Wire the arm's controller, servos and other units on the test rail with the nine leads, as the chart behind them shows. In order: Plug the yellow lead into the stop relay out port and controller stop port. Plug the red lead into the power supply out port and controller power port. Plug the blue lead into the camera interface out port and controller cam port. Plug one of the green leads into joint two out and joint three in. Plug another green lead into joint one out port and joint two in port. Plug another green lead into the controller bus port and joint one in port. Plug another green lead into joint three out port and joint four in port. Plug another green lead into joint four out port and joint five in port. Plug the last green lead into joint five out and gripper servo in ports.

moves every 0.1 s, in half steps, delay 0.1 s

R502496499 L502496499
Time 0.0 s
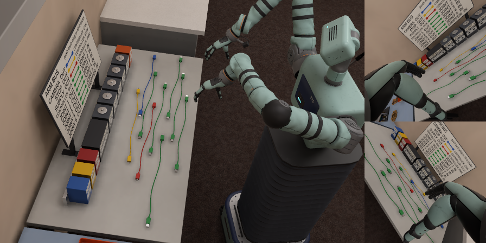C548 R563802616500600500401500487081t513490603i518589604m503590605e638708632 L546786533500600500599500514081t513510603i518411604m503410605e592732465

hold
L503498497i501500500
Lm501500500
Li502500500m502500500
hold
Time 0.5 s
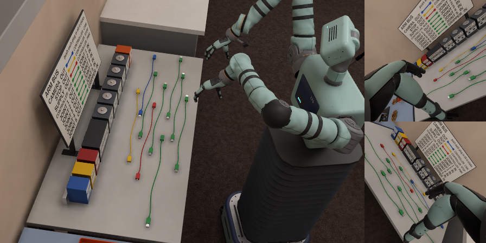C548 R563802616500600500401500487081t513490603i518589604m503590605e638707631 L546786533500600500599500514081t513510603i519411604m504410605e592732465

hold
hold
hold
hold
hold
Ri501500500
Rm501500500
Ri502500500m502500500
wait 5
B503501498
B511504494
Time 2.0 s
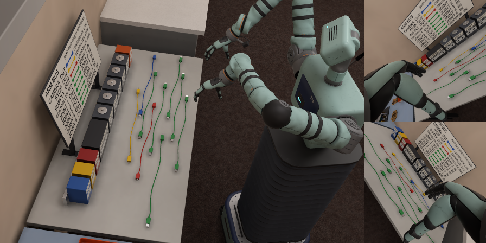C548 R563802616500600500401500487081t513490603i520589604m505590605e638707631 L546786533500600500599500514081t513510603i520411604m505410605e592732465

B522509488
B532513483
B541516478
B550518474
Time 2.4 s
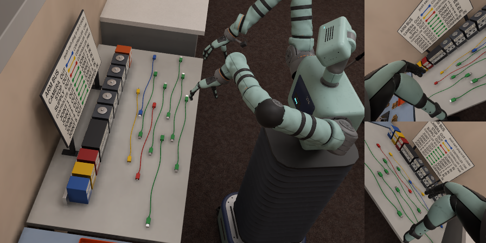C548 R560802616499600499400499490081t513490603i520589604m505590605e633707627 L540785533500600500599501510081t513510603i520411604m505410605e581732462

B555520471
B558521468
B559521468
B558521469
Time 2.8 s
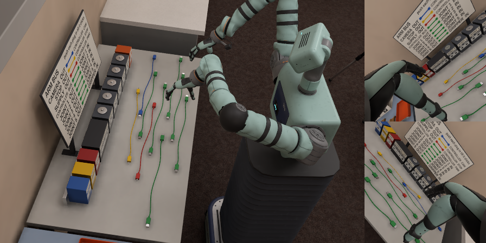C548 R543802612500600500400500499081t513490603i520589604m505590605e619707618 L516786532500600500600500501081t513510603i520411604m505410605e553732459

B556521470
B551519473
B543516477
B534513482
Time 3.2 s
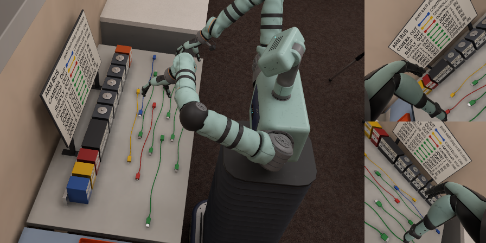C548 R527802611500600500400500508081t513490603i520589604m505590605e604707610 L493786533500600500600500492081t513510603i520411604m505410605e523732457

B524509487
B513505493
hold
hold
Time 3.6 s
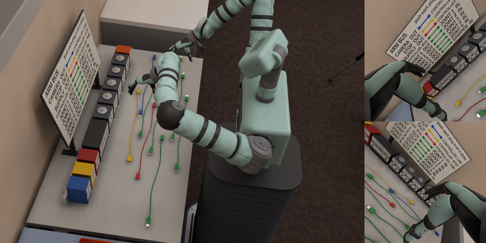C548 R520802611500600500401500513081t513490603i520589604m505590605e598707607 L482786535501600500599499488081t513510603i520411604m505410605e510731458

hold
hold
hold
hold
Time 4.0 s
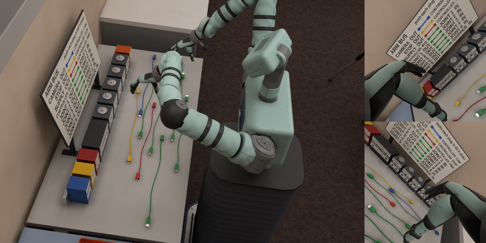C548 R522802612500600499401500513081t513490603i520589604m505590605e597707607 L484786535500600500599500488081t513510603i520411604m505410605e510732458

R501498496
hold
hold
hold
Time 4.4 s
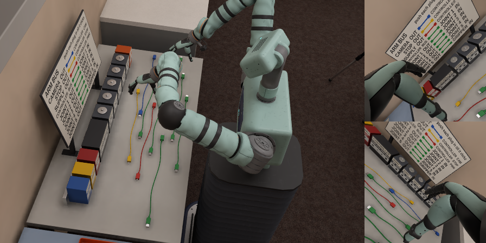C548 R521802611500600499401500512081t513490603i520589604m505590605e597708607 L483786535500600500599500488081t513510603i520411604m505410605e509732457

hold
L504500501503500497500
L511504505511498490500e499502498
L522508512519494484500e497504495
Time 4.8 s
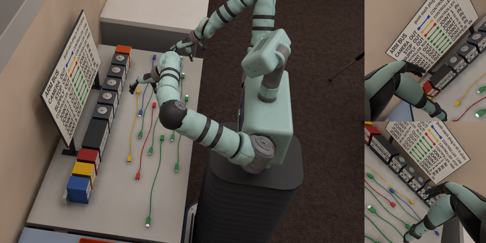C548 R521802611500600500401500512081t513490603i520589604m505590605e597708607 L484786535501600501599499488081t513510603i520411604m505410605e509732457

L532508519525492478500e496508493
L543508526532490467500e494510490
L551506532538486458500e493512486
L558498538544478450500e493512486
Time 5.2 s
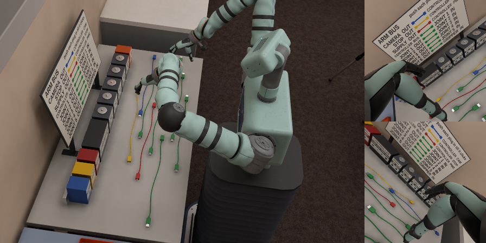C548 R521802611500600500401500512081t513490603i520589604m505590605e597708607 L491789541518596519598483492081t513510603i520411604m505410605e509733456

L563486544551472439500e492514481
L566470547556464428500e491518479
L564454546556458415500e490522475
L555436543557450403500e491522473
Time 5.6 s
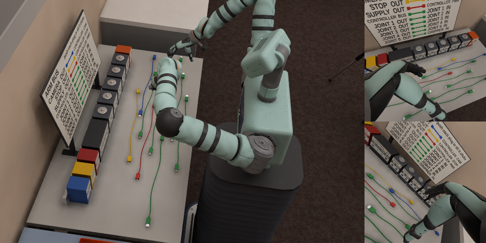C548 R521802611500600500401500512081t513490603i520589604m505590605e597708607 L505785552547566559582443498081t513510603i520411604m505410605e507736452

L537418539556442391500e491522471
L515404531555438380500e492524469
L485398519553436369500e492528469
L453400504551434362500e492530467
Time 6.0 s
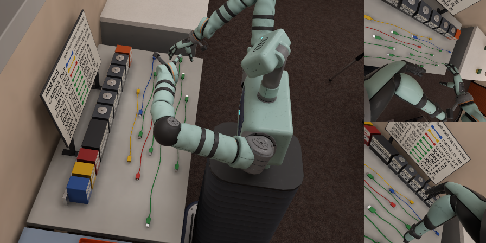C548 R521802611500600499401500512081t513490603i520589604m505590605e597708608 L513766563537494593517402487081t513510603i520411604m505410605e506739446

L423414486549434356500
L401436468549434354500
L385462449549432356500
L380494431550432358500
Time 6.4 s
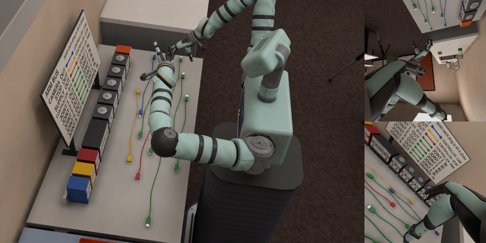C548 R521802611500600500401500512081t513490603i520589604m505590605e597708607 L494747561457461581441444442081t513510603i520411604m505410605e505745439

L384524415550430364500e496536468
L398552403546428372500e500528469
L418572396542426381500e501522473
L443586394537426392500e501524471
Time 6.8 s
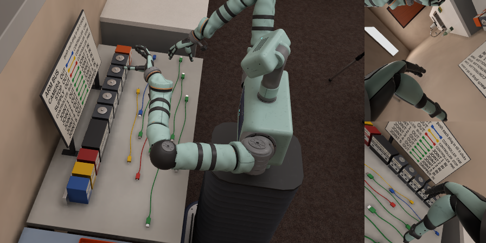C548 R521802611500600499401500512081t513490603i520589604m505590605e597708608 L467753542408517536469529409081t513510603i520411604m505410605e504751432

L469592392532426403500e503522474
L490590396524428415500
L510582401516434426500
L522572411509438436500e503514480
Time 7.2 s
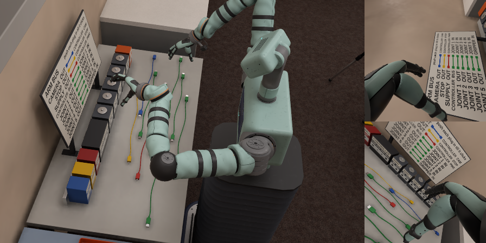C548 R521802611500600500401500512081t513490603i520589604m505590605e597708607 L459776518434575502549545425081t513510603i520411604m505410605e505756425

L528560418504444447500e504514485
L532550428501452457500e504512486
L533538438499458465500e503508488
L530528448496466470500e502508492
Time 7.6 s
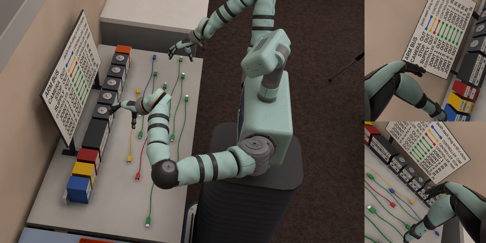C548 R521802611500600499401500512081t513490603i520589604m505590605e597708607 L466791500473595487588520456081t513510603i520411604m505410605e506759421

L523518459495474478500e502504494
L518512470496482484500e502504494
L514506479497488489500e501504498
L509500488497494495500
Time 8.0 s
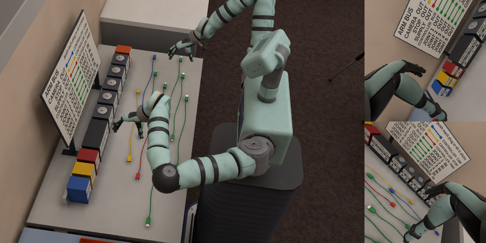C548 R521802611500600500401500512081t513490603i520589604m505590605e597707607 L472797490493598482597503475081t513510603i520411604m505410605e507760418

hold
L502498499
hold
hold
hold
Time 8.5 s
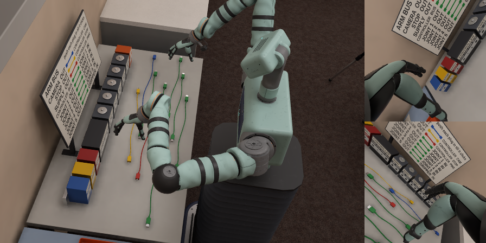C548 R521802611500600500401500512081t513490603i520589604m505590605e597707607 L472797489495598480597500478081t513510603i520411604m505410605e507760418

hold
L503494497
hold
L503496497
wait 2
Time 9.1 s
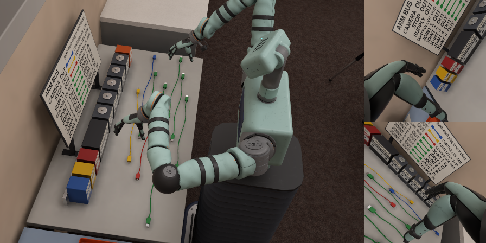C548 R521802611500600500401500512081t513490603i520589604m505590605e597707607 L473797489495598480597500478081t513510603i520411604m505410605e507760418

hold
R500496500e503506511
R493492511501500502500e509514521
R481486524504502507500e516526533
R470480535508504510500e522542549
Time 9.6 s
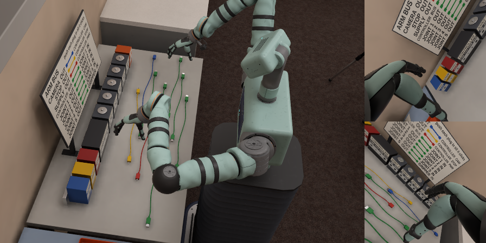C548 R519802613499600500401499513081t513490603i520589604m505590605e598709609 L473797489495598481597500478081t513510603i520411604m505410605e507760418

R461476546509504513500e523560562
R453478552509504513500e518580573
R445484552508506510500e505598576
R436488547508506508500e485610573
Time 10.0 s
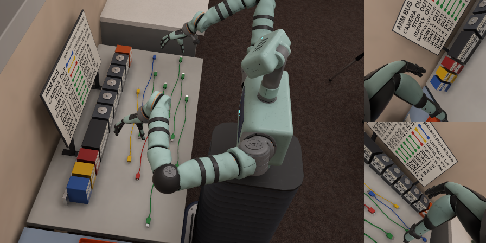C548 R509798624490599506402489516081t513490603i520589604m505590605e602722622 L473797489495598481597500478081t513510603i520411604m505410605e507760418

R427494534507504504500
R421500516506500500500e437624552
R419506495507498496500e419614532
R415504471508494494500
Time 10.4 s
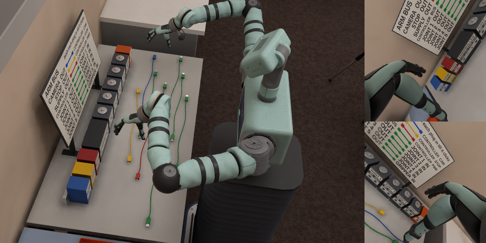C548 R492798630490599510402488517081t513490603i520589604m505590605e595747636 L473797489495598480597500478081t513510603i520411604m505410605e507760418

R417500455509490490500
R426496445509488488500
R439492440511486490500e406550473
R453488444510486492500e419540470
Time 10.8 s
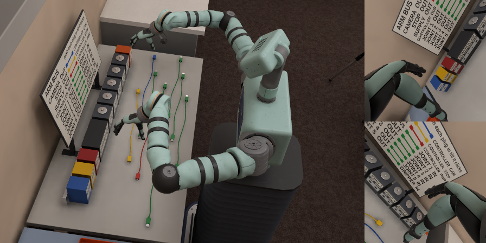C548 R475799621498599515400496508081t513490603i520589604m505590605e572765636 L472797489495598480597500478081t513510603i520411604m505410605e507760418

R468490456508490494500
R483494471505494497500
R493492486
hold
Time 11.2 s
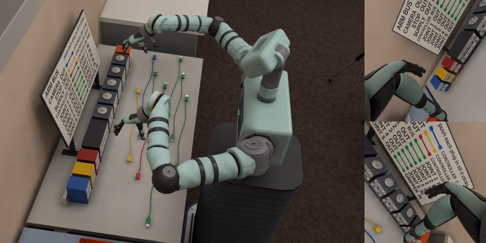C548 R468797613500598520400500501081t513490603i520589604m505590605e559770631 L473797489495598480597500478081t513510603i520411604m505410605e507760418

hold
hold
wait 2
R503494497
hold
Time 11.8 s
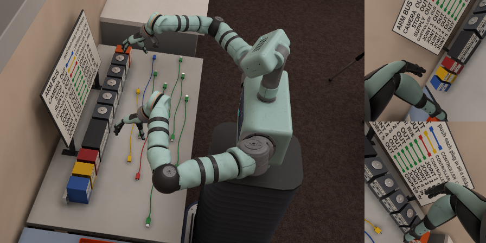C548 R468797613500598520400500501081t513490603i520589604m505590605e559770630 L473797489495598480597500478081t513510603i520411604m505410605e507760418

hold
hold
R502500499 L502502499
R502512499e494516498 L502514499e498502499
R501528496501500498500e494528500 L501528498501500498500e496506499
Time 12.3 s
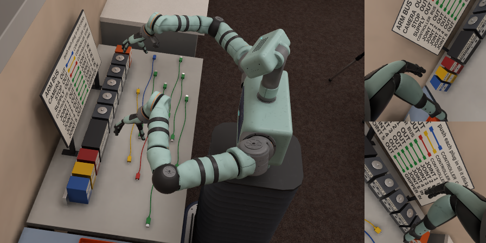C548 R468798613500598520400500501081t513490603i520589604m505590605e559770631 L473798489495598480597500478081t513510603i520411604m505410605e507760418

R501540498e493536502 L501540498e494518498
R501546498e497542505 L501548498e492524500
R501546498e497542505 L501544498e492528500
R502542499e495542505 L501540498e490532499
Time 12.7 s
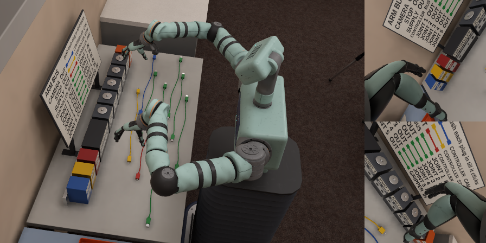C548 R468809613501598520400501501081t513490603i520589604m505590605e558778631 L472808489496598480597499478081t513510603i520411604m505410605e506763418

R503536497e495540505 L502538499e489532501
R503538497e493542504 L503540497e489534501
R502536499e493540504 L503538497e489532501
R502538499e495540505 L502538499e489532501
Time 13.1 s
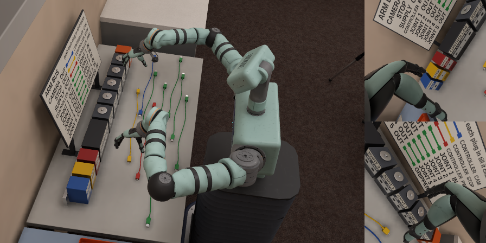C548 R468819613501598520400501501081t513490603i520589604m505590605e558787633 L472818489496598481597499478081t513510603i520411604m505410605e504770417

R502534499e493536504 L502534499e489530501
R502532499e493536504 L502532499e489530501
R502532499e493536504 L503534497e489530501
R502530499e495532505 L503532497e489528501
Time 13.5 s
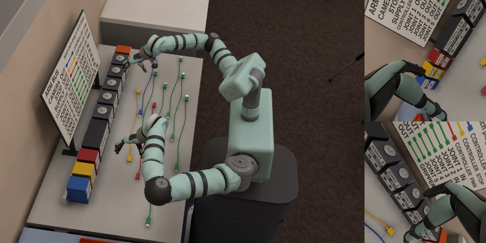C548 R468827613501598520400501501081t513490603i520589604m505590605e558795634 L472827489496598481597500478081t513510603i520411604m505410605e502777417

R503530497e495532505 L504532499e489526503
R503522497e495528505 L502524499e491518504
R504510499e495522505 L503512497e496512501
R504498499 L505498497e498502499
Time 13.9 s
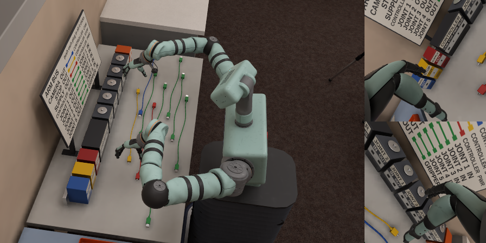C548 R468834613501598520400501501081t513490603i520589604m505590605e557801636 L472833489496598481597499478081t513510603i520411604m505410605e500782417

R503494497499500502500 L505494497499500502500e500498500
Le499500504
L502500499
R502500499
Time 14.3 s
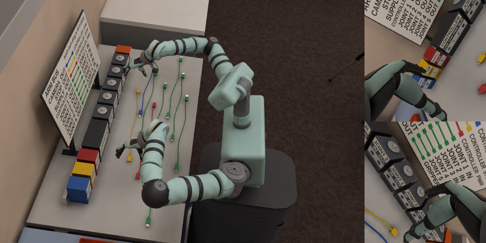C548 R468833613500598520400500501081t513490603i520589604m505590605e558802636 L473833489495598480597500478081t513510603i520411604m505410605e500781417

R501504502t500503501i500494501m500496500 L500506500t500497501i500507501m500504500
R503518511t500509501i500488501m500491500 L506518508t500491501i500512501m500510500
R508538525t500511501i500486501m500488500 L512538518t500489501i500514501m500512500
R511566546t500512500i500488500m500488500 L521566530t500488500i500512500m500512500
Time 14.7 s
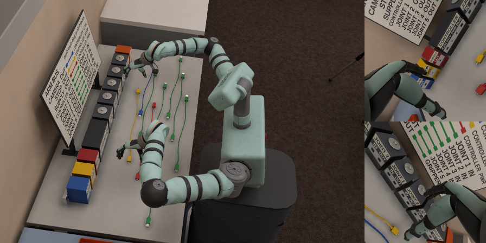C548 R469836615500598519400500501074t513495605i520580606m505584605e559802637 L473836490495598480597500478074t513505605i520420605m505417605e499782418

R510584563t500511500i500489500m500488500 L529586539t500489500i500511500m500512500
R508586562502500499500t500511500i500489500m500488500 L528588536t500488500i500511500m500512500
R508576548t500513500i500489500m500488500 L522576527t500487500i500512500m500512500
R506552524t500512500i500493500m500488500 L515554514502500499500t500488500i500505500m500512500
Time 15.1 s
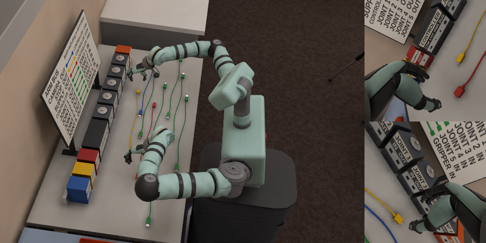C548 R470855628501598520400501501046t513508605i520566606m505569605e564807638 L479855498495598480597500478046t513491605i520434606m505432605e493791428

R504528507t500510500i500494500m500495500 L508532502t500490500i500506500m500505500
R502510499t500503500m500495500 L503512497t500497500m500505500
Rt500503500 Lt500497500
Rt500504499i500496499m500496499 Lt500496499i500503499m500504499
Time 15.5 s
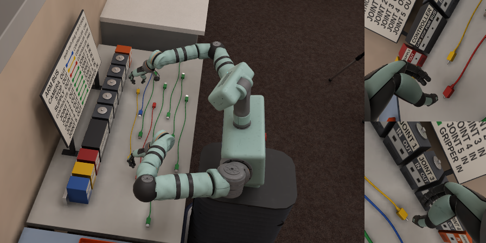C548 R471861630501598520400501501029t513518605i520559606m505560605e566810638 L480861500496598481597499478028t513481605i520441606m505440605e492797432

R502498499t500500499i500499500m500499500 L502498501t500500499i500501500m500501500
Rt500501500 L502504499500498500500t500499500
L501518498499492502500i500499500
L499534498499486502500
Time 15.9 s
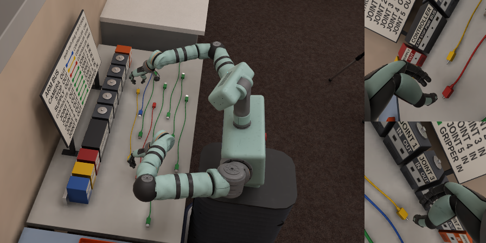C548 R471861630501598520400501501025t513520604i520558606m505558605e566810638 L480862500496598481598500479025t513480604i520442606m505442605e492797432

L499550498500486500500
L501554498500490500500
L501548496
L503538497500498500500
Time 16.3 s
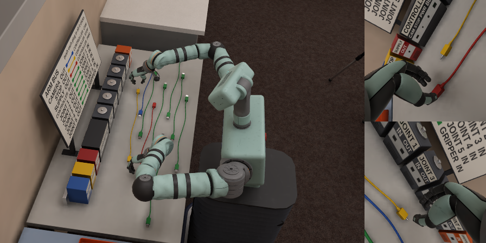C548 R471861630501598520400501501025t513521605i520558606m505558605e566810638 L479873500498598480599500488025t513479604i520442605m505442605e491803436

L503522497
L502510499
hold
hold
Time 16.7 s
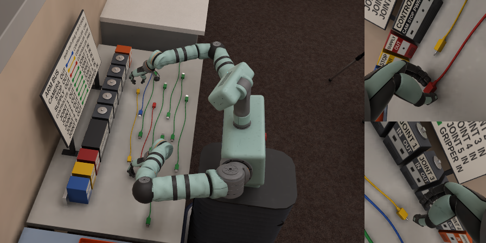C548 R471861630501598520400501501025t513521605i520558606m505558605e566810638 L479878499498598480599500489025t513479604i520442605m505442605e491808437

Lt500499500m500501500
Lt500495500i500504500m500505500
hold
L502498499500498500500t500495500i500504500m500505500
Lt500496500i500504500m500505500
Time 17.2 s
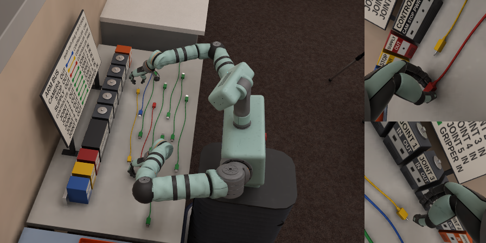C548 R471861630501598520400501501025t513521605i520558606m505558605e566810638 L479878500498598480599500489017t513475605i520445605m505446605e491808437

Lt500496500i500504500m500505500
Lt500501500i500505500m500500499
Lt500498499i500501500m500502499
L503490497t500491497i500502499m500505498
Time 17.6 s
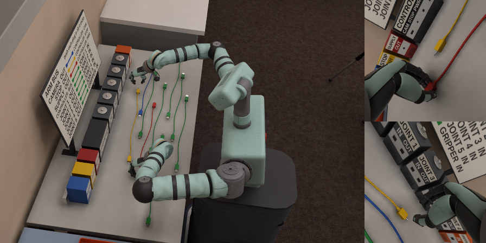C548 R471861630501598520400501501025t513521605i520558606m505558605e566810638 L479878500498598480599500489015t513475605i520448606m505448606e491808437

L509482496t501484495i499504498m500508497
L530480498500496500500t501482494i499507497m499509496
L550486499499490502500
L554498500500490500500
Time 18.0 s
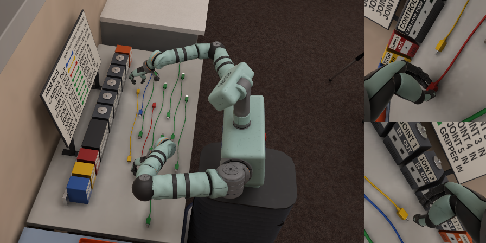C548 R471861630501598520400501501025t513521605i520558606m505558605e566810638 L484875499498598480600500492002t513466602i519451604m505453604e490805438

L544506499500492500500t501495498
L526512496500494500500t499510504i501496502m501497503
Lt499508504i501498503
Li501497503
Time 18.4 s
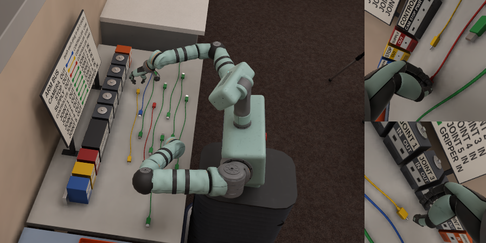C548 R471861630501598520400500501025t513521605i520558606m505558605e565810638 L491876500499598480600501497000t513464602i519455603m505455604e490804444

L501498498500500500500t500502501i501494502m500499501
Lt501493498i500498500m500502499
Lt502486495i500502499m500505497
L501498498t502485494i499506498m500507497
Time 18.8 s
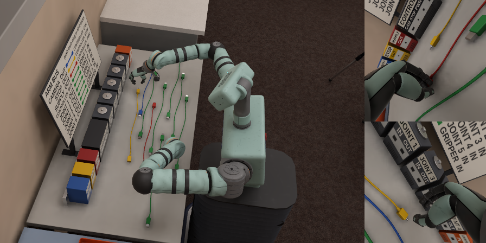C548 R471861630501598520400501501025t513521605i520558606m505558605e565810638 L491877500499598480600501497000t513465603i520452604m505455604e490804444

hold
L501488498t499513503i500494502m500492502
L492458500500504500500t499519503i501489502m501487502
L485438502500508500500i501489501m501487501
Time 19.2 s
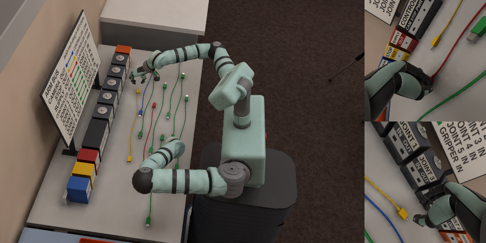C548 R471861630501598520400501501025t513521605i520558606m505558605e566810638 L491875500499598480600501497000t514465603i520452605m506454604e490804444

L479450503501508498500i500493500m500491501
L477470502501508498500m499496500
hold
L499496498
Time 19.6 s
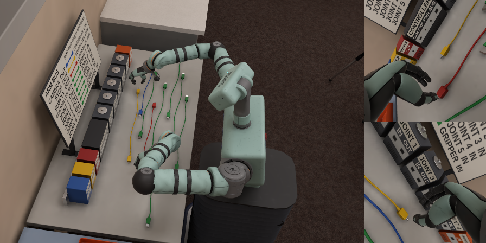C548 R471861630501598520400501501025t513521605i520558606m505558605e566810638 L486866500499598480600500490024t513479605i520442605m506442605e491797439

hold
hold
L501510496501494502500
L498524493501490502500
L498534491500490500500
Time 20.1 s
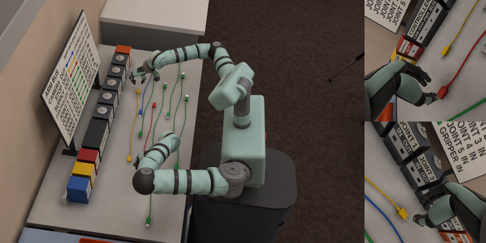C548 R471861630501598520400501501025t513521605i520558606m505558605e566810638 L486867500498598480600500492025t513479605i520442605m505442605e490798439

L500538492500490500500
L502534494
L501528498500498500500
L501518498
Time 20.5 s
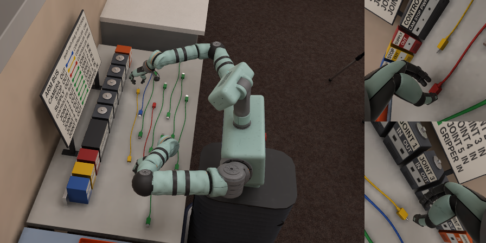C548 R471861630501598520400501501025t513521605i520558606m505558605e566810638 L485875499499598480600500499025t513479605i520442605m505442605e490803441

L503508497
hold
L502498499
hold
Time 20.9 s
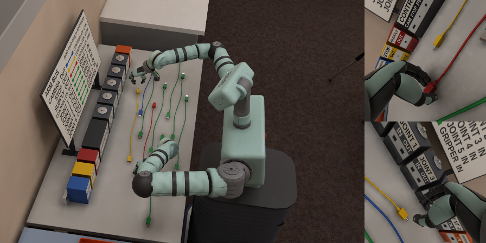C548 R471861630501598520400501501025t513521605i520558606m505558605e566810638 L485878499499598480600500499025t513479605i520442605m505442605e490806441

hold
Lt500494500i500505500m500505500
hold
Lt500494500i500505500m500505500
L501498498500498500500t500495500i500506500m500505500
Lt500499500i500506500m500503500
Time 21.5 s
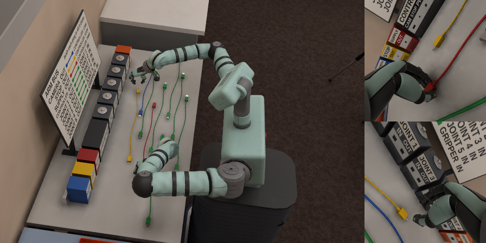C548 R471861630501598520400501501025t513521605i520558606m505558605e566810638 L485878499499598480600500499015t513475605i520447606m505447605e490806441

Lt500496499i500502499m500501499
Lt501489496i499503498m500503498
Lt501482494i499505497m500506497
Lt502482494i499507498m499507497
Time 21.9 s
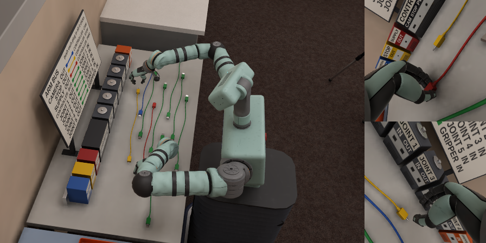C548 R471861630501598520400501501025t513521605i520558606m505558605e566810638 L485878499500598480600500500013t513473605i520448605m506448605e490806441

Lt501484495i499508498m499508497
L502496499
L504494499i499509497
L509490498
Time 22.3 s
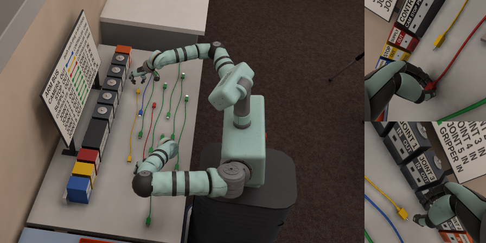C548 R471861630501598520400501501025t513521605i520558606m505558605e566810638 L485878499500598480600500500012t513472604i520448606m505448605e490806442

L517490498500502500500
L525492498500504500500
L527498499500504500500
L523506500
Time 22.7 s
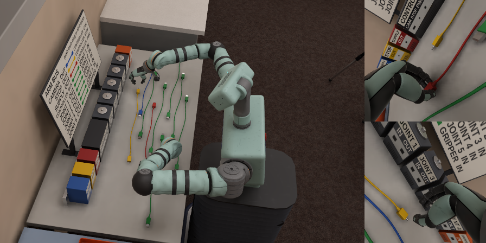C548 R471861630501598520400501501025t513521605i520558606m505558605e566810638 L489877499499598480600500498012t513473605i520448605m505448605e490804442

L513504499500502500500
L504500499
hold
hold
Lt502488496i499506498m500506498
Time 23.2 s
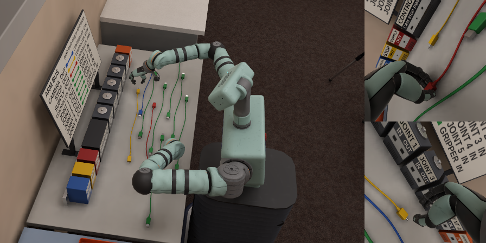C548 R471861630501598520400501501025t513521605i520558606m505558605e565810638 L491878499499598480600500497012t513473605i520448605m505448605e490805444

Lt501496499i500502499m500502499
Lt500501500i500499500m500499500
L501496498500498500500t500501500i500499500
Lt500502500i500498500m500498500
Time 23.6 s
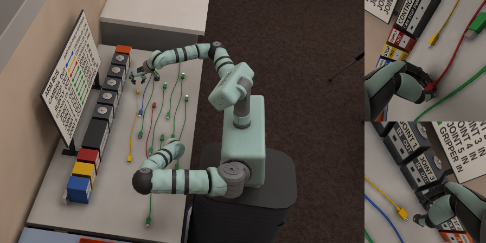C548 R471861630501598520400501501025t513521605i520558606m505558605e566810638 L491878499499598480600500497015t513474605i521447605m505447605e490805444

L502492499t500502500i500497500m500497500
L502470499t500505500i500495500m500495500e500488492
L500444500500502500500m500497500
L488424513500504500500m500498500
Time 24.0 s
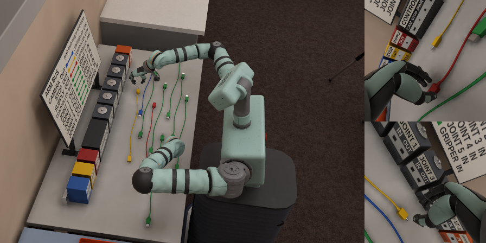C548 R471861630501598520400501501025t513521605i520558606m505558605e566810638 L491873499499598480600500498022t513478605i521443605m505443605e490803444

L471418532500506500500
L446444556500508500500i499500500
L427476574502510501500
L427494572502508501500
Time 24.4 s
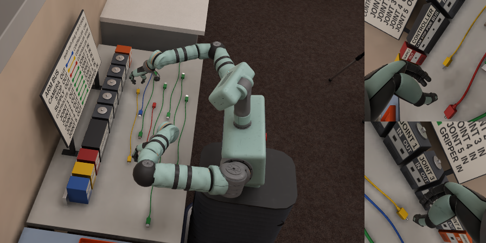C548 R471861630501598520400501501025t513521605i520558606m505558605e566810638 L482860509498598480600500492025t513480605i520442605m505442605e490794445

L439500560501506502500
L458502543501504502500
L477500525
L491498510
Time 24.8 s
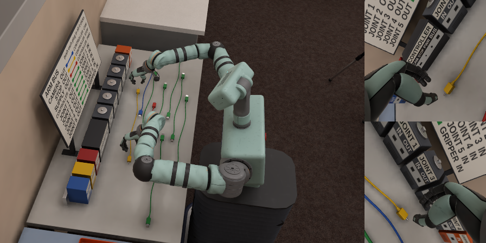C548 R471861630501598520400501501025t513521605i520558606m505558605e566810638 L469860521498598480599500489025t513480605i520442605m505442605e490800454

hold
hold
R500514500 L499516498500496500500
R499532502499502502500 L499536498500490500500
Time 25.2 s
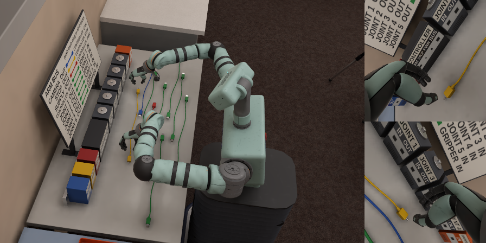C548 R471861630501598520400500501025t513521605i520558606m505558605e566810638 L468861522497598480599500489025t513480605i520442605m505442605e490801455

R499546502 L499550498502488501500
R500552500 L499558498502490501500
R501548498 L501552496500494500500
R501538496 L503540497
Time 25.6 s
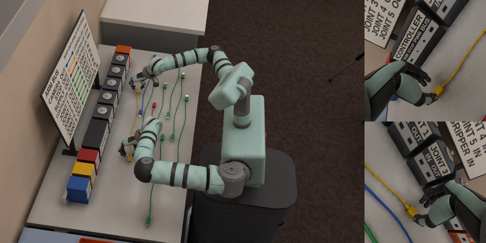C548 R470873631500598520400500502025t513521605i520558606m505558605e565816638 L468873522499598480600500497025t513480605i520442605m505442605e491807457

R503522497 L502524499
R502510499 L502512499
hold
R502498499
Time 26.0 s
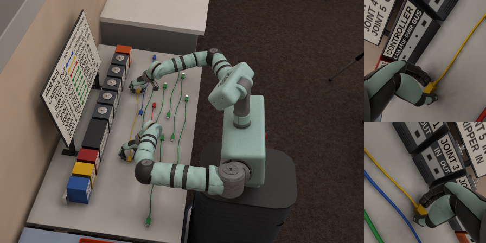C548 R470878631500598520400500502025t513521605i520558606m505558605e564819637 L468878522499598480600500497025t513480605i520442605m505442605e491812458

hold
hold
Rt500505500i500494500m500495500 L501500498500498500500t500494500i500505500m500505500
hold
Rt500505500i500494500m500495500 Lt500494500i500505500m500505500
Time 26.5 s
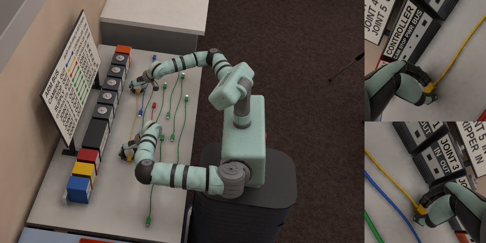C548 R470878631500598520400500502021t513523605i520556606m505556605e564820637 L468878522499598480600500498021t513478605i520443605m505444605e491812459

Rt500505500i500493500m500495500 Lt500494500i500506500m500505500
Rm500495500 Lt500494500i500506500m500505500
Rt500501499i500497499m500499499 L505500497t500500499i500506500m500500499
Rt500508498i499495498m500497498 L505500497500498500500t500494498i500503499m500503498
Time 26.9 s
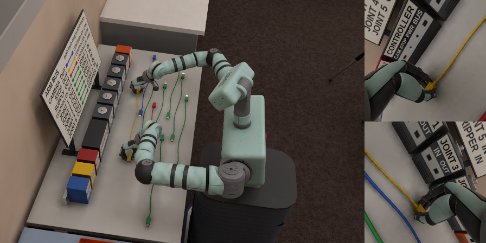C548 R470878631500598520400499502014t513525605i520551607m505552606e564820637 L467878522499598480600501498014t513474606i520447606m505448606e491812459

R502500499500498500500t501514495i499493497m500495497 Lt501487496i499505498m500506497
Rt502518494i499492497m500493497 Lt502481494i499507497m500508497
R502496499i499492497 L502496499i499508497m499508497
R502480499i498491497m499492497 L502480499i499509497m499509497
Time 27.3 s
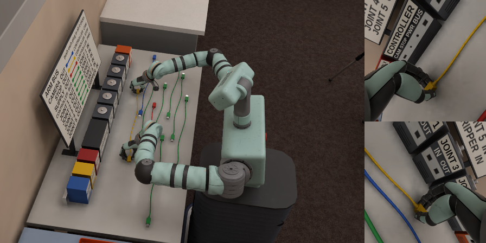C548 R470878631500598520400499502012t513527604i520551606m506552605e565820637 L468878522499598480600501499012t513472605i520448606m506448605e491812459

R503456497501502498500 L501458498500504500500
R503422488500496500500t502511497i499493498m499495498 L501424496500510500500t501485495i499507498m500508497
R501402471500488500500i499493498 L502404492500516500500t501487496i499506498m500506497e495454472
R496420437500476500500t502512496m500495498 L496422474500528500500m500507497
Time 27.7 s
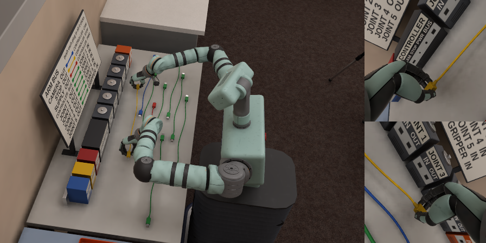C548 R470866629499598520400499499012t513526604i520551606m505552605e565814638 L468866522498598480600501494012t513473605i520448606m506448606e490806457

R489452402500464500500t501514495i498492497m500494497 L488454458500540500500t501485495i498507498
R486474389500456500500t502516495i498491497m500493497 L483476454500548500500t502483494i498508497m499508496
R490484390501454498500t502517495 L484486459498552499500m499509496
R492490390498452499500 L487490463498552499500i499509497
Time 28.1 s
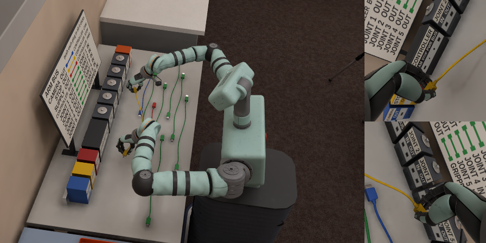C548 R468857609494598520404500471012t513526604i520551606m506551605e561812637 L465857514492598482593501462012t513473605i520448605m506448605e490803441

R491492392498452499500 L489494464500552500500
R492494390498452499500 L489496462501554498500
R492496390500452500500 L488496460501554498500
R491496392500454500500t501514495i499492497m499494498 L487498462500554500500
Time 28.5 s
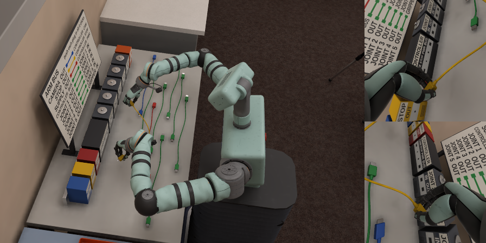C548 R465856585488598516421500438012t513527605i520551606m506551605e551817633 L461856506486598486570500428012t513473605i520448605m506448605e494806424

R489496392498454499500t501516495i499491497 L486498461500554500500
R489498392498452499500t501511496i499493498m500495498 L485498463500554500500
R489500394500452500500t501512496 L485500463500554500500
R489500394500454500500t502514495i499492497m500494497 L483502462500552500500
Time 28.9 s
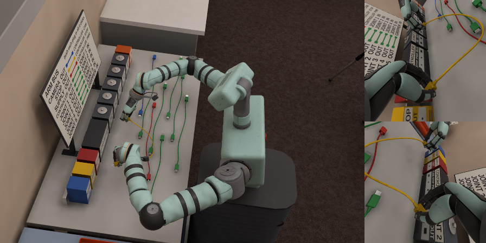C548 R462856560483598511449501414012t513527604i520551606m505552605e537823624 L458856498481598493534500406012t513473605i520448605m506448605e499807412

R487502393498456501500t502516495i499491497m499493497 L482502460500552500500
R482510390498458501500t502517494 L478510451500548500500
R474518394500464500500 L470520449500542500500
R465536431500478500500i498491497 L461538467500528500500
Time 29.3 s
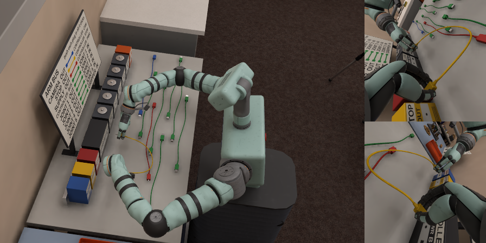C548 R458858536481598504480500402012t513527604i520551606m505552605e523827608 L452858488480598501498500400012t513473605i520448605m506448605e502810407

R458550472499490502500 L457550491500514500500
R464538497499496502500 L464536503
R474516505 L476516506
R488504505 L489502503
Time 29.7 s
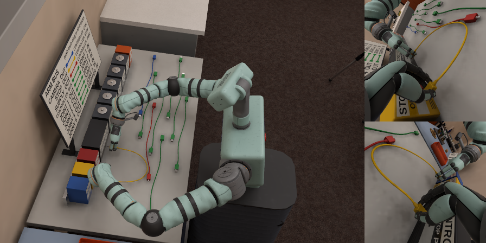C548 R449867529481598503489501401012t513527604i520551606m505552605e516831595 L443868486481598503488501401012t513473605i520448605m506448605e500818412

R499498504
Rt502511497i499493498m500495499 L504496501499500502500t501487496i499506498m500506498
hold
Rm500495498 L502498501
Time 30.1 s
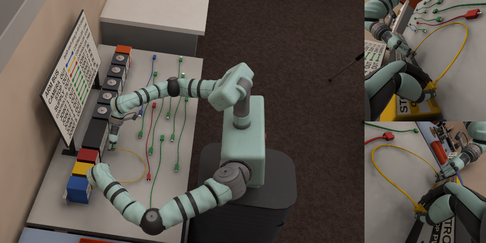C548 R448868529480598503488500401012t513527604i520551606m505552605e516831594 L443868486480598503488500401012t513473605i520448605m506448605e499819413

hold
hold
R503496503 L501496502
hold
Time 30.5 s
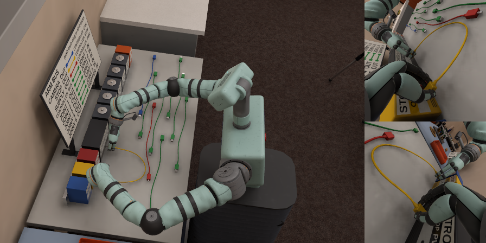C548 R448868530480598503488501401012t513526605i520551606m505551605e516831594 L442868486480598503488500401012t513473605i520448605m506448606e499819413

R501498502
hold
hold
hold
R502494501498500501500
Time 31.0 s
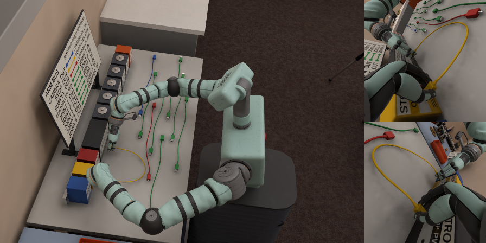C548 R448868530480598503488500401012t513526605i520551606m505551605e516831594 L442868486480598503488500401012t513473605i520448605m506448606e499819413

R498494499498502501500 L502496501501500502500
R498494501 L499496502
R498496501 L498496501
R496496501 L496496501
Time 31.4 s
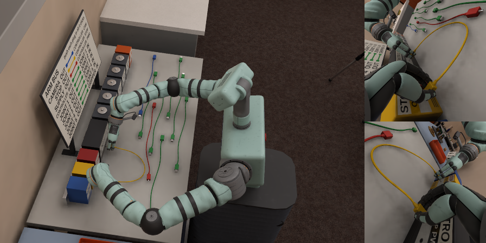C548 R447867530480598502487499401012t513526605i520551606m505551605e516831594 L442868486479598503488501401012t513473605i520448605m506448606e499819413

R496496501 L496496501
R498496501 L496496501
R498496499 L498496501
hold
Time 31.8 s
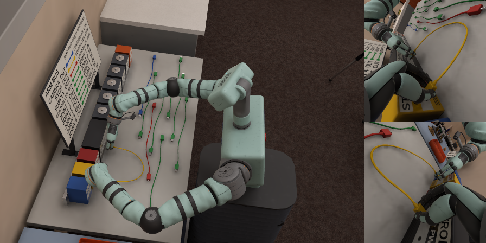C548 R446867530480598502487499401013t513526605i520551606m505552605e515831593 L440868487479598503488501401012t513473605i520448605m506448606e499819414

hold
hold
R499498502t501517494i498491497m499493497 L498498499t501482493i498509497m499509496
R495498503t501519493i498490496m499492497 L494498500t502480493i498510497m499510496
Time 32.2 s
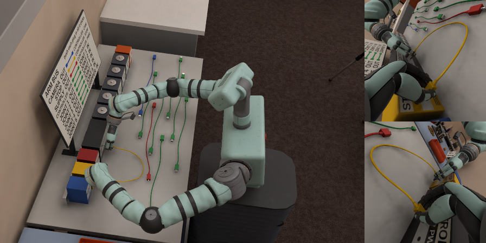C548 R446867530480598502487499401013t514526605i520551606m505551605e515831593 L440868487479598503488501401012t514473605i520448605m506448606e499819415

R491496504t501520493i498489496 L492496500t502479491i498511496m499511495
R488496505t502522492i498487496m500490496 L490496499t502477491i498512496m498512495
R488498505t502524490i498486495m500488495 L488498499t502475489i498514495m498513494
R488498505t502526489i497484494m499487494 L486498498t502474488m498514493
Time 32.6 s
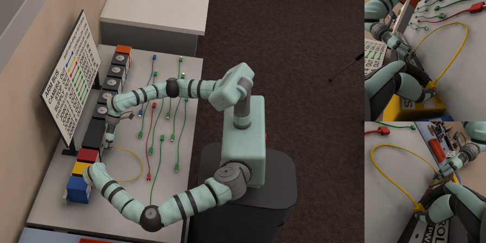C548 R444867530480598502487499401011t514528604i520552606m505552606e514831592 L439868487479598503487501401011t514472605i520448605m505448606e498819416

R486498505 L484498500
R484500506 L484498500
hold
hold
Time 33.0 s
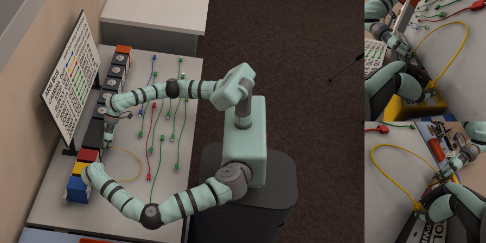C548 R442867531480598502488499401011t515528604i519552606m504552606e513830590 L437868487479598503487501401011t515471604i521447606m504448606e497820419

Rt499525488
hold
Rt499519492i499487495m500490495 Lt499481492i497511496m500511495
R496498501t500507498i500496499m500496499 L494498500t500493498i499504499m500504499
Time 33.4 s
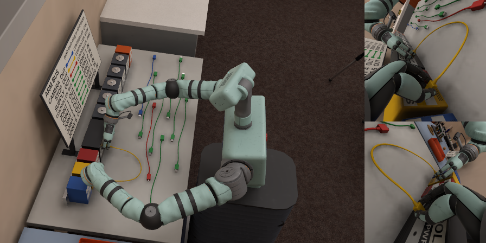C548 R442867531480598502488499401011t515528604i519552606m504552606e513830590 L437868487479598503487501401011t515471604i521447606m504448605e497820419

R498498499t500499500i500501500m500501500 L498498501t500501500i500499500m500499500
R500498500t500499500i499502500 L499496502t500501500i501499500
Rt500499500i499502500m500502500 Lt499501500i500498500m500498500
R504490501t500499500i499503500m500503500 L502490501t499501500i500497500m500497500
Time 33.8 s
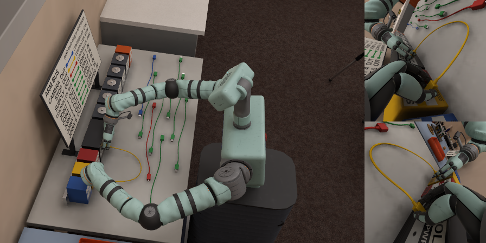C548 R442867530480598502487499401015t516525605i519553606m504553605e513830590 L437868487479598503487501401015t516474605i521446606m504447605e497820418

R506480502t499495500i499506500m500507500 L504478499t499505499i500495499m499493500
R515458500t498495500i500505500m500507500 L513456499t498506500i500496500m500493500
R528438503500504500500m501506500 L527440501499496502500t498505500i499498500m501494500e503462480
R551444534500518500500t498499500i501500499m501501500 L553446510500482500500t498502500m501498500
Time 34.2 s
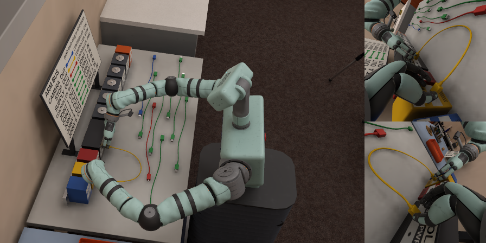C548 R444861531480598502487499401025t515521605i519559606m504559606e514828592 L438862487479598503488501401025t514479604i521442605m504441605e498817416

R569464566498532499500m501498500 L573462519501466498500m501502500
R567482582498544499500t499500500 L573478519499452498500
R557494588499552498500 L562492514499444498500
R550500586499554498500 L555498510501442498500
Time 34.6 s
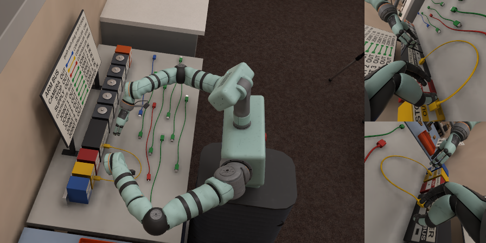C548 R457855545480598507460499408025t513521605i520558605m505559606e524825610 L453855490479598496518499402025t513479604i520442605m505441605e501807407

R548500583499556498500 L554498508502440499500
R548500583501556498500 L554498506502440499500
R548500585501556498500 L554498508500440500500
R546502585501556498500e563480542 L552500508500438500500
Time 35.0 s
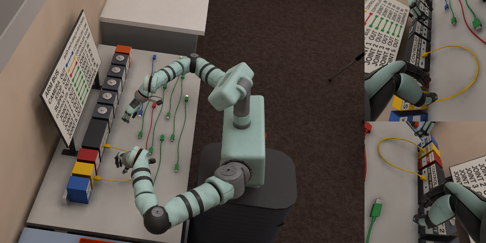C548 R468855564486598514426499433025t513521605i520558605m506558606e539820626 L464855491483598488559500419025t513479604i520442605m505442605e502802406

R546502585501556498500 L552500508500438500500
R546502585501556498500 L552500508501440498500
R546502585501556498500 L552500508501440498500
R550502586501554498500 L553502510499440498500
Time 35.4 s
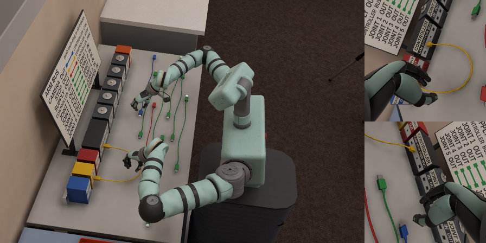C548 R478856583493598518404499471025t513521605i520558605m506558606e554814634 L476856493490598483589501455025t513479604i520442605m505442605e498800414

R552504586501552498500 L557504513499442498500
R553506582501544498500 L558506522498452499500
R551510572502532499500 L555508527498464499500
R538514545502518499500 L539514518499480498500
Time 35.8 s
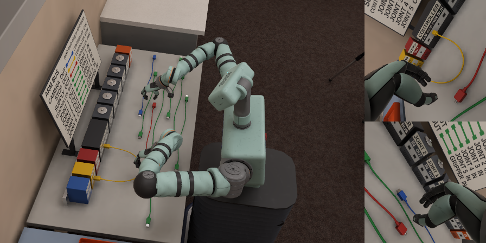C548 R489858602501598518400499506025t513521605i520558605m506558606e568804639 L488857497497598481600501492025t513479604i520442605m505442605e492793433

R519516522 L520518509499492498500
R507510506 L508512502
R501500498500502500500
hold
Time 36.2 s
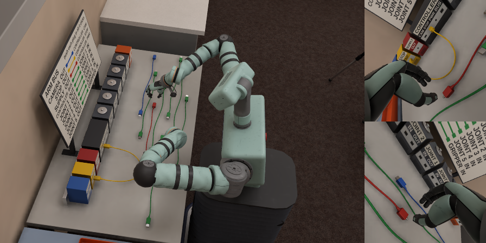C548 R493861607502598519401500512025t513521605i520558605m506558606e573799639 L492861500500598480600500498025t513479604i520442605m505442605e491791442

hold
hold
hold
R503496497 L501498496
R502496494
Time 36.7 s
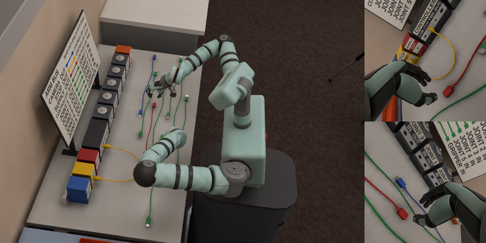C548 R493861607502598519401500512025t513521605i520558605m506558606e573799639 L492861500500598480600500498025t513479604i520442605m505442605e491791443

hold
hold
hold
R502514501 L501514496499498502500
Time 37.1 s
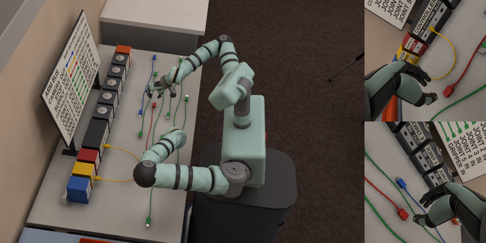C548 R493861606502598519401500512025t513521605i520558605m506558606e573800639 L492861499500598480600500498025t513479604i520442605m505442605e491791442

R501532502502500501500 L499534496499496502500
R499546504 L497548497500496500500e495548505
R499554504 L499556498500496500500e495556503
R502548501 L501550496
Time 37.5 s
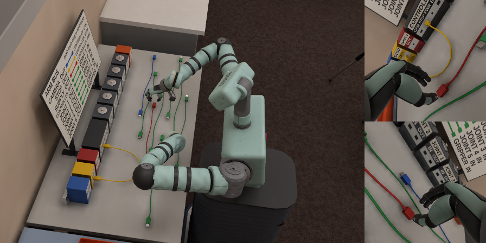C548 R492870607502598519401500512025t513521605i520558605m506558606e572804639 L491870499500598479600500501025t513479604i520442605m505442605e490797444

R502538499500502500500 L503538497
R503524497 L502524499
R502510499502500501500 L501512498
R501502498 L501504498
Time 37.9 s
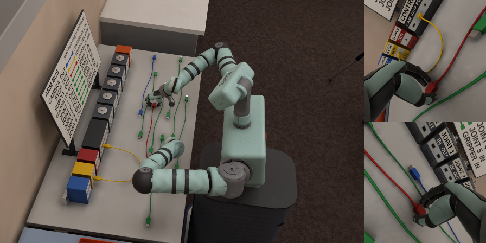C548 R493878607502598519401500513025t513521605i520558605m506558606e571811639 L491878499500598479600500502025t513479604i520442605m505442605e490805445

hold
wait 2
Rt500505500i500496500m500494500 Lt500496500i500506500m500505500
hold
Rt500505500i500496500m500494500 L503498497500498500500t500496500i500506500m500505500
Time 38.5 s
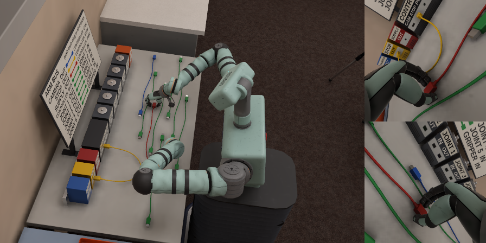C548 R492878607502598520401500513024t513521605i520558605m506557606e571812639 L491878499500598479600501502024t513479604i520442606m505443605e490805444

R502498499500498500500t500505500i500495500m500494500 Lt500496500i500506500m500506500
Rt500503500m500497500 L502498499t500496500i500506500m500505500
Rt499500500i500495500m500499499 Lt499500500i500502500m500501500
R502498499t500505498i500499499m500496498 Lt500493498i499503498m500502498
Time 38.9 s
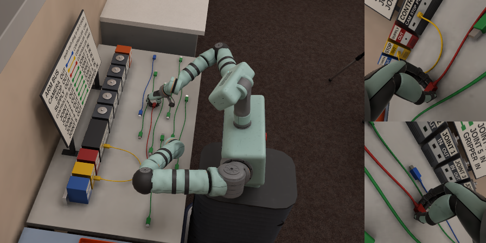C548 R492878607502598520401500512014t513525605i520553606m506552606e571812639 L491878499500598479600501502014t513476605i520449606m505449606e490805445

Rt501512496i500497498m499493497 Lt501487496i499506497m500505497
Rt502518494i499494498m499491497 L501498498500498500500t502483494i499507497m500507496
R502494499t501518494i499493498m499491496 L501494498
R502478499 L502478499502502501500i499508498m499508497
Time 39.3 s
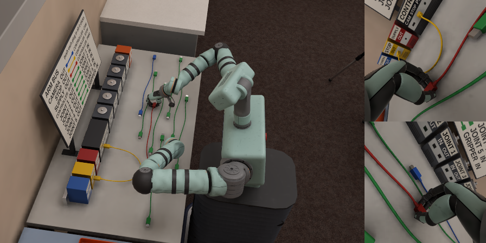C548 R492878607502598520401500512013t513526604i520552605m505551606e571812639 L491878499500598479600500503012t513474604i520449605m506449605e490805445

R501456496t501516495 L502456501502506501500t501490497i499506498m499506498
R501424488500492500500 L501426504500512500500
R496404476500480500500 L496408507500522500500
R482422450500466500500 L482424506500536500500t501488497e506484446
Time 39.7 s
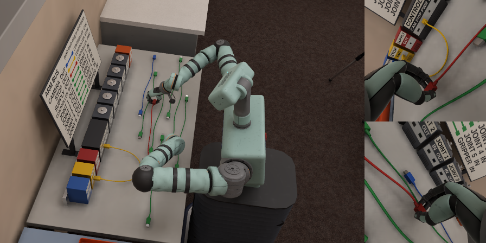C548 R492869606502598520400500510012t513527604i520552605m505551606e572805639 L491869500499598480600501498012t513474604i520449605m505449605e490798443

R468452425500454500500 L465454501498550499500t501486496i499507498
R460472417500448500500 L455474498500556500500t502485495i499508498m500507497
R458484416500446500500 L454486500500558500500t502484495
R462490416500446500500 L458492501500560500500i498508497
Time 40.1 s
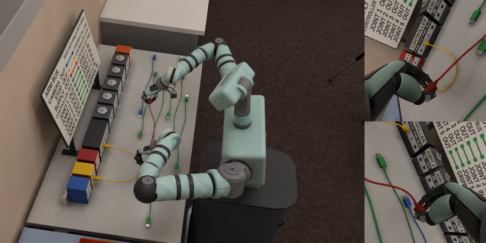C548 R486857592495598520403500477012t513527604i520552605m505551606e566806638 L484857501493598481593500464012t513474604i520449605m506449605e492799429

R464492416500446500500 L459494499502560501500
R462494416500446500500 L457494499502558501500
R462496416498446501500 L457498499502558501500
R462498416498446501500 L454500500502560501500
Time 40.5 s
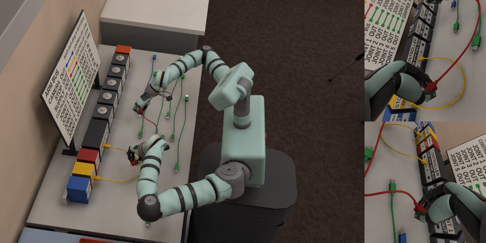C548 R477856574488598517420501439012t513527604i520552605m505551606e551815633 L474856502485598485568499427012t513474604i520449605m506449605e496805416

R460498417500446500500 L454500500502560501500
R459500419500446500500 L454502500502558501500
R459504419499446502500 L454504502502558501500
R455510420499448502500 L448512501500556500500
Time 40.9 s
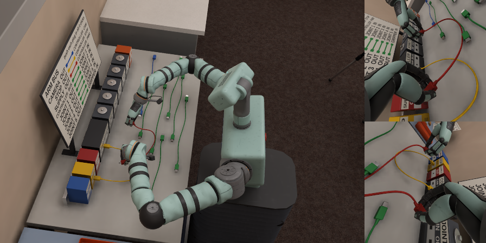C548 R467857555483598510452501412012t513527604i520552605m505551606e535822623 L463856502481598493529499404012t513474604i520449605m506449605e498807412

R450520425499452502500 L442522499500552500500
R447538451499466502500 L444538502502538501500
R449550480499482502500 L451550506502520501500
R462536496 L461536506499508502500
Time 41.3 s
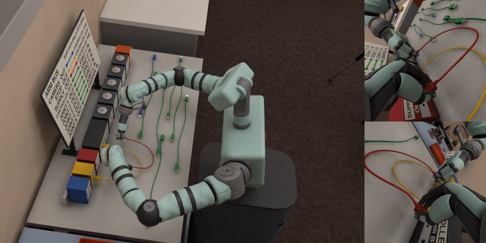C548 R455862539481598503486500401012t513527604i520552605m505551606e521827606 L451862503481598502492500400012t513474604i520449605m506449605e496814419

R476516504 L474516505
R490504506 L491502504
hold
Lt501489497i500506498m499505498
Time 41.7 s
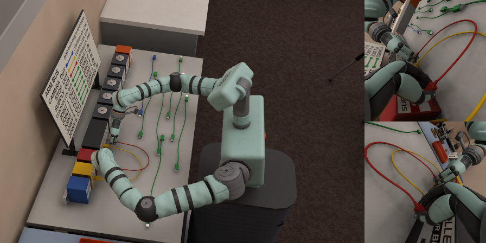C548 R449868539480598502489500401012t513527604i520552605m505551606e519830601 L444868504481598502488500401012t513474604i520449605m506449605e495818425

hold
R500496500
hold
L502496501
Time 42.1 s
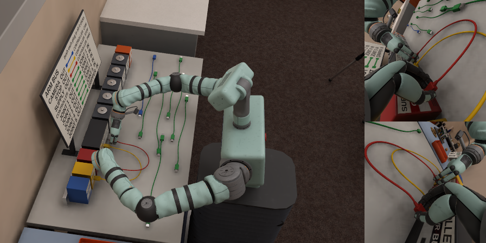C548 R449868539480598502488500401012t513527604i520552605m505551606e519830601 L444868504480598502489500401012t513474604i521449605m506449605e495818425

hold
Rt500516494i499492497
hold
hold
R504496501502492501500 L503496503
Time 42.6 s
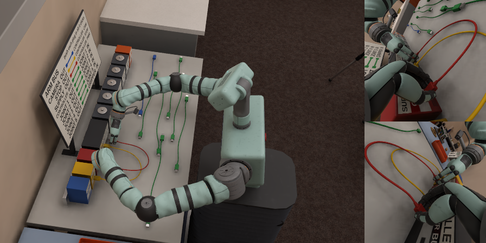C548 R449868539480598502488500401012t513527604i520552605m505551605e519830601 L444868504480598502489500401012t513474604i521450605m506449605e495818425

R504494501503486503500 L503496505501498502500
R500496500 L501498504
R496496501 L498498501
R494496500 L494496500
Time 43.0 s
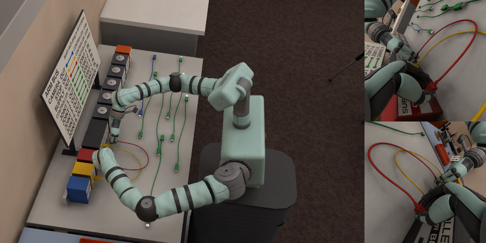C548 R449868539479598503494501400012t513527604i520551605m505551605e518830600 L444868505479598502489500401012t513474604i521450605m506449605e495818425

R494496500 L494496500
R496498501 L494498500
R498498501 L496496501
R498496501 L498496501
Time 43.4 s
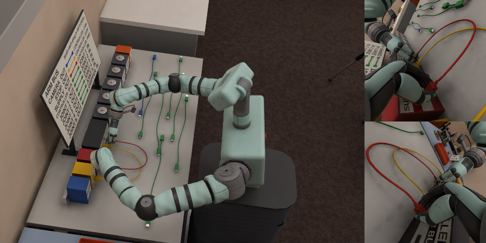C548 R447868539479598502494501400012t513527604i520551605m505551605e517829599 L442868505479598502489500401012t513474604i521450605m506449605e494819426

R498496501 L498496499
L498496499
Lt502487496i498506498
Lt502486495i498507498m499506497
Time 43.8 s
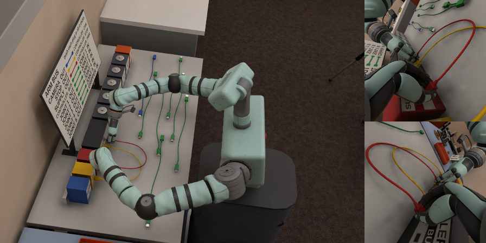C548 R446868540479598502494501400012t513527604i520551605m505551605e517829598 L441868505479598502489500401012t514474604i521449605m506449605e494819427

Lt502484494m499507497
R500496500 Li499509497
Lt501485495
hold
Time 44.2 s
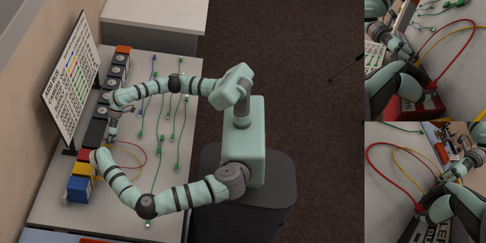C548 R446868540479598502494501400012t513527604i520551605m505551606e517829598 L441868505479598502489500401012t515473604i520448606m505449605e494819427

Rt501519493i498491497m500490496 Lt501482493i498511496m500509496
R498498501t502525489i498488495m499487494 L500498500t502476490i497514495m500512495
R496498501t502526489m499487494 L496498499t502475489m499512494
R493496502 L494498498m499512494
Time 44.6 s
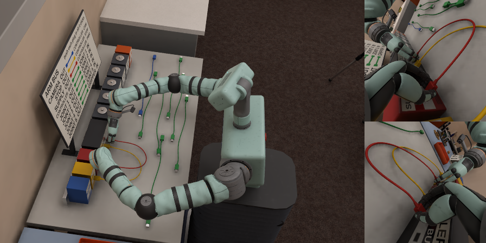C548 R446868540479598502494501400011t513527604i520551605m506551606e517829598 L441868505479598502489500401011t515473604i521449605m506449605e494819427

R491498504i498487495m500486493 L490498499i497514494
R489498503 L488498499
R488498505 L488498497t501475489i496515494
R486500505502500501500 L486498498
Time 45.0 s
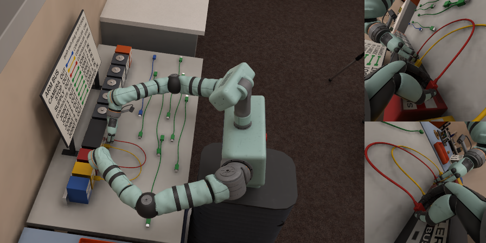C548 R445867540479598502495501400011t514528604i520552605m507551606e516829596 L440867505479598503489500401011t516473604i522449605m506449605e494819429

R486500505 L486500498
L486500498t499476490
hold
hold
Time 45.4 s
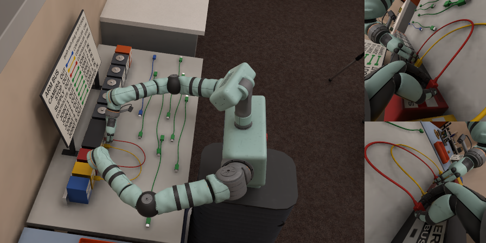C548 R444867540479598503495502400011t515528604i520552605m507551606e515829595 L439867505479598503489500401011t517472604i520448606m506449605e493819430

L492500500t497482493i499512496m499510496
L496500501t499494498i500504499m500503499
L496500501t500501500i500499500m500499500
L498500499t500501500i499499500m500499500
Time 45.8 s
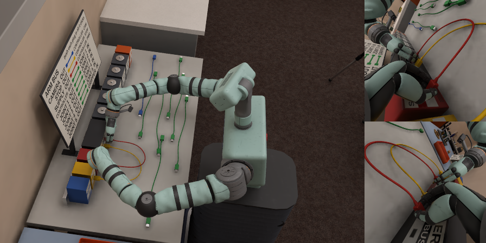C548 R443867540479598503495502400011t515528604i520552605m507551606e515829595 L439867505479598502489500401012t518473604i521448606m506449605e493819430

L509500498500500500500t499501500i499498500m500498500
L518498496499502498500t499502500i499498500m500498500
L513498497t500503500i500496500m500496500
L504498499500502500500
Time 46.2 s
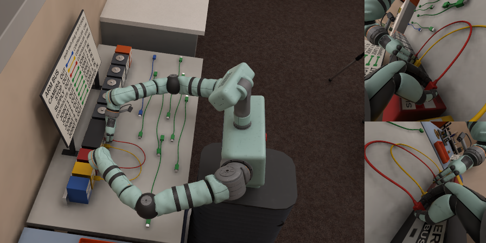C548 R443868540479598503495502400011t516528604i520552605m508551606e515829595 L441868505480598502488500401017t518475604i519445606m506446606e494819428

Lt499502500
Lt497501500
Lt496501500m499499499
hold
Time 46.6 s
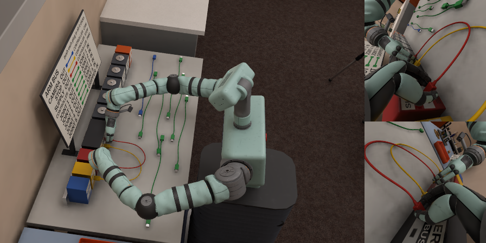C548 R443868540479598503495502400011t516528604i520552605m508551606e515829595 L441868505480598502488500401022t516478604i520443606m506443606e494819428

Rt498524489 Lm499500500
Lt498501500
L499498502
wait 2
Lt500498501i500505500m500503500
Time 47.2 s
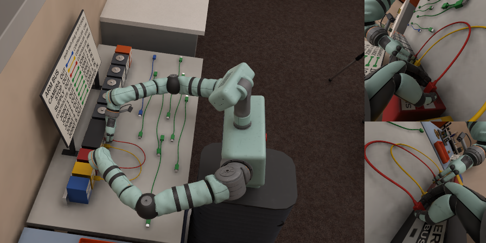C548 R443868540479598503495502400011t516528604i520552605m508551606e515829595 L441868505480598502488500401023t513479604i520442606m505443605e494819428

Lt500496501i500507500m500505500
Lt500496500i500507499m500505499
Lt500494500i500507499m500506500
Rt497524489 Lt500494500i500502500m500505500
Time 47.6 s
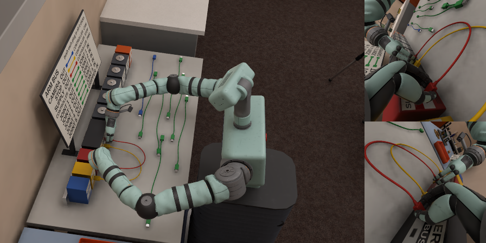C548 R443868540479598503495502400011t516528604i520552605m508551606e515829595 L441868505480598502488500401015t513476605i520448606m505447605e494819428

Lt500498500i500502500m500500499
Lt501488496i499506497m500504497
Lt502479491i498511495m499509495
Lt503473488i497514494m499512494
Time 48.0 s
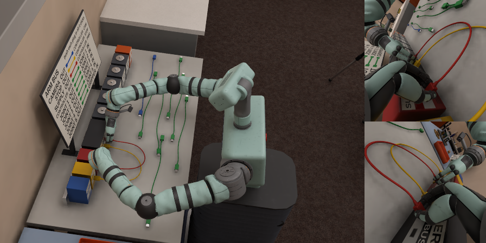C548 R443868540479598503495502400011t515528604i520552605m508551606e515829595 L441868505480598502488500401013t513474605i520449606m505448605e494819428

L499498502
L496498501i498515495m500512495
L494498500
L492498500i498515494
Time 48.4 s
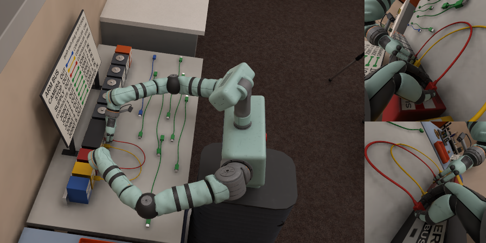C548 R443868540479598503495502400011t515528604i520552605m508551606e515829595 L441868505480598502488500401011t514473604i521449606m506449605e494819429

L490498499
L489500501
L489500501
Rt497523490i498487495 L490500499
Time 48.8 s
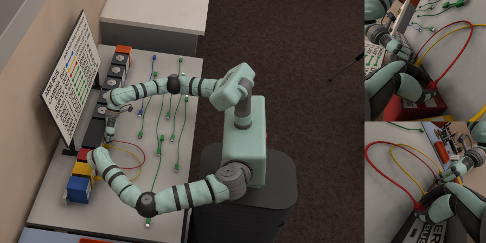C548 R443868540479598503495502400011t515528604i520552605m508551606e515829595 L440868505480598503487500401011t515473604i522449606m506449605e493820430

hold
hold
R498498501t497518493i498490497m498488495 L498500501t500481493i497512496m498509496
R500498500t499506498i499497499m499496498 L499500502t500493498i499504499m499503499
R501498498t500499500i500501500m500501500 L500500500t500501500i500499500m500499500
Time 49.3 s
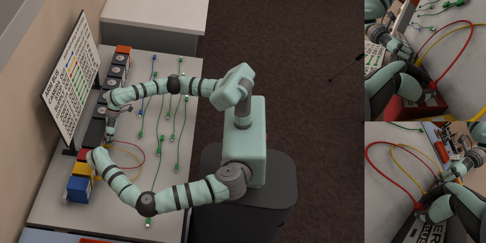C548 R443868540479598503495502400011t515528604i521552605m508551606e515829595 L439868505480598503487500401011t515473604i522449606m506449605e493820430

Ri500502500m500502500 L500498500t500501500i500498500m501498500
R502492501t500499500i500502500m500502500 L502492499t500501500i500498500m501498500
R504480499t499499500i500502500m500503500 L506482500t500501500i500497500m501497500
R513458497t499495500i500505500m500507500 L515460498t499505500i500494500m500495500
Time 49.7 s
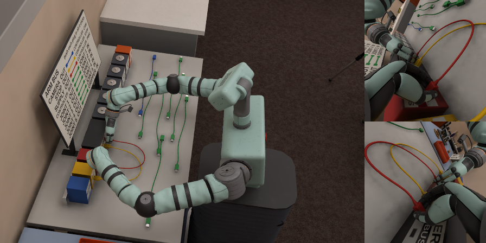C548 R443867540479598503495502400016t516526604i521554605m508553606e515828596 L439867505480598502488500401016t515476605i522447606m507447605e493819429

R526442505500502500500t498495500m499505500 L525442498500498500500t498505500i499495500m499495500e498462485
R541446534498516499500i499502500m498503500 L537446510500486500500t498503500e501460482
R550460569498530499500 L546460522500472500500
R545478586498540499500t499499500 L539476525500462500500i499500500
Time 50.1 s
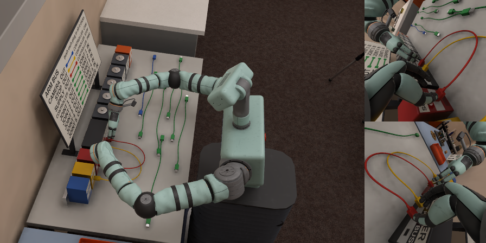C548 R448857543479598504489502401025t514521604i521559605m507559606e518824603 L444858506479598501493500400025t514480605i521442606m506442605e494812425

R536490590498548499500t499500500 L528488518501456498500
R530496589500550500500 L524494512501452498500
R529498586501550498500 L522496510500452500500
R529496584499552498500 L523498508502452501500
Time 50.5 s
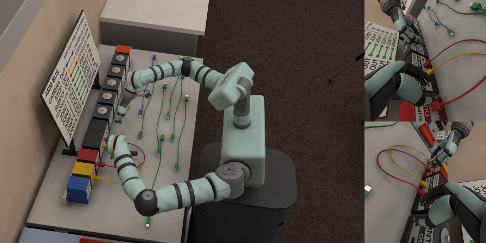C548 R456855563480598510456501410025t513520604i520558605m506559606e533821621 L451855510480598494525500403026t513480605i520442606m506442605e494805423

R529496584498552499500 L523498508502452501500
R529496586500550500500 L522496510500452500500
R529498586500550500500 L520496509501452498500
R527498584500550500500 L520498509501452498500
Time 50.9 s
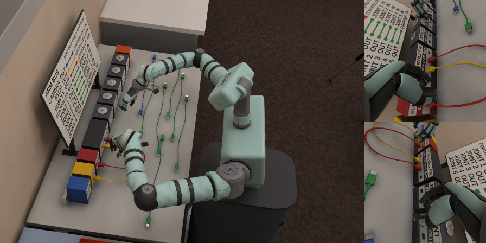C548 R463855583486598516424500435025t513521604i520558605m506559606e547815631 L455855512483598488559500419026t513480605i520442606m506442605e493801427

R527498586500550500500 L520498509500452500500
R529498586500550500500 L520498509500452500500
R529498586501550498500 L520498509500452500500
R529498586501550498500 L522498512500454500500
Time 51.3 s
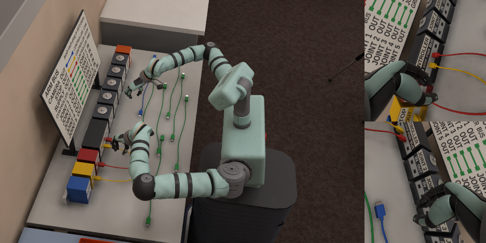C548 R469855602493598519405499468025t513521604i520558605m506559606e559809637 L459855514489598483584500446026t513480605i520442606m506442605e491798435

R531496587500548500500 L525498517500456500500
R531496585500540500500 L526498526500462500500
R531498579500530500500 L527498532499472502500
R524498556502516501500 L523498531500484500500
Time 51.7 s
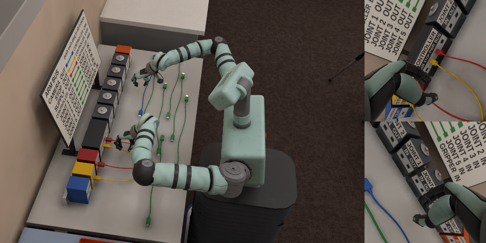C548 R475855622501598519400500504025t513521604i520558605m506559606e568802639 L464855519495598481597500476026t513480605i520442606m506442605e490794448

R517496531502506499500 L517498523
R507496512 L510496511
hold
hold
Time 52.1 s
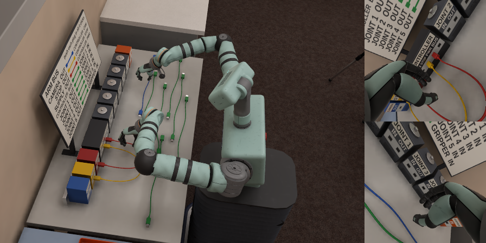C548 R479855631503598520401500511025t513521604i520558605m506559606e572798639 L468855524496598480599500483026t513480605i520442606m506442605e491793456

hold
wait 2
L503496495
hold
hold
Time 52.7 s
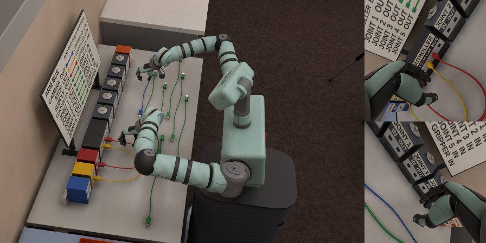C548 R479856631503598520401501511025t513521604i520558605m506559606e572798639 L468855524496598480598500483026t513480605i520442606m506442605e491793455

hold
hold
B500494500
B500483500
B500471500
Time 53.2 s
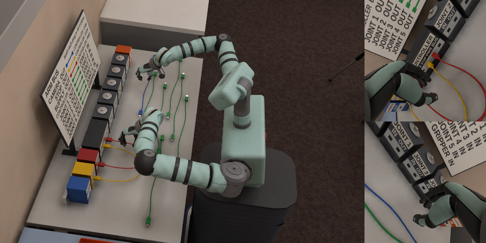C548 R479855631503598520401500511025t513521604i520558605m506559606e572798640 L468855524496598481598500483026t513480605i520442606m506442605e491793456

B499460500
B499452501
R505498505 B500445501
B500439500
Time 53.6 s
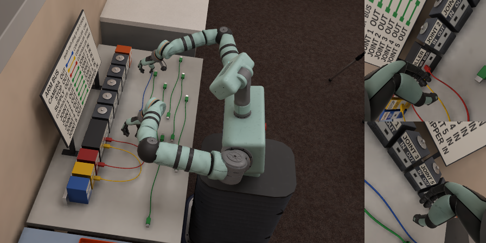C548 R481855648503598520401501511025t513521604i520558605m506559606e574798656 L470855541496598481598500483026t513480605i520442606m506442605e493793473

B499437500
B499438500
B500440500
B500444500
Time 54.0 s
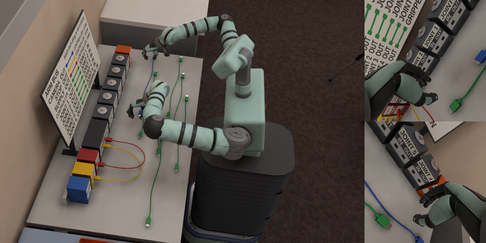C548 R485856676503598520401501511025t513521604i520558605m506559606e578798684 L474855569497598480599500483026t513480605i520442606m506442605e497793500

L500498494 B499452501
B499461501
B500471500
B500483500
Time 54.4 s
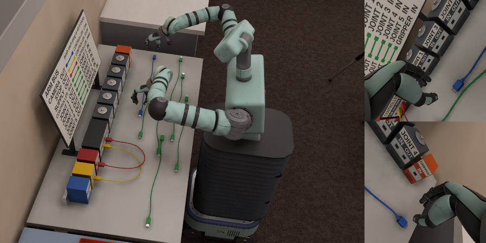C548 R487856698503598519401501511025t513521604i520558605m506559606e580798705 L477855590497598480599500483026t513480605i520442606m506442605e500793521

hold
hold
hold
hold
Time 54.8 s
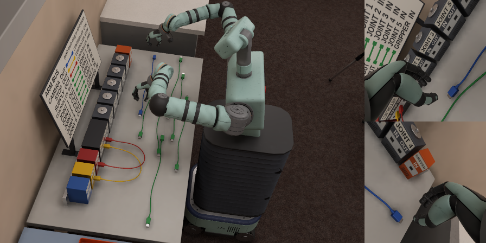C548 R488855701503598520401500511025t513521604i520558605m506559606e581798709 L477855594497598481599500483026t513480605i520442606m506442605e500793525

hold
hold
hold
hold
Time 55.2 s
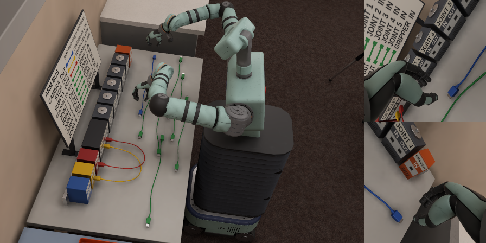C548 R488856702503598520401501511025t513521604i520558605m506559606e581798709 L477855594496598480599500483026t513480605i520442606m506442605e500793526

hold
hold
R504510501 L500510500500498500500
R506526502 L499526502500494500500
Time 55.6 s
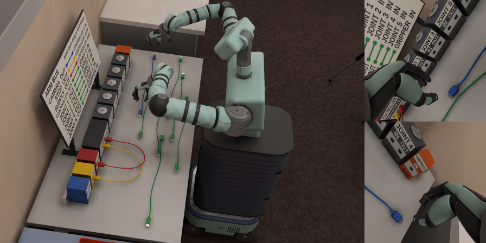C548 R488855701503598520401500511025t513521604i520558605m506559606e581798709 L477855594497598480599500483026t513480605i520442606m506442605e500793525

R506540502500502500500 L499540502500494500500
R504550501 L498552499500494500500
R504558501 L499560498
R504556501 L501558498
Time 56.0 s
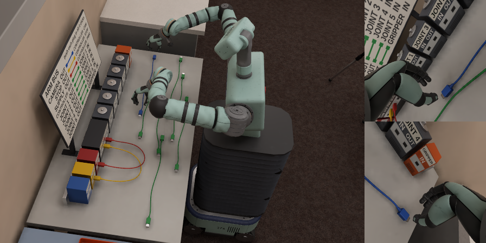C548 R489865702503598519401501512025t513521604i520558605m506559606e580802710 L476865594498598480599500488026t513480605i520442606m506442605e500798528

R502548499 L502548499499498502500
R503536497 L502536499
R502522499 L502524499502500501500
R502510499 L503512497
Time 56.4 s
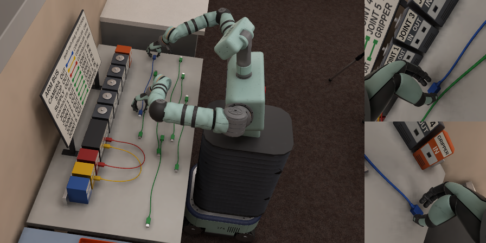C548 R489876702503598520401501512025t513521604i520558605m506559606e579809710 L476876595498598479599500489026t513480605i520442606m506442605e500806530

L501502496
R503498497 Lt499500500
hold
hold
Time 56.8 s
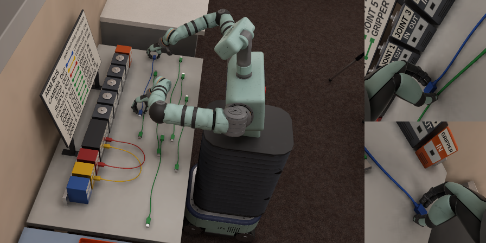C548 R489878702503598520401500512025t513521604i520558605m506559606e579810710 L476878594498598480599500489025t513480605i520442606m506442605e500808530

hold
Rt500503500i500498500m500496499 Lt500497500i500504500m500503500
Rt500505500i500496500m500494499 Lt500494500i500507500m500505500
hold
Rt500504500i500496500m500495500 L502498499500498500500t500495500i500507499m500505500
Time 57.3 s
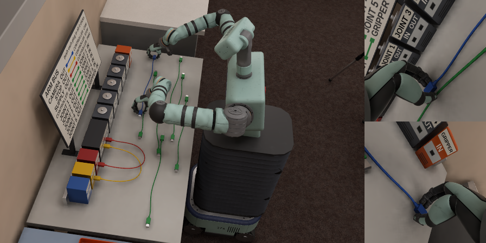C548 R489878702503598520401500512019t513524604i520556605m506555605e579810710 L476878594498598480599500489018t513477605i520446606m506445605e500808530

Rt500504500i500496500m500496500 Lt500495500i500505499m500505500
R502496499499498502500t499500500i500496500m499500500 Lt500500499i500502500m500505500
Rt500499500i500495500 Lt500495499i499504499m499502499
Rt500505499i500499500m500497499 Lt501488497i499507498m499505498
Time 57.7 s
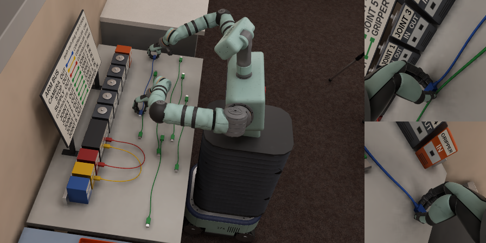C548 R489878702502598519401500511015t513525605i520552605m505553605e579810710 L476878595498598480599500490014t512476605i521449606m506449606e500808530

Rt501512497i499497499m500494498 Lt502482495i498510497m499507497
R501494498t502518494i499495498m500492497 L501494498t502481494m500508497
R501478498t502517494i499494497m499492497 L501478498
R501456496t502517494i499492497m499491497 L501456496500502500500i498510496
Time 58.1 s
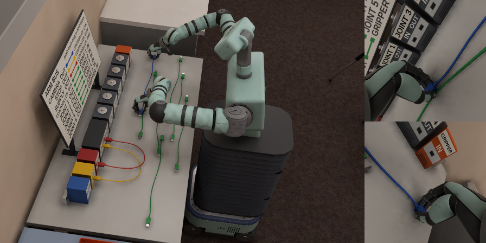C548 R489877702502598519401500511012t513527604i520552605m506552605e579810710 L476877595498598480599500490012t512474605i520450606m506449605e500807530

R503424488502496501500t501516495 L503426495500508500500m499508496
R500402475502490501500 L504404491500514500500
R497420439500476500500 L502422469500524500500
R495452403501464498500 L499454448500536500500
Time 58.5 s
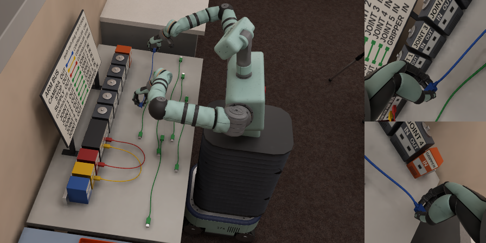C548 R488861698500598520400499505012t513527604i520552605m505551605e581801710 L476861593496598481598500481012t512474605i520450606m505449605e500798526

R492474390501456498500 L498476446500544500500
R491484392498452499500 L497484450500548500500
R493488395498452499500 L500490452498548499500
R495490395500452500500 L502492455498548499500
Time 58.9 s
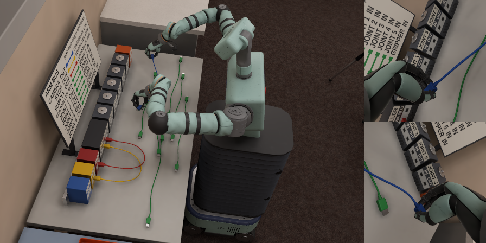C548 R486856675494598519404500471012t513527604i520552605m505551605e576803709 L475856582489598483586501449012t512474605i520451606m505449605e501797506

R495492395498450499500 L500492454501548498500
R493494395498450499500 L498492454501548498500
R493494395499452502500 L498494452501548498500
R493494395499452502500 L500496452501550498500
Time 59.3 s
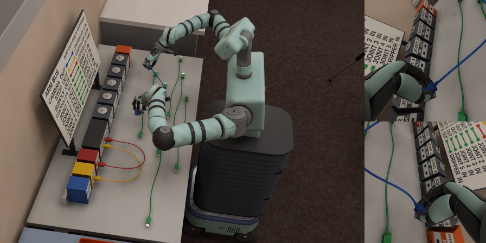C548 R484855652488598516422500438012t513527604i520552605m505551605e566810706 L475855572484598487561500421012t512474605i520451606m505449605e506799488

R493494395498452499500 L500496454501550498500
R494494397498452499500 L500496454500548500500
R494496397500452500500 L500496454500548500500
R492496397500452500500 L498496452501548498500
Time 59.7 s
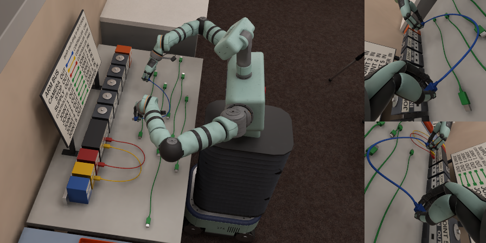C548 R482855628483598510450500413012t513527604i520552605m505551605e552817699 L474855562480598494528500404012t512474605i520451606m505449605e513799476

R491494392498454499500 L498496446501546498500
R494494391498460499500 L497496439500542500500
R496494400499470502500 L497496435500530500500
R496494414499480502500 L498496437501520498500
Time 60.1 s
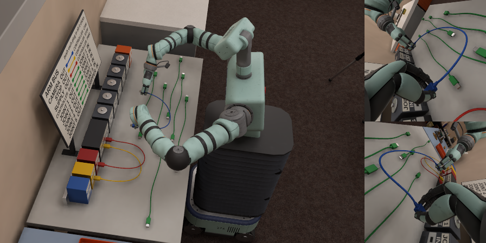C548 R480854604481598504481500402012t513527604i520552605m505551605e535822685 L473854550479598501495500400012t512474605i520451606m505449605e519800467

R499496442 L500496452499512498500
R500496467499496502500 L502496469
R502496486 L502496486
hold
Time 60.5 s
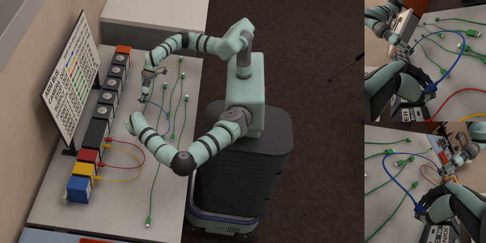C548 R479854592480598503489501401012t513527604i520552605m505551605e528823675 L473854540480598502488500401012t512474605i520451606m505449605e524800462

R501496502498502499500
hold
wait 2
R503498503 L501496502
L501496504
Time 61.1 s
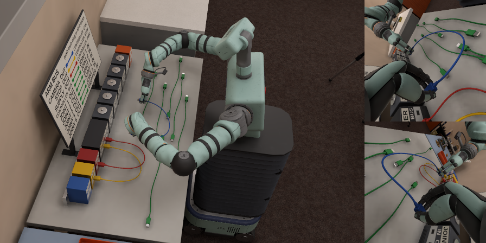C548 R479854592480598502488500401012t513527604i520552605m505551605e527823675 L473854540480598502488500401012t512474605i520451606m505449605e524800462

hold
Lt501481494m500507498
hold
hold
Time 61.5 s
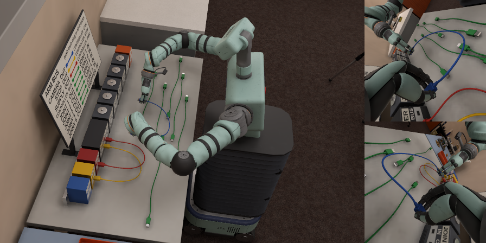C548 R479854592480598502488500401012t513527604i520552605m505551605e528823675 L473854540481598502488500401012t512474605i520451606m505449605e524801463

Rt500516495i499493498m500491496
hold
hold
Lt503482494m499509496 B500503500
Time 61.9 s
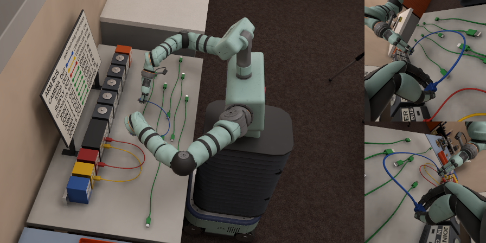C548 R479854592480598502488500401012t513527605i520552605m505551605e528823675 L473854540480598502488500401012t511474605i520451606m506448606e524801462

B500511500
B500521500
B501532500
L501500490502500501500 B501543500
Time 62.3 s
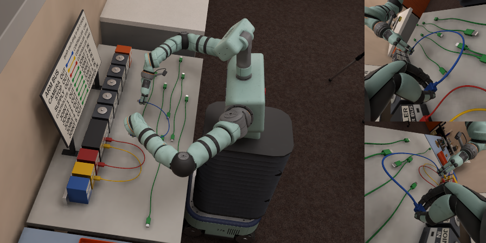C548 R479854589480598502488499401012t513527605i520552605m505551605e527823670 L472853537480598501488499401012t511474605i520451606m506449606e523801458

B501551500
B501558500
Lt504481494 B501562500
B501564500
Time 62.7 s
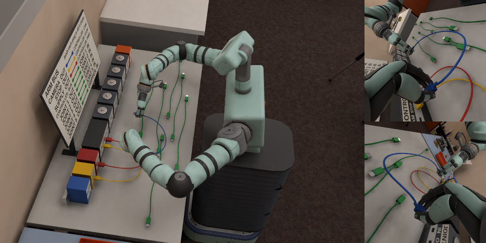C548 R476854566480598502488500401012t513527605i520552605m505551605e524823648 L469854514480598502488500401012t511474605i520451606m506449606e520801436

B501563500
B501561500
L503496503 B502557500
B501550500
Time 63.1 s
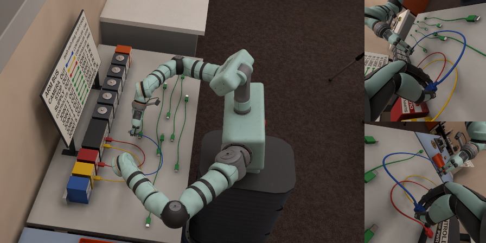C548 R472854538480598502488500401012t513527605i520552605m505551605e520823620 L465854486480598502488500401012t512474605i520450606m506449606e516801408

B501542500
B501532500
B500521500
B500509500
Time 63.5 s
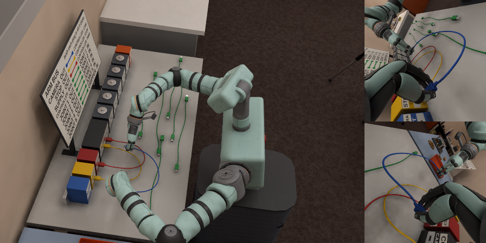C548 R469854518480598503488500401012t513527605i520552605m505551605e518823602 L462854467480598503488500401012t512474605i520450606m506449606e513801389

hold
hold
hold
hold
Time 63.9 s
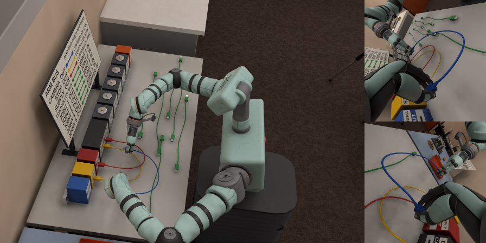C548 R469854518480598502488500401012t513527605i520552605m505551605e517823600 L462854466480598502488500401012t512474605i520450606m506449606e513801387

hold
hold
hold
R486508507 L488506507
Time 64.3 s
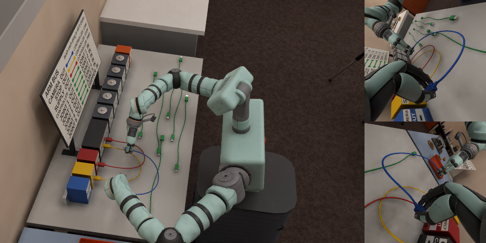C548 R469854517480598502488500401012t513527605i520552605m505551605e517823599 L462854465480598502488500401012t512474605i520450606m506449606e513801387

R466522510500498500500 L466520510500498500500
R445536512501494502500 L443536512502492501500
R430544515503492505500m499490495 L428546514504488501500
R432542513503494505500 L430542515504488501500
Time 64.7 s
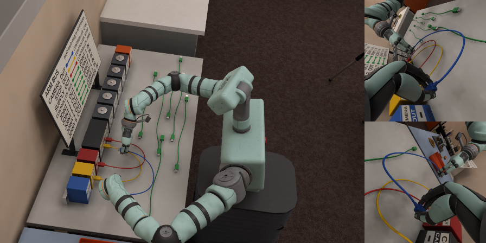C548 R461859519480598502490500401012t513527605i520552605m505551605e516826596 L455859467481598502491501400012t512474605i520450606m506449606e509805391

R441532511501494504500 L441532511503490503500
R461518508501496504500 L461516508501494502500
R478506505 L478506505
R491500502 L491500504
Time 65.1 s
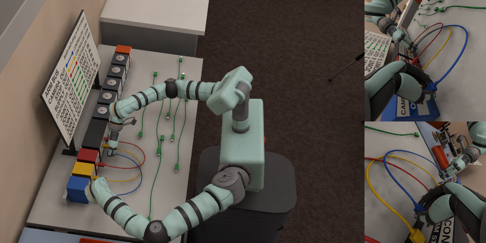C548 R448867521478598502495501400012t513527605i520552605m505551605e513829588 L441867469481598504497503400012t512474605i520450606m506449606e503812399

hold
hold
hold
hold
hold
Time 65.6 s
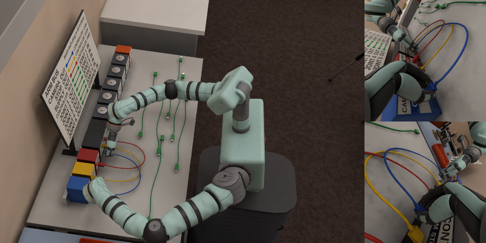C548 R446868521477597503494501400012t513527605i520552605m505551605e513829587 L440867469480598503498503400012t512474605i520450606m506449606e502813400

R502494501 L502494499
hold
L502496501
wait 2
R501498498501500496500 L500498500499502502500
R501498496502500492500 L498500501499504504500
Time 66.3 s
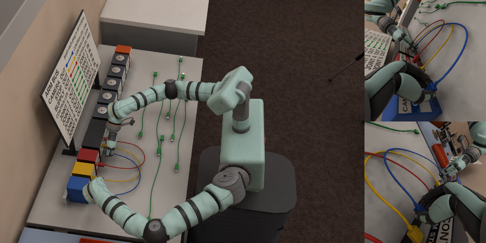C548 R446867521477597503494501400012t513527605i520552605m505551605e513829587 L440867469480598503498503400012t512474605i520450606m506449606e502813400

R499498498
R496498501
R497496503 L500496500
R497496503 L498496501
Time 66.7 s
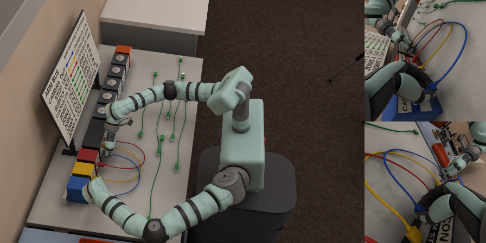C548 R445868520481598504494502400012t513527605i520552605m505551605e511828585 L439868469479598503496503400012t512474605i520450606m506449606e502813401

R496496501 L495496503
R496496501 L496496501
L498496501
R498498501 L498496501
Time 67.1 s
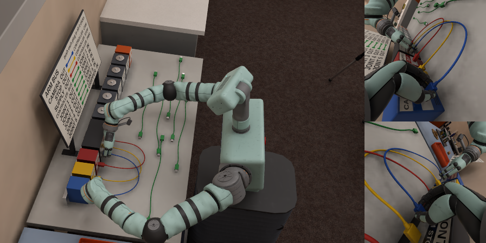C548 R444868520481598503495502400012t513527605i520552605m505550605e511828584 L438868469479598503496503400012t512474605i520450606m506449606e501814402

R498498501
hold
hold
R499498504t500524490i498490496m500488494 L498498499t503475490i497514495m499512494
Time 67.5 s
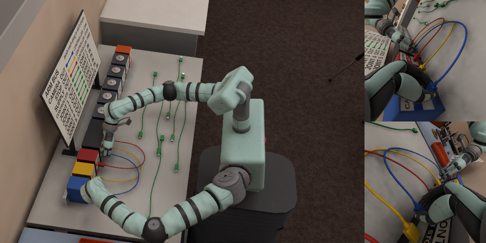C548 R444868520481598503494502400012t514527605i520552605m505550605e511828583 L437867469479598503496503400012t513474605i520450606m506449606e501814402

R497498505t501526489i498489496m500487494 L496498501t503473488i497515494m499513493
R493498504t501527488i498488496m499486493 L492498500
R491498504 L490498499
R488498505m499486493 L488498499t502473488
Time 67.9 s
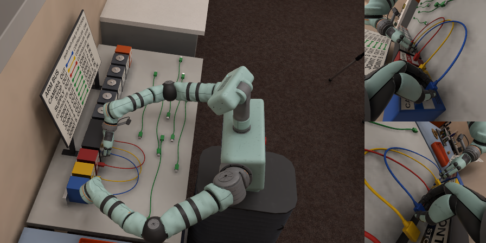C548 R443867521480598503495502400011t514527604i519552605m505551605e510828583 L437868469479598503496503400011t514473605i520450606m506449605e501814403

R488500507t499525489i498486495 L486498498
R488500507 L485498500
R488500505 L487500501t501474489
R491500504 L490498499
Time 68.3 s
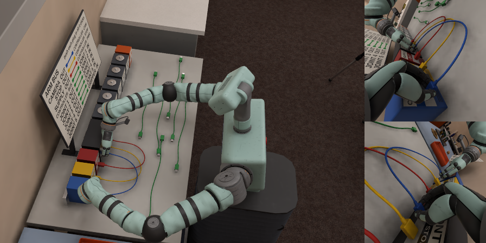C548 R442867521481598503495502400011t515528604i519552605m506551605e510827581 L435867469479598504495503400011t514473605i521450606m507449605e500815405

hold
hold
hold
L491498502t500475489e502528507
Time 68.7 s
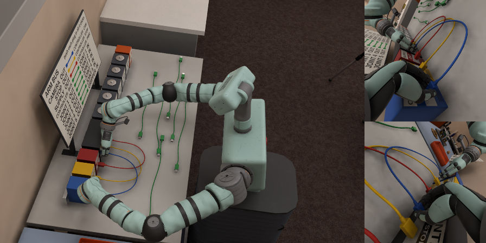C548 R441867521481598503495502400011t515528604i519552605m506551605e510827581 L435867469479598503495503400011t514473605i521450606m507449605e499815405

Le506554510
Rt497525489i499487495 Le507560514
Le508562519
Le508560525
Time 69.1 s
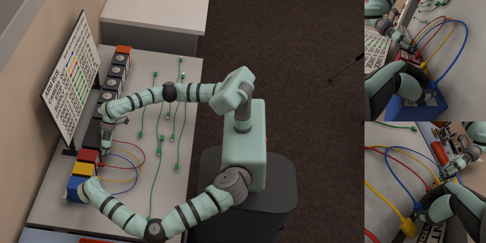C548 R441867521481598503495502400011t515528604i520552605m506551605e510827580 L435867469479598503495502400011t515473605i521450606m507449605e501824406

Le506560533
Le506558539
Rt497519493i497491497m499489495 Lt499480493i497511496m498510496e506552541
R495500503t498507498i499497499m500496498 L496498501t499493498i499504499m499503499
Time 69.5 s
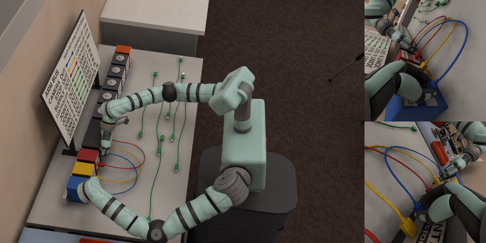C548 R441867521481598503495502400011t515528604i521552605m506551605e510827581 L435867469479598504495503400011t515473605i521450606m507449605e503837412

R498500499t500499500i500501500m500501500 L499500504t500501500i500499500m500499500
R500500500500500500500t500499500i501501500 Lt500501500i500499500e502506507
R502498501t499499500i501502500m499502500 L501496502t499501500i500498500m501498500
R504490499t499499500i500503500m500503500 L504490501t499501500i500497500m500497500
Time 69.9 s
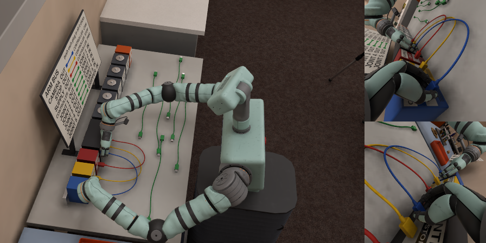C548 R441868521481598503495502400015t516525605i521553605m506552605e510827581 L434868470479598503496503400015t516476605i521449606m507448605e503841415

R508480500t499495499i500506500m500506500 L506480500t499504499i500493499m500493500
R516458500t498495499i499504500m500505500 L515456498t498505499m500492500
R527440499500506500500t497496499 L528438495499496502500t498503500m499493500
R548444500500526500500t498499500m499501500 L546444483498478499500t498501500m498498500
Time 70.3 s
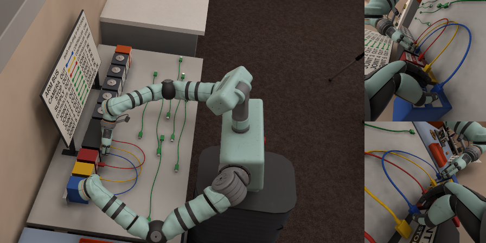C548 R443862521480598504494502400025t515521604i521558605m506557605e510825583 L436861469478598503496502400026t514480604i520443605m507441605e503840413

R566460501500546500500i499500500 L563462473501460498500t499499500m498501500
R565476503498558501500 L563478467501450498500m499502500
R557490505498562501500 L554490467501448498500e545506448
R552496506498562499500 L548498467501448498500m500501500e543506455
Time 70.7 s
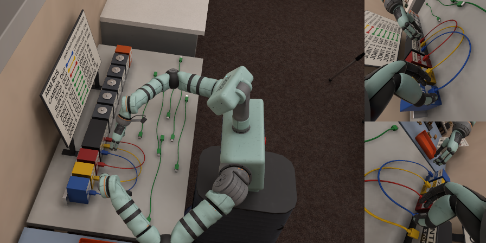C548 R456854521482598510458502409025t513520604i520558605m505558605e514820596 L449854463479598496527502404026t513480604i520441605m505441605e511838399

R550498507498562499500 L546500467501446498500e540498457
R550498507498564499500 L548498467501446498500e535492460
R552496506498564499500t499500500 L548496467501448498500e532488465
R552496506498564499500 L548498467501448498500
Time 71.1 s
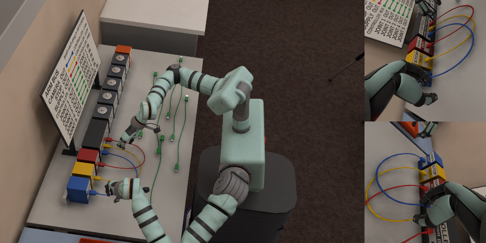C548 R467855523488598517421501439025t513520604i520558605m505558605e516817600 L459854455483598488564502423025t513480604i520441605m505442605e521838389

R552498506498564499500 L548498467501446498500
R550498505501564498500 L548500467501446496500
R552498506501562498500 L548500467499448496500
R558500501501554498500 L552500468499454498500e513476481
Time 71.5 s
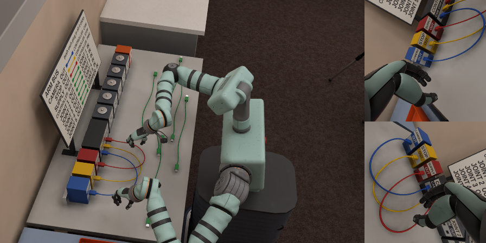C548 R478855524497598519401500483025t513520604i520558605m505558605e513811596 L470855447490598483589502455025t513480604i520441605m505442605e527833382

R559498497501544498500 L555498473499462498500e515480481
R549496496502528499500 L547498479499476498500e515478483
R536498495502514499500 L534498488500490500500
R519500497 L520498495
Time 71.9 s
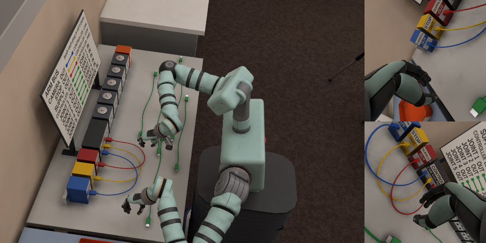C548 R489855524501598519401499511025t512520604i520558605m505558605e508801587 L480855442494598481597501477025t513480604i520441605m505442605e532828377

L506496500499500498500
hold
R503496503
R504496501
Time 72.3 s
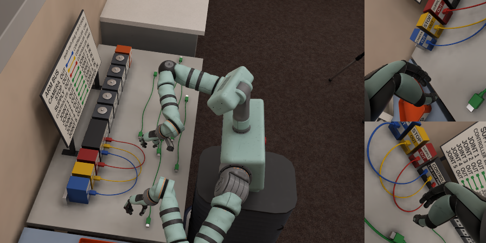C548 R491855523502598520401500512025t512520604i520558605m505558605e508799586 L481855441495598481598500478025t513480604i520441605m505442605e533826376

hold
hold
B500498500
B500492500
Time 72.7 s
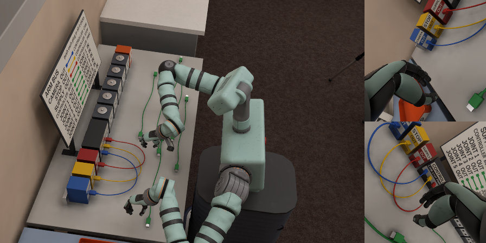C548 R491855523502598520401500512025t512520604i520558605m505558605e508799585 L481855441495598481598500478025t513480604i520441605m505442605e533826376

B500484500
B500476500
L504494509 B500467500
B500459499
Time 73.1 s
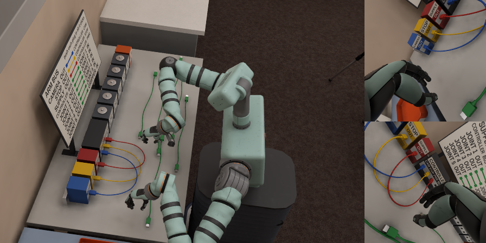C548 R492855531502598520401500512025t512520604i520558605m505558605e509799593 L482855449495598481598500478025t513480604i520441605m505442605e533826383

B500453499
B500447500
B500442500
B500438499
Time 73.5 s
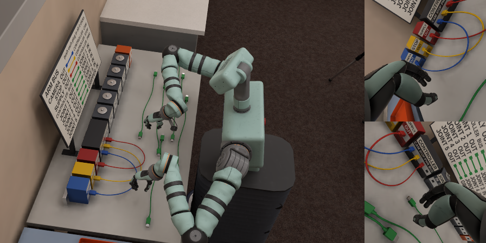C548 R494855554503598520401500512025t512520604i520558605m505558605e511799613 L485855471495598481597500478025t513480604i520441605m505442605e535826403

B500435499
B500433499
B500432499
B501432500
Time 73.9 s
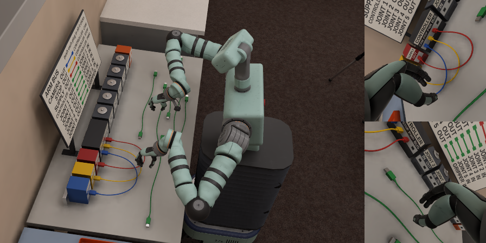C548 R498855583503598520401500513025t512520604i520558605m505558605e515799642 L488855501495598481597500477025t513480604i520441605m505442605e539826432

B501433500
B500435499
B500439499
B500443499
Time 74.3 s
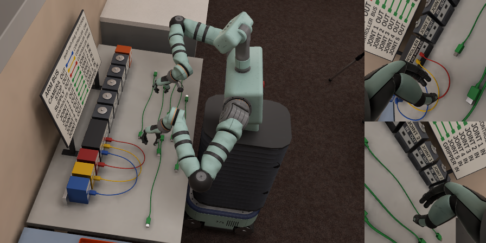C548 R501855613503598519401500513025t512520604i520558605m505558605e518799671 L492855531495598480597500477025t513480604i520441605m505442605e542826462

B500448499
B500454500
B500462500
B500469500
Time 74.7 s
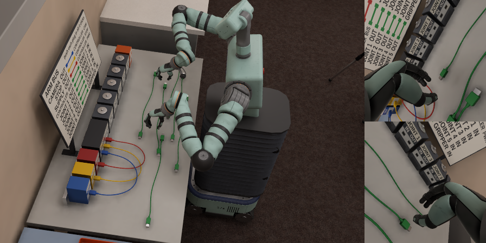C548 R504855636503598519401500513025t512520604i520558605m505558605e522799695 L495855553495598480597500477025t513480604i520441605m505442605e545826485

B500477500
B500486500
B500494500
hold
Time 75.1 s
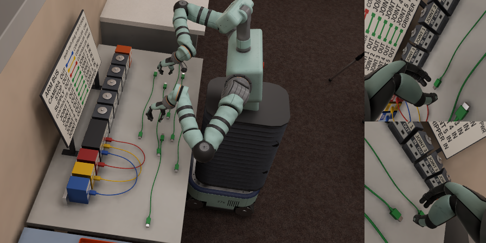C548 R506855645503598519401500513025t512520604i520558605m505558605e523799705 L496855562495598480597500477025t513480604i520441605m505442605e546826496

hold
hold
hold
hold
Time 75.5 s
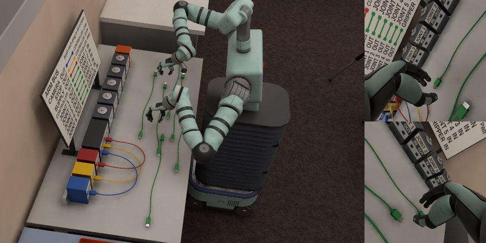C548 R505855644503598520401500513025t512520604i520558605m505558605e523799706 L496855561495598481597500477025t513480604i520441605m505442605e546826496

R502502499 L501500488
R502506494 L497506466
R502512499 L494510436
R502516509 L493512415e581490468
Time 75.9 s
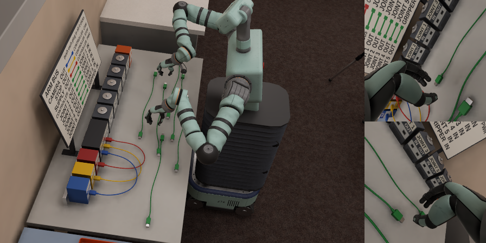C548 R505856643503598520401500513025t512520604i520558605m505558605e523799705 L495857556495598481597500477025t513480604i520441605m505442605e550825494

R503514513 L493512417
R501512511500498500500 L494510428
R501510504 L495508449498498501500
R501506496 L498506470
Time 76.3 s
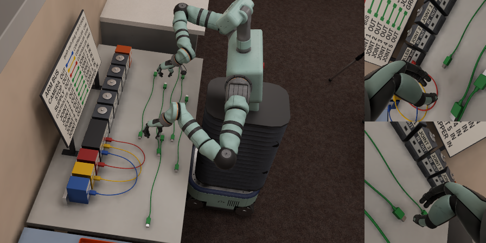C548 R505860645503598520401500512025t512520604i520558605m505558605e523803707 L493860539495598481597500477025t513480604i520441605m505442605e567824488

L499502487
R501498498
hold
hold
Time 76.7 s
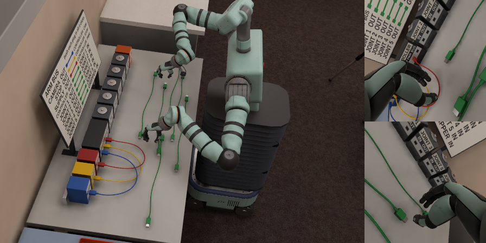C548 R505861644503598520401500512025t512520604i520558605m505558605e523804706 L492861536495598480597500478025t513480604i520441605m505442605e570825487

hold
hold
R503498503 L503496503
L503496505
hold
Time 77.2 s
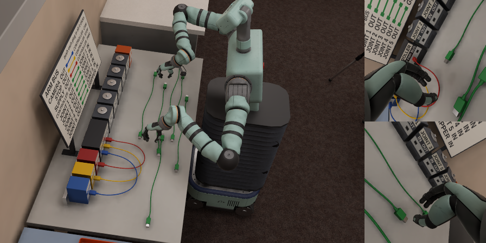C548 R505861644503598520401500512025t512520604i520558605m505558605e523804706 L492861536495598480597500478025t513480604i520441605m505442605e570825487

hold
hold
R499496520 L501494521
R496494547 L496492547
R492492578 L490490584e414516529
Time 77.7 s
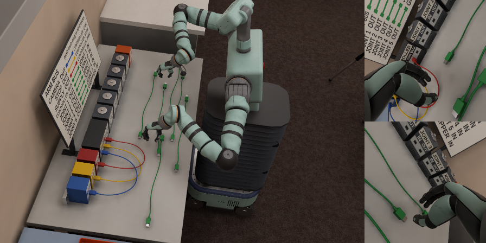C548 R505861646503598520401500512025t512520604i520558605m505558605e524804708 L492861538495598480597500478025t513480604i520441605m505442605e568824488

R484488606499498502500 L485488618500498500500e380538553
R481488619500496500500 L483486636500496500500e363546580
R482486622500496500500 L482482644e361542604
R485486620 L482482644502498501500e369530618
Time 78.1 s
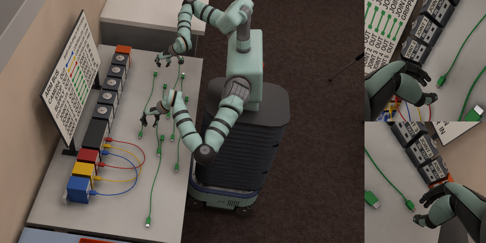C548 R501859667502598519401500510025t512520604i520558605m505558605e537806729 L489859561496598480598500480025t513480604i520441605m505442605e544830499

R483486620502496501500 L483484640502496501500e386512627
R483486609 L485484626e412500620
R488488594 L488484607e437496603
R493492566 L493490573e464498573
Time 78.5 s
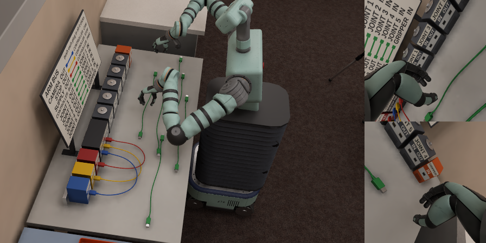C548 R497857693502598520400500508025t512520604i520558605m505558605e559802746 L484856592497598479598500482025t513480604i520441605m505442605e518833526

R496494540 L495494542502500501500
R498492516 L498494516
hold
R502496499
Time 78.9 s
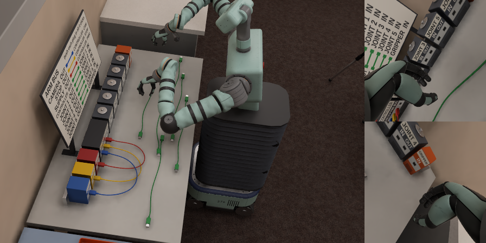C548 R495856704502598520400500508025t512520604i520558605m505558605e567799749 L483855604497598479598500482025t513480604i520441605m505442605e513832537

R502498499
hold
hold
R501496496 L503498497
L502498494
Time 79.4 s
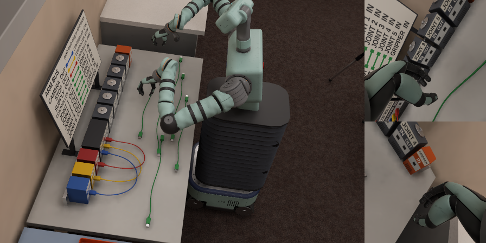C548 R495856704502598520400500508025t512520604i520558605m505558605e567799749 L483855604496598480598500482025t513480604i520441605m505442605e513832537

hold
hold
hold
B500503500
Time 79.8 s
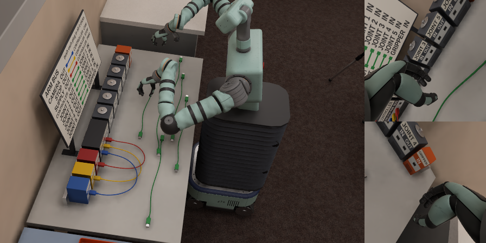C548 R495856704502598520400500508025t512520604i520558605m505558605e567799749 L483855603496598480598500482025t513480604i520441605m505442605e513832536

B500514500
R502496494 B499529500
B499542499
L502498484 B499551499
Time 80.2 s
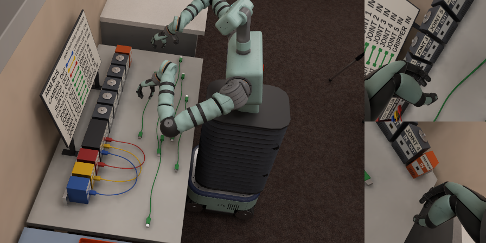C548 R494856696502598519400500508025t512520604i520558605m505558605e565799742 L482855596496598479598500482025t513480604i520441605m505442605e513833529

B499556500
B499555500
B499550500
B499542500
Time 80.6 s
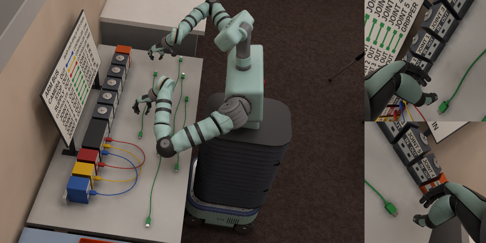C548 R492856670502598520400500508025t512520604i520558605m505558605e563799719 L479856570496598480598500482025t513480604i520441605m505442605e510832506

B499529500
B499514500
hold
hold
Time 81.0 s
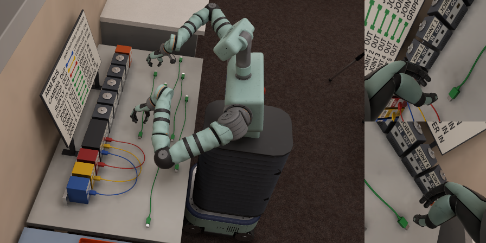C548 R491855659502598520400500508025t512520604i520558605m505558605e562799706 L478856559496598481598500482025t513480604i520441605m505442605e508832493

hold
hold
hold
hold
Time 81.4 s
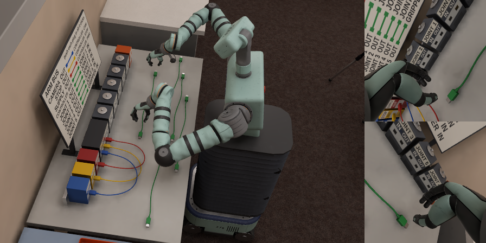C548 R491856661502598520400500508025t512520604i520558605m505558605e562799706 L478855560496598480598500482025t513480604i520441605m505442605e508832493

hold
hold
R503504505 L502502501
R503508511 L502510499
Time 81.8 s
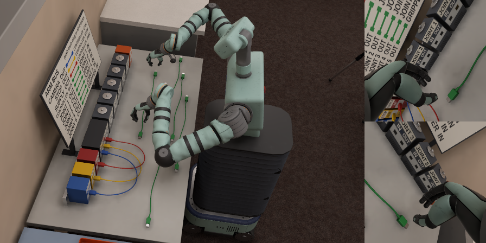C548 R491856661502598520400500508025t512520604i520558605m505558605e562799706 L478855560496598480598500482025t513480604i520441605m505442605e508832493

R503512519 L503516495
R502516525500498500500 L502518492500498500500
R503514519 L503514495
R504508509 L502508499
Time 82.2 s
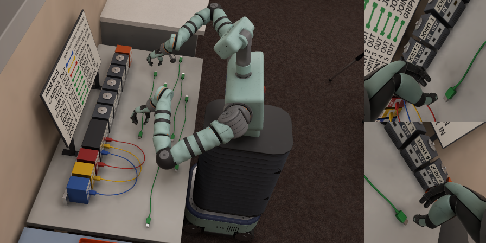C548 R491860665502598520400500507025t512520604i520558605m505558605e565800707 L478860560497598480598500483025t513480604i520441605m505442605e510835492

R501502504
hold
hold
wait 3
Re501522502
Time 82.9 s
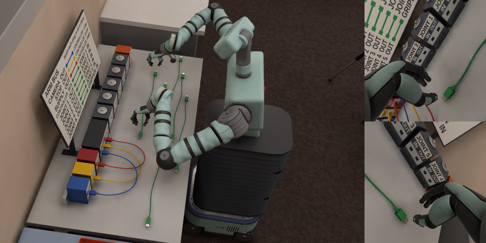C548 R491861667502598520400500507025t512520604i520558605m505558605e566800707 L478861560497598480598500483025t513480604i520441605m505442605e510836492

Re503544503
R502498499e507554504
Re506556502
Re505564497
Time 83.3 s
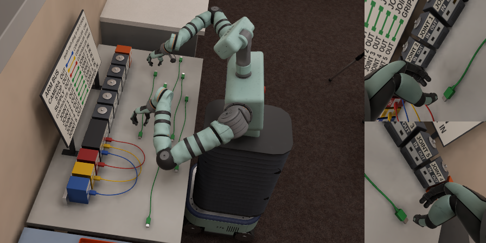C548 R491861666502598520400500507025t512520604i520558605m505558605e567807708 L478861560497598480598500483025t513480604i520441605m505442605e510836492

Re504572493 L502498499
Re503578488
Re501566488
hold
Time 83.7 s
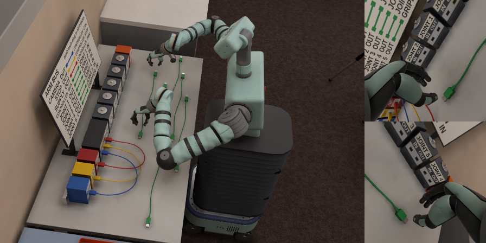C548 R491861666502598519400500507025t512520604i520558605m505558605e569822707 L478861560497598480598500483025t513480604i520441605m505442605e510836492

hold
hold
R502514499499504502500 L503514497502496501500
R504534499499506502500 L501534496502492501500
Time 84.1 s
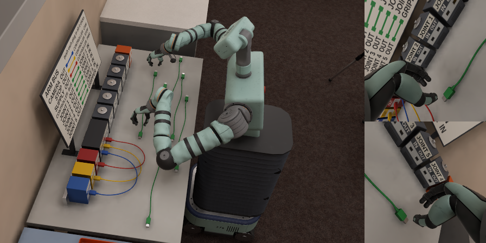C548 R491861666502598520400500507025t512520604i520558605m505558605e569826706 L478861560497598480598500483025t513480604i520441605m505442605e510836492

R504548499502506501500 L501548496500492500500
R502552501502506501500 L501554496499494502500
R502548501500504500500 L503552497
R502538499 L503540497502498501500
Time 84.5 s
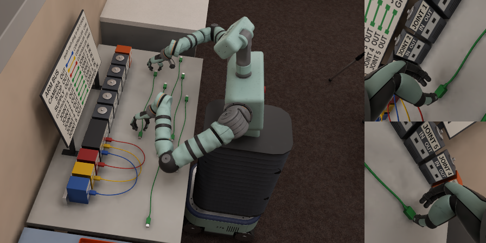C548 R491871667502598520401500512025t512520604i520558605m505558605e570832705 L478871559497598480599500488025t513480604i520441605m505442605e514842492

R503524497 L502524499
R502512499 L502512499
L502504499
R501498498
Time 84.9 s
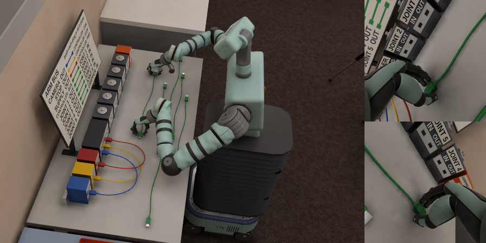C548 R492878667502598520401500512025t512520604i520558605m505558605e571836703 L478878559497598481599500489025t513480604i520441605m505442605e516846492

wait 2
Rt500502500i500497500m500498500 Lt500497500i500502500m500503500
Rt500505500i500495500m500495500 Lt500495500i500504500m500505500
L501496498500498500500
Rt500504500i500495500m500495500 Lt500496500i500504500m500505500
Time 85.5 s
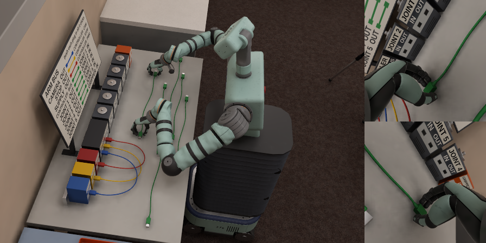C548 R491878667502598520401500512022t513522604i520556605m505556605e571836703 L478878559497598481599500489021t513478604i520443605m505444605e516846492

Rt500504500i500495500m500495500 Lt500496500i499504500m500505500
Rt500504500i500495500m500495500 Lt500496500i500504500m500505500
R502498499500498500500t500502499i500498499m500499499 Lt500501500i500504500m500499500
Rt501509497i499496498m500497498 L502498499500498500500t500496499i500501500m500502499
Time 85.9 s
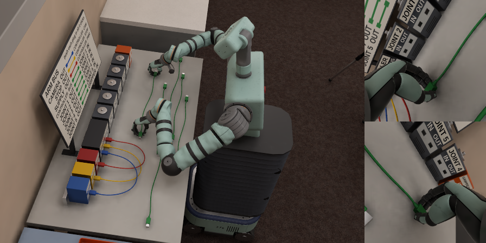C548 R491878667502598520401500512014t513525605i520552606m505551606e571836703 L478878559498598481599500490014t513475605i520447605m505448606e516846492

Rt502515495i499494498m500495497 Lt500489497i499503499m500505498
R502494501t502516495i499493498m500493497 L502494501t501483495i498505498m500508497
R502478499i499492498 L502478501500502500500t502483494i499506497m499509496
R501454496t501515495m499492497 L502456501500506500500t502483494i499508497m499510496
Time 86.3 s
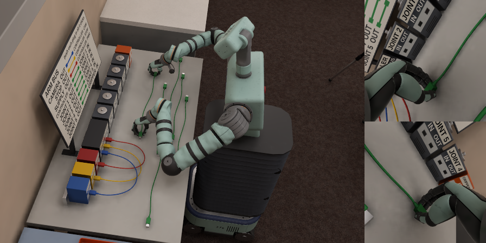C548 R492878667502598519401500511012t513526604i520551605m506551605e572835704 L478878559498598480600500491013t513473605i520448605m506449606e516846492

R499428487502488501500 L504428509500516500500
R498412475500472500500 L504412518500530500500
R489426454500458500500 L497426518500544500500
R478450434500446500500 L491450518500554500500
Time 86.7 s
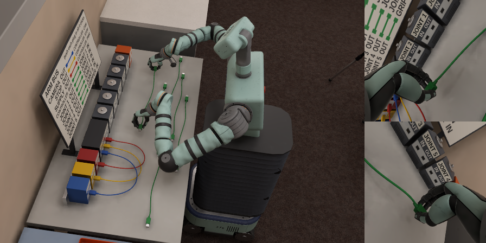C548 R491864664500598520400499501012t513526604i520551606m505551605e569828706 L478864561495598481597500478012t514473604i520448605m505449606e512839492

R470468424500440500500 L484470512500558500500
R468480419500440500500e448524470 L479480509500560500500
R468488417500442500500e444528462 L476488506502560501500
R468492417500440500500e442526460 L476494506502558501500
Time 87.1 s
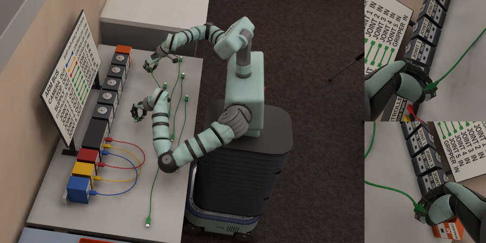C548 R485857648491598519409500459012t513526604i520551606m505551605e560829702 L475856565488598484579500438012t514473604i520448605m505449606e512837489

R466496419498440499500 L478496506502558501500
R465498420498442499500 L478498506502558501500e503510503
R465500420499442502500 L475500508500560500500t500484494m500509496e499510512
R463504422499442502500 L475504508499560502500
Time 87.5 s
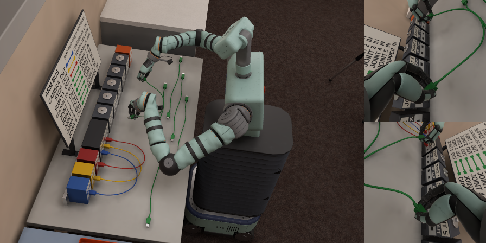C548 R477856630485598513436501423012t513526604i520551606m505551605e547833692 L469856567482598491544500410012t514473604i520448605m505449606e514838487

R460510425500442500500 L471512509501558502500
R458520431500444500500 L466520512502554501500
R455538453499458502500 L461536514499542502500
R454550478499474502500 L459548516499526502500
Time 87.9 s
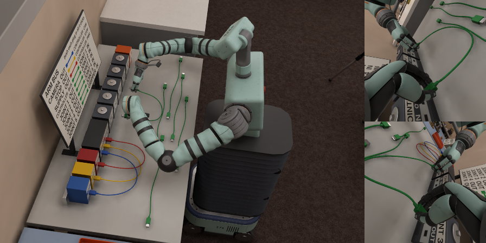C548 R467859613481598505476501403012t513526604i520551606m505551605e533835677 L461859570480598501501501400012t513473604i520448605m506449606e511838493

R464538495 L466536512499512502500
R474516504499498502500 L476516506
R486502505 L489502501
L500498500
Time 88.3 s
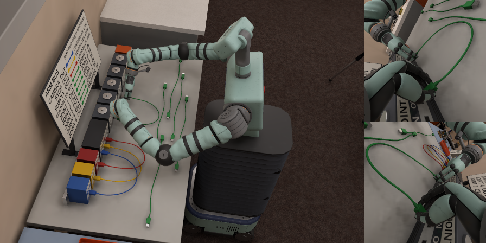C548 R458868610480598502488500401012t513526604i520551606m505551605e529837668 L453868572480598503488501401012t513473604i520448605m506449606e509840501

hold
hold
hold
hold
L500496500499502487500
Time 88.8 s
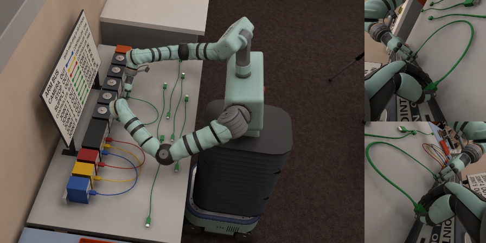C548 R457868610480598502488500401012t513526604i520551606m505551605e529837668 L453868572480598503488500401012t513473604i520448605m506449606e509840501

R499496502498500499500 L498494501498504475500
R497496503496500499500 L497494503497504472500
L498494501496504474500
R502498501499500498500 L498494501498502485500
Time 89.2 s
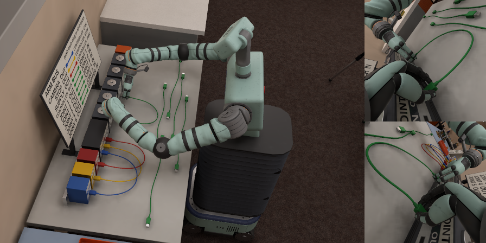C548 R457868611480598501488498401012t513526604i520551606m505551605e529837668 L452868573497600501486501401012t513473604i520448605m506449606e506836506

L496496501
R500496500 L496496499500500500500
R498496499 L496496499
R496496499 L496496501
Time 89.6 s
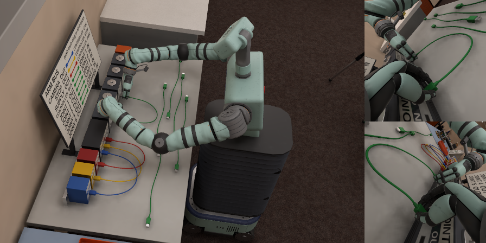C548 R456868611482598500488498401012t513526604i520551606m505551605e528837667 L451867573502600501485501401012t513473604i520448605m506449606e504833510

R496496501 L496496501
R498496501 L496496499
R498496501 L498496499
Rt502515495i498491497m500493497 L498496499
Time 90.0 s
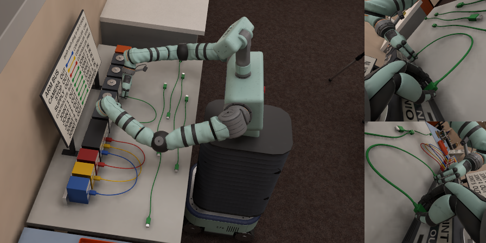C548 R455868611482598500488498401012t513526604i520551606m505551605e528837666 L450867573502600501485501401012t513473604i520448605m506449606e504832511

hold
R500498500
hold
Rt502518494i499490496m499491496 Lt500481493m499511495
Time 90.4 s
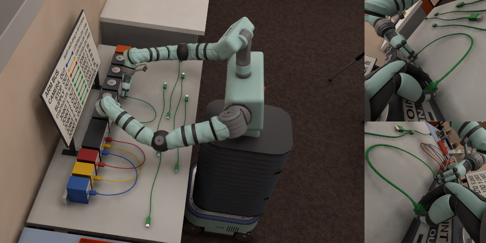C548 R455868611482598500488498401012t513526604i519551606m506551605e527837666 L450867573502600501485501401012t514473604i520448605m506449606e504832512

R498498501t503524490i498487494m499488494 L498498499t501475490i498511497m499514493
R495498503t503525490 L496498499t501474489i498512496
R491498502i498486494m499487494 L492496500m498515492
R489498503i498486495 L490496499
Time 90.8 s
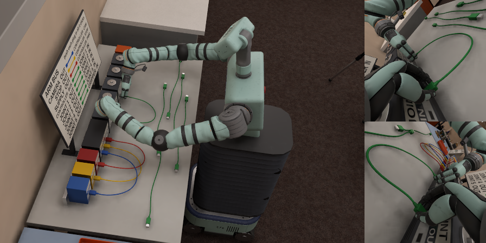C548 R454868611481598500488498401011t513527604i519551605m506551605e527836666 L449867573502600501485501401011t514473604i521449605m507449606e503831513

R488498505t503525489 L490496499
R488498505 L486498498
R486498505 L484498498
R484500506 L484498498
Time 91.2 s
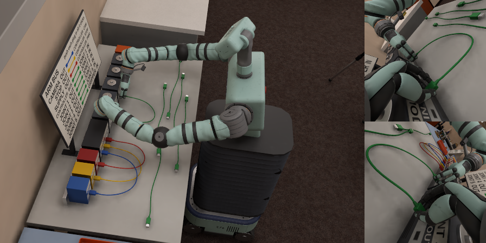C548 R453867611482598500488498401011t514528604i520552606m505551605e526835664 L448867573502600501484501401011t515472604i521448605m502449605e503830515

Lt500474488m502513493
Rt501523490
hold
R493500504
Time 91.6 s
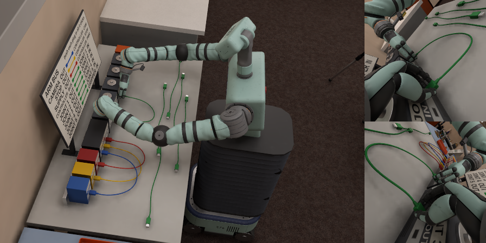C548 R452867612482598500488498401011t515528604i520552606m505552605e525835663 L447867573502600501484502401011t517471604i521447605m504449605e503829517

Lt499481492i497510496m500511495
L494498498t499493498i499504499m500504499
L498498501t500501500i500499500m500499500
Rt499523490 Lt500501500
L500498500499498502500t499501500i500498500m499498500
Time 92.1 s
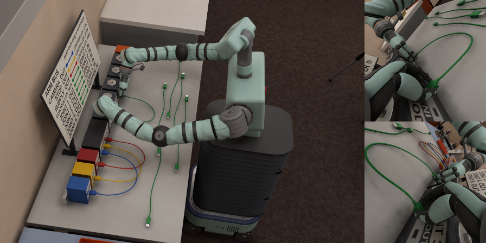C548 R452867612482598500489498401011t515528604i520552606m505551605e525835663 L447867573502600501484501401013t518473604i521446605m504448606e503829516

L504500499501498511500t499502500i500498500m499498500
L508500500501496521500t499505500i500496500m499496500
L513500499501496527500t497505500i499497500m501495499
L513502499502496525500i499499500m501497499
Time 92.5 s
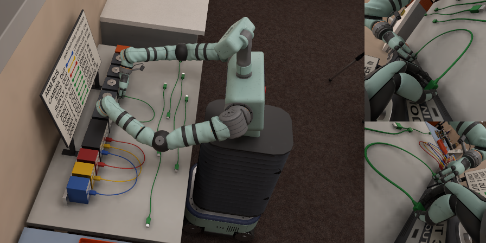C548 R452867612482598500489498401011t515528604i520552606m505551605e525835663 L447867573493600501486500401018t517475604i521443606m503445606e504833511

L508500500502498515500t497501500i499501500m502499500
hold
Lt498500500
Rt497523490
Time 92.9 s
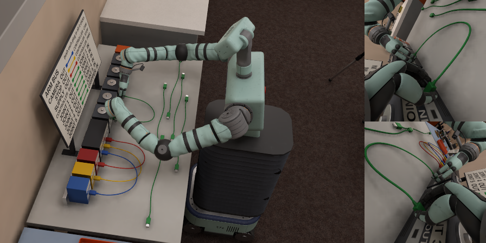C548 R452867612482598500488498401011t515528604i520552606m505551605e525835663 L449868573480598502487500401023t514478605i520443606m505442606e507837505

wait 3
L500500500
hold
L499500502
hold
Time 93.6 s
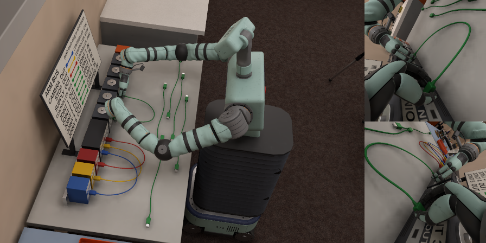C548 R452867612482598500488498401011t515528604i520551606m505551605e525835663 L449868573480598502487500401023t513478604i520443606m506442606e507837505

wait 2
Rt496523490m499486493 Lt500495500i500506500m500506500
hold
Lt500495500i500506500m500506500
Lt500495500i500503500m500506500
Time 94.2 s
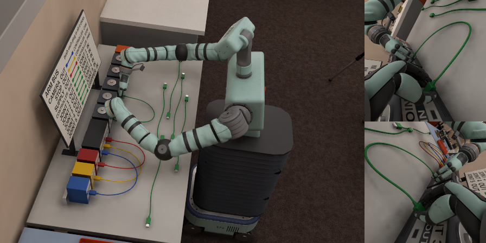C548 R452868612482598500488498401011t514528604i520551606m505551605e525835663 L449868573480598502487500401016t513475605i520446606m506446606e507837505

Lt500495498i499504498m500503498
Lt502484495i498509497m499507496
Lt503475489i498513495m499511493
Lt503474489i498513495m499512494
L498498499t503474489i498514495m499513494
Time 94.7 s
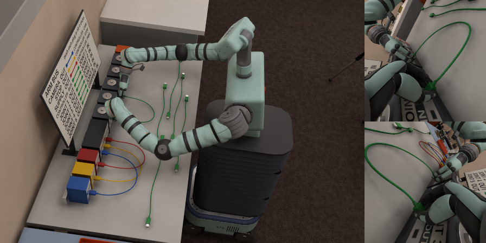C548 R452868612482598500488498401011t514528604i520551606m505551605e525835663 L448868573480598502487500401011t513473604i520449605m506449605e507837505

hold
L496498501
Rt495523490 L494498500
L492498500
L490498499
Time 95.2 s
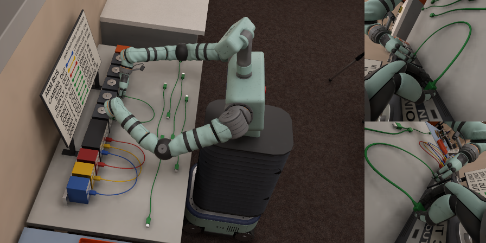C548 R452868612482598500488498401011t514528604i520551606m505551605e525835663 L448868573481598502487500401011t514473604i521449606m505449605e507837506

L490498499
L490498499
hold
hold
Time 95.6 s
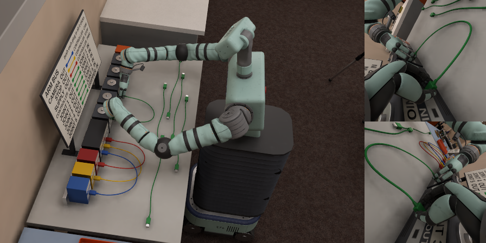C548 R452868612482598500488498401011t513528604i520551606m505551605e525835663 L447868573481598502487500401011t515473604i521449606m505449605e506837507

R496498501t497517494i498489496m500489495 L496498501t499481493i497511496m500509496
R498498499t498506499i499496499m500496499 L498498501t500493498i499504499m500503499
R498498499t500500499i500501500m500501500 L498498499t500501500i500499500m500499500
Rt500500499i500502500m499502500 L500496500t500501500i500498500m499498500
R502492501t500499499i500502500m499502500 L502490501t499501500i500498500m499498500
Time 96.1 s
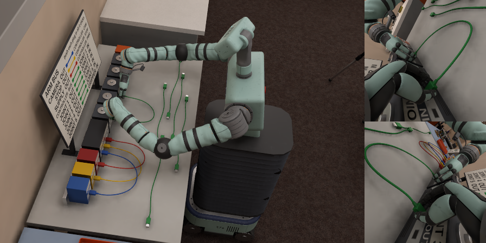C548 R452868611482598500488498401013t514526605i520552606m506552606e525835663 L447868573481598502487500401013t516474605i521448606m506448605e506837506

R506480500t499498500i500503500m500502500 L504480499t499502500i500498500m500498500
R515456498t499495500i500505500m500505500 L515456498t499505500i500494500m500494500
R530438504499502502500m500506500 L529438499500498500500t498505500i499495500m500494500
R559446534500514500500m500504500 L555446512500488500500t498503500m500496500
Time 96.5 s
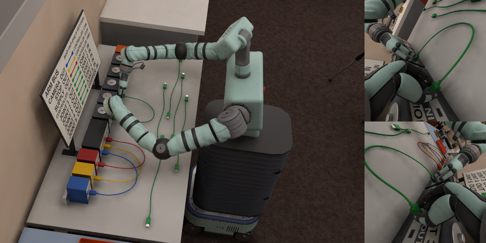C548 R452863611481598500488498401019t513524604i520555606m505555606e526833665 L448864573480598502487500401019t515477605i521445606m505445605e506835504

R582464565500526500500m500501500 L578464527500476500500m500499500
R585480585500536500500e578510595 L577482529500466500500
R579492591501544498500t500500501 L566492524501458498500e510514484
R572498589499550498500 L560498516501454498500e509512490
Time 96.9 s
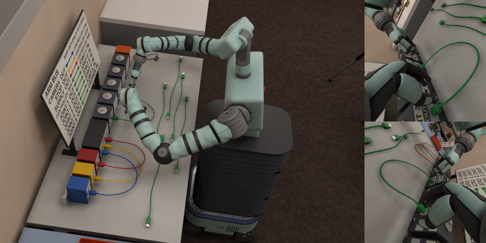C548 R468855624480598505470498405026t513520604i520558606m505559606e538833684 L462855578479598499505499400026t513480605i520441606m505441605e508834497

R566500588499552498500 L555498512500452500500i500501500e503504495
R565500590501552496500 L555498510500452500500e499500504
R567502590501552496500 L555500512501452498500
R567502590501550498500 L555500512501452498500
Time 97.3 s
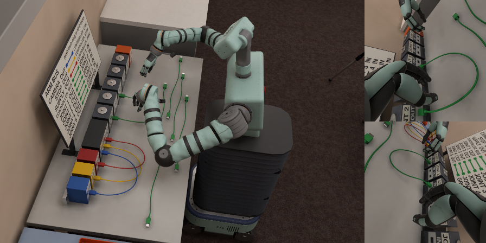C548 R483855644484598511436498423025t513520605i520558606m505558606e559830701 L475855581481598491540500408026t513480605i520442606m505442605e509836496

R567500592501552498500 L555498512501452498500
R567500592502552499500e598444530 L553498512500452500500
R565502590502552499500e594440521 L553500512500452500500
R565502590501552498500e590436511 L553500510501452498500
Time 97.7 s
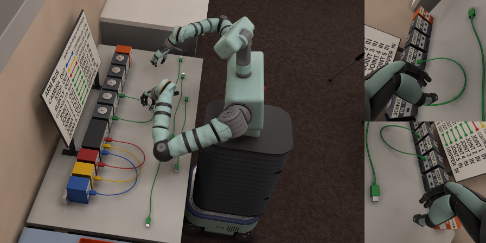C548 R498856665490598516411499454025t513520605i520558606m505558606e582819710 L486856584486598485571500429026t513480605i520442606m505442605e506834502

R567502590502552499500e584454502 L555500512501452498500
R569502591502550499500e586494494 L557500517500454500500e474436568
R573502592502548499500e590530489 L562502523500458500500e469398577
R573506585502538499500 L563504529499466498500e479386586
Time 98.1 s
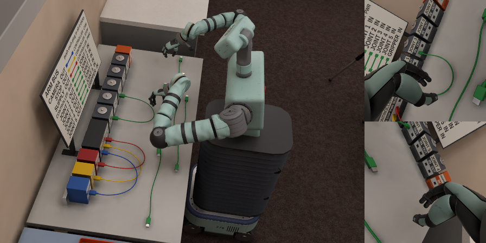C548 R512857684497598518400499491025t513520605i520558606m505558606e603811711 L499857587491598482591500459026t513480605i520442606m505442605e502825515

R569508576502526499500 L558504532499476498500e495398588
R549514550502516499500 L542512521501486498500e504438563
R525516523 L522516510
R509508506 L506508502
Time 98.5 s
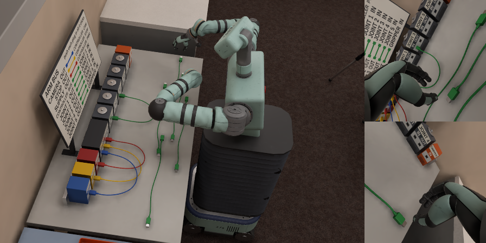C548 R526860700501598518401499511025t513520605i520558606m505558606e620820707 L511859593495598480597500477026t513480605i520442606m505442605e499804532

L501502498
R502498499 L502498499500500500500
hold
hold
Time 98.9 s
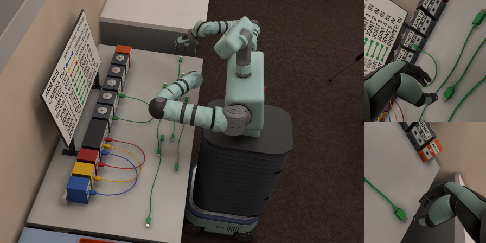C548 R526861701502598519401500512025t513520605i520558606m505558606e621821706 L511861594496598480597500477026t513480605i520442606m505442605e500805533

hold
hold
R501496496 L501496496
R501494496 L502496494
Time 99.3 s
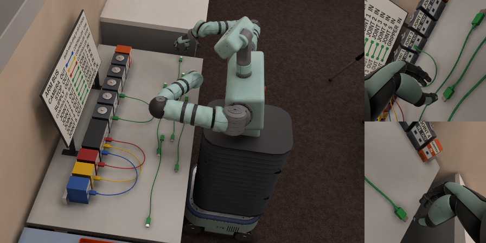C548 R527861701502598519401500512025t513520605i520558606m505558606e621821706 L511861594496598480597500477026t513480605i520442606m505442605e500804533

hold
hold
hold
Le500514500
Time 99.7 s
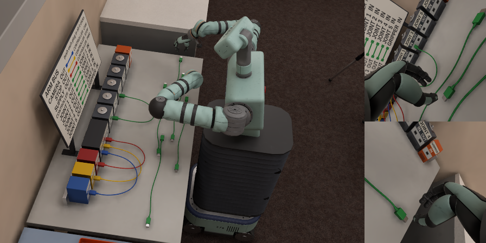C548 R526861701502598519401500512025t513520605i520558606m505558606e621821706 L511861593496598480597500477026t513480605i520442606m505442605e500804533

Le501536496
Le502550492
Le503544495
hold
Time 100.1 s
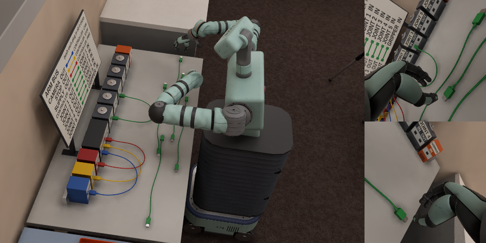C548 R526861701502598519401500512025t513520605i520558606m505558606e621821706 L511861593496598480597500477026t513480605i520442606m505442605e500810532

hold
R502514499500502500500 L502514499500494500500
R503534497 L501534498499488502500e503498513
R501546496502502501500 L501548496501488502500e502494515
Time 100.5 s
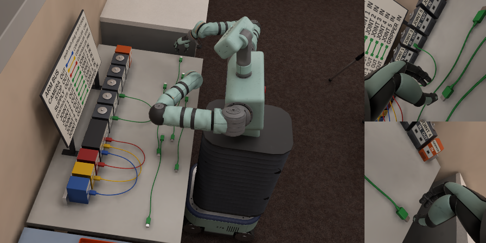C548 R527864701502598519401500513025t513520605i520558606m505558606e621822706 L511864593496598480598500480026t513480605i520442606m505442605e500813532

R501554496502504501500 L501554496502490501500e503512511
R501548496 L501550498e505532505
R503536497 L501538498500498500500e506536500
R503524497 L503524497
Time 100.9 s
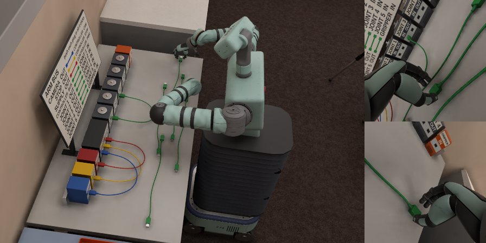C548 R526875701503598520401500515025t513520605i520558606m505558606e621828704 L511875593497598480599500486026t513480605i520442606m505442605e501815535

R502512499 L503510497
L502504499
R502498499
hold
hold
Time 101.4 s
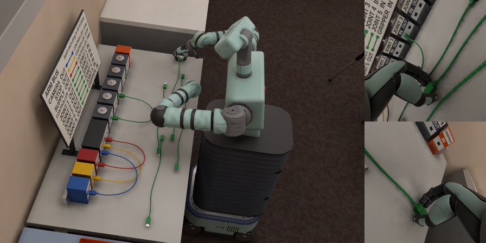C548 R527878701502598520401499515025t513520605i520558606m505558606e621831703 L511878593497598480599501487025t513480605i520443606m505442605e501819535

Rt500506500i500494500m500494500 Lt500494500i500506500m500505500
hold
Rt500506500i500493500m500494500 L502498499500498500500i500507500m500505500
R502498499501498498500t500506500i500493500m500494500 Lt500495500i500508499m500505500
Rt500502499i500498499m500499499 Lt500497500m500505500
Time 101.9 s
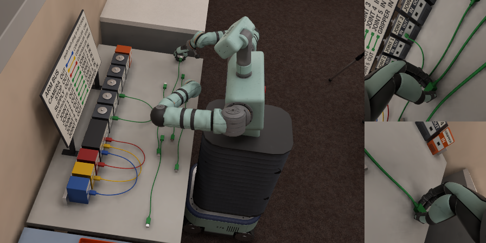C548 R526878701502598520401499515015t513525605i520553606m505553606e621831703 L511878593497598480599501488016t513475605i520447606m505447605e501819535

Rt500508497i499496498m500496498 Lt500499499i500503499m500501499
Rt501514495i499494497m500494497 Lt501492497i499504498m500502498
Rt501517494i499492497m500492496 Lt501485495i498507497m500505497
R502498499500498500500 Lt502481494i498509497m500507497
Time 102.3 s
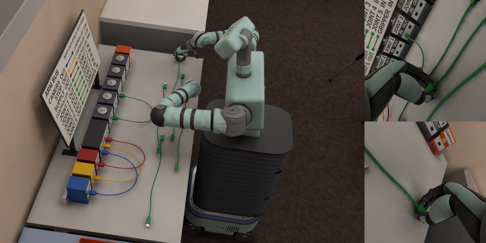C548 R527878701503598520401500514013t513527604i520552605m505552605e621830704 L511878593497598480599501488013t513475604i521450605m505448605e501818535

R501494498t501511497i499495499m499495498 L503494497
R501478496500502500500i499495499m499494498 L503478497
R501456496m499495498 L501456498500502500500t502484495
R497424489500498500500 L497424497500506500500e491430496
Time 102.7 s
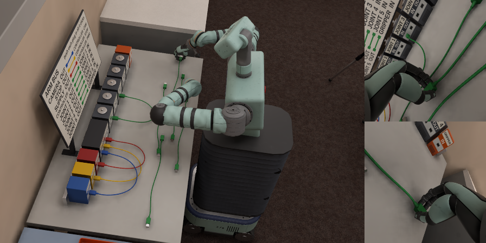C548 R527875701503598520401500514013t513527604i520552605m505552605e621829704 L511875593497598480599501487012t513473604i520449606m506448605e501817535

R488402474500490500500 L492404492500512500500e491416481
R466422439500478500500t501512496i499494498 L473424476500522500500
R446456407500466500500t501513496i499493498m500493498 L456456462501532498500
R439476395500460500500t502515495i499492498m500493497 L449478460501538498500
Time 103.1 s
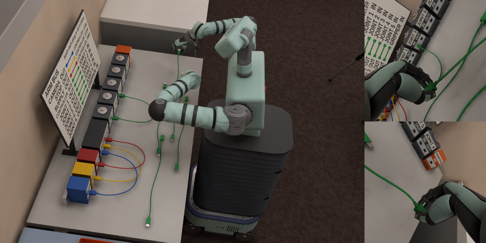C548 R521859691500598520400500502012t513527604i520552605m505552605e615818708 L507859590494598481597500474012t513473604i520450606m506448605e499804529

R441486395500456500500t502516495m500492497 L451488464500542500500
R446490399498454501500i499492497 L456492470499546502500
R449492402498452501500e409536501 L460494473499546502500e523564421
R448492399498452501500e403586491 L460496473499546502500e526556426
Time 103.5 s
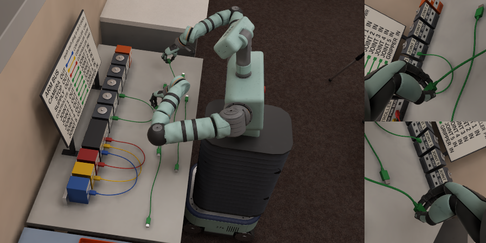C548 R508857669494598520405501469012t513527604i520552605m505552605e594806712 L496856583489598483583500444012t513473604i520450606m506448605e500816507

R445494396498452501500 L458496472500546500500
R443496396498452501500 L456496472500546500500
R443498394500452500500 L456498472502546501500
R445498394499452502500 L458498472502546501500
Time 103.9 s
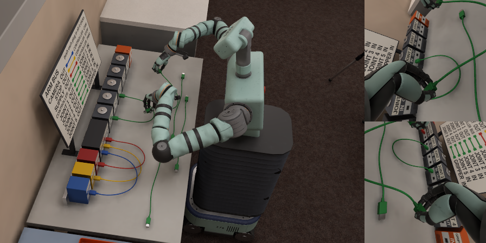C548 R495856647488598516422501438012t513527604i521552605m505552605e572822708 L486856578484598488558499419012t513473604i520450606m506448605e506823492

R447496397498452501500 L458498472499546502500
R447498397498452501500e405540429 L457498474499546502500
R444500398499452502500e407534420 L457500474500546500500
R442504398499452502500e413522413 L454502471500544500500
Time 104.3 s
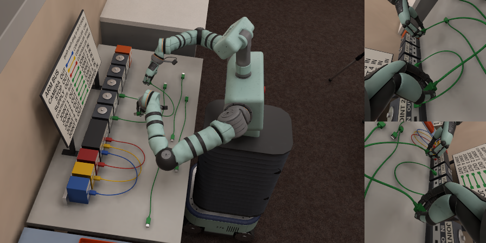C548 R483856624484598510450501414012t513527604i521552605m505552605e549831695 L476856572481598494526499403012t513473604i520450606m506448605e510824483

R438506397499454502500e417514406 L450504468502542501500t503484494
R434510398499460502500e422510395 L446508463501540502500
R430518405499468502500 L438518461499532502500
R434536437499478502500 L439536473499520502500
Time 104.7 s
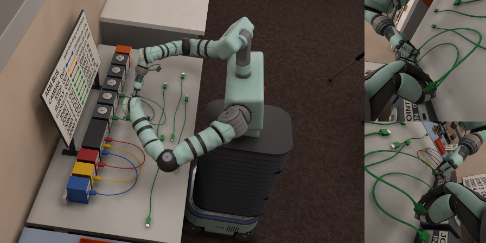C548 R468859602482598505480501402012t513527604i521552605m505552605e531834674 L463858564480598501495500400012t513473604i521449606m506448605e511825482

R445552473499490502500 L446548492499510502500
R460540494 L460536502
R473518501 L476516506
R487504503 L491502504
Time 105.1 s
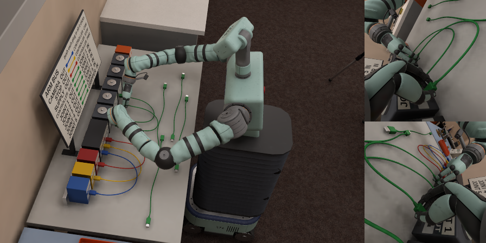C548 R456868596482598503487501401012t513527604i521552605m505552605e524836660 L452867562481598503488500401012t513473604i521449606m506448605e509829489

R498500501499500502500
Rt501511497i498495499m500495498 L502496501
L502498501
L502498501500502500500
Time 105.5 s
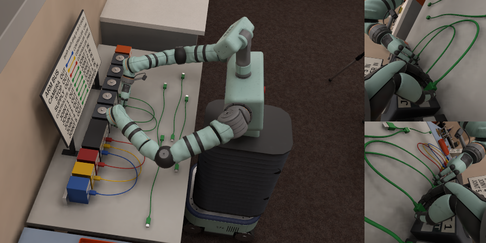C548 R455868596481598503487500401012t513527605i520552605m506552605e524836658 L451868562480598502489500401012t513473604i521449606m506448605e509830490

hold
R503496503
R505496503
hold
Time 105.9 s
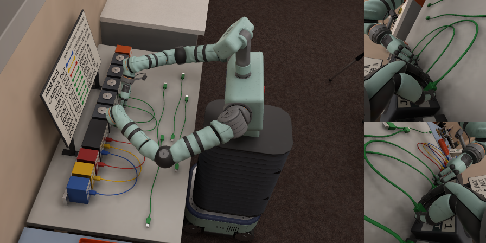C548 R455868596481598503487500401013t513527605i519552606m506552605e524836658 L451868562480598503488500401012t513473604i521449606m506448605e508830491

hold
hold
R502494501500498500500 L503496503501494498500
R502492501500496500500 L505496505503490497500
R499492502 L503496505503494497500
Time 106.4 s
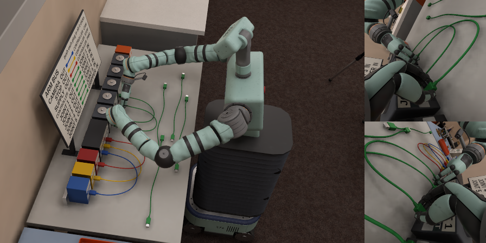C548 R455868596481598503488500401013t513527605i519552606m506552605e524836658 L451868563481598502489500401012t513473604i521449606m506448605e508830490

L499496502
R498496501 L498498501
R496498501 L498498501
L498496501
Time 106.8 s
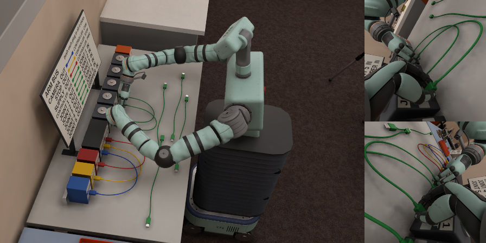C548 R454868597481598502489500401013t513527605i519552606m506552605e523835658 L451868563482598503492502400012t513473604i521449606m506448605e508830491

R498496501 L498496501
R496496501 L498496501
R498496501 L498496501
hold
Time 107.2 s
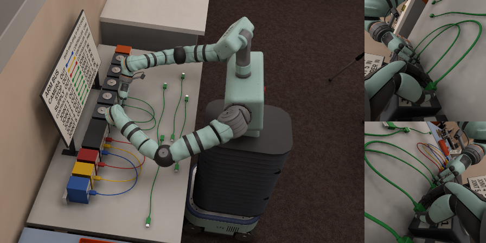C548 R453868597481598502489500401013t513527605i519552606m506552605e523835657 L449868563482598503492502400012t513473604i521449606m506448605e508830492

R499498502t501512496i500494498m499494497
Rt501514495i500493498m499493497
Rt501515494i499493497
Rt501516494i499492497 L500496500
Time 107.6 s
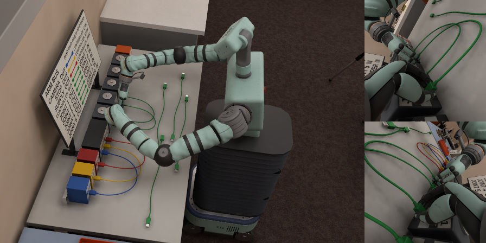C548 R453868597481598502489500401012t514527605i520552606m505552605e523835656 L449868563482598503492502400012t514473604i521449606m506448605e508830492

hold
R499498502t501522491i498489496m499489495 Lt503477492i497514495m499511496
R497498503t502525489i497487495m499488494 L498498501t503475490i497515494m499512495
R495496505m499487494 L494498500t503474489
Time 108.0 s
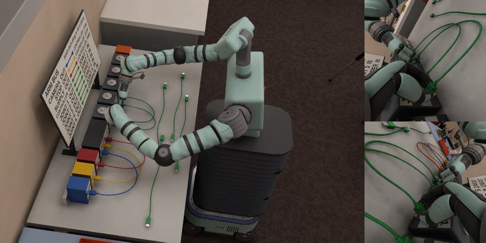C548 R453868597481598502489500401012t514528604i521552605m505552605e523834656 L449868563482598503492502400012t514473604i521449606m506448605e508830492

R490498506 L490498499m499512494
R488498505 L488498499
R488498507i498486495 L488498499
R486498507 L485498500
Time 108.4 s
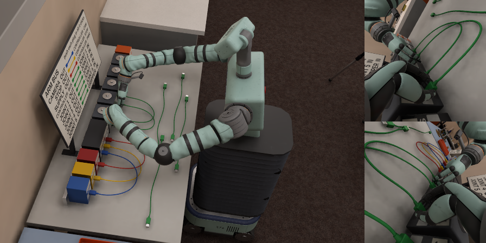C548 R451867597481598502489500401011t514529604i520553605m504552605e522834655 L448867563482598504492502400011t514473604i521449606m505448605e507829494

R484500506500500500500 L484498500
R486500507t499523490 L484498500
hold
hold
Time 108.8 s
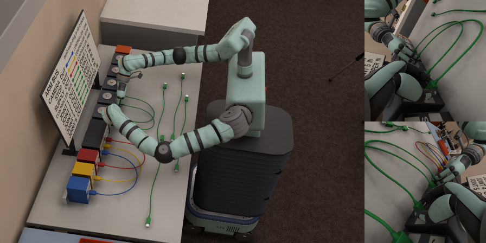C548 R450867597481598502490500401011t516529604i520553605m504552605e521833653 L447867564483598503491502400011t517472604i522449606m506448605e506829496

Rt497523490
hold
hold
L498500499t499487495i498508497m500506497
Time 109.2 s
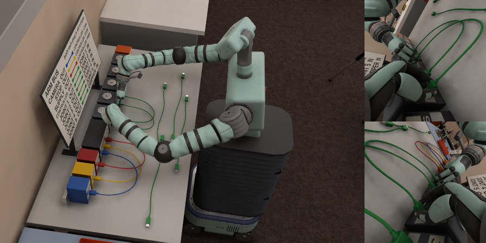C548 R450867597481598502490500401011t516529604i520553605m504552605e521833653 L446867564482598503492502400011t517472604i521449606m505448605e506829496

L499500502t501500500i501500500m500501500
Rt496523490 L499498502t501501500i500499500m500499500
Rt500524489 L502498501t500501500i500498500m500498500
L508500500497504503500t500501500i499498500m500498500
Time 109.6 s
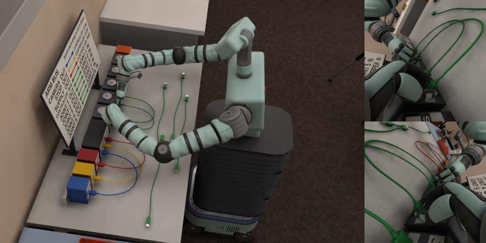C548 R450867597481598502490500401011t516529604i520553605m504552605e521833653 L446867564482598503492502400014t518474605i522447606m506447605e506829496

L513500499497510505500t500502500i500497500m500497500
Lt498505500i499495500m500496500
Lt497503500i499497499
L499498502498500499500t496502500m500497500
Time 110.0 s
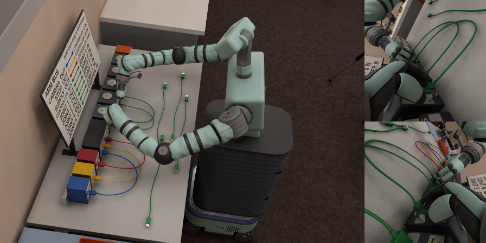C548 R450868597481598502490500401011t517529604i520553605m504552605e521833653 L447868563480598503488500401019t517476604i522444606m506445605e507829494

Lm500497500
hold
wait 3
L501500504m499498501
L500500506
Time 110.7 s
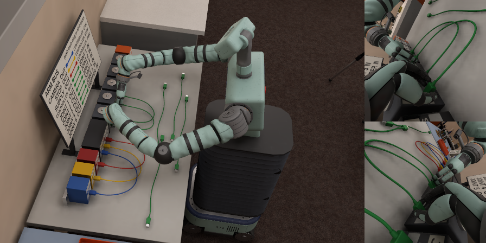C548 R450868597481598502490500401011t517529604i520553605m504552605e521833653 L447867563480598502488500401023t513478604i521442605m506442605e507829495

hold
Lm500497501
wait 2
Lt499496500i499504500m501502501
Lt499495500m501503501
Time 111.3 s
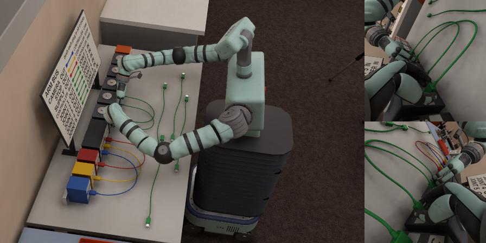C548 R450868597481598502490500401011t517529604i520553605m504552605e521833653 L447867564480598502488500401023t513479604i521442605m505444605e507829495

Li500504500m500504500
Lt500501500i500504500m500505500
Lt500501500i500504500m500505500
Li500505500m500505500
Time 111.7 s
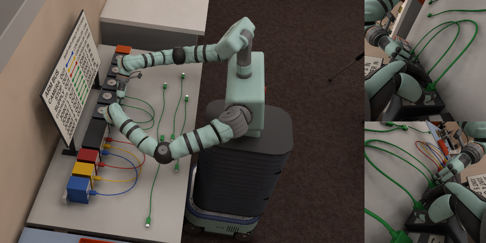C548 R450868597481598502490500401011t517529604i520553605m504552605e521833653 L447868564480598502488500401016t513476605i520447605m505447605e507829495

Lt500497499i500502500m500501499
Lt501486496i499504498m500505497
Lt503476491i498508496m499509495
Lt503472489i498511495m499512494
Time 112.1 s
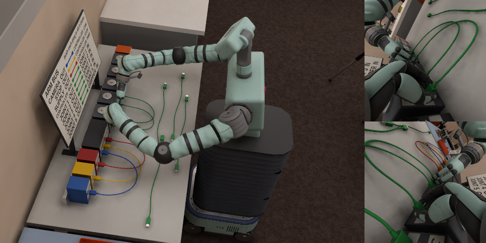C548 R450868597481598502490500401011t517529604i520553605m504552605e521833653 L447868564480598502488499401014t513476604i520450605m506450605e507829495

Lt503474489
L499498502t503475490
L498498501
L496498501
L494498500
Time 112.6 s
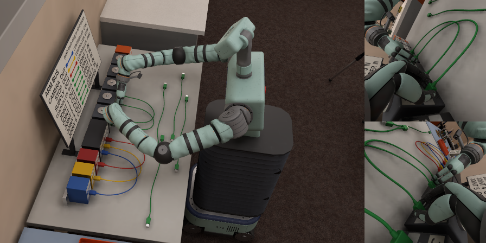C548 R450868597481598502490500401011t517529604i520553605m504552605e521833653 L447868564480598502488499401011t513474604i520449605m506450605e506829495

L491498502
hold
L492500500
L489500501t500476490
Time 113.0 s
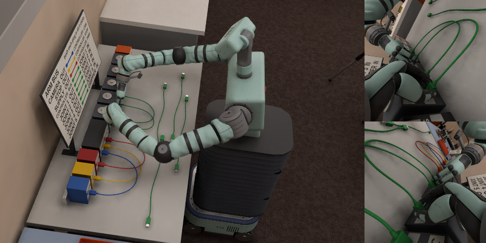C548 R450867597481598502490500401011t516529604i520553605m504552605e521833653 L447868564480598502487500401011t515473604i520449605m506450605e506829496

hold
hold
R492498506 Lt498476490
Rt499528487i498484494m500486493
Rt499528486i498483494m500485493
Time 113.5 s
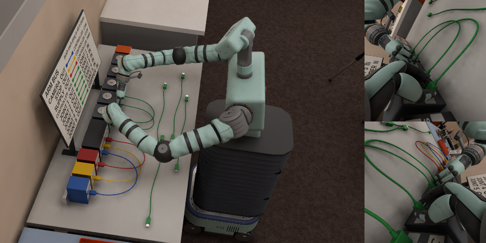C548 R450867597481598502490500401011t517529604i520553605m504552605e521833653 L446868564480598502487500401011t516473604i520449605m506450605e506829497

R490498506
Lt497476490
hold
hold
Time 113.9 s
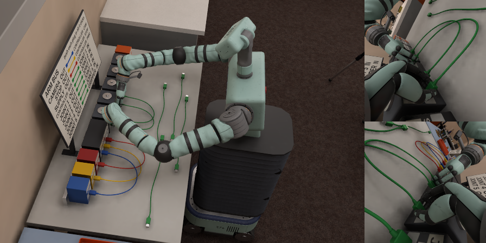C548 R450867597481598502490500401011t517529604i522553606m505552605e521833653 L446868564480598502487500401011t516473604i520449605m506450605e506829497

R495500503t499515494i497491497m500492496 L496498501t498488496i499506498m499506497
R498500501t500501500i499500500m500499500 L498498501t501500500i500501500m500501500
R498500499t500499500i500501500m500501500 L499500502t500501500i500499500m500499500
R500498500t500499500i501502500m499502500 L501498502t500501500i500498500m500498500
R502492501t499499500i501502500m499503500 L504492501t499501500i500497500m500497500
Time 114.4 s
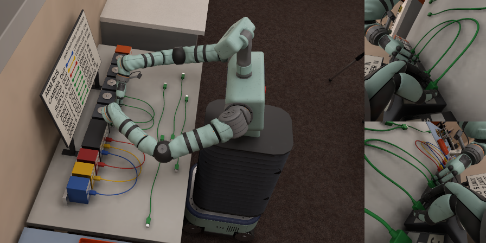C548 R449868597481598502489500401014t518527604i521554606m506552605e521833653 L446868564480598502488499401014t517476605i521448605m506449605e506829496

R504480501t499498500i500503500m499504501 L506482500t499502500i500497500m500496500
R513458499t497495500i499505500m499507500 L513460499t498504499i500496500m500494500
R524440496499502502500t497495500i499503500 L525442492500498500500t497503499
R546446483499514502500t497496500i499502500 L545446462500488500500t497502500i499497500
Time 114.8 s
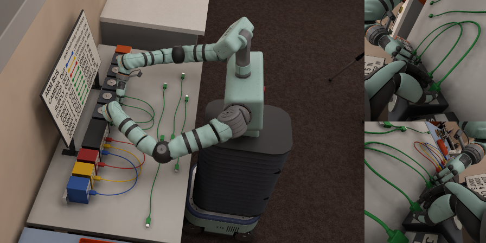C548 R450864597481598502489500401020t516524604i522557606m505557606e521831655 L447864564480598502488499401020t516478604i521445605m506445605e506827494

R565460472500526500500m501500500 L560460429500474500500
R567476474500536500500i499500499m501498500 L560476413502464499500
R559490480498544499500t499500500 L551490408501456498500
R551496487498548499500m500499500 L543496408501452498500
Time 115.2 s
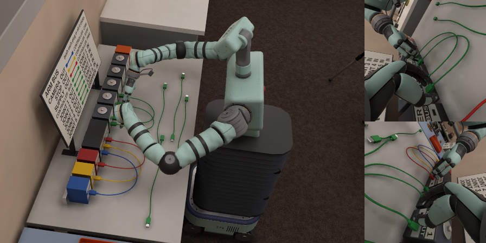C548 R462855593480598506471500404026t514521604i521559606m506559605e524831663 L458855551479598499506500400025t513480604i520442605m506442605e515822475

R548496492499550498500 L538498411501452498500
R548498492499550498500 L538498411501452498500
R548498490501550498500 L541498409501450498500
R548496490501550498500e492500483 L541496409498450499500
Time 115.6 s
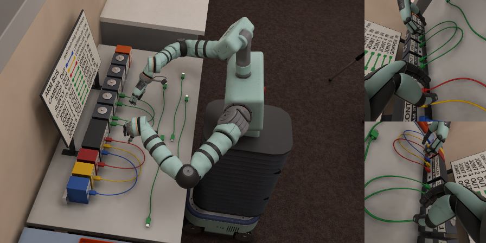C548 R473855590484598512438500422025t513521604i520558605m506558605e525830667 L467855530481598492542500409025t513480604i520442605m506442605e531815457

R548496490500550500500e489498479 L540496411498452499500
R548498492500550500500 L538498411500452500500
R548498492500550500500 L538498411500452500500
R548498492501550498500 L540498413499452498500
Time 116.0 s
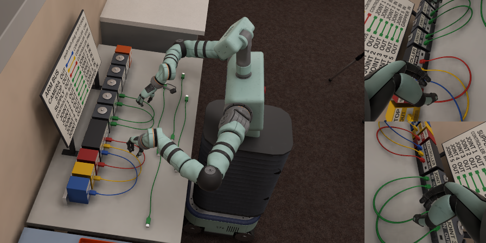C548 R483855588490598517413499451025t513521604i520558605m506558605e523829663 L476855510485598486573501431025t513480604i520442605m506442605e549799448

R546498489501550498500 L540496411499452498500
R549498486500550500500 L541496409500452500500
R553498481500546500500 L545498408500454500500
R553498473501536498500e473410439 L548498413500464500500
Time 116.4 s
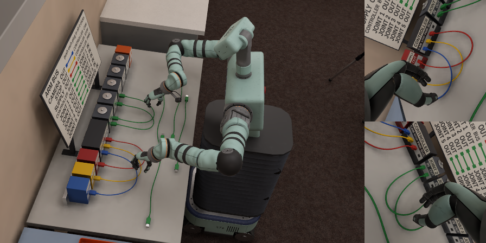C548 R494855586497598519401499488025t513521604i520558605m506558605e518821655 L484855489492598482593501463025t513480604i520442605m506442605e562775451

R550498466501526498500e481400433 L547498425500476500500
R539498471501514498500e490422444 L537498448499486498500
R526496480501506498500 L525498469
R513496491 L513498489498498499500
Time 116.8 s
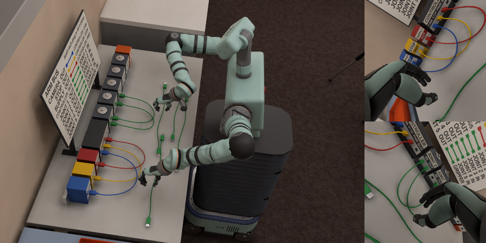C548 R504856579500598520400498508025t513521604i520558605m506558605e514802641 L494855473496598481598501482025t513480604i520442605m506442605e570763457

L504494499
hold
hold
hold
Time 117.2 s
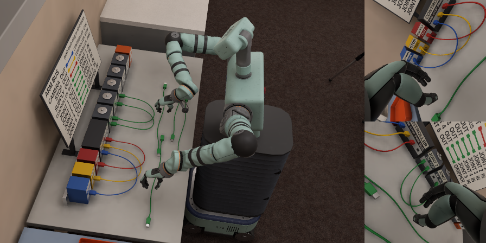C548 R505856578501598520400499509025t513521604i520558605m506558605e513800639 L495855471496598480598500483025t513480604i520442605m506442605e571762458

hold
hold
L504496501
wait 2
B500501500
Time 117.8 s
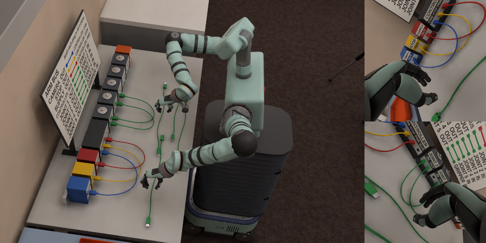C548 R505855578501598520400499509025t513521604i520558605m506558605e513800639 L495855471496598480598500483025t513480604i520442605m506442605e571762458

B499510500
B498524500
B498538500
B498545500
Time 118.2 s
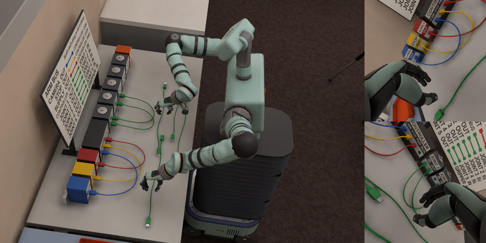C548 R505855572501598519400499509025t513521604i520558605m506558605e513800634 L495854465496598479598500483025t513480604i520442605m506442605e571762453

B497544501
B497535501
B499520500
hold
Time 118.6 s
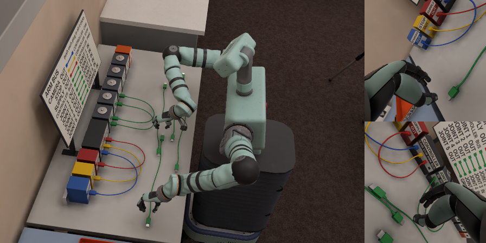C548 R504855551501598521400499509025t513521604i520558605m506558605e512800616 L494856444497598481599500483025t513480604i520442605m506442605e570762435

R502498515498500499500
hold
hold
hold
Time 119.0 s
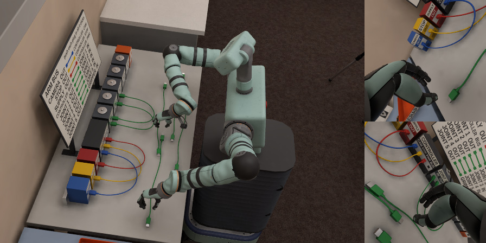C548 R504856554501598519400500509025t513521604i520558605m506558605e512800615 L494854447496598479598500483025t513480604i520442605m506442605e570762433

hold
hold
hold
hold
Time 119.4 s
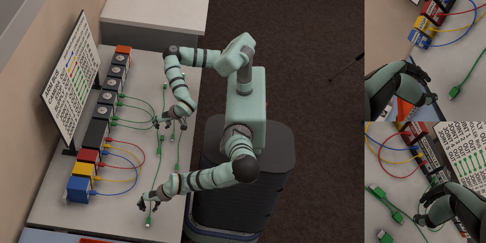C548 R504856552501598520400500509025t513521604i520558605m506558605e512800614 L494855446496598480599500483025t513480604i520442605m506442605e570762433

hold
Le502508494
Le508520484
Le512526478
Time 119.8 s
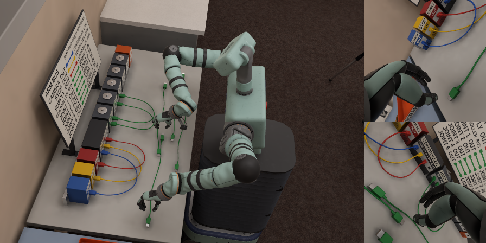C548 R504856552501598520400500509025t513521604i520558605m506558605e512800614 L494855446496598480599500483025t513480604i520442605m506442605e570762433

Le514528479
Le511530480
Le511530482
Le508526484
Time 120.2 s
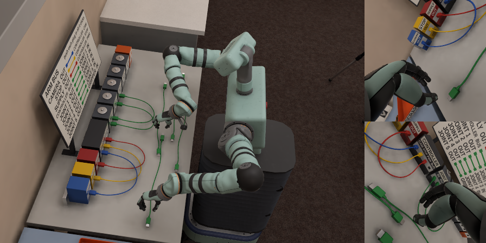C548 R504856553501598520400500509025t513521604i520558605m506558605e512800614 L494855446496598480599500483025t513480604i520442605m506442605e574768429

hold
hold
hold
R505510505 L501510502500496500500
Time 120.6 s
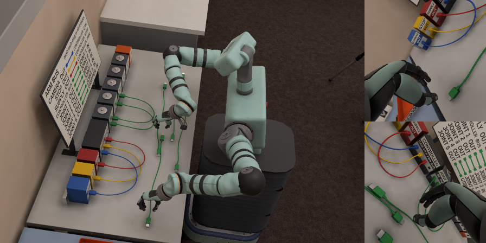C548 R504856552501598520400500509025t513521604i520558605m506558605e512800614 L494855446496598480599500483025t513480604i520442605m506442605e575771427

R507526506 L502526501500494500500
R507540506500502500500 L502540501500492500500
R506552508e501550504 L500552500500492500500
R505558505e503560505 L500558500499494502500
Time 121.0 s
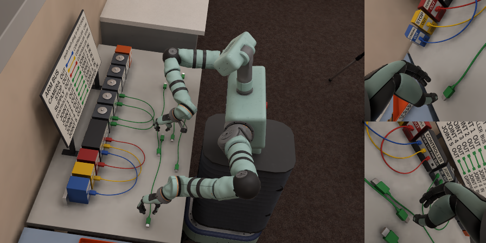C548 R504863554502598520400500510025t513521604i520558605m506558605e512804614 L494863446498598480599500488025t513480604i520442605m506442605e572774425

R505558505e503556503 L501558502499496502500
R505548503e505548503 L503548503
R503536503 L504536501
R504522501 L504522501
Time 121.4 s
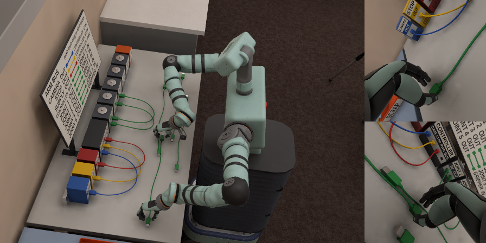C548 R505875554502598520400500510025t513521604i520558605m506558605e512815615 L493875446498598480600500490025t513480604i520442605m506442605e564781423

R504512501 L504512501
hold
Ri500500501 L501498502
hold
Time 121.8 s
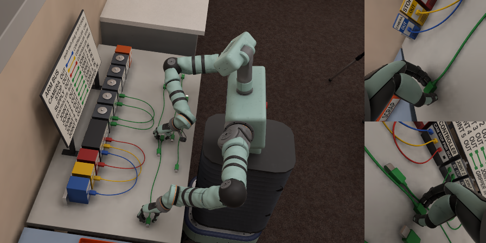C548 R505878554501598520400499510025t513521604i520558605m506558605e513818615 L494878446498598480600501490025t513480604i520442605m506442605e562783422

hold
R499500502t500502500i500498500m500497500 L502496501500498500500t500497500i500501500m500502500
R497500503t500505500i500495500m500495500 Lt500494500i500504500m500505500
Ri500495500m500495500 L499496502
Rt500504500i500496500m500495500 Lt499495500i500504500m500505500
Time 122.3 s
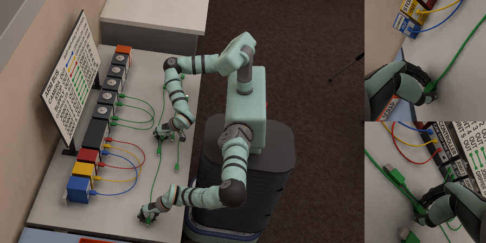C548 R504878554501598520400499510019t513523604i520555605m506555605e513818615 L494878446498598480600500491019t513477604i520444605m506445605e562783422

Rt500504500i500495500m500495500 Lt499496500i500504500m500505500
R503500503501498498500t499500500i500494500m500497500 Lt500501500i500504500m499500500
Ri500497500m500499500 L504498501498498499500i500504500
Rt500508498i499496498m500495498 Lt500494499i500501500m500503499
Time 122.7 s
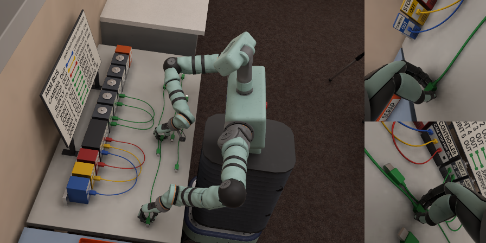C548 R504877554501598520400500509015t513524605i520552606m506552606e513818615 L493878446498598480600500491015t513476605i520448605m505447605e562783422

Rt501515496i499493497m499492497 Lt501487496i500502499m500506498
R504498501t501519494i499491497m499491496 L502494501t502481494i499505498m500508497
R504480501 L502478501500502500500i499506498m499508497
R503456503 L501454504500504500500i499507498
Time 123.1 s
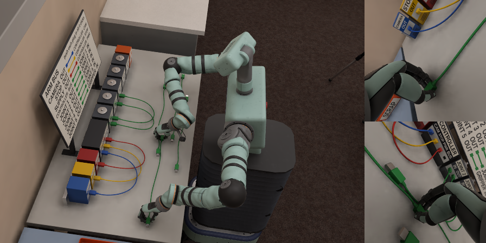C548 R504877554502598520400500509012t513526604i520551605m505551605e513819615 L493877446498598480600500492012t513473604i520448605m505448605e562783422

R499422504500496500500 L498422514500508500500t501485495
R492402508500488500500e496444522 L496402530500514500500
R479424523500474500500e506492557 L483422566500528500500
R465458538500462500500e517540583 L470456600500540500500
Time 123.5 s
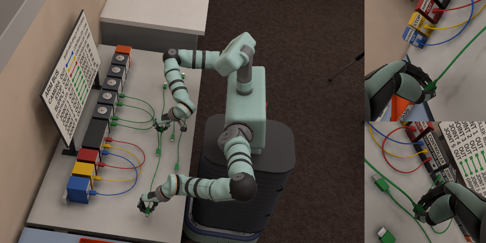C548 R503861555500598520400500501012t513526604i520551605m505551605e512807618 L492861450496598480598500482012t513473604i520448605m505448605e569776424

R458480541500456500500e527562586 L464478613500546500500
R459488537500452500500 L466488611502550501500
R462492533500452500500 L470490606502552501500
R465494532499452502500 L472492606500550500500
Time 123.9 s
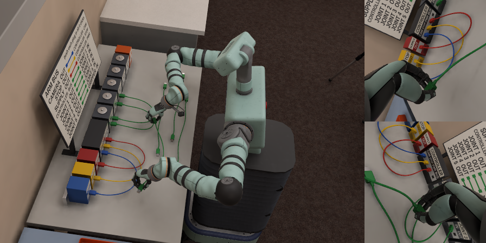C548 R493856563494598519406501467012t513526604i520551605m505551605e517818636 L484857475490598482586500448012t513473604i520448605m505448605e559782423

R465496532499450502500 L471494608502550501500
R464498534499450502500 L471496608502552501500e413546524
R462500533499450502500 L470496606500552500500
R463500531500450500500 L470496606500550500500
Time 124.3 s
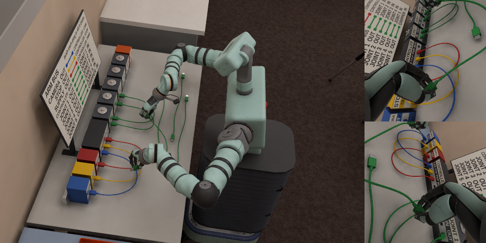C548 R485856570487598515424500435012t512526604i520551605m505551606e525824649 L477856498484598487559499419012t513473604i520448605m505448605e541793426

R463498531500450500500 L470498606502550501500
R463500531499450502500 L468500605501550502500
R463502531499450502500 L468502605501550502500
R460504533500452500500 L466502605502550501500
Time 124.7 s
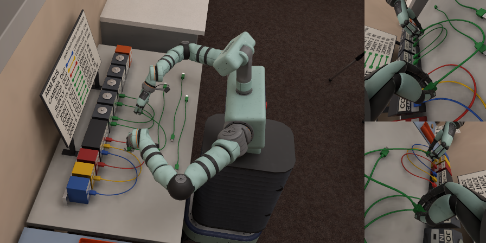C548 R475857576482598509455500411012t512526604i520551605m505551606e529825655 L469857522481598494524499403012t513473604i520448605m505448605e521802438

R452510541499456502500e499516489 L459508607500546500500
R446518546499462502500e494520482 L452518603499538502500
R447536536501476502500 L449538574501524502500
R451550520501488502500 L451552537501512502500
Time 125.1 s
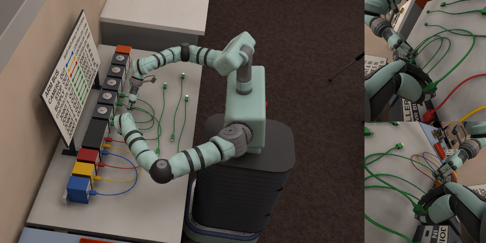C548 R464860585481598502484499401012t512526604i520551605m505551606e529827654 L459861546481598501491499400012t513473604i520448605m505448605e505811460

R461538506502494501500 L460538512
R473518501 L473518501
R489504501 L486504498
R500498500
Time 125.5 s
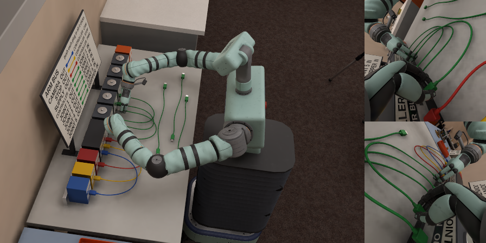C548 R455868587481598502488500401012t512526604i520551605m505551606e526831648 L451868549481598502488500401012t513473604i520448605m505448605e502818470

Lt500485495i499508497m500509496
hold
hold
hold
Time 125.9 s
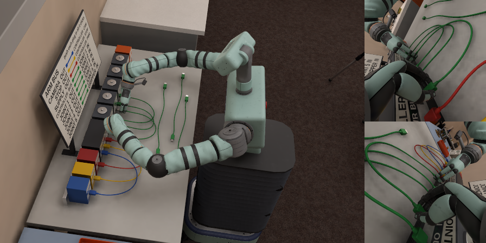C548 R455868587480598502488500401012t512526604i520551605m505551606e526831647 L450868549480598502488500401012t513473604i520448605m505448605e502818471

R502496499 L501496496
hold
R502496499
hold
hold
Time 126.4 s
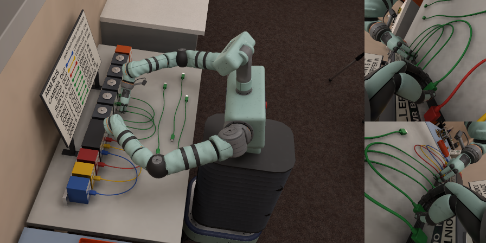C548 R455868587480598502488500401012t512526604i520551605m505551606e526831647 L450868549480598502488500401012t513473604i520448605m505448605e502818471

R502494501 L500496500499502487500
R502492499498500499500 L498494499500502475500
L498494499501500473500
R502494501498502501500 L498496499498500475500
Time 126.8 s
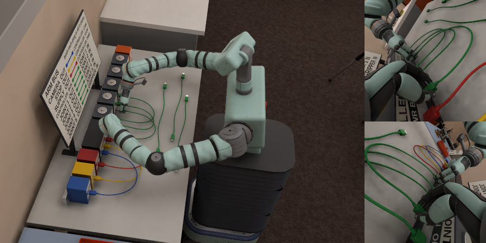C548 R455868587481598502488499401012t512526604i520551605m505551606e526831647 L450868548492600502487501401012t512473604i520448605m505448605e501818474

R500494500 L498496501500500485500
R498496501500500500500 L498494501
R494496500 L496496499500500500500
R492496500 L496496499
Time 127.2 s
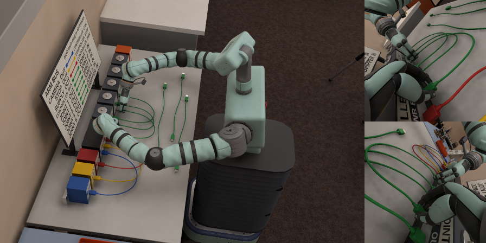C548 R454867587480598501487498401012t512526604i520551605m505551606e526831647 L449868549502600502487502401012t512473604i520448605m505448605e499818479

R494496500 L496496501
R496496501 L496496501
R496496501 L498496501
R498496499 L498496499
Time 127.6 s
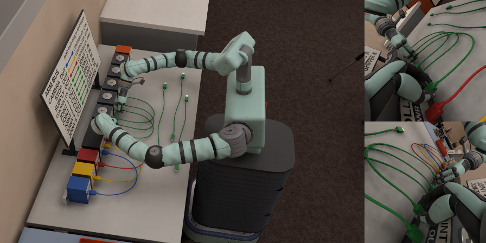C548 R452867587480598501487498401012t513526604i520551605m505551605e525830645 L447868549502600502487502401012t513473604i520448605m505448605e499818481

R500496500
L500498500
hold
hold
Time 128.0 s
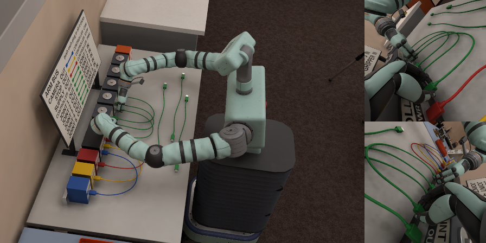C548 R452867587480598501487498401012t513526604i520551605m505551605e525830645 L447868549502600502487502401012t513473604i520448605m505448605e499818482

R498498501t503520492i498490496m499489495 L498496499t502481493i498509497m500511495
R493498502t504529486i497486494m499485492 L496496499t503472487i497513494m499515492
R491498502t504531485i497485493m499484492 L494498498t503471486i497514494m499516491
R491498504i497484493 L490498497t503470486i498515494
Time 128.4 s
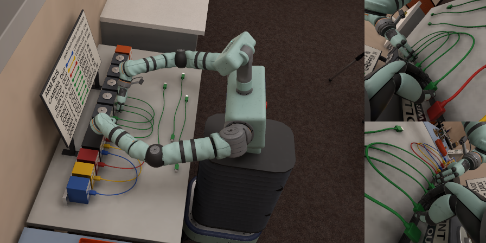C548 R451867587480598501487498401011t513528604i520551605m505551605e524830644 L446867549502600502487503401011t513472604i519448605m505449605e499818483

R488498505 L488498499t503471486
R486498507 L486498498
R484498506 L485498500
R484500506t501529486m501483491 L485498500
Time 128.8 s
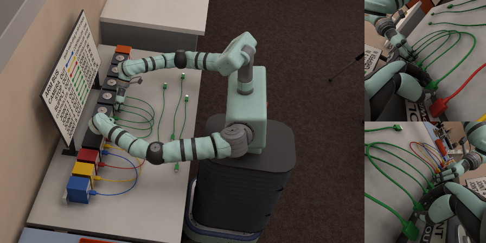C548 R450867587480598501488498401011t515528604i520552605m503551606e523830642 L445867549502600502487503401011t515472604i522449605m509448605e499819486

R486500507
hold
Rt500529485m502485492
hold
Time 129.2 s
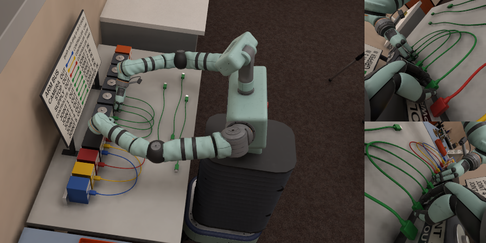C548 R449867587480598501488498401010t517528604i521552605m502550605e523829641 L445867549502600502487503401011t516472604i522448605m509448605e498819488

Rt499523490i498487495m503488494
R490500506t500508498i499496499m502496499
R493502502t500499500i500501500m500501500
R498502501i499501500m499502500
R499502502t498499500i500502500m499503501
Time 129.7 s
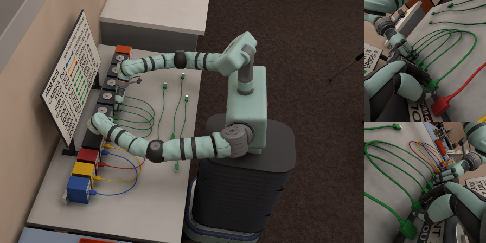C548 R449867587480598501488498401012t519527604i521553606m503549604e523829641 L444868549502600502487503401011t516472604i522448605m509448605e498818488

R506502502502500501500t498499500i500502500m499504501
R515504500t499496500i500504500m498506502
R513504499502500499500m498505501
Rt500498500i500502500
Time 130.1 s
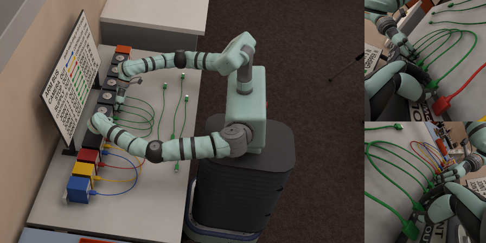C548 R450867587480598502488499401017t517525604i521555606m502554605e524830643 L444868549502600502487503401011t517472604i522448605m509448605e498818487

Rt498499500m502501500 Lt498471486i496514494m495517491
Rt497499500m503500500
Rt496499500i499500500m503500500
Rm503500500
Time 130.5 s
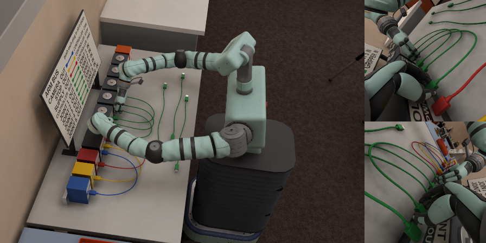C548 R451868587480598502488500401022t516522604i521557606m502557605e524830643 L444868549502600502487502401011t516472604i521448605m509448605e498818487

hold
Rt499500500
hold
R498498499
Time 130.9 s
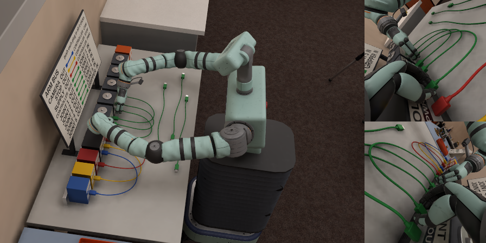C548 R451868587480598502488500401023t513522604i520558606m505557605e524830643 L444868549502600502487502401011t516472604i520448605m509448605e498818487

hold
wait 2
Rt500505500i500494500m500495500
hold
Ri500494500m500495500
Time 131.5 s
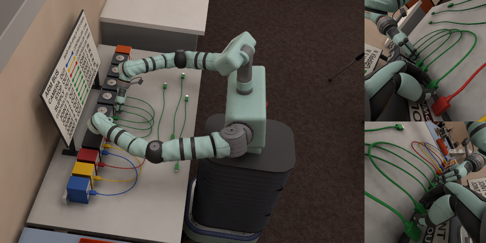C548 R451868587480598502488500401021t513522604i520557606m505556605e524830643 L444868549502600502487502401011t516472604i520448605m509448605e498818487

Rt500504500i500493500m500494500
Rt500505499i500496499m500497499
Rt501518494i499491497m499492496 Lt498472487i498514495m495518490
Rt503529487i497487494m499487493
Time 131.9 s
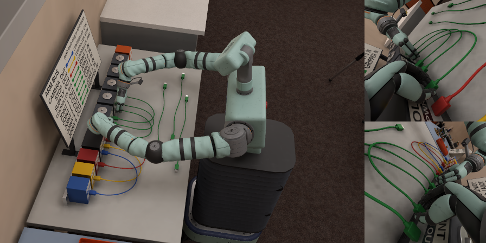C548 R451867587480598502488500401014t513525605i520551606m505552606e524830643 L444868549502600502487502401011t516472604i520448605m509448605e498818487

Rt504531485i497485493m499486492
Rt504531485i497483493m499485492 L495498497
R498498499
R496498501 L492496498
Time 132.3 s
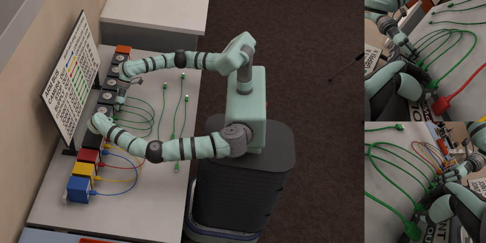C548 R451868587480598502488500401011t513528604i520551605m504551605e524830643 L444868549502600502487502401011t516472604i522448605m508448605e498818487

R491498502 L490496499
R489498503 L488498499
R488498505 L486498498t501470485i496514494m496515493
R486500505 L486498498
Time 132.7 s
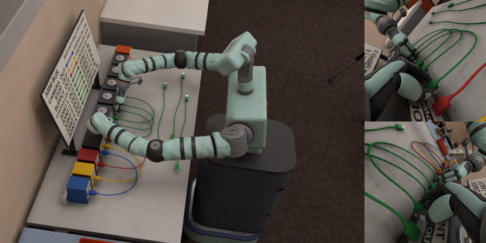C548 R450867587480598502488500401011t515528604i520552606m502551605e523830642 L443868549502600502487502401011t517472604i522448605m508448605e498818489

R484502504t501529486i496482492m502484492 L484498498
hold
R491500504 L484498500
hold
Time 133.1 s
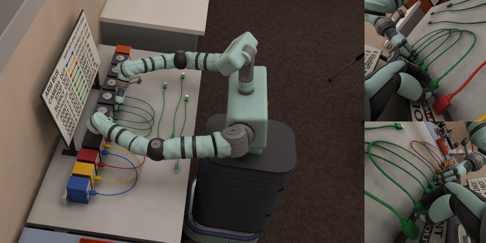C548 R449867588480598502488500401011t515528604i518551606m506551605e522829641 L443868549501600502486502401011t518471604i522447605m507448605e498818490

Rt499529486m498485493
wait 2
R491500504
hold
R489502503
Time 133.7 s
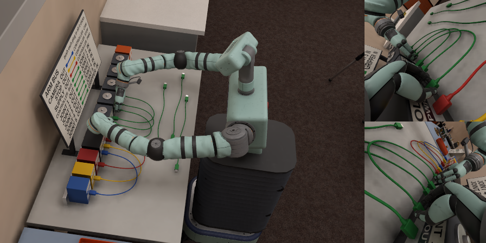C548 R449867588480598502488500401011t515528604i517551605m507551605e522829640 L443868549501600502485502401011t519471604i521447605m507448605e498818491

hold
R486500505
Rt497529485i500483493
hold
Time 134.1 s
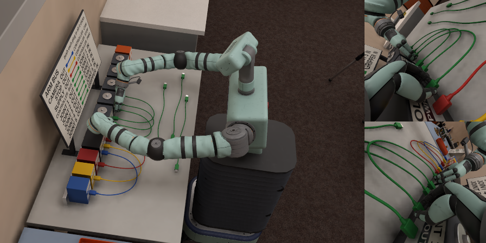C548 R449867588480598502488500401011t516528604i517551605m507551605e522829640 L443868549501600502485502401011t519471604i521447605m507448605e498818491

R487502503
R487502503
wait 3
R487502503t496529486i498484494m497484492
hold
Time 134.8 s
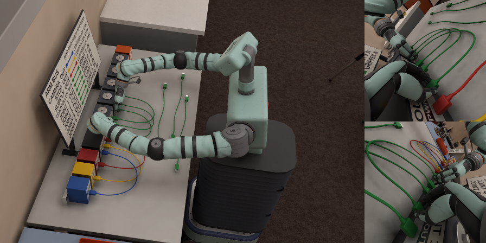C548 R448867588480598502488500401011t516528604i520551605m507551605e522829640 L443868549501600502485502401011t519471604i521447605m507448605e498818491

R484502504t501530485i497483493
hold
R484502504
R482502504
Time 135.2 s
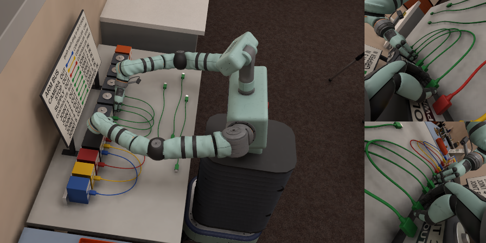C548 R448867588480598502488500401011t517528604i520551606m506551605e522829639 L443868549501600502485502401011t519471604i521447605m507448605e498818491

hold
hold
R485502502t499516494i499491497m499492496 L487498501t499484494i498508498m499508497
R487502501t499500500i500499500m500499500 L489498501t500499500i500501500m500501500
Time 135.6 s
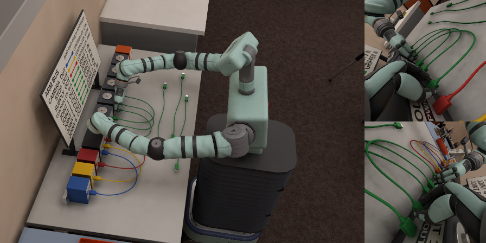C548 R448867588480598502489500401011t518528604i520551606m506551605e521829639 L443867549501600502485502401011t518471604i521447605m506448605e498819491

R489502501t500499500i500501500m500501500 L491498502t500501500i500499500m500499500
R491500502t499499500i499502500m500502500 L493496502t499501500i500498500m499498500
R493494502t499499500i499503500m500503501 L493492502t499501500i500498500m499497500
R496484501t499499500i500503500m500504501 L498480501t499502500i500497500m499497500
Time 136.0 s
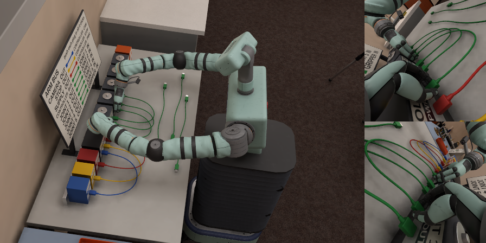C548 R448867588481598502488500401015t518525604i520553606m508552605e522829640 L443867549501600502486502401015t519474605i522445605m508447606e498818490

R506460500t497495500i500505500m499508501 L506456500t497506500i500495500m499494500e497472481
R520438501499504502500t496496500m497507500 L519434499501492498500t496505500i499497500m498494499
R552444524499520502500t496497500m497505499 L550440497498476499500t496504500i499499500m498494499
R579462546500536500500m498501499 L581460490496458501500t497502500m498497500
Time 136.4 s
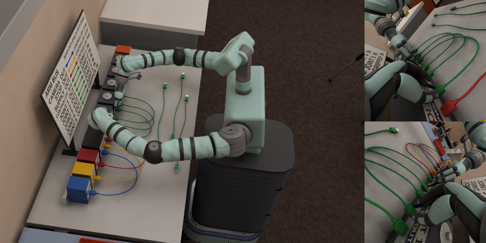C548 R450859589480598503485500401025t515521604i520558606m506559606e522826644 L445859549500600502491502400025t516479605i521441605m506441605e498813483

R582478557498546499500m500499499 L585476485495448503500t498501500i499501500m499501500
R570490562498552499500t499500500m500498500 L574490480495442503500t498500500
R560498563499554498500 L563498480495440503500m500502500
R554500562499554498500t499500500 L559502479495440505500
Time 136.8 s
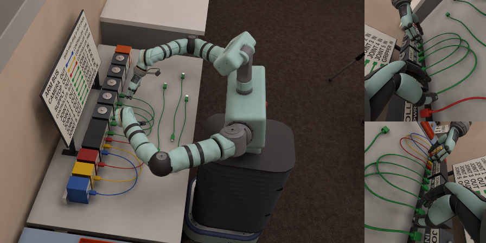C548 R466855602482598510450500413026t513521604i520558606m505559605e537823664 L462855545497600496532498405025t513480605i520442605m505441605e504804463

R554500562499554498500 L558500478493440504500
R556500562501554498500 L559498480493440502500
R556500562500554500500 L559500480495440505500
R556500562500554500500 L557500480495440505500
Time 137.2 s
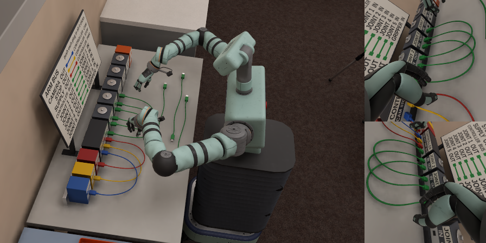C548 R478856616488598516419499441025t513521604i520558606m505558605e551818676 L474856541496599490570496429025t513479605i520442605m505442605e507795457

R556500562501554498500 L555500481493438504500
R554500562501554498500 L555502481492438506500
R555502564501556498500 L559502480492438506500
R558504563501554498500 L560502483493440504500
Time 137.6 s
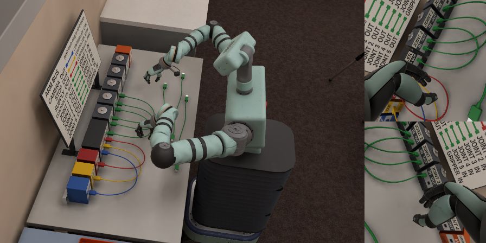C548 R491857631495598519402499479025t513521604i520558606m505558605e564811683 L487857536497599485595498469025t513479605i520442605m505442605e505791463

R563506558501544498500 L565506490491450504500
R563508550501534498500 L563510498493462502500
R545514533501520498500 L545514502496478501500
R523518514501508498500 L525518500496490499500
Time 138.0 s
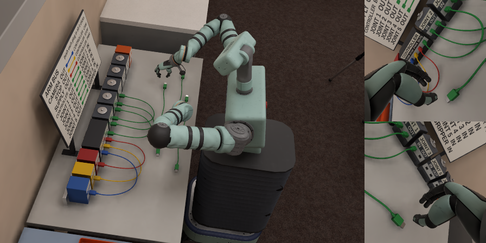C548 R504859643501598519401499510025t513521604i520558606m505558605e576801685 L500859535500598482600501502025t513479605i520442605m505442605e501783479

R508510502 L509512498
hold
hold
hold
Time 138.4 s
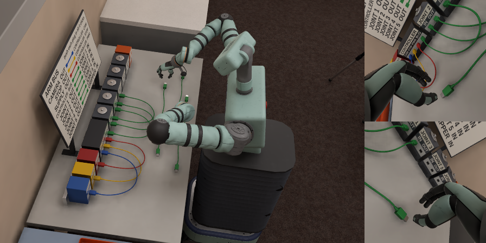C548 R505861644502598519401500512025t513521604i520558606m505558605e578801686 L501861535501598480600500505025t513479605i520442605m505442605e500783484

hold
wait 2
R503496497
hold
R502496499
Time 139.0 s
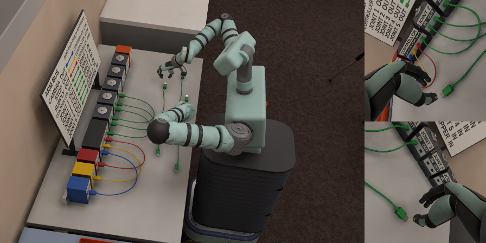C548 R506861644502598519401500512025t513521604i520558606m505558605e578801686 L501861535501598480600500505025t513479605i520442605m505442605e500783484

hold
hold
R501514496 L499516498500504500500
R501532496 L497534497500510500500
R501546496502498501500 L497548497500510500500
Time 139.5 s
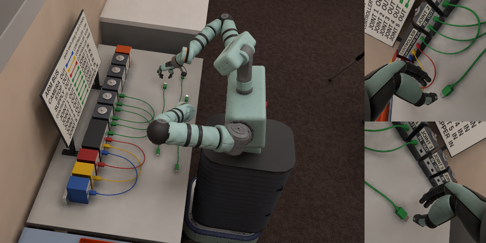C548 R506863644502598519401500512025t513521604i520558606m505558605e578802686 L501863535501598480600500503025t513479605i520442605m505442605e500785484

R501554496 L497556495500508500500
R501550498 L499550496
R503538497 L501538498
R503522497 L502524499
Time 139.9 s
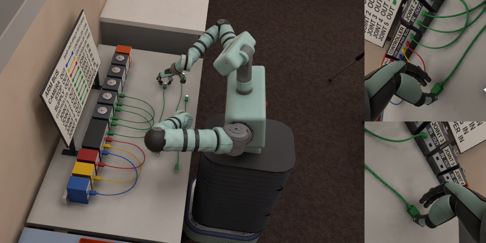C548 R505874644502598520401500511025t513521604i520558606m505558605e576810686 L500874535500598479600500498025t513479605i520442605m505442605e498795483

R502512499 L503512497
L502504499
hold
Ri500500499
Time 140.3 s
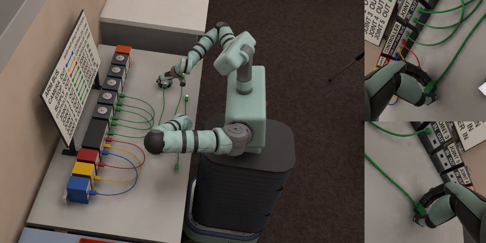C548 R505878644502598520401500511025t513521604i520558606m505558605e576813685 L500878535500598480600500497025t513479605i520442605m505442605e498799484

R501498498
Rt500502500i500496499m500497500 Lt500497500i500502500m500502500
Rt500505500i500496500m500495500 Lt500495500i500504500m500505500
Rm500495500 Lt500495500i500504500
Rt500504500i500497500m500495500 L502498499500500500500t500495500i500505500m500505500
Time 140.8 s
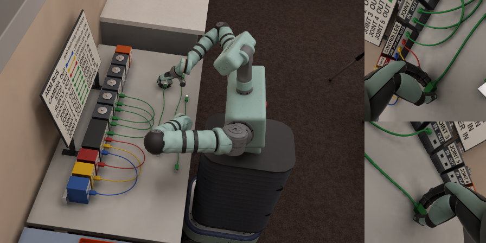C548 R505878643502598520401500511019t513523604i520555605m505555605e576813685 L500878535499598480600500498020t513476605i520444605m505445605e498799484

R502496499500498500500t500504500i500496500m500495500 Lt500495500i500505500m500505500
Rt500504500m500497500 Lt500497500i500505500m500503500
Rt500499500i500496501m500501500 L503500497t500498500i500501500m500501500
Rt500504499i500499500m500497499 L503500497500498500500t500492497i500503498m500503498
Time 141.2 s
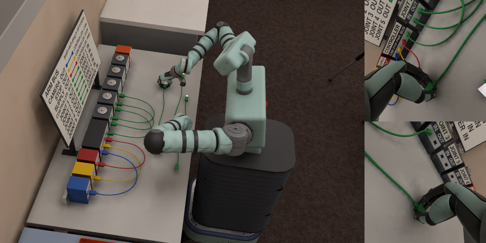C548 R505878644502598520401500510014t513525605i520553605m505552606e576813686 L500878535499598480600500497014t513474605i520447606m505448606e498799484

Rt501511497i500497499m500494498 Lt501486495i499506498m500506497
Rt501517494i499494497m500491496 Lt502482493i499508497m500508496
R501494498t501517494i499493497 L502496499
R501480498t501517494i499492497m499491496 L502480499500502500500t501484495
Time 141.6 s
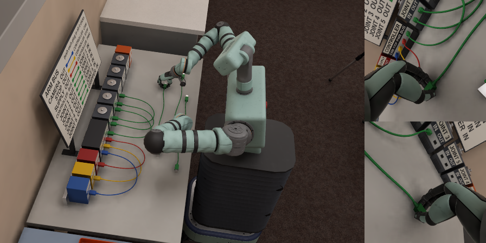C548 R505878644502598520401500510012t513527604i520552605m506551605e576813686 L500878535499598480600500498012t513472604i520447605m506448605e498799484

R501458496 L502460501500506500500t501485495
R504434486500488500500 L502436507500516500500m499508497
R502422476500474500500 L502422517500528500500
R499432465500462500500 L499434527500542500500
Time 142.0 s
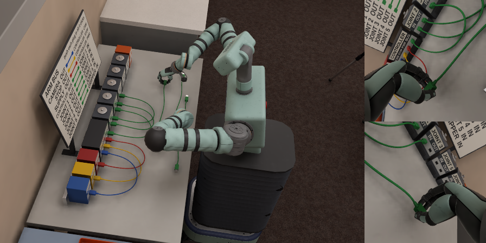C548 R505868642500598520400500503012t513527604i520552605m505551605e577807686 L500868536497598480599500489012t513472604i520448605m506448605e499792482

R494452453500450500500 L494452531500554500500
R484466444500446500500 L486466529500558500500
R477474440500444500500 L479476525501558498500
R473482437500444500500 L473482522501560498500
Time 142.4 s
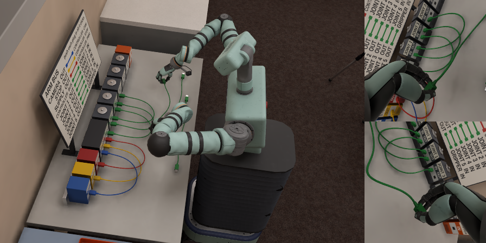C548 R503858631493598519406500466012t513527604i520552605m505551605e577801686 L498858543490598482587500451012t513472604i520448605m506448605e501789474

R473486437500444500500 L472486520502560501500
R474488435498444499500 L472490520502560501500
R472490435498446499500 L472492520502560499500
R471492437500446500500 L472494520502560499500
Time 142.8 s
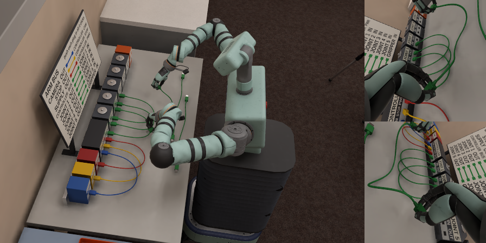C548 R496856617486598514429500430012t513527604i520552605m505551605e567807684 L491856549483598487556499417012t513472604i520448605m506448605e504792464

R471494437499444502500 L470496519502560499500
R469494436499444502500 L468496518501560498500
R469494436500446500500 L466494518502558501500
R468494442500456500500 L466494512504548501500
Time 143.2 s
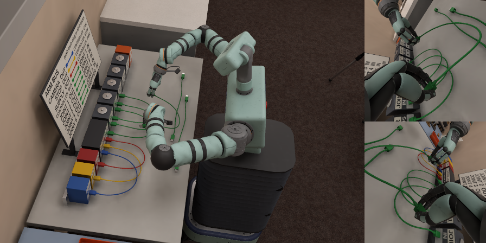C548 R489855603482598507464500407012t513527604i520552605m505551605e553815677 L484855553481598496513498401012t513472604i520448605m506448605e505792462

R468494448499466502500 L468494504502538501500
R475494462499478502500 L474494495500524500500
R481494478499490502500 L482494491502512501500
R492496490 L491498494
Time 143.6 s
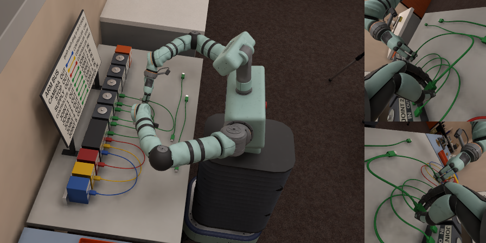C548 R482854593480598503486500401012t513527604i520552605m505551605e541819669 L477854554481598502488500401012t513472604i520448605m506448605e504795463

R501496498500500500500 L499498498499500502500
R502496501
hold
hold
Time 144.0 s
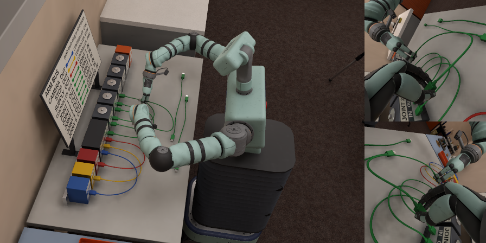C548 R481854592480598503487500401012t513527604i520552605m505551605e539819667 L476854554480598502487500401012t513472604i520448605m506448605e504796463

hold
Lt502484495
B500497500
B500488500
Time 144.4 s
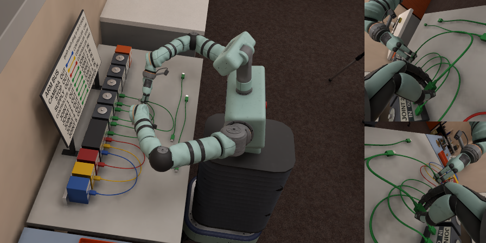C548 R481854592480598503487500401012t513527604i520552605m505551605e539819667 L476854554480598502487500401012t513472604i520448605m506448605e504796463

B501476500
B502464501
B502454501
B502446501
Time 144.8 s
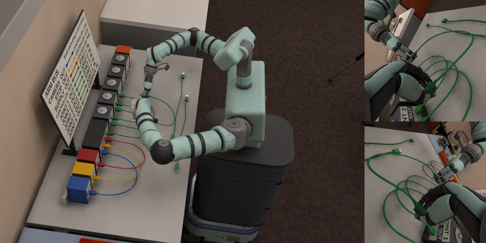C548 R482854604480598503487500401012t513527604i520552605m505551605e540819677 L477854565480598503488500401012t513472605i520448605m506448605e505796473

B502441501
B502439501
B502439501
B502442500
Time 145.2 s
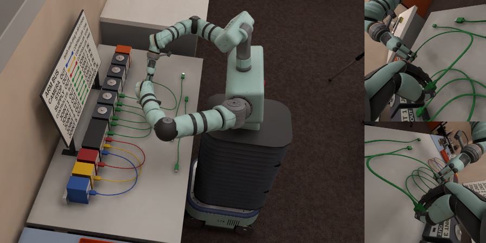C548 R484854630480598503488500401012t513527604i520552605m505551605e542819702 L479854592480598502488500401012t513472605i520448605m506448605e508796498

B502448500
B501456501
B501466501
L503496490 B501478500
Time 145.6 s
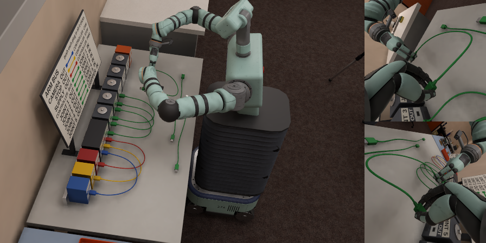C548 R486854653480598502488500401012t513527604i520552605m505551605e544819725 L481854614480598502488499401012t513472605i520448605m506448605e510796521

B500490500
hold
hold
hold
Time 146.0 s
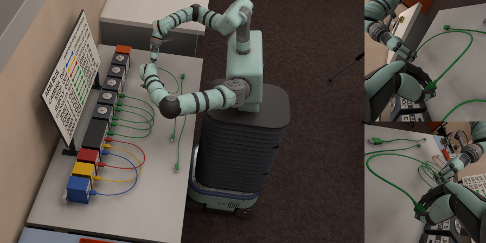C548 R486854655480598503488500401012t513527604i520552605m505551605e544819731 L482854617480598502488500401012t513472605i520448605m506448605e511796526

hold
hold
hold
hold
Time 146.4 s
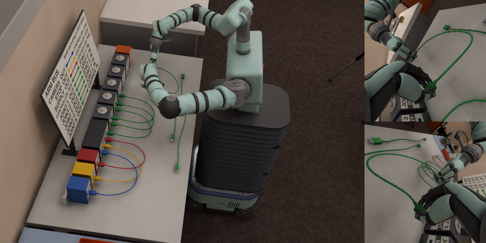C548 R486854656480598502488500401012t513527604i520552605m505551605e544819731 L482854617480598502488500401012t513472605i520448605m506448605e511796526

R486506498 L486508498
R467520501 L465520501
R442536507499498502500 L440536507502500501500
R425546509501496504500 L425546509504502501500
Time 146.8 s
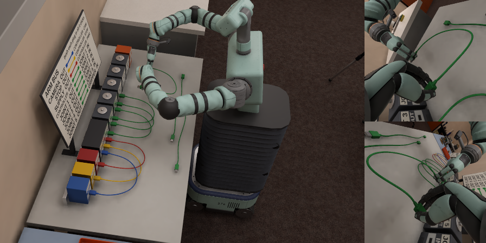C548 R481858656480598502488500401012t513527604i520552605m505551605e542821729 L476858618480598502488500401012t513472605i520448605m506448605e510799528

R425542509 L426542507
R438530506 L439532504502500501500
R460518504t502516495i498491497 L460518504
R479508503499500504500 L479506503
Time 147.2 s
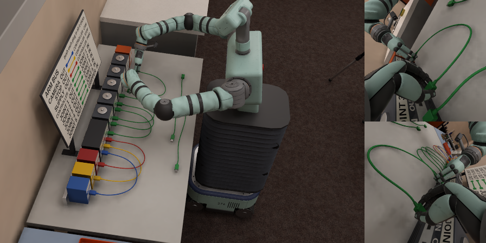C548 R465867658479598502490500401012t513527604i520552605m505551605e536826720 L461867619481598504487502401012t513472605i520448605m506448605e506810536

R491500502 L491500502
hold
R502496501502500501500
hold
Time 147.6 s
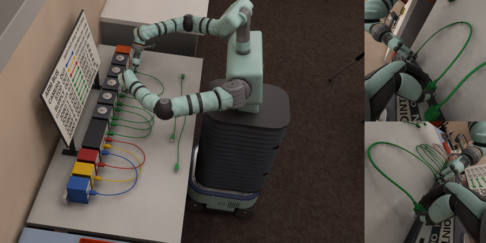C548 R463868658478598502490499400012t513527604i519551605m505551605e535828718 L458868620481598504487502401012t513472605i520448605m506448605e506812539

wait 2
Rt501517494i499492497m500493497
L502496501
R502496501
L504496501
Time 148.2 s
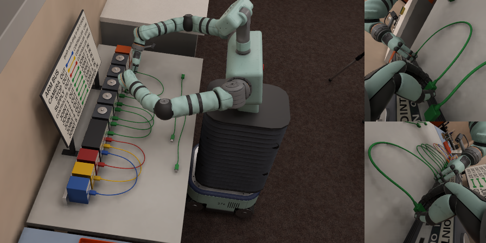C548 R463867658478598502490500400012t513527604i519551605m505551605e535827718 L458868620480598504487502401012t513472605i520448605m506448605e506812539

Lt503484494m499509496
hold
hold
R500498500500498500500 L498498499498500501500
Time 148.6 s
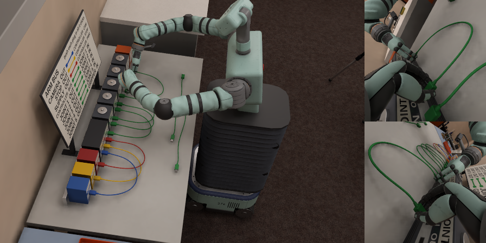C548 R463867659478598502490500400012t513527604i519551605m505551605e535827718 L458868620480598504487502401012t514472604i520448605m505448605e506812539

R496498499502498501500 L496498501497500503500
R496498499 L496496501498500501500
R496496501 L496496501
R496496501 L496496501
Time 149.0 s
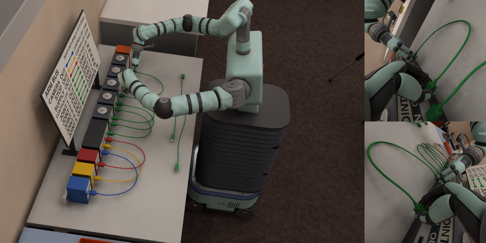C548 R462868659478598503491501400012t513527604i519551605m505551605e534827717 L457868620479598503487500401012t514472604i520447605m505448605e506811540

R496496499 L496496499
R496496499 L496498499
R496496499 L496498499t500485495m500507497
hold
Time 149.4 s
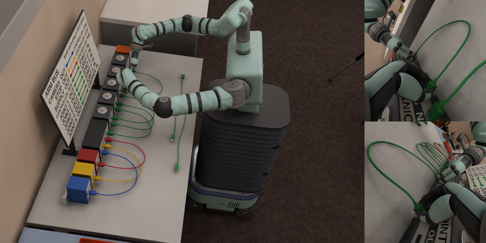C548 R461868659478598503491501400012t513527604i519551605m505551605e533827716 L456868620480598503487500401012t515472604i520447605m505448605e505812541

R500498500
Lt498485495
hold
hold
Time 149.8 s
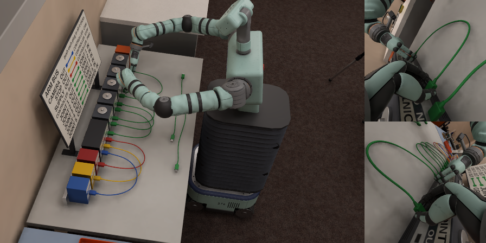C548 R460868659478598503491501400012t513527604i520551605m505551605e533827716 L456868620480598503487500401012t515472604i520447605m506448605e505812542

L502498499
L505498497
L507498498
L511496499
hold
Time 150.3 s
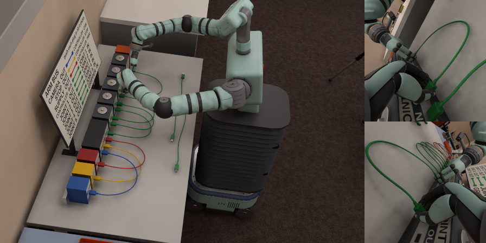C548 R460868659478598503491501400012t513527604i520552605m505551605e533827716 L456868620480598503487500401012t514472604i520447605m506448605e505812541

hold
hold
L504498499493502502500e497490510
L506498500489504503500
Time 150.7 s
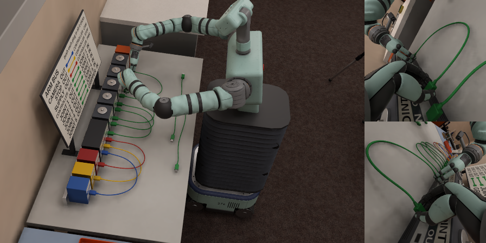C548 R460868659478598503491501400012t513527604i520552605m505551605e533827716 L457868620479598503487500401012t513472604i520447605m506448605e506811540

hold
L502496501498500501500
L498496499
L498496499
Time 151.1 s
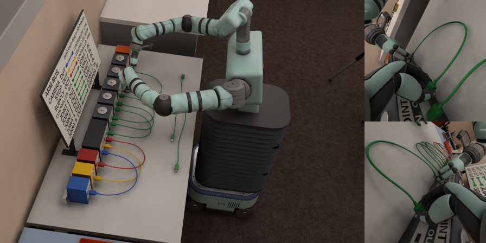C548 R460868659478598503491501400012t513527604i520552605m505551605e533827716 L457868620478597498486494401012t513472604i520447605m506448605e505809542

L498498501
L496498501
L496496499
L498496499
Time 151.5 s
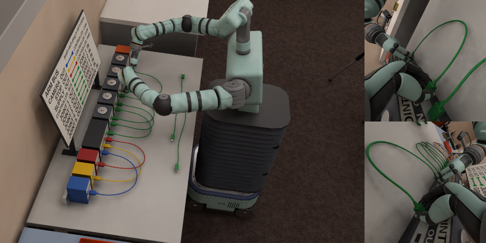C548 R460868659478598503491501400012t513527604i520552605m505551605e533827716 L456868620478597498486494401012t513472604i520447605m506448605e505809543

hold
hold
R498496499t500520493i499490497m499491497 L496496499t500481493i498509497m499510496
R496496501t502529487i498486495m499486494 L494496498t502472487i498514495m499514493
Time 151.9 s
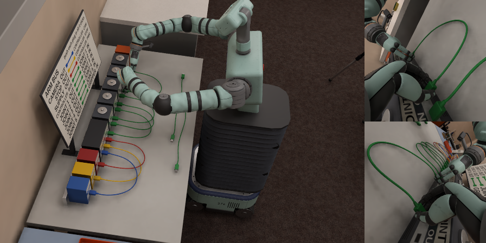C548 R460868659478598503491501400012t513527604i520552605m505551605e533827716 L456868620478597498486494401012t513472604i520447605m506448605e505810543

R493498502t502530485i498485494m499485493 L490498497t502470485i498515494m499515492
R489498503t502530485i497483493m499484492 L488498497i498516494
R487498503 L486498498m498516492
R487498503 L486498498
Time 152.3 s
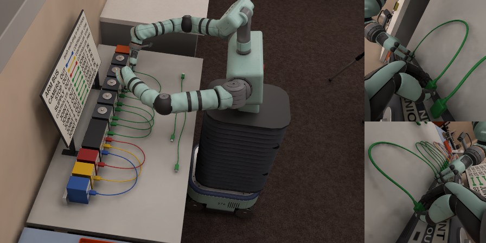C548 R459867659478598503491501400011t514528604i520552605m506551606e532827715 L454868620478598498485495401011t514471604i521448605m508448605e505810544

R486498505 L486498498
R486500505 L484498500
R486500505
L486498498
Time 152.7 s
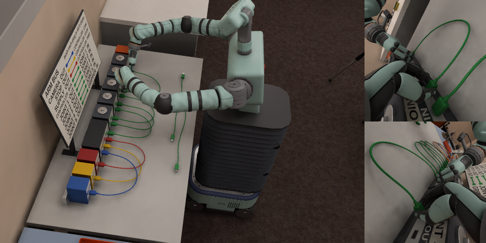C548 R458867659478598502492501400011t514529604i520552605m505551606e531827713 L453867620478598498485495401011t516471604i522448605m509448605e504811546

R491498504
hold
R491498504
Rt500529486
Rt502530485i498484494m499483491
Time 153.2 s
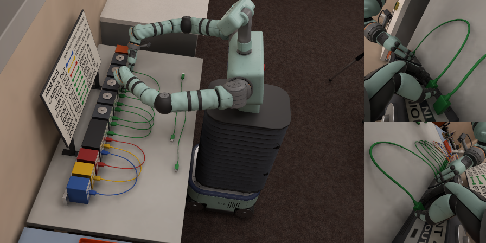C548 R457867659478598502492501400011t515529604i520552605m505552606e531827713 L452867621478598498485495401011t516471604i522448605m509448605e504811547

hold
Rt501523490i498488496m499487494 Lt499477490i496512496m495514494
R494498500t500508498i498496499m499495499 L496498499t499492498i498504499m498504499
R496498499t499500500i499500500m500501500 L498498501t500501500i500499500m501500500
R498498499t499499500i499501500m500501500 L498498499t500501500m502499500
R501498498t498499500i499502500m500502500 Lt499501500i501498500m501498500
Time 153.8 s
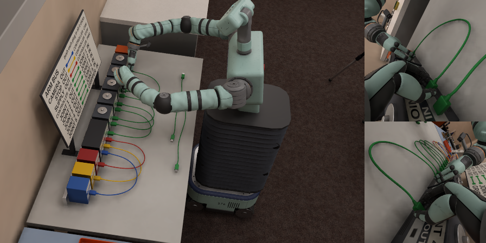C548 R457867659478598503491501400013t516527605i521553606m505552606e531827713 L452868621478597498486494401013t517473605i522447605m508447605e504811546

R502492499t499498500i499503500m500503500 L504492499t499502500i501498500m501498500
R506480500t498495500i500506500m500507500 L509480498t499506499i500495499m500495499
R515456498t498494499i500504499m500507499 L516458496t498507500i499496500m498496500
R525440498500506500500t498496500i500502500 L523440490500494500500t497505500i498498500
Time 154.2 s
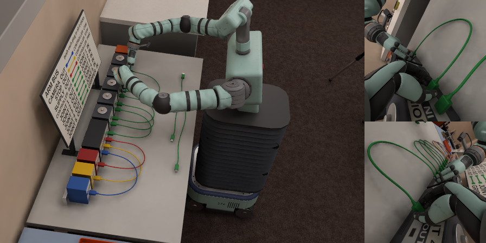C548 R457866659478598503491501400019t515524605i520556606m506555606e531826714 L452866621478597498486494401019t516475605i523444605m510444605e504810545

R536446505500526500500m500501500 L533444467502474501500m497500500e511446449
R544460512498548499500t499500500m500499500 L540460444502456501500t498500500i498501500m497500500
R544476514498560499500 L535476431502446501500
R538490514498562499500 L527490429502442499500
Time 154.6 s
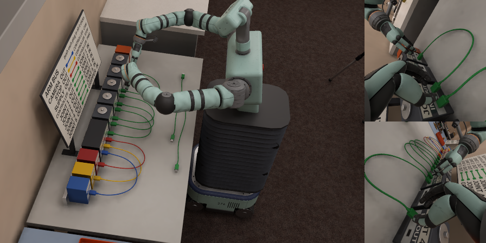C548 R464855661479597507471501404026t513520605i520558606m506559605e536820723 L458856614477597494505495400026t513480605i521442605m507442605e508798533

R533496515498562499500 L523496428502442499500
R531496516498562499500 L523496429502442499500
R531496516498562499500 L523498429502440499500
R533498515499564498500 L523498428502440501500
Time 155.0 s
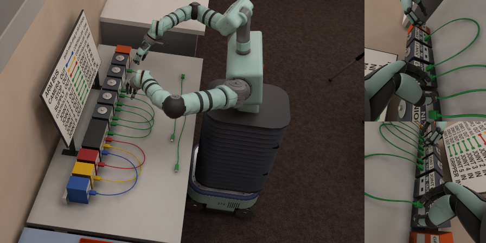C548 R472854665484598515430500428025t513520604i520558606m506559605e542815731 L464854597482597487547497412025t513480604i520442605m505441605e515788520

R533498515499564498500 L523498428502442501500
R531496516498564499500 L521498427502442501500
R531498515498564499500 L521498427502440501500
R532500513498562499500 L523500428500440500500
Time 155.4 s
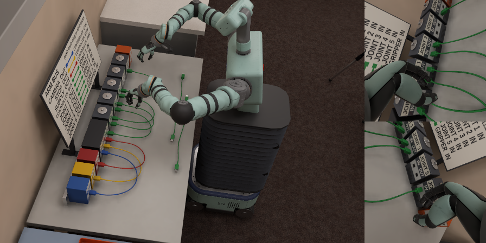C548 R479855669493598519405499470025t513520604i520558606m506559605e543812731 L469854581488598483581500441025t513480604i520442605m505441605e523786511

R533498507501554498500 L525500430500448500500
R535498501501544498500 L527500437500458500500
R529498491501528498500 L525500453501474498500
R522498487501514498500 L520498470501488498500
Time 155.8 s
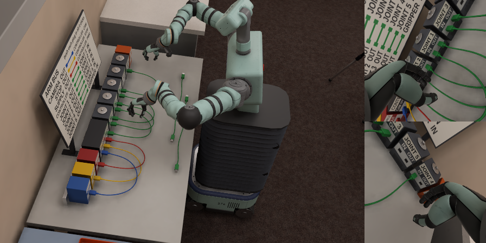C548 R486855670501598519401499510025t513520604i520558606m506559605e539809728 L474855566494598481597501477025t513480604i520442605m505441605e529786505

R513498491 L512498485
R507498498 L505498497498498499500
hold
hold
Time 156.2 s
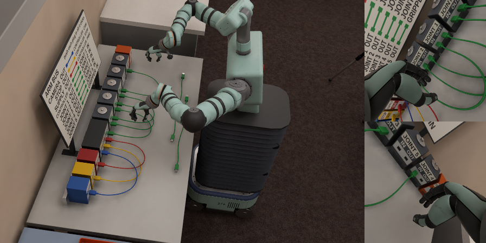C548 R489855668503598519401500517025t513520604i520558606m506559605e538808727 L477855561496598481598501483025t513480604i520442605m505441605e532785502

B499500500
B492499500
B478499500
B464499500
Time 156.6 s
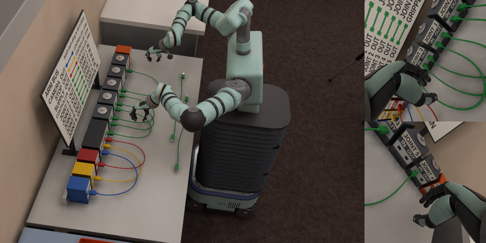C548 R490855669504598520401500517025t513520604i520558606m506559605e539808727 L478856562497598480599500483025t513480604i520442605m505441605e533785502

B453499499
L513490499 B447499499
B446499500
B450499500
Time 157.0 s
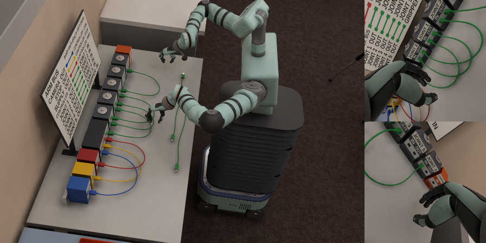C548 R511854667503598520401499517025t513520604i520558606m506559605e559807725 L498855560496598480598501483025t513480604i520442605m505441605e553785500

B458499499
B470499499
B485499500
hold
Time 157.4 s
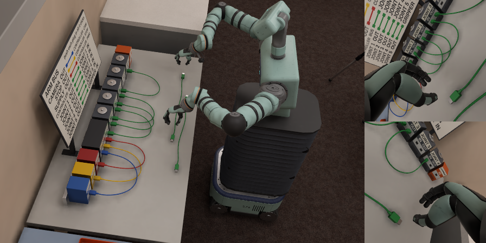C548 R529855665503598520401499517025t513520604i520558606m506559605e577808723 L517855558496598480598501482025t513480604i520442605m505441605e570785499

hold
hold
hold
hold
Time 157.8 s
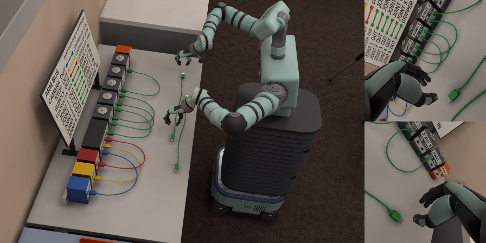C548 R528856665504598519401500517025t513520604i520558606m506559605e578808723 L516856558497598480598500483025t513480604i520442605m505441605e571785499

hold
hold
hold
hold
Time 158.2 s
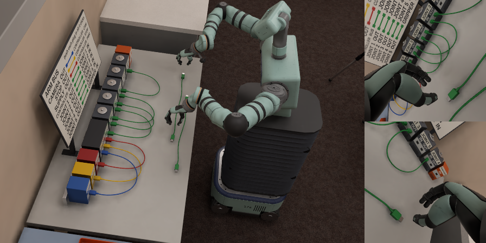C548 R530855665503598520401500517025t513520604i520558606m506559605e578808723 L517855558496598480598501483025t513480604i520442605m505441605e572785499

R504510501500498500500 L502510499
R504526501500496500500 L503524497
R504542499500496500500 L503540497500498500500
R504554501500496500500 L501554496
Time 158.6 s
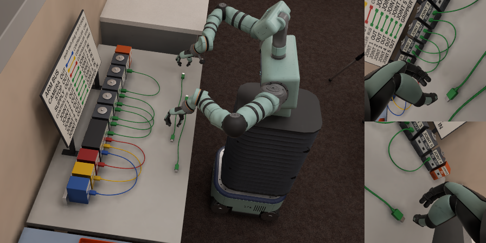C548 R530858665503598520401500515025t513520604i520558606m506559605e578810723 L517858558496598480598500482025t513480604i520442605m505441605e571787499

R502560501500496500500 L501562496
R502558501 L503560497
R504548499499498502500 L504548499
R504538499 L504536501
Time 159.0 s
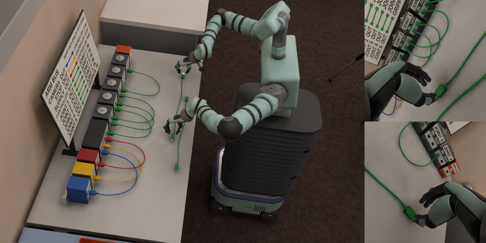C548 R530871665503598520401500513025t513520604i520558606m506559605e580819723 L517872557497598480599500484025t513480604i520442605m505441605e568794500

R502524501 L502524501
R502512501 L502512501
R502504501 L502502501
L502498501
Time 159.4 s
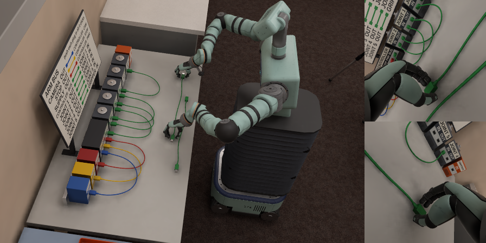C548 R530878665502598520401500512025t513520604i520558606m506559605e580823723 L517878557496598480599500483025t513480604i520442605m505441605e566798501

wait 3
Rt500502500i500496500m500497500 Lt500497500i500502500m500503500
Rt500505500i500494500m500495500 Lt500495500i500504500m500505500
Rm500495500 L502498501500498500500t500495500i500504500m500505500
R504498501500498500500t500504500i500494500m500495500 Lt500496500i500504500m500505500
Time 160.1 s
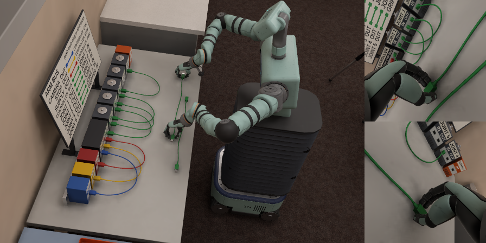C548 R530878665502598520401500512019t513523604i520555606m506555605e580823723 L517878557496598480599500484020t513477604i520444605m505445605e566798501

Rt500504500i500494500m500495500 Lt500496500i500505500m500505500
Rt500499500i500496500m500495500 Lt500496500m500505500
Rt500503499i500497499m500499499 Lt500501500i500505500m500500499
Rt501510497i499495498m500497498 Lt500494498i500502499m500503498
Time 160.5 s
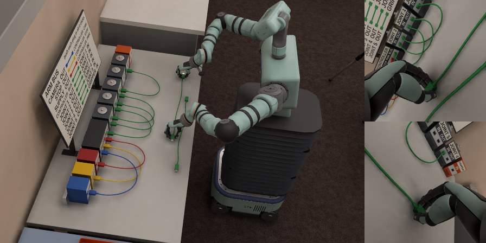C548 R530878665502598520401499511015t513524605i520551606m506551606e581823723 L517878557496598480599500484014t513475605i520448606m505448606e566798501

Rt501517495i499493497m499495497 L502498501500498500500t501487496i499504498m500506497
R502496501t502517494i499492497m499494497 L502496501t502481494i499506498m499508497
R502480501i499491497m499493497 L502480501500502500500t502483494i499507498
R501460498t502516495i498491497 L501458502500506500500m499508497e506474500
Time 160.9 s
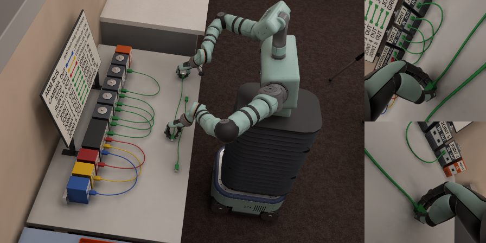C548 R530878665502598520401500511012t513526604i520550606m505551605e581823723 L517878557497598480599500485012t513473604i520448605m505448605e566798501

R501438488500488500500t501513496i498492497 L505436512500516500500t501485495i499508497
R500424477500472500500t501511497i498493498m500495498 L506424522498528499500
R500434469500458500500 L509436537498540499500
R499452465500448500500t502512497 L509454552500550500500
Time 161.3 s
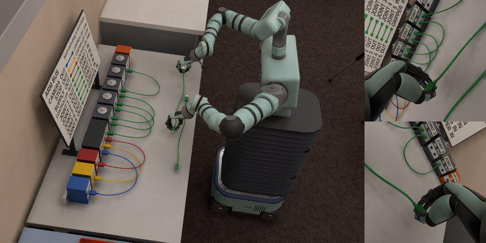C548 R529864662499598520400499497012t513526604i520550606m505551605e580816724 L518864561494598481595500469012t513473604i520448605m505448605e569790499

R498466470500444500500t502514496i499492497m500494498 L506466562500554500500
R498474477500444500500t502516495 L506472570500556500500
R498480483500444500500i499491497m500493497 L509478575502554499500
R499484487498444499500 L511484577502554499500e468490535
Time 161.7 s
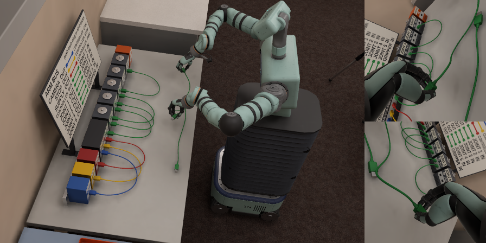C548 R528857655491598518410500455012t513526604i520550606m506551605e582813726 L519857575486598484574500433012t513473604i520448605m505449605e568787501

R499490489498444499500 L508488579500554500500
R498492491500444500500 L508490579500554500500
R497492489500444500500 L508492579502554501500
R497494489498444499500 L509494577502554501500
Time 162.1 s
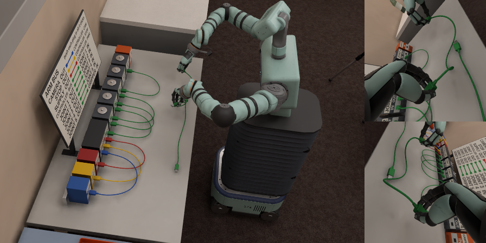C548 R527855652484598513438500422012t513526604i521550606m506551605e585813729 L520855593482598491540499409012t513473604i520448605m505449605e561785509

R498496491500446500500 L509496577500554500500
R498494493500448500500 L509494577500552500500
R500494500500454500500 L508494572502544501500
R500494508500464500500 L507494566502534501500
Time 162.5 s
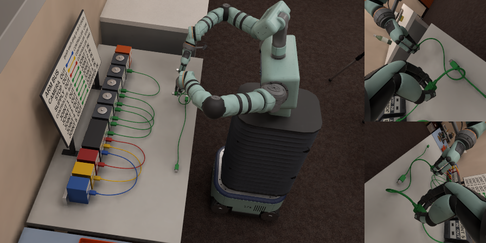C548 R526855651481598505474500404012t513526604i521550606m506551605e584813728 L521855611480598499502499400012t513473604i520448605m505449605e553787521

R500494515500478500500 L506496547500520500500
R502496515t502515495i498492497m499494497 L504496530500510500500
R504498509500498500500t502512497i498494498m499495498 L505496514
hold
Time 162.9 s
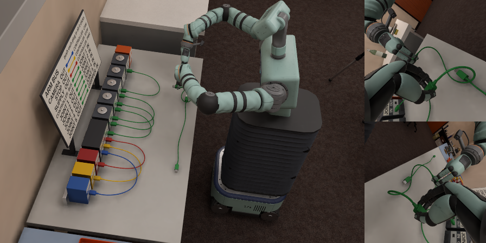C548 R526854654480598502487500401012t513526604i520550606m506551605e585814729 L522854620481598502488499401012t513473604i520448605m505449605e548791530

hold
hold
hold
hold
L502498499
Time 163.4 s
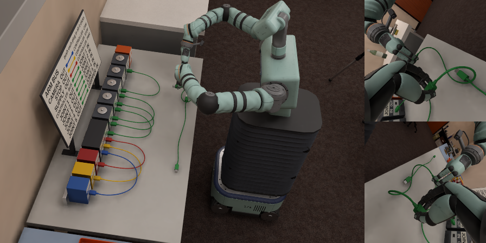C548 R526854654480598502488500401012t513526605i520550606m505551605e585814729 L522854620480598502488499401012t513473604i520448605m505449605e548791530

hold
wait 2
R502498499 B507499500
B519497500
B532495500
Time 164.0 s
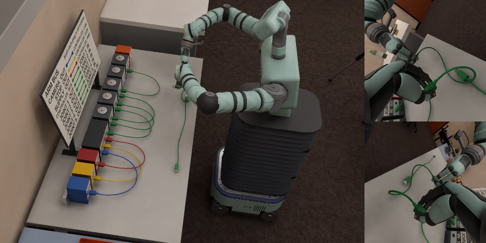C548 R526854654480598502488500401012t513526605i520550606m505551605e584814729 L522854620480598502488499401012t513473604i520448605m505449605e547791531

B542493500
L491502502 B548492500
B551491499
B549492499
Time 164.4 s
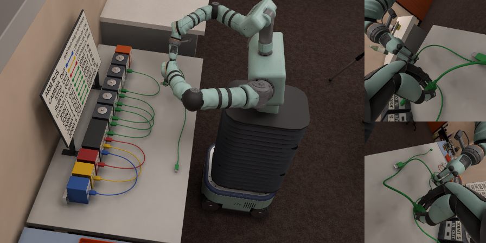C548 R508855659481598502488500401012t513526605i520550606m505551605e567815734 L503855626481598502488499401012t513473604i520448605m505449605e530792536

B542493500
B533494500
B521496500
hold
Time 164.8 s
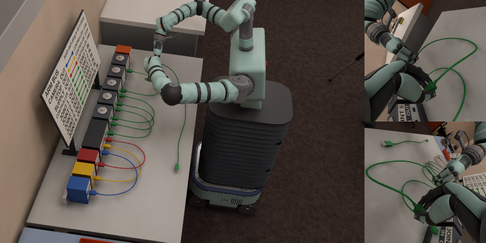C548 R489855665481598502487500401012t513526605i520550606m505551605e549814740 L485855631481598502488499401012t513473604i520448605m505449605e512791541

hold
hold
Rt501512496m500496499 L502498499
hold
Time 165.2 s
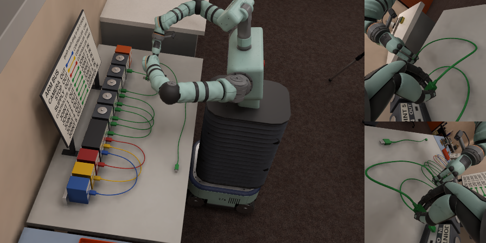C548 R489854665480598502487500401012t513526605i520550606m505551605e547814741 L484854632480598502488499401012t513473604i520448605m505449605e510791542

hold
hold
hold
hold
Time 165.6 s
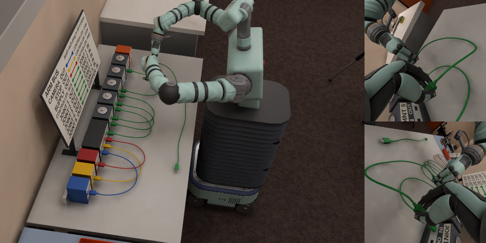C548 R488855665481598502487500401012t513526604i520551606m506551606e547814740 L483855632481598502488499401012t513473604i520448605m505449605e510791542

hold
hold
R483508502 L485508502
R464520503 L464520503
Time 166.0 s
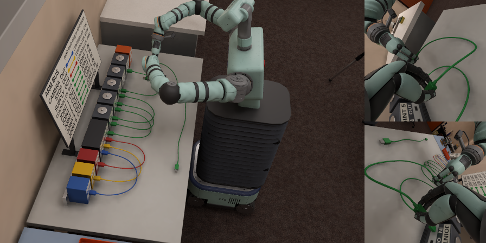C548 R488855665480598502487500401012t513526604i520551606m506551606e547814740 L484855632480598502488499401012t513473604i520448605m505449605e510791542

R441534505501500498500t501512496 L441534505499500504500
R421542508501502498500t502514495i499492497m499494497 L423544509498500506500
R424540507501502498500t502515495i499491497m499493497 L425540509498500506500
R436532506t502516495 L438532506
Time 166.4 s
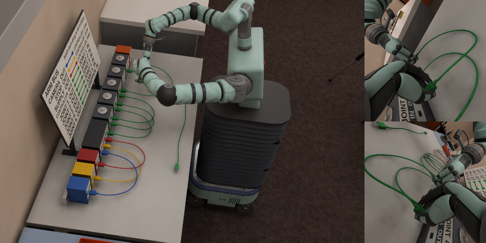C548 R475862667482598502487500401012t513526604i520551606m505551605e541820733 L471862633479598501487498401012t513473604i520448605m505449605e507800547

R457518505 L460518504501500504500t500485495m500508497
R479506503 L477506502
R492500500 L492500500
Rt502514496m500494498
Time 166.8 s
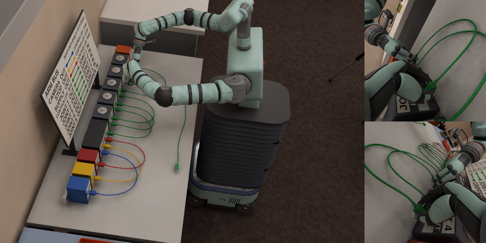C548 R464868668483599502487500401012t513526604i520550606m505551605e536823726 L460868635477597501487498401012t513473604i520448605m505448605e506807553

Rt501511497i499493498m500495498
hold
hold
R500496500497502497500m500496498 L500496500499496502500
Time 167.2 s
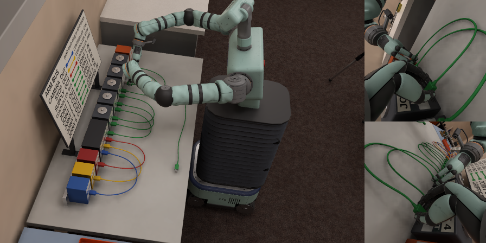C548 R464868668482598502487500401012t513526604i521550606m505551605e536823726 L460868635477597501487498401012t512473604i520448605m505448606e506807553

R496494501493504496500 L496496499501494504500
R494494500495504497500 L496496501501496502500
R496496499 L496498499
R498496499 L496498499
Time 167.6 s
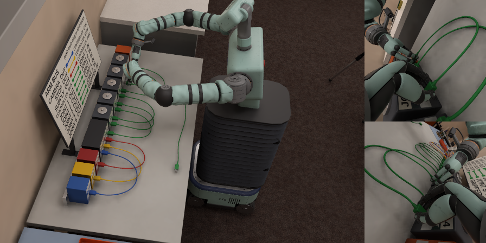C548 R463867668485599499485497401013t512526604i521550606m505551605e535824725 L459868635475597501490498401012t512473604i520448605m505448606e506807554

R496496501 L496496499
R496496501 L496496501e499500512
R498496499
R498496499 L499496498
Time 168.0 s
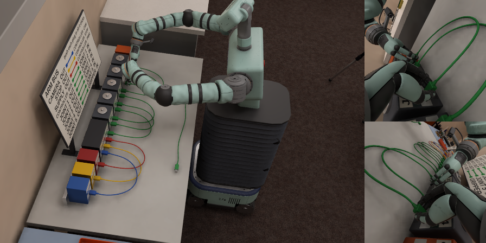C548 R462867668485599499484497401013t513526604i521550606m505551605e534824724 L457868635476597501490498401012t512473604i520448605m506448606e506807555

hold
Rt502513496m500495498
Rt502515495i498492497m500494498
Rt503519493i497490496m499492497 Lt502481493i498510497m499510495
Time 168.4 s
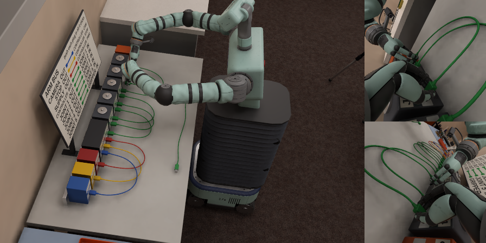C548 R461867668485599499484497401013t513526604i521550606m506551605e534824724 L457868635476597501490498401012t513473604i520448605m506448606e506807555

R498498499t504528487i497485493m499487494 L496498499t504472487i497515494m499515492
R496498501t504530486i497483493m499486493 L492498498t504471486m499516492
R493498502t504530486m499485493 L490498497t503470485i497516493
R491498502i495483493 L490498497
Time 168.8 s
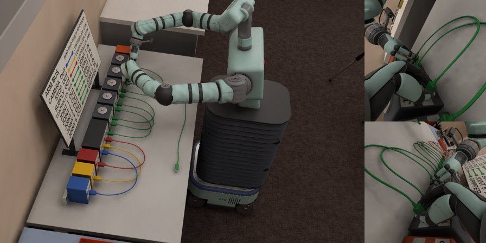C548 R461867668485599499484497401011t514527604i522550605m506551605e534824723 L457868635476597501490498401011t513472604i520449605m507449605e506807556

R491498502t503531485 L488496497
R489498503500500500500 L486496496
R487500503 L485498496
R487500503 L483498495
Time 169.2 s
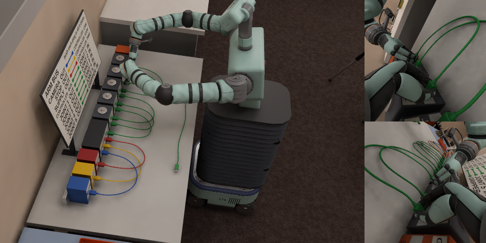C548 R459867669485599499485497401011t515527604i519551606m507551605e533824721 L456867635476597501490498401011t515472604i519448605m508448605e506808557

hold
R489500503t501529486m497485492 L485500496t501471486i498516494
hold
hold
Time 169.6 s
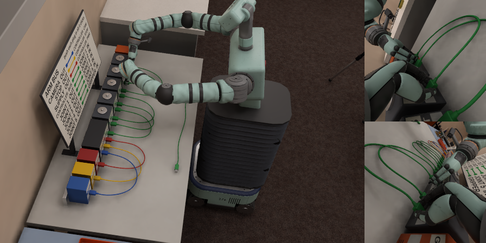C548 R458867669485599499485496401011t515528604i519551606m507551605e532824720 L455867635476597501490498401011t517471604i519448605m508448605e506809558

hold
L489498495
L486498496
hold
L486500496
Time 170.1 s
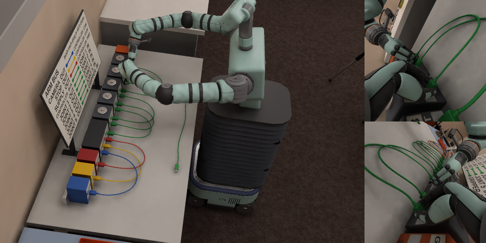C548 R458867669485599499485497401011t515528604i519551606m506551605e532824720 L454867635476597501489498401011t517471604i520447605m508448605e505809558

L485500496
Rt500529486 L485500496
L485498496
L485498496
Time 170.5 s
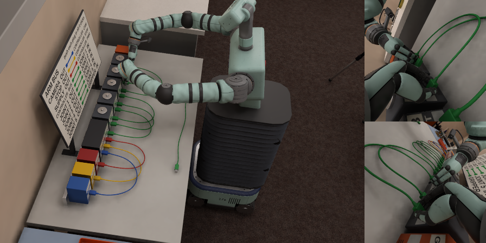C548 R458867669485599499485497401011t515528604i519551606m506551605e532824720 L454868635476597501489498401011t518471604i520447605m508448605e505809559

hold
hold
R494498500t499522491i499486495m499488495 L488500499t498478490i498512495m497513494
R496498499t499508498i500495499m500496499 L492500500t499492498i499504499m499504499
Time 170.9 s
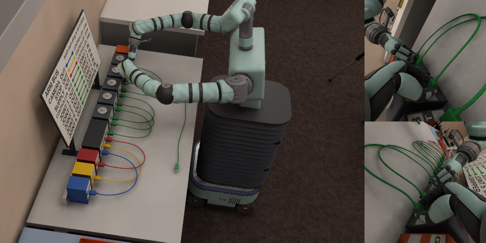C548 R459867669485599499485497401011t515528604i519551606m506551605e532824720 L453868635476597501489498401011t519471604i520447605m508448605e505810559

Rt500499500i500501500m500501500 Lt500501500i500499500m500499500
R498498499i499502500m500502500 L494498498i500498500m500498500
R500492500t499499500i499502500m500502500 L496492499t499501499i500498500m500498500
R504482499t499499500i499503500m500502500 L501480498t499501499i500497500m500497500
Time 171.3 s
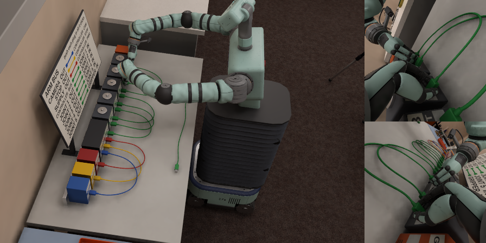C548 R458867668485599499485497401015t516525605i519553606m506553606e532823720 L453868635476597501490498401014t520473604i520446605m509447605e505809559

R515458498t499496500i499506500m500506500 L509456498t498506500i500494500m500494500
R527440493500502500500t498495499i500505499m499507499 L521436491499496502500t496506501i500496500m498495500
R546444475500512500500t498497500i501503500m500504500 L541444453500486500500t495505501i500499500m497496500e513444435
R559460456500524500500i501501500m500501500 L557460412502476501500m497499500e529436398
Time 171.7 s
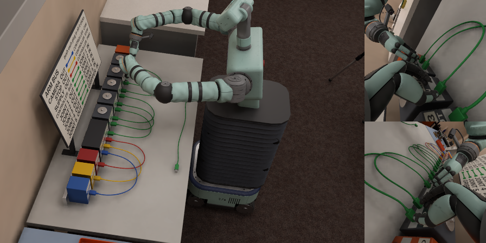C548 R461858667485599500482497402025t514521604i518558606m505559605e533820724 L456859633475597500493498400025t517478604i520441605m508441606e506803555

R557476455502536501500i501500500m500499500 L555476393502466499500t497501500m498501500
R550488461502544499500 L544488388501458496500
R543496470501548498500 L537496390501452496500
R540498475500550500500 L534498393501450496500t499500500
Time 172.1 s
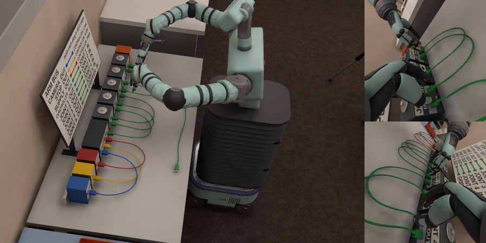C548 R473854658486599506455499411025t513520605i520558606m505558605e538814731 L466854610476597494521499402025t513480604i520442605m505441606e514789532

R542498476500550500500 L534498393501452498500
R542498474501550498500 L535498391501452498500
R540496475502550499500 L534498393501450498500
R540496475502552501500 L533498393501450498500
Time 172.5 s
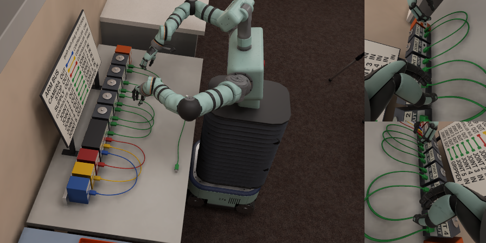C548 R482855653489599512424500434025t513521605i520558606m505558605e537809731 L474854586480597488555501417025t513480604i520442605m505441606e528784515

R540498475502552501500 L533498391501450498500
R540498475502550501500 L533498391501450498500
R539498477502550499500 L533500393501450498500
R540498475502552499500e465464437 L533498393501452498500
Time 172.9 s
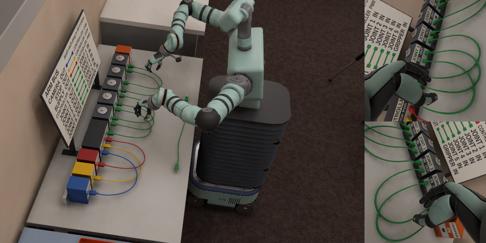C548 R491855648494598517405500468025t513521605i520558606m505558605e531806723 L481854562487598483582501443025t513480604i520442605m505441606e546784502

R541498471502550499500e466456427 L535498389501454498500
R542498466502546499500 L538498388499456498500
R545498456502536499500 L540498397499464498500
R542498451502524501500 L538498411500474500500
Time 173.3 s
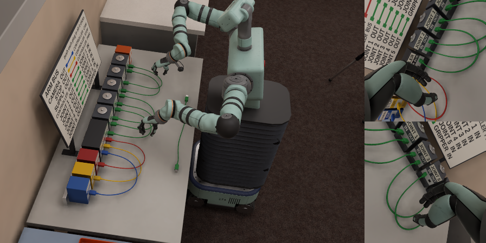C548 R500855641500598519400500503025t513521605i520558606m505558605e524797708 L488855538494598481596501473025t513480604i520442605m505441606e564784496

R531498461500514500500 L529498437498486499500
R519498474501506498500 L518496463
R509498488 L510496484
R505496497
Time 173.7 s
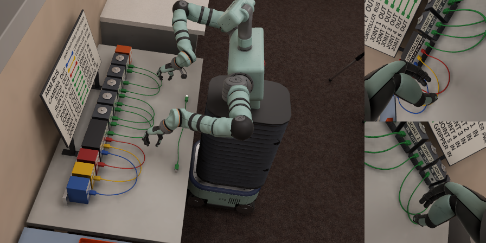C548 R505855633502598520401500513025t513521605i520558606m505558605e521791694 L494855525496598480598500482025t513480604i520442605m505441606e577783494

hold
hold
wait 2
R501498502 L501496502
L501496504
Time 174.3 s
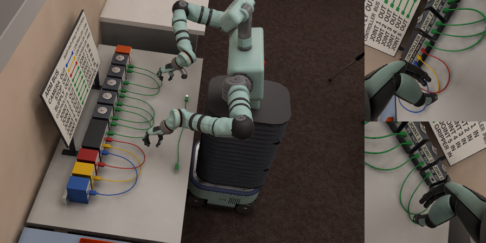C548 R506855633503598520401500512025t513521605i520558606m505558605e521790693 L494855525496598480598500482025t513480604i520442605m505441606e577783494

hold
R503496503
hold
hold
B496501500
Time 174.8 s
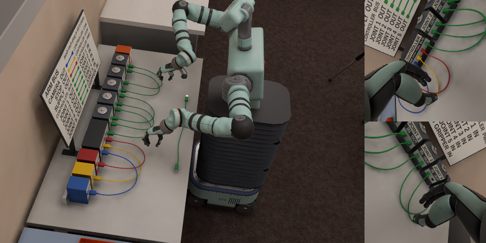C548 R506855633503598520401500512025t513521605i520558606m505558605e521790693 L494855525496598480598500482025t513480604i520442605m505441606e577783494

B484503500
B469507500
B458509500
B452510500
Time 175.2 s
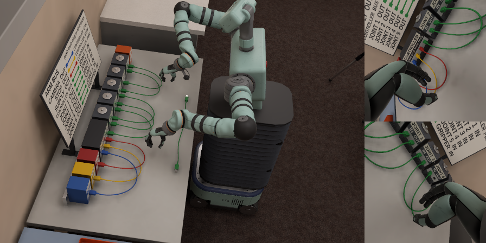C548 R511856631503598519401501512025t513521605i520558606m505558605e528790690 L499855523497598479598499482025t513480604i520442605m505441606e585783491

B453510500
B462509500
L490502508501500498500 B476505500
B491502500
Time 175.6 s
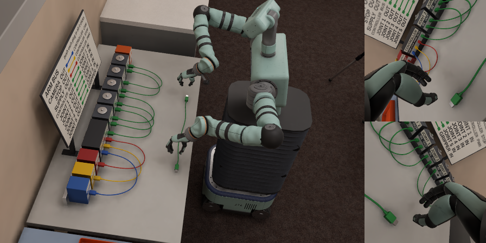C548 R533854623502598520401499512025t513521605i520558606m505558605e547791684 L521854516495598480598501482025t513480604i520442605m505441606e603783485

hold
hold
hold
L511492497
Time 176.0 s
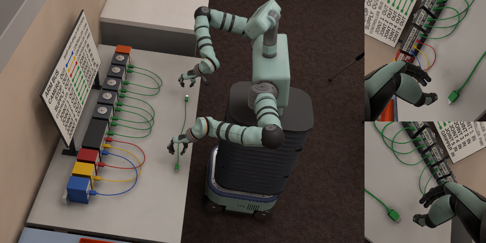C548 R533855623503598520401501512025t513521605i520558606m505558605e549791683 L521855516497598480598499482025t513480604i520442605m505441606e604783484

hold
hold
hold
hold
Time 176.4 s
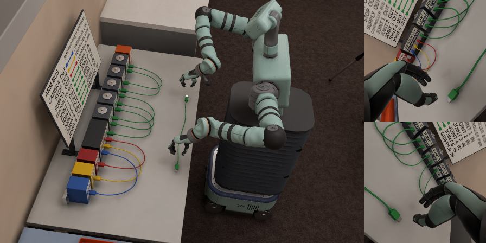C548 R534855623502598520401500512025t513521605i520558606m505558605e549790683 L522855515496598480598500482025t513480604i520442605m505441606e605783484

hold
R506510500 L504510499500496500500
R507526498 L505526495500494500500
R503542497 L503542495500494500500
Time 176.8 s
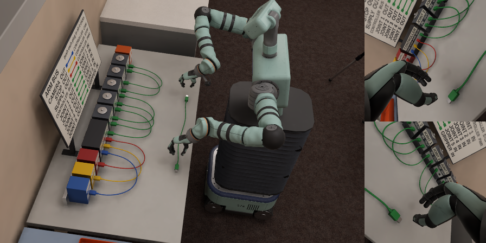C548 R534856623503598520401500512025t513521605i520558606m505558605e549791683 L522856515497598480599500483025t513480604i520442605m505441606e604783484

R502554499 L501554496500494500500
R504560501 L501558496499494502500
R504560499e497556495 L502558499499496502500
R504550499e499552498 L504550501500498500500
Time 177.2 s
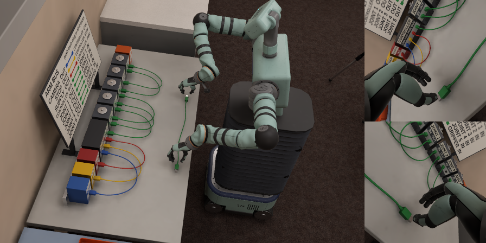C548 R534868622503598520401500512025t513521605i520558606m505558605e548800681 L522868514497598480599500488025t513480604i520442605m505441606e598784484

R504538501 L504536501
R503524503 L504522501
R501512502 L502510501
R502504501 L501502502
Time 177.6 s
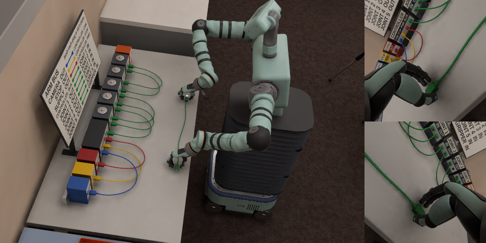C548 R534877622503598520401500512025t513521605i520558606m505558605e548808680 L522877514498598480599500489025t513480604i520442605m505441606e592787485

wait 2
Ri501500500 L502498501
Rt500503500i501497500m500497500 Lt500497500i500503500m500503500
Rt500506500i500494500m500495500 Lt500495500i500505500m500506500
Rm500495500 L502498501500498500500
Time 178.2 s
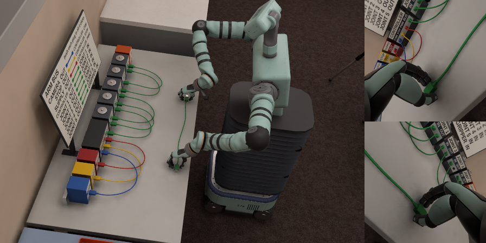C548 R534878622502598520401500512024t513521605i520558606m505558605e548809680 L522878514498598480599500489024t513479604i520442605m505442606e592787485

Rt500505500i500494500m500495500 Lt500496500i500506500m500506500
Rt500505500i500494500m500495500 Lt500496500i500506500m500506500
Rt500501500i500498500m500499500 Lt499500500i500506500m500501500
R504500501500498500500t500507497i499496498m500498498 Lt500497499i499502499m500502499
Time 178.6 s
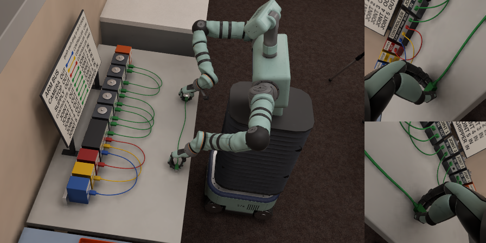C548 R534878622502598520401500512014t513525605i520552606m505553606e548809680 L522878514498598480599500490015t513475605i520448606m506448606e592787485

Rt501514495i499494497m500495497 L502498501498498499500t501490497i499503498m500505497
Rt501517494i499491497m499493497 Lt502483494i499505497m499508496
R501498502 Lt502483494i499507497
R501494502 L504494501i499507498m499508497
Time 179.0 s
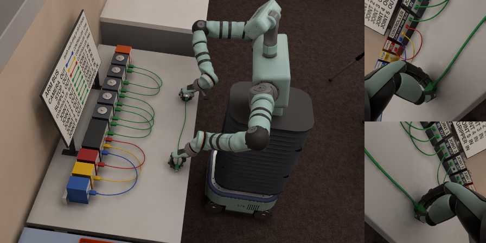C548 R534878622502598520401500512012t513527604i520552605m506552605e548809680 L522878514498598480600500491013t513474604i520449605m506449605e591787485

R503478503t502515495m500493497 L503478503500502500500t501487496i499506498m500507497
R501456502t502513496i498493498m500494498 L501454504500504500500t501490497i499505499m500506498
R501424502500496500500t502511497i499494498m500495498 L501422513500508500500
R500404506500488500500 L503404528500514500500
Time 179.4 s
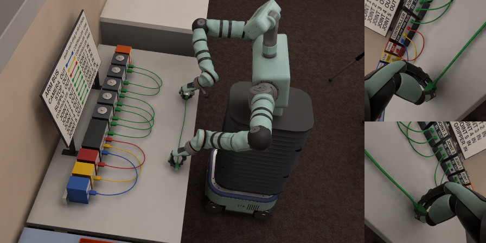C548 R534874622502598520401500512012t513527604i520551606m505552605e548805681 L522874514498598480599500489012t513474604i520448605m505449605e595786485

R495424528500476500500i499494498 L499424566500526500500t501488497i499507498m500507497
R488456546500464500500t502514496i498493498m500494498e520512590 L494454600500538500500t501486496
R483478549500456500500t502515495i498492497m500494497e526536596 L491476613500544500500t501484495i499508497m499508496
R484488543500454500500t502516494m500493497e532538589 L493486612500546500500
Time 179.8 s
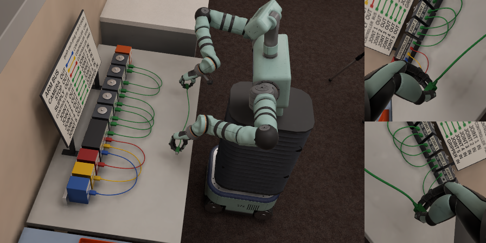C548 R533858627499598519400500493012t513527604i520551606m505552605e550798693 L521858527494598480595500470012t513474604i520449605m506449606e597784485

R488490536500452500500 L496488609500548500500
R491492535500452500500 L497490607502550501500
R488494536500452500500 L496492609502550501500e421500531
R488494538500452500500 L496494609502548501500
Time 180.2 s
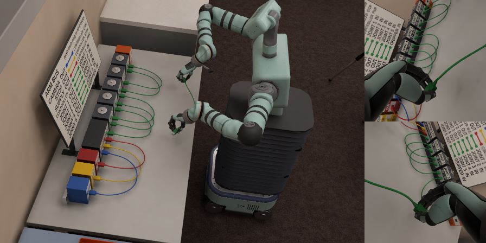C548 R529856635492598518409500458012t513527604i520551605m506552605e558804712 L519856552487598484578500438012t513474604i520449605m505449605e583785488

R487496540500452500500 L494494610500548500500
R487496540500452500500 L496494609500550500500
R488496538500450500500 L496494609502550501500
R488494536500450500500 L495496606502548499500
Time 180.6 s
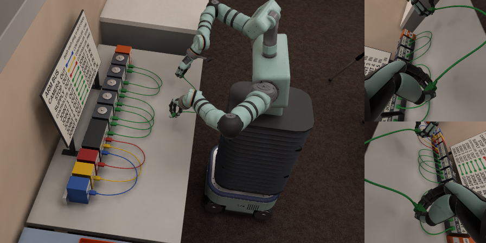C548 R526855644486598514431500428012t513527604i520551605m506552605e569806725 L517855576482598489549499413012t513474604i520449605m505449605e565785498

R486496536499452502500 L495496606502548501500
R486496538499452502500 L494496608502548501500
R486496546500454500500 L493496612500546500500e435510590
R486496552500458500500 L491496611502542501500e442514594
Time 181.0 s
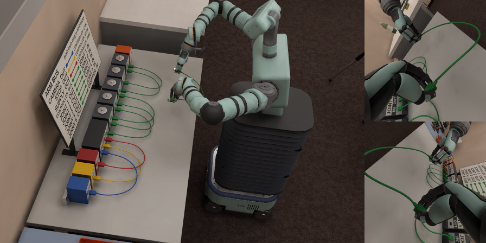C548 R522855652481598507462500407012t513527604i520551605m506552605e576805732 L516855600480598496514499401012t513474604i520449605m505449605e549786514

R487496559500468500500 L491494603502530501500e454520587
R489496557500480500500 L492494587502520501500
R495496544502488501500 L494496561502510501500
R499496529t501513496i499493498m499495498 L497498534502502501500
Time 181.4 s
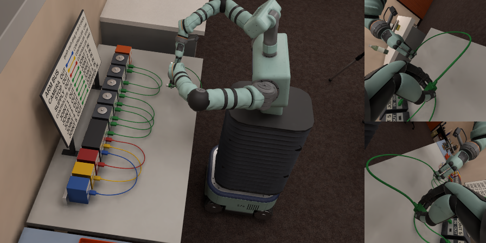C548 R518854664480598502486499401012t513527604i520551605m506552605e581805736 L513854624480598501489499401012t513474604i520449605m505449605e538789533

R498496514t501510497i499494498m499496498 L498498514
L500498500t500489497i499505499m500505498
hold
R503496497
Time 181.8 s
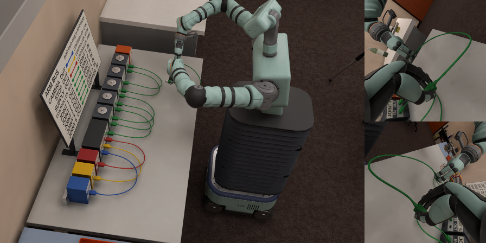C548 R518855669480598502488500401012t513527604i520552605m505552605e583805737 L513854629480598502488500401012t513474604i520449605m505449605e537790538

hold
hold
L503498497
R501496496 L502498494
hold
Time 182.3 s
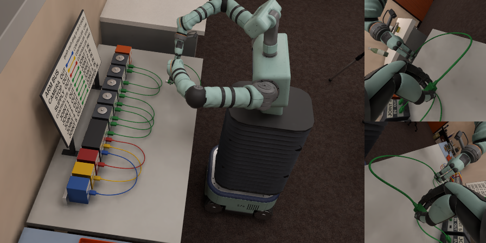C548 R518854668480598502488500401013t513527604i519552605m505552605e583805737 L513855628480598502488500401012t513474604i520449606m505449605e537790537

R503498497
hold
hold
hold
B504499500
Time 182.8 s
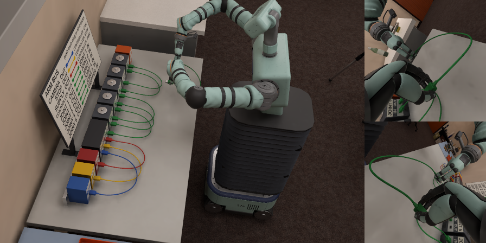C548 R518855668480598503488500401013t513527604i519552605m505552605e583805737 L513855628480598502488500401012t513474604i520449606m505449605e537790537

B514495500
B528490500
B539487501
B545485501
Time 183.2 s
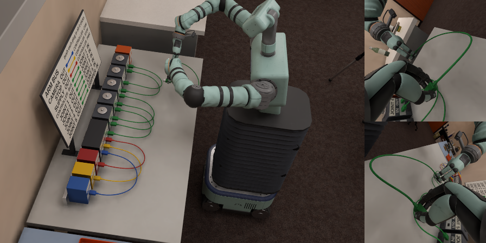C548 R513853670480598503488500401013t513527604i519552605m505552605e576806739 L508854630480598503488500401012t513474604i520449606m505449605e531790540

B544485501
B537487500
B525491500
B511496500
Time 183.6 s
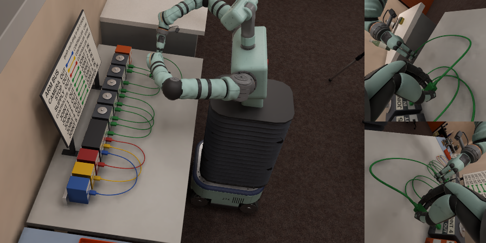C548 R492856680481598502488500401013t513527604i519552605m505552605e559805748 L487856640481598502488500401012t512474604i520449606m505449605e513790548

hold
hold
hold
hold
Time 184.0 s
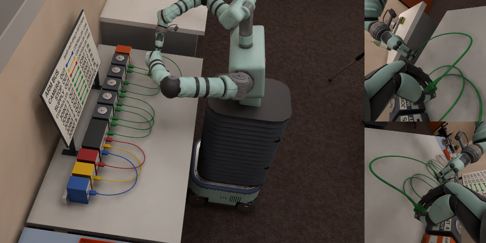C548 R492854680480598503488500401013t513527604i519552605m505552605e556805750 L487854640480598502488500401012t512474604i520449606m505449605e511790549

hold
hold
Rt500511497i500494498m500496499
R505494497
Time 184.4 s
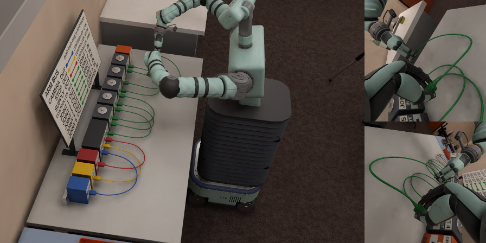C548 R491855681481598502488500401013t513527604i519552605m505552605e556805749 L486855641481598502488500401012t512474604i520449606m505449605e510790550

hold
hold
hold
hold
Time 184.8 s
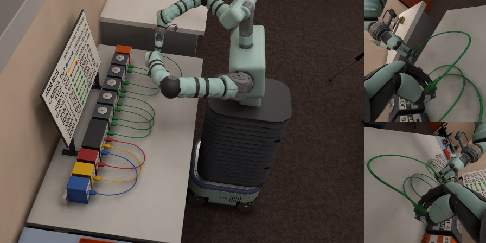C548 R491854681480598502488500401013t512527604i520551605m506553605e556805749 L486855640480598502488500401012t512474604i520449606m505449605e511790550

hold
R485506500 L485506500
R462518504501500498500 L464518505
R436534508499502496500t502512497m499495498 L435534510498500499500t501488496i499506498
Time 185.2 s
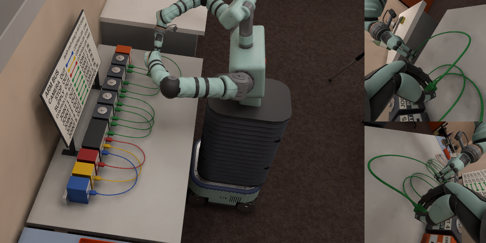C548 R490855681480598502488500401013t512527604i520551605m506553605e555806749 L485855641480598502488500401012t512474604i520449606m505449605e510791550

R416542511498502493500t502513496i498493498m499494498 L418542513t501486495i499507497
R418540511498502493500t502515495i498492497m499493497 L422540513498498499500t501484495i499508497m500506498
R434530507 L434530507t501484494m500507497
R457516505t502515495m500493497 L455516505
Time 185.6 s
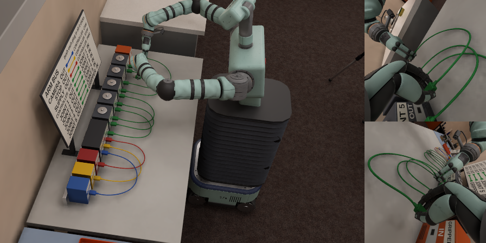C548 R473864683486599501487499401012t513527604i520552605m505552605e545814740 L468864643482598500488498401012t512474604i520449605m505449605e507803559

R477506502502500501500 L477506502
R490500499 L492500500
Lt501487496i498507498m500506498
R501496498t502510497i499494499m500496499 Lt501489497i499505498m500505498
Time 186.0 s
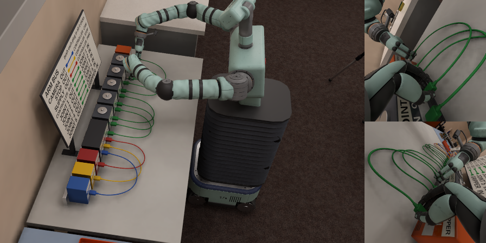C548 R466867684487599501487499401012t513527604i520551605m505552605e540817734 L461867644482598500489498401012t512473604i520449605m505449606e507808564

Ri499494498
Rm500496498
Rm500495498
hold
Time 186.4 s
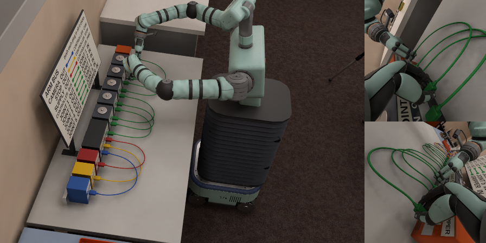C548 R466867684486599501487500401013t513527604i520552605m505552605e540817734 L461867644481598500489498401012t512474604i520449605m506449606e507808564

R502494501
hold
hold
hold
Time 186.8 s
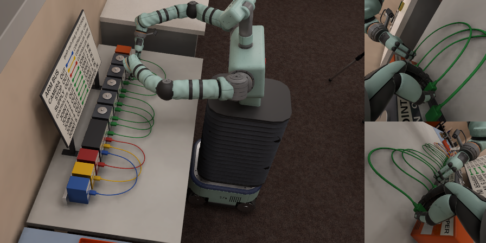C548 R466867684486599501487500401013t513527604i520552605m506552605e540817734 L461867644481598500489498401012t512474604i520449605m506449606e507808564

R499498496499500502500 L503498497503498503500
R497500497497500503500 L503500497507496506500
L501500498505498505500
R501496498499500502500 L498496499t502489497
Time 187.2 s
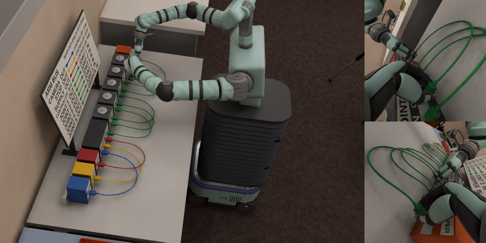C548 R465868684485599500487498401013t513527604i520552605m506552605e540817734 L461868644478598503490501400012t512474604i520449605m506449606e507808562

R498496499 L496496499
R496498499 L496496499
R496496499 L496496499
R496496499 L496496499e499500510
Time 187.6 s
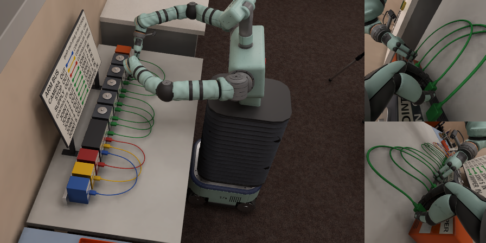C548 R464868684485599500487498401013t513527604i520552605m506552605e540818733 L460868644478598503490501400013t513474604i520449605m506449606e507809563

R496496499 L496496499
R496496499 L496496499
Rt500511496
hold
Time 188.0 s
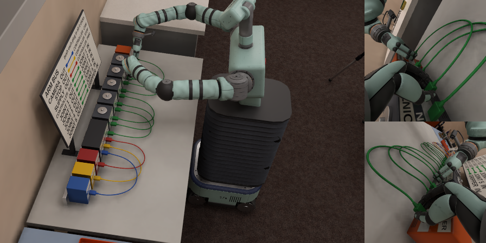C548 R463867684485599500487498401013t514527604i520552605m506552605e539818732 L459868644478598503490501400012t513474604i520449605m506448606e507808564

Rt500512496 Lt502487496i498506498m499507497
Rt500514496i499493498m499494498 Lt502486495i498507498m499508497
Rt501519494i499490497m499492497 Lt503481493i498510497m499510496
R498498499t502528488i498485495m499487494 L497498497t504472488i498515495m499515493
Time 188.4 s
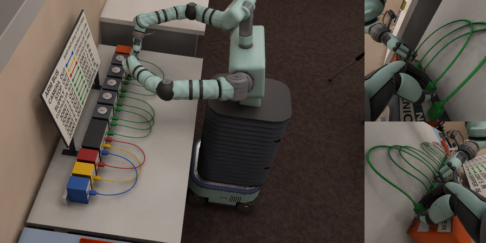C548 R463867684485599500487498401012t514527604i520552605m505552605e539818732 L459868644478598503490501400012t513473604i520448605m505448606e507808564

R496498501t502529486i498484493m499486493 L494498498t504471486i498516494m499516492
R491496502t502530486i497483493m499485493 L492496498i497517493
R489496501 L488496497t503471486m498516492
R489498501t503530485 L488498497
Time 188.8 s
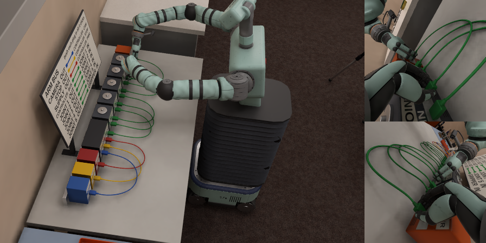C548 R462867685485599500487498401011t513528604i521551605m505552605e538818731 L457868645478598503490501400011t514472604i520449605m507449606e507809565

R489498503 L486498496
R487498503 L485498496
R485500502 L483498495
L483500495
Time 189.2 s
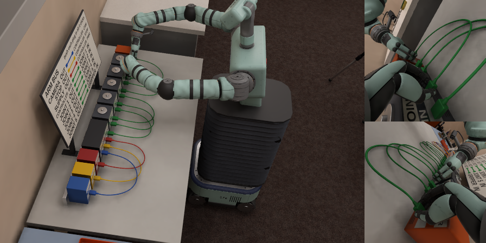C548 R461867685485599500488498401011t514529604i521552606m505552605e536818729 L456867645478598503490501401011t516472604i519448605m505449606e507810567

R491498502 L485500494t499472486
R489498501t501529486i496482493m499484492 Lt500472486i498517493
L487500494
hold
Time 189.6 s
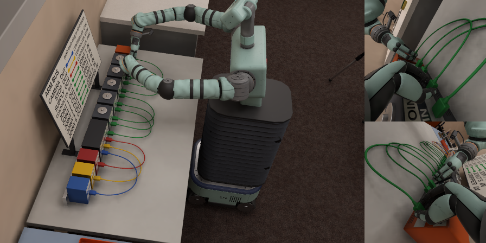C548 R460867685485599500488498401011t515529604i520552606m504552605e536818728 L456867645478598503490501401010t518471604i520448606m505449606e507811568

Rt502530485m500485492 L487500494
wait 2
L491500496t498478491i497513495m500512494
L495500497t499492498i499504499m500504499
Lt500501500i500499500m500499500
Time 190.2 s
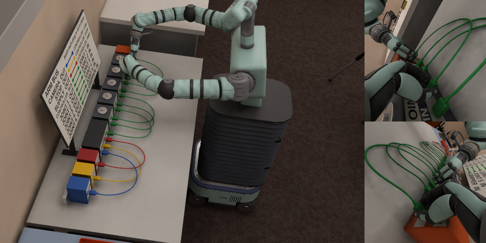C548 R460867685485599500488498401011t515529604i519552606m504552605e536818728 L456867645478598503490501401011t519471604i522448606m505449606e507811568

L497500497t500501500i500499500m499499500
R491498502 L507500496499502498500t499502500i500498500m499499500
L516500496497504495500t499502500i500498500m500498500
L511500497t499504500i499496500m500496500
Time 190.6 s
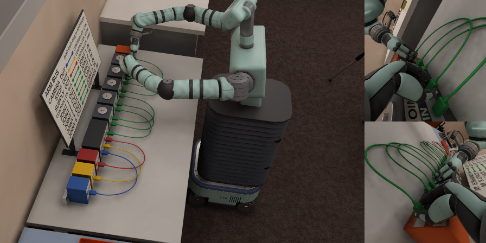C548 R460867685485599500488498401011t516528604i519552606m504552605e536818728 L456867645479598503489500401015t519474604i522445606m505446606e507810567

Lt497504500i499497500m501496499
Lt496503500i499499499
Lt496502500m500499499
Lt497501501i499501500
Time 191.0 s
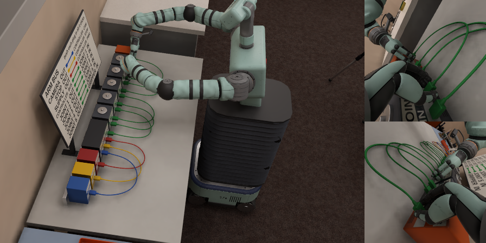C548 R460867685485599500488498401011t516528604i519552606m504552605e536818728 L458868644480598502488500401023t516478604i521442606m505442606e507810566

Lt498501500m500501500
hold
Lt499500500
hold
L498500501
hold
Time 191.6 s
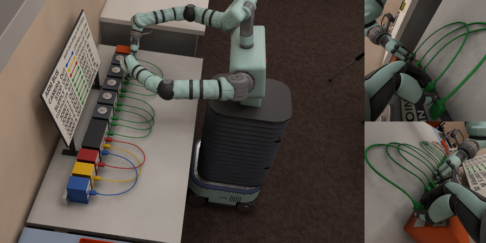C548 R460867685485599500488498401011t516528604i519552606m504552605e536818728 L458868644480598502488500401023t513479605i520443606m505443605e507810566

hold
L500500500500502500500
hold
Lt500495500i500506500m500505500
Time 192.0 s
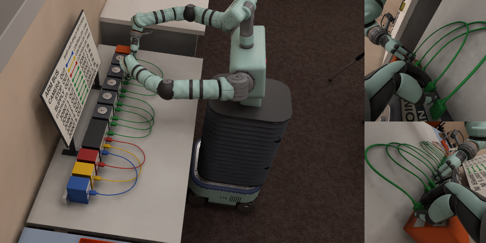C548 R460867685485599500488498401011t516528604i519552606m504552605e536818728 L457868645480598502488500401023t513479605i520443606m505443605e507810567

hold
Lt500495500i500506500m500505500
Lt500495500i500501500m500505500
Lt500498499i500503499m500501499
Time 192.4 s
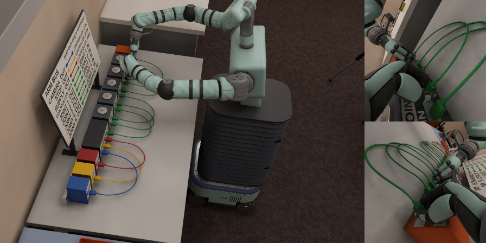C548 R460867685485599500488498401011t516528604i519552606m504552605e536818728 L457868645480598502488500401015t513475605i520448606m505448606e507810567

Lt501487495i499508497m500505497
Lt502476490i498514495m499511494
Lt504469485i497517493m499514493
L498498499
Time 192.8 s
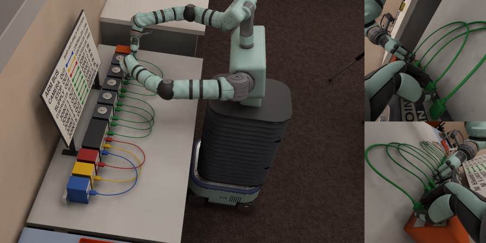C548 R460867685485599500488498401011t516528604i519552606m504552605e536818728 L457868645480598502488500401012t513473604i521449605m505449605e507811567

L496498499
L494498498
L492498498
L490498499
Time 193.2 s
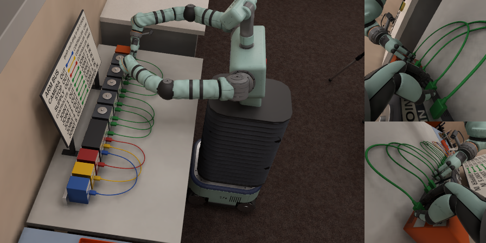C548 R460867685485599500488498401011t516528604i519552606m504552605e536818728 L457868645480598502487500401011t514473604i522449605m505449604e507811568

L488498499
L486498498
L486500498
L488500497
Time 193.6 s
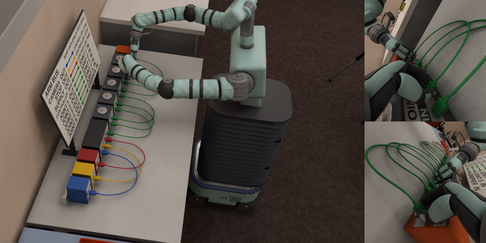C548 R460867685485599500488498401011t516528604i519552606m504552605e536818728 L456868645480598502487500401011t515472604i522449605m506449605e507811569

L490498497t500471486i495517493
hold
hold
R494498500t500516494i500491497m501492497 L494498498t499485495i497509497m499507497
R497498497t500501500i500499500m500499500 L496498499t501500500i501500500m500501500
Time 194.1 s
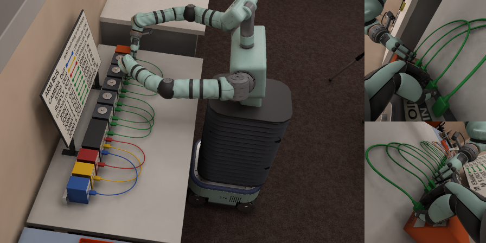C548 R460867685485599500488498401011t516528604i519552606m504552605e536818728 L456868645480598502487500401011t515472604i522449606m506449605e507812570

Rt500499500i500501500m500501500 L496498499t500501500i501499500m500499500
R499498498t500499500i499502500m499502500 L499498498t500501500i501498500m500498500
R502492499t499499499i499503500m499503500 L503492497t499501500i500498500m500498500
R504482499t499499499i499503500m499504500 L505482497t499502500i500497500m500497500
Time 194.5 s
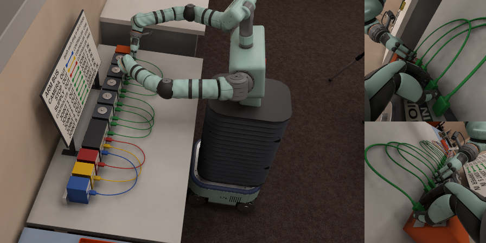C548 R460867685485599500487498401015t517525605i519553606m504552605e536818729 L455868645480598502488500401015t516475604i523447606m506447605e507811569

R511460497t498492499i500508499m499510500e502476509 L513462497t498508500i499492500m500491500
R524442494t498492500i501507500m500512500 L526442495t498508500i498492500m500489500
R552430491t498493501m501511500 L554430492t498506500m500493500e502444461
R577422489t498497500i501502500m502502500 L577424489t498502500m500498500e507432450
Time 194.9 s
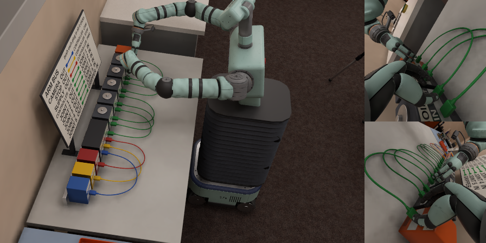C548 R463859684484599500487498401031t515519604i519561605m504563605e538813732 L459859644480598502488500401031t515482604i522439606m506438605e507806565

R592422489m501497500 L590424487m500501500e514430448
R594428488t499500500 L592428487
R584438489 L584436489i499501499
R571448490 L571450490
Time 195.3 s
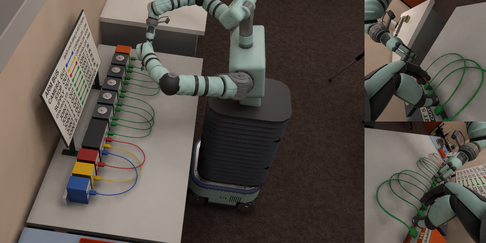C548 R483843682483599501487498401032t513517604i520562605m505562605e550803745 L478843642479598502488500401032t513483604i521438606m506438605e510789553

R552462493 L550464492
R531476494 L530476496
R516488496 L515488498
L507496498
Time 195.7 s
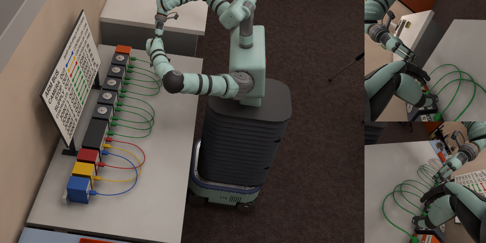C548 R492836681484599500487498401032t513517605i520562605m505562605e556798749 L487836641480598502488500401032t513483604i520439605m506438605e513782549

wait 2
L502496499
hold
L502496499
L504494499
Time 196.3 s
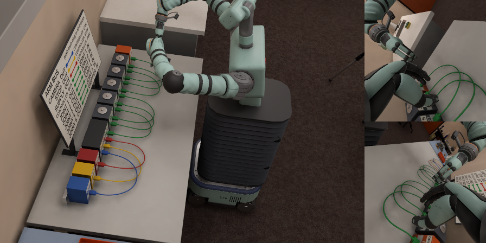C548 R493836681485599500487498401032t513517605i520562605m505562605e557798749 L488836641480598502488500401032t513483604i520439605m506438605e513781548

hold
L503496497
hold
hold
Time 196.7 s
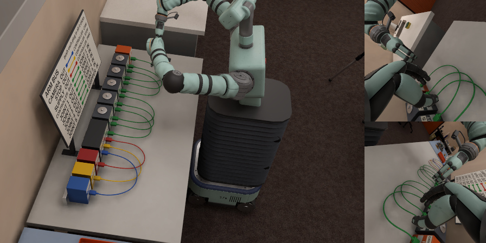C548 R492836681485599500487498401032t513517605i520562605m505562605e557798749 L488836641480598502488500401032t513483604i520439605m506438605e513781548

hold
hold
hold
hold
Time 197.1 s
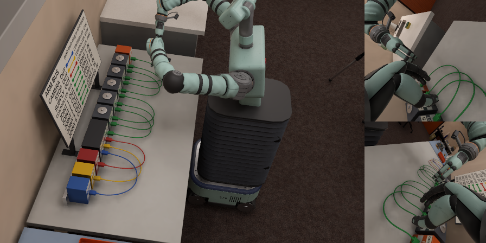C548 R492836681485599500487498401032t513517605i520562605m505562605e557798749 L488836641480598502488500401032t513483604i520439605m506438605e513781548

hold
hold
hold
hold
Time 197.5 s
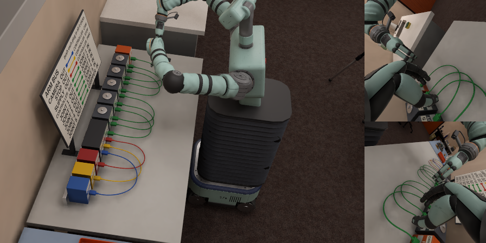C548 R492836681485599500487498401032t513517605i520562605m505562605e557798749 L488836641480598502488500401032t513483604i520439605m506438605e513781548

done
